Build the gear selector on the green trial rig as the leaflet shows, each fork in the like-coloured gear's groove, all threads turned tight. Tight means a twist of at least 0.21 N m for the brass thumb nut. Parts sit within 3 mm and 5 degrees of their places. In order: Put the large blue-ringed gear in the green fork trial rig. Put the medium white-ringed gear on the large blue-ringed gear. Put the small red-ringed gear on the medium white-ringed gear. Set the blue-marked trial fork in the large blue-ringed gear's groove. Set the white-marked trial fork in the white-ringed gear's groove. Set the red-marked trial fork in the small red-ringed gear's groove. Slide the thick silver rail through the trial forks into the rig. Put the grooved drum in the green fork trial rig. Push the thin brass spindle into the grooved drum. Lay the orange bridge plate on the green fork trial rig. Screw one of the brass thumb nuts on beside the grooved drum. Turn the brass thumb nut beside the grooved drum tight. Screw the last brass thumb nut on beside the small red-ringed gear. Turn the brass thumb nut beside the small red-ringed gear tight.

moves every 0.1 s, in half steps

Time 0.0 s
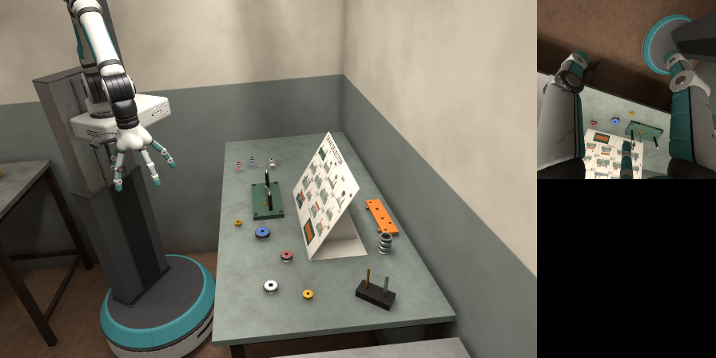C531 R392628487500600500547500588158t500410647i585472647m553573647r447573647l415472647e350504557

R498498501
R498502501
R498512501e500514500
R498526501e499530503
R498538501e499540503
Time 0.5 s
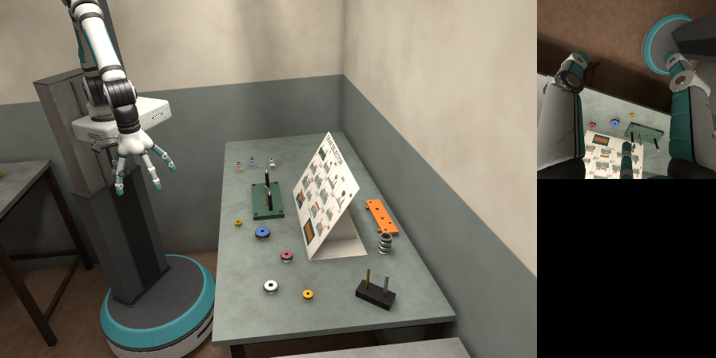C531 R391633487500600500547500588158t500410647i585472647m553573647r447573647l415472647e350507557

R498548501e501544497
R498554501e504546494
R498546501e501544497
R499540503e500542500
R499538503e499540503
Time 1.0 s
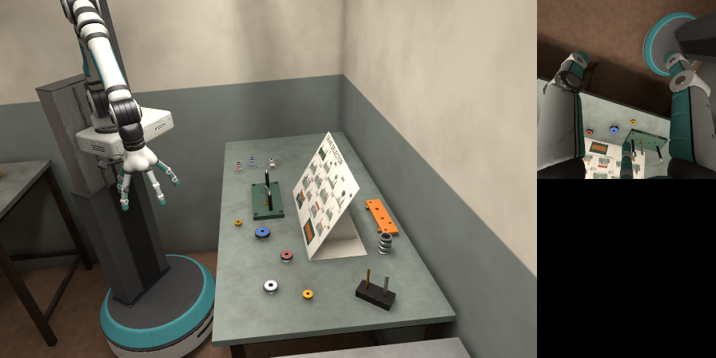C531 R392646487500600500547500588158t500410647i585472647m553573647r447573647l415472647e351519556

R498542501e500542500
R498540501e500542500
R498538501e498540501
R498538501e498540501
R496540501e500540500
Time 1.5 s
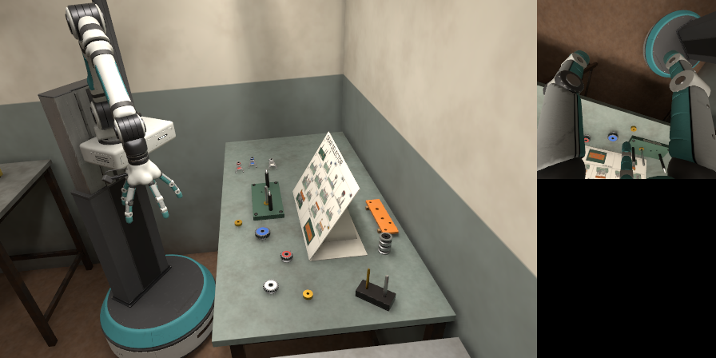C531 R392658487500600500547500588158t500410647i585472647m553573647r447573647l415472647e351531556

R498538501e500540500
R498530501e497538505
R498518501e496530508
hold
R498498501
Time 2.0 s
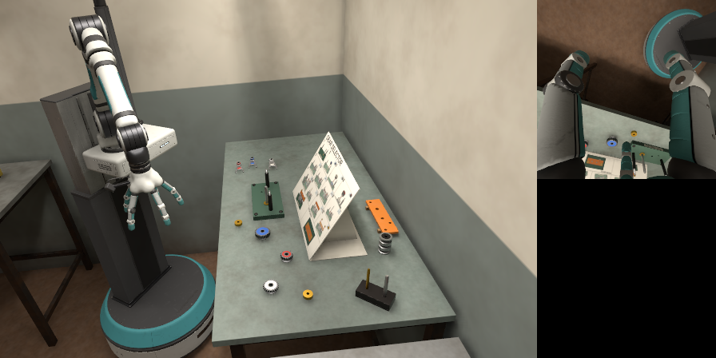C531 R391663487500600500547500588158t500410647i585472647m553573647r447573647l415472647e350539557

hold
hold
hold
B501499500
B505497500
B512494500
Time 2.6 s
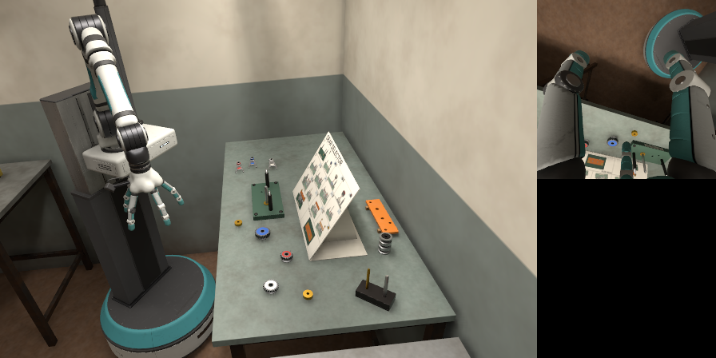C531 R392663486500600500547500588158t500410647i585472647m553573647r447573647l415472647e351539556

B519490500
B525485500
B531482501
B537479501
B542477500
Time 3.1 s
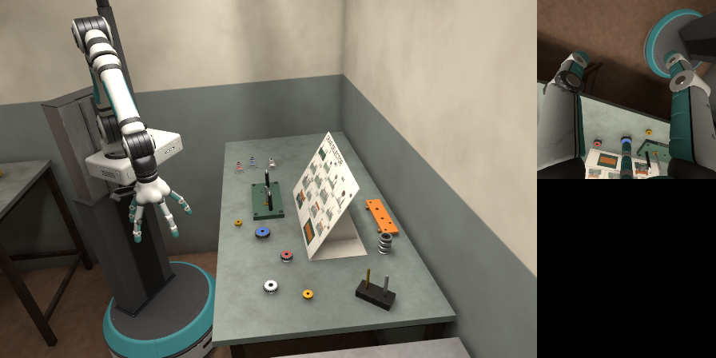C531 R402663470500600500547500588158t500410647i585472647m553573647r447573647l415472647e360539542

B545474500
B549472501
B551471501
B553470501
B554470501
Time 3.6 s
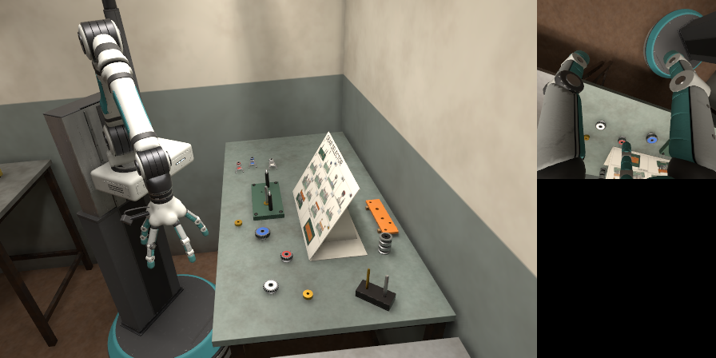C531 R420663443500600500547500588158t500410647i585472647m553573647r447573647l415472647e376539516

B554470501
B552470500
B550471500
B548473501
B544475501
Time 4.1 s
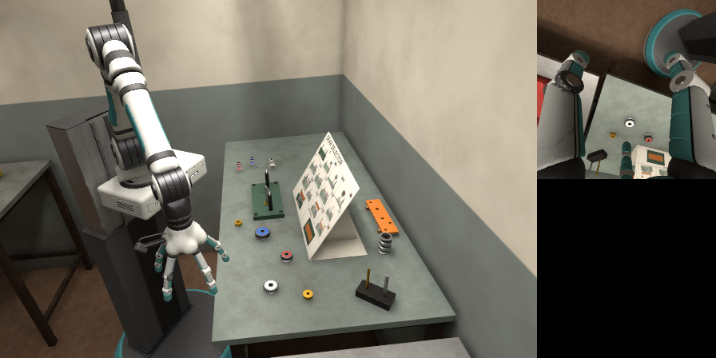C531 R437663416500600500547500588158t500410647i585472647m553573647r447573647l415472647e394539488

B540478500
B534481500
B528484500
B522487501
B516491501
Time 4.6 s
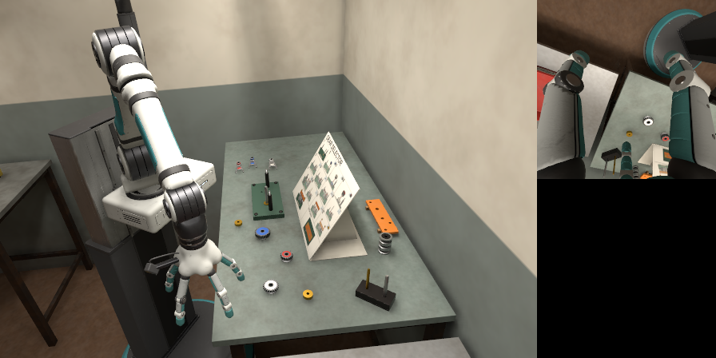C531 R447663401500600500547500588158t500410647i585472647m553573647r447573647l415472647e405539471

B509495500
hold
hold
R502500512500496500500t500501500i499500500m499499500r501499500l501500500
R506506525500492500500t500504500i496501500m497496500r503496500l504501500
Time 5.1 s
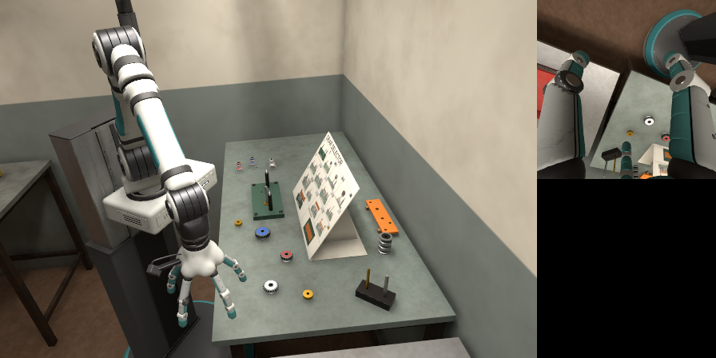C531 R448663401500600500545500589158t500411647i585472647m552572647r448572647l415472647e406539470

R511514547500486500500t500508500i493502500m496494500r504494500l507502500
R515518569500480500500t500510500i491503500m495493500r505493500l509503500
R521524592500476500500t500510500i490503500m494492500r506492500l510503500
R523528608500472500500t500508500i490503500m494492500r506492500l510503500
R524530616499468498500t500506500i490503500m494491500r506491500l510504500
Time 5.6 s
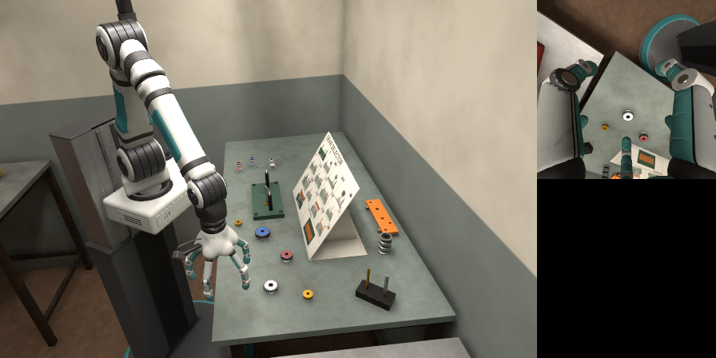C531 R454670424499600499524501597132t500426647i570477647m543560647r457560647l430477647e406536477

R524532616501466497500t500505500i490504500m494491500r506491500l510504500
R526532616502464499500t500505500i490504500m494491500r506491500l510504500
R526532616502464499500t500507500i490504500m494491500r506491500l510503500
R526532617502464499500t500508500i490503500m493491500r507491500l511503500
R526534617502466499500t500508500i489503500m493491500r507491500l511503500
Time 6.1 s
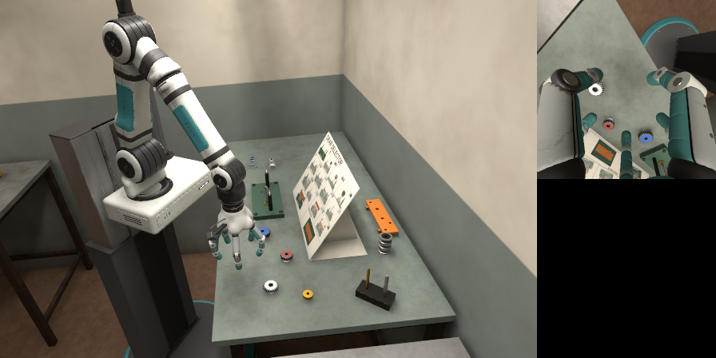C531 R462679456499600499491501600103t500436647i555482647m534546647r466546647l446482647e407535486

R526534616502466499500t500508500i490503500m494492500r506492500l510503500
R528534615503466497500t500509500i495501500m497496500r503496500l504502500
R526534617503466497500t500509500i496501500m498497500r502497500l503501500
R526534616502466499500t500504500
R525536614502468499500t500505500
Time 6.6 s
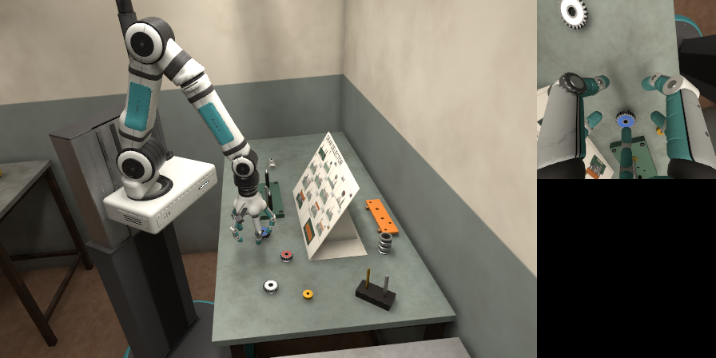C531 R470689488500600499460501591085t500447647i546485647m529540647r471540647l453485647e418538492

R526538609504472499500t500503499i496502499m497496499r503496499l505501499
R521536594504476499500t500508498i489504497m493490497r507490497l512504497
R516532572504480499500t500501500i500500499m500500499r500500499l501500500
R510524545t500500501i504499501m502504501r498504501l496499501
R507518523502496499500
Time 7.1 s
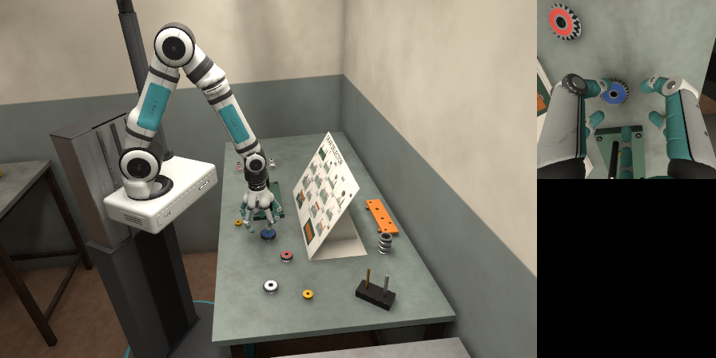C531 R475698508500600500445500583079t500451647i544486646m527538646r473538646l456485647e430543501

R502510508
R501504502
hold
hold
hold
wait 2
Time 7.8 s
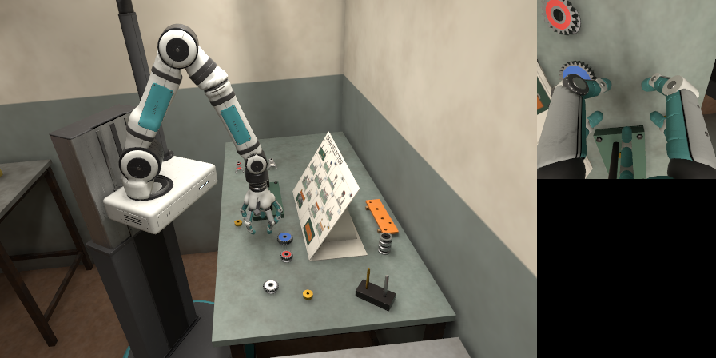C531 R475699509500600500444500583081t500452647i546485647m528539647r472539647l454485647e432544502

R497498497
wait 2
R497498499
hold
R499498498
R506494494
R517490488
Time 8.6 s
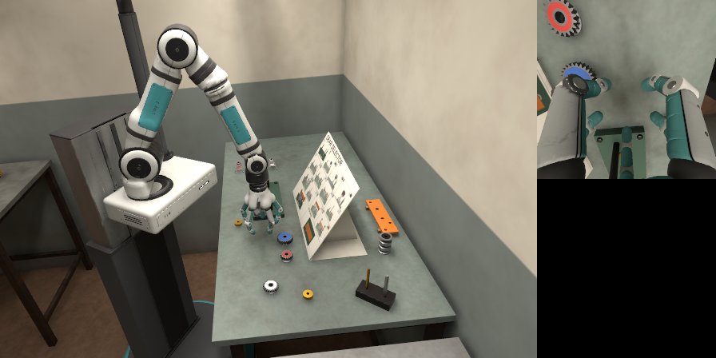C531 R476699508500600500444500583081t500452647i546485647m528539647r472539647l454485647e432544502

R539490477
R557492467
R566496464
R565500467
R545506477
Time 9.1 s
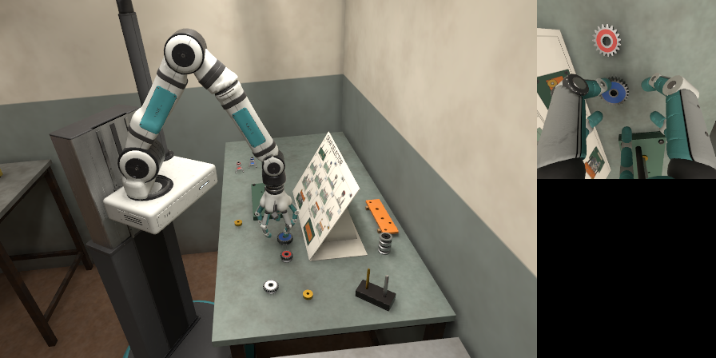C531 R489697501500600500444499583081t500452647i546485647m528539647r472539647l454485647e438547498

R524508488
R509504495
R501500497
R499498498
hold
hold
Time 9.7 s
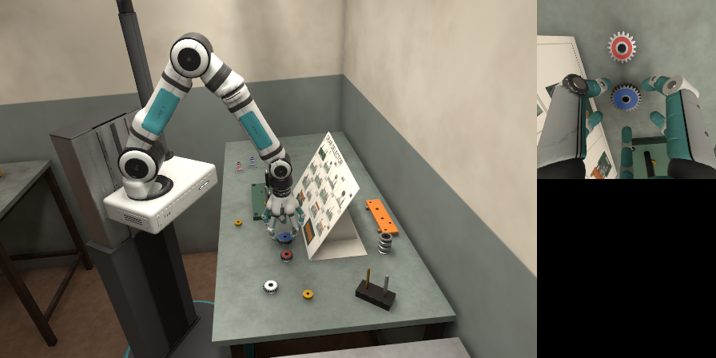C531 R495699499500600500444500583081t500452647i546485647m528539647r472539647l454485647e441549497

R497506499t500503500i498500500m499498500r501498500l502501500
R497514499t500506500i495501500m497495500r503495500l505502500
R499526498t500506500l505502500
R497534499t500506500i495502500m497495500r503495500l505502500
R497530499t500506500i495502500m497495500r503495500l505502500
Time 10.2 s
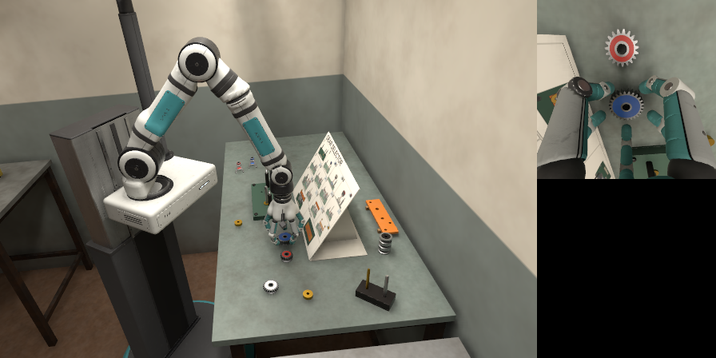C531 R495705499500600500444500583067t500459647i540487647m525534647r475534647l460487647e445552497

R496518499t500506500i495502500m497495500r503495500l505501500
R496508499t500506500i495502500m497496500r503496500l505501500
Rt500506500i495502500m496496500r504496500l505501500
Rt500506500i495502500m496496500r504496500l505502500
Rt500501500i495502500m497495500r503495500l505502500
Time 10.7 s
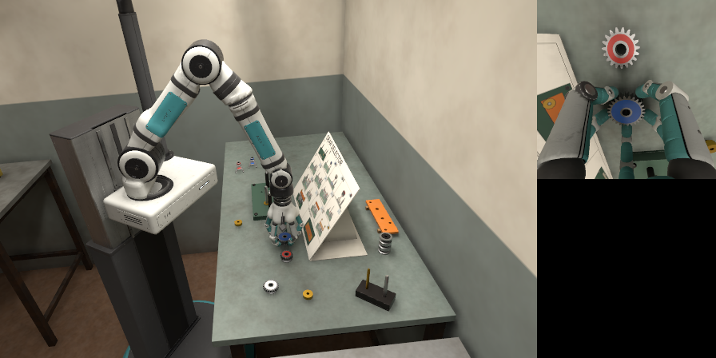C531 R495707499500600500444500583052t500467648i533490647m520528647r480528647l467489647e447554497

R498498501i495502500m499498500r500499500l505502500
Rt500499499i494502499m500499499l501500499
Rt500509496i492502496m494492496r506492496l509503496
Rt500516494i484505492m489485492r511484492l517506492
Rt500520492i477507488m485479488r515479488l525508488
Rt500518493
Rl523507489
hold
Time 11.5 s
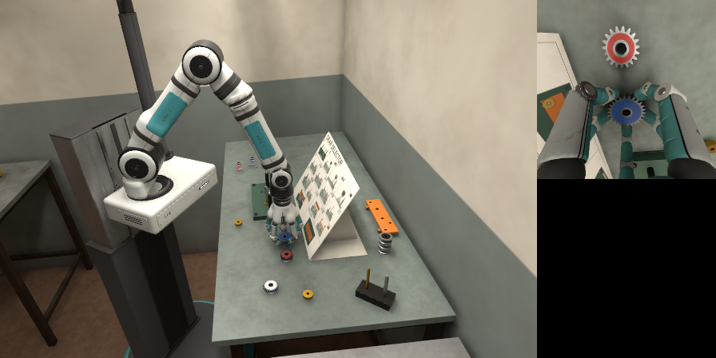C531 R495707499500600500444500583049t500468646i530491646m519526646r481527646l469490646e447554497

hold
hold
R497496499
R497494499
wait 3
R497486499
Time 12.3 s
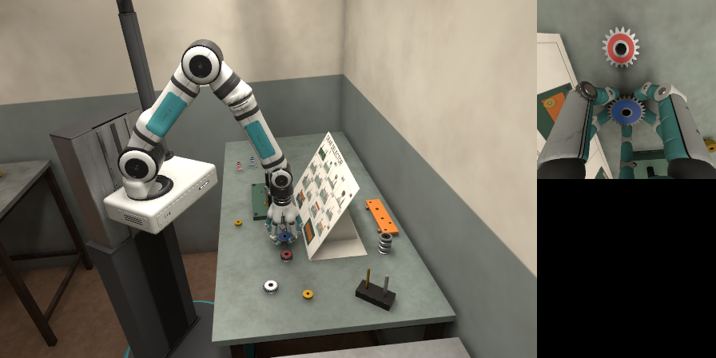C531 R495707499500600500444500583049t500468647i530491646m519526646r481527646l469490646e447554497

R496474501
R494452506
R491432518
R487422544
R480422571500496500500
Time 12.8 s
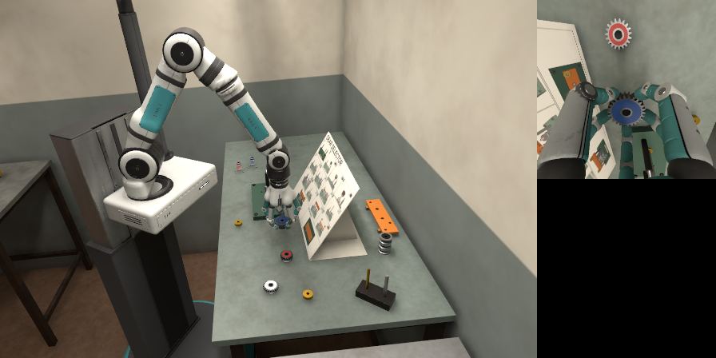C531 R493691506500600500444500583049t500468647i530491646m519526646r481527646l469490646e436546499

R478428589500490500500
R481434598500486500500
R482442604500480500500
R482452608501476502500
R474470611503476501500
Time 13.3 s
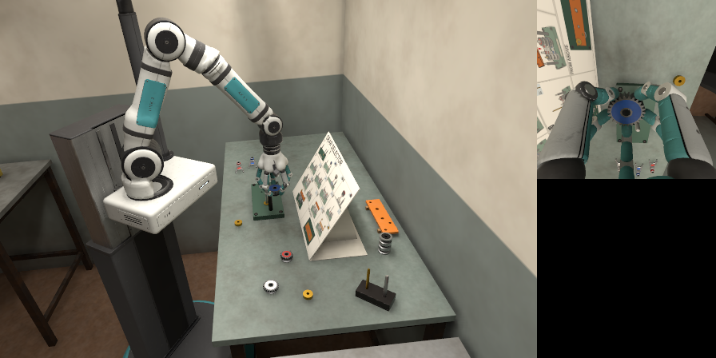C531 R488676534500600499431501572049t500468647i530491646m519526646r481527646l469490646e422540507

R466486605502476499500
R462502587502480499500
R462514565503484501500
R472518538503490501500
R485514517500494500500
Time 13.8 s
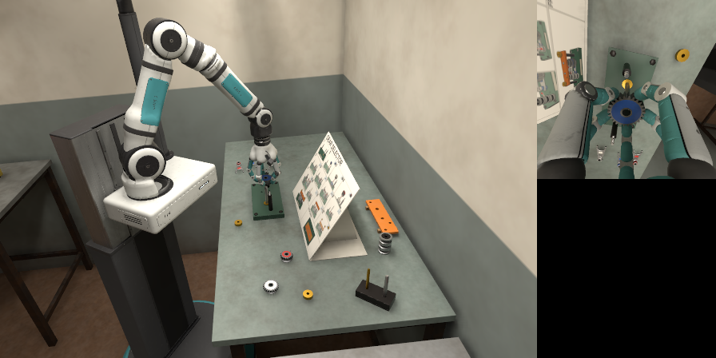C531 R479679552500600499421501561049t500468647i530491646m519526646r481527646l469490646e421541515

R494508506
R496502501
hold
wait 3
Rt500518492i478507490r514480489l523506490
R500498500
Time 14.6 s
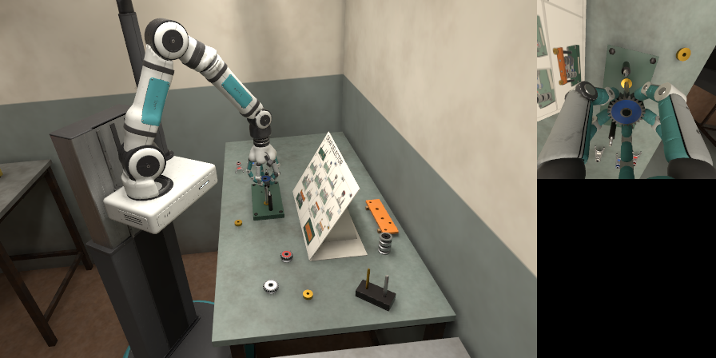C531 R479680553501600499421501561049t500468646i530491646m519526646r481527646l469490646e421541516

hold
hold
R497498499
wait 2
R499500496
R498502494
R498504494
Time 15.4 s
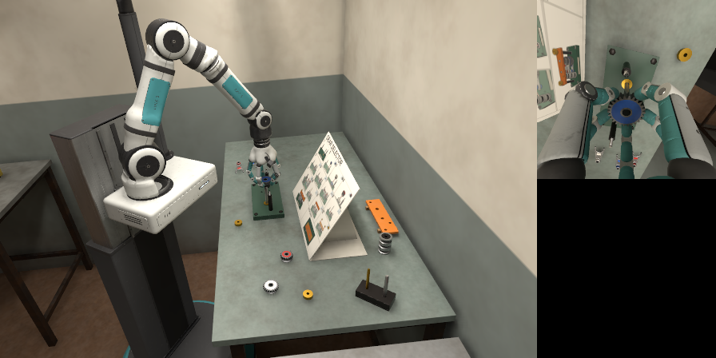C531 R479681553501600499420501561049t500468646i530491646m519526646r481527646l469490646e422541516

R497506497
R497508499
R499508498
R499510498
R497514499
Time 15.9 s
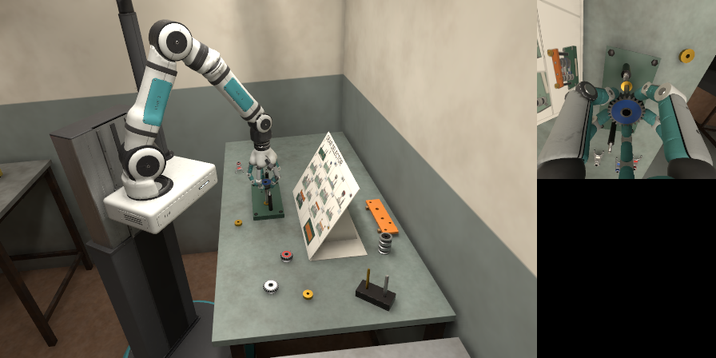C531 R479684552500600499420501561049t500468646i530491646m519526646r481527646l469490646e424543517

R497522499
R497528499t500519492i478506490m487479489l522508489
R499534498
R499540498
R497540499
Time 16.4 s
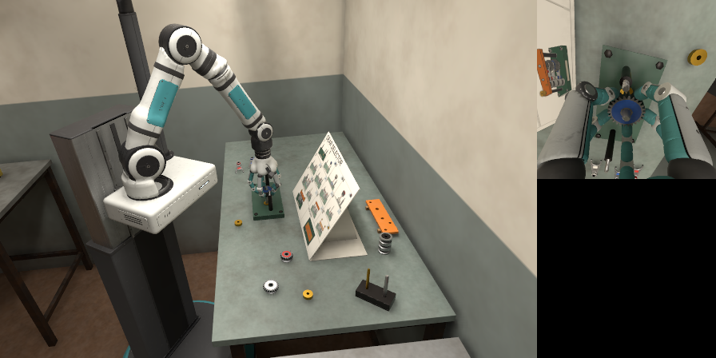C531 R479692552500600499420501561049t500468647i530491646m520526646r481527646l469491646e430547521

R497536499
R497528499m486480489l523506490
R497522499
R497514499
R497508499
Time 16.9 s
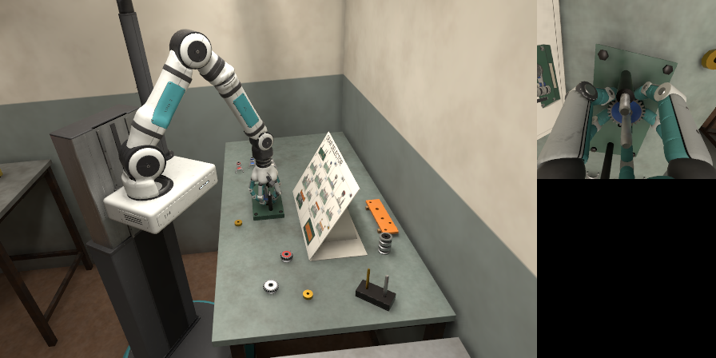C531 R479701552500600499420501561049t500468647i530491646m520526646r481527646l469490646e435551524

hold
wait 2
R499498498t500514494i483505493m489484492r510484493l517504493
Rt500505498i494502498m496495498r504494498l506502498
R497498499500498500500t500499500i501500500m500500501r500501500l499500500
R497496499m501500500
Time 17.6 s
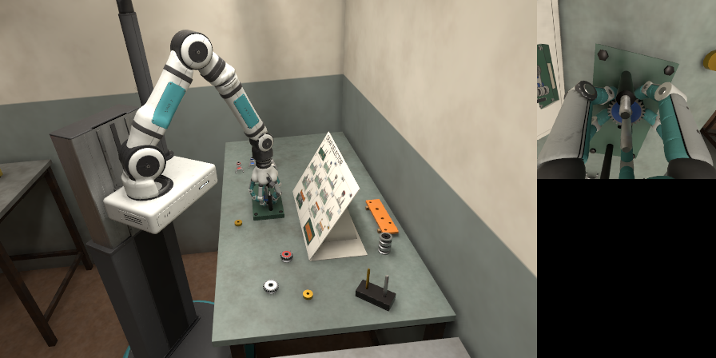C531 R479702552500600499420501560052t500466647i532490647m520527647r481528647l467490647e435551524

R497486499m500500499r500501500
R497472499t500500499i500500499m500500499l500500499
R497444499t500497500i502499500m501502500r498502500l498499500
R499422498500502500500t500493500i506498500m504505500r496505500l494498500
R498416494t500491500i509497500m505508500r494507499l491497500
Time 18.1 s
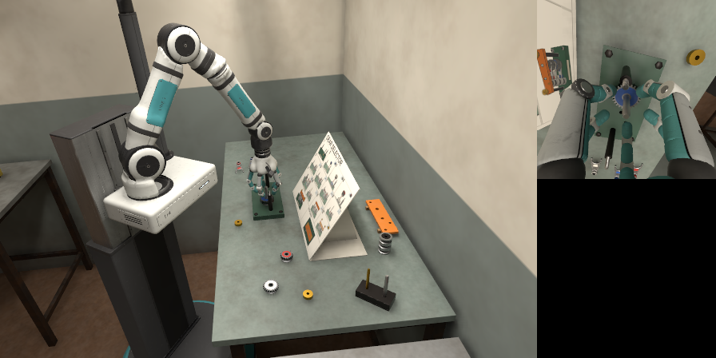C531 R479688552501600500420501561061t500461647i536489647m523530647r478532647l464489647e428545520

R498422482t500492500i508497500r495505500
R501446449t500496500
R503470415m501502500l498499500
R505486389
R505496375500502500500
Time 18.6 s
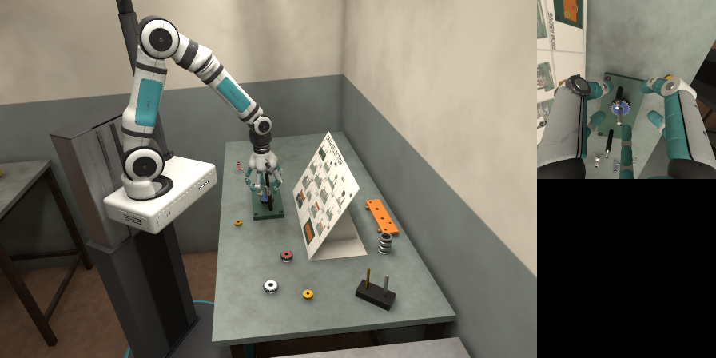C531 R480678532500600500421500561072t500456647i542487647m526536646r474536647l458487646e418538508

R505506369500514500500
R505512369500528500500
R503518371498540501500
R503524371497550499500
R503530371497556499500
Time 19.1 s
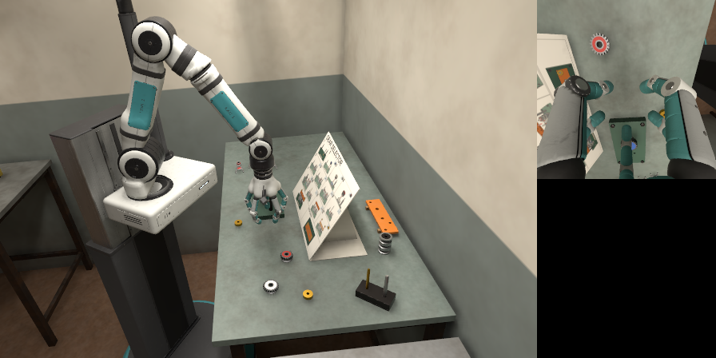C531 R481683497500600501445499584072t500456647i542487647m526536646r474536647l458486646e419538497

R502534374498560501500
R503536375498564501500
R505538375498564501500
R505540375497562499500
R502542380497558499500
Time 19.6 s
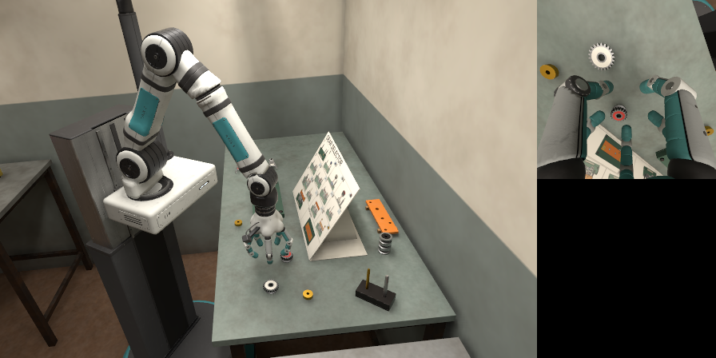C531 R482693463500600501500499600072t500456647i542487647m526536646r474536647l458486646e429543483

R500536393498542501500
R500528412498526501500
R499520444497514499500
R497514471
R498508488
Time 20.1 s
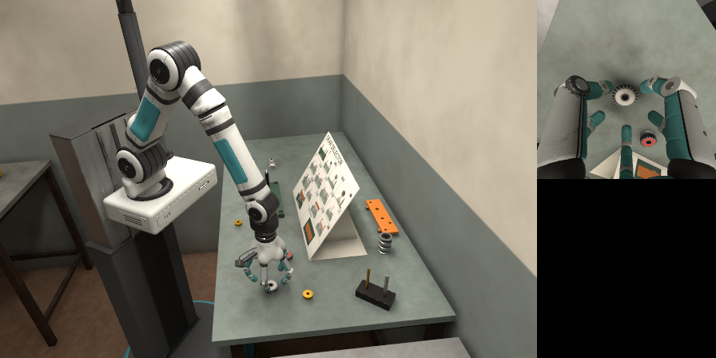C531 R482699446500600501518499598072t500456647i542487647m526536646r474536647l458486646e435549471

R501504496
R499502498498500501500
hold
hold
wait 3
R496500501
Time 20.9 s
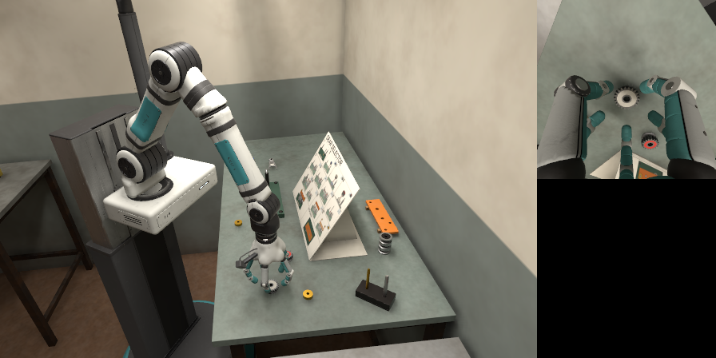C531 R482700446500600500518500598072t500456647i542487647m526536646r474536647l458486646e436550471

hold
hold
hold
R496504501t500504500i497501500m498497500r502497500l503501500
R496512501t500505500i495501500m497496500r503495500l504501500
R496526501t500505500l504501500
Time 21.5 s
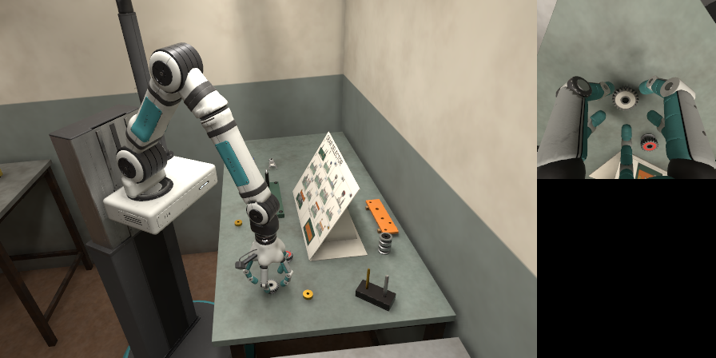C531 R482702446500600500518500598067t500459647i540487646m524534646r476533647l460487646e437551470

R497534499t500505500i495501500m497496500r503496500l504501500
R497530499t500505500i496502500m497496500r503496500l504501500
R498518501t500505500i496502500m497496500r503496500l504501500
R498506501t500505500i496502500m497496500r503496500l504501500
Rt500505500i495501500m497496500r503496500l504501500
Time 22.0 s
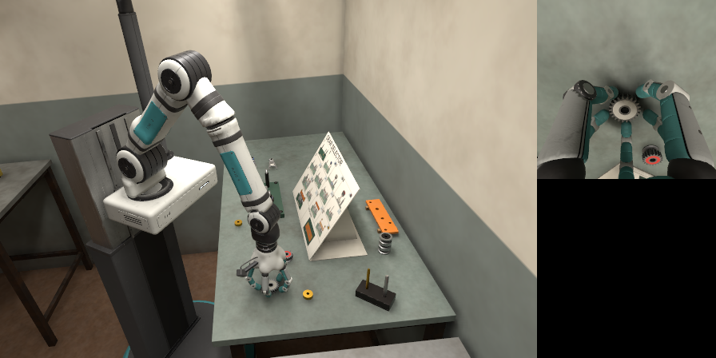C531 R482708446500600500518500598052t500467647i534489646m520528646r480527647l466489646e441555468

R497498499t500505500i495501500m497496500r503496500l504502500
Rt500499500i495501500m497496500r503496500l504502500
Rt500499500i495502500m497496500r501499500l504502500
Ri495502500m497496500l504501500
Rt500502500i499501500m499499500r502497499l501500500
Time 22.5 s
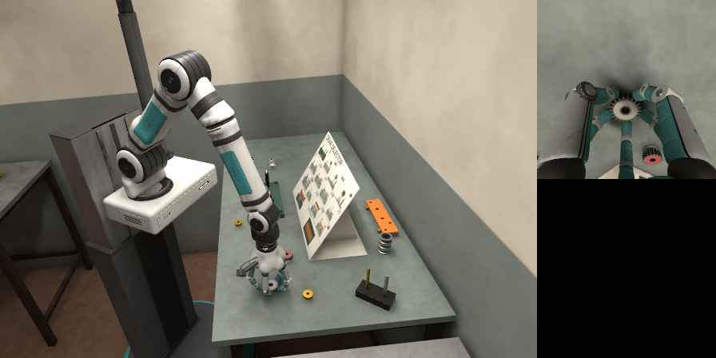C531 R482708446500600500518500598044t500469647i528491647m517523647r482524647l470490647e441555468

Rt500508497i491503496m494492496r507490495l509503496
Rt500514494i483506491m489485491r512483491l517506492
Rt500516493i478507488m486481488r515480488l522507489
Rt500515493m487482488
Rt500515493
hold
R498486501i480508489m487483489
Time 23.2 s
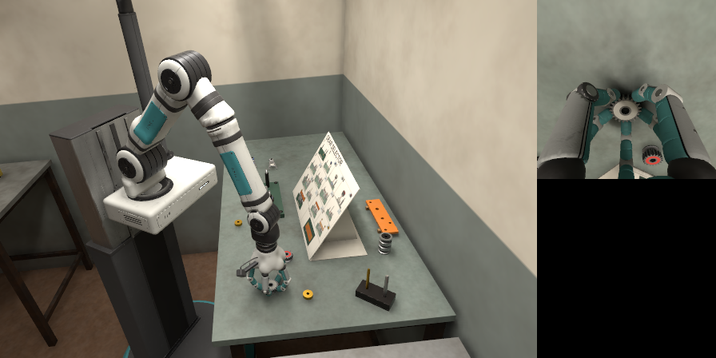C531 R482708446500600500518500598041t500471646i526491646m516522646r483522646l472491646e441555468

R497474503
R496464520
R497456543
R498454574
R496458600
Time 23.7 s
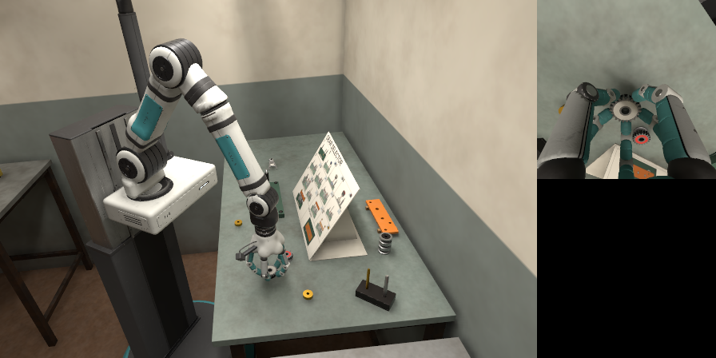C531 R482699456500600500518500598041t500471646i526491646m516522646r483522646l472491646e435548476

R496460613
R495458617
R495458617502496499500
R495458617502490499500
R495460617503474501500m488483489r516482488
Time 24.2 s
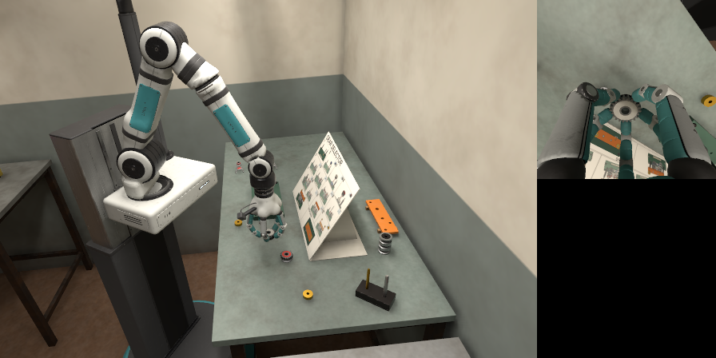C531 R481688487501600499515501599040t500471646i526491646m516522646r483522646l472491646e425540493

R494462619503456501500
R494464619503444501500
R494466619502438499500
R494470621502434499500
R492474622503432501500
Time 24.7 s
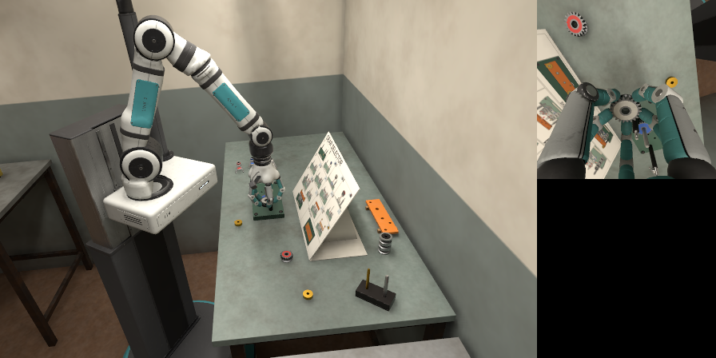C531 R480679520501600499464501593041t500471646i526491646m516522646r483523646l472491646e417538503

R492482622503432501500
R493490618503436501500
R492500601503448501500
R494512580502460499500
R496516547502474499500
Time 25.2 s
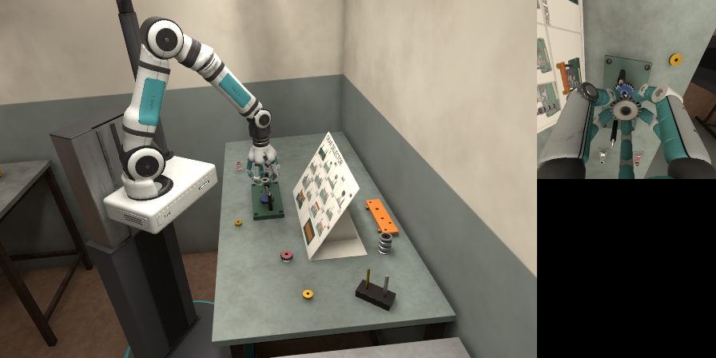C531 R478678549500600499422501563041t500471646i526491646m516522646r483523646l472491646e419540514

R498516521503484501500
R500510506
R501504502502498499500
hold
hold
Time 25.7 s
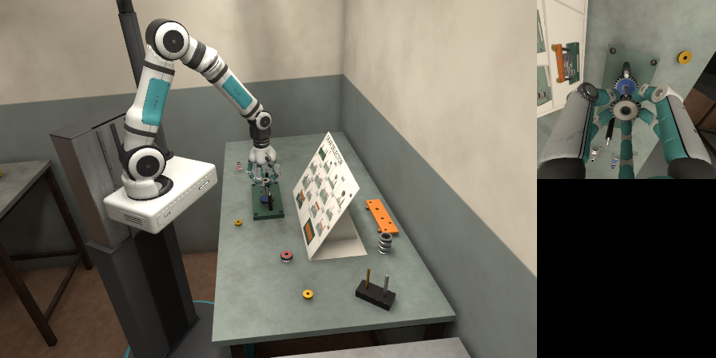C531 R478681553500600500418500557041t500471646i526491646m516522646r483523646l472491646e422541516

R497498499
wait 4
Ri480509490l520507490
R499498496
hold
hold
hold
R499500498
R499504498
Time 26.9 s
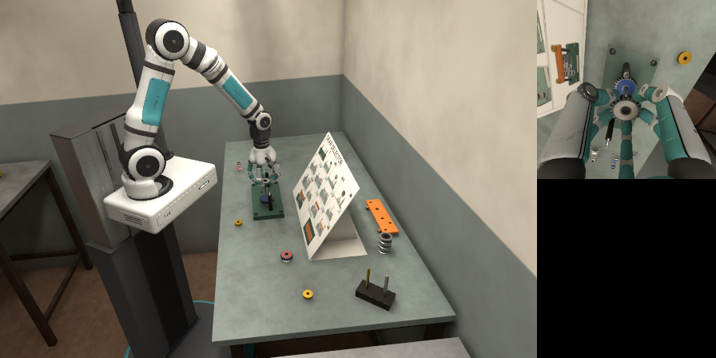C531 R479681552500600500418500557041t500471646i527492646m516522646r484523646l472491646e422541516

R498506501501500497500
R498506501
R497506499
R497510497
R499512498
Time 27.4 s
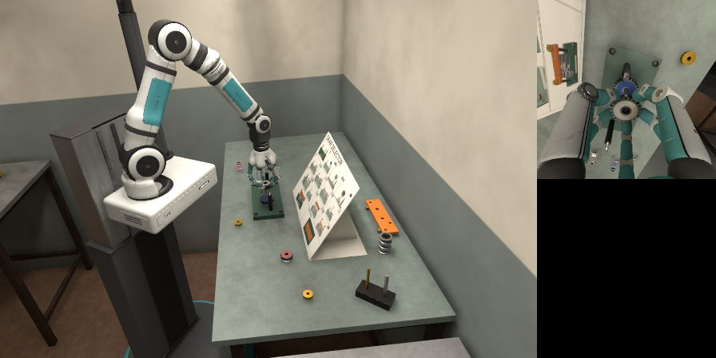C531 R479684552501600500418501557041t500471646i527492646m516522646r483523646l472491646e423542517

R499514498
R497520499
R497528499
R499532498
R499532498
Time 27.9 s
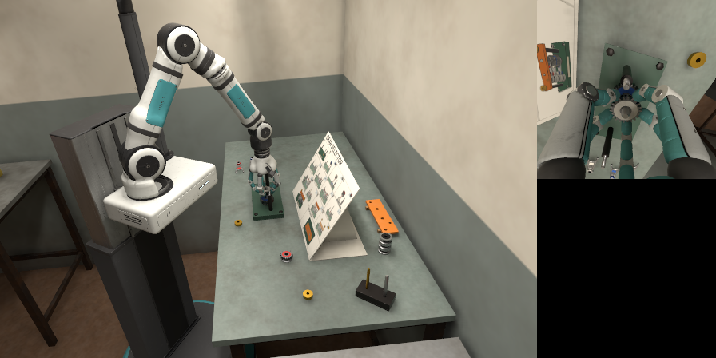C531 R479692552501600500418500557041t500471646i527492646m516522646r484523646l472491646e428545520

R497526499
R497520499
R499514498
R499508498
hold
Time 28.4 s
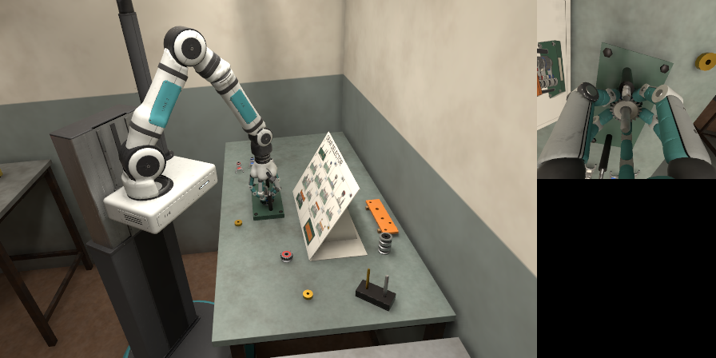C531 R479696552501600501418501557041t500471646i527492646m516522646r484523646l472491646e431548522

hold
Ri480508489m486484490r515481487
hold
R497498499t500511495i484506492m490487493r512485491l515505493
R497498499500498500500t500504499i494502498m497495498r504495498l505502498
Rt500499500i501500500m501500500r500501500l499500500
hold
R499496498m500500499r500500499
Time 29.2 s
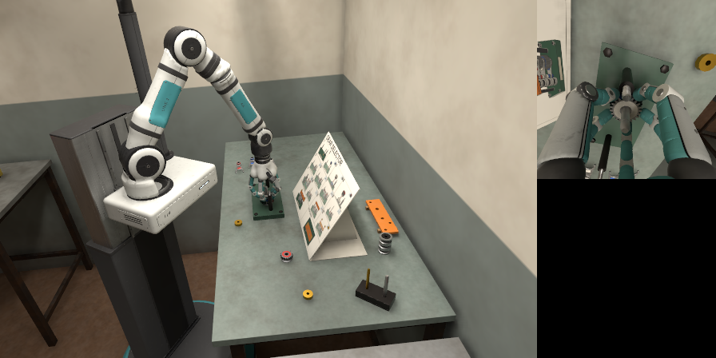C531 R479696552501600501417500556045t500469646i528491647m517524647r482525647l470491646e431548522

R499488498t500499500i501500500m500500499r500500499l500500499
R497474499t500497500i502499500m502502500r499502500l498499500
R497450499t500493500i508497500m505507500r495506500l493497500
R499432496t500490500i510497500m507509500r493509500l490496500
R499430484t500493500m505507500r495507500l493497500
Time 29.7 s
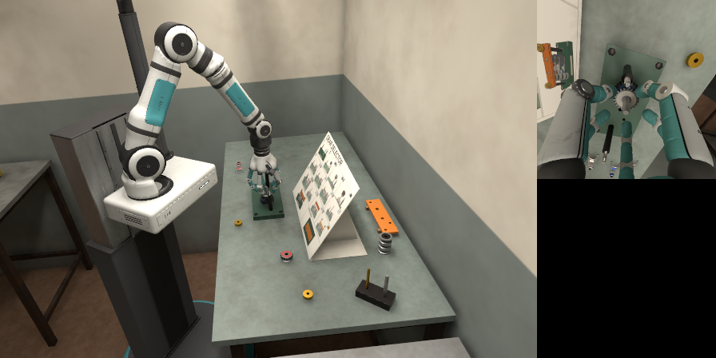C531 R479687552501600501417501556058t500462646i535489647m522529646r478530647l464488646e425543518

R501442464
R508460432i502499500r499501500
R512476404
R516492386
R521506380498502501500
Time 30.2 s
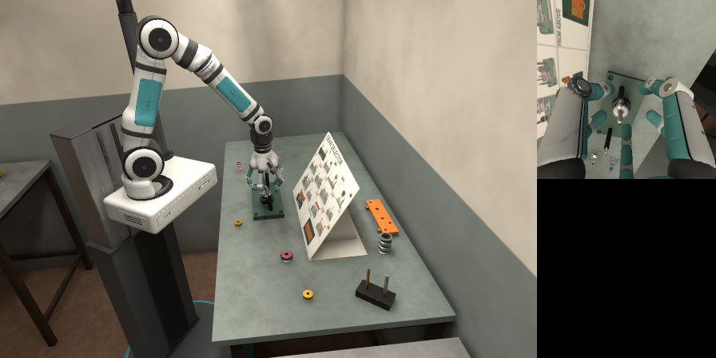C531 R481677532501600501417500556067t500459646i539487647m524533646r476533647l461487646e418538506

R523520380498508501500
R526532383498516501500
R527544387498532501500
R530550390497548499500
R531554392497558499500
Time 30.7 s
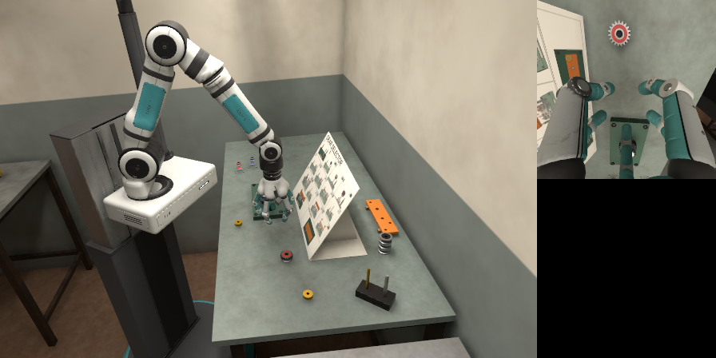C531 R489687501500600501433499574067t500459646i539487647m524533646r476533647l461487646e428542497

R530552396497562499500
R524546411498556501500
R519536427498546501500
R512526452497530499500
R505516475497516499500
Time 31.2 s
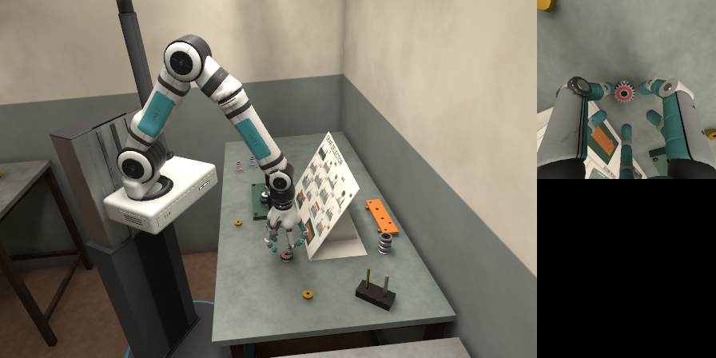C531 R495698479500600501472499596067t500459646i539487647m524533646r476533647l461487646e441549487

R501508489499508498500
R499504496499504498500
hold
hold
hold
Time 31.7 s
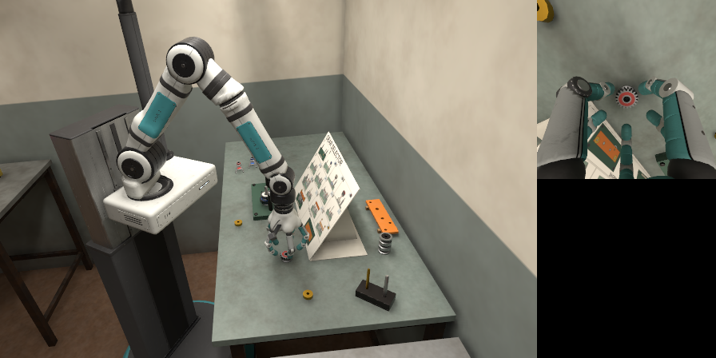C531 R495699478500600500476500597067t500459646i539487647m524533646r476533647l461487646e442550487

R498506501t500503500i496501500m498498500r502497500l502501500
R496516501t500505500i495502500m497497500r503496500l504502500
R497526499i495502500m497497500r503496500
R497534499t500505500i495502500m497496500r503496500l504501500
R497530499t500504500i495502500m498496500r503496500l504501500
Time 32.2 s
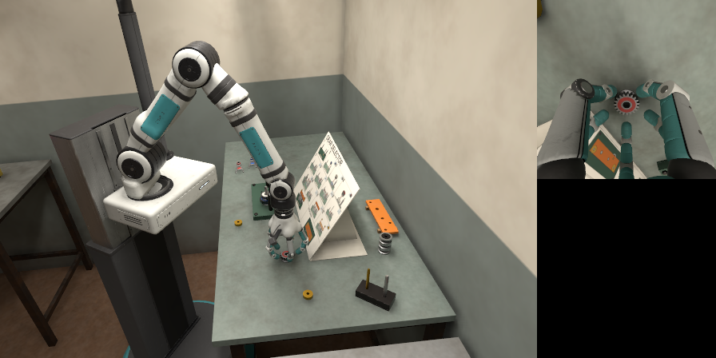C531 R495705478500600500476500597056t500464646i534489647m521530646r479529647l465489646e446554486

R496518499t500505500i495501500m498496500r503496500
R496508499t500504500i495501500m497496500r503496500l504501500
Rt500504500i495502500m497497500r503496500
Rt500504500i495502500m497497500r503496500l504501501
Rt500504500i495502500m497496500r503496500l504501501
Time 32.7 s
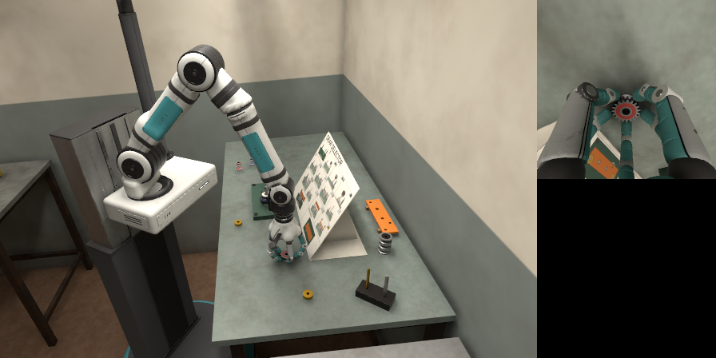C531 R495708478500600500476500597043t500471646i527492647m517524646r483523647l470490646e448555486

Rt500504500i495502500r503496500l504502500
Rt500499500i499500500m497496500r500499500l505502500
Rt500499500m497496500l505502500
Rt500503499i494502498m498497499r503495498l504501499
Rt500510496i486505493m494491494r509489494l512504494
Rt500513494i481506490m490487491r511485491l516506491
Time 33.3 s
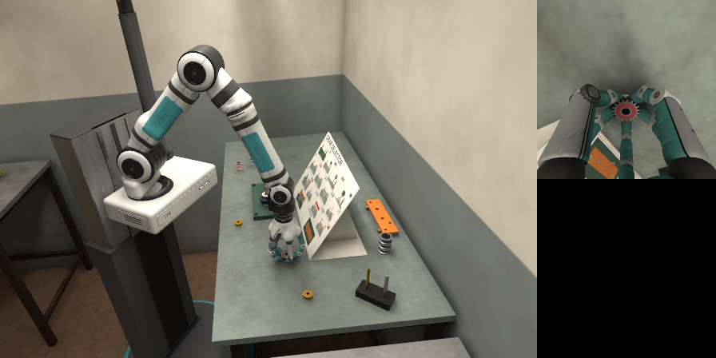C531 R495708478500600500476500597036t500474646i524493647m515520646r485521647l475492647e448555486

Rt500512495i482506491
Rm491488493l516505492
R498496501
R498486501
R497474503
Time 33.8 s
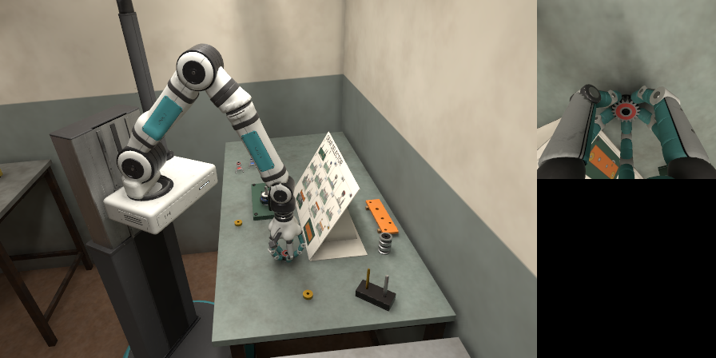C531 R495707478500600500476500597035t500474646i524493647m514520646r485521646l475492646e447555486

R493460517
R489448537
R486444567t500513494i480506490m490486492r512484490l518505491
R479444593t500514493i478507489m489485491r513482489l520506490
R476444604t500516492i476507487m488483489r514480487l522506488
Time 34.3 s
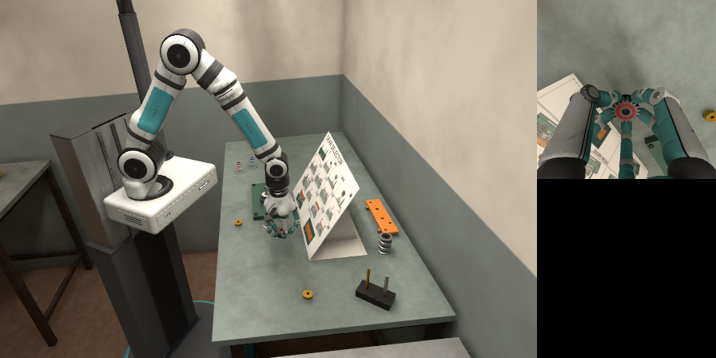C531 R492693495501600499476501597035t500474646i523493647m514520646r485521646l475492646e436546494

R474442605
R473444607
R473448609503496501500
R472454611503476501500
R473460613501454502500
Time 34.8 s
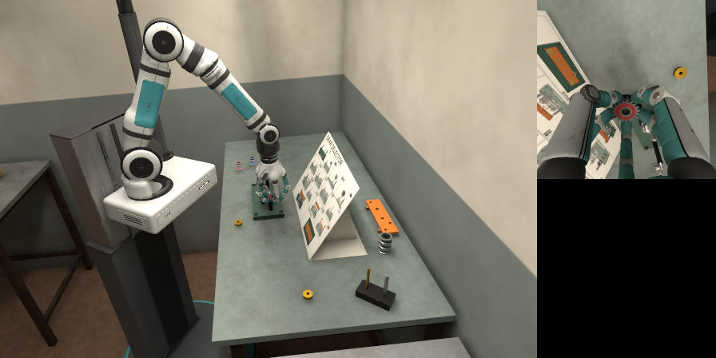C531 R485679525501600499464501593035t500474646i523493647m514520646r485520646l475492646e422540505

R471470614501438502500
R472480611502430499500
R476496596502434499500
R480512576503446501500
R489518545503466501500
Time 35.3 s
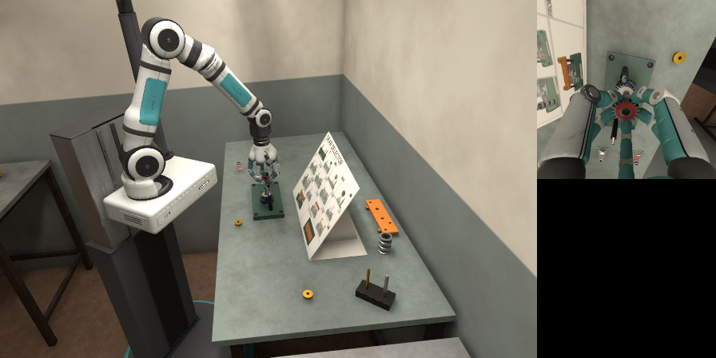C531 R479678550501600499423501563035t500474646i523493647m514520646r485520646l475492646e420540514

R495516518502484499500
R497512503502492499500
R498504501
R498500501
hold
Rm488484490
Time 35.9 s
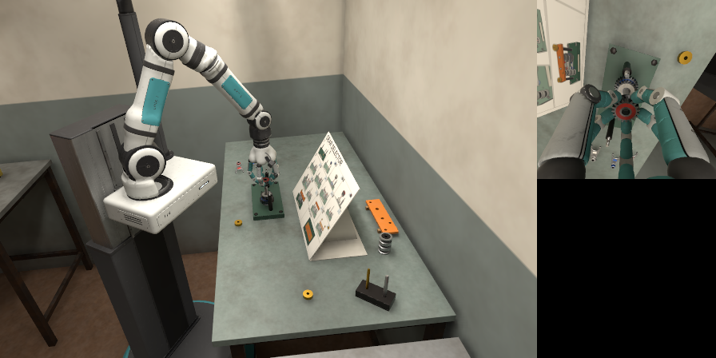C531 R479681553501600500418500557035t500474646i523493647m514520646r485520646l475492646e421541516

R499498498
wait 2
R497502499
R497504497499500498500
R497506499
R497506499
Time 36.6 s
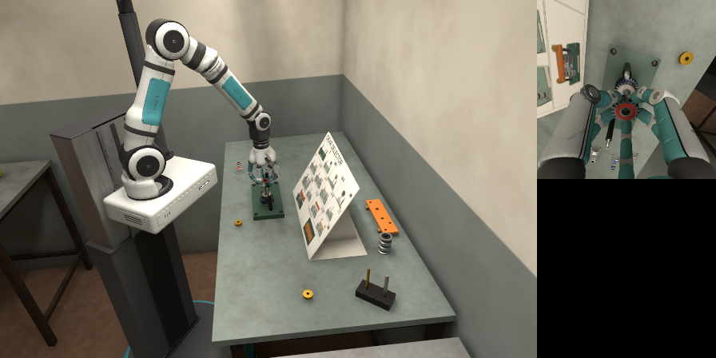C531 R479682552501600500418501557035t500474646i523493647m514520646r485520646l475492646e422542516

R499508498
R499510498
R497512499
R497514499
R497520499
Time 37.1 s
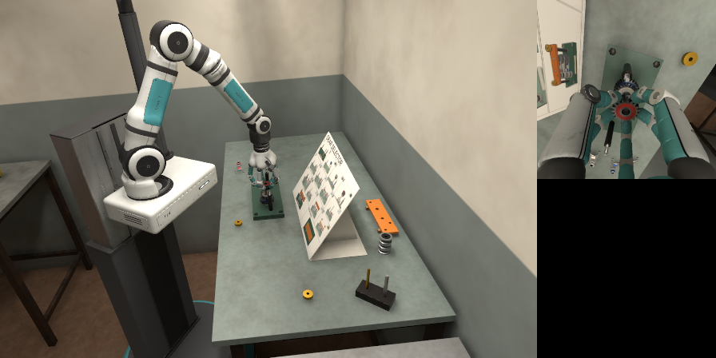C531 R479685552501600500418501557035t500474646i523493647m514520646r485520646l475492646e424543518

R499524498
R499522498
R497518499
R497512499
R499508498t500517492i476507486m489485491l521506489
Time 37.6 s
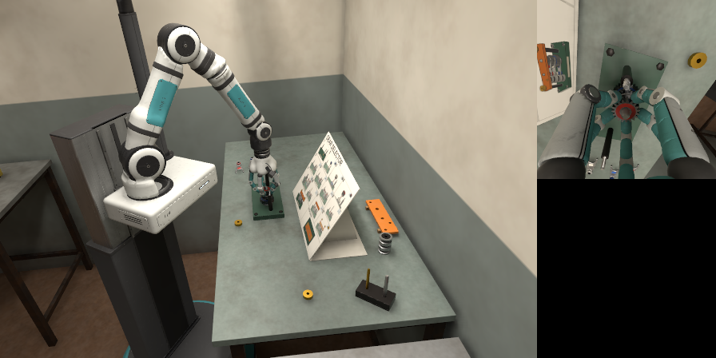C531 R479691552501600500418501557035t500474646i523493647m514520646r485520646l475492646e428545520

hold
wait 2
R497498499t500512494i488503494m492489494r509488493l510503495
Rt500494503i507497503m502503503r501499501l496498502
Rt500468507i543486506m515520506r484521506l457486506
Rt500445503i573476493m531542504r472539505l425475491
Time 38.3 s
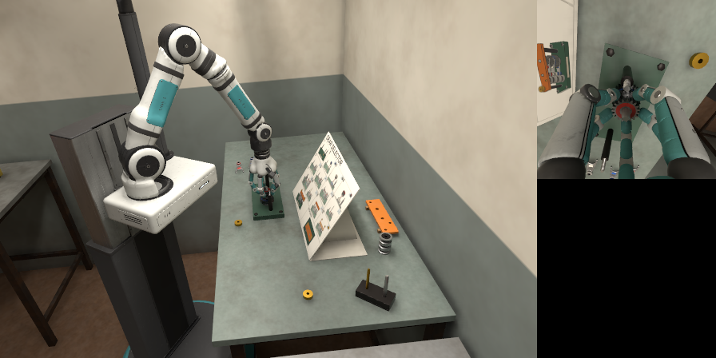C531 R479692552501600500418501557050t500464650i535489651m518526649r482525649l464488651e428546520

Rt500450498i572476483m534546498r471540501l431478484
Rt500469494r481527496l458487482
Rt500488496i520494487m512516494r487519493l484495490
Rt500494497i508498494l489496491
Rt500497499i507498494r495507497l492497493
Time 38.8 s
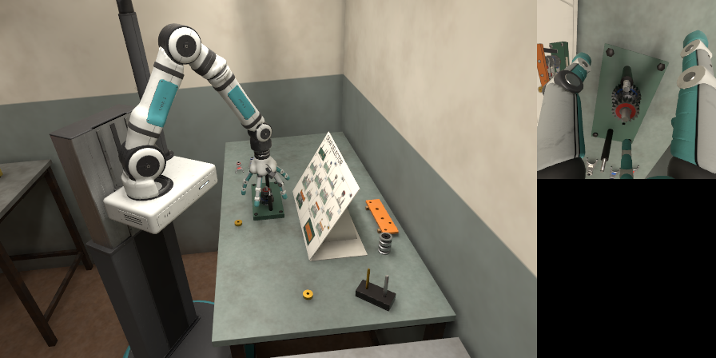C531 R479692552501600500418501557158t500412647i607465634m552572647r449570648l394466635e428546520

Ri506498495
hold
Rt500501500m500499500r500499500
R497490499t500505500m497496500r502496500
R497478499t500508500m495494500r504494500
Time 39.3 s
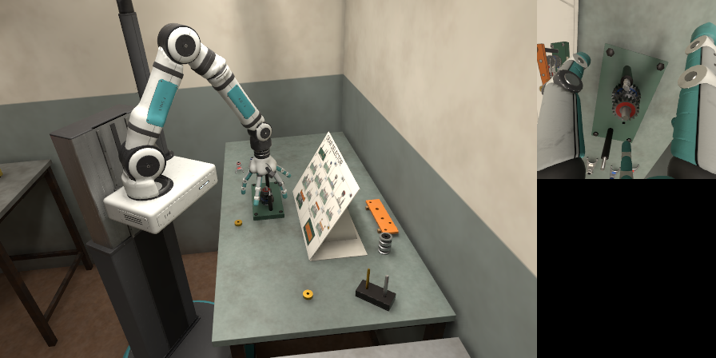C531 R479691552501600500418501557156t500414647i612464630m551570647r449570647l388464630e428545520

R498458501500502500500t500510500m494492500r506493500
R499436503500506500500t500510500m494492500r506492500
R491436526498520501500t500508500m494492500r506492500
R483452558498540501500t500506500m494492500r506491500
R478474591499558503500t500505500m494491500r506491500
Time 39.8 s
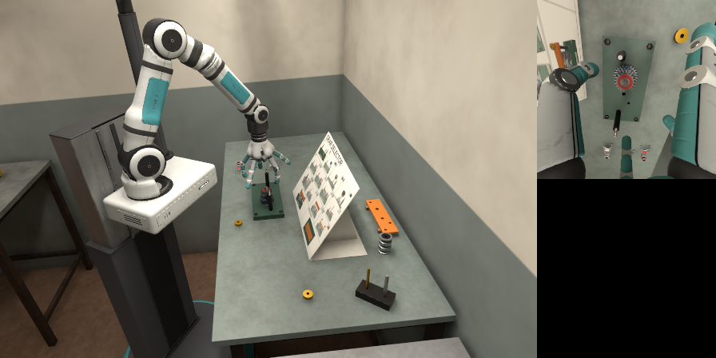C531 R476677561501600499432502574126t500428647i612464630m541557647r459557647l388463630e420541518

R476492610499570503500t500505500m494491500r507491500
R475506619499576503500t500507500m494491500r507491500
R475516619501580502500t500508500m493491500r507491500
R475524619503584503500t500508500m493491500r507491500
R477530620503588503500t500508500m493490500r507491500
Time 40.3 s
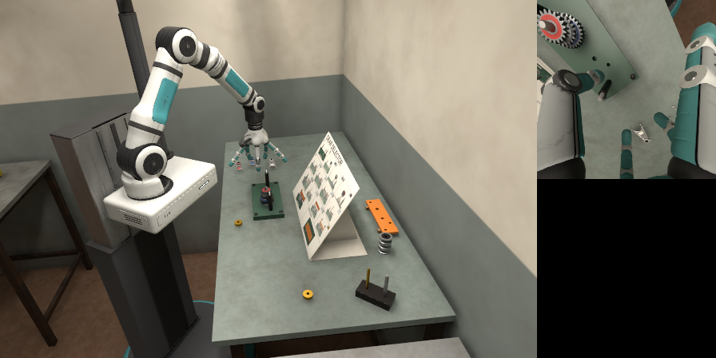C531 R470681594497600498501502600096t500439647i612464630m531543647r469543647l388463630e423549534

R478534624503590503500t500508499m493490499r507491499
R478538622503590503500t500508500m493490495r507490495
R479540620503592503500t500509500m493491491r507490491
R479542620505592503500t500510500m494491489r506491489
R478542618506590500500t500510497m494492491r505492491
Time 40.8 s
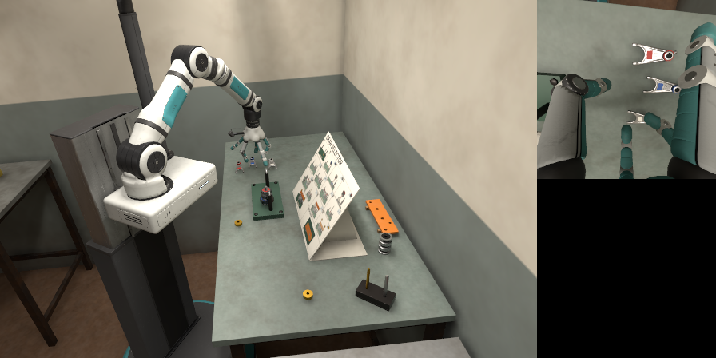C531 R464692629495600502577502564061t500453647i612464630m520528636r480528636l388463630e426566554

R478542616506588500500t500510493m494492495r505492495
R479536607506584500500t500511490m494492498r506492498
R481528586504574501500t500510489m496495499r504495499
R483522560504558501500t500510492m498497499r503497499
R491516530506538498500t500509497
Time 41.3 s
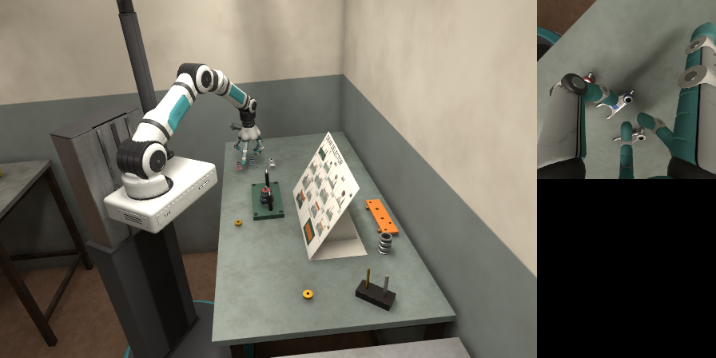C531 R459701652499600507600501503036t500470633i612464630m514519633r486520633l388463630e424583568

R497510509504520499500t500508499r501499500
R500504500503510501500t500495502m499499499r501499499
R501502497t500497501m500499500r500499500
Rt500503499
R499500498
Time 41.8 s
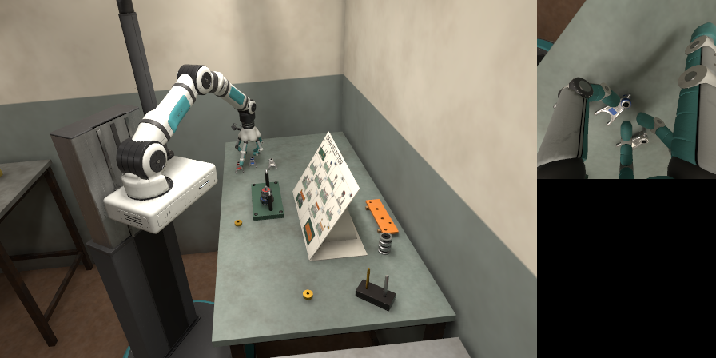C531 R459702653499600508600501496032t500474633i612464630m514518632r486518632l388463630e423584569

Rt500505499
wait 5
R501498496
hold
hold
hold
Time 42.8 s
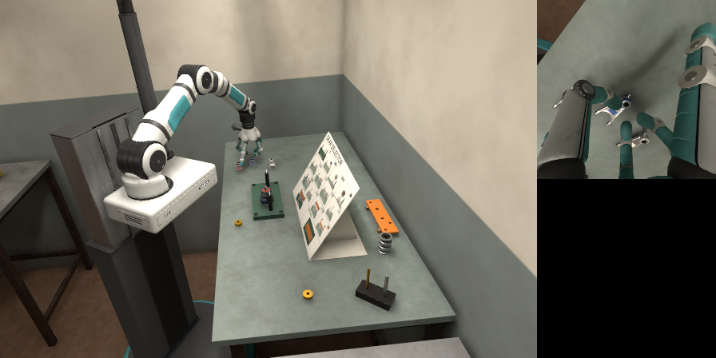C531 R459702653499600508600501496030t500477633i612464630m514518632r486518632l388463630e424584569

R503504497
R503510497499500498500
R503522497
R501530497
R501526497
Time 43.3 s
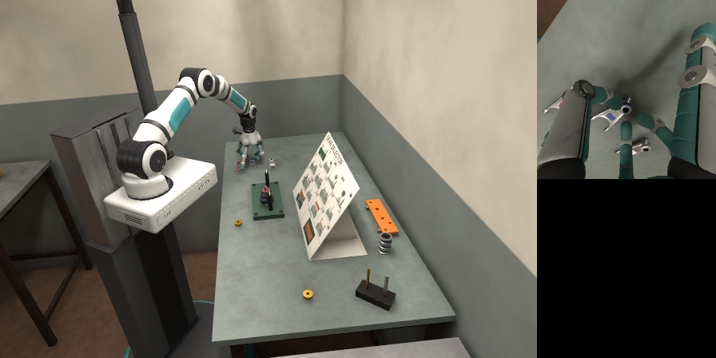C531 R460708653500600508600501496030t500477633i612464630m514518632r486518632l388463630e424587570

R499516498
R499506498502500499500
hold
hold
Rt500501500m499499500r501499500
Rt500505500m497497500r503496500
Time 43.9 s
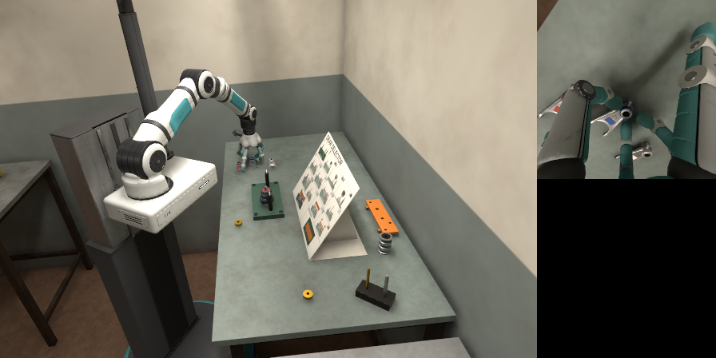C531 R460709653500600509600500496029t500478633i612464630m513518632r487518633l388463630e424589571

Rm497497500
Rt500505500m497496500r503496500
Rt500505500m497496500r503496500
Rt500505500m497496500r503496500
Rt500505500m497496500r503496500
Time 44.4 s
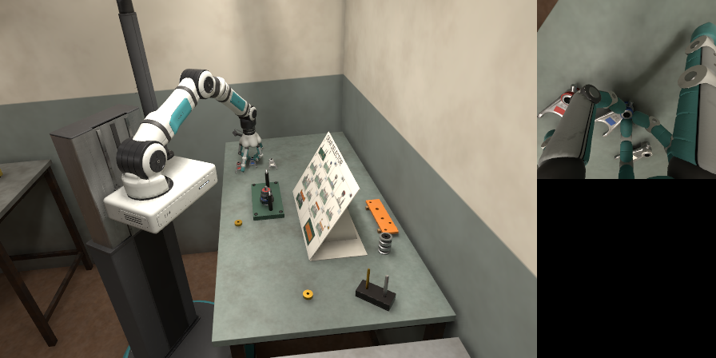C531 R460709653500600509600500496015t500485633i612464630m509513633r491513633l388463630e424589571

Rt500501499m499499499r501499499
Rt500503496i499500501m498497496r502497496l503501503
Rt500506494i495501504m497495494r504495494l506502505
Ri492502506m496495496l506502505
Ri494502505l506502505
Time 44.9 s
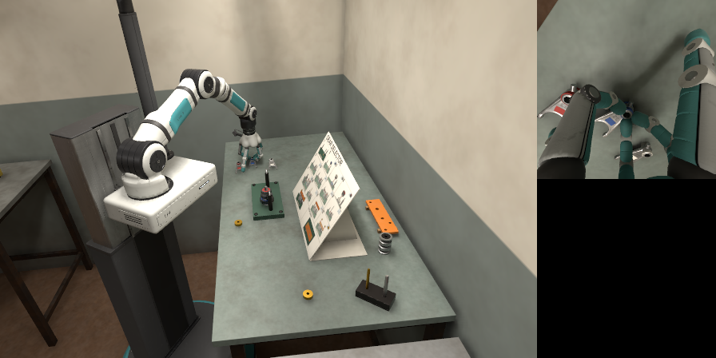C531 R460710653500600508600500496014t500486632i606465635m509512632r491512632l392465633e424589571

Ri494502505r504496497l506502505
Ri494502504l506502505
Ri494502504l506502505
R499498498i495502504l506502505
R499492498i494502504
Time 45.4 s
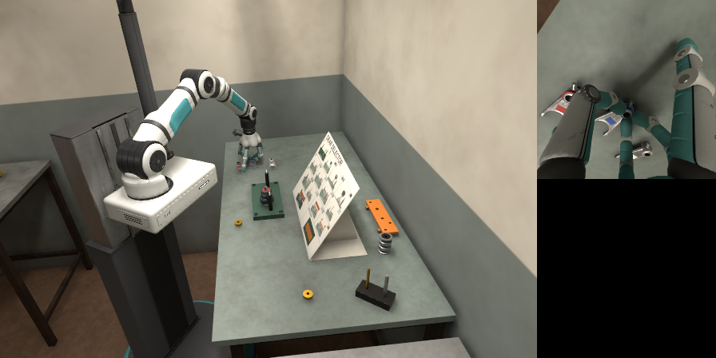C531 R460709653500600508600501496014t500486632i599468641m509512632r491512632l395466636e424589571

R499482498i496502502
R499474498i500501500r504495496
R501470497i499500500
R501480497i497501501
hold
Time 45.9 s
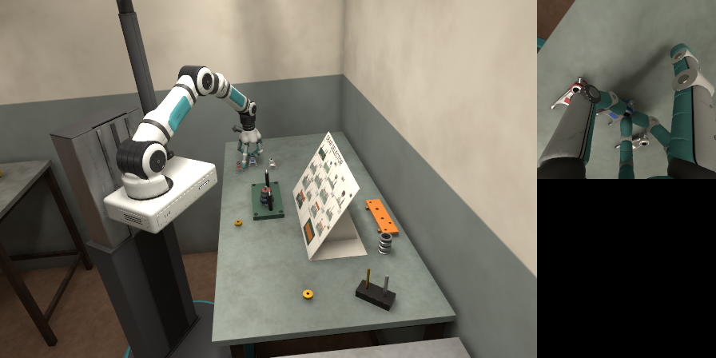C531 R460704653500600509600500496013t500486632i593470643m509512632r491512632l400467640e424585569

R499496498i497501502
Ri497501502
hold
Ri499500500
R501498497
R506500498498500501500
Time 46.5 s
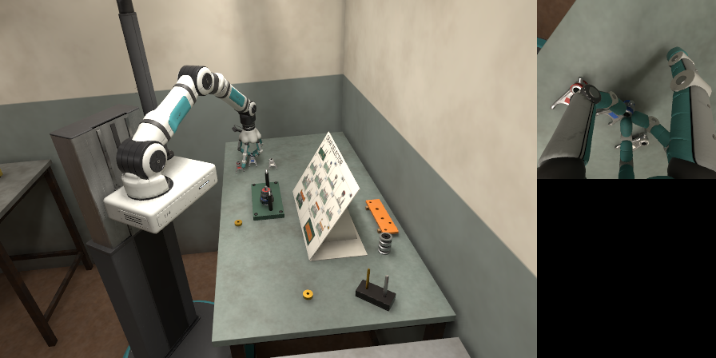C531 R460704653500600509600500496013t500486632i590471645m509512632r491512632l400467640e424585569

R512502498496500499500i499500500m496495496
R516508499494500500500
R516512499494500500500
R515512500496500499500
R512512498
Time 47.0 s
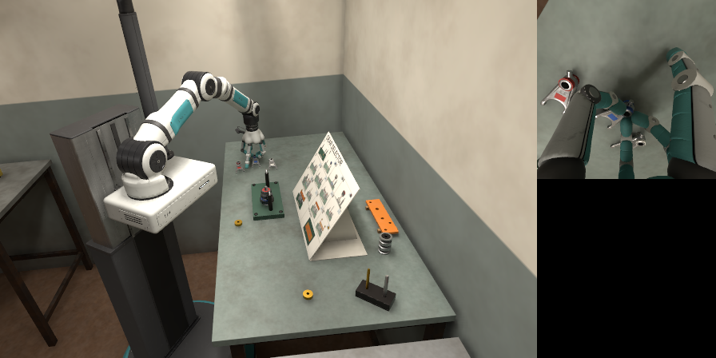C531 R464707653500600504600500496013t500486632i589471645m509512632r491511632l400467640e426591571

R506510498498500501500
R501508497
R499506498
hold
R499502498
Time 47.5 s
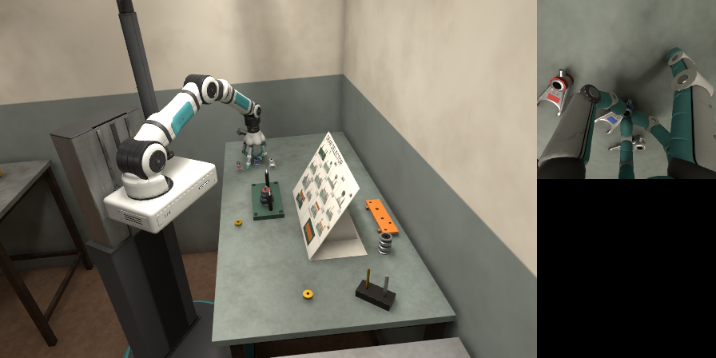C531 R464709653500600503600500496013t500486632i589471645m509512632r492511632l400467640e426594572

hold
hold
hold
Rt500503499m498498498r501498499
Rt500499500m499500500r500499500
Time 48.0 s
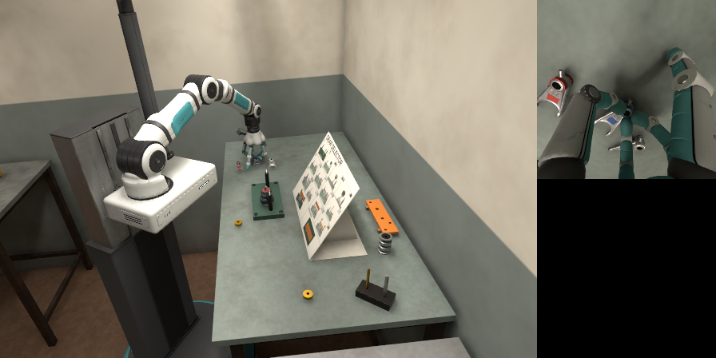C531 R464709653500600503600500496013t500486632i589471645m509512632r492511632l400467640e426594572

Rm500501500r500501500
Rt500499500m501501500r499501500
Rt500499500m501502500r499502500
R499500496t500498500m501502500
Rt500494500i502500499m504505500r497504500l499500499
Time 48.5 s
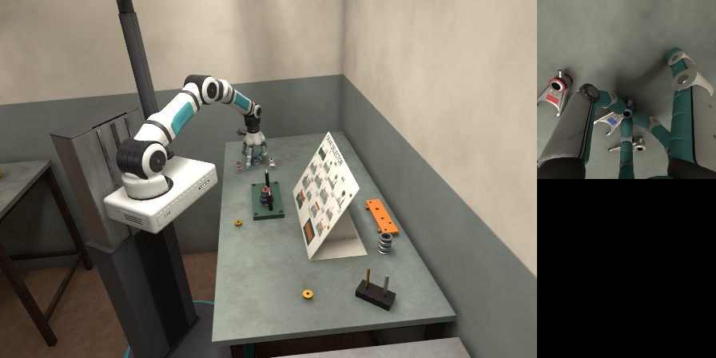C531 R464709653500600503600500496017t500484632i589471645m510513632r491513632l400467640e426594572

Rt500492500i512496494m504506500r496506500l494498495
Rt500495501i516495491m503504501r496505501l495498496
Ri515495490l488496490
R499498498502500499500i511497492
R499498498504500499500i509497493l493498494
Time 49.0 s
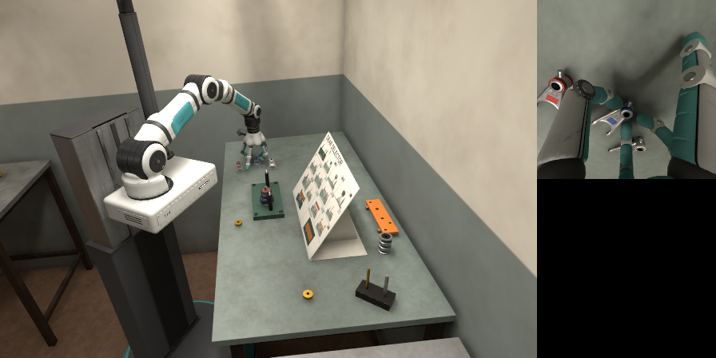C531 R464709653500600503600500496030t500477633i607465635m514518633r486518632l394465635e426594572

R501498496506502500500
R501500496509504501500l496499497
Ri502499498
R499498496504500501500
R499498498502500499500l496499496
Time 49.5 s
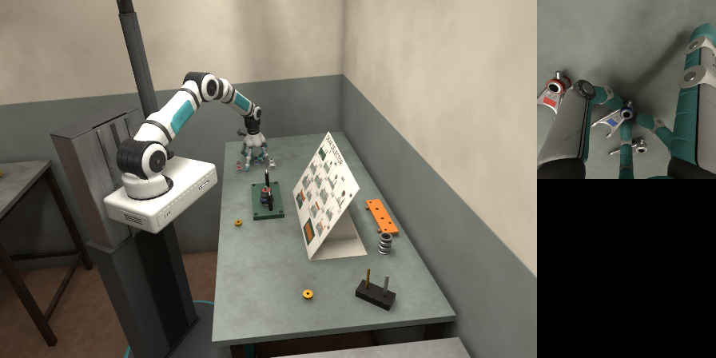C531 R464710653500600508600501495030t500477633i612464630m514518633r486518633l390464632e427591571

hold
Rl498499498
hold
hold
R499500498500492500500
R500500500500486500500
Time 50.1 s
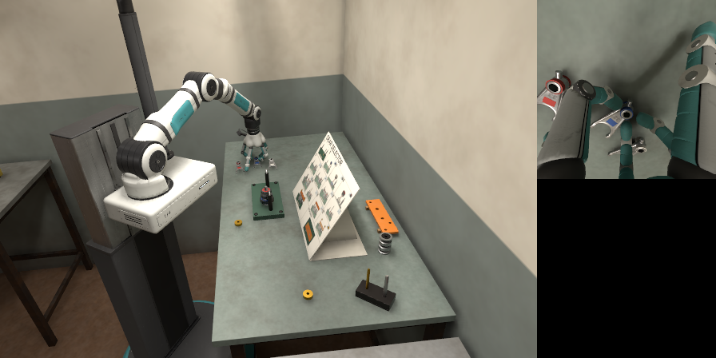C531 R464710653500600508600501497030t500477633i612463629m514518633r486518633l387463629e427591571

hold
hold
hold
Rt500504500m498497500r502497500
Rt500505500m497496500r503496500
Rt500505500m497496500r503496500
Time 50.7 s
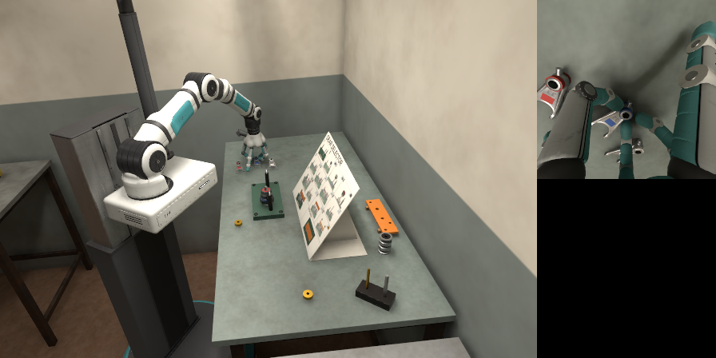C531 R465710654499600508600501500025t500480633i612463629m512516633r488516633l387463629e427592571

Rt500505500m497496500r503496500
Rt500505500m497496500r503496500
R499498498t500505500m497496500r503496500
R499498498500498500500t500501499m499499499r501499499
Rt500505495i499501501m497496495r504495495l502501502
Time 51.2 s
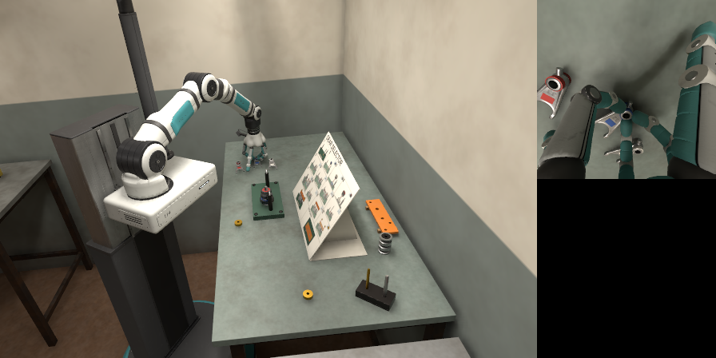C531 R465710654499600508600501501015t500485634i612463629m509512634r490513634l387463629e427592571

Rt500511491i496501503m494492492r507491492l505502505
Rt500514488i493502506m492489490r508489489l506502505
Rt500513489i493502505m492490491r508489490l506502505
Ri495502504l506502505
Rl506502505
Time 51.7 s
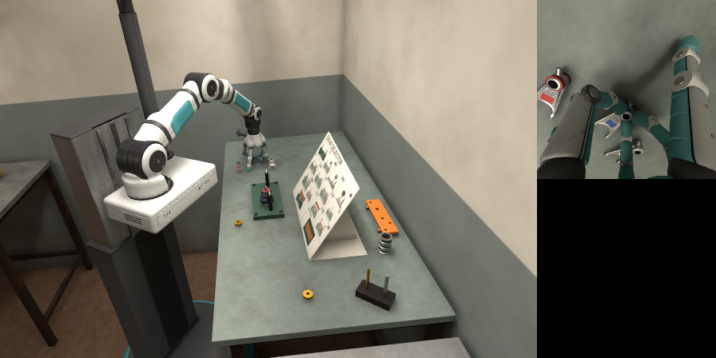C531 R464710654499600508600501501013t500486632i601467639m509512632r491512632l394466635e427592571

Ri500501500l506502505
hold
R499492498
R499480498
R502466485
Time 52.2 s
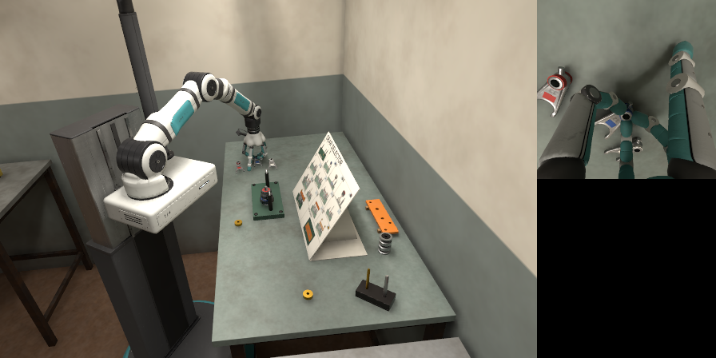C531 R464709654499600508600501501013t500486632i597469642m509512632r491512632l400468640e427591570

R506452465500502500500
R511444436498504501500
R517442409497506499500
R520440391496506499500
R519436387494506502500
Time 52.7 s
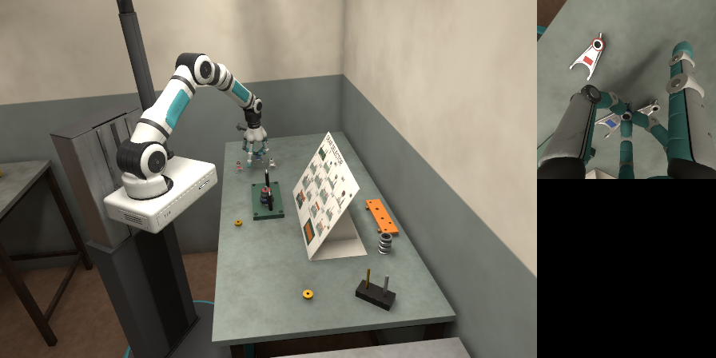C531 R468694635500600507600500497013t500486632i597469642m509512632r491512632l400468640e426571559

R519436387494506502500
R521436386494506500500
R520442385492508500500
R522450382492508500500
R523462380494506502500
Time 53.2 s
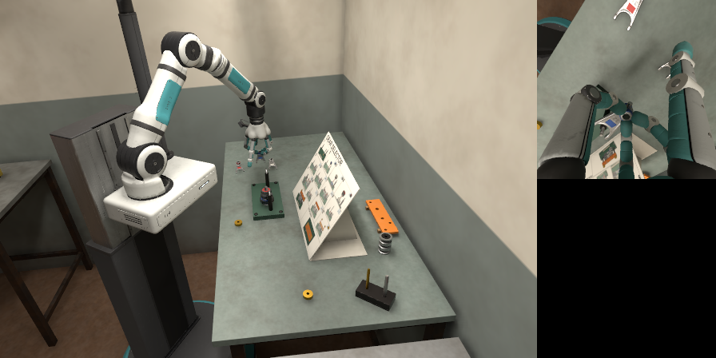C531 R473678604500600502600500491013t500486632i597469642m509512632r491512632l400468640e424552539

R524478377494506502500
R522500390494506500500
R519522412494504500500
R511550442496502501500
R504580472
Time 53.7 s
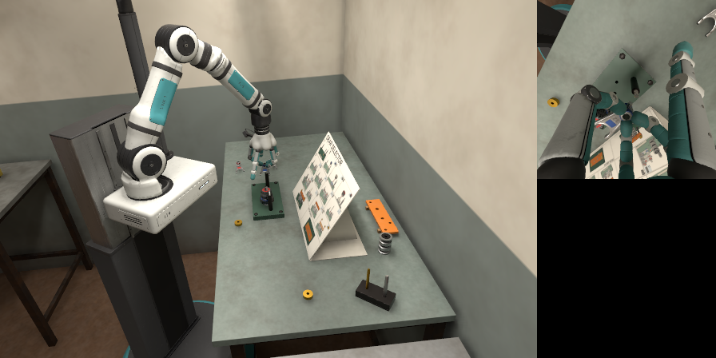C531 R478681578499600499599501487013t500486632i597469642m509512632r491512632l400468640e425547529

R501594491
R499590498
R497568499
R497542499
R497520499
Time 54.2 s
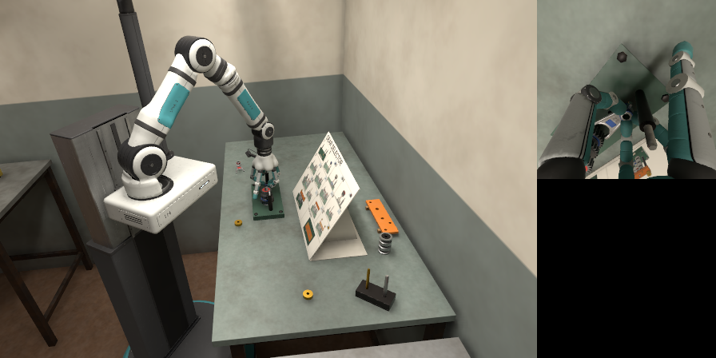C531 R479702577499600499599501487013t500486632i597469642m509512632r491512632l400468640e435557537

R497508499t500513490i503498498m492491492
hold
R499498498
R499498498
hold
hold
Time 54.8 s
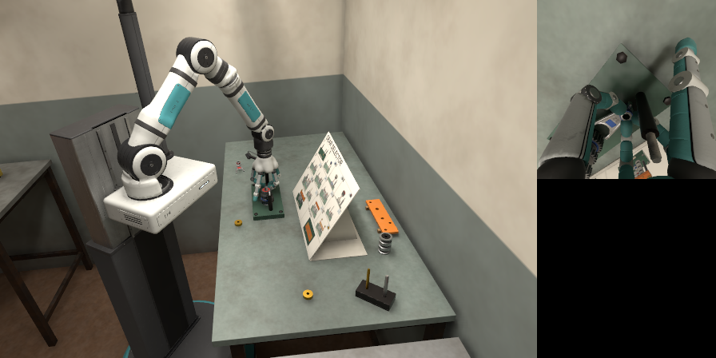C531 R479704577499600499599501487013t500486632i600467640m509512632r491512632l400468640e435558537

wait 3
R498498501
hold
R497498499
hold
hold
R499502498
R499504496
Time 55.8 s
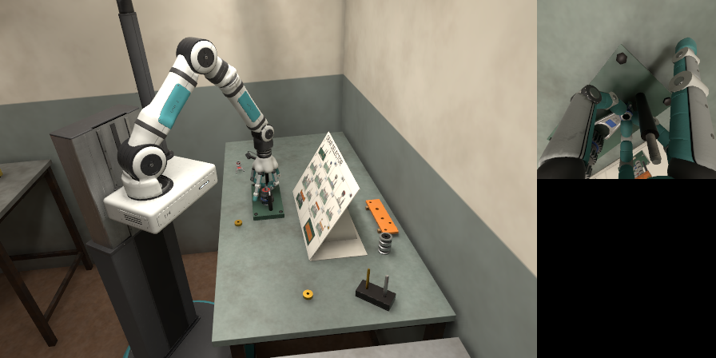C531 R478704577499600499599501487013t500486632i600467640m509512632r491512632l400468640e436558538

R498504494498500501500
R497500490498498501500
R496498487
R497498482500496500500
R497498482
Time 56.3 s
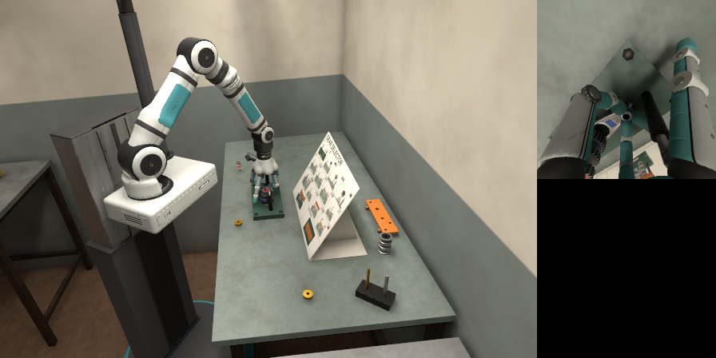C531 R478705574499600498599501488013t500486632i600467640m509512632r491512632l400468640e436558537

R497498482500496500500r508488489
R497498482502496499500
R497498482
R497498482506498500500
R499498484508496500500
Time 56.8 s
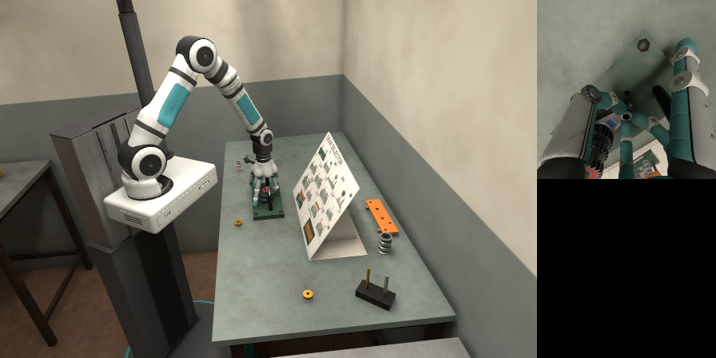C531 R477705570499600501600501491013t500486632i600467640m509512632r491512632l400468640e436556534

R500498485506496500500
R498498488
R498498492
R499500496497500499500
hold
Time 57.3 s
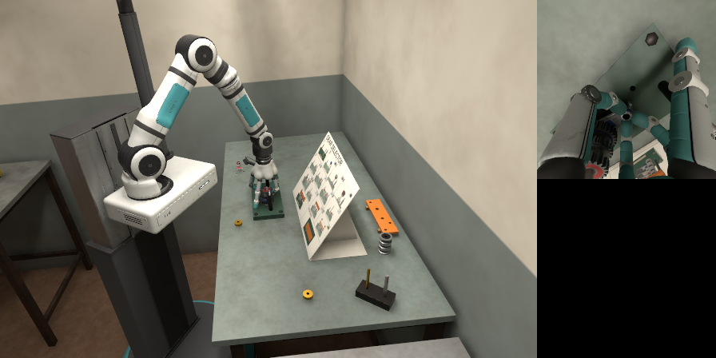C531 R478705568499600502600501493013t500486632i600467640m509512632r491512632l400468640e436555532

R497500499498500501500
R497500499m491492492
hold
hold
R497498499500498500500t500510492m493494494r507491492
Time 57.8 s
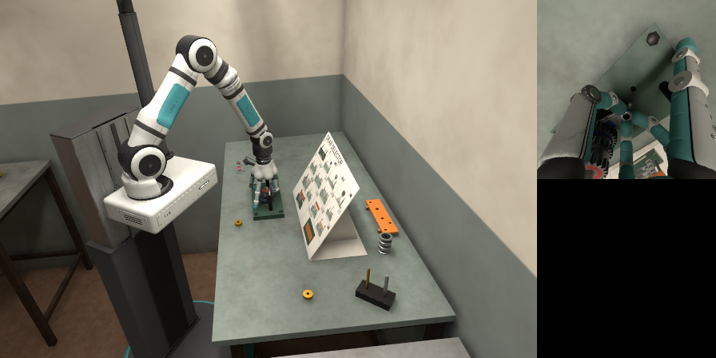C531 R477705568499600501600502493013t500486632i600467640m509512632r491512632l400468640e436556533

Rt500503497m498498498r502497497
Rt500499500m501500500r500500501
Rm500501500r500501500
R499498498500502500500t500499500m500501500r500501500
Rm500501500r499501500
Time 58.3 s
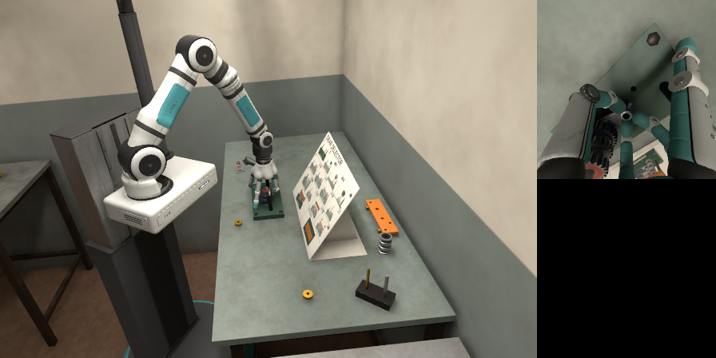C531 R477705567498600501600502493017t500484633i600467640m510513633r490514632l400468640e436556533

Rt500497499m502503499r498502499
Rt500496499m502503499r497503499
Rt500497500r498503500
Ri506498495m501501501r500501501l494498495
Rt500497501i509497493m501502501r499502501
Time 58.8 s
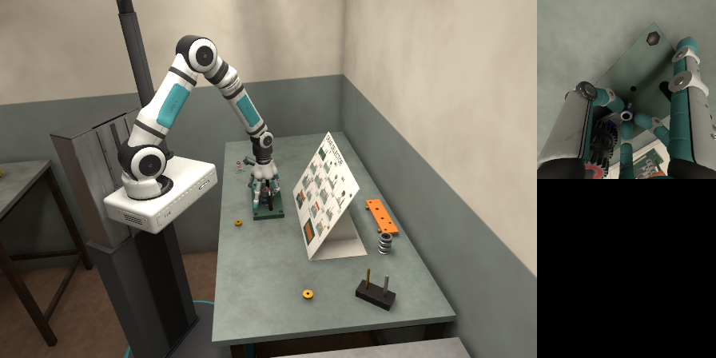C531 R477705567498600501600502493024t500480632i601467639m512516632r488517632l398467638e436556533

R497488499i507498495m502503501l493498495
R497472499t500497500l491497493
R497450499i505499496r499501500
R500428500i506498495l496498496
R498410501i505498495l497499497
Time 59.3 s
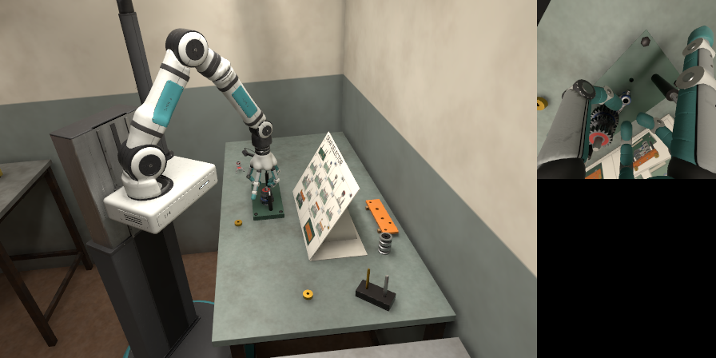C531 R478693568499600501600501493030t500477632i610464632m514519633r487518633l390464632e431550528

R499404503
R500422521i503499497
R502448546i503499497
R503482577
R506506599i503499497
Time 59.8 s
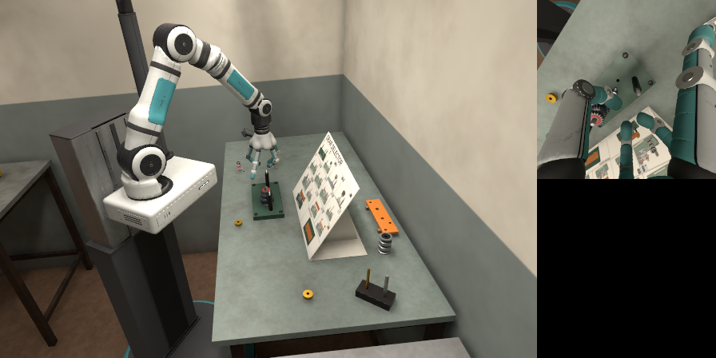C531 R478679580498600501600502493030t500477632i610464631m514519633r487518633l389464631e424546526

R508522611
R507530615
R507534615i503499497
R507534615
R507534615504498499500
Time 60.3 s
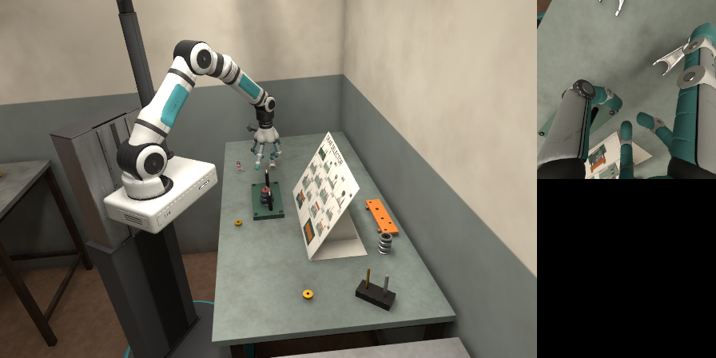C531 R481687613498600500600502493030t500477632i612464630m514519633r487518633l389464631e431561546

R507536615504496499500
R508538613503494497500
R507540609503494497500
R504538593504494499500
R503536570504496499500
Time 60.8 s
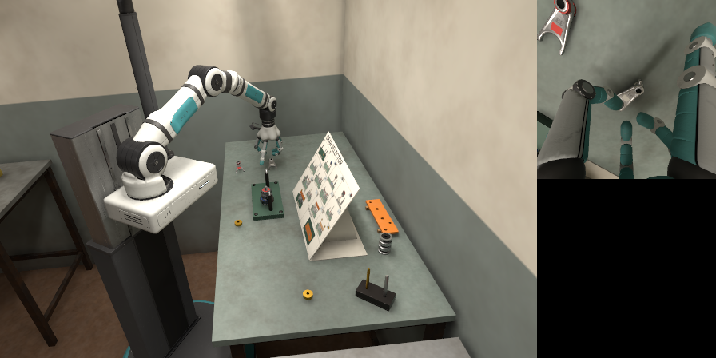C531 R483698641499600502600501498030t500477632i612464630m514519633r487518633l389464631e434585563

R503526543
R502516520
R500508508
R499504503502498499500
R500500500
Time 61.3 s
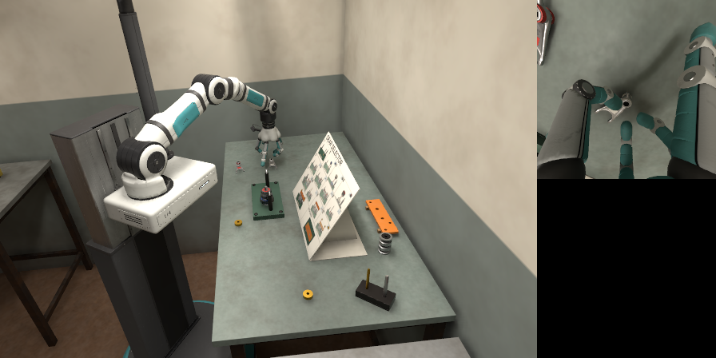C531 R483702646500600503600500499030t500477632i612464630m514519633r487518633l389464631e435593567

R499498498502500499500
hold
hold
R501504497
R501512497
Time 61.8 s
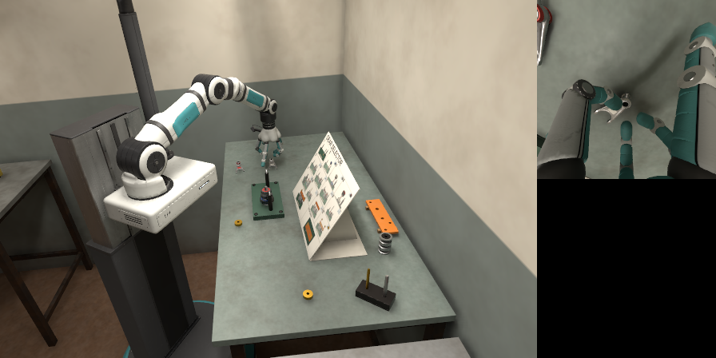C531 R483703646500600503600500499030t500477632i612464630m514519633r487518633l389464631e435593567

R499524496
R499530496
R499526498
R499516498
hold
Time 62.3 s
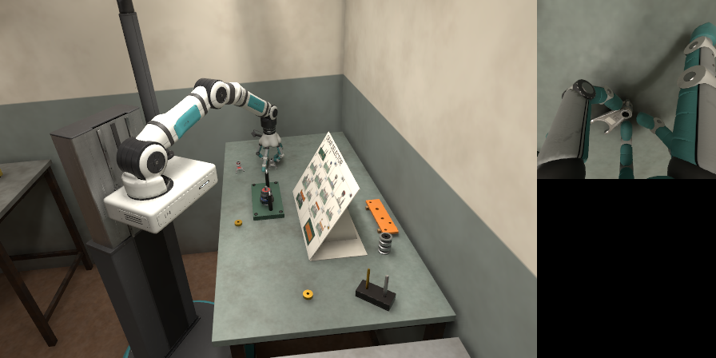C531 R483709646500600503600500499030t500477632i612464630m514519633r487518633l389464631e436597568

hold
hold
Rt500503500i501500499m498497500r502497500
Rt500505500m497496500r503496500
Rm497496500r503496500
Rt500504501m497496500r503496500
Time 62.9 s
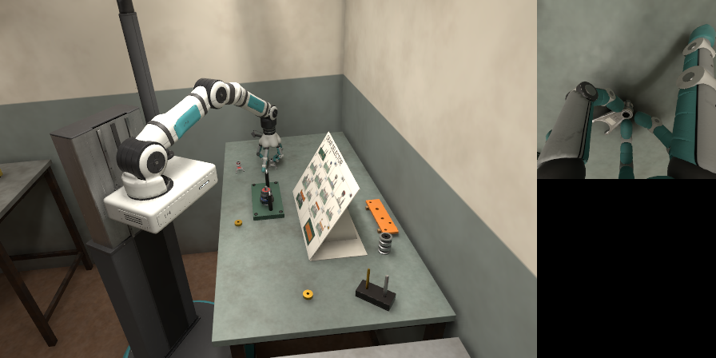C531 R483709646500600503600500499022t500481632i611464631m511515633r489515633l389464631e436597568

Rt500504501m497496500r503496500
Rt500505500m497496500r503496500
Rm497495500r500499500
Rt500503497m498498497r502497497l499500499
Rt500508493i499500500m495494493r505493493l501500501
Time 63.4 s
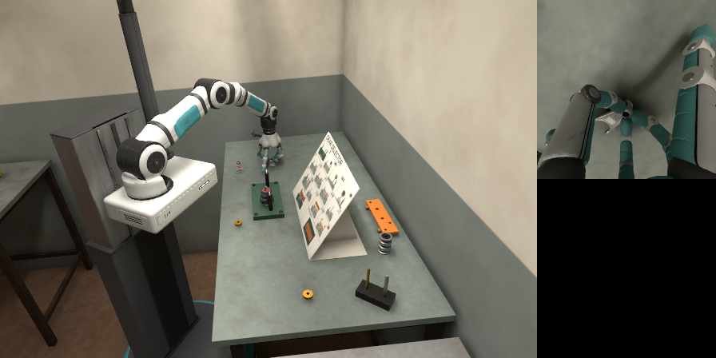C531 R483709646500600503600500499014t500485634i611464631m509512634r491512633l389464631e436597568

Rt500513489i496501503m493491489r508490490l504501504
R499498498t500510492i494502505m494492493r506492493l507502505
Rt500509493i495502504r506493495l507502506
Ri497501502r506492494l506502505
Rt500510492l506502504
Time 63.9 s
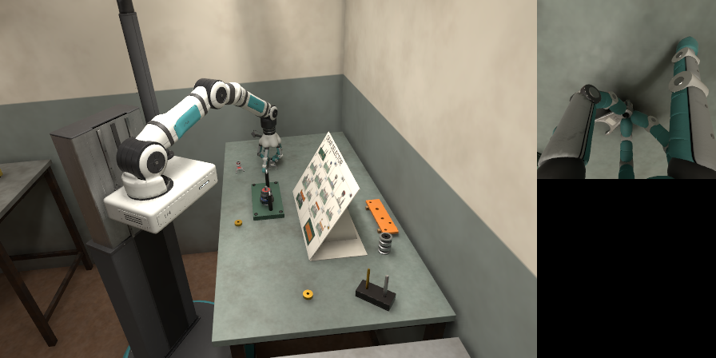C531 R483709646500600503600500499013t500485632i600468640m509511632r492512632l397466637e436597568

hold
R499492498t500511492i502499499m493492492
R499480498r506492493l505502503
R497458490t500511491m493491492l506502503
R493436477r507491493
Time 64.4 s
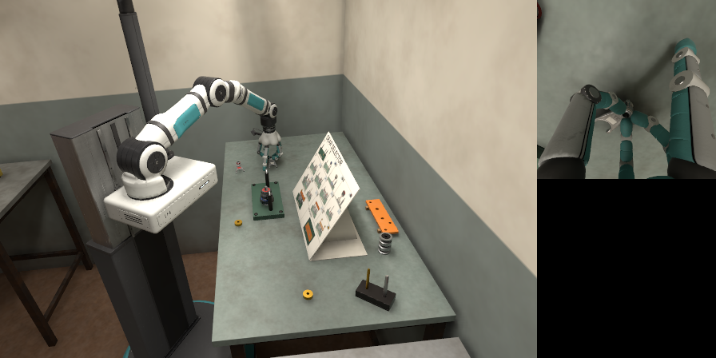C531 R483705646500600503600500499013t500486632i599468640m509511632r491512632l405469643e435594567

R489422453t500512490m492490491r507490492l504501502
R484420421496502501500t500513489m491490490r508490491l504501502
R480426397494506500500i499500500
R484434388492508500500
R490442382490508501500i498501501
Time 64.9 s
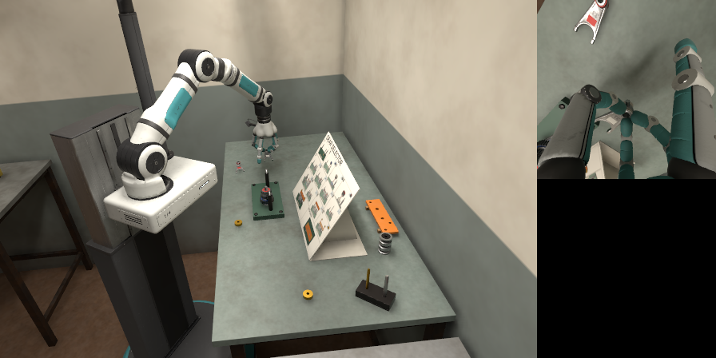C531 R479686624500600501600500496013t500486632i598468641m509511632r492512632l411471645e430567553

R497450377487508500500i496502503
R500460374487508500500i495502503
R503470371490508501500
R504484373490506501500i499500500
R502500380i499500500
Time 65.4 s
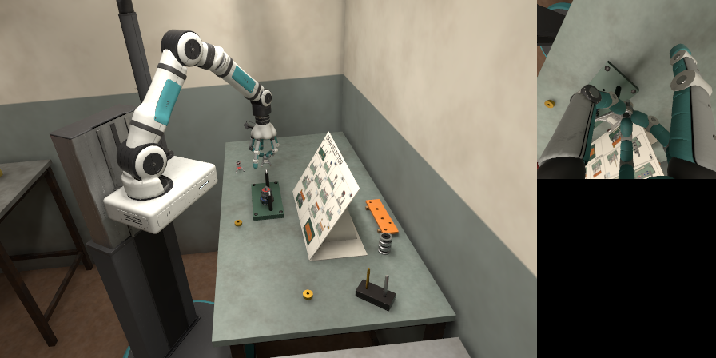C531 R479676590500600492599499489013t500486632i593470644m509511632r492512632l411471645e425551535

R500522406496502501500i498501501
R498548440
R497568471i497501501
R497580490
R499570496
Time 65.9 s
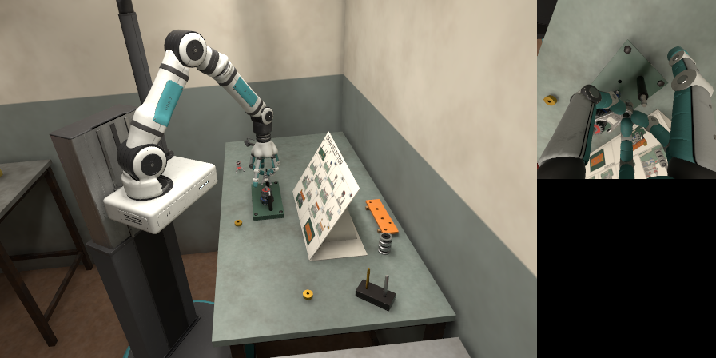C531 R479691576499600491599500488013t500486632i590471645m509511632r492512632l411471645e430553534

R497544499
R497520499499500498500
R497508499
hold
R499500498
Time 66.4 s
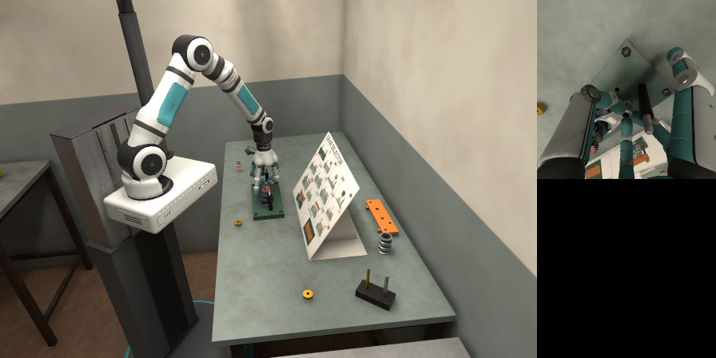C531 R479698576500600490599499488013t500486632i590471645m509511632r492512632l411471645e433556537

hold
hold
hold
hold
R497498499497502499500
R497500499493504498500
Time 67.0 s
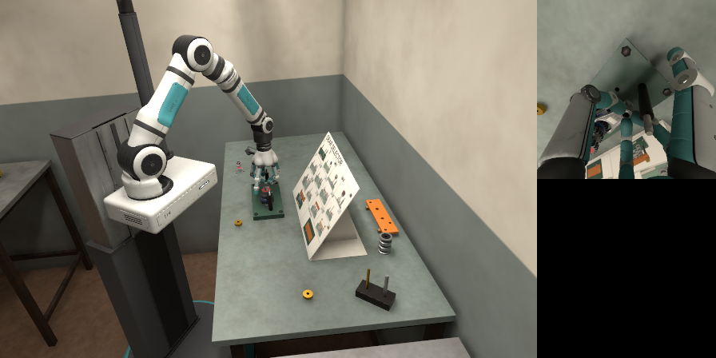C531 R479698576500599489599498487013t500486632i590471645m509511632r492512632l411471645e433556537

R498502501491504499500
R499504498493504498500
R498502492495502497500
R497498490497498499500
R496498489500496500500
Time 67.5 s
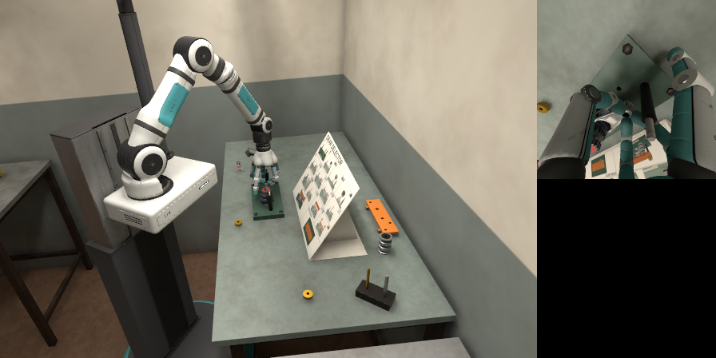C531 R479699575501599484599496486013t500486632i590471645m509511632r492512632l411471645e433557539

R495498485i499500500m490490489r507490491
R495498485500498500500
R497498484500496500500
R499498484500496500500
R497498484
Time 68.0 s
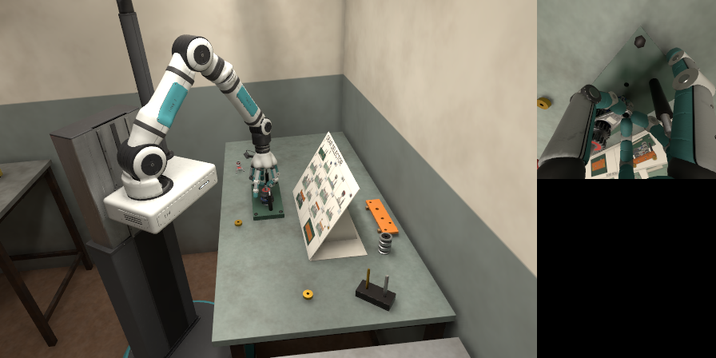C531 R478699571502599484599497489013t500486632i589471645m509511632r492511632l411471645e433556537

R498498486500496500500
R498498486
R498498486500498500500
R498498488500498500500
R498498492
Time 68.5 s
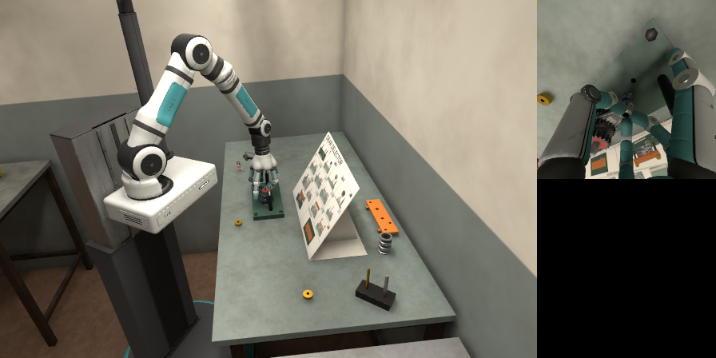C531 R478699567502599484600497492013t500486632i589471645m509511632r492511632l411471645e432555536

R499500496497498499500
hold
R497500499498500501500
R497498499
hold
hold
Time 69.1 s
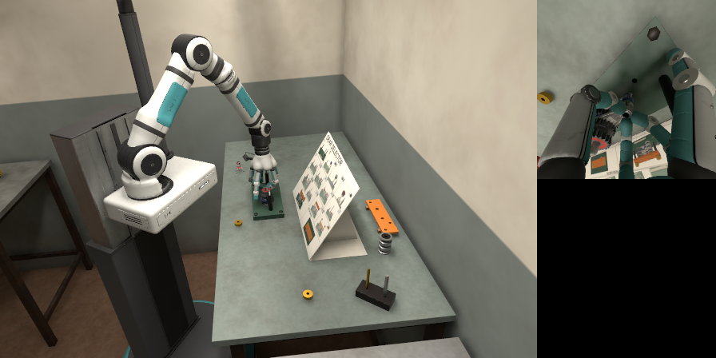C531 R478699567502598483600497492013t500486632i589471645m509511632r492511632l411471645e433555536

hold
Rt500507495m494495495r504495496
Rt500501500m500499500r500499500
Rt500499500m501500500r500501500
Rm501501500r499501500
Rt500499499
Rt500499499i502499499m501501499r499501499l498500499
Rt500496499i503499499m502504499r497504500l497499499
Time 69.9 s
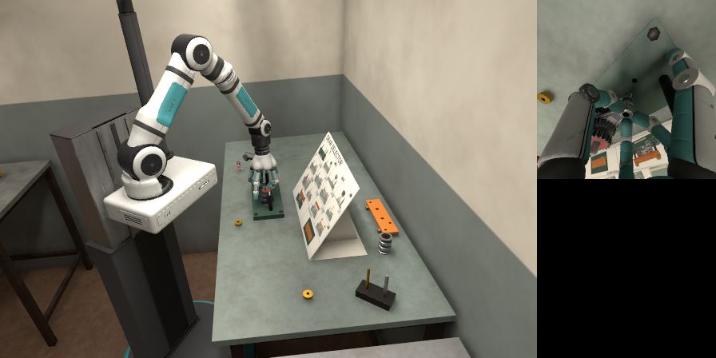C531 R478699567502598483600497492017t500483633i589471645m510513633r491513632l411471645e433555536

Rm502503500
Rt500498500i509497495l491497495
Ri513496492r500501500l488496492
Rt500498500i513496492m501502500r499501500l485495489
R499486498t500497500i511497493m502503500r498502500l488496491
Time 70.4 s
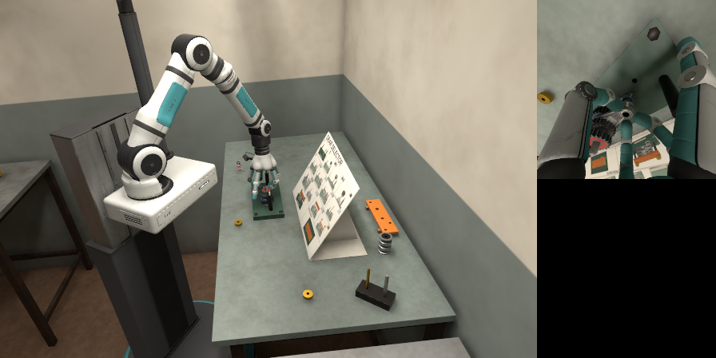C531 R478699567502598483600497492024t500480632i602467637m512516633r488516632l397467637e433555536

R499470498i509497493l491497493
R497446499i506498495l495498495
R496426501i503499497r500501500
R488426514i503499497l499500499
R477442532503496501500
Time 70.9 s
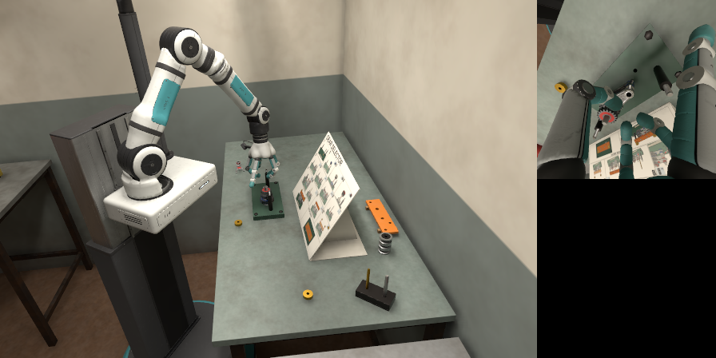C531 R477686568502599483600496492030t500477632i611464631m514518633r486518632l391464632e425548530

R463468562506494500500i503499497l498499498
R450488587509492501500l496499496
R443508604509490503500
R443522612511490503500
R447532613513490502500
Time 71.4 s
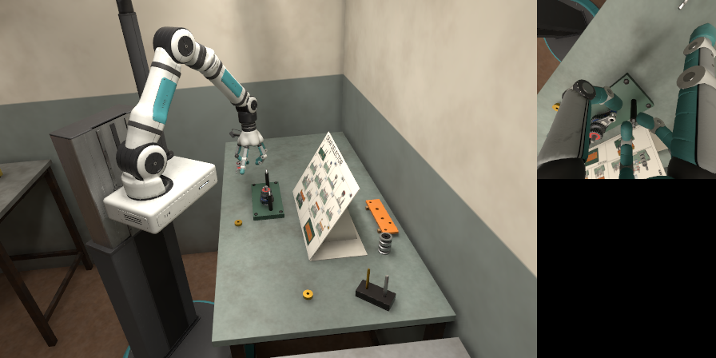C531 R466682590502599489600498499030t500477632i611464631m514518633r487519632l390464632e420550538

R451538612513490502500
R454542613511490503500
R456544612511492503500
R455542611509492503500
R455540609509494503500
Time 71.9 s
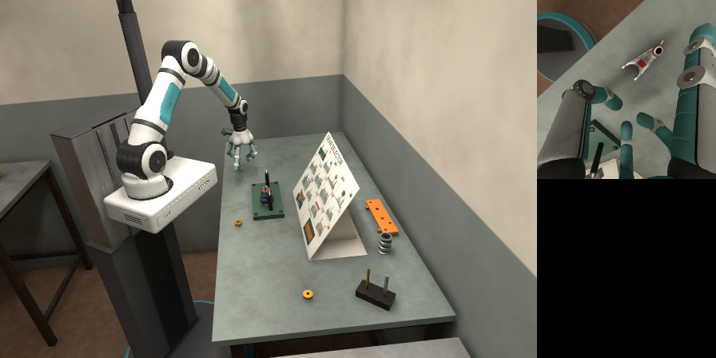C531 R451694625500600499600500509030t500477632i611464631m514519633r487519632l390464631e419563556

R457534595
R463528577
R476520550
R487514525
R494508508
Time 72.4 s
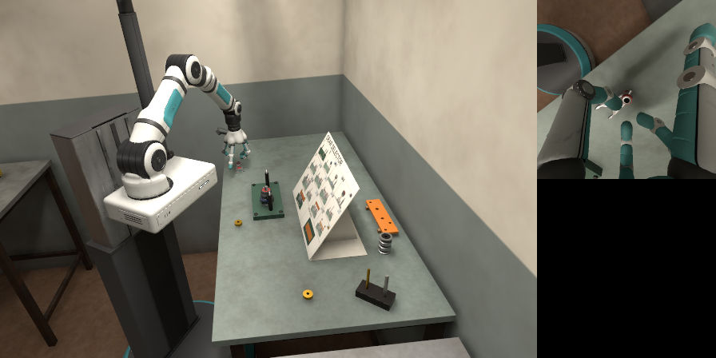C531 R443701643500600501600500510030t500477632i611464631m514519633r487519632l390464631e416575567

hold
R502500499
hold
hold
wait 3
R501498496
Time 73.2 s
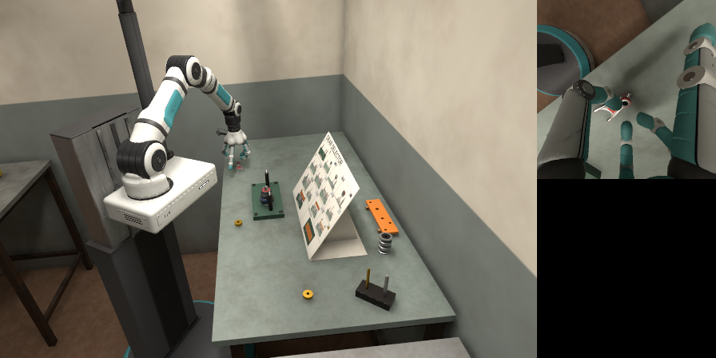C531 R443702644499600502600500510030t500477632i611464631m514519633r487519632l390464631e416576567

hold
hold
hold
R501504496
R501512496
R499522496
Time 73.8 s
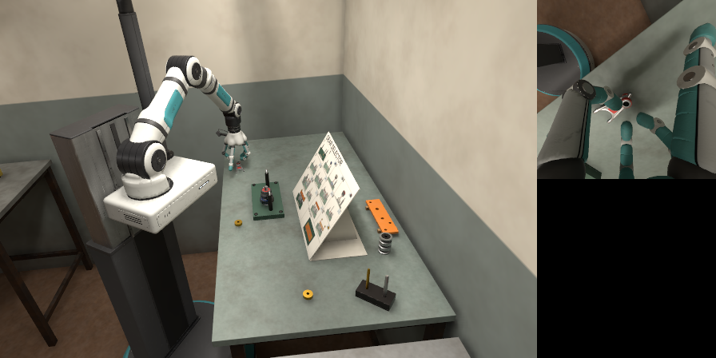C531 R443704643499600502600500510030t500477632i611464631m514519633r487519632l390464631e416576567

R499530496
R499528496
R501516497
R501506497
hold
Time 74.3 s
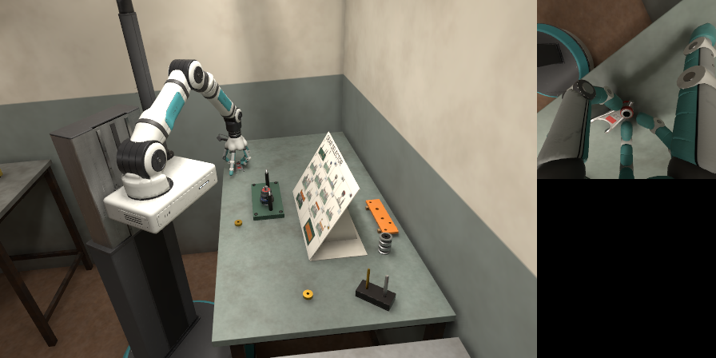C531 R443710643499600502600500510030t500477632i611464631m514519633r487519632l390464631e417580569

hold
Rt500501500i501500498m499499500r501499500l498499498
Rt500504500m497496500r503496500
hold
Rt500504501i503499497m497496500r503496500
Rt500504501m497496500r503496500
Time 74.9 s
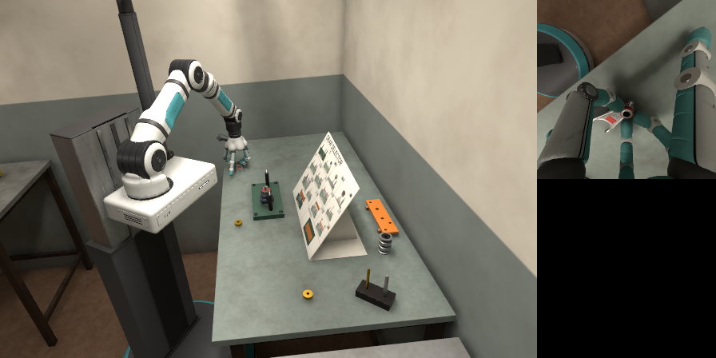C531 R443710643499600502600500510020t500482633i609465633m510514633r490514633l389464631e417580569

Rt500504500m497496500r503496500
Rt500505500m497496500r503496500
Rt500500499m500500499r503496500
Rt500505496i502499498m497495496r503496497l499500499
Rt500511491i499500501m494491492r505492492l502501502
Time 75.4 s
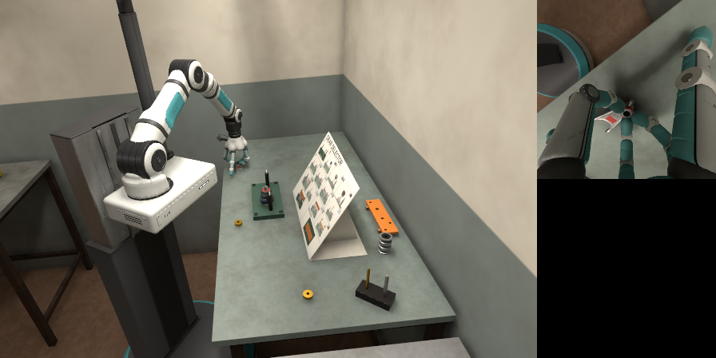C531 R443710643499600502600500510013t500484633i609465633m509512633r492511633l390464632e417580569

Rt500512491i496501504l505502505
Rt500510492i494502505l507502505
Ri494502505r504494494l507502505
Ri495502504l506502505
Rl506502504
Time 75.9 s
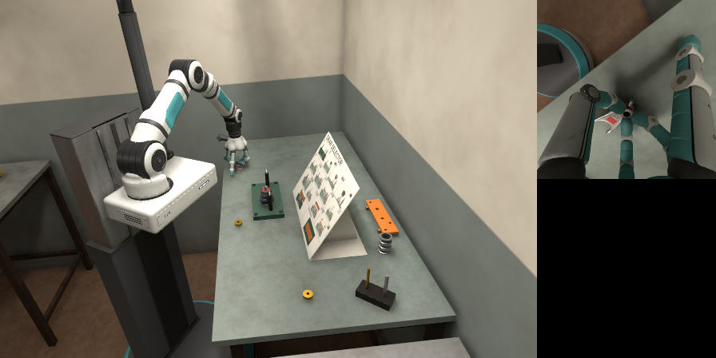C531 R443710643499600502600500510013t500485632i602467639m509512633r493511632l399467639e417580569

R499496498i497501502l506502504
R499486498
R502474493t500510492r504493494l504501502
R509460476t500511492i499500501m494491493
R521450454498502501500i498501501m494491492r505493494l503501501
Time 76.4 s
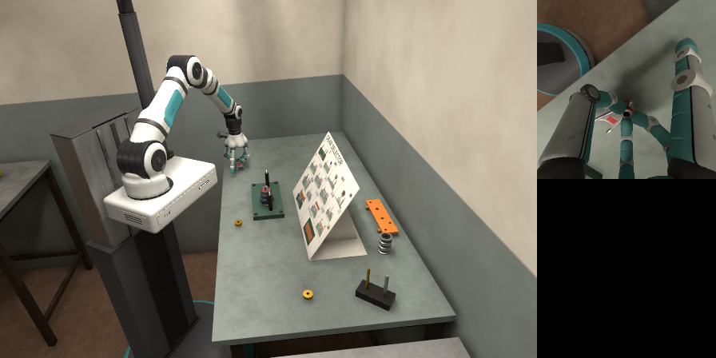C531 R444703640500600502600500510013t500485632i599468640m509512633r493511632l406469643e417575567

R533448427498506501500t500512491m493490492r505492493l503501501
R543450405497508499500t500513489m493489490r506491492l504501502
R548450393496510499500t500514489i497501501m492489490
R549450388496510499500i496501502r506490492
R551450388496510499500i496501502
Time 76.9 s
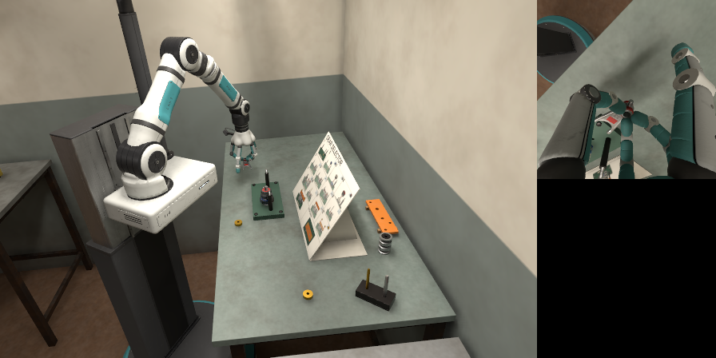C531 R456690613500600500600500502013t500485632i594470643m509512633r493511632l410471645e420558550

R551452390493510498500i495501502
R552454391493512498500
R556456392494512500500
R559462395496510499500
R562474403496510499500
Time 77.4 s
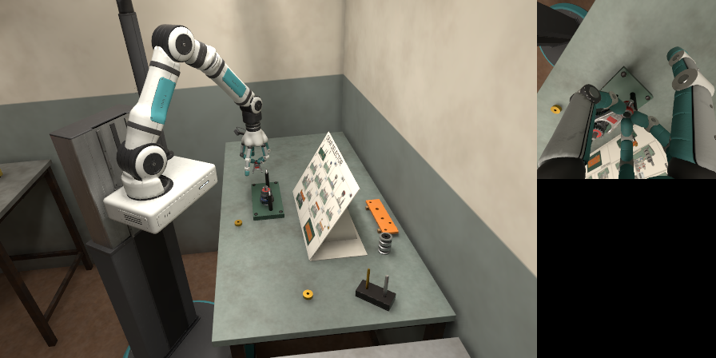C531 R471679584501600496600499492012t500485632i590471645m509512633r493511632l410471645e421547532

R556496424496508499500
R542520447496506499500
R523548472496504499500
R508564491
R499552498
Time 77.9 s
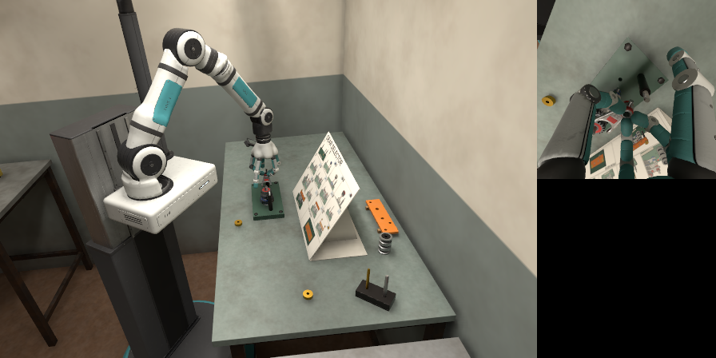C531 R479690574500600494599499487012t500485632i590471645m509512633r493511632l410471645e428550531

R497530499
R497512499
R497506499
hold
hold
hold
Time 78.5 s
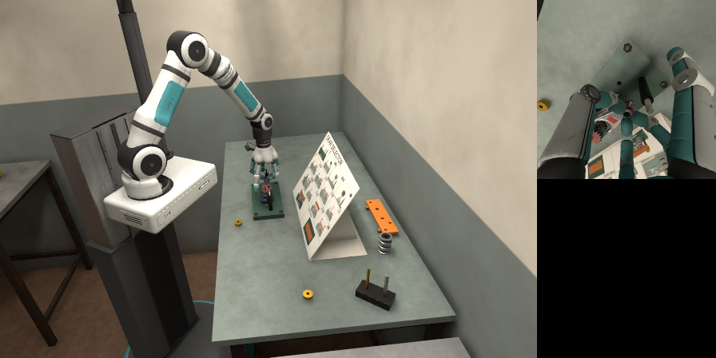C531 R479693574501600494599499487012t500485632i590471645m509512633r493511632l410471645e430552533

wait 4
R497498499
hold
hold
Rm493488490
hold
R497500499
R497502499497500499500
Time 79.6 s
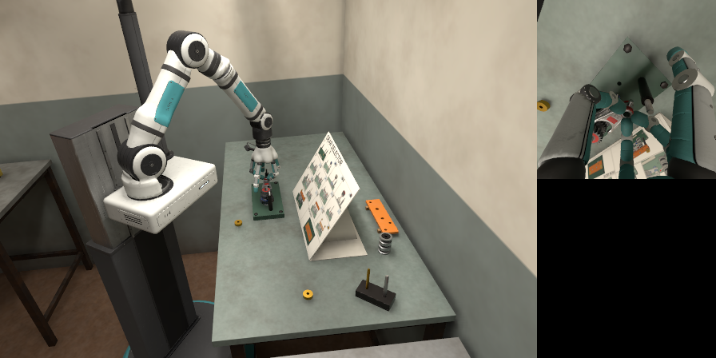C531 R479693575501600493599498487012t500485632i590471645m509512633r493511632l410471645e430552533

R497506499495502497500
R497504497495500497500
R497500490
R496496487500498500500
R497496484500496500500
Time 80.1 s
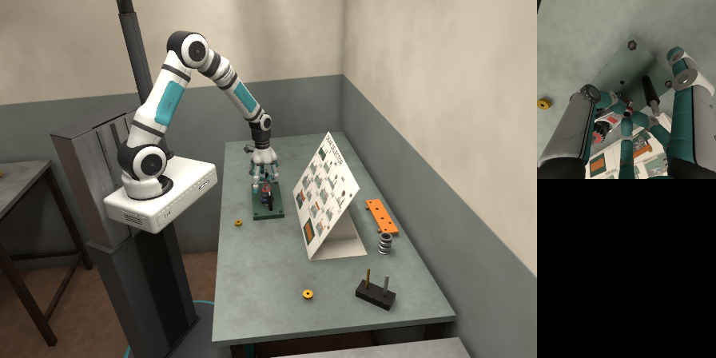C531 R479694573502600491599497488012t500485632i590471645m509512633r493511632l410471645e430552534

R497498482500496500500
R497500482500496500500
R497500482500496500500
R497498482500496500500
R498498486500496500500
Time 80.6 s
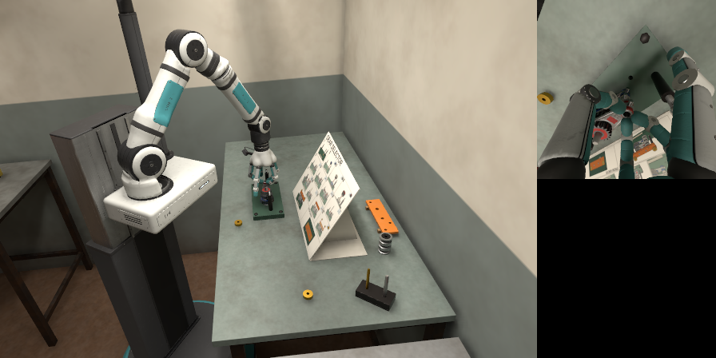C531 R478694568502600491600497492012t500485632i590471645m509512633r493511632l410471645e430551532

R498498488
hold
R499498496497498499500
hold
R497500499498500501500
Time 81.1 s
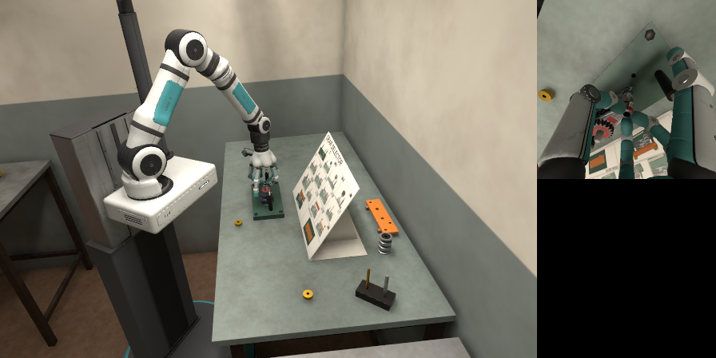C531 R478694567503599490600497494012t500485632i590471645m509512633r493511632l410471645e430551531

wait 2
Rt500511492m494491492r504493494
Rt500504497m498497497r501497498
Rt500499500m500500501r500501500
Rm500501500
Rt500499500m501501500r500501500
Rt500499500r499501500
Rt500497500m502502500r498502500
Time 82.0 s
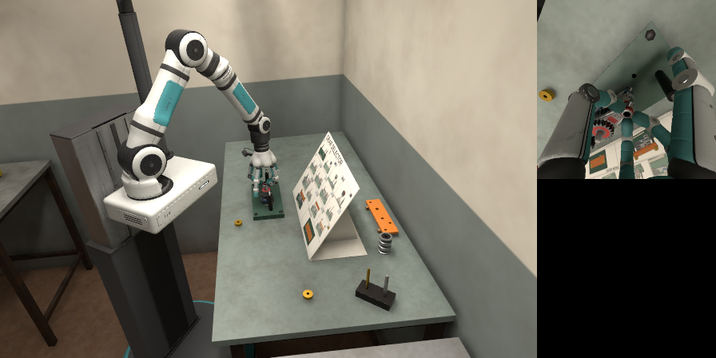C531 R478694567502599489600497494016t500483633i590471645m510513633r492513632l410471645e430551532

Rt500496499m503504499r497503499
Ri503499499m502503500l497499499
Rt500499500i512496494r498502500l487496493
R499496498t500499500i513496492m501501500r498502501l484495490
R497486499t500496500i515495489m503504500r496505501l486496490
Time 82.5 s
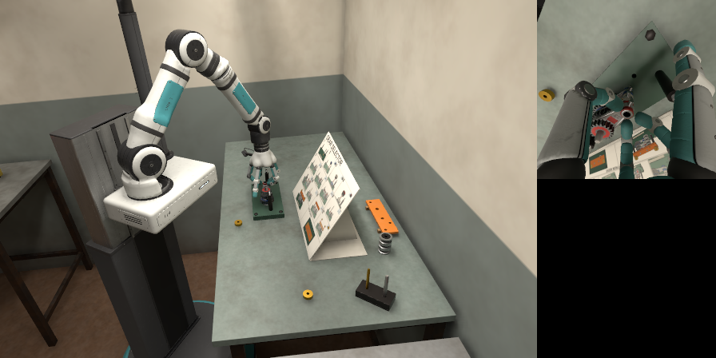C531 R478694567502599489600497494025t500479632i599468640m512516633r489516632l399467639e430551532

R497472499t500495500m503505500r496505501
R499448498i509497493
R500428494m501502500l496498496
R502424479t500499500i503499497
R505434456l496499496
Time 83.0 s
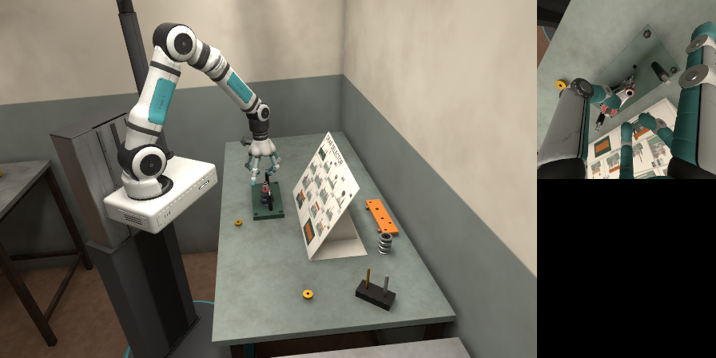C531 R478680565502599490600497494036t500474632i612463630m515521633r485521633l394465635e423544524

R515458426i501500499
R523480399
R532494383i502499498
R537502377i504499497
R539506377
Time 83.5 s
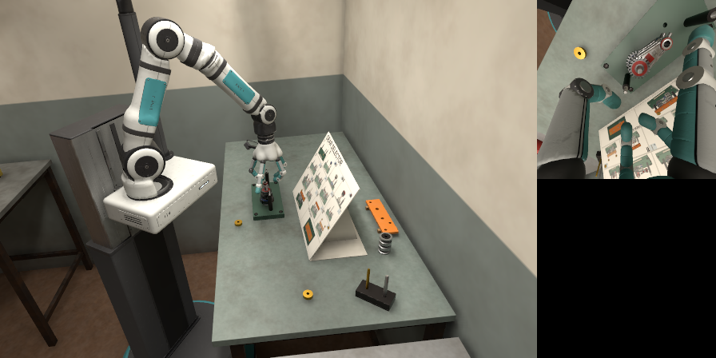C531 R485674538502599490600497494036t500474632i611464631m515521633r485521633l394466635e420540511

R541506378i502500498
R544506379i501500499
R546508379
R546506379
R546504381
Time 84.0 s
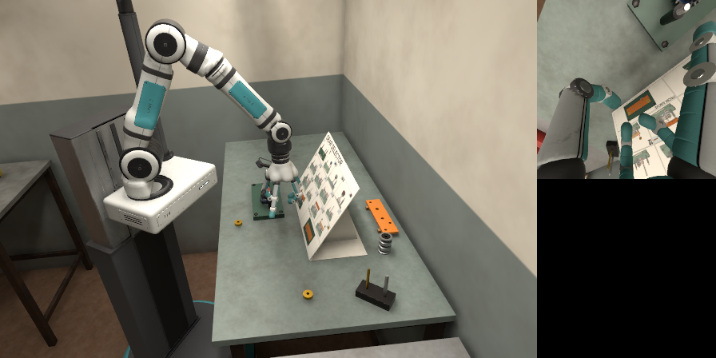C531 R497676505502600490600498494036t500474632i613464629m515521633r485521633l394466635e426541501

R548504380
R550504379
R551504381
R551502383
R553500383
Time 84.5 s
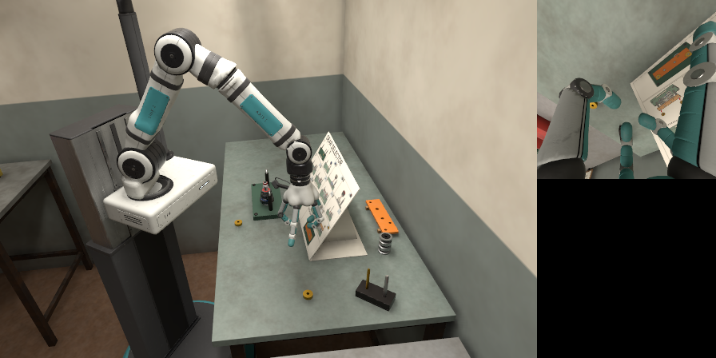C531 R511678473502600490600498494036t500474632i613464629m515521633r485521633l394466635e435546489

R555500382
R553500383
R553498387
R547498403
R539500423
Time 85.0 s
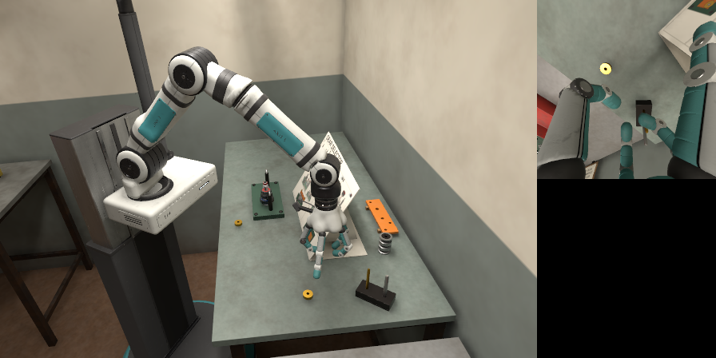C531 R525678442502600490600498494036t500474632i613464629m515521633r485521633l394466635e446556476

R527500445
R514498466
R506498486
hold
hold
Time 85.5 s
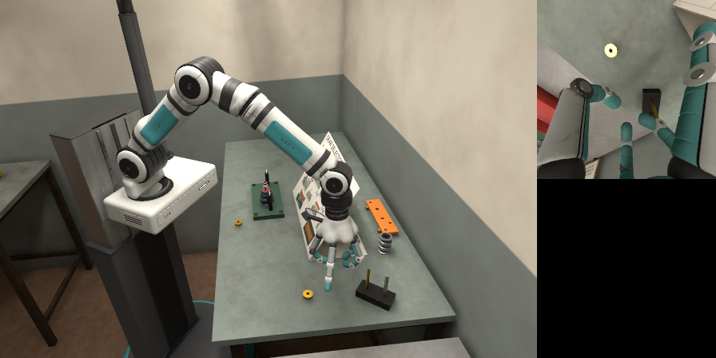C531 R530678434502599490600497494036t500474632i613464629m515521633r485521633l394466635e449560472

hold
B503501500
R497498499 B511503500
B521507500
B531511500
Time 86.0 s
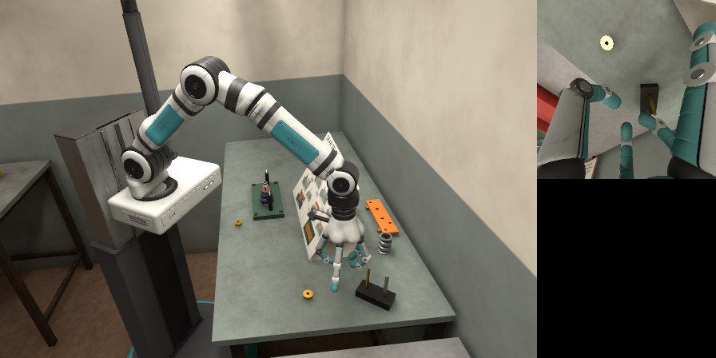C531 R536678433502599489600497494036t500474632i613464629m515521633r485521633l394466635e454560471

B538514501
B541515501
B540515500
B537513500
R494494500499500498500 B530511500
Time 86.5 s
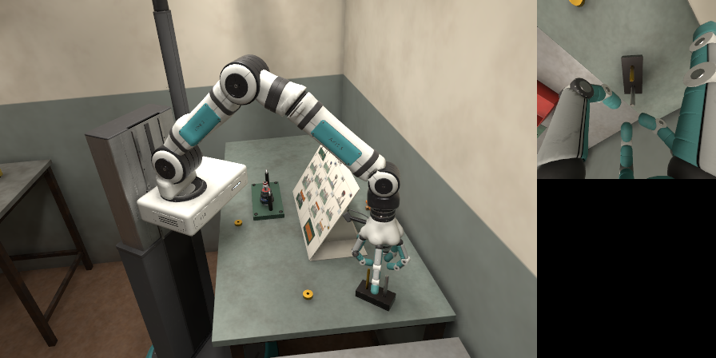C531 R559678430502599489600497494036t500474632i613464629m515521633r485521633l394466635e476560469

B521508500
B510504500
hold
hold
hold
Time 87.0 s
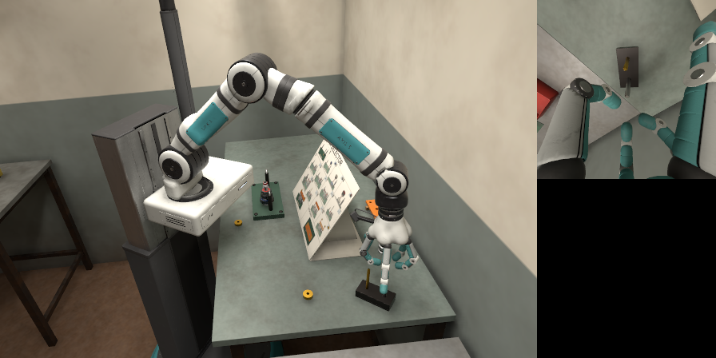C531 R562677430503599489600496494036t500474632i613464629m515521633r485521633l394466635e481559468

hold
hold
hold
hold
R497498499502492499500
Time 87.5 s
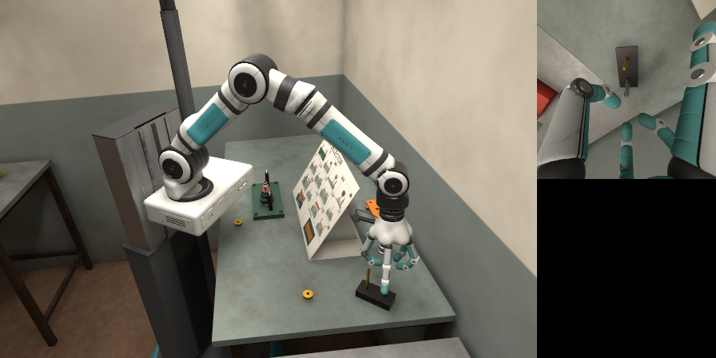C531 R563678430503599489600497495036t500474632i613464629m515521633r485521633l394466635e481559468

R497502499503482501500
R495506497503466501500
R495506497505448503500
R497508497508432504500
R497510497508424506500
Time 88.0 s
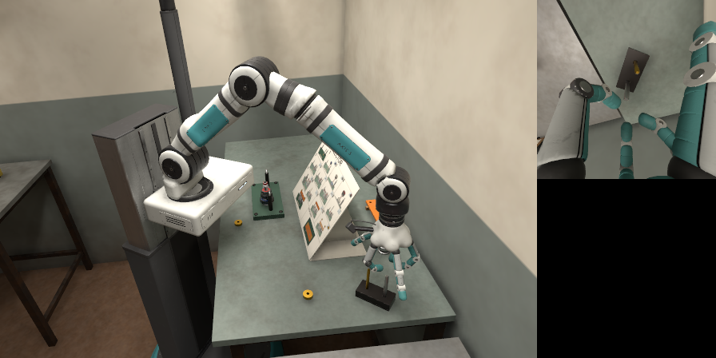C531 R563680430503600496592499540036t500474632i613464629m515521633r485521633l394466635e482561466

R497510499506428506500
R496510499506440505500
R497506499503460503500
R497502499503478501500
R497502499501490502500
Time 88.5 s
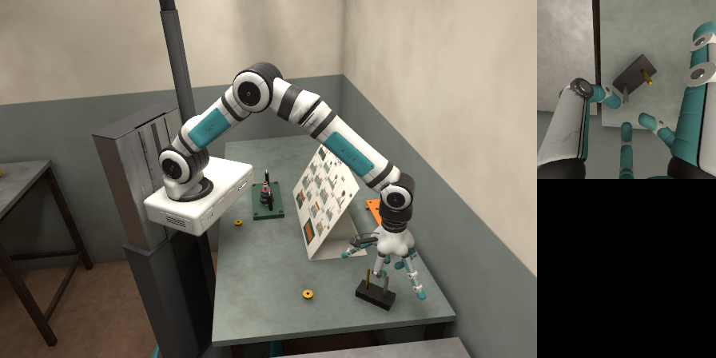C531 R562682430500600500568499573036t500474632i613464629m515521633r485521633l394466635e484563464

R497502499500496500500
R498500501500498500500
hold
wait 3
R496498499
hold
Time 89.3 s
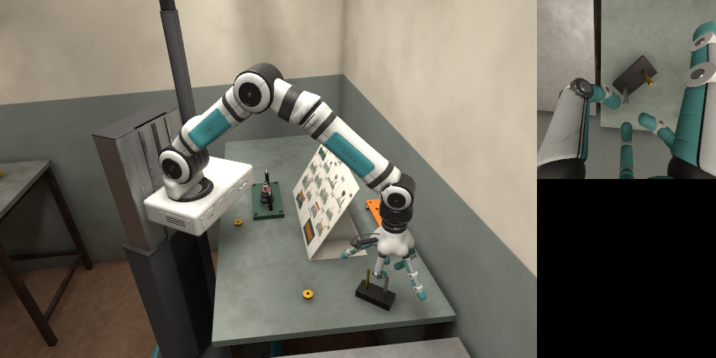C531 R562683430500600500567500574036t500474632i613464629m515521633r485521633l394466635e484564464

hold
R496498501
hold
hold
R497504499t500503500m498497500r502497500l493497494
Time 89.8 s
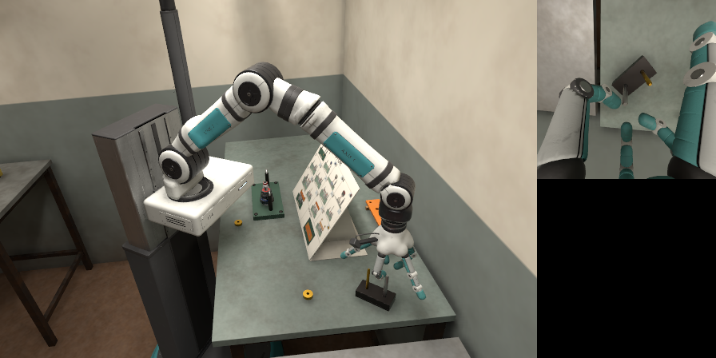C531 R562683430500600500567500574036t500474632i613464629m515521633r485521633l394466635e484564464

R497514497t500505500m497496500r503496500
R497526497m497496500r503496500
R497532499t500504500m497496500r503495499
R496528499t500504500m497496500r503495499
R497518499t500504500m497496500r503496500
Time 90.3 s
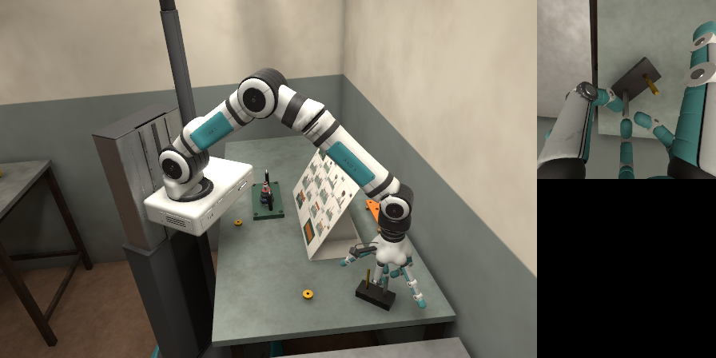C531 R562690429500600500567500574021t500481632i613464629m511515633r490514632l389464631e487567463

R497508499t500504500m497496500r503496500
Rt500504500m497496500r503496500
Rt500504500m497496500r503496500
Rt500505500m497496500r503496500
Rt500505501m497496500r503496500
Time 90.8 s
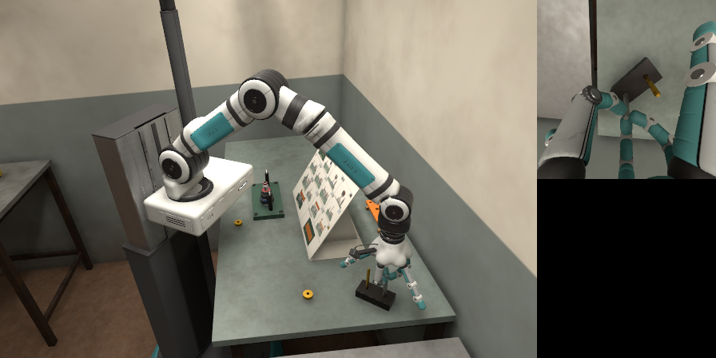C531 R562691429500600500567500574008t500488633i613464629m507509633r493509633l389464631e487567463

Rt500499500m496495499r501500499
Rt500502498m498498498r502498498
Rt500506495i496501504m497496495r504495495l501501501
Rt500510493i494502505m496494493r505493494l504502504
Rt500507495i494502505m496495495r504494496l507502506
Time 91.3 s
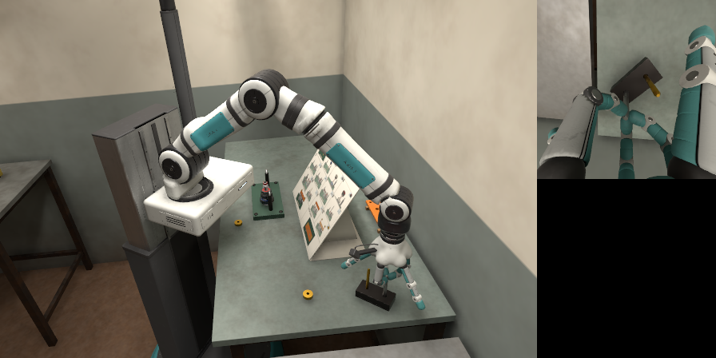C531 R562691429500600500567500574005t500489632i608465633m506508633r494508632l392465634e487567463

Ri494502505l507502505
Ri494502505r504494496l506502504
R498494501t500507495i494502505m496495495r504494495l504501503
R498484501i494502504l506502504
R496472499i494502504l506502504
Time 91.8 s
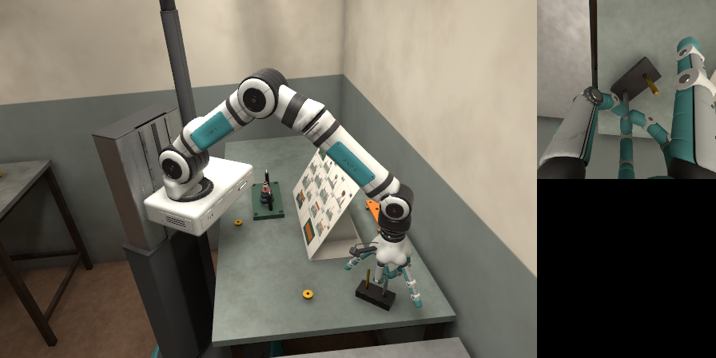C531 R562689430500600500567500574005t500489632i600468640m506508633r494508633l401468641e487567463

R496446499500496500500t500508494m495495494l503501502
R496420501500492500500i495501503l503501501
R492398507500484500500m494494493r505493494
R486384515500474500500t500509493m494493493l502501501
R475380529500466500500l504502502
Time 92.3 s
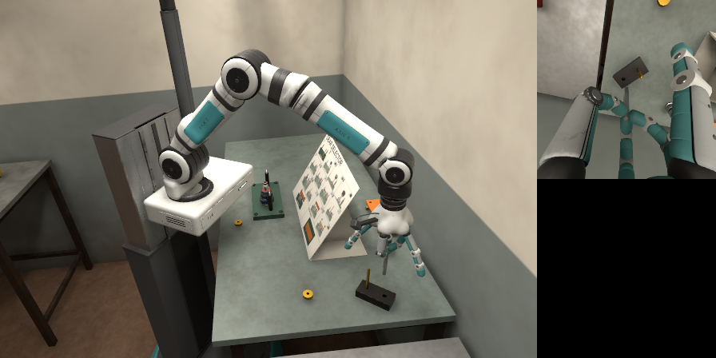C531 R560664432500600500555500584005t500489632i594469643m506508633r494508632l406469643e478556467

R467384542500460500500r505492494l505502502
R457396557503456501500i499501500l504501502
R448410575503452501500
R441430587501450502500i498501501l501500501
R436448597501448502500i497501501
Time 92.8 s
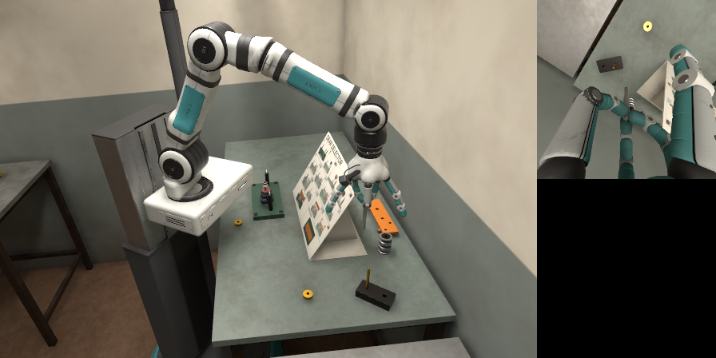C531 R547640452500600500514500599005t500489632i592470644m506508633r494508632l410471645e459541479

R434464603501446502500
R432476605500446500500
R432488609503444501500
R432496609503444501500
R433502609501444502500
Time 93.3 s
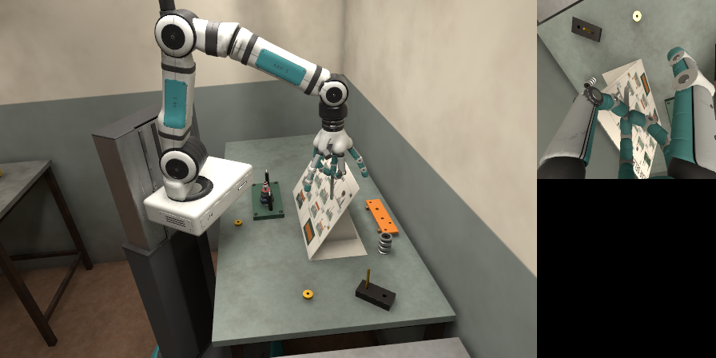C531 R530636481500600500462500593005t500489632i590471645m506508633r494508632l411471645e438534489

R434506611501444502500
R434512611503444501500
R433514609503444501500
R433516609503444501500
R436518610503444501500
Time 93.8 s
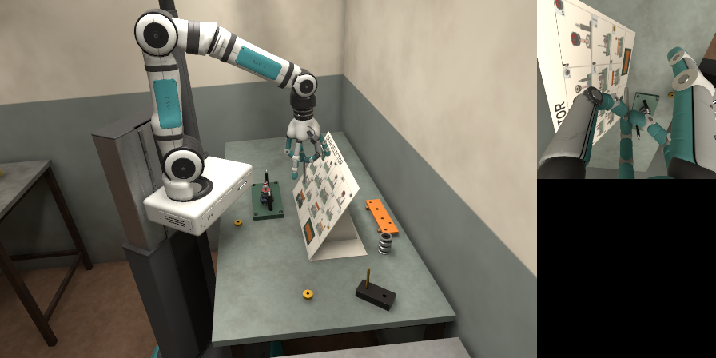C531 R512640512500600499420500560005t500489632i590471645m506508633r494508632l411471645e423533491

R436518610503446501500
R435518608503446501500
R433518609502444499500t500509492i499500501m493494493r505493494
R433518609503444501500
R433518609503444501500
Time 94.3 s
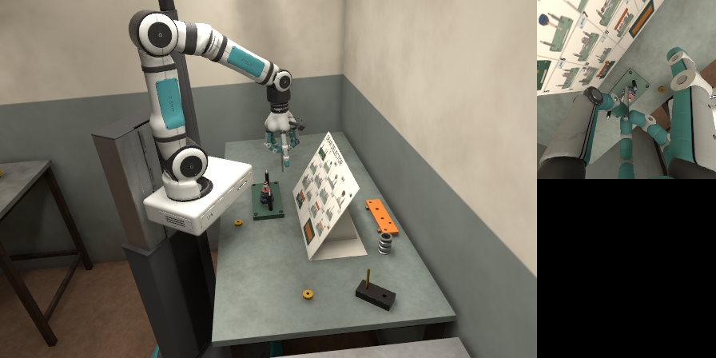C531 R495645542500600499401500512005t500489632i589471645m506508633r494508632l411471645e421533490

R433520607503444501500
R432522603503444501500
R435526594503446501500
R449544571503452501500
R461564544503458501500
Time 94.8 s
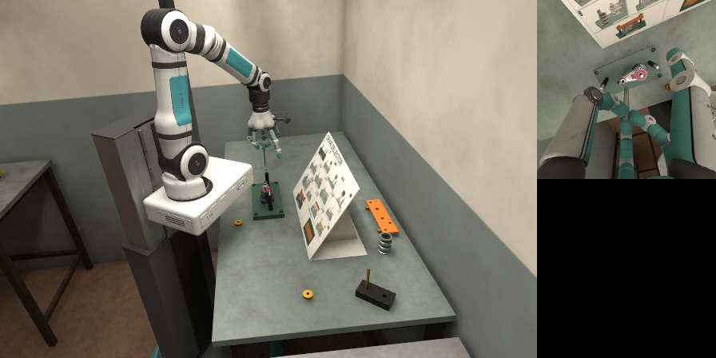C531 R479654566500600499407500464005t500489632i589471645m506508633r494508632l411471645e428533497

R479576521503470501500
R492578507503482501500
R498558501503492501500
R499532498
R499514498502500499500
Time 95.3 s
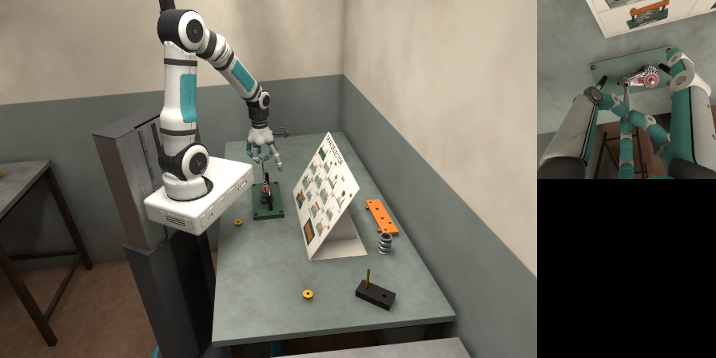C531 R477668568499600499412499453005t500489632i589471645m506508633r494508632l411471646e435535507

R499506498
R499502498
hold
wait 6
R501498497
hold
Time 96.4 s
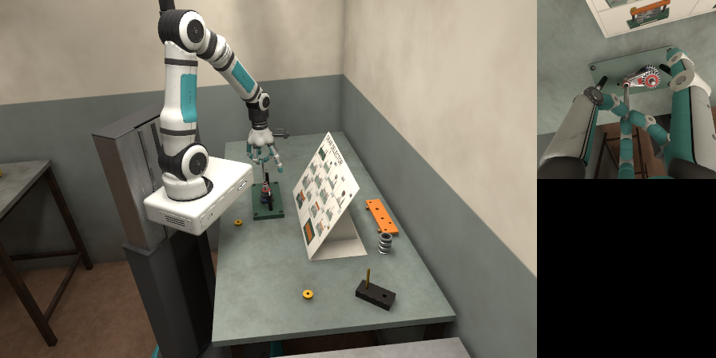C531 R477669568499600500412499453005t500489632i589471645m506508633r494508632l411471646e435536508

hold
hold
R499500498
R501504496503500501500
R503506495
R501506497
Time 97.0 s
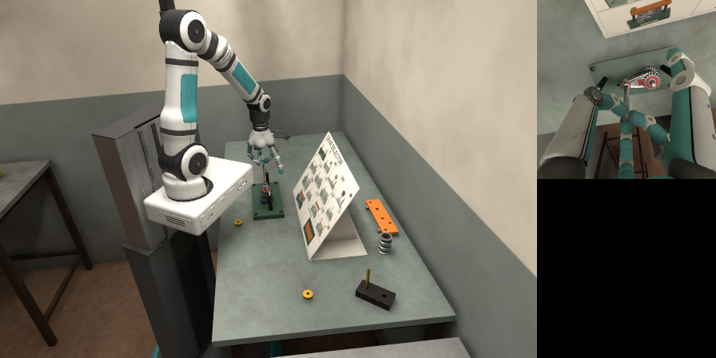C531 R478671567499600501412499453005t500489632i589471645m506508633r494508632l411471646e436536508

R499506498
R499508498
R499510496
R499510498
R499510498
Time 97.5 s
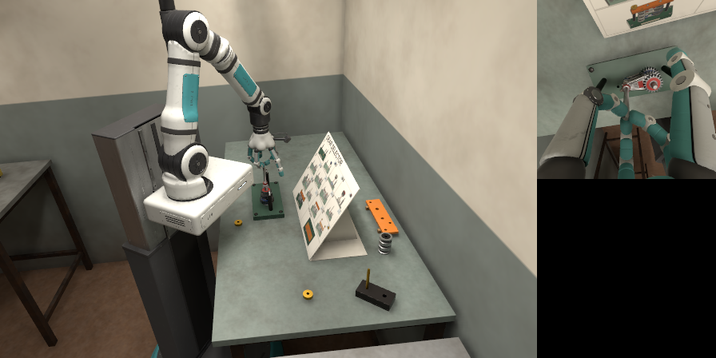C531 R478674567499600501412499453005t500489632i589471645m506508633r494508632l411471646e437536510

R499508498
R499508498
R499510498t500509493m492494493
R499510498
R499510498
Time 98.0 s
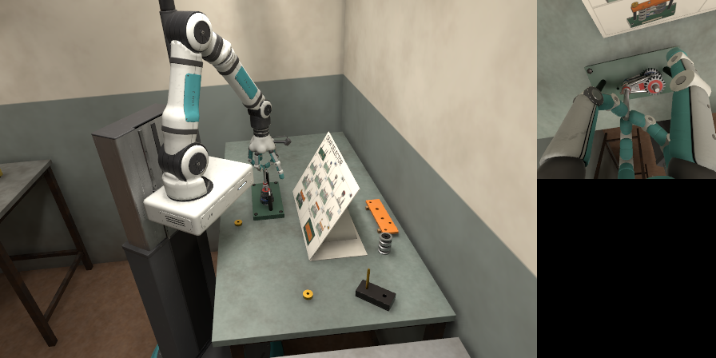C531 R478676567499600501412499453005t500489632i589471645m506508633r494508632l411471646e439537512

R497508497
R497508497
R499510498
R499510498
R499510498
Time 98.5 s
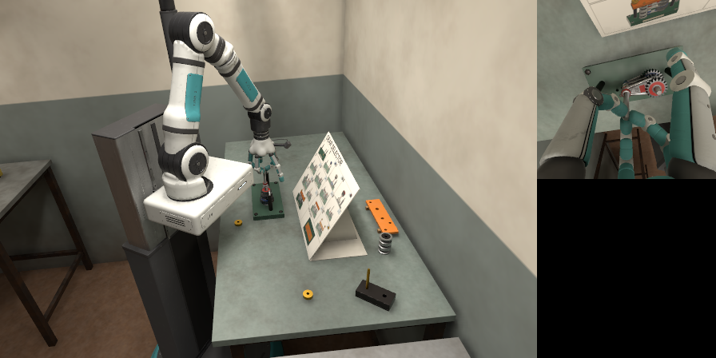C531 R478680567499600501412499453005t500489632i589471645m506508633r494508632l411471646e440538514

R499508498
R499508498
R499510498
R499510498
R499510498
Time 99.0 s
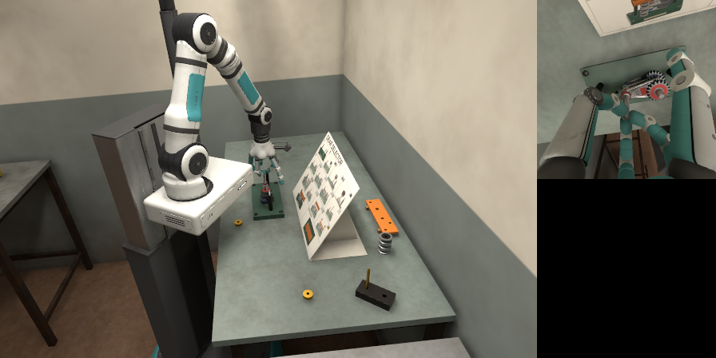C531 R478683567499600501412499453005t500489632i589471645m506508633r494508632l411471646e442539516

R499508498
R499508498
R499510498
R499510498
R499508498
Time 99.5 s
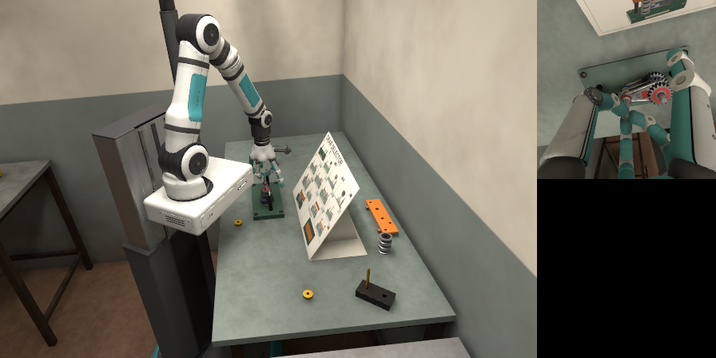C531 R478686567499600501412499453005t500489632i589471645m506508633r494508632l411471646e443540519

R499508498
R499510498
R499510498
R499508498
R499508498
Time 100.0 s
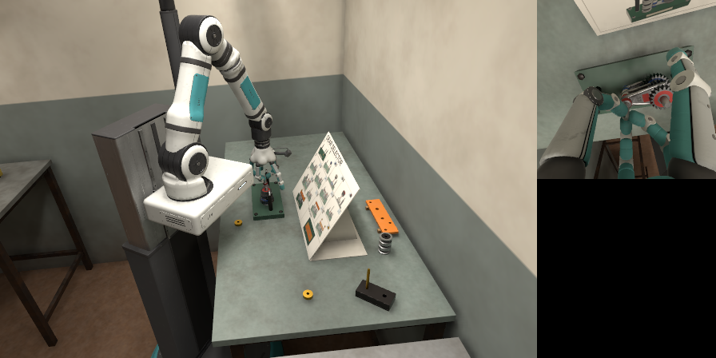C531 R478689567499600501412499453005t500489632i589471645m506508633r493508632l411471646e445541521

R499510498
R499510498
R499510498
R499510498
R499506498
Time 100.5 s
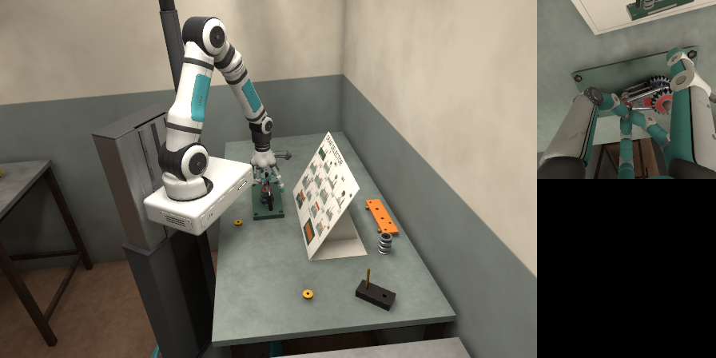C531 R478692567499600501412499453005t500489632i589471645m505508633r494508632l411471646e446542523

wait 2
Rt500505497m496497497r503496498
R499502498500498500500t500500501m499500500r500499500
Rt500499500m500501500r500501500
R499500496r500501500
R499492496t500499499m500501499
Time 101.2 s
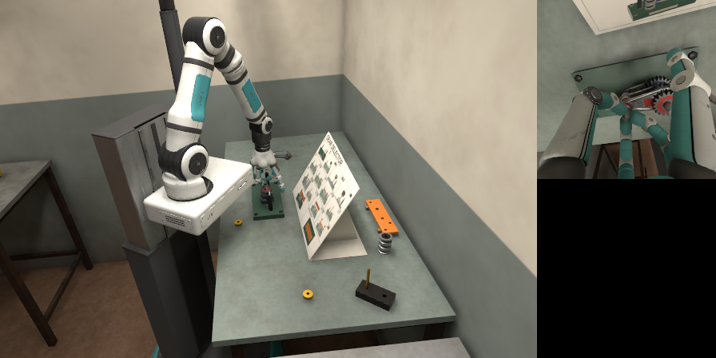C531 R478692567499600501412499452008t500488632i589471645m506509633r492509633l411471646e447542523

R497480499t500499499m501501499r500501499
R497464499t500495499i502499499m503504499r498504499l498500499
R499454498t500495501i512496493m503504500l488496493
R499460498500502500500t500497501i517494489l487496492
R499474498i517495488l487496492
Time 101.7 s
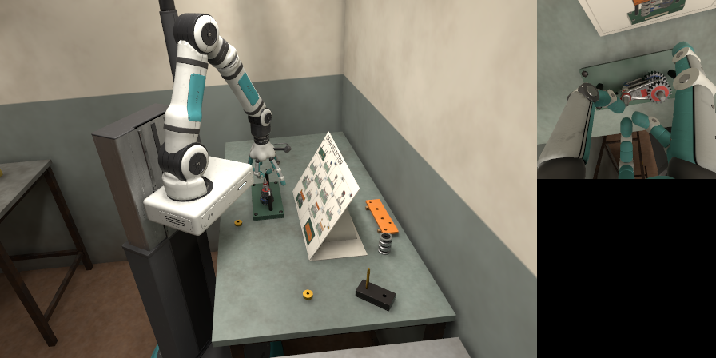C531 R478683567499600501412500452017t500483632i599468640m509513633r491513632l402468641e442539517

R499488498i512496491l488496491
Ri508498494l490497492
Ri504499496l493498494
hold
R499498498t500500501i501500499m501500500r500501501l498499498
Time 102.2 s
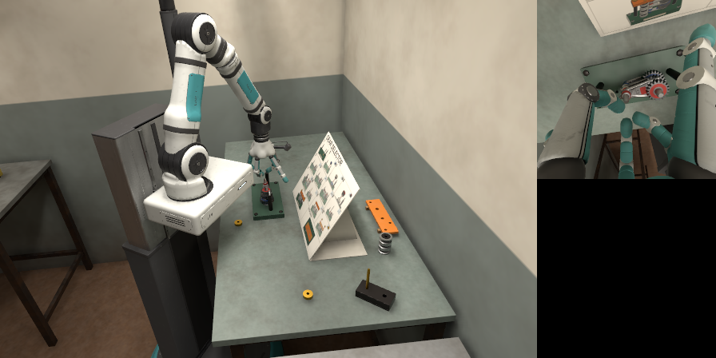C531 R478682567499600501412499453018t500483632i610464632m510514633r490513632l388464630e441539516

Rt500491507i504499496m505507506r495507507
Rt500472515i504499496m519525516r481525516
Rt500447516i504498496m530541516r470541516
Rt500444507m535548507r465548507
Rt500461499i503499497m525535499r475535499
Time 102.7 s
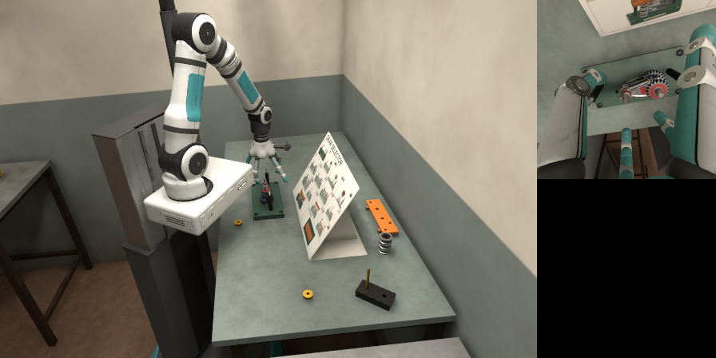C531 R478682567499600501412499453117t500432651i612463630m539553651r461553651l387463629e441539516

Rt500478496i501500499m514520496r486520496
Rr494508497
Rm502503498
Rt500498499m501501499
R499498498t500505500m500499500r501499500
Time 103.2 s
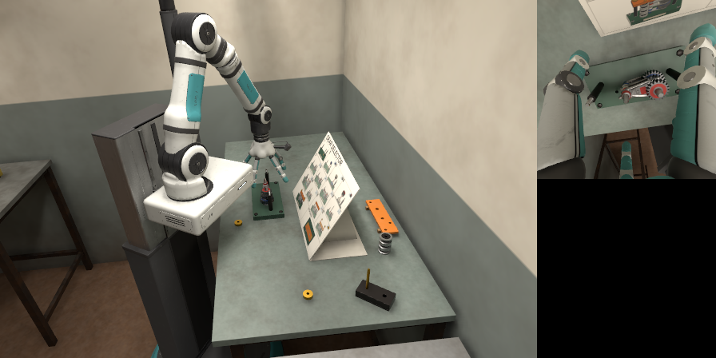C531 R478682567499600501412499453158t500410647i611464631m552573647r447573647l387463629e441539516

R501490497500508500500t500509500m497496500r503496500
R503478497500518500500t500511500m495493500r505494500
R509454495500532500500t500510499m494492499r506492499
R517430493500546500500t500507499m494492499r506492499
R531410486500560500500t500506500m494492500r506492500
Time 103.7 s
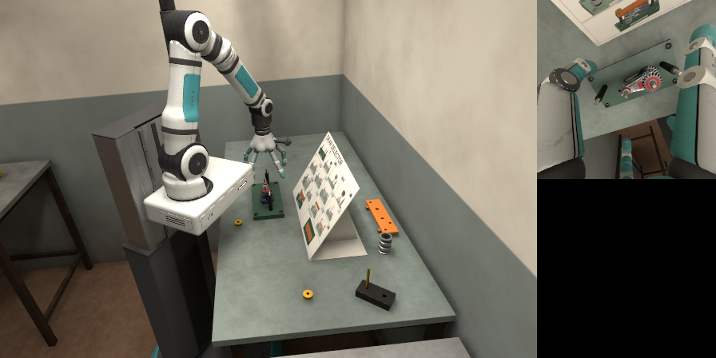C531 R480672567499600501403499475137t500425646i611464631m545563647r455562647l387463629e437536509

R548400479500572500500t500505500m494492500r506492500
R564400471500580500500t500505500m494491500r506491500
R573406467498584501500t500506500m494491500r506491500
R580416462498586501500t500507500m493491500r506491500
R587426456498586501500t500508500m493491500r507491500
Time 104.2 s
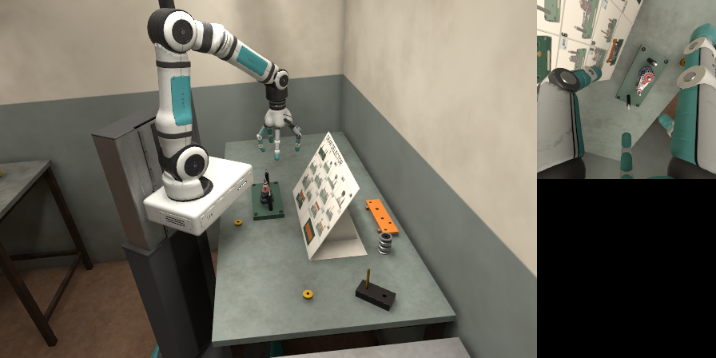C531 R497646559500600502412499548110t500434647i611464631m536550647r464550647l387463629e431534498

R589438451498586501500t500508500m493491500r507491500
R593448450498586501500t500508500m493491500r507491500
R595458447497586499500t500508500m493491500r507490500
R595466443497586499500t500508500m497495500r506492500
R597476440500586500500t500509500m497496500r503496500
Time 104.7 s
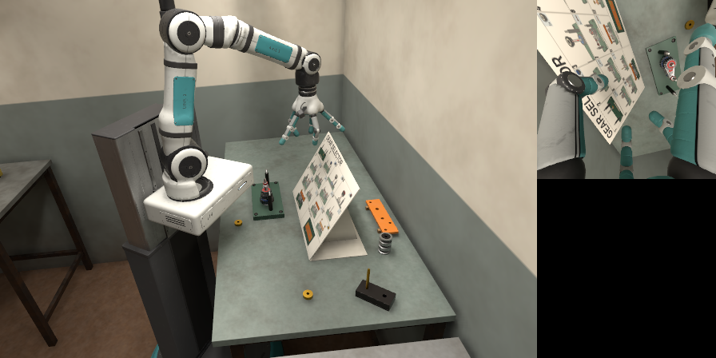C531 R523633545500600501476499597080t500447647i611464631m526537647r474536647l387463629e438535499

R596484439500586500500t500510500m498496500r502497500
R597494434497586499500t500504500m499499500r501499500
R598502432497586499500t500505499i500500499m496494499r504494499l501500501
R596512430499586498500t500501500i501499498m499499500r500499500l500500499
R594520426499586498500t500504500i502499498
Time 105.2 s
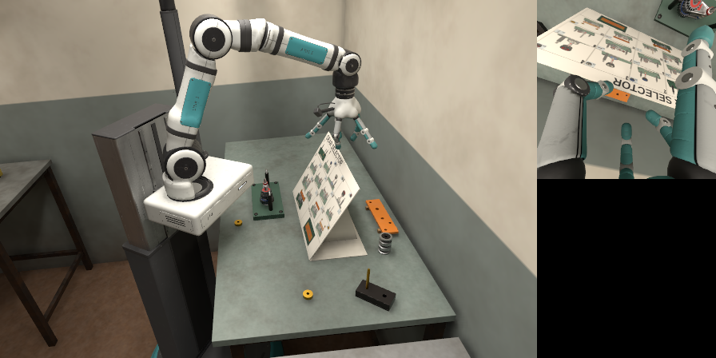C531 R550632527500600500555500583066t500456646i609465632m523532646r477531646l387463629e456540500

R589532424499582498500t500507499i502499498m497495499r503496499l501500501
R585542423499580498500t500501500i504499497m501501500r499501500l498499498
R577554424499576498500t500501500m500500499r500501500l497499497
R568564424499570498500t500499501m502503501r498503501
R558574423499564498500
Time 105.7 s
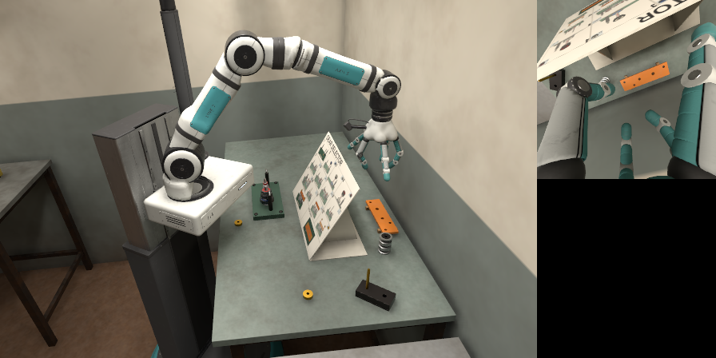C531 R573646506499600500597501524064t500460646i612464630m523532646r477532646l389464631e477551496

R546582425499556498500l497499497
R528592430499538498500
R513600435499520498500
R496604440
R484604448
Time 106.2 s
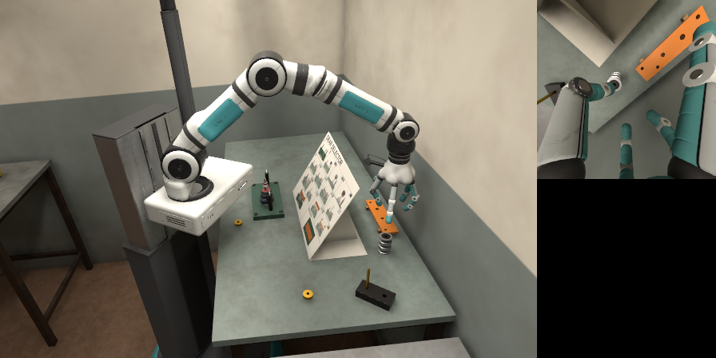C531 R581672487499600500600501492066t500459647i613463629m524533647r476533647l388463630e490563489

R473590462
R471572474
R477546486499500498500
R486526494
R491512497
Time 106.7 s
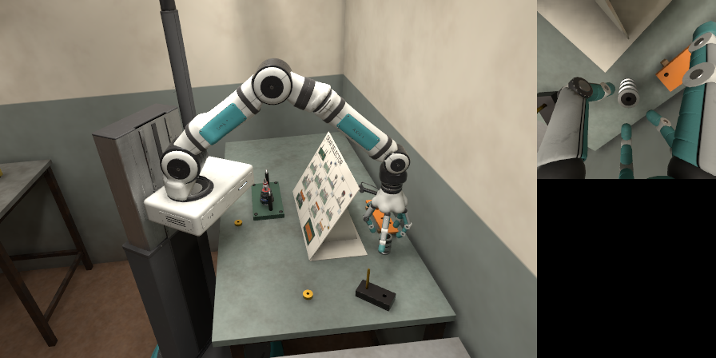C531 R576690480500600500600500492066t500459647i613463629m524533647r476533647l388463630e493567486

R495504497
hold
hold
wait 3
R496498501
hold
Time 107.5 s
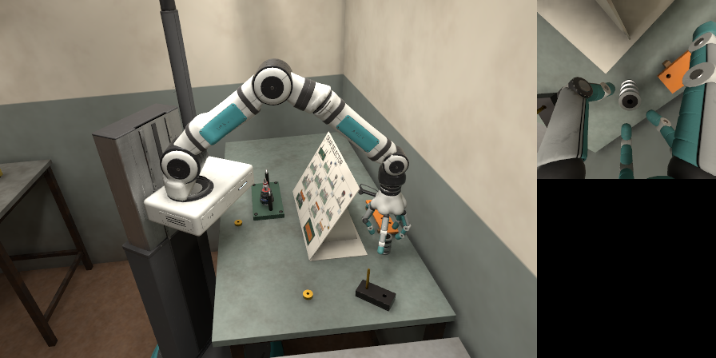C531 R575690480500600500600500493066t500459647i613463629m524533647r476533647l388463630e493567486

hold
R496496499
hold
R497498499t500502500m498498500r502498500l499500499
R503504501t500505500m496495500r504495500
R506510505t500505500
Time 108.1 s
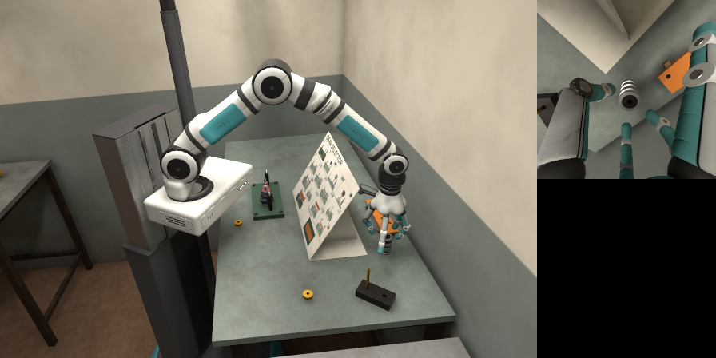C531 R575690480500600500600500493063t500461647i613463629m523532647r477532647l389464631e493567486

R504524505t500505500m496495500r503495500
R501534502t500505500m496495500r503495500
R498530501t500505500m497495500r503495500
R497520499t500505500m497495500r504495500
R497508499t500505500m496495500r504495500
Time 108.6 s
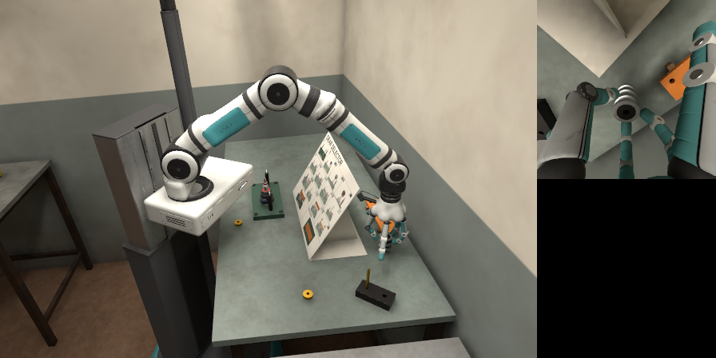C531 R576698481500600500600500493044t500470647i613463629m518524647r482524647l390464631e496572486

Rt500505500m496495500r504495500
Rt500505500m496495500r504495500
Rt500505500m496494499r504495499
R496498499t500501500m498498499r502498499
Rt500506497i498501502m496494497r504494497l499500499
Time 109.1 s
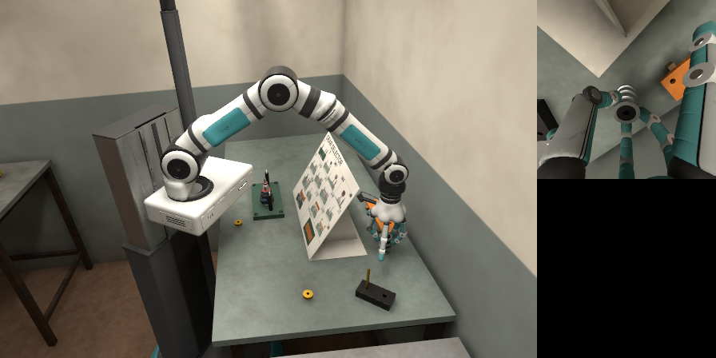C531 R576698481500600500600500493033t500475647i613463629m514520648r486520648l390464631e496572486

Rt500507496i495501504m495494496r505494496l501500500
Rt500509496i494502505m494492496r506492496l501500501
Ri494502505m494491496r506492496l501500501
Rt500510496i495502504m493491496r507491496
Ri495502504m493491495r507491495l501500501
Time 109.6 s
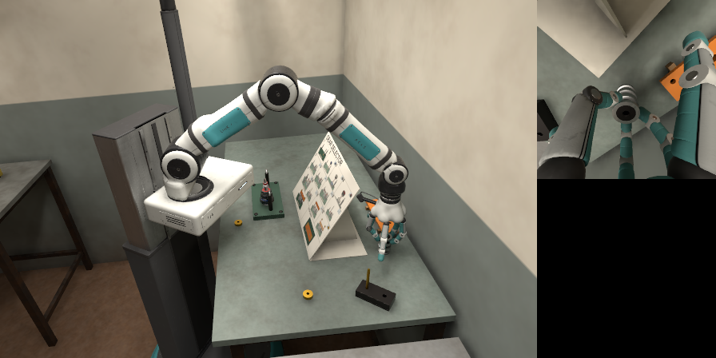C531 R576699481500600500600500493031t500476647i606466635m514518647r486518647l392465634e496572486

Rt500512495i495501503r507490495l502501501
R497496499t500512494i496501503m492490494r508490494l502501502
R497486499t500513494i497501502r508489494l502501501
R498470501t500514493i497501502m491489493r509489493l504501503
R503440503500504500500
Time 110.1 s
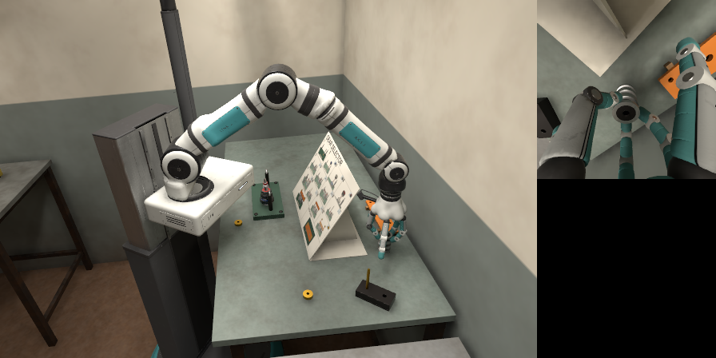C531 R576695482500600500600500492030t500477647i599468639m514518647r486518647l397466637e495571487

R505414509500508500500t500515492i497501502m490488493r510487493l505502503
R507388517500510500500t500516491i497501502m490488492r510487492
R505372524500510500500t500517491i497501502m489487492r511486491l504501502
R499368532500512500500t500517491i497501502l505501503
R493370538500514500500t500518491m488486491r512485490l505502503
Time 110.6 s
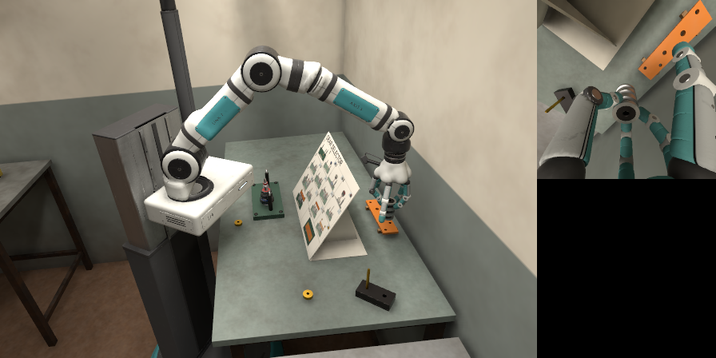C531 R578664488500600500598500482029t500477646i595469642m513518647r486518647l404468641e486559489

R483374545500514500500t500518490i497501501m488486490r512484489l505502503
R474378552502516499500t500519489i497501501m487485490
R462388560502516499500t500520489i497501501m487484489r513483488l503501502
R452398567500518500500
R438414576501518502500i498501501r514483488l503501501
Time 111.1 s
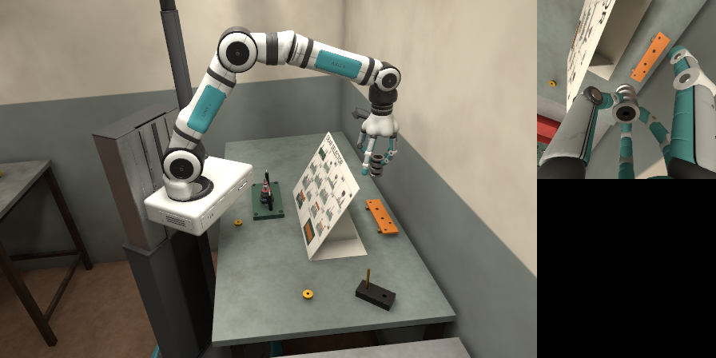C531 R569634504501600500594499466029t500478646i591470644m513518647r486518647l408470644e471547495

R425428582501518502500
R416448585501518502500
R407466586500520500500
R403486585500520500500
R400502584501518502500
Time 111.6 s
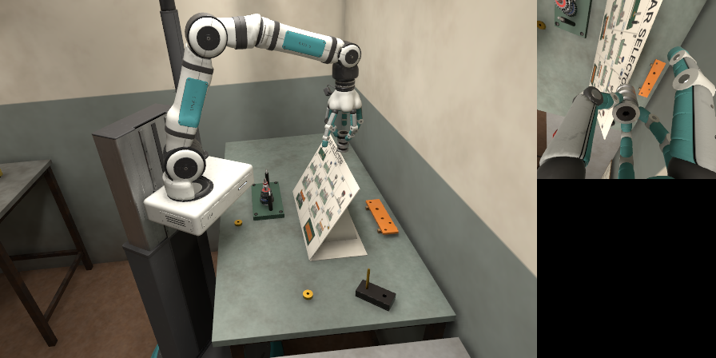C531 R545625528501600499587499450029t500478646i590471644m513518647r487518647l410471645e451538499

R400516582503518501500
R399526578503518501500
R397534574501518502500
R399542572500518500500i499500501m486485489
R402550568502516499500
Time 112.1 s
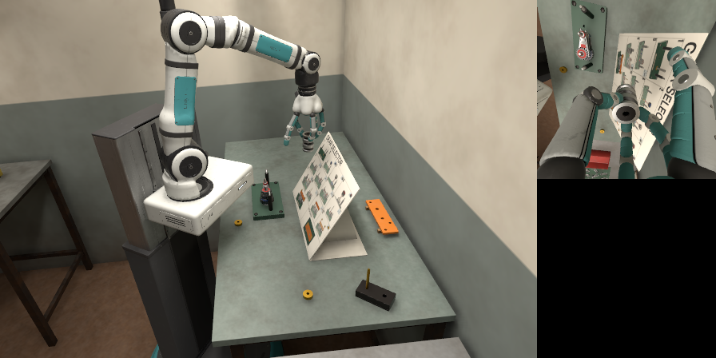C531 R518636550501600499577499436029t500478646i590471645m513518647r487518647l410471645e438535500

R403556566503516501500
R404562561501516502500
R405564559501516502500
R409570556503516501500
R409576551502514499500
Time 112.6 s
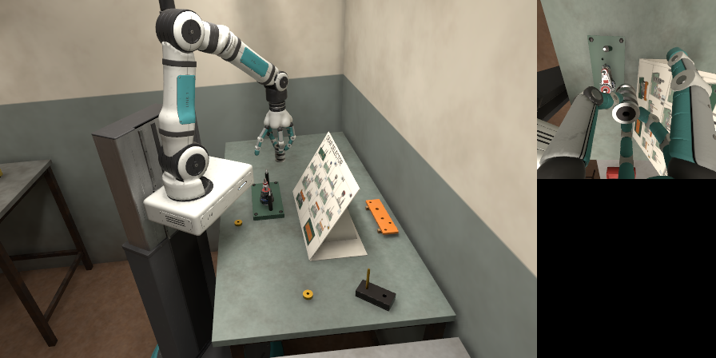C531 R492654566500600499566499425029t500478646i589471645m513518647r487518647l410471645e435535503

R412580548502514499500
R415584543503514501500
R423592535501512502500
R435598527501510502500m485486489r514482488
R461594514503506501500
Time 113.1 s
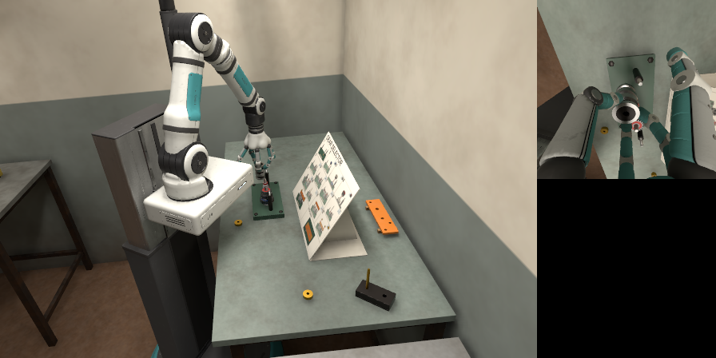C531 R472680577500600499557499418029t500478646i589471645m513518647r486518647l410471645e439539518

R484582503
R496556495
R501530496
R501512497
R499504498
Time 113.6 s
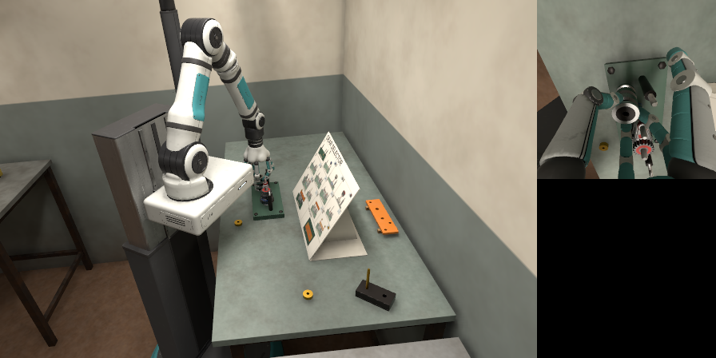C531 R471691577500600500557500418029t500478646i589471645m512518647r486518647l410471645e444544528

R499500498
hold
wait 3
Rr515482486
hold
R501496497
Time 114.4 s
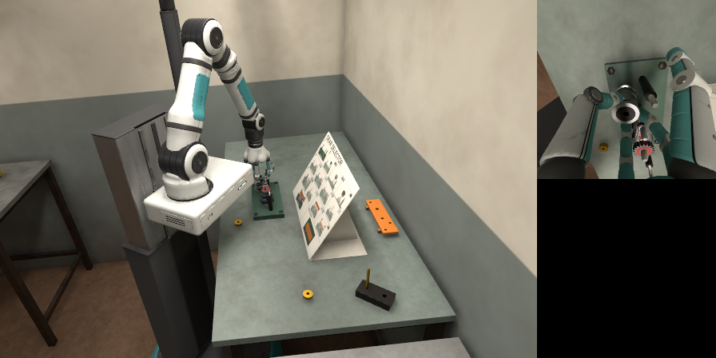C531 R471692577500600500557500418029t500478646i589471645m512518647r486518647l410471645e444544528

hold
hold
hold
R502502499496500499500
R504506499492500496500
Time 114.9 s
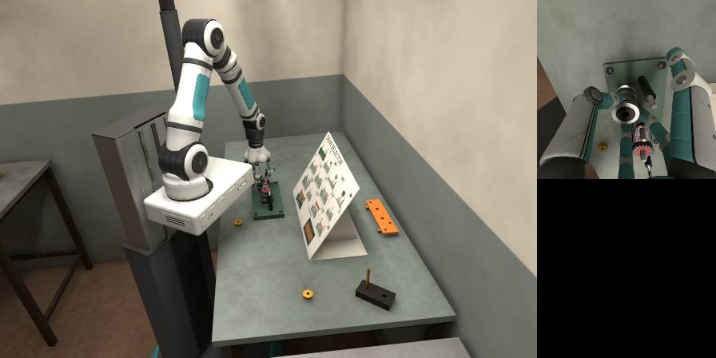C531 R472693577500600498557498418029t500478646i589471645m512518647r486518647l410471645e444544529

R503504497495500497500
hold
R502496493
R503496491
R505496490
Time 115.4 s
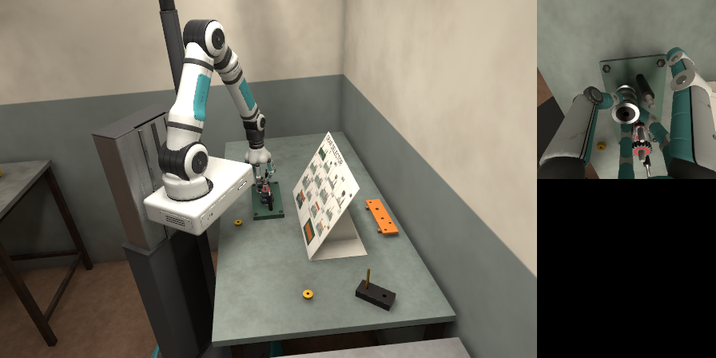C531 R473694576501600496557496418029t500478646i589471645m512518647r486518647l410471645e445545530

R504496492
R502496493
R502496493
hold
R501498497
R499498498
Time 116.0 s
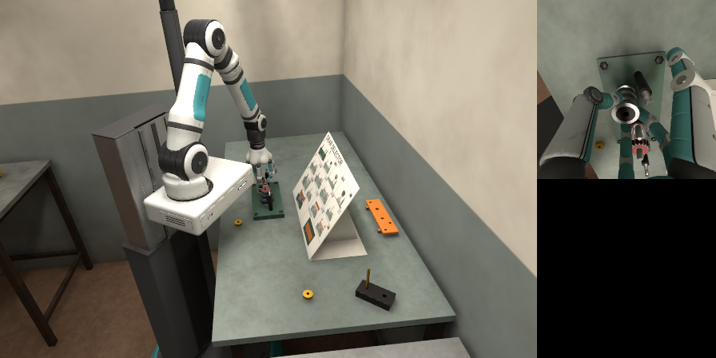C531 R474694575501600496557496418028t500478646i589471645m512518647r486518647l410471645e445545529

Rt499519489r516483487
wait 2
R499500498t500510495m492493495r508491494
Rt500500501m499500500r500499500
Rt500499500m500501500r499500500
hold
R499490496t500499499m500500499r500500499
R499474496m501501499r500501499
R499448498t500496499i502500499m503504499r498504499l498500499
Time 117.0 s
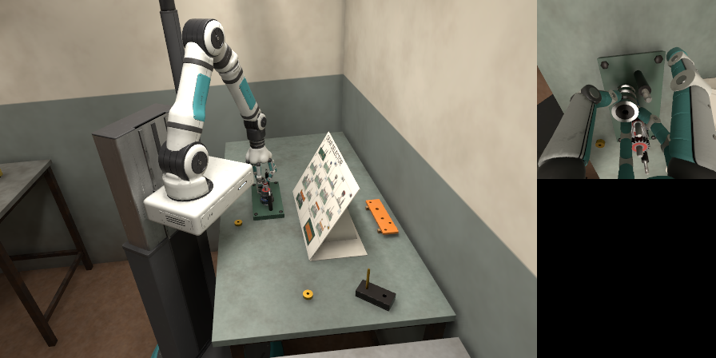C531 R473691574501600496557496418037t500474647i589471645m514521647r483522648l410471645e444544527

R501422497t500493500i512496493m505506499r497505499l489496494
R505400496i516495490r497505499l484495491
R512386492498500501500t500497500i515495490m502503500r499502500l487495492
R528382481i511496491l488496491
R542388466t500501500i508497493m500499500l492497493
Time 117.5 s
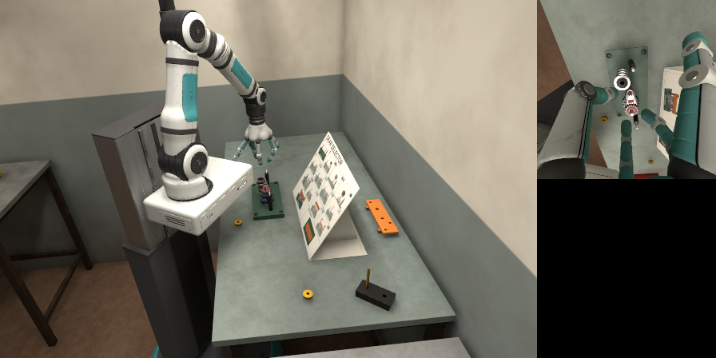C531 R476664573501600496557496418048t500468646i607465634m518526646r481526647l394465635e434536509

R557406447i506498495l494498495
R568426429l497499497
R573446412
R572460402498502501500
R570472394498506501500
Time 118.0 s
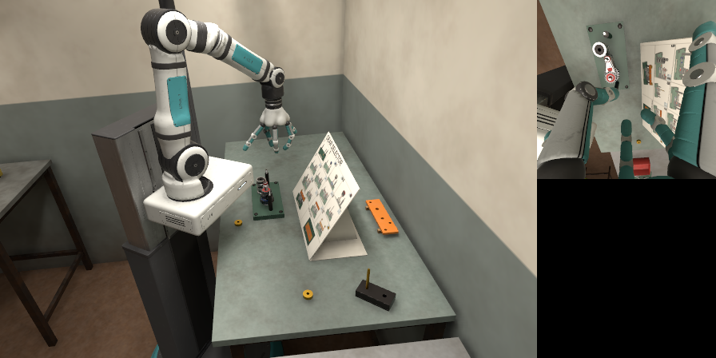C531 R494646553500600497556497417047t500469646i613463629m519525646r481525647l388463630e427533495

R567478391499510498500
R563484388499514498500
R561488387499516498500
R558490385500518500500
R556492384500520500500
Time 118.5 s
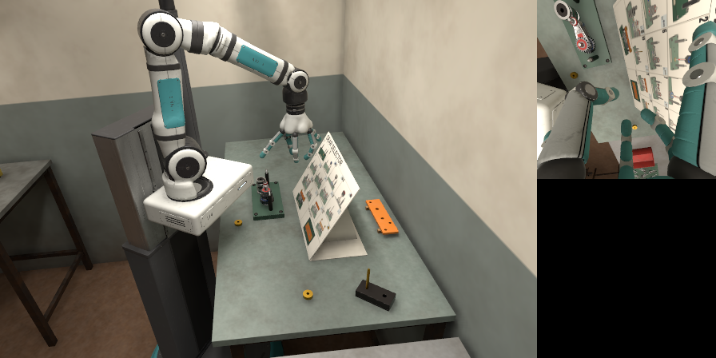C531 R511641523500600498545498411047t500469646i613463629m519525646r481525647l388463629e425533492

R555496382497520499500
R553498381497520499500
R553500381499522498500
R552502379500522500500
R550504379500520500500
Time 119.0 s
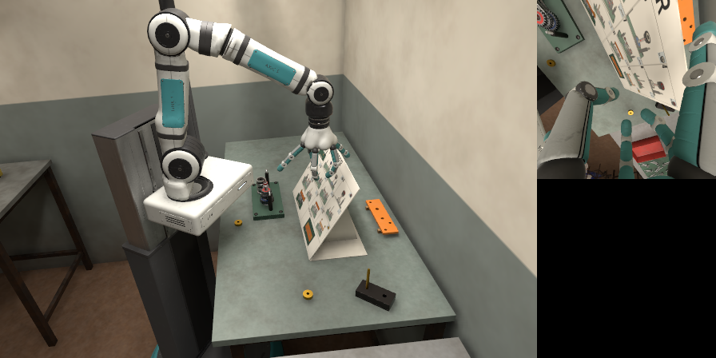C531 R525640491499600499527500404047t500469646i613463629m519525646r481525647l388463629e434534491

R551508381499520498500
R551514381499518498500
R551520381499516498500
R550528386497512499500
R549538390497508499500
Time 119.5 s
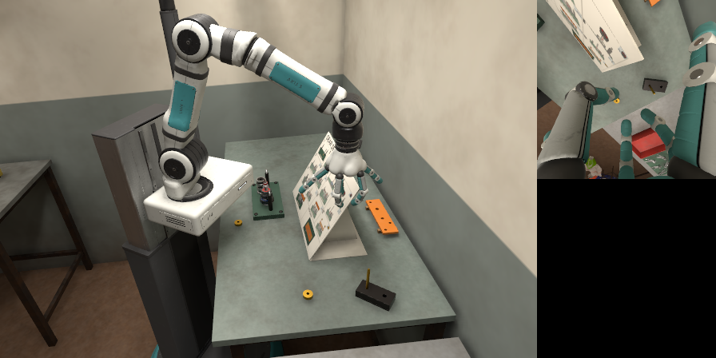C531 R539645460500600500512500401047t500469646i613463629m519525646r481525647l388463629e451538484

R550556398
R547576408
R539594429
R527606452
R514600472
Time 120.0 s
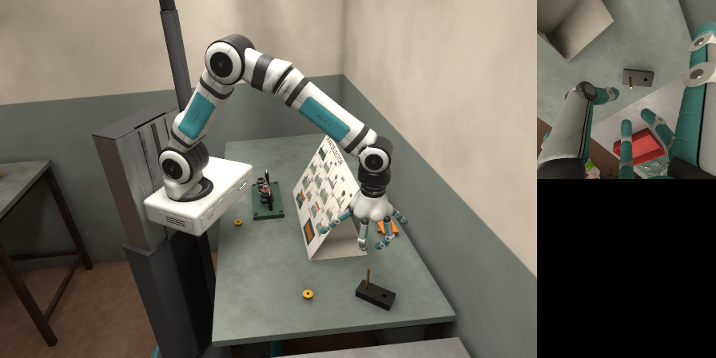C531 R551666439499600500510500400047t500469646i613463629m519525646r481525647l388463629e471550472

R506586486
R501558496
R499534498
R497514499
R497506499500500500500
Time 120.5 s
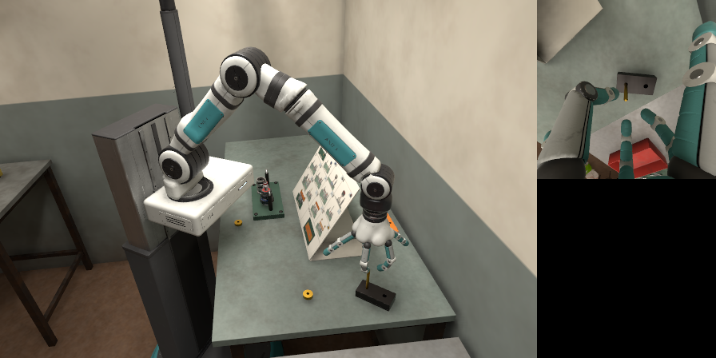C531 R552680437500600500510500401047t500469646i613463629m519525646r481525647l388463629e477555468

R497502499
hold
hold
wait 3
R496498499
R494498500
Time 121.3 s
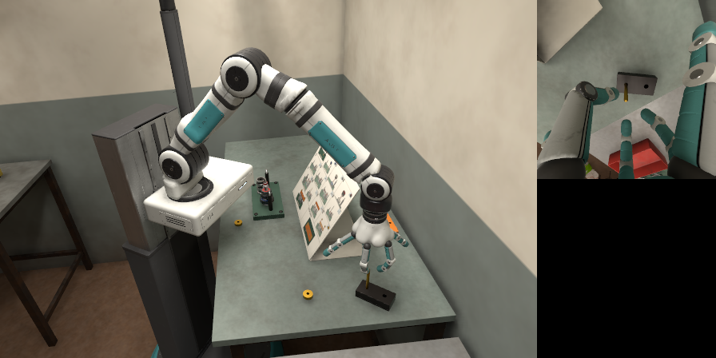C531 R552681437500600500510500401047t500469646i613463629m519525646r481525647l388463629e477556468

hold
hold
hold
R497504499t500503500m498498500r502497500
R496512499t500505500m497497500r503496500
R496522499m497497500r503496500
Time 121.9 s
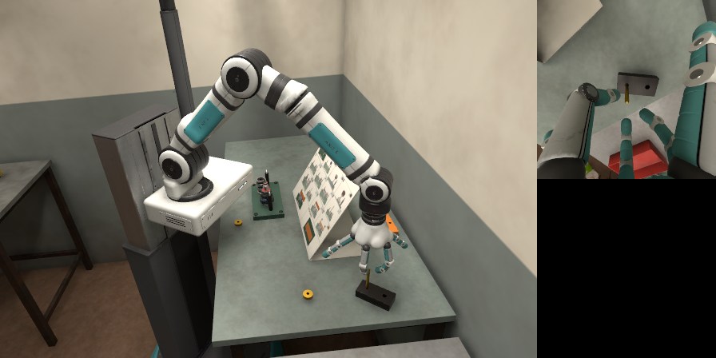C531 R552683437500600500510500401041t500472646i613463629m517523646r483523647l388463629e478556468

R496530499t500505500m497496500r503496500
R497526499t500504500m498496500r503496500
R497516499t500505500m498496500r503496500
R497506499t500505500m497496500r503496500
Rt500505500m497496500r503495500
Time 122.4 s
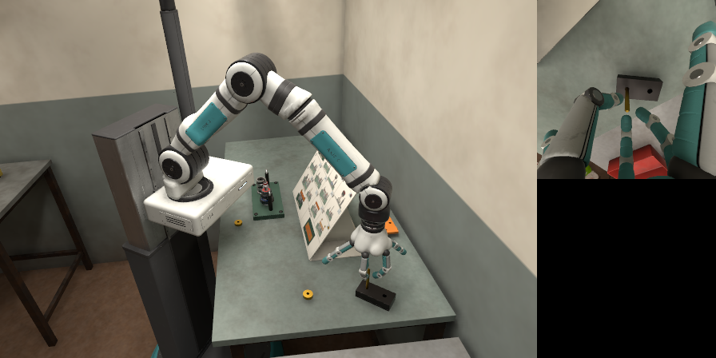C531 R551688437500600500510500400027t500480646i613463629m513518647r487517647l388463629e480559467

Rt500505500m497496500r504495500
Rt500505500m497496500r504495499
Rt500505500m497496500r504495499
Rt500505500m497496500r503495500
Rt500505500m497496500r503496500
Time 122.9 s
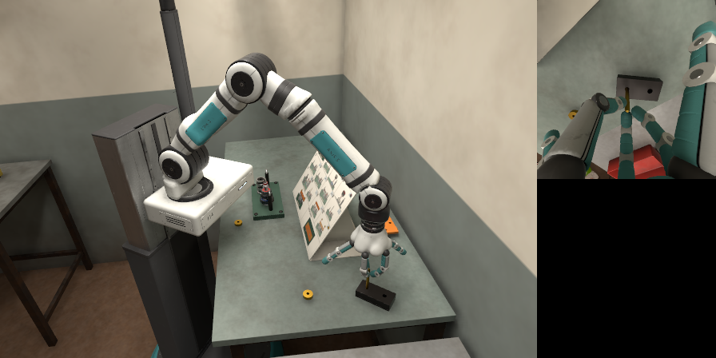C531 R551688437500600500510500401011t500487647i613463629m509512647r492510647l388463629e480559467

Rt500505500m497496500r503496500
Rt500505500m497495500r504496500
Rm496495500r504495502
Rt500504497m497497497r502497497
Rt500510493i496502504m494493493r506492492l504502504
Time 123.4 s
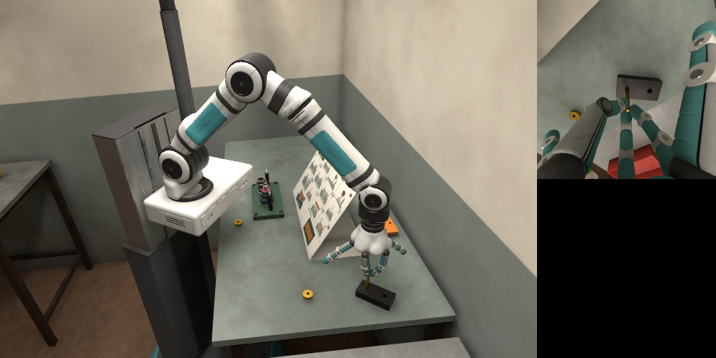C531 R551688437500600500510500401004t500490647i612463629m507509648r494507648l388463629e480558467

Rt500516489i494502505m491489490r509489488l506502505
Ri494502505m491488491r509488490l506502505
Ri494502505l506502505
Ri494502505r509489491l506502505
R498496501i494502504l506502504
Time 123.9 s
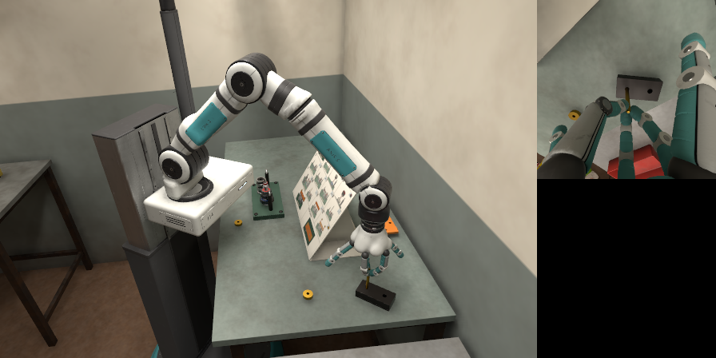C531 R551688437500600500510500400002t500492646i603467637m506509646r495506646l397467637e480559467

R498486501i494502504l506502504
R497470499i493502504l507502504
R496444499i493502504l507502504
R494418500i493502504l507502504
R491394505i494502503m492488491l506502503
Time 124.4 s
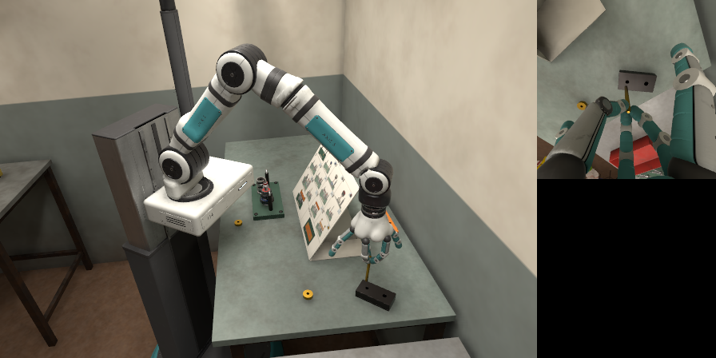C531 R551674437500600499510499401002t500492646i593470643m506509646r495506646l407470643e475553469

R483380512
R470380526
R461386544
R451404566
R442424583
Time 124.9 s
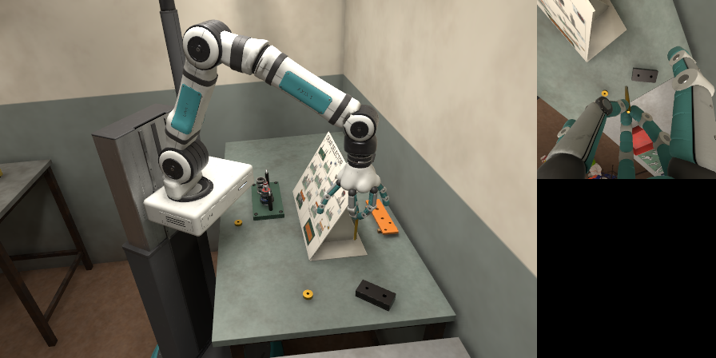C531 R542645449501600499510499401002t500492646i590471644m507509646r495506646l410471644e456540479

R441446598501490502500
R442464608501480502500
R442480615503468501500
R442490617502456499500
R445496618502448499500
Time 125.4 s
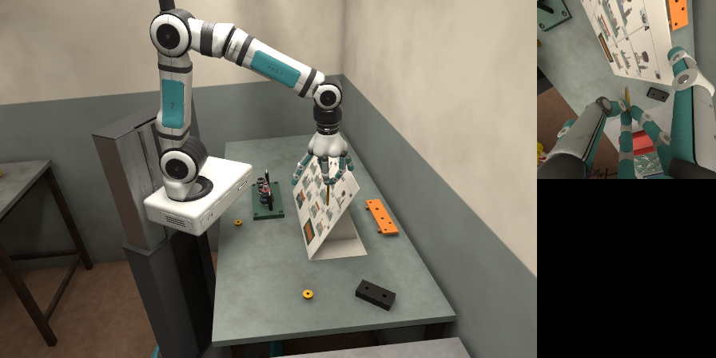C531 R527637480501600499538499407002t500492646i590471644m507509646r495506646l410471644e435534490

R447502619503444501500
R450506621501440502500
R450510621503436501500
R450512621503434501500
R449514619502432499500
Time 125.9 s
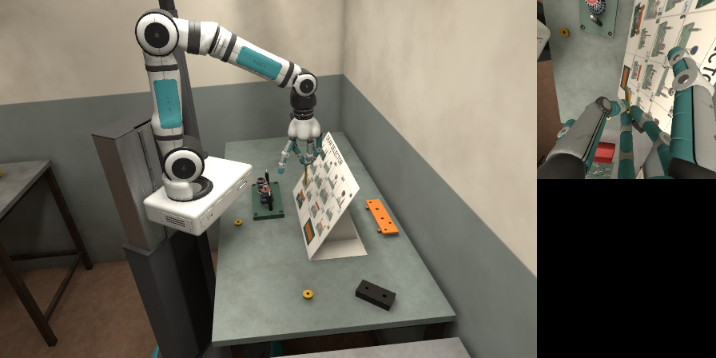C531 R513640513501600499583499444002t500492646i590471644m507509646r495506646l410471644e424533491

R447514619502428499500
R447516619503426501500
R445518618503426501500
R442518615503424501500
R438520611504424501500
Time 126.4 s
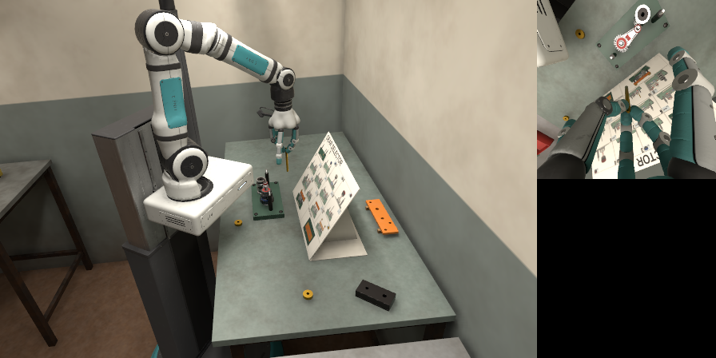C531 R499644545501600500599499510002t500492646i590471644m507509646r495506646l410471644e424533492

R434520611504422501500
R427524607503422501500
R422530598503422501500i499500501m493488492r510489490l501500501
R419540578503426503500
R426550557503434503500
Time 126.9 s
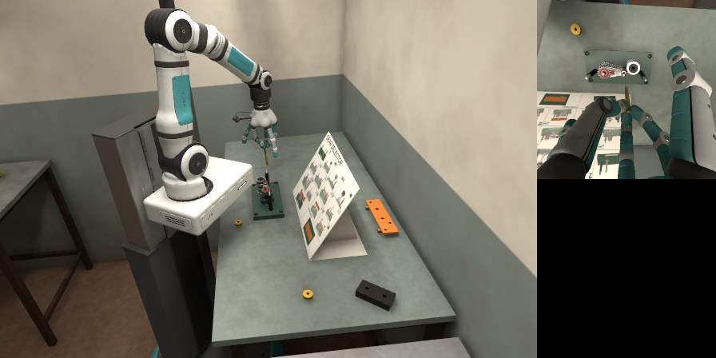C531 R481651569500600501573499568002t500492646i590471645m507509646r496506646l410471645e429534499

R448562533503450501500
R473570513503466501500
R490554501
R497532497r508489491
R499516498502498499500
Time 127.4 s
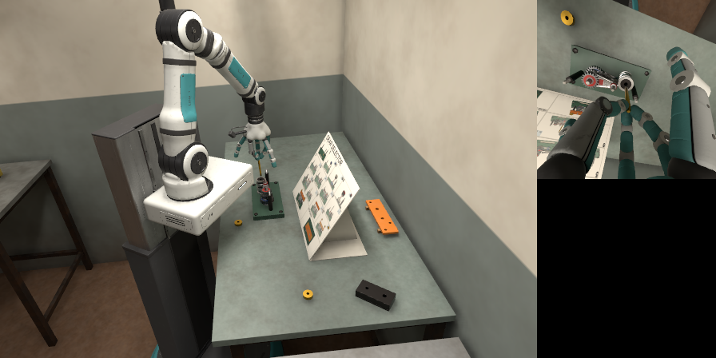C531 R473666574499600502553499585002t500492646i589471645m507509646r496506646l411471645e433535508

R499508498
R499502498500500500500
hold
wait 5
R501498497
hold
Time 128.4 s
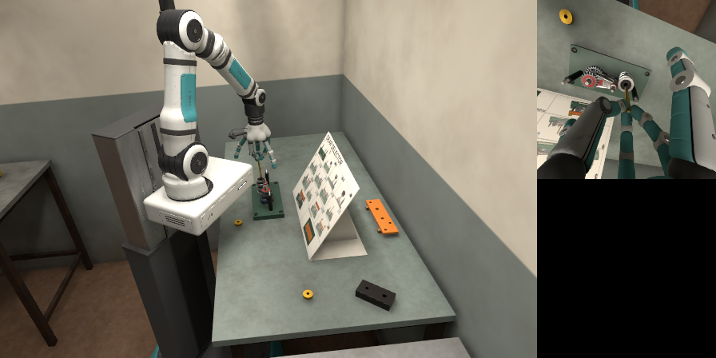C531 R473667574499600502552499585002t500492646i589471645m507509646r496506646l411471645e434536509

hold
hold
R499500498501500502500
R501502496502500506500t501514491m491489492
R503504495502500508500
R501506496
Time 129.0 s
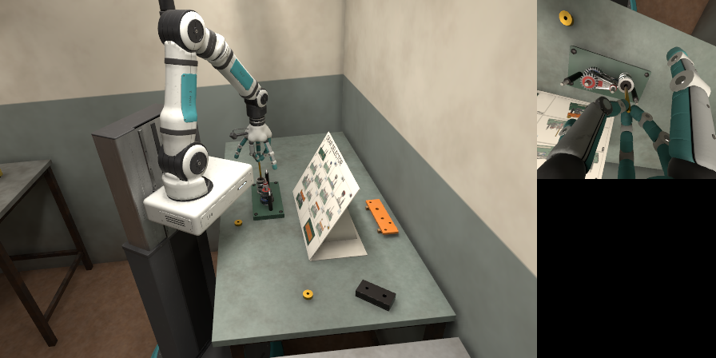C531 R474668574495600503552500585002t500492646i589471645m507509646r496506646l411471645e435536509

R499508498
R497508499
R499508498
R499510496
R499510498
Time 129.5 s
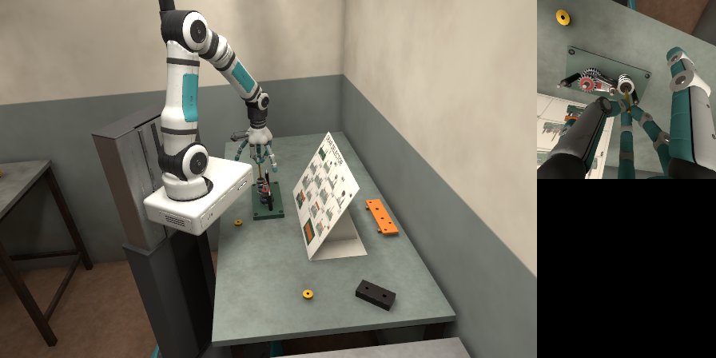C531 R474670574495600503552500585002t500492646i589471645m507509646r496506646l411471645e436536511

R499508498
R499508498
R499510498
R499510498
R499510498
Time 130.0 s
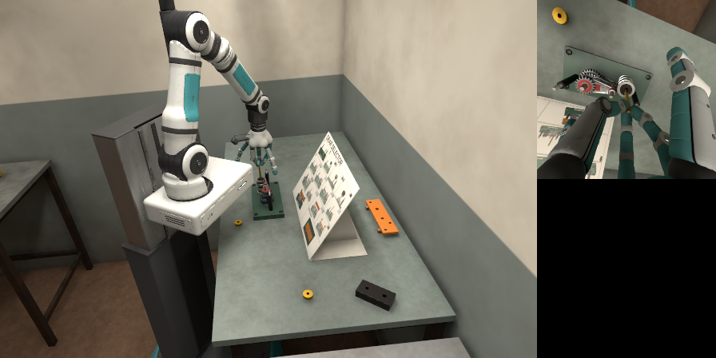C531 R474673574495600503552500585002t500492646i589471645m507509646r496506646l411471645e438537513

R499510498
R499508498
R499508498
R499510498
R499510498
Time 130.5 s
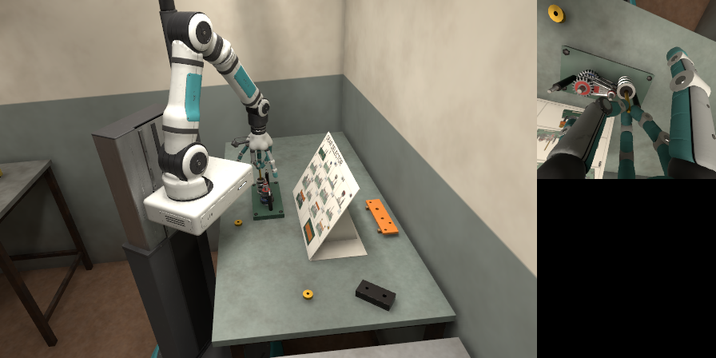C531 R474676574495600503552500585002t500492646i589471645m507509646r496506646l411471645e439538515

R499510498t501514491m491488491r507488491
R499508498t501514491
R499508498t501514491
R499510498t501514491r508489491
R499510498t501514491m492488492
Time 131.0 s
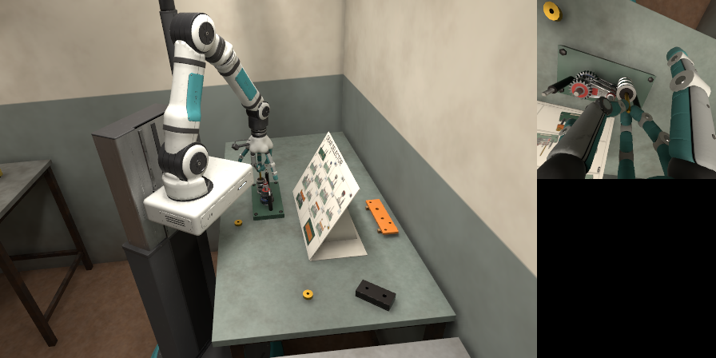C531 R474679574495600503552500585002t500492646i589471645m507509646r495506646l411471645e440539517

R499510498t501514491
R499508498t501514491
R499508498t501514491
R499510498t501514491
R499510498t501514491
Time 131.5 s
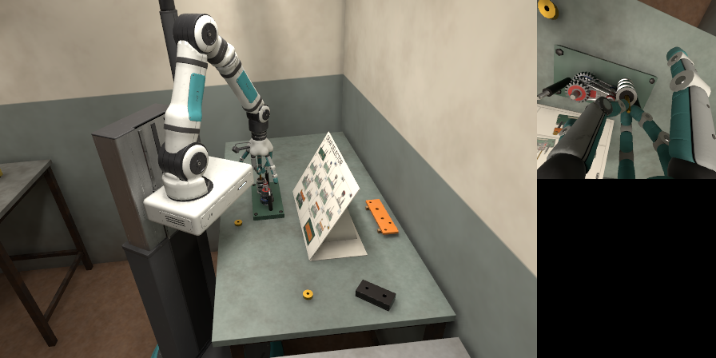C531 R474682574495600503552500585002t500492646i589471645m507509646r495506646l411471645e442540519

R499510498t501514491
R499510498t501514491
R499510498t502514491
R499508498t502514491
R499508498t502514491
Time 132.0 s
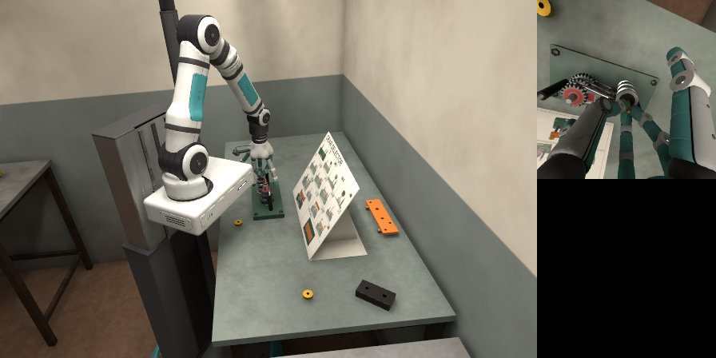C531 R474685574495600503552500585002t500492646i589471645m507509646r495506646l411471645e443541521

R499510498t502514491
R497512499t502514491m491488491
R499510498t502514491
R499510498t502514491
R499506498t502514491
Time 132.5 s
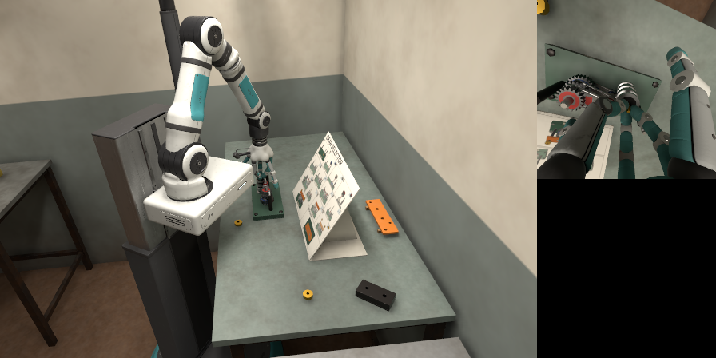C531 R474689574495600503552500585002t500492646i589471645m507509646r495506646l411471645e445542523

Rt502514491
Rt502514491r508490492
Rt502514491
Rt502514491
Rt501507496m496494496r504495496
Rt500499500m500499500r500499500
R499500498500498500500m500501500r500501500
Rm500501500r500501500
R499494498t500500499r499501500
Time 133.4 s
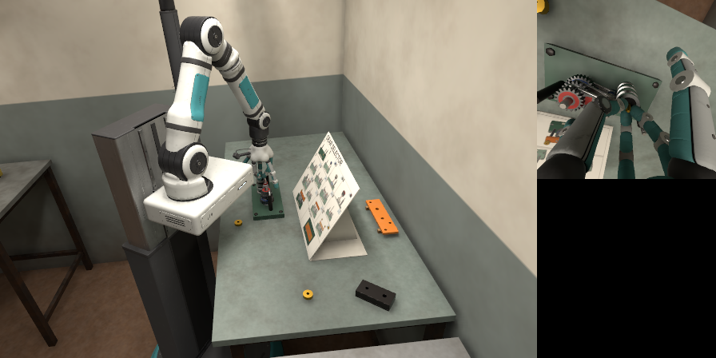C531 R474689574495600503552500586005t500490646i589471645m508510647r494507646l411471645e445542523

R499482498t500499500m501501500r499501500
R506462494500506500500t500495499i502500499m503504499r497504499l498500499
R518440490499516498500t500490500i512496493m505507499r495508500l488496493
R543426482499528498500t500488500i516495490m506509500r493511500l484495490
R571420472497540499500t500488501i516495489m507510501r493511501l483495488
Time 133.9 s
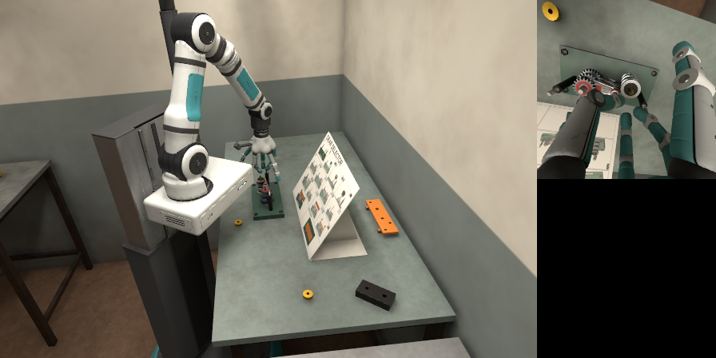C531 R478677572496600503561500579023t500480646i599468640m512516646r489514646l401468640e440538515

R590418468497550499500t500489501i511496491m507510501r493511501l488496491
R599418467497554497500t500489501i508497493m507509501r493510501l492497493
R601420466497556497500t500489500m507509500r493510500
R601422466497554497500t500489500i503499497m507509500r493510500l499500499
R603424468496552499500t500489500m507510500r493510500l496499496
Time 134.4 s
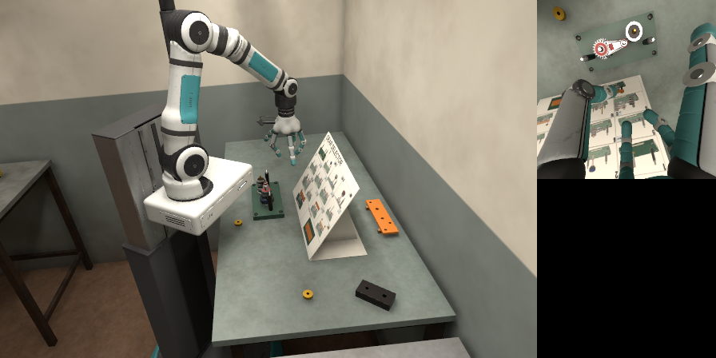C531 R505655563499600503592500540058t500463647i612463630m523530647r479529646l391464633e440536506

R606426469496548499500l496499496
R609430468497538499500m502503500r497504500
R611436465497528499500l496499496
R613446465497518499500
R617460465
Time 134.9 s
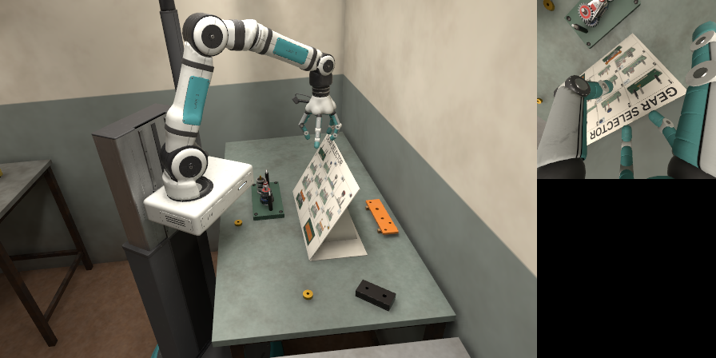C531 R535637554499600500600501508074t500455647i612463629m527537647r474536647l390464632e452539507

R620482460
R618508457
R609538453
R594568452
R577590453
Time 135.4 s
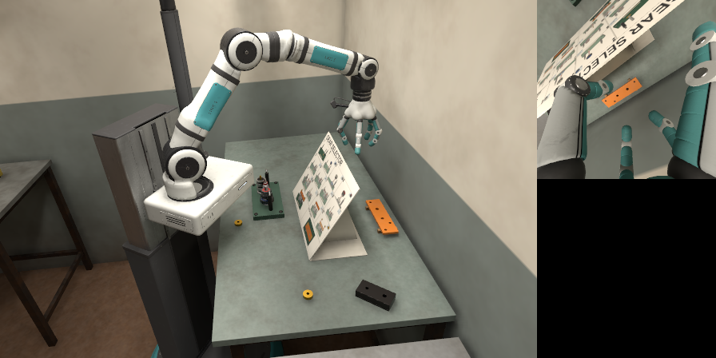C531 R566642542499600500600501508074t500455647i612463629m527537647r474536647l389464631e474552509

R562604456
R548612458
R537616459
R531620459
R525622461
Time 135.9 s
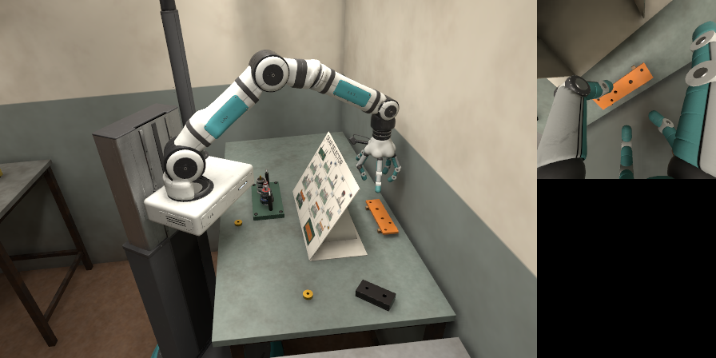C531 R581673530499600500600501508074t500455647i612463629m527537647r474536647l389464631e491567508

R518614465
R512598471
R506572479
R501544489
R499520496
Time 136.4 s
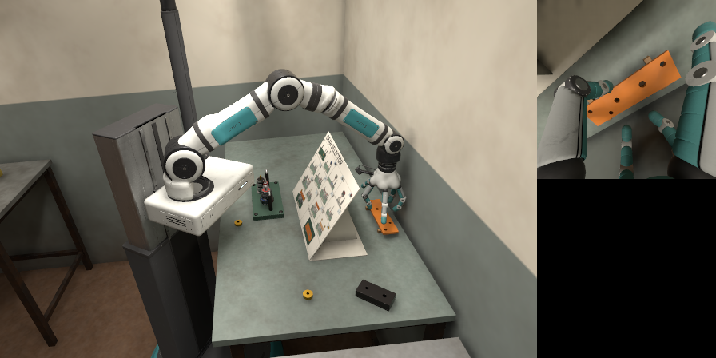C531 R585697523499600500600501508074t500455647i612463629m527537647r474536647l389464631e500580506

R497508499
R497502499
R497500499
hold
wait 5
R496498499
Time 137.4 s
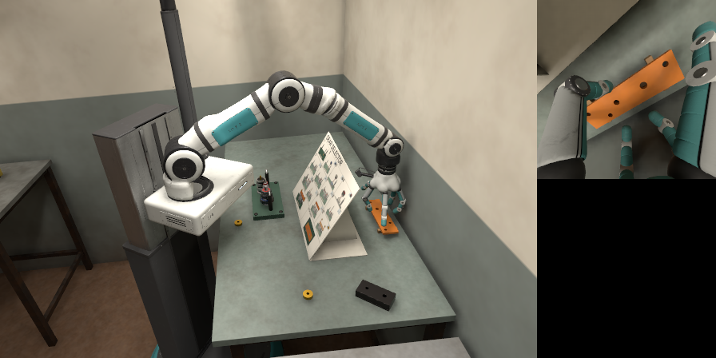C531 R585698523500600500600500508074t500455647i612463629m527537647r474536647l389464631e500580506

R494496500
hold
hold
hold
R498506501
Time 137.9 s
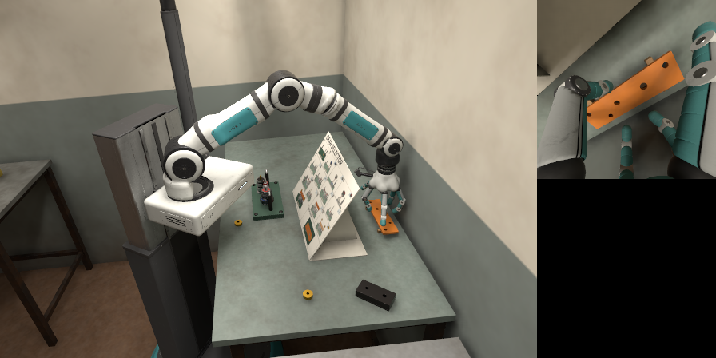C531 R584698523500600500600500508074t500455647i612463629m527537647r474536647l389464631e500580506

R498514501
R496526499
R496532499
R497528499
R498516501
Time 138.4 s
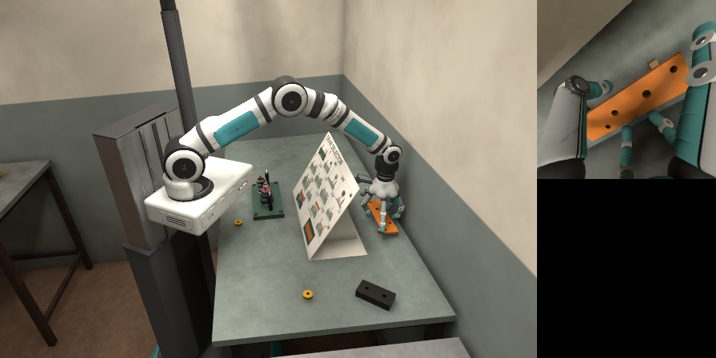C531 R584706523500600500600500508074t500455647i612463629m527537647r474536647l389464631e502584507

R497508499
hold
hold
hold
Rt500508503i499500500m497496502r503495502l496498496
Rt500507503
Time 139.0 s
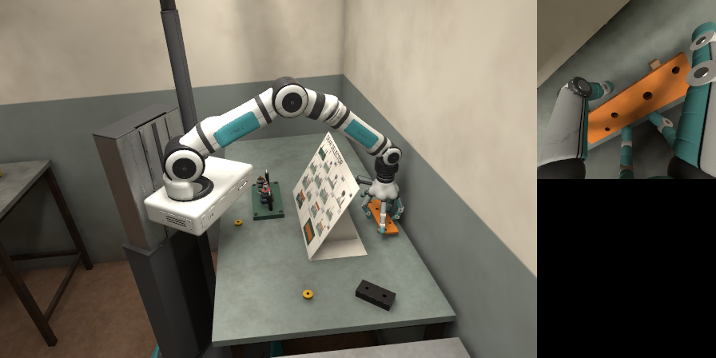C531 R584707523500600500600500508069t500459649i611463629m526535648r475535648l388464630e502585507

Rt500507503m497496502
Rt500508502m497496501r503495501l496499496
Rt500508502i501500499m497496501r503495501l496499496
Rt500508501m497496501r503495501
Rt500509501m497496501r503495501
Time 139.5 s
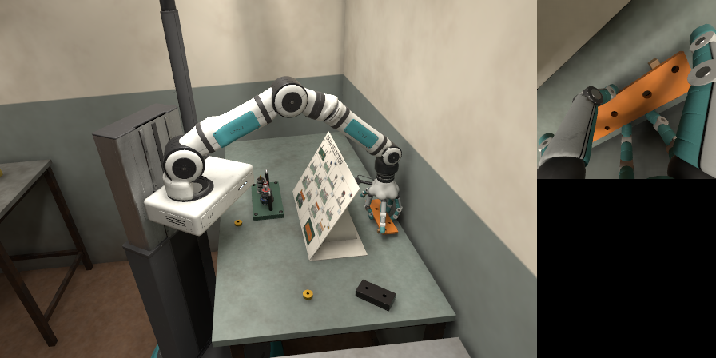C531 R584706523500600500600500508060t500466653i610464630m523532651r477532651l383462624e502585507

Rt500509500r503495501
Rt500511499m497495501
Rt500515497r502494501
Rm498495501r501494501
hold
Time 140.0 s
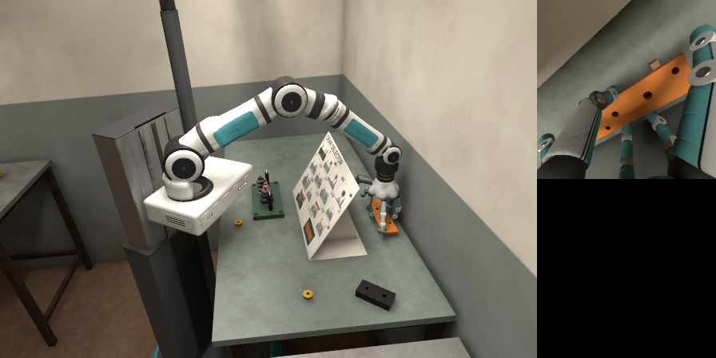C531 R584706523500600500600500508059t500469655i610464630m522534653r477534654l382462624e502585507

hold
hold
R496490499
R496474499
R496446499
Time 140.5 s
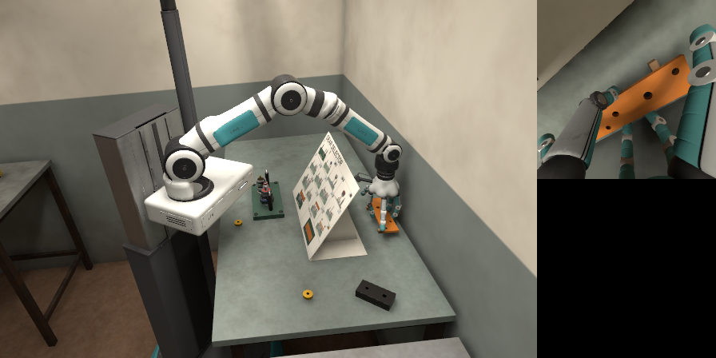C531 R584703523500600500600500508060t500469655i610464630m522535654r477534654l382462624e501583507

R494418500
R490390503
R485376505
R475370508
R466372513
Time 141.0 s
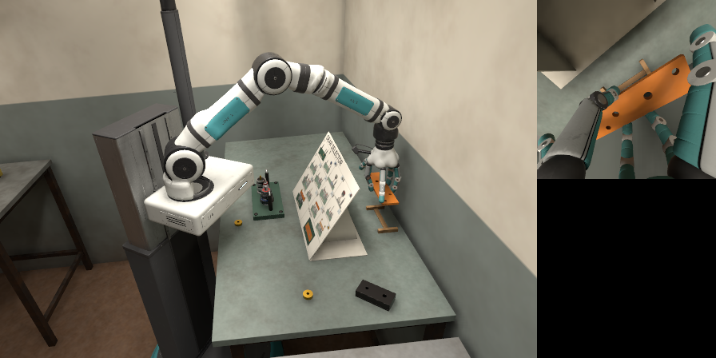C531 R580672525500600500600500508060t500470655i610464630m522535654r477535654l382462624e491567505

R455376518
R448380521500498500500
R439384525500488500500
R432390530501476502500
R422400533501462502500
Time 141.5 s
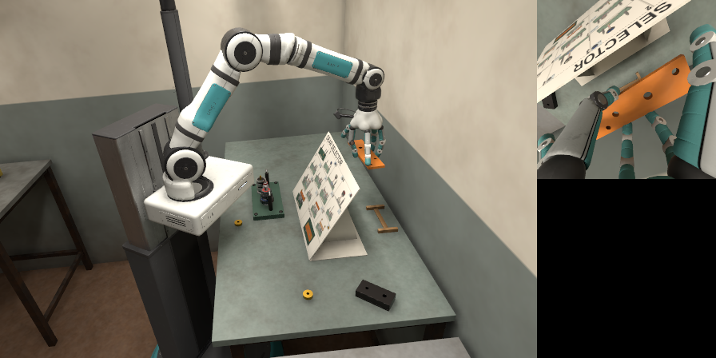C531 R565641532501600500598499521060t500470655i610464630m522535654r477535654l382462624e472549505

R413410538498448501500
R405422544498436501500
R396434549501428502500
R393456552501420502500
R391476553501414502500
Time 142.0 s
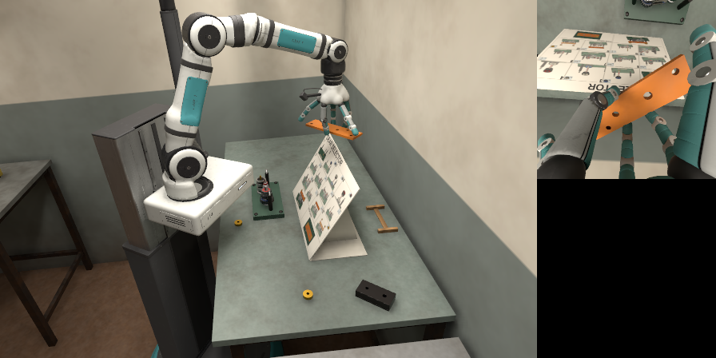C531 R538625545501600500564499576060t500470655i610464630m522535654r477535654l382462624e450538503

R395498554499410503500
R403518551501410502500
R412538546501410502500
R420550540500410500500
R429562535500410500500
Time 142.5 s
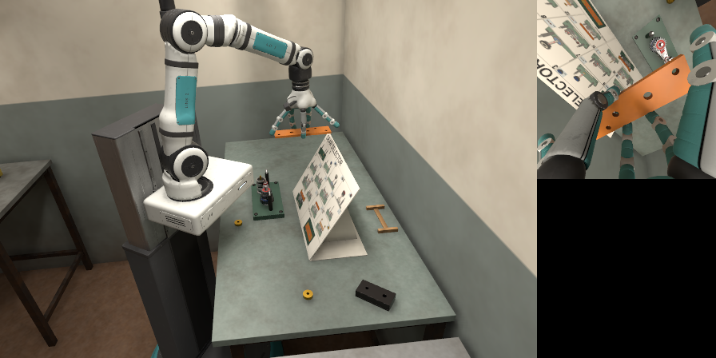C531 R516632557501600500493500600060t500470655i610464630m522535654r477535654l382462624e437535501

R437570532501410502500
R441578527501412502500
R445584524500412500500
R447588517502410499500
R449590510503410501500
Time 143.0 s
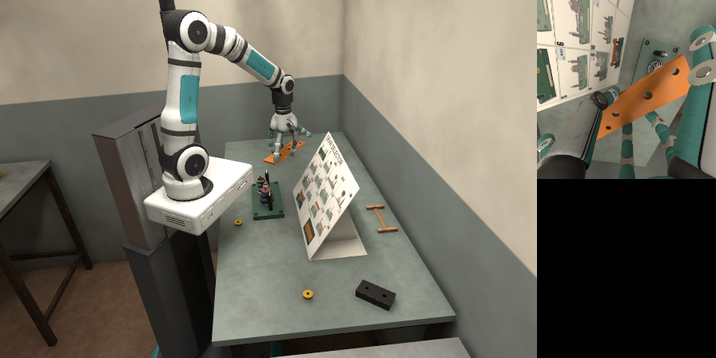C531 R499658565500600500415500552060t500470655i610464630m522535654r477535654l382462624e438536506

R444586503501412502500
R438576496500418500500
R429550487502432499500
R424526480502450499500
R440522481500474500500
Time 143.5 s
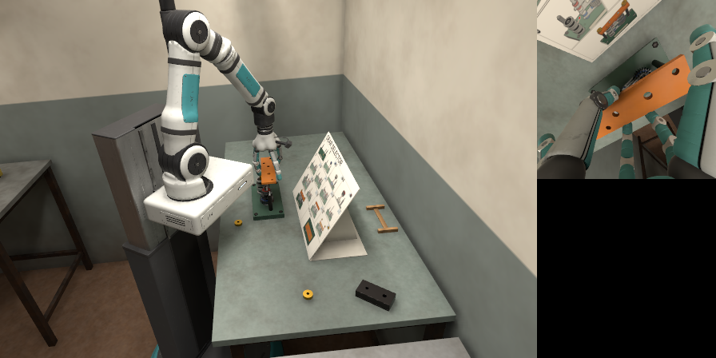C531 R481673563500600500400500492060t500470655i610464630m522535654r477535654l382462624e438536509

R465530488
R486530494
R497522497
R499512498
R499504498
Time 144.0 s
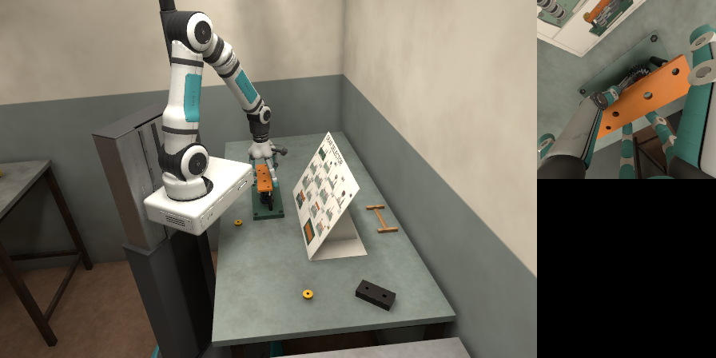C531 R478680562500600499400500491060t500470655i610464630m522535654r477535654l382462624e439537512

R499500498502500499500
hold
hold
hold
R499498498
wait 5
R501498497
hold
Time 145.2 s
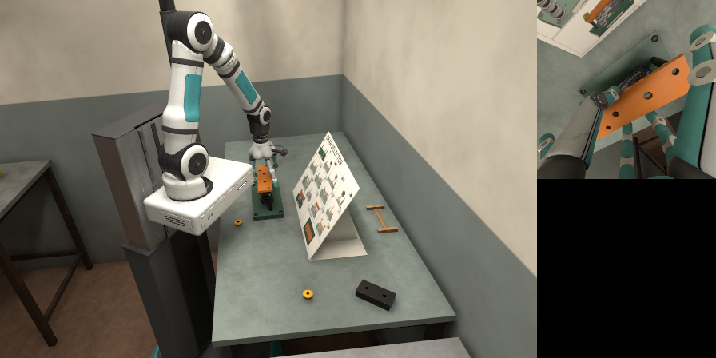C531 R478680562500600500400500491060t500470655i610464630m522535654r477535654l382462624e439537512

hold
hold
R501500497501500502500
R501504497499498504500
R501504497
R499504498
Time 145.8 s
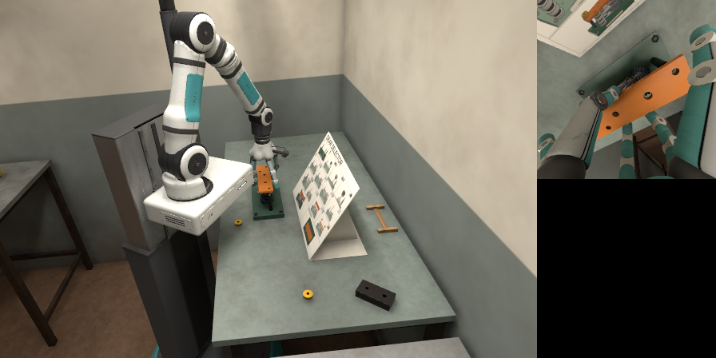C531 R478682562498600500400498490060t500470655i610464630m522535654r477535654l382462624e441538513

R499502498
R499502496
R499502498
hold
R499500498
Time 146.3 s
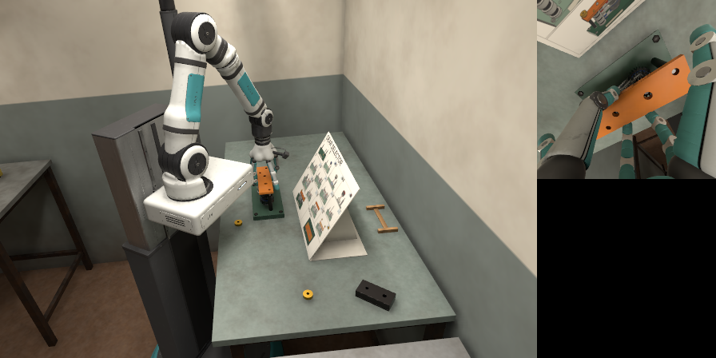C531 R478683562498600500400498490060t500470655i610464630m522535654r477535654l382462624e441538514

hold
hold
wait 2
R499500498
R499502498
R499504498
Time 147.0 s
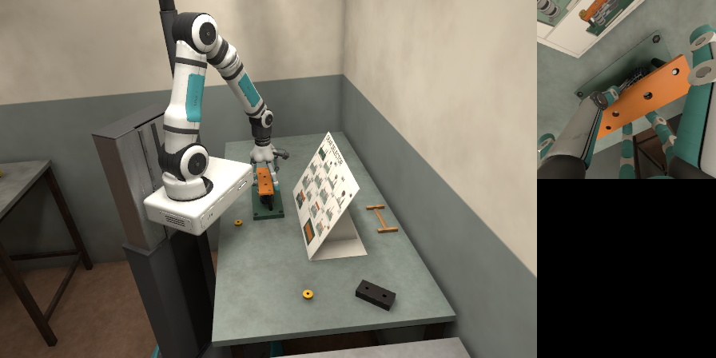C531 R478684562498600500400498490060t500470655i610464630m522535654r477535654l382462624e442538515

hold
R497502499
R497504499
R499506498
R499506498
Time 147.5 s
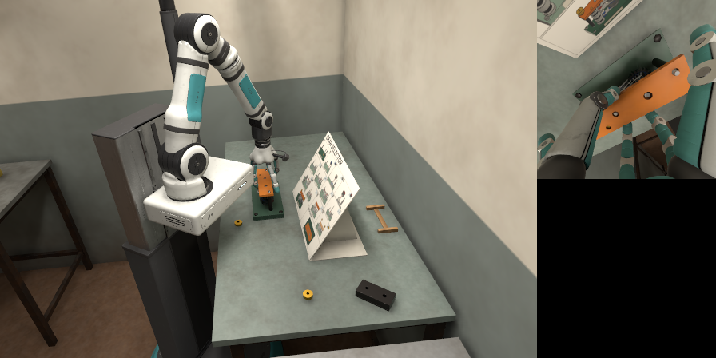C531 R478686562498600500400498490060t500470655i610464630m522535654r477535654l382462624e443539516

R499506498
R499504498
R499504498
R499502498
hold
hold
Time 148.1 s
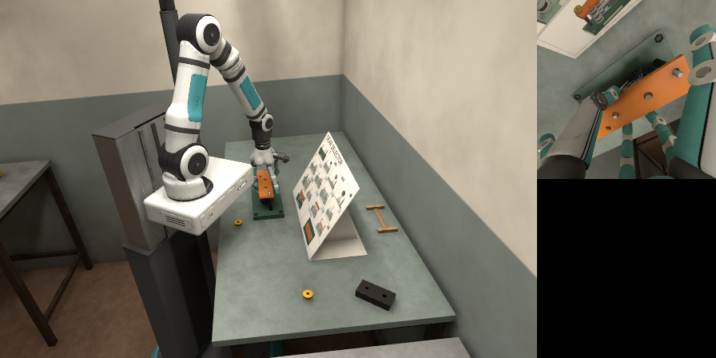C531 R478687562498600500400498490060t500470655i610464630m522535654r477535654l382462624e444540517

Rt500493499m506508500r494508500
Rm505503499r496504499
Rt500493499m506503499r495503499
R499500498t500493498m505503499r496504499
Rt500493498m504504499r496504499
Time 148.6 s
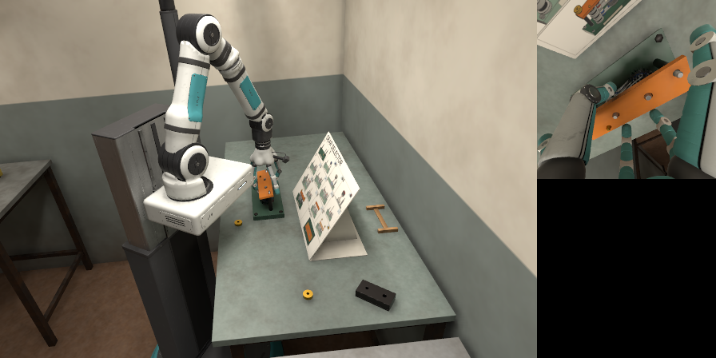C531 R478687562498600500400498490077t500460652i610464630m529540653r471540653l382462624e444540517

Rt500493497m503504498r497504498
Rt500497497m503504498r497504498
Rt500502496m503504498r497504498
Rt500505497m503504498r497504498
Rm503504498r497504498
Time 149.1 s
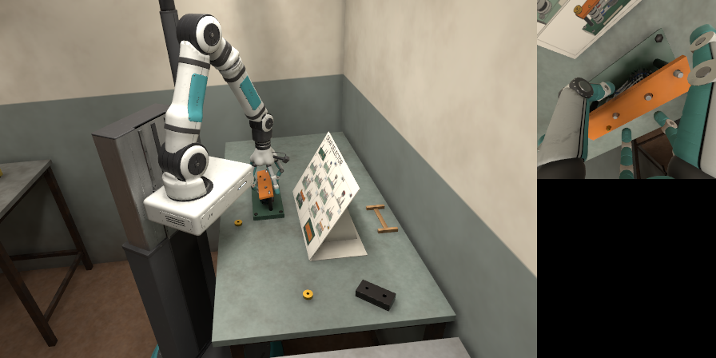C531 R478687562498600500400498490086t500460647i610464630m533546650r467546650l382462624e444540517

Rm502503498r497504498
Rm501501498r499501498
R499498498m499499498
R499488498m499498498r501498498
R499476498m498498499r502497499
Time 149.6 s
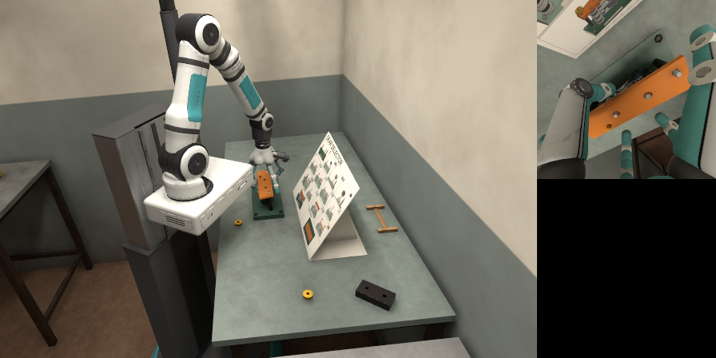C531 R478686562498600500400498490086t500461647i610464630m533546647r466546647l382462624e444539517

R497470499r502498499
R497472499
R499484498
hold
R499498498
R499498498
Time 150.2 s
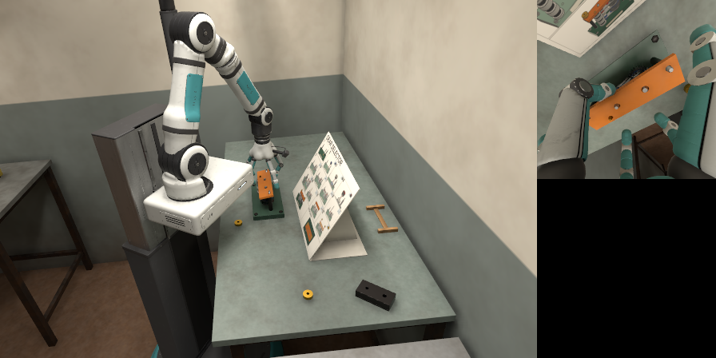C531 R478681562498600500400498490084t500461647i610464630m532545647r468545647l382462624e441538513

hold
Rt500493502i498501502m503504501r497504501l504501504
Rt500477504i490503508m510513502r490513502l514505512
Rt500461502i481506514m515520501r484522501l524508518
Rt500461498i479507514m515520499r485520499l526509517
Ri484505509m511515497r489515497l519506511
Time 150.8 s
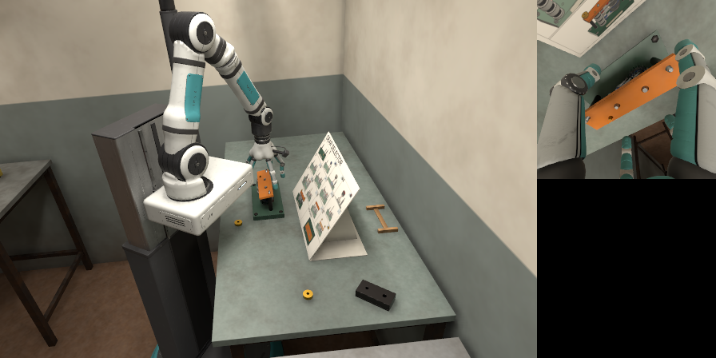C531 R478681562498600500400498490142t500423650i594469642m547564649r453565649l404469641e441538513

Rt500486496r494508498
Rm503504499
hold
R499496498t500505500i497501500m499498500r501498500l503501500
R503486501t500509500i494502500m496494500r504495500l506502500
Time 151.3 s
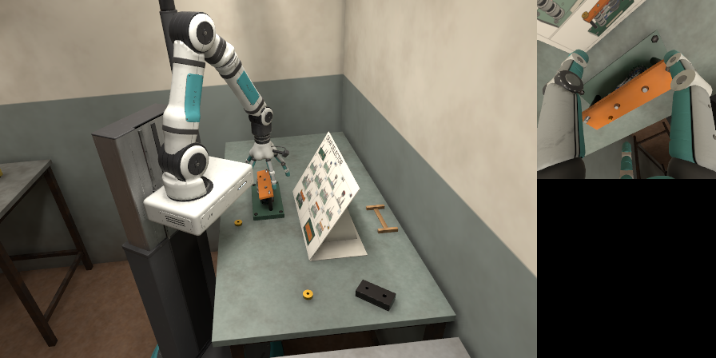C531 R478681562498600500400498490158t500410647i585472646m552572647r448572647l415472647e440538513

R510472505t500511500i492503500m494492500r505493500l508502500
R526452515t500510500i491503500m494492500r506492500l509503500
R543434522t500508500i491503500m494492500r506492500l509503500
R552418517t500506500i490503500m494492500r506492500l510503500
R551408503t500504500i490503500m494491500r506492500l510503500
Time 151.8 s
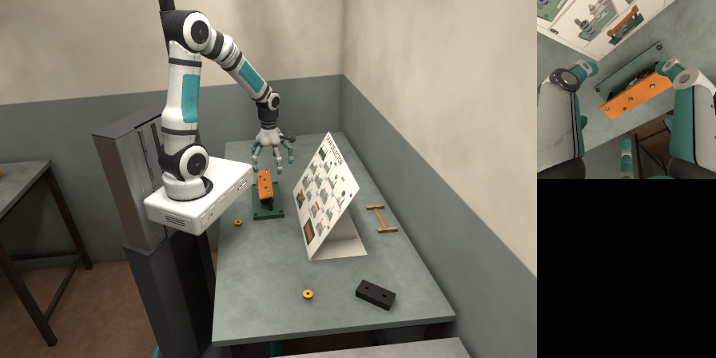C531 R487667566498600500400498490131t500426647i571477647m543559647r457560647l429477647e438536508

R535410470t500505500i490504500m494491500r506491500l510503500
R514422439t500506500i490504500m493491500r507491500l510504500
R498440421t500507500i489504500m493491500r507491500l511504500
R489458419t500508500i489503500m493491500r507491500l511504500
R489476438t500508500i489503500m493491500r506491500l511503500
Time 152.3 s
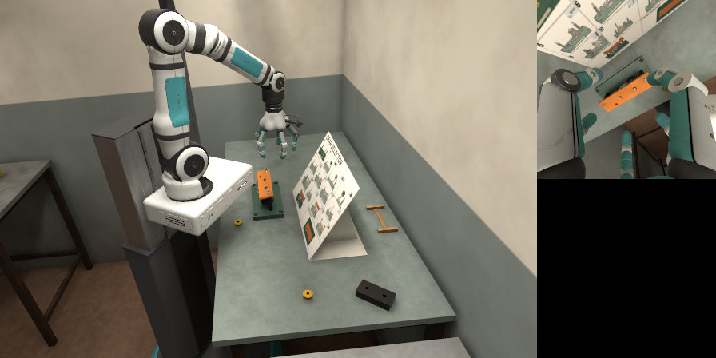C531 R491648551498600501400498490102t500436647i555482647m533545647r467546647l445482647e425533493

R492488461t500508500i489503500m493491500r506491500l511503500
R497496482t500508500i489504500m493491500r507490500l511503500
Rt500509500i489504500m493490500r507490500l511504500
Rt500510500i489504500m497495500r507491500l511504500
Rt500510500i495501500m497495500r503496500l505502500
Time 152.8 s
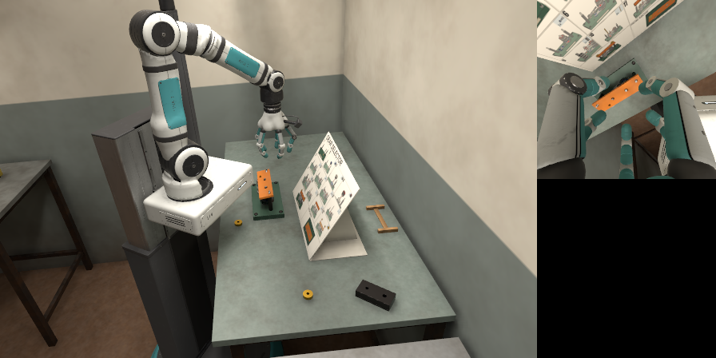C531 R490646546498600500400498490071t500450647i538488647m523532647r477532647l461488647e422533490

Rt500511500i496501500m498497500r502497500l504501500
hold
Rt500506500 B499499500
Rt500503499i497501499m498497499r502497499l503501499 B494496500
Rt500507498i490503497m494492497r506492497l510503497 B483489500
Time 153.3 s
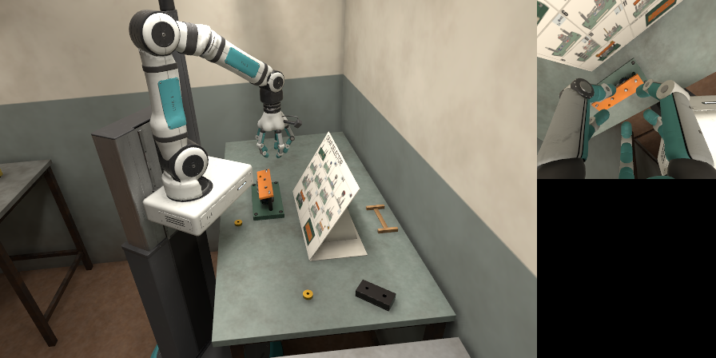C531 R489646546498600500400498490057t500462647i534489646m521529647r479529647l466489647e421533490

Rt500502499i498501499m499498499r501498499l502501499 B471482500
R489496497t500500501i503499501m502502501r498502501l497499501 B461475500
B454471500
Rm502503501r498503501l497499501 B450469500
B451469500
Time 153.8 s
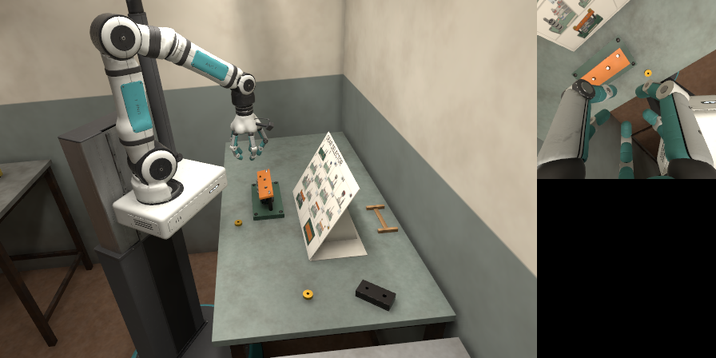C531 R463646544498600500400498490055t500464647i534489646m521528647r479528647l466489646e395533488

B454471501
B460474501
B469480500
B480487500
hold
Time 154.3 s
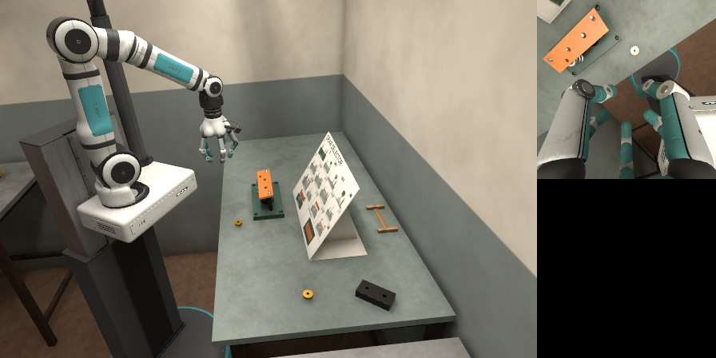C531 R439646542499600500400499490056t500464647i534489646m521529647r479529647l466489646e373533486

hold
hold
hold
hold
hold
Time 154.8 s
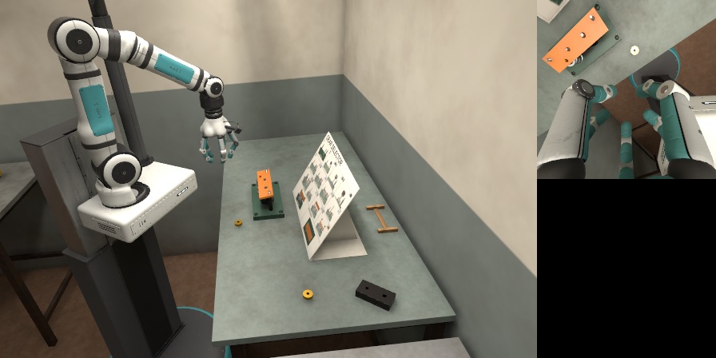C531 R440646542498600500401498490056t500464647i534489646m521529647r479529647l466489646e372533486

hold
hold
R509506501
R518518503500502500500
R533536506500504500500
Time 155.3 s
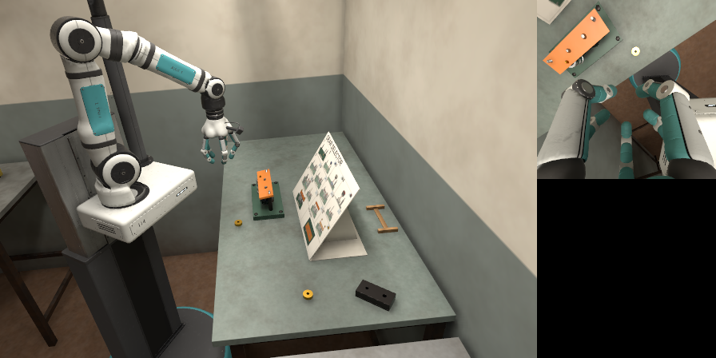C531 R442648543498600500400498491056t500464647i534489646m521529647r479529647l466489646e375533488

R550554507499506498500
R561576500501508497500
R557592487501510497500
R537602463501512497500
R514604443501512497500
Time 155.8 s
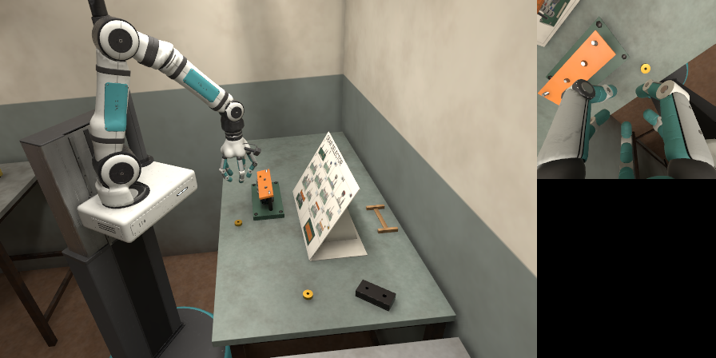C531 R456670541498600500400498499056t500464647i534489646m521529647r479529647l466489646e394537501

R492604435501510497500
R478602438499508496500
R476594451499508496500
R482578468501506497500
R488554483
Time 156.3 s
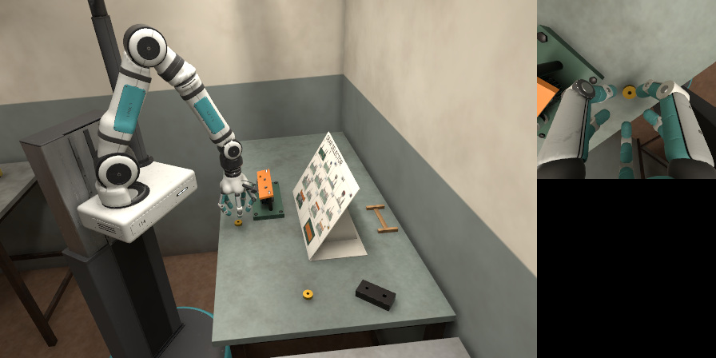C531 R452696527500600500400500507056t500464647i534489646m521529647r479529647l466489646e410543506

R495530491
R497514497
R497504499
R497500499
R497500499500502500500
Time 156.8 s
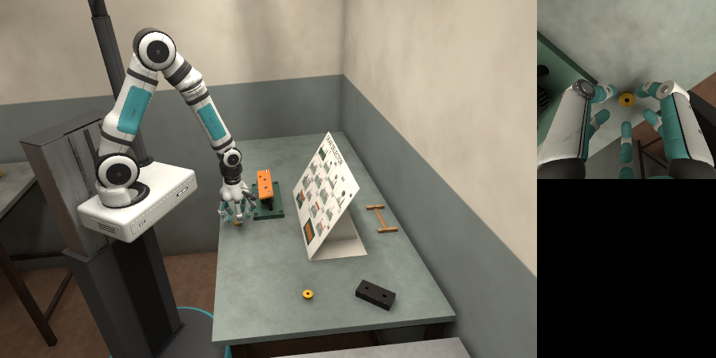C531 R452701526500600500400500507056t500464647i534489646m521529647r479529647l466489646e414546507

hold
hold
hold
R497504499t500504500i497501500m498497500r502497500l503501500
R497512499t500506500i496502500m497496500r503496500l504502500
R497524499t500506500i495502500m497496500r503496500l504502500
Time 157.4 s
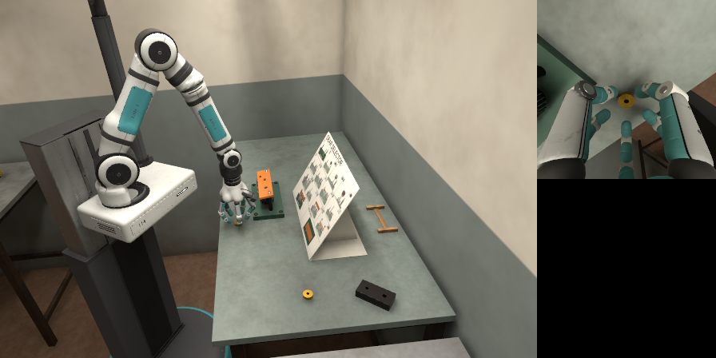C531 R452703526500600500400500508051t500467647i532490647m520527647r480527647l468490647e415546508

R497532499t500506500i495501500m497496500r503496500l505501500
R497528499t500506500i495501500m497496500r503496500l505501500
R497518499t500506500i495501500m497496500r503496500l505501500
Rt500506500i495502500m497496500r503496500l505502500
Rt500506500i495502500m497496500r503496500l505502500
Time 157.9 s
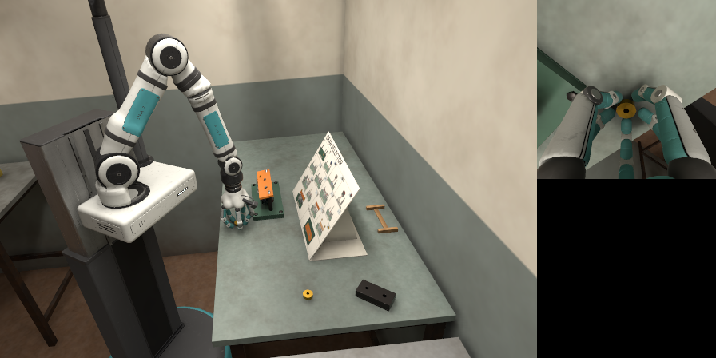C531 R452709526500600500400500508035t500477647i525492647m516521647r484521647l475492647e421550510

Rt500506500i495502500m497496500r503495500l505502500
Rt500506500i495502500m496496500r503495500l505502500
Rt500501500i495502500m496495500r501499500l505502500
Rt500501499i495502500m499499499l505502500
Rt500506497i496501498m497496497r504495497l504501498
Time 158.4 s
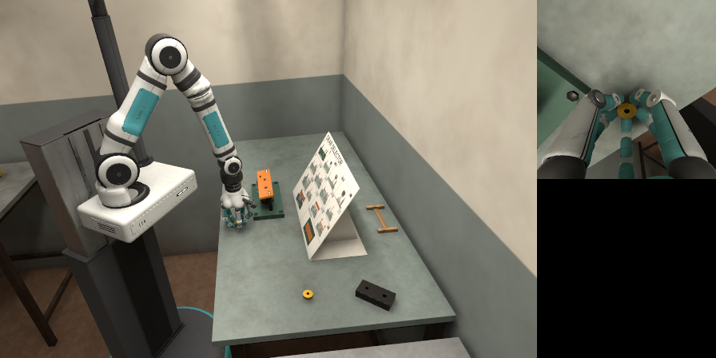C531 R452709526500600500400500508028t500480648i519494648m513518648r486519648l480494648e420550510

Rt500511495i491503494m494491494r508490494l509503494
Rt500514493i486504491m490486491r511485491l514504491
Ri485505492m489485491r511484491l515505492
hold
Rr511485491
Ri486505492m490486491r511486491
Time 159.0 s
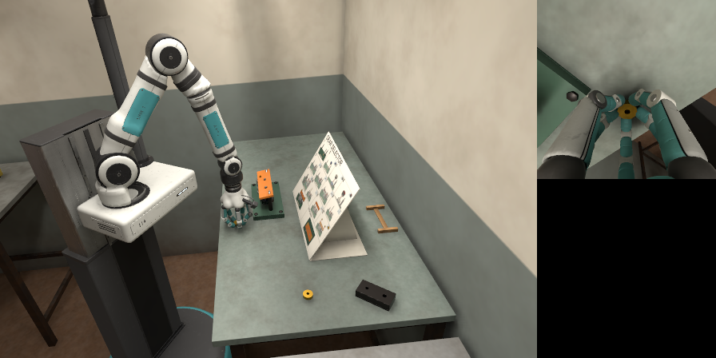C531 R452709526500600500400500508025t500482647i519494646m513517647r487518647l482494646e420550510

R500488500
R500472500
R503446503
R510424512
R526412530
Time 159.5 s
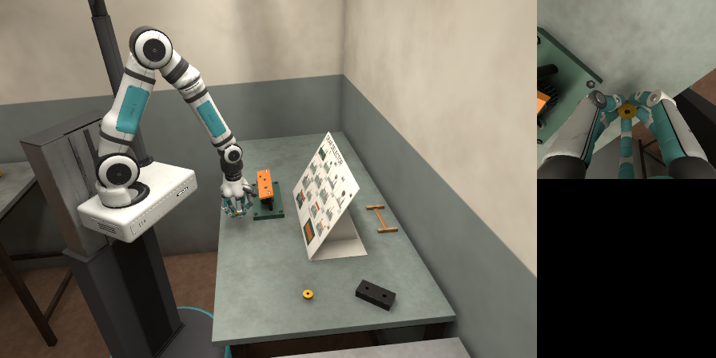C531 R454696528500600500400500508025t500482647i519494646m513517647r487518647l482494646e412544506

R543406550
R553414569498496501500
R554428586500490500500
R550444600501478502500
R544456608501468502500
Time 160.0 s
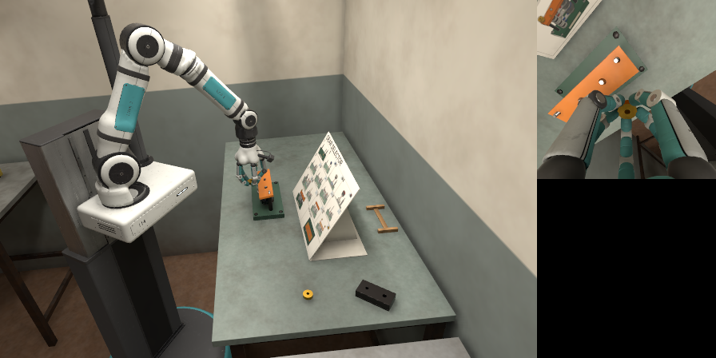C531 R468676551500600500400500496025t500482647i518494646m513517647r487518647l482494646e406542508

R539470613501460502500
R536478616503456501500
R534488611502458499500
R534498596502466499500
R528518569502478499500
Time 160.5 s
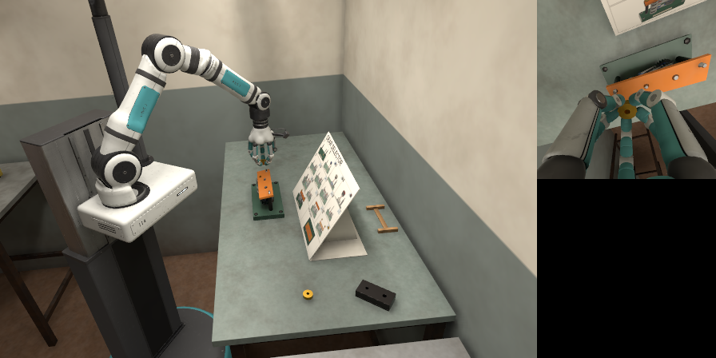C531 R478673580499600500408499461025t500482647i518494646m513517647r487518647l482494646e415552523

R519532540502488499500
R509532516502494499500
R501522502
R497512497
R497506497t500512494i486506492m489486491r512486491
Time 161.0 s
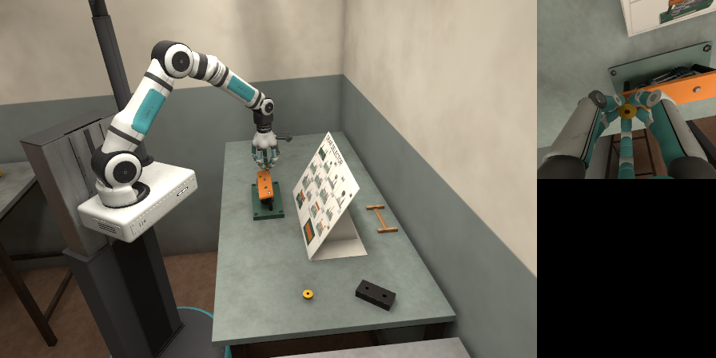C531 R480680584499600500410499457025t500482647i518494646m513517647r487518647l482494646e419557528

hold
hold
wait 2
Rl513506492
hold
hold
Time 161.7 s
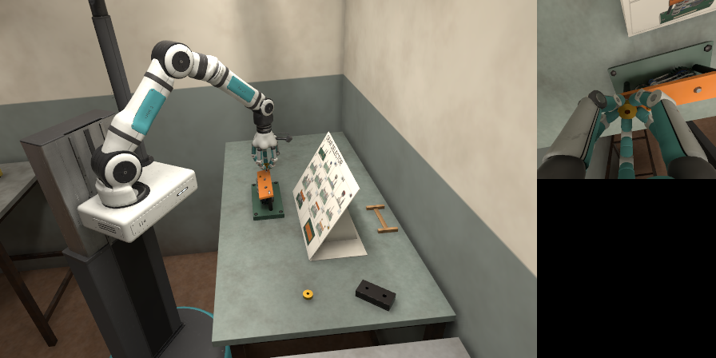C531 R480680584499600500410499457025t500483647i519494646m513518647r487518647l482495646e419558528

R497504499
R497508499
R497508499501500502500
R497504499
R497502499
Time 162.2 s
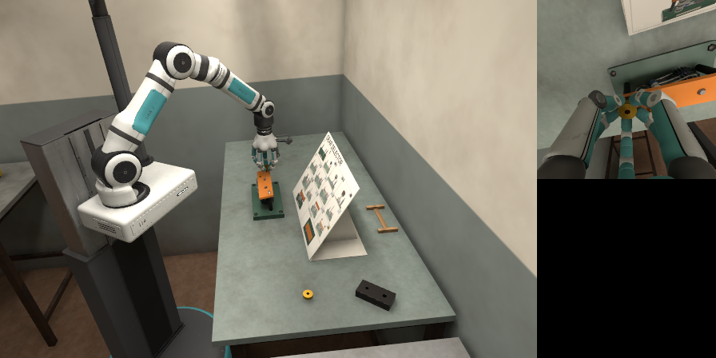C531 R480682584498600500410498457025t500483647i519494646m513518647r487518647l482495646e420558529

R497502499
R497502499
R497502499
hold
hold
hold
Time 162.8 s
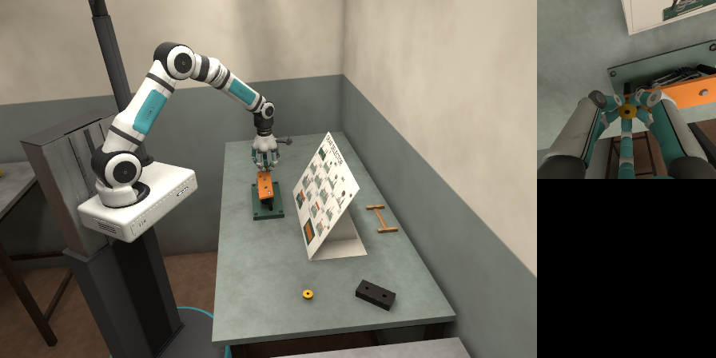C531 R480683584498600500410498457025t500482647i519494646m513518647r487518647l482495646e420559529

R497502499
R497504499
R497504499
R497502499500506500500
R497502499500544500500
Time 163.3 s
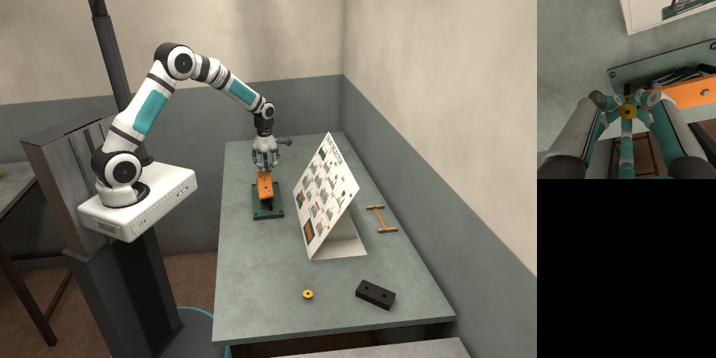C531 R480684584498600500407498463025t500482647i519494646m513517647r488518647l482495646e420559529

R497502497500582500500
R497502497500600500500
R497502497500604500500
R497502497500606500500t500511495i486507492m488487491r511485490l513504493
R497502499500606500500
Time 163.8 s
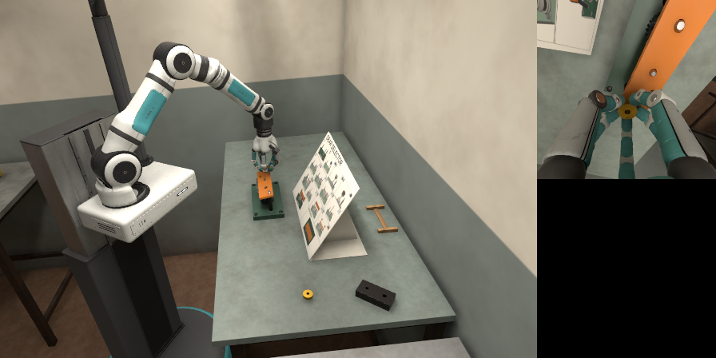C531 R480684583499600502415498553025t500482647i519494646m513517647r488518647l482495646e420559528

R497500499500604500500
R497500499500604500500
R497502499500606500500
R497500499500606500500
R497500499499604498500
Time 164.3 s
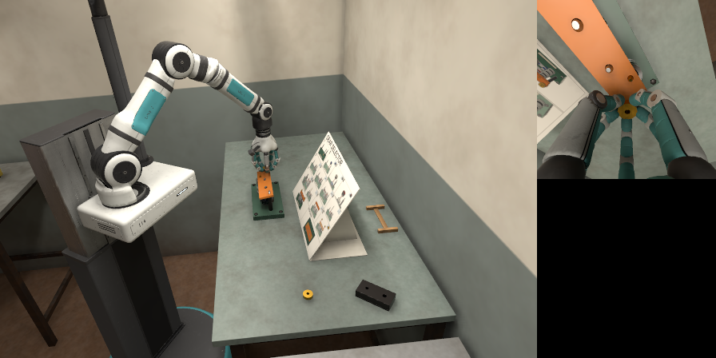C531 R479684583500600501497499600025t500482647i519495646m513517647r488518647l482495646e419558528

R498500501499604498500
R498500501502604499500
R498500501502604499500
R498500501500604500500
R498500501500604500500
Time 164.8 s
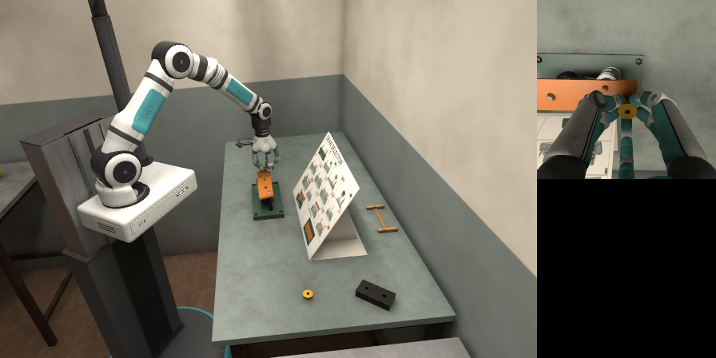C531 R479684583501600500581499559025t500482647i519495646m513517647r487518647l482495646e419558529

R498500501499606498500
R500500500499606498500
R500500500502604499500
R500500500502604499500
R500500500500604500500
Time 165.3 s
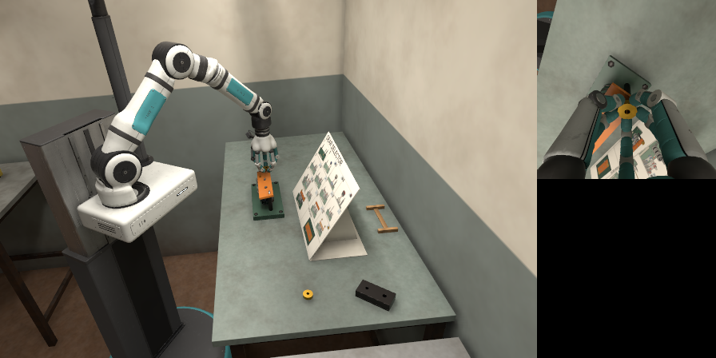C531 R479684584501600499597499474025t500482647i519495646m513517647r487518647l482494646e419559529

R500500500500604500500
R500500500500604500500i485506492m487487491l513504493
R501500497500604500500
R501498497500604500500
R499498498500606500500
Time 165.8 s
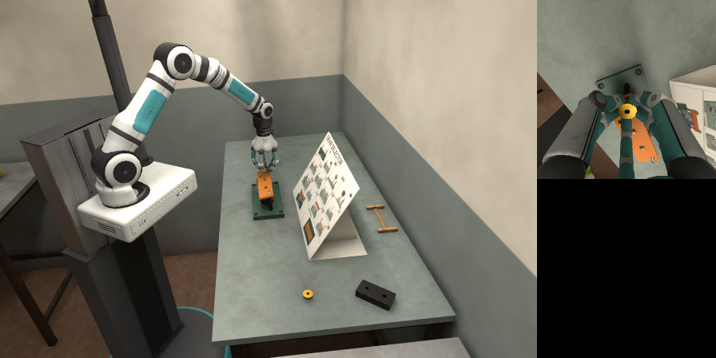C531 R479684584499600499532499405025t500482647i519495646m512517647r487518647l482494646e420559530

R499500498500608500500
R499498498500608500500
R499498498500606500500
R499498498498572501500
R497498499498528501500
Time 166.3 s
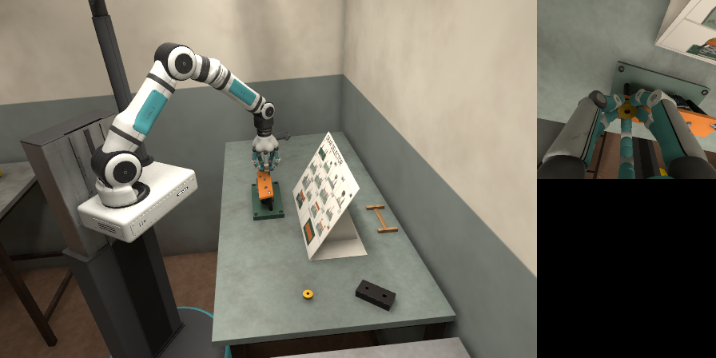C531 R480684584498600499443498418025t500482647i519495646m512518647r487518647l482494646e420559529

hold
hold
R497498497501500497500t500507497i491503495m493491495r508491495l508503496
R496498495501498496500t500501499i498501499m499498499r501498499l501501499
Rt500499500i501500500m500501500r500501500l499500500
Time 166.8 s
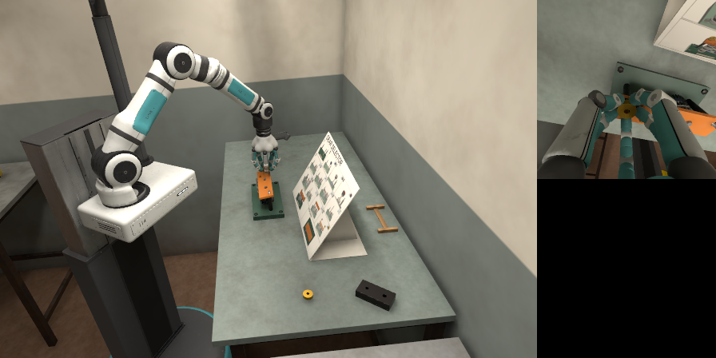C531 R480684584500600500443500418027t500481648i520494647m513518647r486518647l480493647e420559529

R497500497500492500500m500501500r500501500
R497500497500456500500i501500500m500501500r500501500
R497500497500418500500t500500499m501501500l499500500
R497498499500400500500t500497499i504499499m503503499r498503499l497500499
R497498499500396500500t500493498i505498499m503504499r497504499l494499499
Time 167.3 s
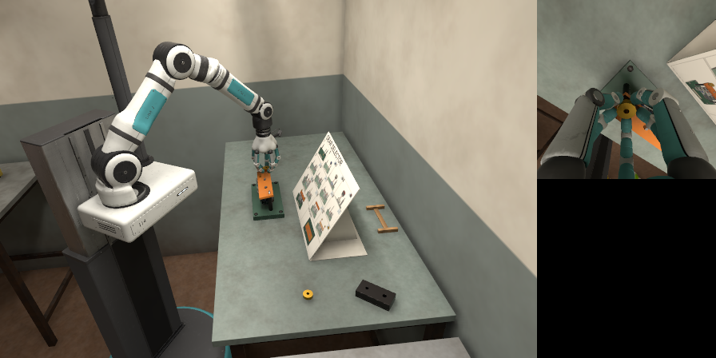C531 R479684584500600500491500400031t500478648i521494647m514519647r486519647l479493647e419559529

R497498499500396500500i504498500m502503500r498502500l495499500
R499498498500398500500t500497499i501499500m501500500r500501500l498499500
R499498498500398500500t500501500m499499500r501499500l501500500
R499498498501398502500m499499500
R497498499501398502500i499500501
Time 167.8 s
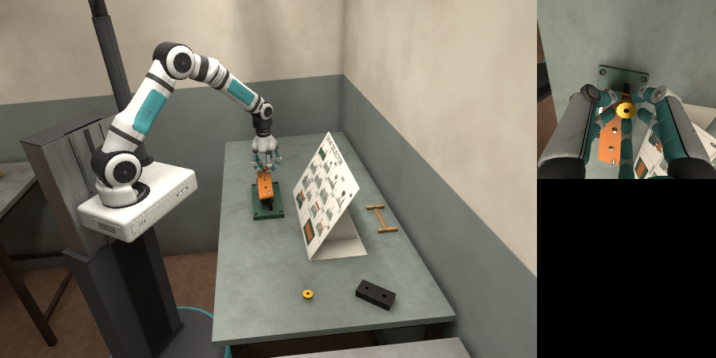C531 R479684584500600500583500445036t500474646i525492646m515521646r485521647l476492646e420559529

R497498499500398500500
R498498501500398500500
R500498500500398500500l500500501
R499498498500398500500
R497498499500400500500
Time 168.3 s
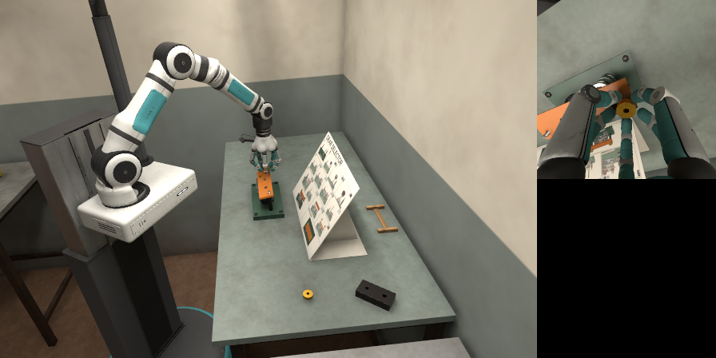C531 R479684584500600499593500537035t500475646i524492647m515521646r485521647l475492647e420559529

R497498499500400500500
R497498499500398500500
R499498498500398500500
R499498498500398500500
R497498499500398500500
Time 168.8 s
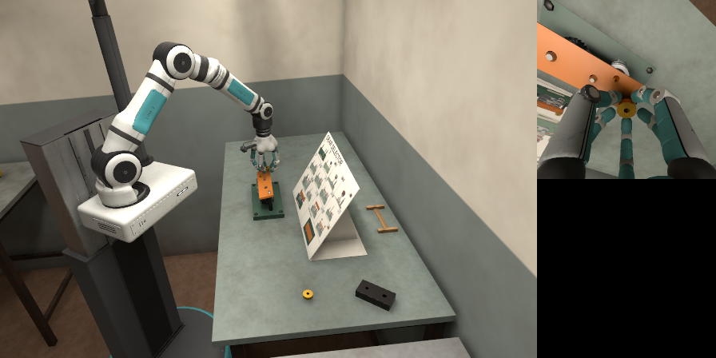C531 R479684584500600500522500598035t500475646i524492647m515521646r485521647l476492647e420559529

R497498499500398500500
R497498499500398500500
R499498498500398500500
R499498498500398500500
R497498499500398500500
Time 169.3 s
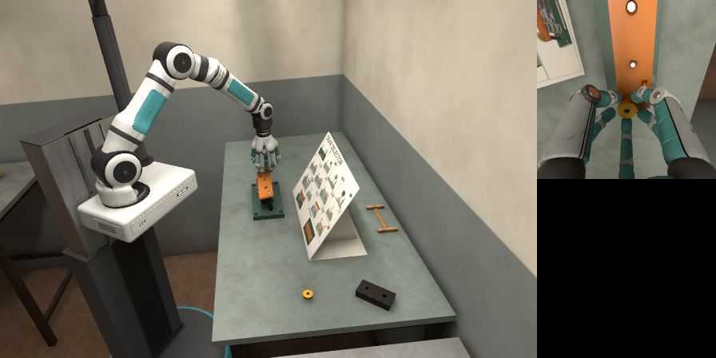C531 R480684584500600500432500573035t500475646i524492647m515521646r485521647l476492647e420559529

R497498499500398500500
R497498499500398500500
R497498499500398500500
R497498499500406500500
R499498498500442500500
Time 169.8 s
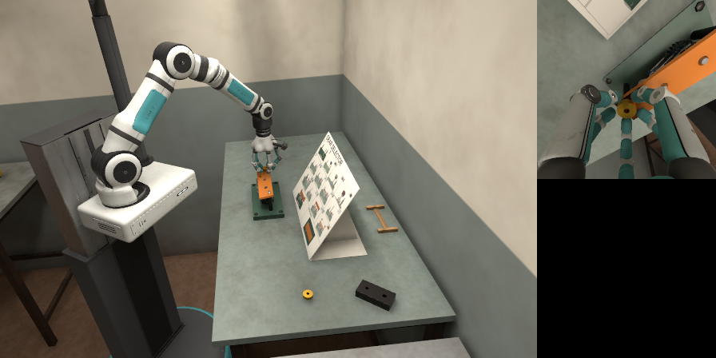C531 R479684584500600500400500492035t500475646i524492647m515521646r485521647l476492647e419559529

R499498498502480499500
hold
R497498499500500500500
hold
Rt500501500i497501499m499499500r501499500l502501499
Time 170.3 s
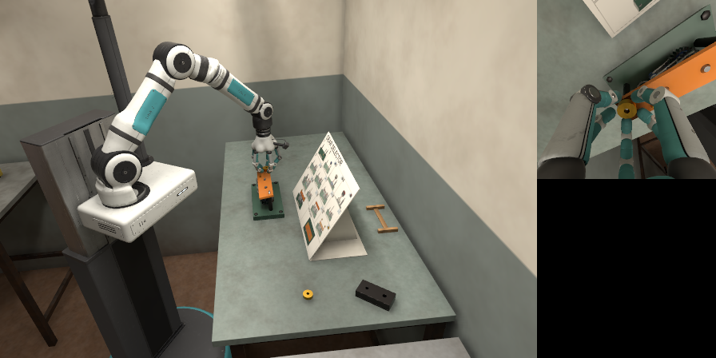C531 R479684584500600500401500488035t500475646i524492647m515521646r485521647l476492647e420559529

Rt500504500i494502499m498496500r503496500l506502499
R497498499500502500500m498496500l505502500
Rt500504500i495502500m497496500r503496500l504502500
R499498498500508500500t500504500i501500500m497496500r503496500l499500500
R499498498500544500500t500502501m499500500r500499500
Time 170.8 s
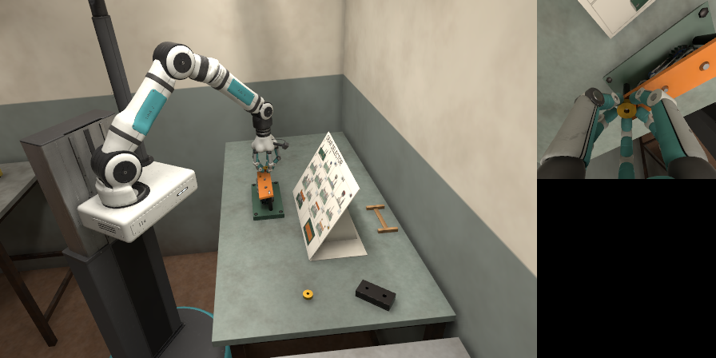C531 R479684584500600500400500496027t500479647i521493647m513517648r488518648l479493647e420559529

R497500499500582500500t500503498i493503496m496495496r504494496l507502496
R497500499500598500500t500507496i486505493m493490493r507489493l513504494
R497500499500602500500t500510494i483506492m490487491r510486491l516505492
R499498498500602500500r509487492
R497498499500602500500i485506492m491488493l514505493
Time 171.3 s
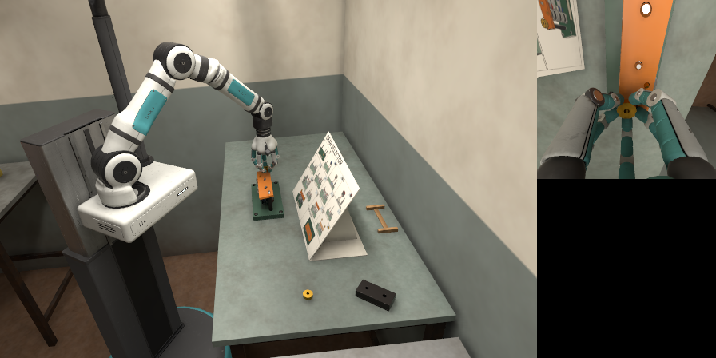C531 R479684584500600500437500577024t500480646i519493647m512516646r489517646l481494646e420559529

R497498499499602498500r508486492
R497498499499602498500
R497498499500602500500
R499498498500602500500
R499498498500602500500
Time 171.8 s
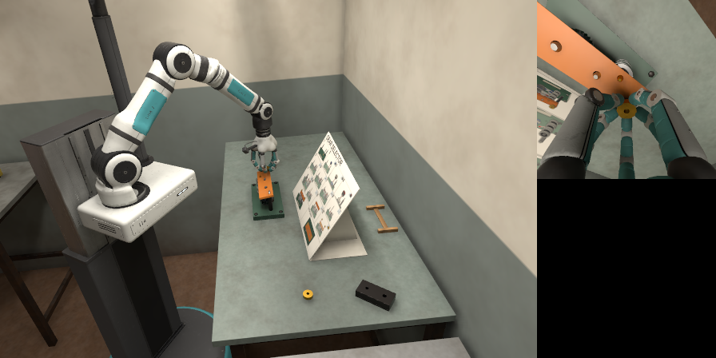C531 R479684584500600499528501596024t500480646i519493647m512516646r489517646l481494646e420559529

R499498498502602499500
R499498498502602499500
R499498498500602500500
R500498500500602500500
R498498501500602500500
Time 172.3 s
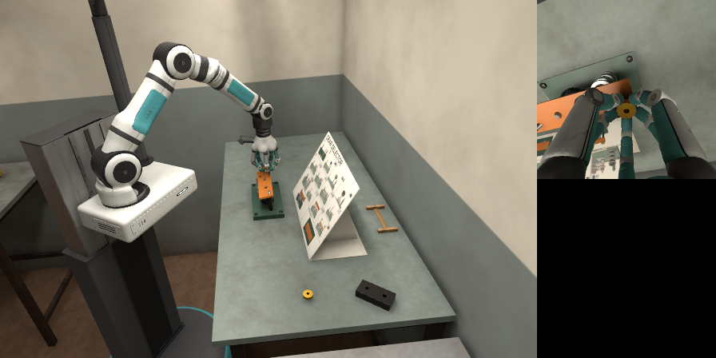C531 R479684584500600500595500531024t500480646i519493647m512516646r489516646l481493646e420559529

R497498499500602500500
R499498498500602500500
R499498498500602500500m491489493l514507493
R499498498500602500500
R499498498500602500500
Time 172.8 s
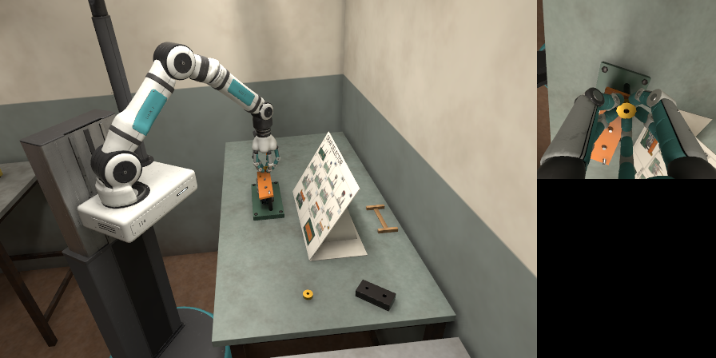C531 R479684584499600500580500440024t500480646i519493647m512516646r488516646l481494646e420559529

R499498498499602498500
R499498498499602498500
R497498499502602499500
R499498498502602499500
R499498498500600500500
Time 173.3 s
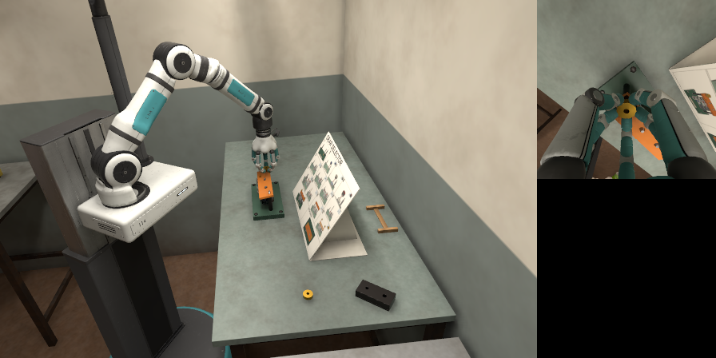C531 R479684584500600500496500400024t500480646i519493646m512516646r488517647l481494647e420559529

R499498498500600500500
R499498498500572500500
R497498499500530500500
Rt500507496i489505494m493492494r505488493l512505493
Rt500506497i490505495m494493495r504489494l510505494
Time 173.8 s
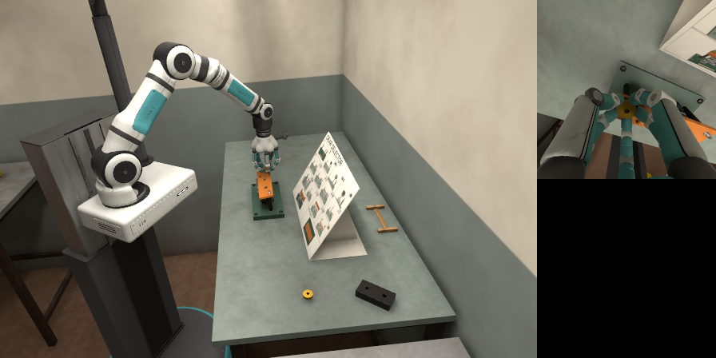C531 R479684584499600500455500411025t500480646i519493647m512516646r488517647l481494646e420559529

Rt500505497i491504496m494493496r504490495l509504495
Rt500502499i496502498m497497498r502496498l504502498
Rt500501500i500499500m500499500r501500500l500500501
R499498498499498498500t500499500m501500500r500501500
R499498498499496498500i500500499l499500500
R497498499500468500500t500499499i501500499m501501499
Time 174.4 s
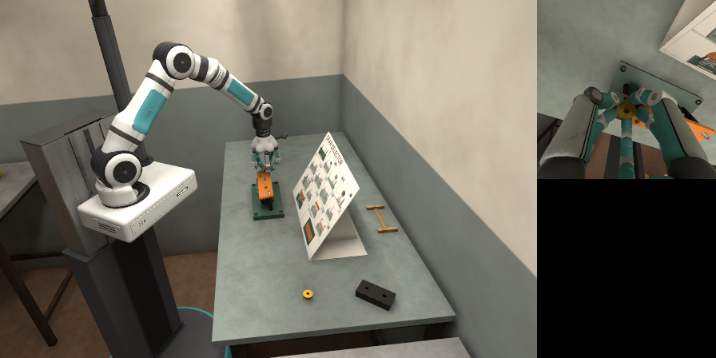C531 R479684584500600500460500408028t500478646i521493647m513518647r487518647l479493647e420559529

R497498499500428500500t500498500i502499500m501501500r499501500l498500499
R499498498500404500500t500498500i503499500m502502500r499502500l497500499
R499498498500398500500i502499500l498500500
R497500499500398500500i502500500r499502500l498499500
R497498499500398500500t500499500i501500500
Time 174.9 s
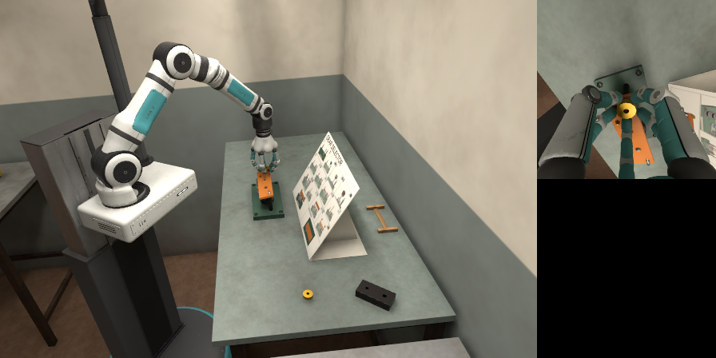C531 R479685584500600500547500412033t500476646i524492646m515520646r486520647l476493647e420559529

R497498499500398500500m500501500
R499498498500398500500t500499501
R499498498500396500500
R497498499500396500500
R497498499500398500500
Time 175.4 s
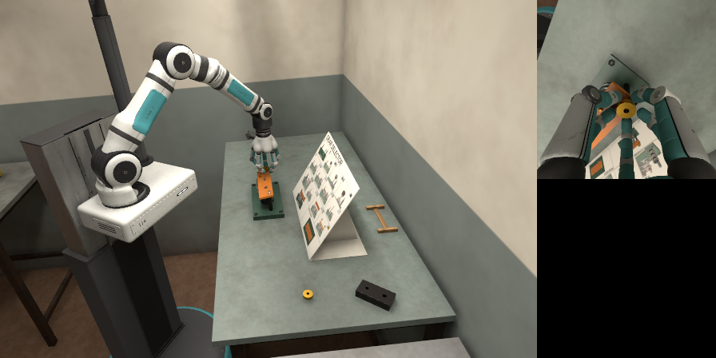C531 R479684584500600500599500490035t500475647i524492646m515521646r486521647l476492646e420559529

R497498499500398500500
R499498498500398500500
R499498498500398500500
R497498499500398500500
R497498499500398500500
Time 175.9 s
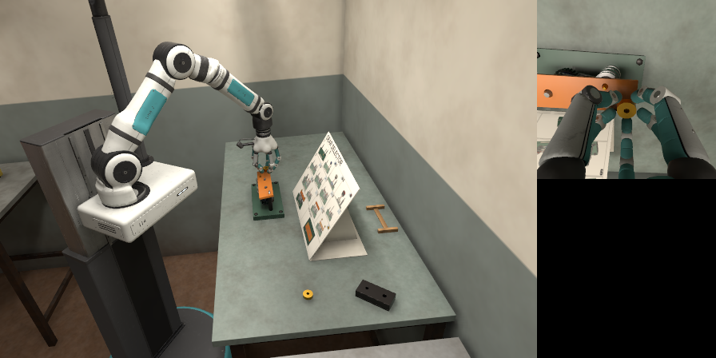C531 R479684584500600500565500576035t500475647i524492646m515521646r486521647l476492646e420559529

R497498499500398500500
R499498498500398500500
R499498498500398500500
R497498499500398500500
R497498499499398498500
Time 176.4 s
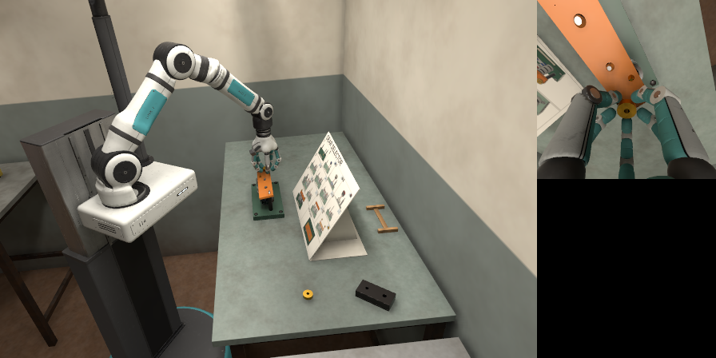C531 R479684584500600500473500596035t500475647i524492646m515521646r486521647l476492646e420559529

R497498499499398498500
R497498499500398500500
R497498499500398500500
R499498498500398500500
R499498498500398500500
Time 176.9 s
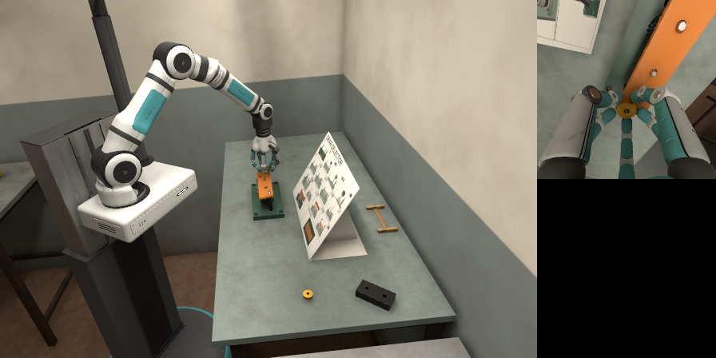C531 R479684584500600500405500533035t500475647i524492646m515521646r486521647l476492646e420559529

R497498499500398500500
R497498499500416500500
R497498499500458500500
hold
hold
Rt500502500i499501500m500499500r501498500l501500500
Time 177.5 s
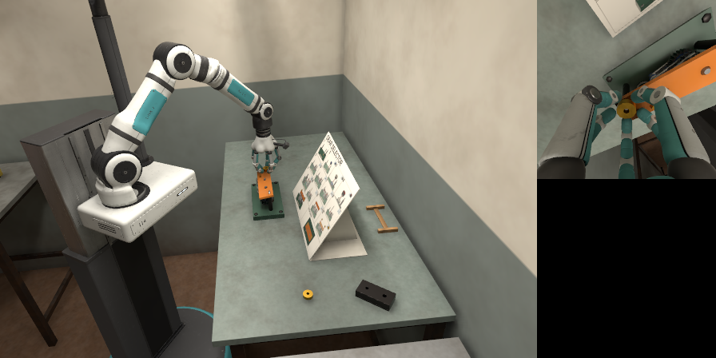C531 R479684584500600500401500485035t500475647i524492646m515521646r486521647l476492646e420559529

Rt500505500i496502500m497496500r503495500l504501500
Rt500506500l505501500
R499498498500510500500t500506500i495501500m497496500r503495500l505501500
R499498498500546500500t500500499i495501500m497496500r501499499l505502500
R497500499500582500500t500504498i496501498m497496498r503495497l504501498
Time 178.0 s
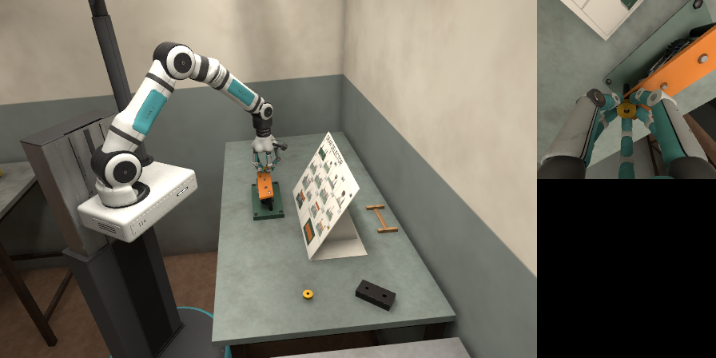C531 R479684584500600500400500509027t500479647i520493648m513517648r488518648l480494648e420559529

R497500499500598500500t500508496i491503495m494492495r507489494l509503495
R497500499500602500500t500512494i486506491m491488491r509485491l514504491
R499498498499602498500t500512494r509485491l515504492
R499498498499602498500m491488492l514504492
R498498501502602499500
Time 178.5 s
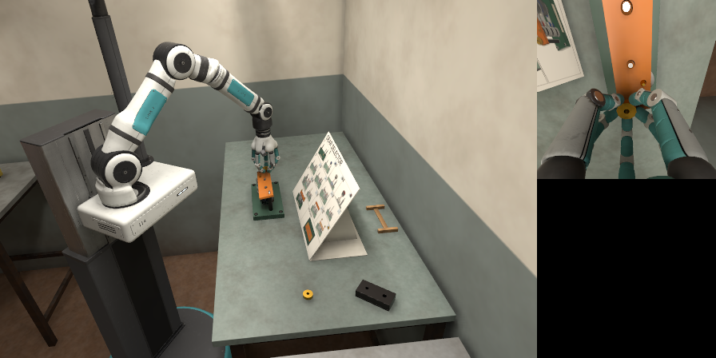C531 R479685584500600500451500587024t500480647i519493646m512516646r489517647l481493646e420559529

R500496500502602499500
R499496498500602500500
R499498498500602500500
R500498500500604500500
R499496498500604500500
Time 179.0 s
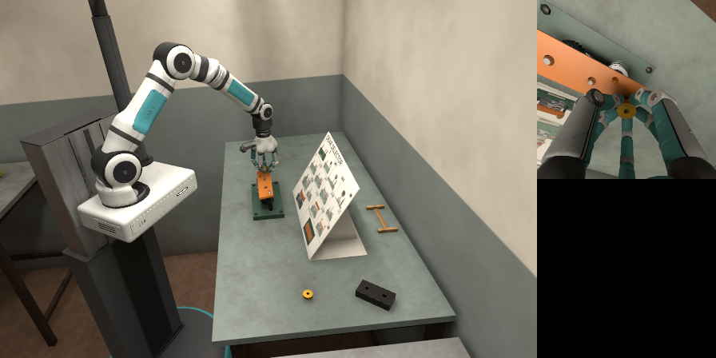C531 R479685584500600500544500590024t500480647i519493646m512516646r489517647l481493646e420559529

R499498498500602500500
R499498498500602500500i487507492r507485491
R499496498500602500500
R499498498500602500500
R499498498500602500500
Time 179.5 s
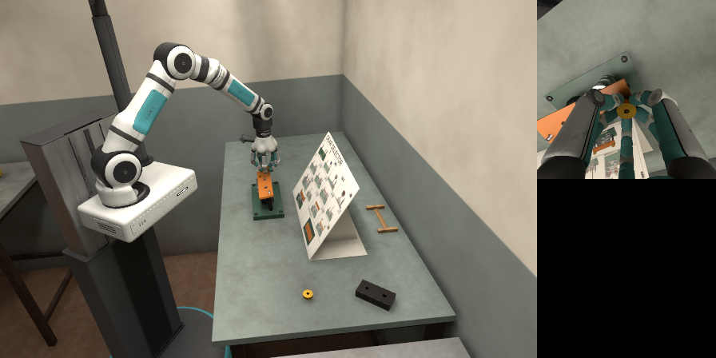C531 R479685584499600500599501514024t500480647i519494646m512516646r489516647l481493646e420559529

R499496498500602500500
R499498498499602498500
R497498499499604498500m490489492r503481491
R497496499502604499500
R499498498502602499500i487506493m492488493r505484492l513506493
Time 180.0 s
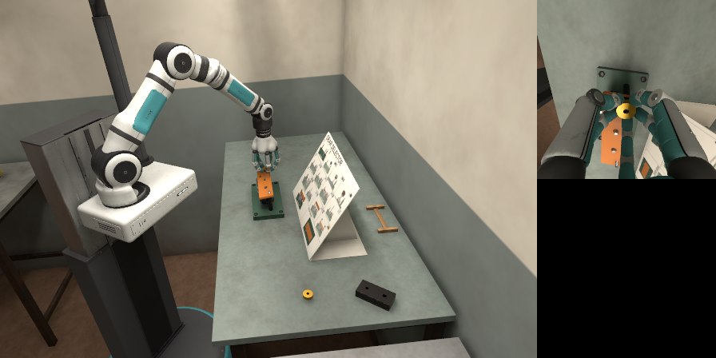C531 R479685584500600500567500426024t500480647i519494646m511516646r489517646l481492646e420559529

R499498498500602500500
R497496499500602500500
R497498499500602500500
R497498499500602500500
R497498499500602500500i487505493r505483491l514507492
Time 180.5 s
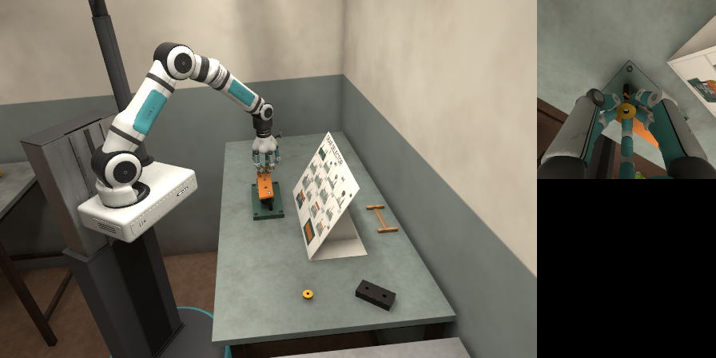C531 R479685584500600500487500401024t500480647i519494646m511516646r489517647l480493646e420559529

R497498499500572500500
R497496499499530498500
hold
R497498499500500500500
hold
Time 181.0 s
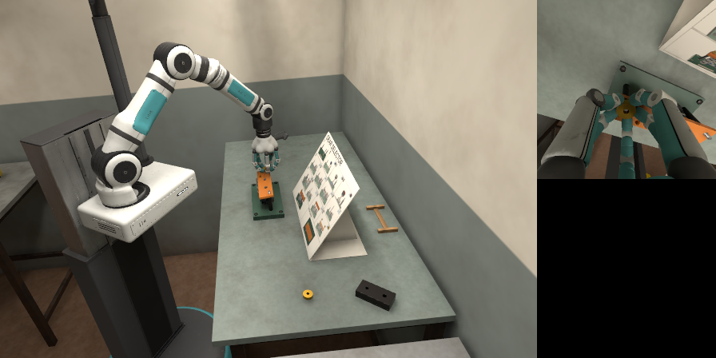C531 R479685584500600500456500410024t500480647i519494646m511516646r489517647l480493646e420559529

Rt500510495i489505494m494489493r506486493l512507493
Rt500505498i495502497m497495497r502493497l506503497
R497498499500498500500t500499500i500499500m500501500r499500500l500499500
hold
R497498499500496500500t500499500i501500500m501500500r499500500l499500500
R497498499500468500500m501500500r499500500
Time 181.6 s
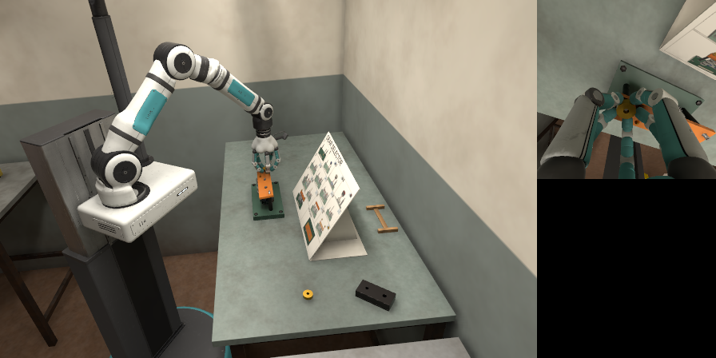C531 R479685584500600500460500408028t500478647i521493646m512518647r488518647l479492647e420559529

R497498499500428500500t500498500i502500500m501501500r499501500l498500500
R497498499500404500500t500496499i503499499m502503499r498503499l496500499
R499498498500398500500l497499499
R499498498502398499500i502499500m501502500l499500500
R497498499502400499500
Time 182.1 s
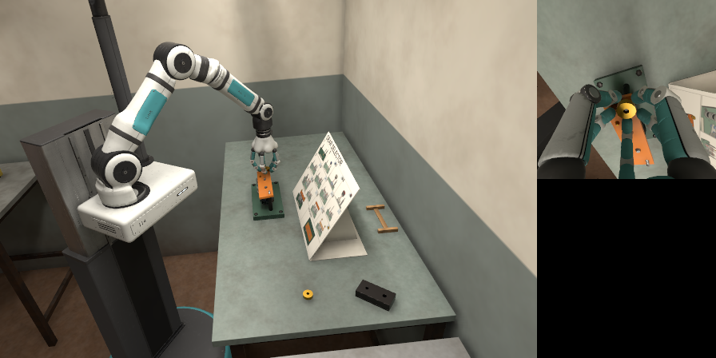C531 R479685584500600500548500412035t500474646i524493646m514521646r486521646l476492646e420559529

R497498499500400500500m501500501
R499498498500398500500r499500500
R499498498500398500500
R497498499500398500500i500500501
R497498499500398500500
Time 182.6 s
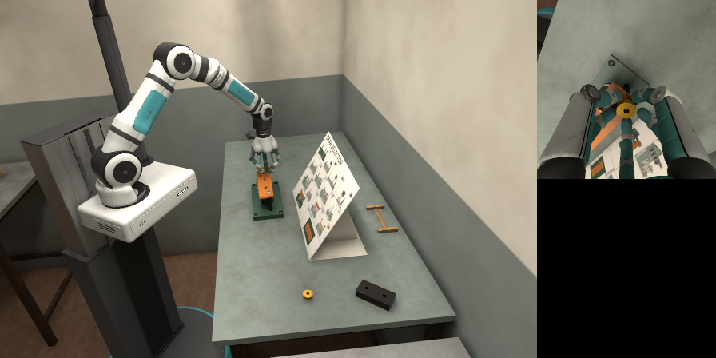C531 R479685584500600500599500489036t500474646i524492647m515521647r485521646l476492646e420559529

R497498499500398500500
R499498498500400500500
R499498498500400500500
R497498499500398500500
R497498499500398500500
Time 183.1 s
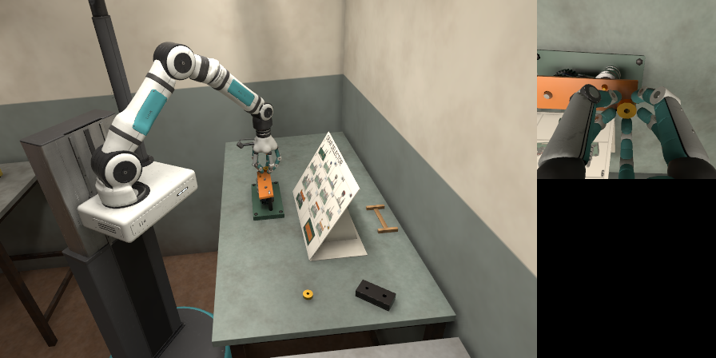C531 R479685584500600500566500575036t500474646i524492647m515521647r485521646l476492646e420559529

R498498501500398500500
R500498500500398500500
R497498499500398500500
R497498497500398500500
R497498499500400500500
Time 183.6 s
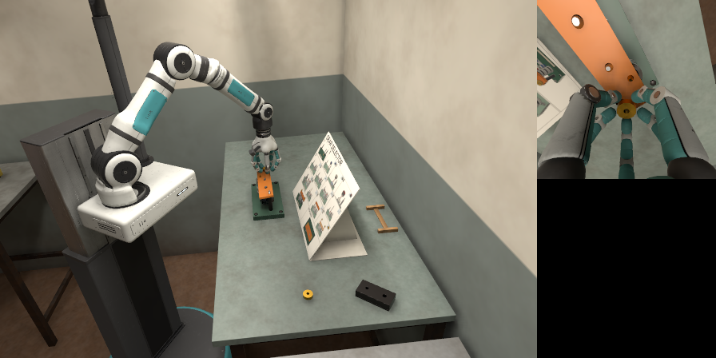C531 R479685584500600500475500597036t500474646i524492647m515521647r485521646l476492646e420559529

R499498498500400500500
R499498498500398500500
R497498499502398499500
R497498499502398499500
R497498499500398500500
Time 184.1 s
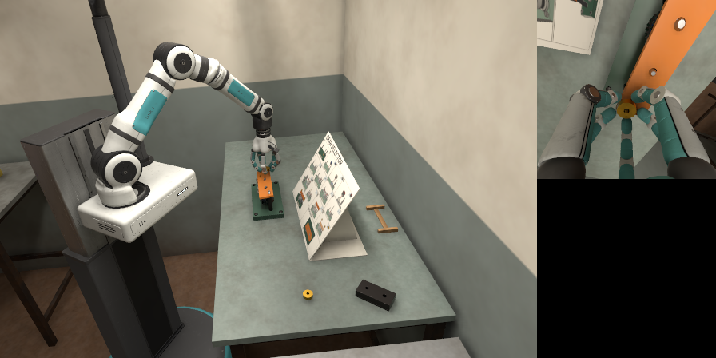C531 R479685584500600500406500535036t500474646i524492647m515521647r485521646l476492646e420559529

R499498498499398498500
R499498498500418500500
R497498499500458500500
hold
hold
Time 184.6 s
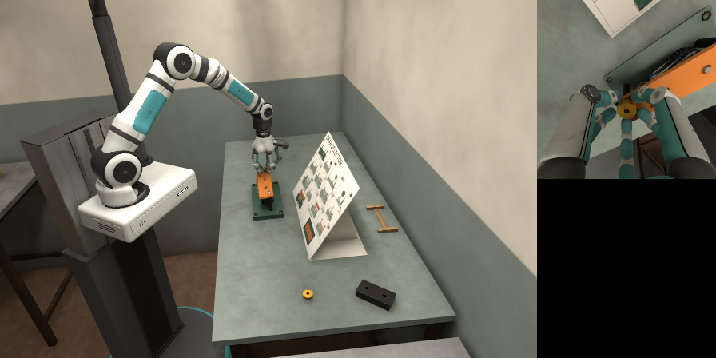C531 R479685584500600500401500488036t500474646i524492647m515521647r485521646l476492646e420559529

hold
Rt500502501i497501500m498498500r501498501l502501501
R497498499500502500500t500504501i494502500m497495500r502496501l504502501
Rt500505500r503496500l505502500
R499498498500510500500t500506499i494502499m497495499r504495499l506502499
R499498498502544499500t500506499i499500499m499499499r504495499l502500499
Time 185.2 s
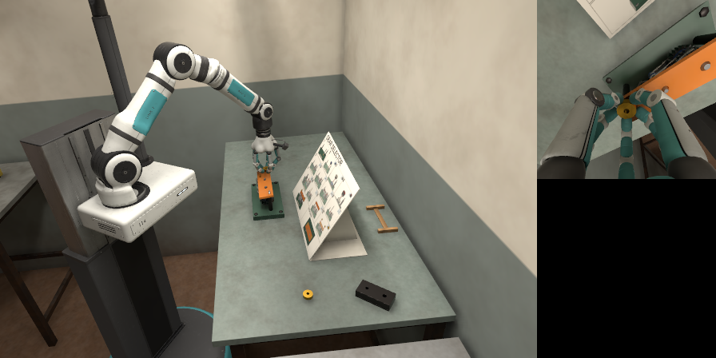C531 R479685584500600500400500496027t500479647i520493648m513517647r488518647l479494648e420559529

R497498499502582499500t500502499i495502498m497496498r502497498l505501498
R497498499500598500500t500505497i489504495m493491495r505492495l511503495
R497500499500602500500t500510495i484506492m490487492r508487492l516504492
R499498498500602500500t500511494i483506490m489487491r509486491l517505490
R499498498500602500500i484507491r508487492l516505491
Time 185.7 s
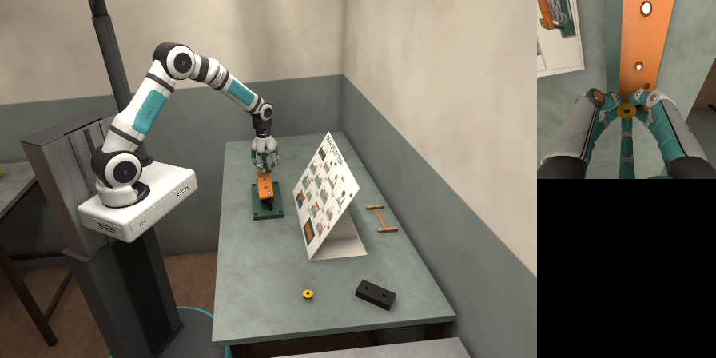C531 R479685584500600500437500577024t500480646i519493647m512516647r489517646l481494647e420559529

R498498501500602500500m490487491
R498498501500602500500r508486492
R500498500500600500500
R499498498500600500500
R499498498500602500500
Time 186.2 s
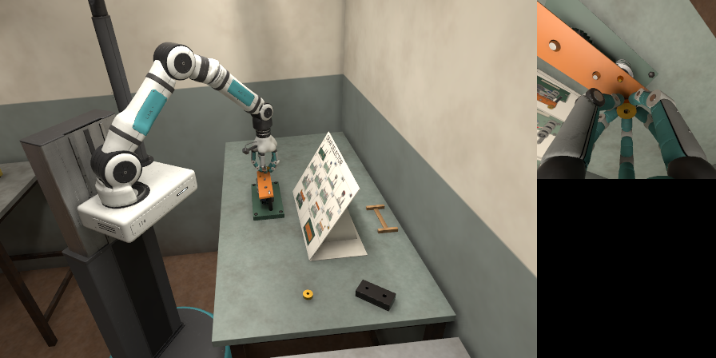C531 R479685584500600500527500596024t500480646i519493647m512516646r489517646l481494647e420559529

R499498498500602500500
R499498498500602500500
R499498498500602500500
R499498498500602500500
R499498498499602498500
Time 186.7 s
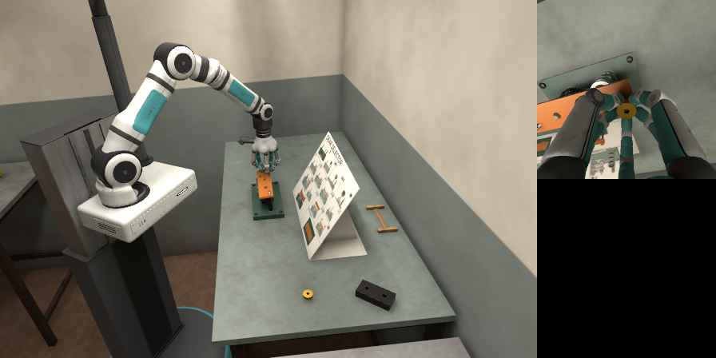C531 R479685584499600500595501532024t500480646i519493647m512516646r489516646l481494647e420559529

R499496498499602498500
R499496498502602499500
R499498498502602499500i485508491m491487492r507486492
R499498498500600500500
R499498498500600500500
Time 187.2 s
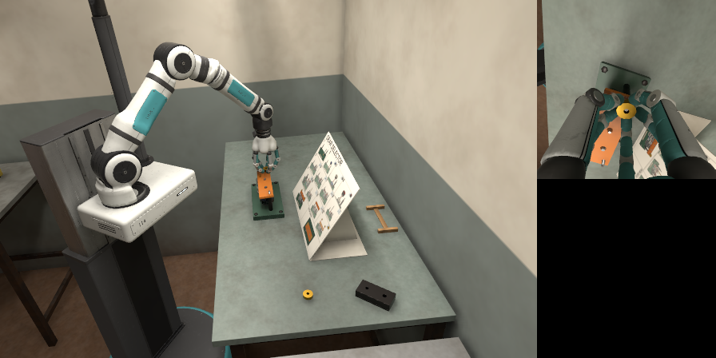C531 R479685584500600500581500441024t500480646i519494647m512516646r488516646l481493647e420559529

R499498498500602500500
R499498498500602500500
R499498498500602500500
R497498499500602500500
R497498499500602500500m492486492r508487492l515507491
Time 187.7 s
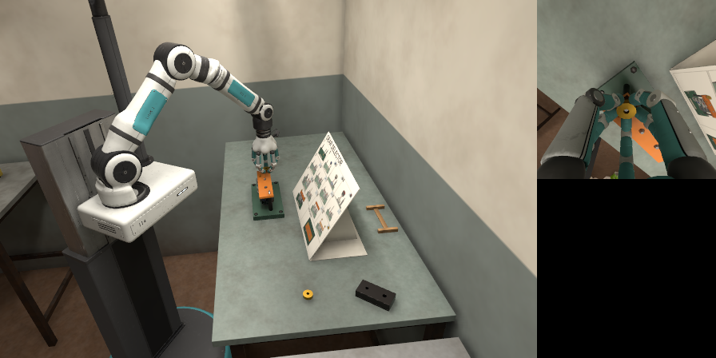C531 R479685584499600500497500400024t500480646i519494647m511516646r488516646l481493647e420559529

R497496499500600500500
R497496499499570498500
R499498498499530498500
hold
hold
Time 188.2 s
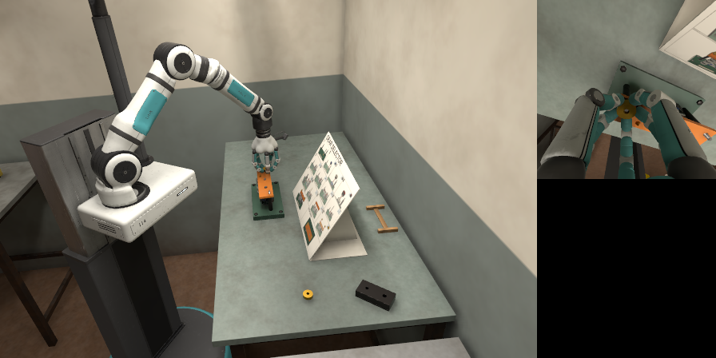C531 R479685584500600500457500410024t500480646i519494647m512516647r488516646l480494647e420559529

R497496499500498500500t500506497i490505495m494491495r505491495l510504495
Rt500501499i498501499m499498499r501498499l503501499
R499498498500498500500t500499500i501500500m501500500r500501500l499500500
R499498498500490500500
R497498499500456500500m500500499r500500499
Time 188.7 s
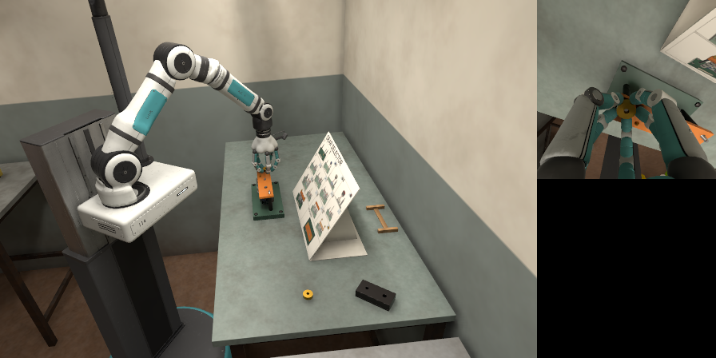C531 R479685584500600500464500407028t500479646i521494647m513518647r487518647l479493647e420559529

R497498499500418500500t500499500i501500500m501501500r500501500l499500500
R497498499500398500500t500496500i503499500m502503500r498503500l497499500
R497498499500396500500
R499498498500396500500t500498500
R499498498500396500500i502499500
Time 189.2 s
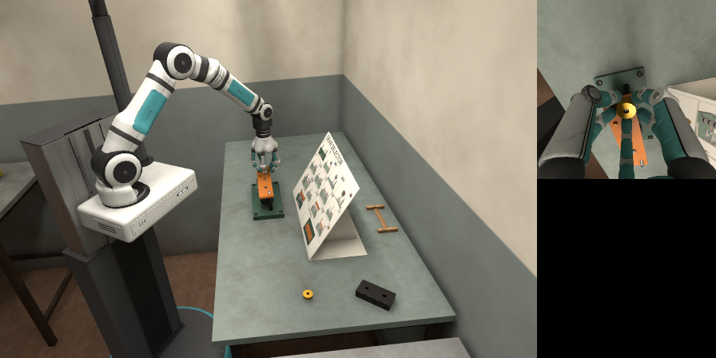C531 R479685584500600500555500416035t500475646i523493647m515521647r485521647l476492647e420559529

R499498498500396500500
R497498499501396502500
R497498499501396502500
R497498499500396500500
R497498499500396500500i500500499l500500499
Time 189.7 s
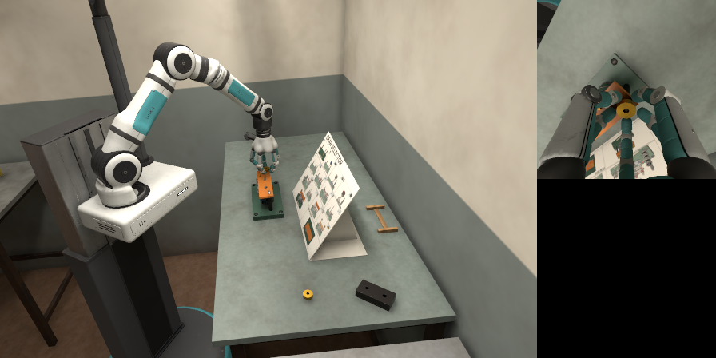C531 R479685584500600500600500500035t500475647i524492647m515521647r485521647l476492647e420559529

R497498499500396500500
R499498498500396500500
R499498498500396500500
R499498498500396500500
R497498499500396500500
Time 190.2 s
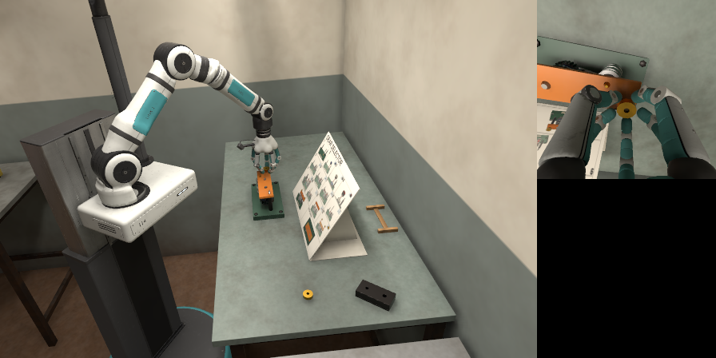C531 R479685584500600500555500584035t500475647i524492646m515521647r485521647l476492646e420559529

R497498499500396500500
R497498499500396500500
R497498499500396500500
R497498499500398500500
R499498498500398500500
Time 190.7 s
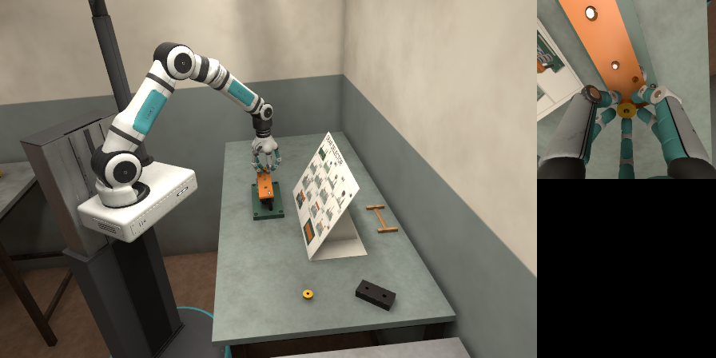C531 R479685584500600500461500592035t500475647i524492646m515521647r485521647l476492646e420559529

R499498498500396500500
R497498499500396500500
R497498499502396499500
R497498499502396499500
R499498498500404500500
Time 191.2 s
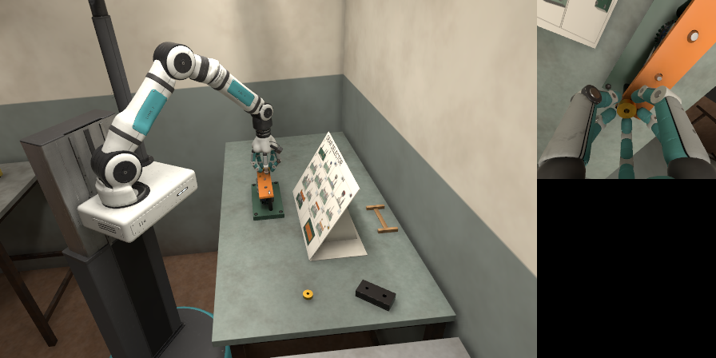C531 R479685584500600500402500519035t500475647i524492646m515521647r485521647l476492646e420559529

R499498498500440500500
R497498499500478500500
R497498499
hold
Rt500502500i499500500m499498499r501498500l501500500
Rt500505500i496501500m497495499r503495500l504501500
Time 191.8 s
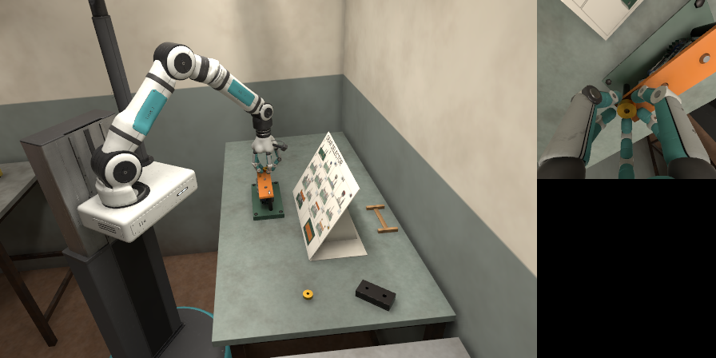C531 R479685584500600500400500501033t500476647i524492646m514520647r486520647l476492646e420559529

R497498499500502500500m497495500
Rt500505500i496501500m497496500r503495500l504501500
R499498498500510500500t500501500i496501500m500501500r501499499l504501500
R499500498500544500500t500500499i501500500m500501499l505501500
R497500499500582500500t500506497i494502497m495493496r506492496l506502497
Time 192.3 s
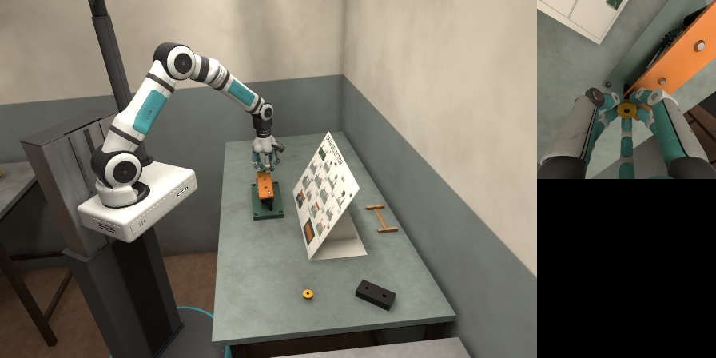C531 R479685584500600500403500524028t500479647i521493647m513518647r488518647l481494647e420559529

R497498499500598500500t500515493i482506490m487482489r513481489l517505490
R497498499499600498500t500522487i472510481m481474480r518474480l527508481
R497498499499602498500t500524486i470511479m480474478r519473478l529509479
R497498499500602500500i471510479
R499498498500602500500l527509480
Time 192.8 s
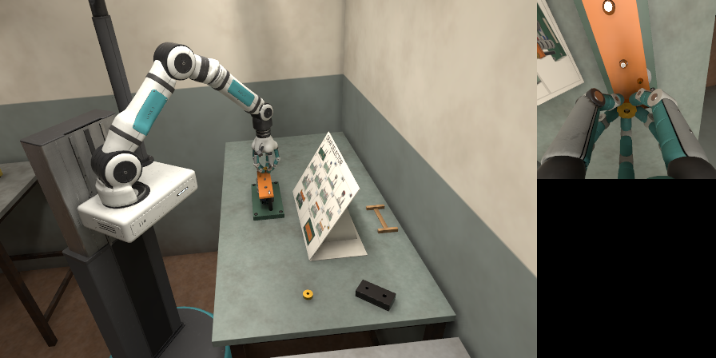C531 R479685584500600500464500593023t500481646i519494646m512515646r488515646l482494646e420559529

R497496499500602500500
R497496499500602500500
R497498499500602500500
R497496499500602500500
R497496499502602499500
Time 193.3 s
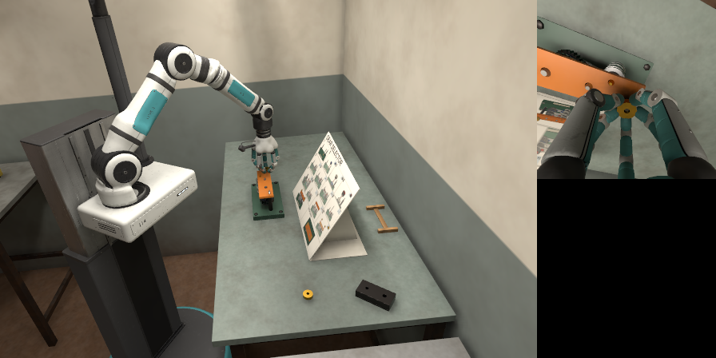C531 R479685584500600500557501582023t500481646i519494646m512515646r488515646l482494646e420559529

R497496499502602499500
R497496499500602500500
R498496501500602500500m480475479r520475478
R498496501500600500500
R498496501500600500500
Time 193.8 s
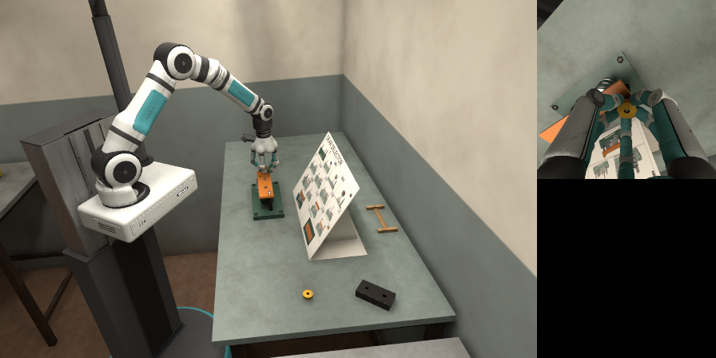C531 R479685583500600500600500501023t500481646i519494646m512516646r488515647l482494646e420559529

R498496501500602500500
R500496500500602500500
R500496500500602500500
R500496500499600498500
R500496500499594498500i471508480r521476478
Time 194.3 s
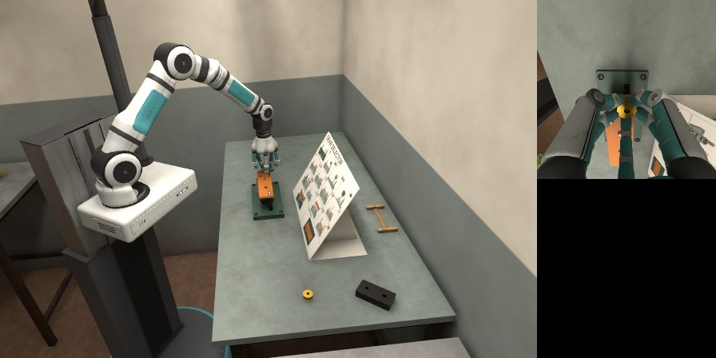C531 R479685584500600499559500419023t500481646i519494646m512516646r488515647l482494646e420559529

R500496500502586499500
R500496500502578499500
R500496500500570500500
R500496500500564500500
R501496497499558498500i471510479m478476478r519474478l528506480
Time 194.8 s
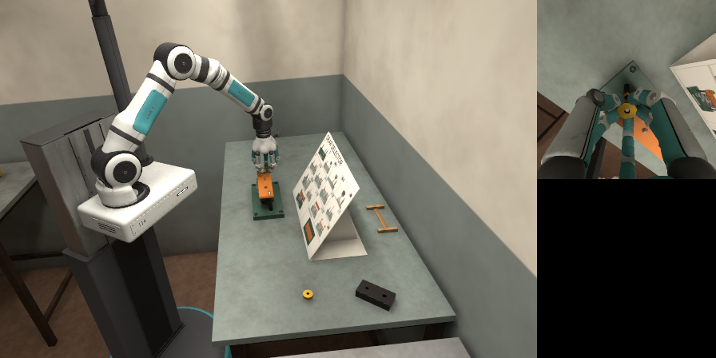C531 R479685584500600500494500400023t500481646i517491645m515513646r492518646l481498645e420559529

R499496498499550498500i472512479m476478478r517473478l529503480
R499496498502542499500t501523486i474515480m474480479r515471478l530500480
R499496498502534499500i475516480r514471478l530498480
R499496498500528500500t501523486i475517480m473481479r513470478
R499496498500520500500t501523486i475517480m472481479l531497480
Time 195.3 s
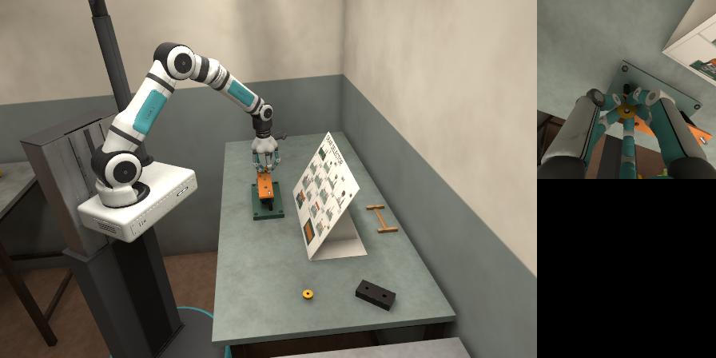C531 R479685584500600500461500408023t500481646i517491645m515513646r492518646l481498645e420559529

R499496498500514500500
hold
Rt501523486i475518480m472481479r513470478l531497480
hold
Rt501523486i475519480l532496480
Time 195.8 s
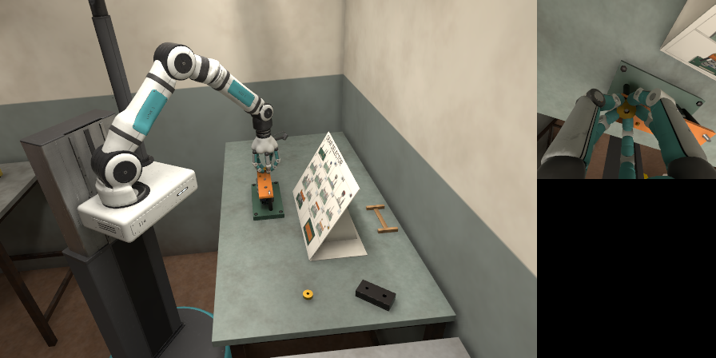C531 R479685584500600500458500409023t500481646i517492645m514514646r490517647l481496646e420559529

Rt501523486m472481478l532496479
hold
hold
R497494499
Rt501523485i476518480m472481478
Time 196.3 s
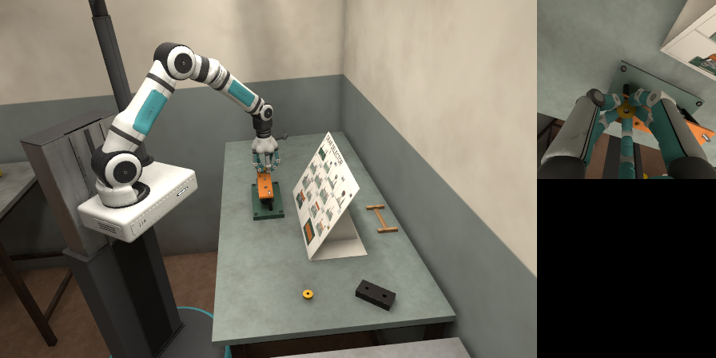C531 R479685584500600500458500409023t500481646i518493645m513515646r489516647l481495646e420559529

Rt501523485r514470477
hold
hold
Rt500512494i486507492m488488491r508484491l517501491
Rt500501500i500499500m501500500r501500500l500501500
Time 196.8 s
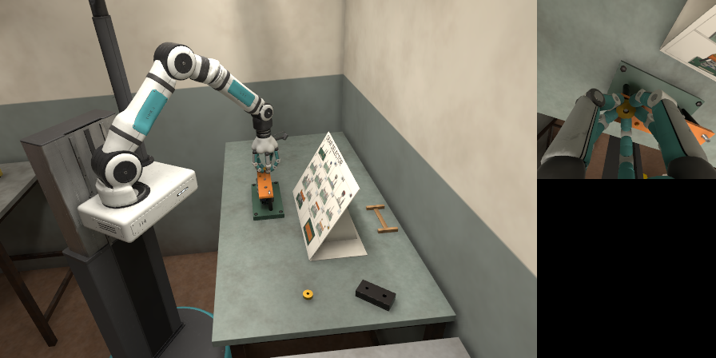C531 R479685583500600500458500409024t500480647i518494645m512515646r488516647l480495646e420559529

Rt500499500
R498494501i501500500m500501500r500500499l500499500
R498486501t500500499r499500499
R499474496t500500499i500500499m499501499l500499499
R500462481t500495499i504499499m502504499r497503499l496498499
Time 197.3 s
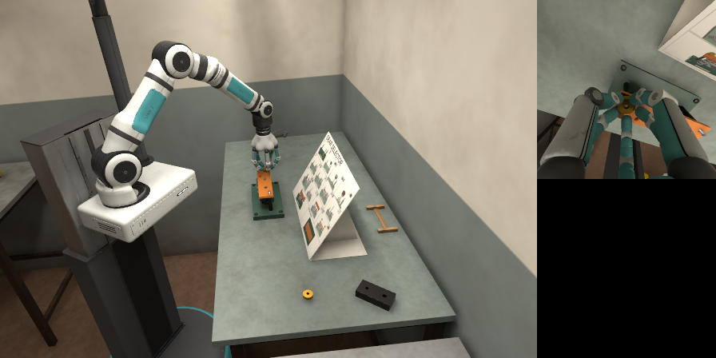C531 R480681583500600500458500409028t500478646i520494645m514517646r487518647l479494646e419558528

R505456461t500492500i509497500m504507500r495507500l492497500
R512464429t500489500i512496501m506509500r494509500l489496500
R517476400500502500500t500490500i511496501m506509500r494508500l490496500
R520488383i507498501l493497501
R523494378500498500500
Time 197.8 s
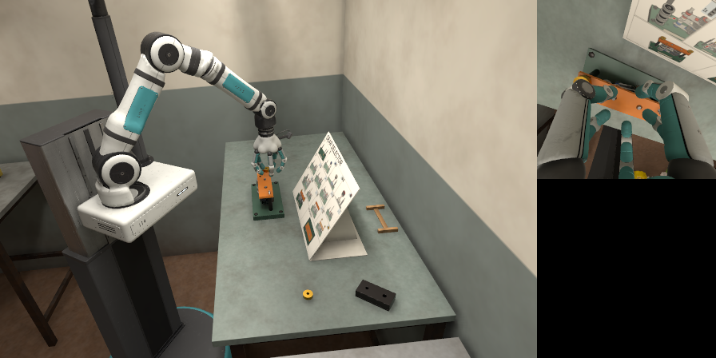C531 R484675559500600501457501410054t500465646i533489646m521528646r480528646l466489646e416550516

R524500375498486501500
R524504375498472501500
R525510377499456498500
R523516378499442498500
R523520378498432501500
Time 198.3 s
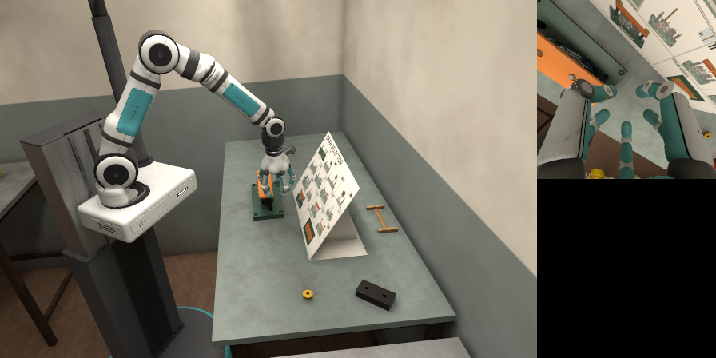C531 R491678526500600501494501400055t500464646i534489647m521529646r479529646l466489647e418547503

R523522378498426501500
R523524380497424499500
R523526384499422498500
R521528387499422498500
R521528387497424499500
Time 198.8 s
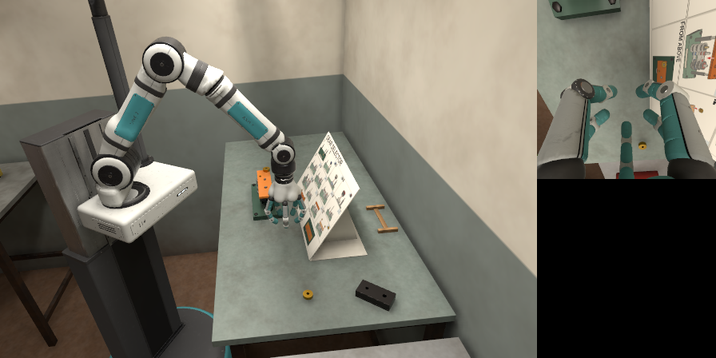C531 R497685493500600501562501421056t500464646i534489647m521529646r479529646l466489647e425550491

R523528386497424499500
R524530383498428501500
R524532382500436500500
R523532380499446498500
R523530380497464499500
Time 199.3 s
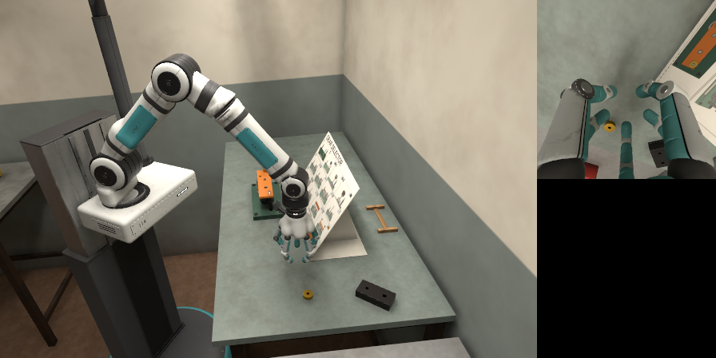C531 R504693464500600501594501466056t500464646i534489647m521529646r479529646l466489647e434558476

R523526384
R519522398
R515518414
R509512443
R504508467
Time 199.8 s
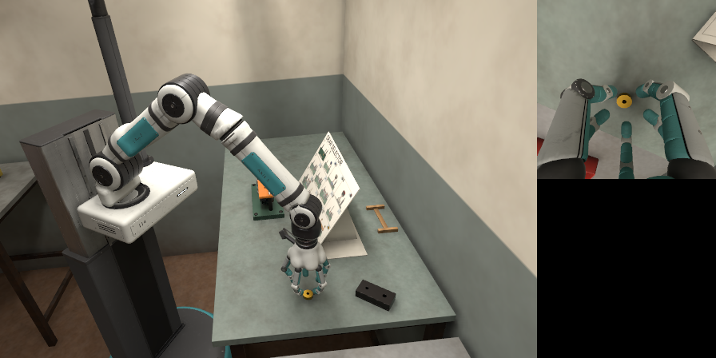C531 R509700438499600500596501472056t500464646i534489647m521529646r479529646l466489647e439567464

R502504485
R500504494
hold
hold
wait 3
R496498501
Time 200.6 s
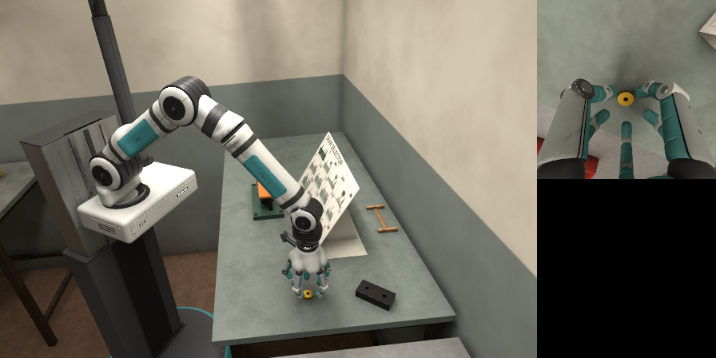C531 R510701437500600500596500472056t500464646i534489647m521529646r479529646l466489647e440568463

hold
hold
hold
R496506499t500502500i497501500m498499500r501498500l503501499
R494514500t500504500i495501500m497497500r503496500l505502499
R496526499l505502500
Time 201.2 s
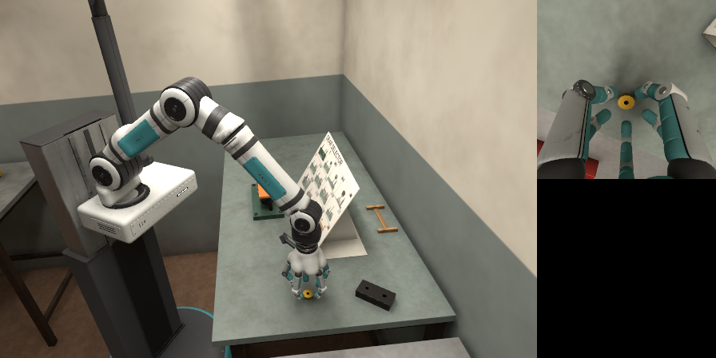C531 R509703437500600500596500472050t500467646i531490647m520527646r481526647l469490646e440569462

R497532499t500504500i495501500m498497500r503496500l504501500
R497528499t500504500i495502500m498497500r503496500l504501500
R497516499t500504500i495502500m498497500r503496500l505501500
R496508499t500504500i495502500m498497500r503496500l504501500
Rt500504500i495502500m498497500r503496500l504502500
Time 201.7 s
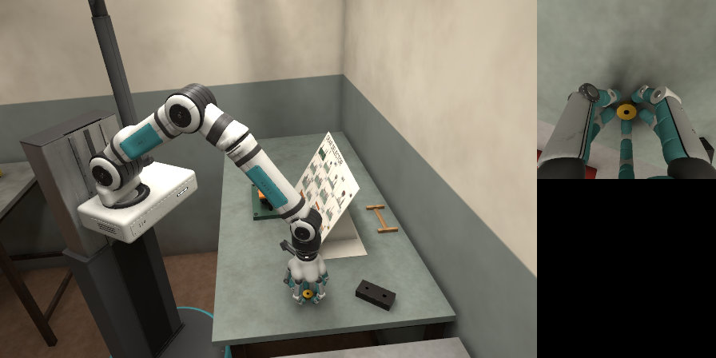C531 R509709437500600500596500472038t500473646i524492647m517523646r485521647l475492646e443573461

Rt500504500i495502500m498497500r503496500l504502500
Rt500504500i495502500m498497500r503496500l504502500
Rt500504500i495502500m498497500r503496500l505501500
Rt500504500i494502499m497497500r501499499l505501500
Rt500504500i499500499m497496500r500500499l505501500
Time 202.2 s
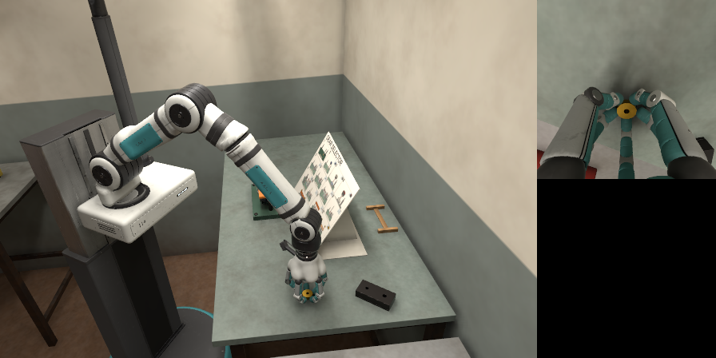C531 R509709437500600500596500472029t500479646i520494648m514519646r487518647l479493647e443573462

R498498501t500500501l500500499
Rt500501500i496501499m500499500r502498499l503501499
Rt500505498i490503496m496495497r506493497l509503496
Rt500509495i485505492m493490493r509488493l515505492
R497498499t500511494i482506490m491488492r510486492l517505491
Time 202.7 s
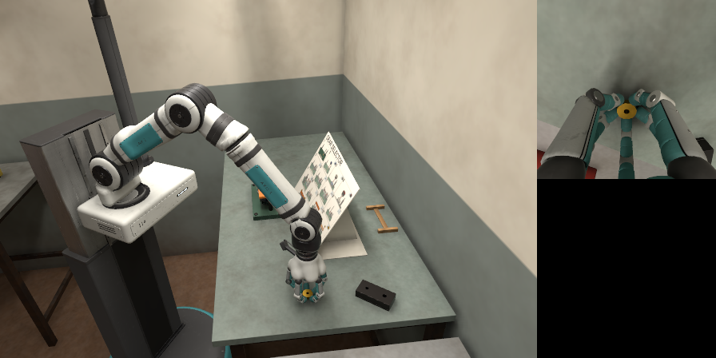C531 R509709437500600500596500472025t500481646i518494647m512517646r488517647l481494647e443573462

R497496499
R497486499t500509495i483505491l517504491
R496472501500496500500i484505491
R494462514500480500500
R489456533500462500500
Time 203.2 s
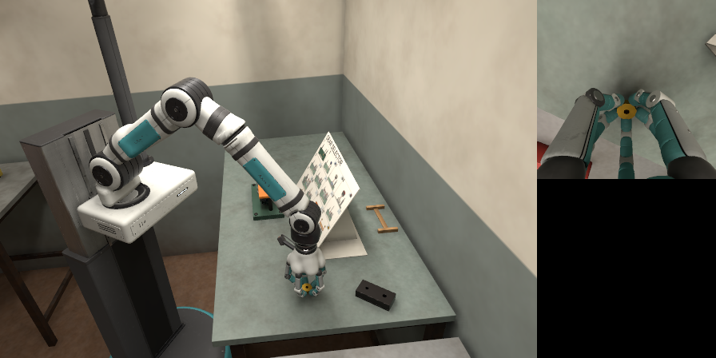C531 R508703439500600500598500482025t500481646i518494647m512517646r487517647l481494647e441569463

R484456557500440500500
R478462578500420500500
R475466587500412500500
R475468587501410502500
R474468586501410502500
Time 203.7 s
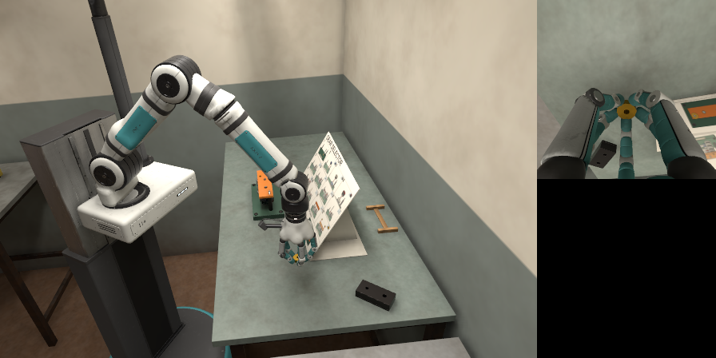C531 R503694461500600499583501556025t500481646i518494647m512517646r487517647l481494647e434558474

R474470586503410501500
R476472583502410499500
R476472583500410500500
R476472583501412502500
R476472583501412502500
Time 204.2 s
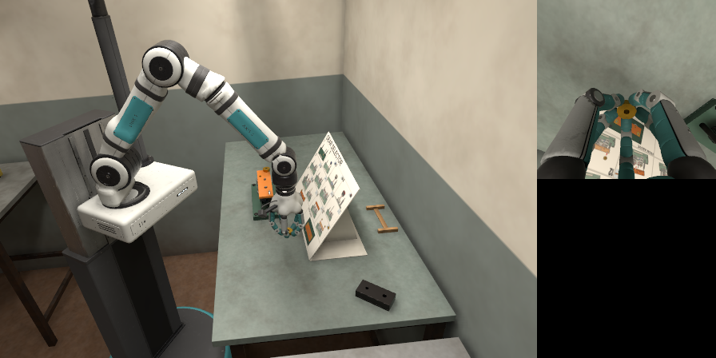C531 R497686485500600499512501599025t500481646i518494647m512517646r487517647l481494647e427551485

R476474583502410499500m491490493l517503491
R476474583502410499500
R476472583500410500500
R476472585500410500500
R475474587503410501500
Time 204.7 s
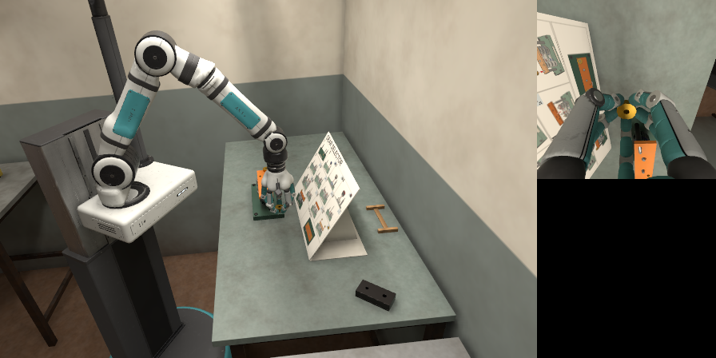C531 R491679508501600499433501574025t500481646i518494647m512517646r487517647l481494647e419546495

R475474587503410501500
R474474592500410500500
R473474594500412500500
R474478592502416499500
R476486583503426501500
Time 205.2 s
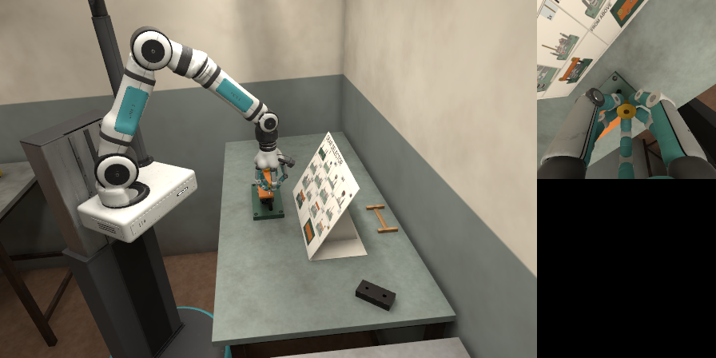C531 R485674531501600500400501507025t500481646i518494647m512517646r487516647l481494647e413544503

R480506563503450501500
R487526538502474499500
R495530516502490499500
R497524503
R497514499500500500500
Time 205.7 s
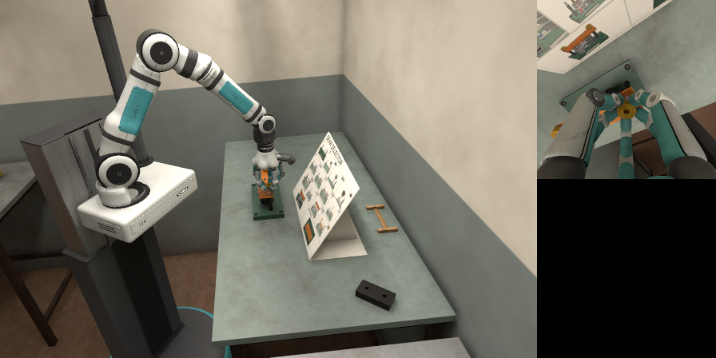C531 R483680541500600500402500482025t500481646i518494647m512517646r487516647l481494647e416547508

R497506499i484504492r511488491l517504491
hold
hold
hold
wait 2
R499504496
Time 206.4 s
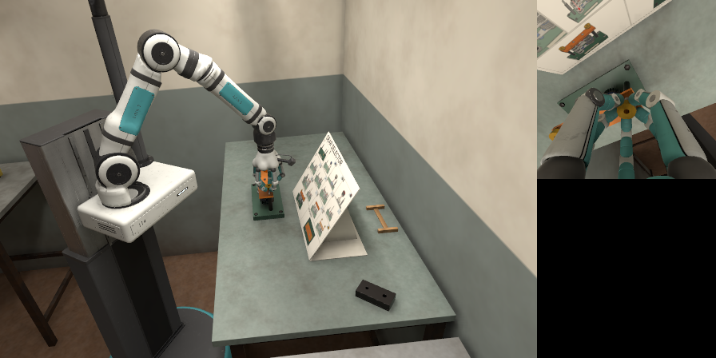C531 R483680541500600500402500482025t500480646i518494647m512517646r488517646l481494647e416547508

R499508496502500499500
R499506498
R497502499
R497502499
R497504499
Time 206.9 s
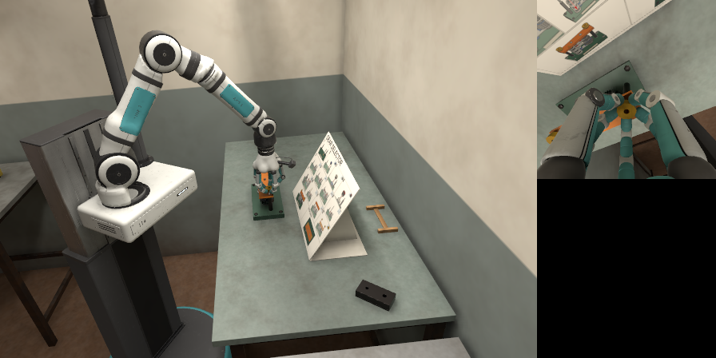C531 R483683541500600501402501482025t500480646i518494647m512517646r488517646l481494647e417548508

R497502499
R497502499
hold
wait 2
R497500499t500510495m492490494r509488492
R497504499
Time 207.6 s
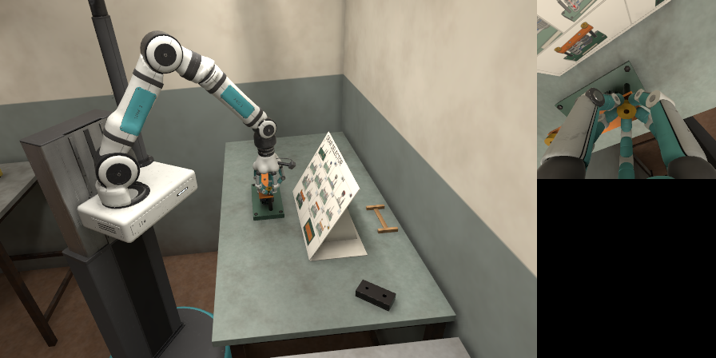C531 R483683541500600501402501482025t500480646i518494647m512517646r488517646l481494647e418548509

hold
R497500499499508498500
R497500499499544498500
R497500499500582500500
R497500499501600502500
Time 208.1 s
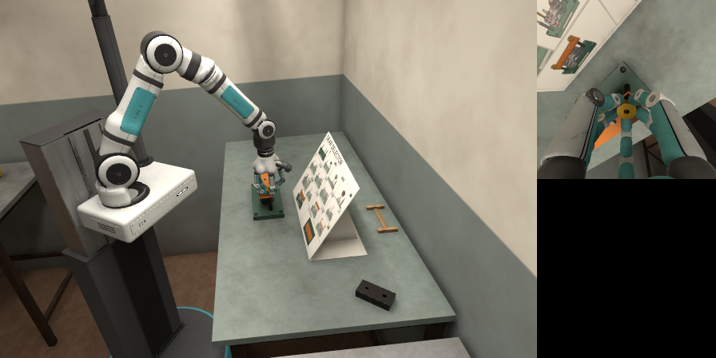C531 R483684541501600500401501514025t500481646i518494647m512516646r488517646l481494647e418548509

R497500499500604500500
R497500499500604500500
R497500499500604500500
R497500499500604500500m490491494l517502491
R497500499500602500500
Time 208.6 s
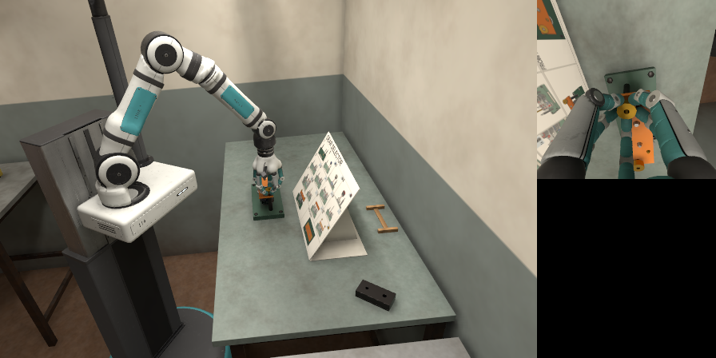C531 R483684541501600499457501590025t500481646i518494647m512516646r488517646l481494647e418548509

R497500499500602500500
R497500499500604500500
R499500498500604500500
R499500498500604500500
R499498498500604500500
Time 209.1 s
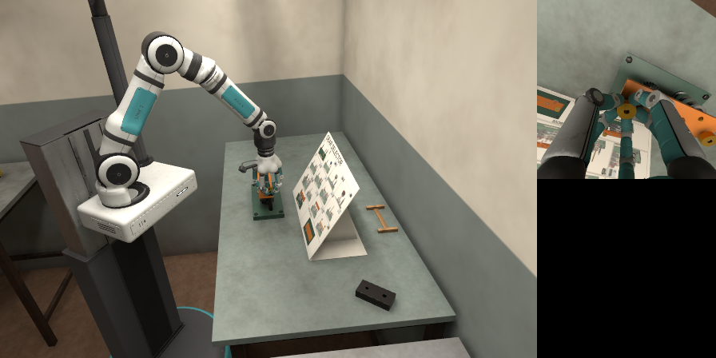C531 R482684541500600499542501591025t500481646i518494647m512517646r488517646l481494647e418549510

R499498498500604500500
R499498498500604500500
R499498498500604500500
R499498498500602500500i484506491r509488493
R499498498499602498500
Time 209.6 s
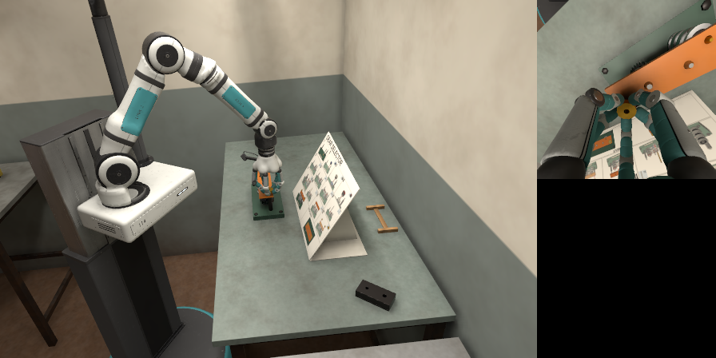C531 R482684541499600499599501515025t500480646i518494647m512517646r488517646l481494647e419549509

R499498498499604498500
R499498498500604500500
R499498498500604500500
R499498498500604500500
R499498498502604499500
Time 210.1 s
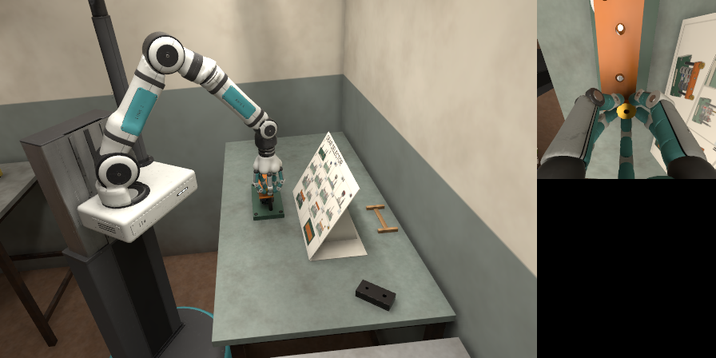C531 R483684541499600500560501420025t500480646i518494647m512517646r487516646l481493647e419549509

R499498498499604498500
R499498498500604500500
R499498498500604500500
R499498496500602500500
R497498499500602500500
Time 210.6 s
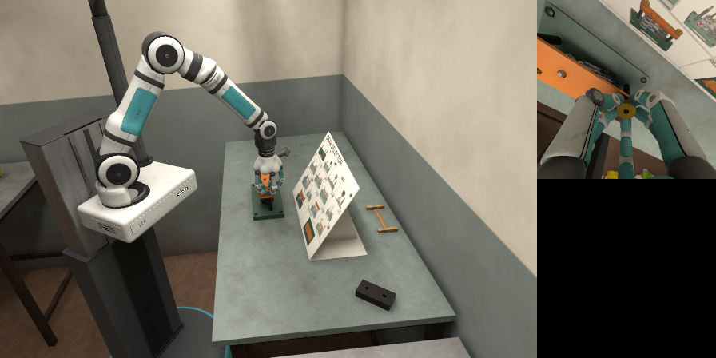C531 R483684541499600501467501406025t500480646i518494647m512517646r487516646l481493647e419549509

R497498499500604500500
R497498499499576498500
R497498499499534498500
hold
Ri484504491m492490493l517504491
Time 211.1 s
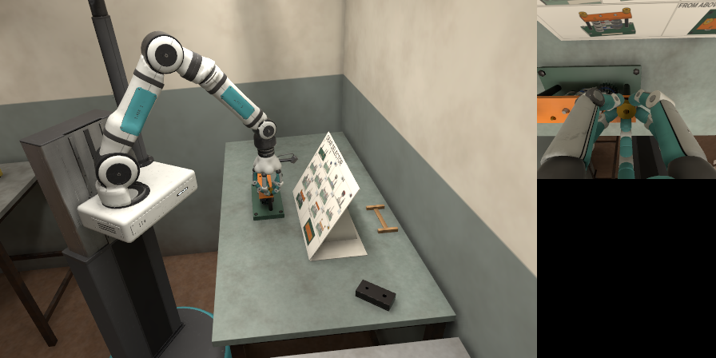C531 R483684541501600501423501437025t500480646i518494647m512517646r487516646l481493647e418548509

Ri484504492m493491494r509489493l516504492
Rt500505498i492502497m496495498r505495497l508502497
R497498499498498501500t500499500i500501500m500500501r500500501l500499500
Ri501500500m500501500r500501500
Rr500500499l500500499
R497498499500472500500t500500499i501500499m500501499r500501499l500500499
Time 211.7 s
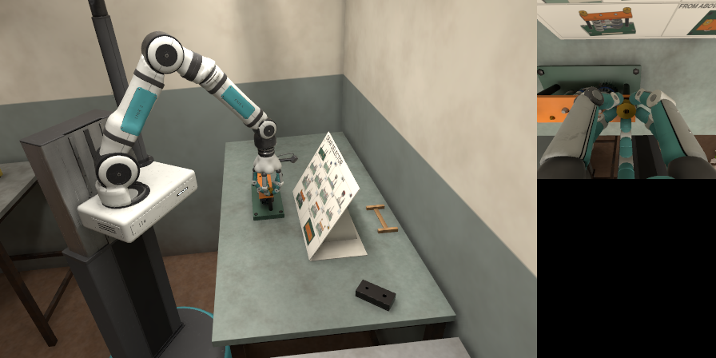C531 R483684541500600500425500434028t500478646i520494648m512518646r486518647l479493647e418549509

R497498499500428500500t500499499m501501499r499501499l499500499
R497498499500402500500t500497500i503499500m502503500r498503500l497499500
R497498499500396500500t500497500i503498500m502502500l497499500
R497498499500396500500t500499500i502499500m501501500r499501500
R497498499500396500500t500499500i502499500
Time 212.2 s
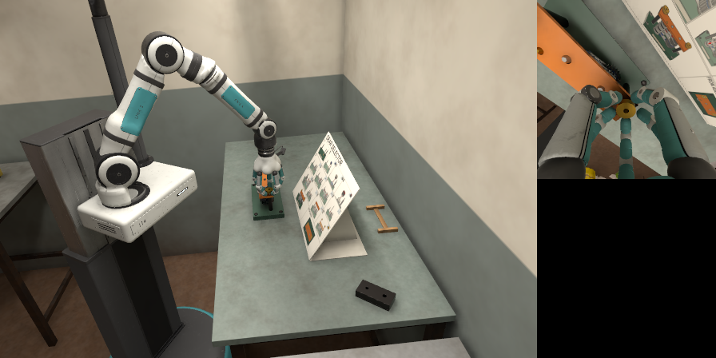C531 R483684541500600500507500400034t500476646i523493647m514520646r484520646l476491647e418549509

R497498499500396500500r501500500l499501500
R497498499500396500500m501500501l500501500
R497498499500396500500
R497498499500396500500
R497498499500396500500i500500499
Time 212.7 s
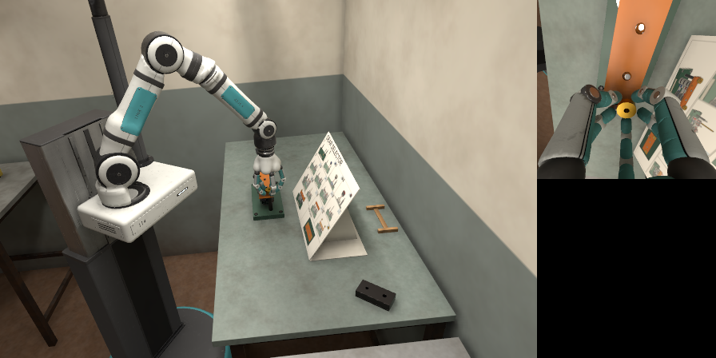C531 R483684541500600500587500451035t500475646i524492647m515520647r485520647l476492647e418549509

R497498499500396500500
R500498500500396500500
R500498500500396500500
R497498499500396500500
R497498499500394500500
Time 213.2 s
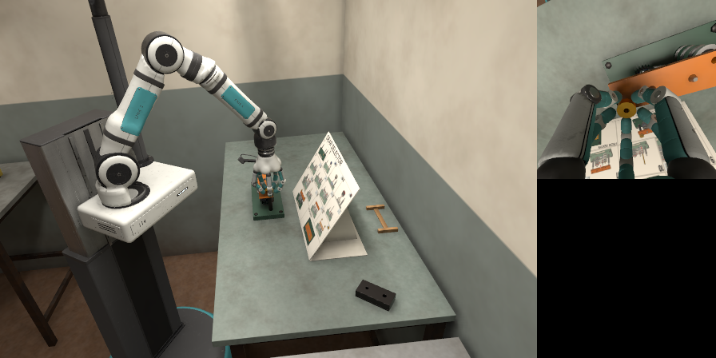C531 R483684541500600500589500546035t500475646i524492646m515520647r485520647l476492647e418549509

R497498499500394500500
R497498499500396500500
R497498499500396500500
R497498499500396500500
R497498499500396500500
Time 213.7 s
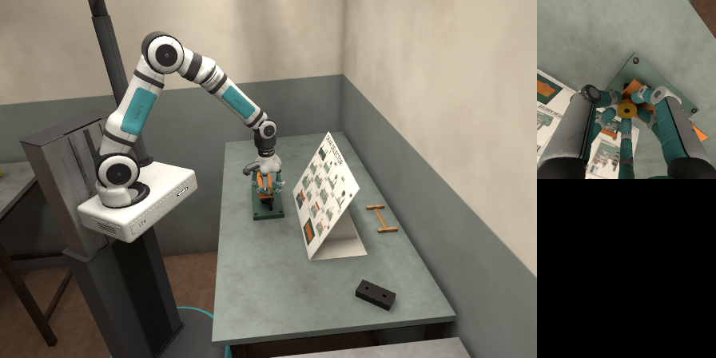C531 R483684541500600500509500600035t500475646i524492646m515520647r485520647l476492647e418549509

R497498499500396500500
R497498499499396498500
R497498499499396498500
R497498499500396500500
R498498501500396500500
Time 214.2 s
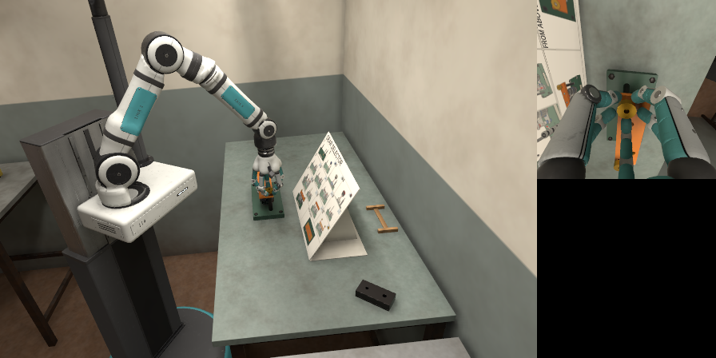C531 R483684541500600500422500563035t500475646i524492646m515520647r485520647l476492647e418549509

R497498499500396500500
R497498499500412500500
R497498499500452500500
hold
hold
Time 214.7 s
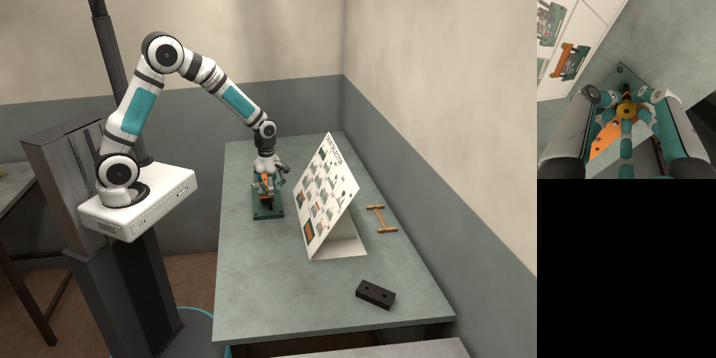C531 R483684541500600500401500516035t500475646i524492646m515520647r485520647l476492647e418549509

Rm499499500r501500500l501500500
Rt500503501i496501501m497496500r503497500l505501500
R497498499500502500500t500504501m497496500r503496500l505502500
R497498499500510500500t500504500i495501500m496495500r503496500l505502500
R497498499500544500500t500506500i494502500m496495500r500499500l501501500
R499498498500582500500t500501499i496501499m499499499
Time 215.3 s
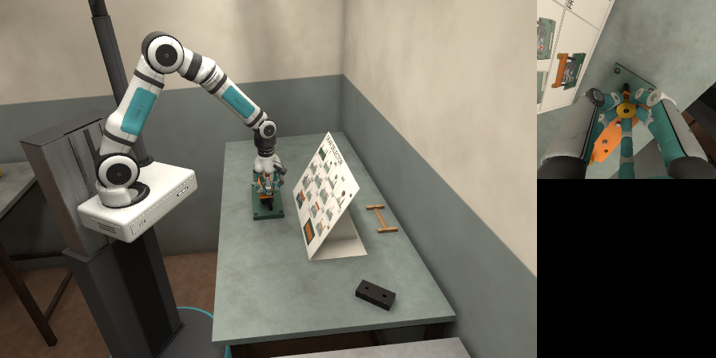C531 R483684541500600500408500539027t500479648i520493648m512516648r487518647l479494648e418549509

R499500498499598498500t500504498i494502497m495495496r504494497l508502497
R498500501499602498500t500508495i489504493m492489492r508488493l514503493
R498498501500602500500t500511494i485505491m489486490r510484490l518504490
R499498498500602500500r509486492l516505491
R499498498500602500500
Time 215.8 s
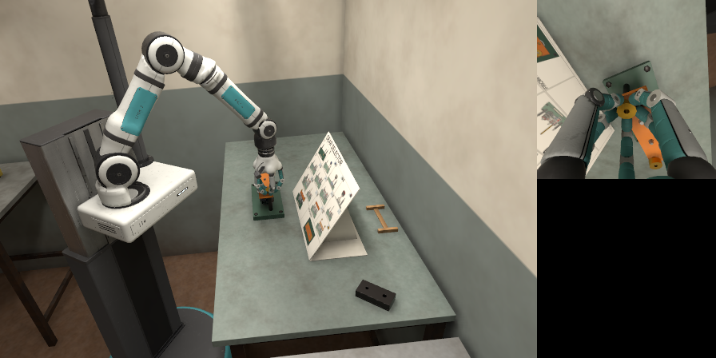C531 R483684541500600499480500598025t500480646i519494647m513515647r488517646l481494647e418549509

R497498499502602499500t500510495
R499498498500602500500i486506492m488488492
R499498498500602500500
R499498498499602498500
R499498498500602500500
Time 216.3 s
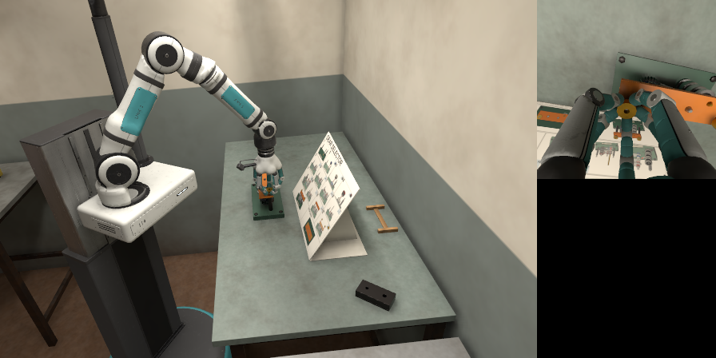C531 R482684541500600500569500572025t500480646i519494647m512516647r488517647l481494647e418549509

R499498498500600500500
R499498498500602500500
R499498498500602500500
R499498498500602500500
R499498498500602500500
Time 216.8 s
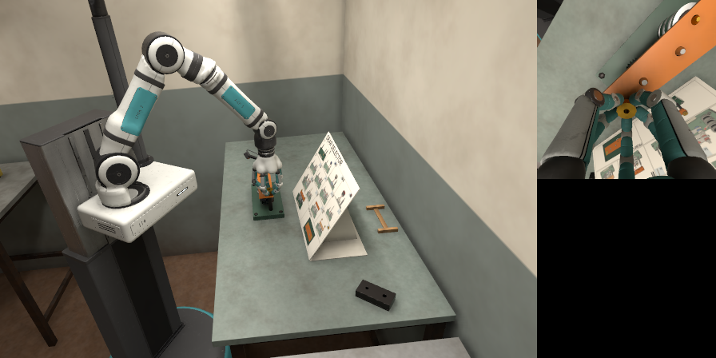C531 R483684541500600500599500484024t500480646i519494647m512516647r488517646l481494647e419549509

R499498498500602500500
R499498498500602500500
R499498498499600498500
R497498499499600498500
R497498499500602500500
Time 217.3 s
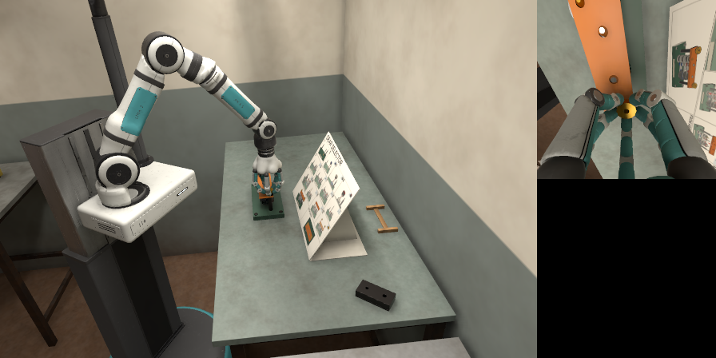C531 R483684541500600500544500410024t500480646i519494647m512516647r488517647l481494647e418549509

R499498498500602500500i485505492m488488491
R499498498500602500500
R497498499500602500500
R497498499500602500500
R497498499500600500500
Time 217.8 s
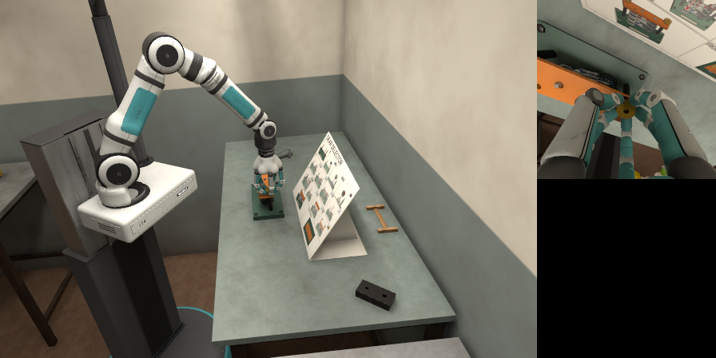C531 R483684541499600500451500413024t500480646i519494647m512516647r488517647l481493647e419549509

R497498499499570498500
R497498499499530498500
hold
hold
Rt500507497i490503495m492492495r506491495l510504495
R497498499500498500500t500502499i498501499m498498499r501498499l502501499
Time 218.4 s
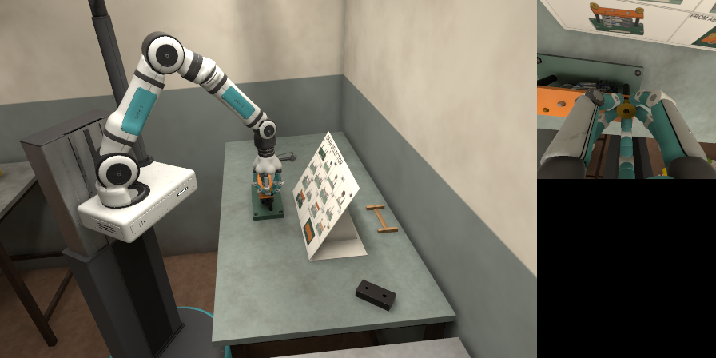C531 R483684541500600500433500426025t500480646i519494647m512516647r488517647l481493647e418549509

Rt500499500i501500500m500501500r500501500l499500500
R497498499500492500500
R497498499500456500500t500499500i501500500m500500499r500501500
R497498499500418500500m501501500l499500500
R497498499500402500500t500497499i503498499m503502499r498502499l497499499
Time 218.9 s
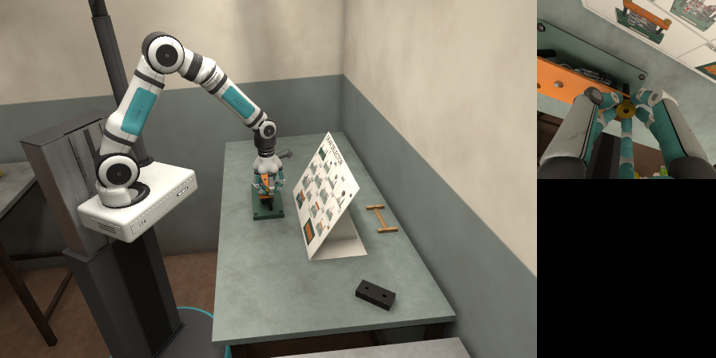C531 R483684541500600500469500405029t500477647i521494647m513518647r487519647l478492647e418549509

R497498499500398500500m503502499
R497498499500398500500t500498500m502502500r498502500
R497498499500398500500
R497498499500398500500
R497498499501398502500m500501500
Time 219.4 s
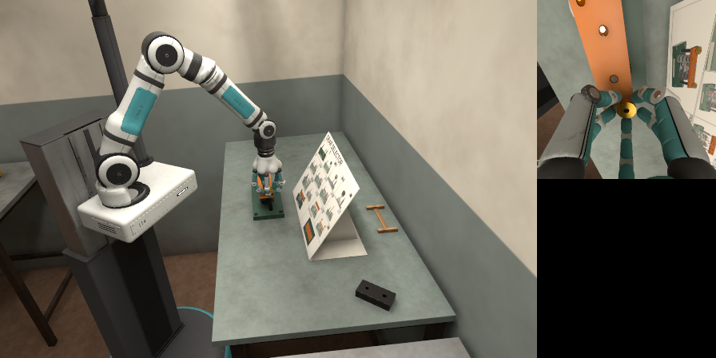C531 R482684541500600500561500421035t500475646i524492646m515520647r485521647l476492646e418549509

R499498498501398502500
R499498498500398500500l500501500
R497498499502398499500
R498498501500398500500
R497498499500398500500
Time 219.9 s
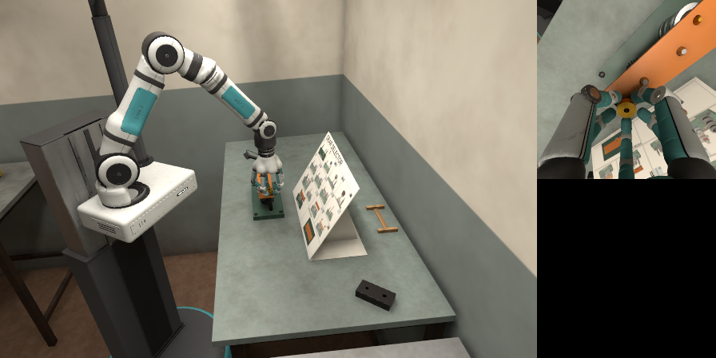C531 R483684541500600500600500505035t500475646i524492646m515521647r485521647l476492646e419549509

R497498499500398500500
R497498499500400500500
R498498501500400500500
R498498501500398500500
R497498499500398500500
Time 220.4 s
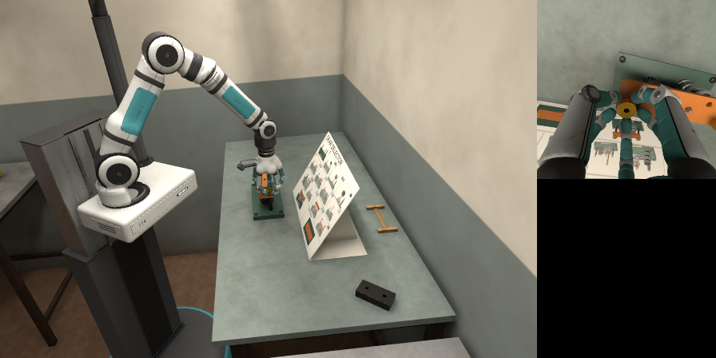C531 R483684541500600500552500585035t500475646i524492646m515521647r485521647l476492646e419549509

R497498499500398500500
R497498499500398500500
R497498499500398500500
R497498499500398500500
R497498499500398500500
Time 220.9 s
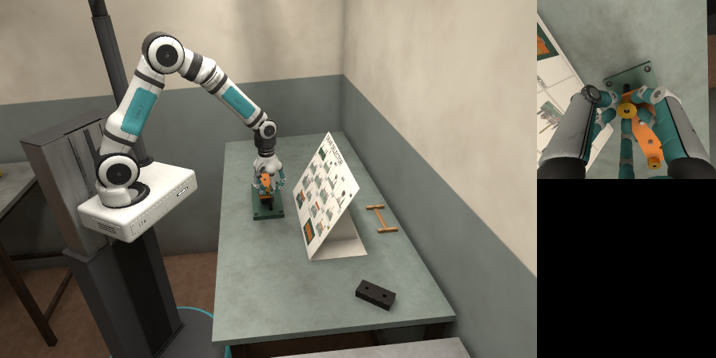C531 R483684541500600500460500591035t500475646i524492646m515521647r485521647l476492646e419549509

R497498499500398500500
R497498499502398499500
R497498499502400499500
R497498499499400498500
R497498499499428498500
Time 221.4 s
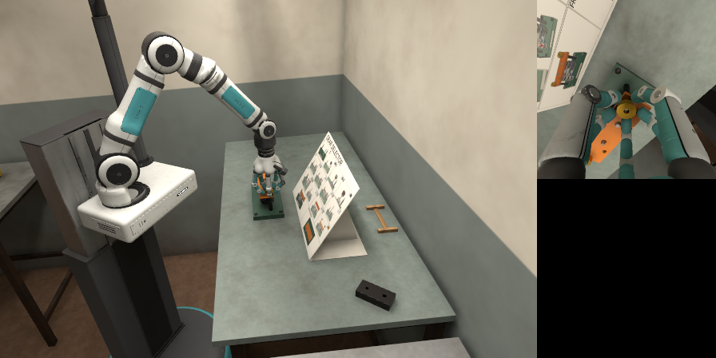C531 R483684541500600500402500522035t500475646i524492646m515521647r485521647l476492646e418549509

R497498499500470500500
hold
hold
Rt500502500i499500500m499498500r502498500l502500500
R497498499500502500500t500505500i496501500m497496500r503496500l504501500
Rm497496500r503496500
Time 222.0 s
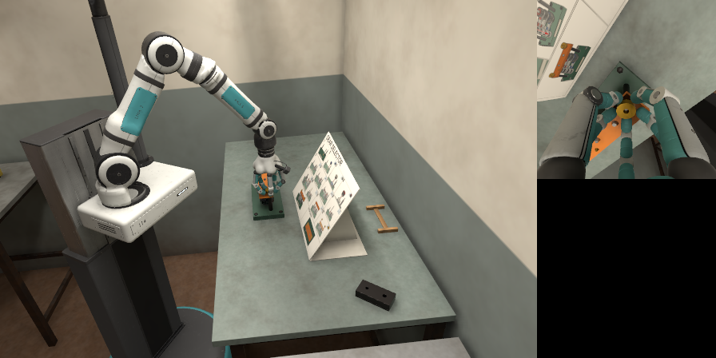C531 R483684541500600500401500516029t500478647i522493646m514518647r487518647l478493646e418549509

R498498501500510500500t500505500i496501500m497496500r503496500l504501500
R498498501500544500500t500499500i496502500m497496500r500500499l504501500
R497498499500582500500t500501499i500501500m499499499r501498499l501500500
R497500499500598500500t500506497i494502497m495494496r504493496l506502497
R499500498500602500500t500510496i489504494m492490493r508488494l511503494
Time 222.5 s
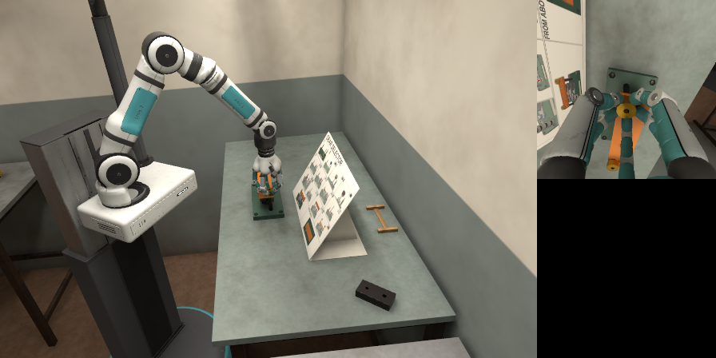C531 R483684541500600500429500570026t500479646i520493646m513516647r488518647l480494646e418549509

R499498498500602500500t500512495i486505492m490488492r509485492l515504492
R497498499499602498500m489488492r509486492
R497498499499602498500l513504493
R497498499500602500500
R499498498500602500500
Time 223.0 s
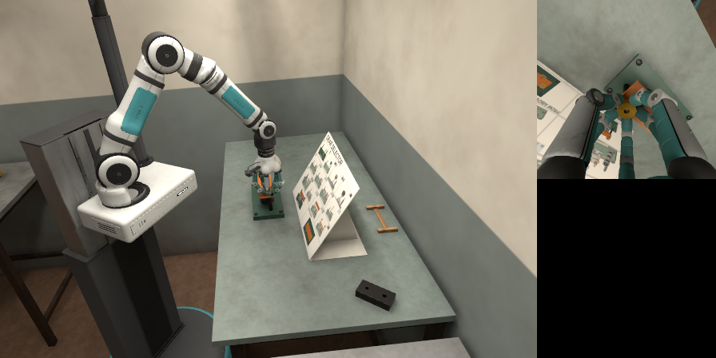C531 R483685541500600500517500598025t500480647i519494646m512516647r488517647l481494646e418549509

R499498498500600500500
R499498498500600500500
R499498498500602500500
R499498498500602500500
R499498498500602500500
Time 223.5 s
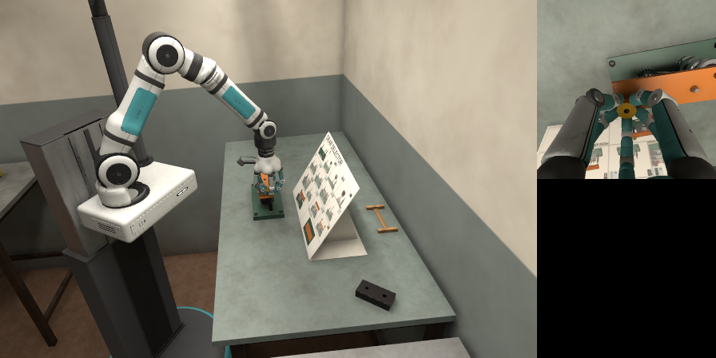C531 R483685541499600500591501542024t500480647i519494646m512516647r489517647l481494646e419549509

R499498498499602498500
R499498498499602498500
R499498498502602499500
R499498498502602499500
R499498498500602500500
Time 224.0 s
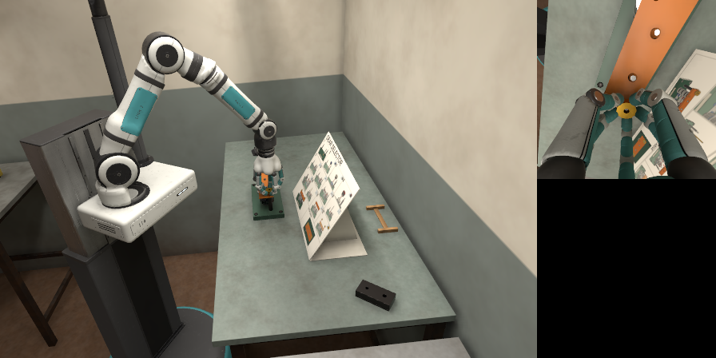C531 R483685541500600500586500449024t500480647i519494646m512516646r489517647l481494646e419549509

R499498498500600500500
R499498498500600500500
R497498499499602498500t500511494i486503493m489489492r508487492
R497498499499602498500
R497498499500602500500
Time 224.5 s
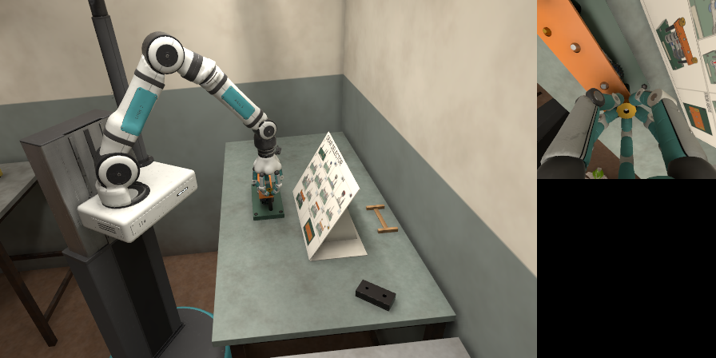C531 R483685541500600500508500400024t500480647i519494646m512516646r488517647l481494646e419549509

R499498498500602500500
R499498498500602500500
R497498499500600500500
R497498499500570500500
R497498499499530498500
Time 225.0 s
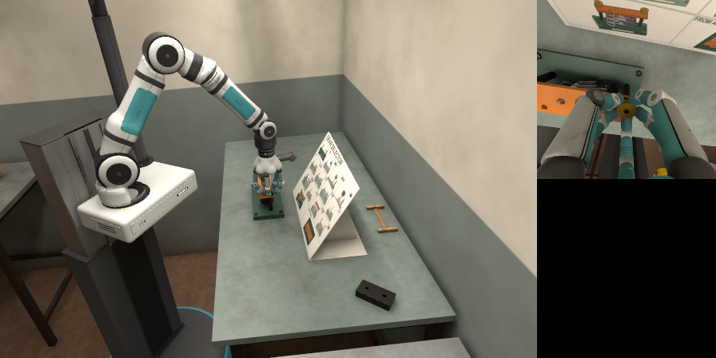C531 R483685541500600500434500425024t500480646i519494646m512516646r488517647l481494646e419549509

hold
R497498499500500500500
hold
Rt500510495i488503494m491490493r508488494l512504494
Rt500505498i494501497m496495497r503495497l506502497
R497498499500498500500t500499500i500499500m500500501r500500499l499500500
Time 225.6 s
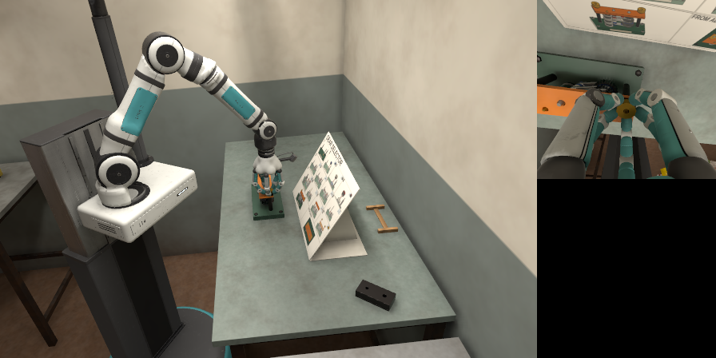C531 R483685541500600500434500425025t500479647i519493646m512516647r488517647l480493646e419549509

Ri501500500m500501500r500501500
R497498499500498500500
R497498499500468500500t500499500i501500500m500501499r500501500l500500499
R497498499500428500500t500498500i502499500m501502500r499501500l498500500
R497498499500404500500t500497500i503498500m502503500r498502500l497499500
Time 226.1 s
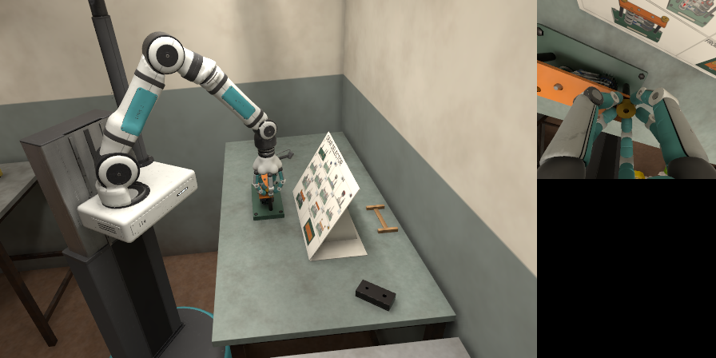C531 R483685541500600500465500406030t500477647i522493646m513519647r487519647l478493646e419549509

R497498499500400500500i502499500m502502500
R497498499502398499500
R497498499502396499500
R499498498500394500500i501500500
R499498498500394500500
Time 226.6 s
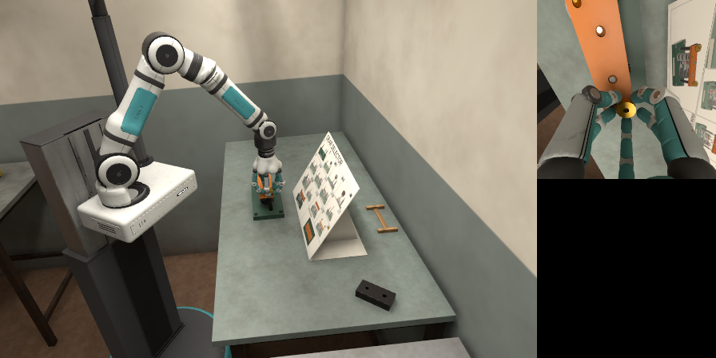C531 R483685541500600500559500419034t500475647i524492646m514520647r485520647l476492646e419549509

R498498501500394500500
R497498499500394500500
R497498499500394500500
R497498499500394500500
R497498499500394500500
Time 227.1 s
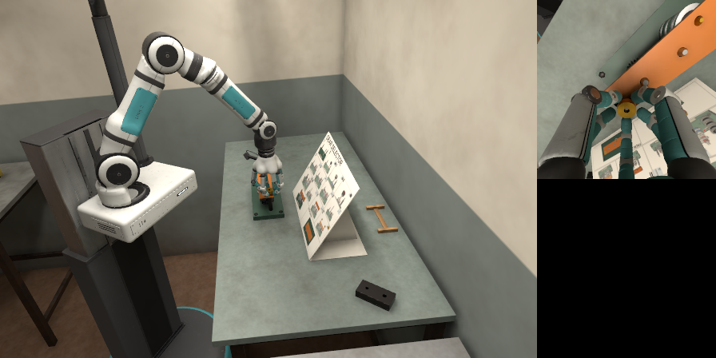C531 R483685541500600500600500506034t500475647i524492646m514520647r485520647l476492646e419549509

R497498499500394500500
R497498499500394500500
R498498501500394500500
R498498501500394500500
R497498499500394500500
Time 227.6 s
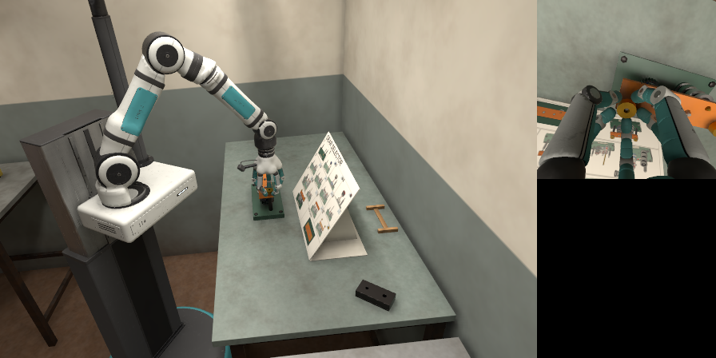C531 R483685541500600500556500583034t500475647i524492646m515520647r485520647l476492646e419549509

R497498499500394500500
R497498499500398500500
R497498499500400500500
R497498499500398500500
R497498499500398500500
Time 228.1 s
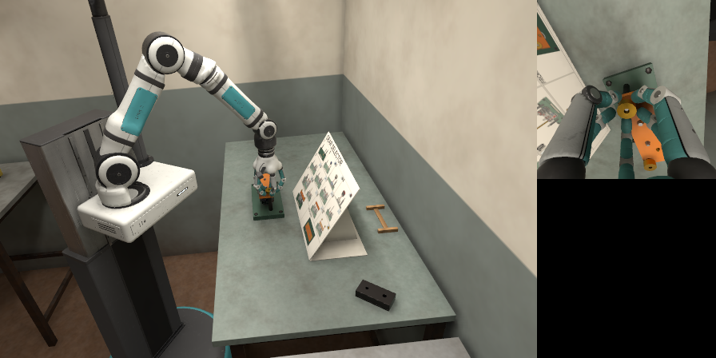C531 R483685541500600500454500589034t500475647i524492646m514520647r485520647l476492646e419549509

R497498499500400500500
R497498499502400499500
R497498499502398499500
R499498498500408500500
R497498499499446498500
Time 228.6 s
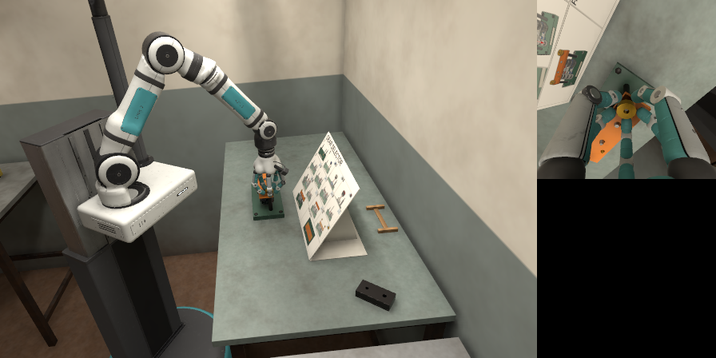C531 R483685541500600500402500521034t500475647i524492646m514520647r485520647l476492646e419549509

hold
R497498499500498500500
hold
hold
Rt500503500i499501500m499498500r502497500l501501500
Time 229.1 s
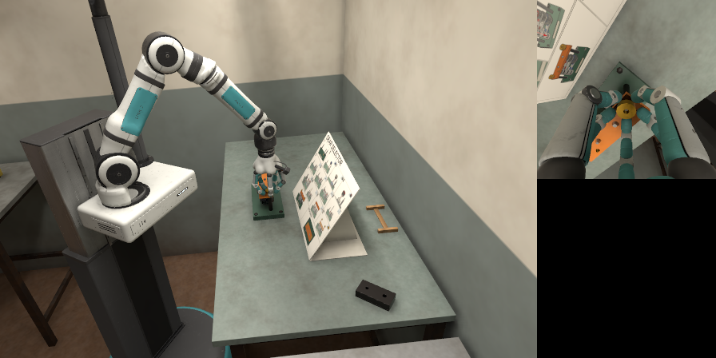C531 R483685541500600500402500518034t500475647i524492646m514520647r485520647l476492646e419549509

R498498501500502500500t500506500i496501500m497496500r504495500l504502500
Ri496501500m497496500
R497498499500510500500t500506500i496501500m497496500r501498499l505502500
R497498499500544500500t500500499i495502500m500499499r500499499l505501500
R497500499500580500500t500500499l501500500
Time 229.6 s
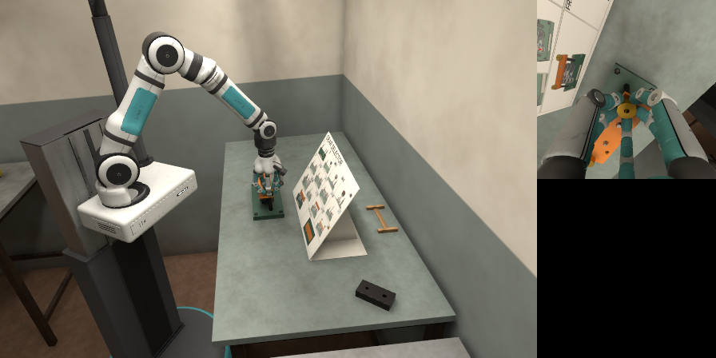C531 R483685541500600500408500540028t500479647i520493647m513517647r487518647l480494647e419549509

R497500499500598500500t500507497i495502497m495494496r505493496l505501497
R497498499500602500500t500511496i490503494m491489494r508488494l510503494
R497498499500602500500t500514494i486505491m488486492r511484491l516504491
R497498499499602498500l515504492
R497498499499600498500r510486491
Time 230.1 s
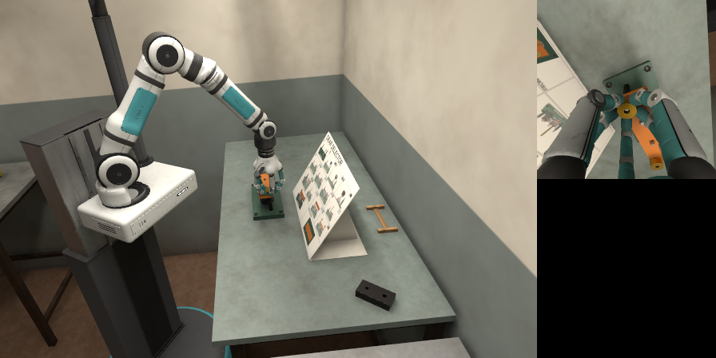C531 R483685541500600500471500596024t500481647i519494646m513516647r488517647l481494646e419549509

R497498499500600500500
R497498499500602500500r511486491
R497498499500602500500
R497498499500602500500
R499498498500604500500
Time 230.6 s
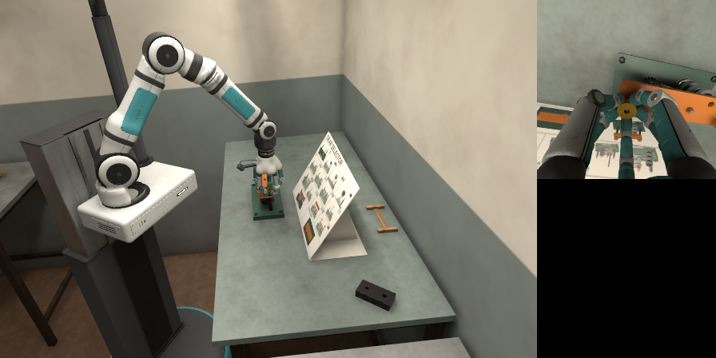C531 R483685541500600500570501572024t500481647i519494646m513516647r488517647l481494646e419549509

R500498500500606500500
R498498501500606500500
R497498499499606498500
R499498498499606498500
R499498498500606500500
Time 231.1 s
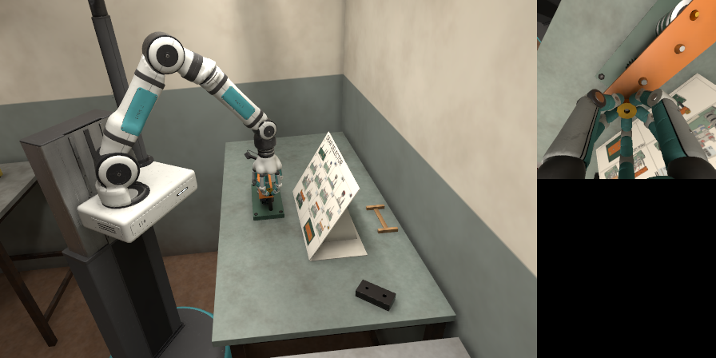C531 R482685541500600500598500480024t500480647i519494646m513516647r488516647l482494646e419549510

R499498498502606499500i486504492m488488491r511487492l513504493
R499498498500608500500
R499498498500608500500
R499498498500604500500
R499498498499602498500
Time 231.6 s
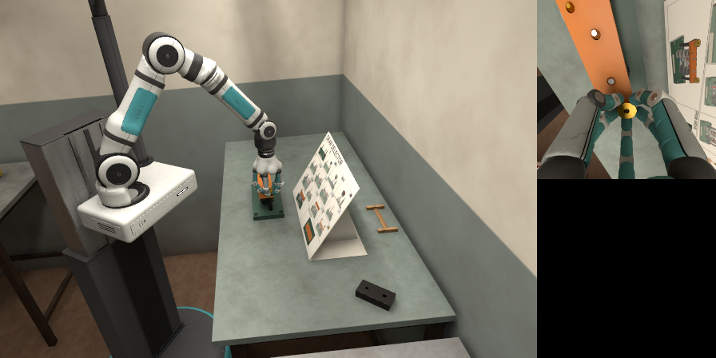C531 R483685541499600500536500407024t500480647i519493646m512516647r488516647l481494646e419549509

R499498498499602498500
R499498498500602500500
R499498498500602500500
R499498498500602500500
R499498498500588500500
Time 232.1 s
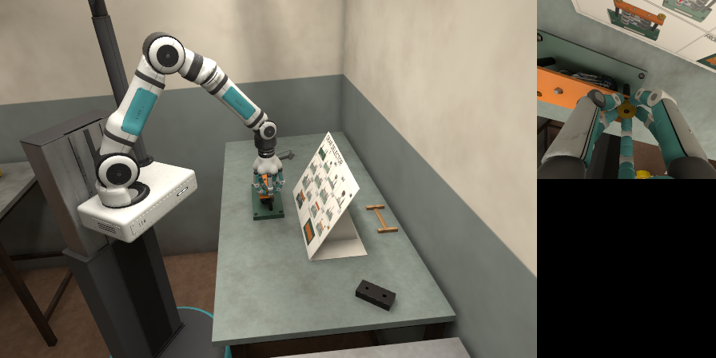C531 R483685541499600500444500417024t500480647i519493646m512516647r488517647l481494646e419549510

R499498496499550498500
hold
R497498499
hold
Rt500509496i491503496m492492495r508491495l509502496
Rt500502499i498501499m498498499r502498499l502501499
R499498496500498500500t500499500i501500500m500501500r500501500l499500500
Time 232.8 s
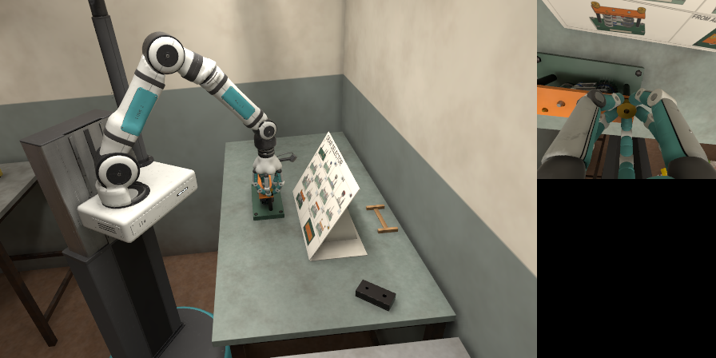C531 R483685541500600500434500425025t500480648i520493646m512516647r488517648l481494647e419549510

hold
R497498499500486500500t500500499m500501499r500500499l500500499
R497498499500446500500t500499499i501500499m501501499r500501499l500500499
R497498499500410500500t500497500i504498500m503503500r498503500l497499500
R497498499500398500500t500495500i506497500m503503500r497504500l495499500
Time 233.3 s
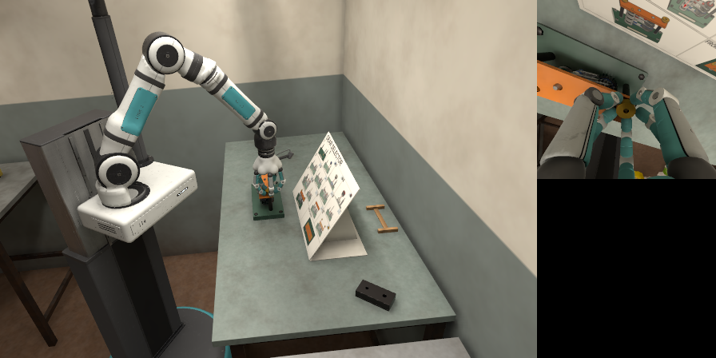C531 R483685541500600500466500406030t500477647i522493646m514518646r486519647l478493646e419549509

R497498499500396500500t500497500i504498501m502502500r498502500
R497498499500396500500t500499499i501500500m500501500l498500500
R497498499500396500500i499501500r500500499l501500500
R497498499500396500500
R497498499500396500500
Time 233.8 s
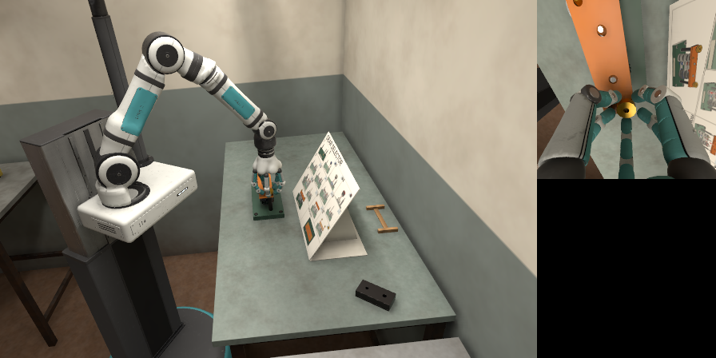C531 R483685541500600500560500420036t500474647i525492646m515521647r485521647l475492646e419549509

R498498501501396502500
R498500501501396502500
R499500498500396500500
R499498498500396500500
R497496499500396500500
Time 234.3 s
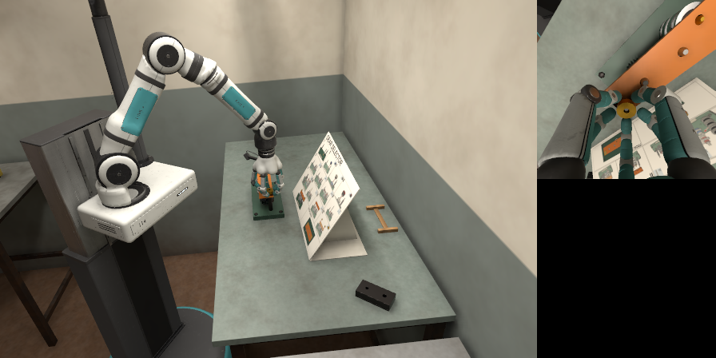C531 R483685541500600500600500506036t500474647i524492646m515521647r485521646l476492646e419549510

R497498499500396500500
R497498499500396500500
R497498499500396500500
R497498499500396500500
R497498499500396500500
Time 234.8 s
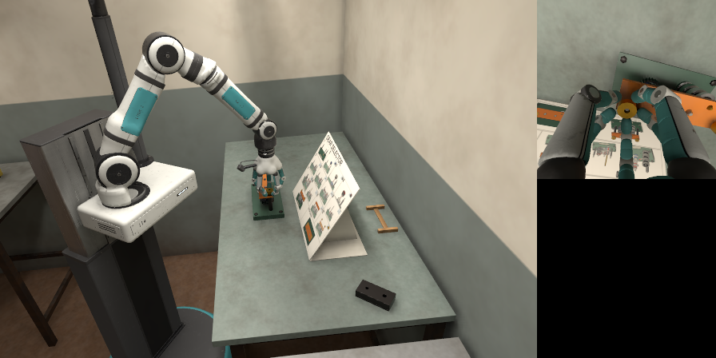C531 R483685541500600500550500587036t500474647i524492646m515521647r485521646l476492646e419549510

R497498499500396500500
R497498499500396500500
R497498499500396500500
R498498501500396500500
R498498501500396500500
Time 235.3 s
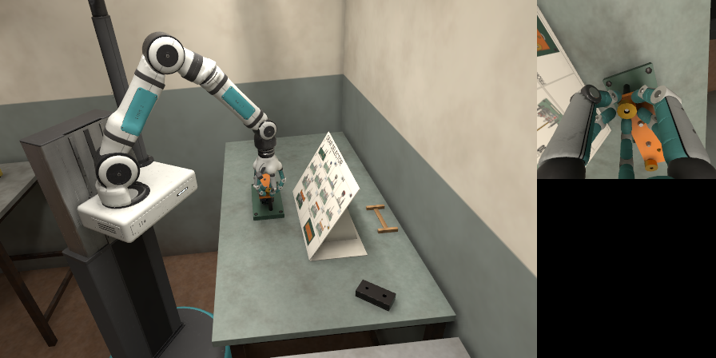C531 R483685541500600500455500589036t500474647i524492646m515521647r485521646l476492646e419549510

R497498499500396500500
R497498499500396500500
R497498499500408500500
R497498499500448500500
R497498499502484499500
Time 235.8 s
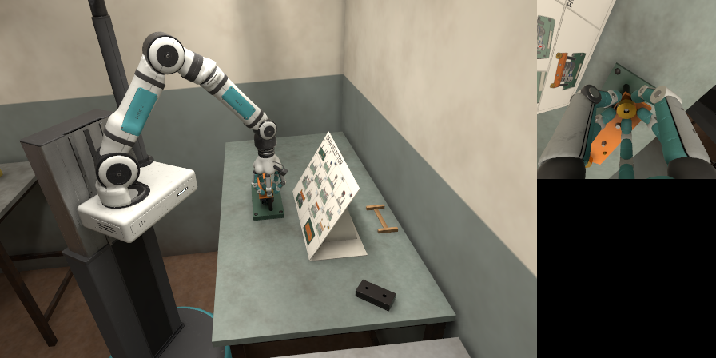C531 R483685541500600500404500528036t500474647i524492646m515521647r485521646l476492646e419549510

hold
hold
Rt500502500i499500500m499498500r501498500l502501500
R497498499500502500500t500505500i496501500m497496500r503496500l504501500
Rm497496500l504501500
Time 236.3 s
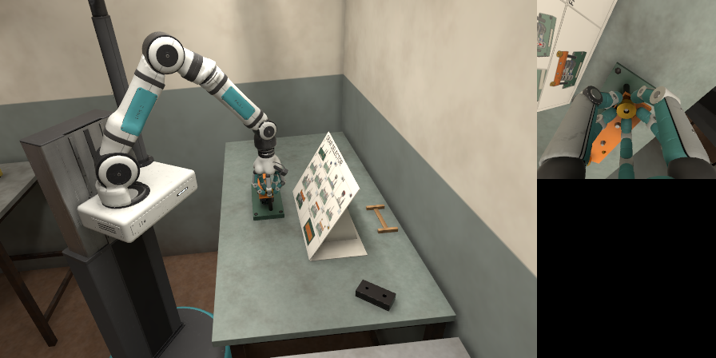C531 R483685541500600500404500528030t500477647i522493646m513518647r486519647l478493647e419549509

R497498499500510500500t500505500i496501500m497496500r503496500l505501500
R497498499500544500500t500501500i496501500r503496500l505502500
R497498499500582500500i496502501m500500499r500500499l500500499
R497500499500598500500t500504498i496502498m496495497r503495497l505501497
R499500498500602500500t500514493i485506491m488485490r510485490l518505490
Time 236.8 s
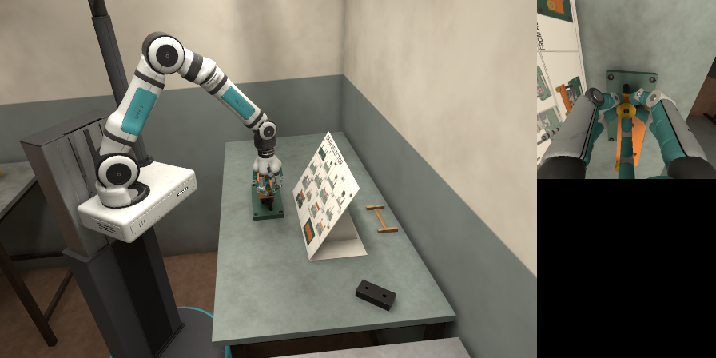C531 R483685541500600500438500578026t500479647i519493647m513517647r488517646l480494646e419549509

R499498498500602500500t500521488i475509482m482476482r517476482l528508482
R500498500500602500500t500523486i471510479m479474478r519473478l532509478
R498496501500602500500
R499496498500602500500r518474479l531507479
R499496498500602500500m478476478
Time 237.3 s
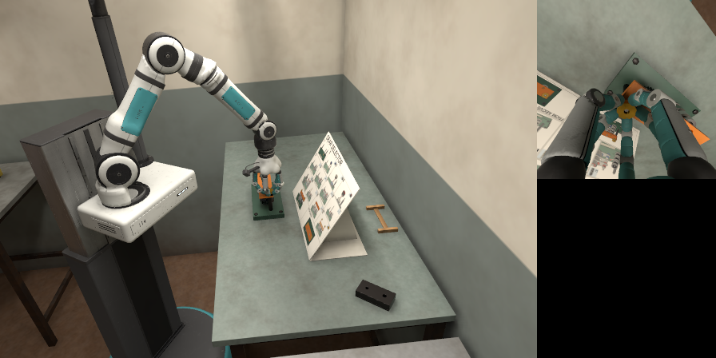C531 R482685541500600500529500596023t500481646i518493646m513515646r489516646l481495646e419549509

R499496498500602500500
R499496498500602500500
R499496498500602500500
R499496498500602500500
R499496498500602500500
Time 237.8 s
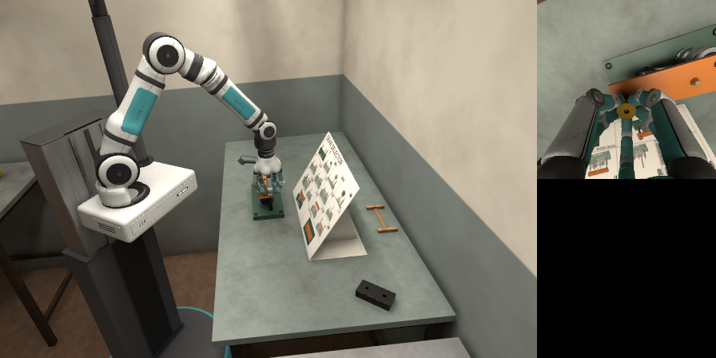C531 R482685541500600500595500530023t500481646i518493646m513515646r489516646l481495646e419549510

R499496498500602500500i472511479m477477478r517474479l531506479
R499496498500602500500
R499496498500602500500
R499496498499602498500
R499496496499602498500
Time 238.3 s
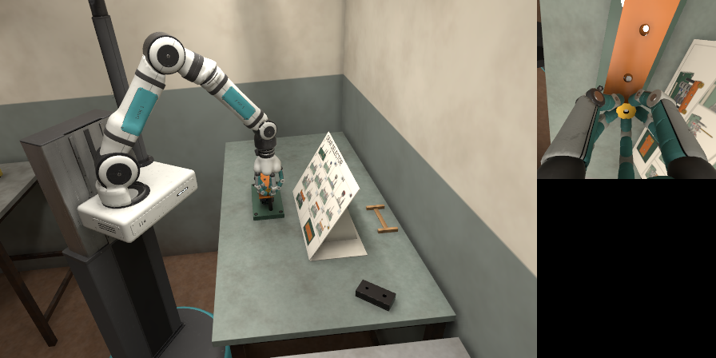C531 R483685541500600500585500447023t500481646i518494646m512515646r488516646l481494646e419549510

R499496496500602500500
R499496496500600500500
R497496497500594500500
R497496497500586500500
R497496497500578500500
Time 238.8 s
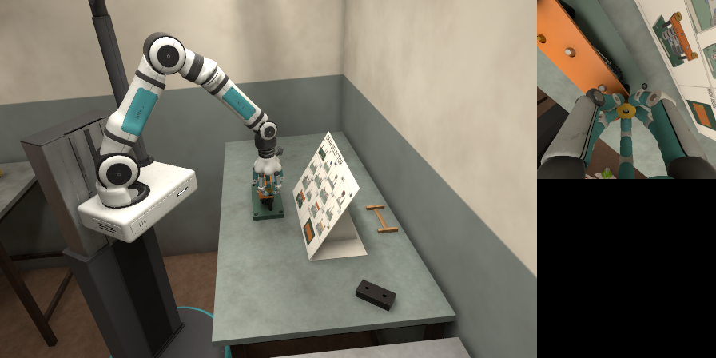C531 R483685541499600500503500400023t500481646i518494645m512515646r488516646l481494646e419549510

R497496499499570498500i472510479m478478479r519475479
R497496499499564498500
R497496499500558500500
R497496499500550500500
R497496499500544500500m476478478r517474479l532505478
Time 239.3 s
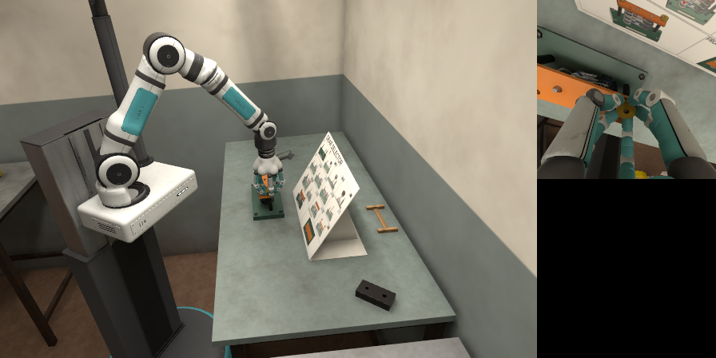C531 R483685541500600500451500413023t500481646i517492645m513515646r490517646l481496646e419549510

R497496499500536500500i473512479l532503478
R499496498499528498500
R499496498499520498500i473515479m475479479r514473480l532501479
R499496498500514500500
R499496498500508500500i474516479r512472480l533500479
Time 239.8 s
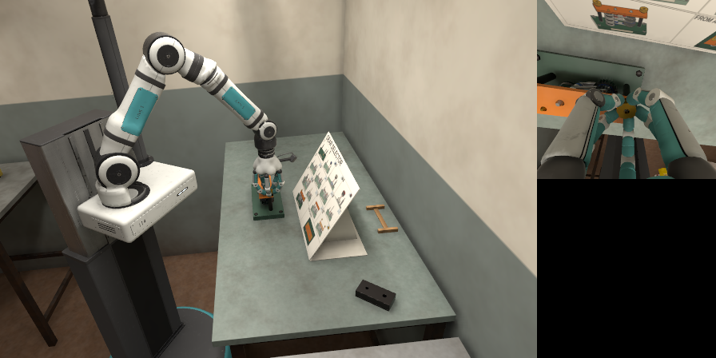C531 R483685541500600500435500424023t500481646i517491645m513515646r492518646l481494646e419549510

hold
Ri474517479m475479478r512471479l530507479
Rm476478478r512471479l529511479
Rt500517490i480513485m483481485r510477485l522509485
Rt500506497i493505496m493493496r504491496l508503496
Rt500499500i500499500m500499500r501500500l500499500
Rm500500499r500500499l500499500
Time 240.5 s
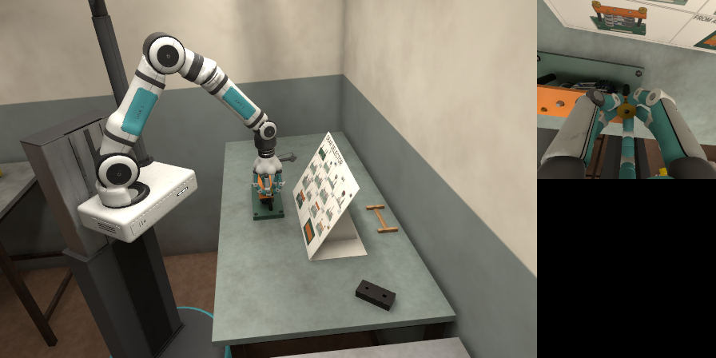C531 R483685541500600500434500425025t500480646i518491646m513516647r490519647l482490646e419549510

R497496499t500499499i500500499m500501499r500500499
R497488499t500500499i501501499r499500499l500499499
R497476499t500498499i503500499m501502499r498501499l499498499
R497458499t500493500i508499500m504506500r495504500l494499499
R497440499t500490501i511499501m505509500r493507501l489500500
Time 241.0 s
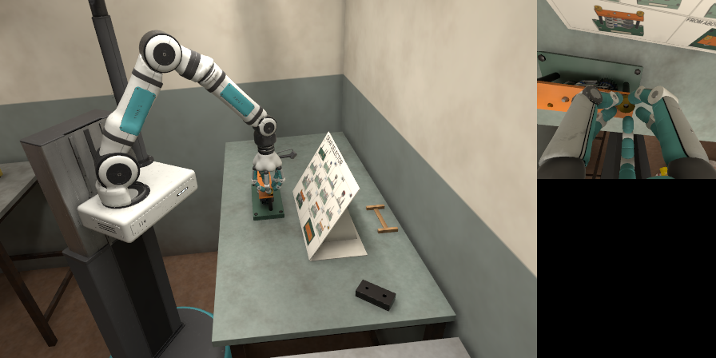C531 R483680541500600500434500425032t500476646i521490645m515519646r488521646l479489646e416547508

R497420499t500489501i512498502m506510501r492508501l487500501
R497408499t500489500i512498501m506510500r492509500l488499501
R497414499t500489500i512497500m507509500r492509500l488498500
R497430499t500489500i512497500m507509500r492509500l489497500
R497454499t500489500i511497500m507509500r492509500l488497500
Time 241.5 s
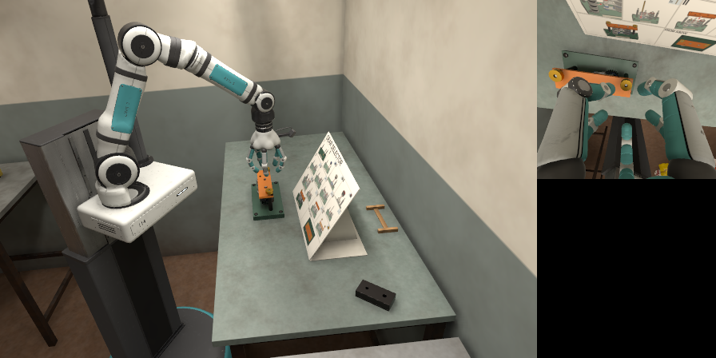C531 R483659541500600500434500425067t500458646i540487646m524533646r476534646l461487646e406541503

R498472501t500489500i511497500m507510500r493509500l489496500
R497488499m505507500
R499494498
hold
R497498499
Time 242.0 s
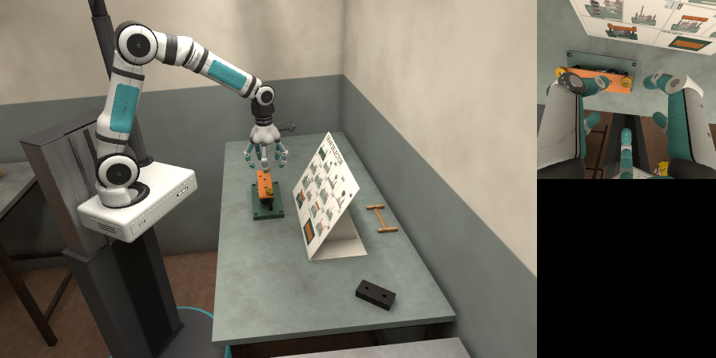C531 R483655541500600500434500425089t500447646i550484646m531542647r469542646l451484646e404540502

hold
hold
hold
hold
hold
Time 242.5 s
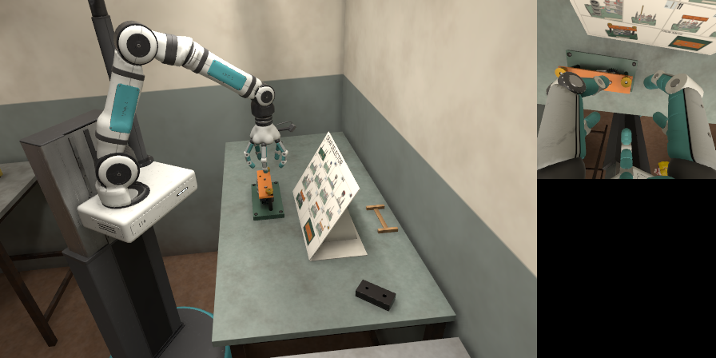C531 R483655541500600500434500425090t500447646i550484646m531543647r469542646l450483646e404540502

hold
hold
hold
hold
hold
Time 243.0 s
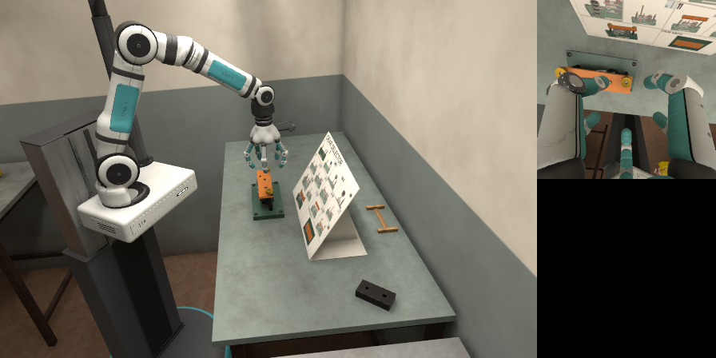C531 R483655541500600500434500425090t500447646i550484646m531543647r469542646l450483646e404540502

done
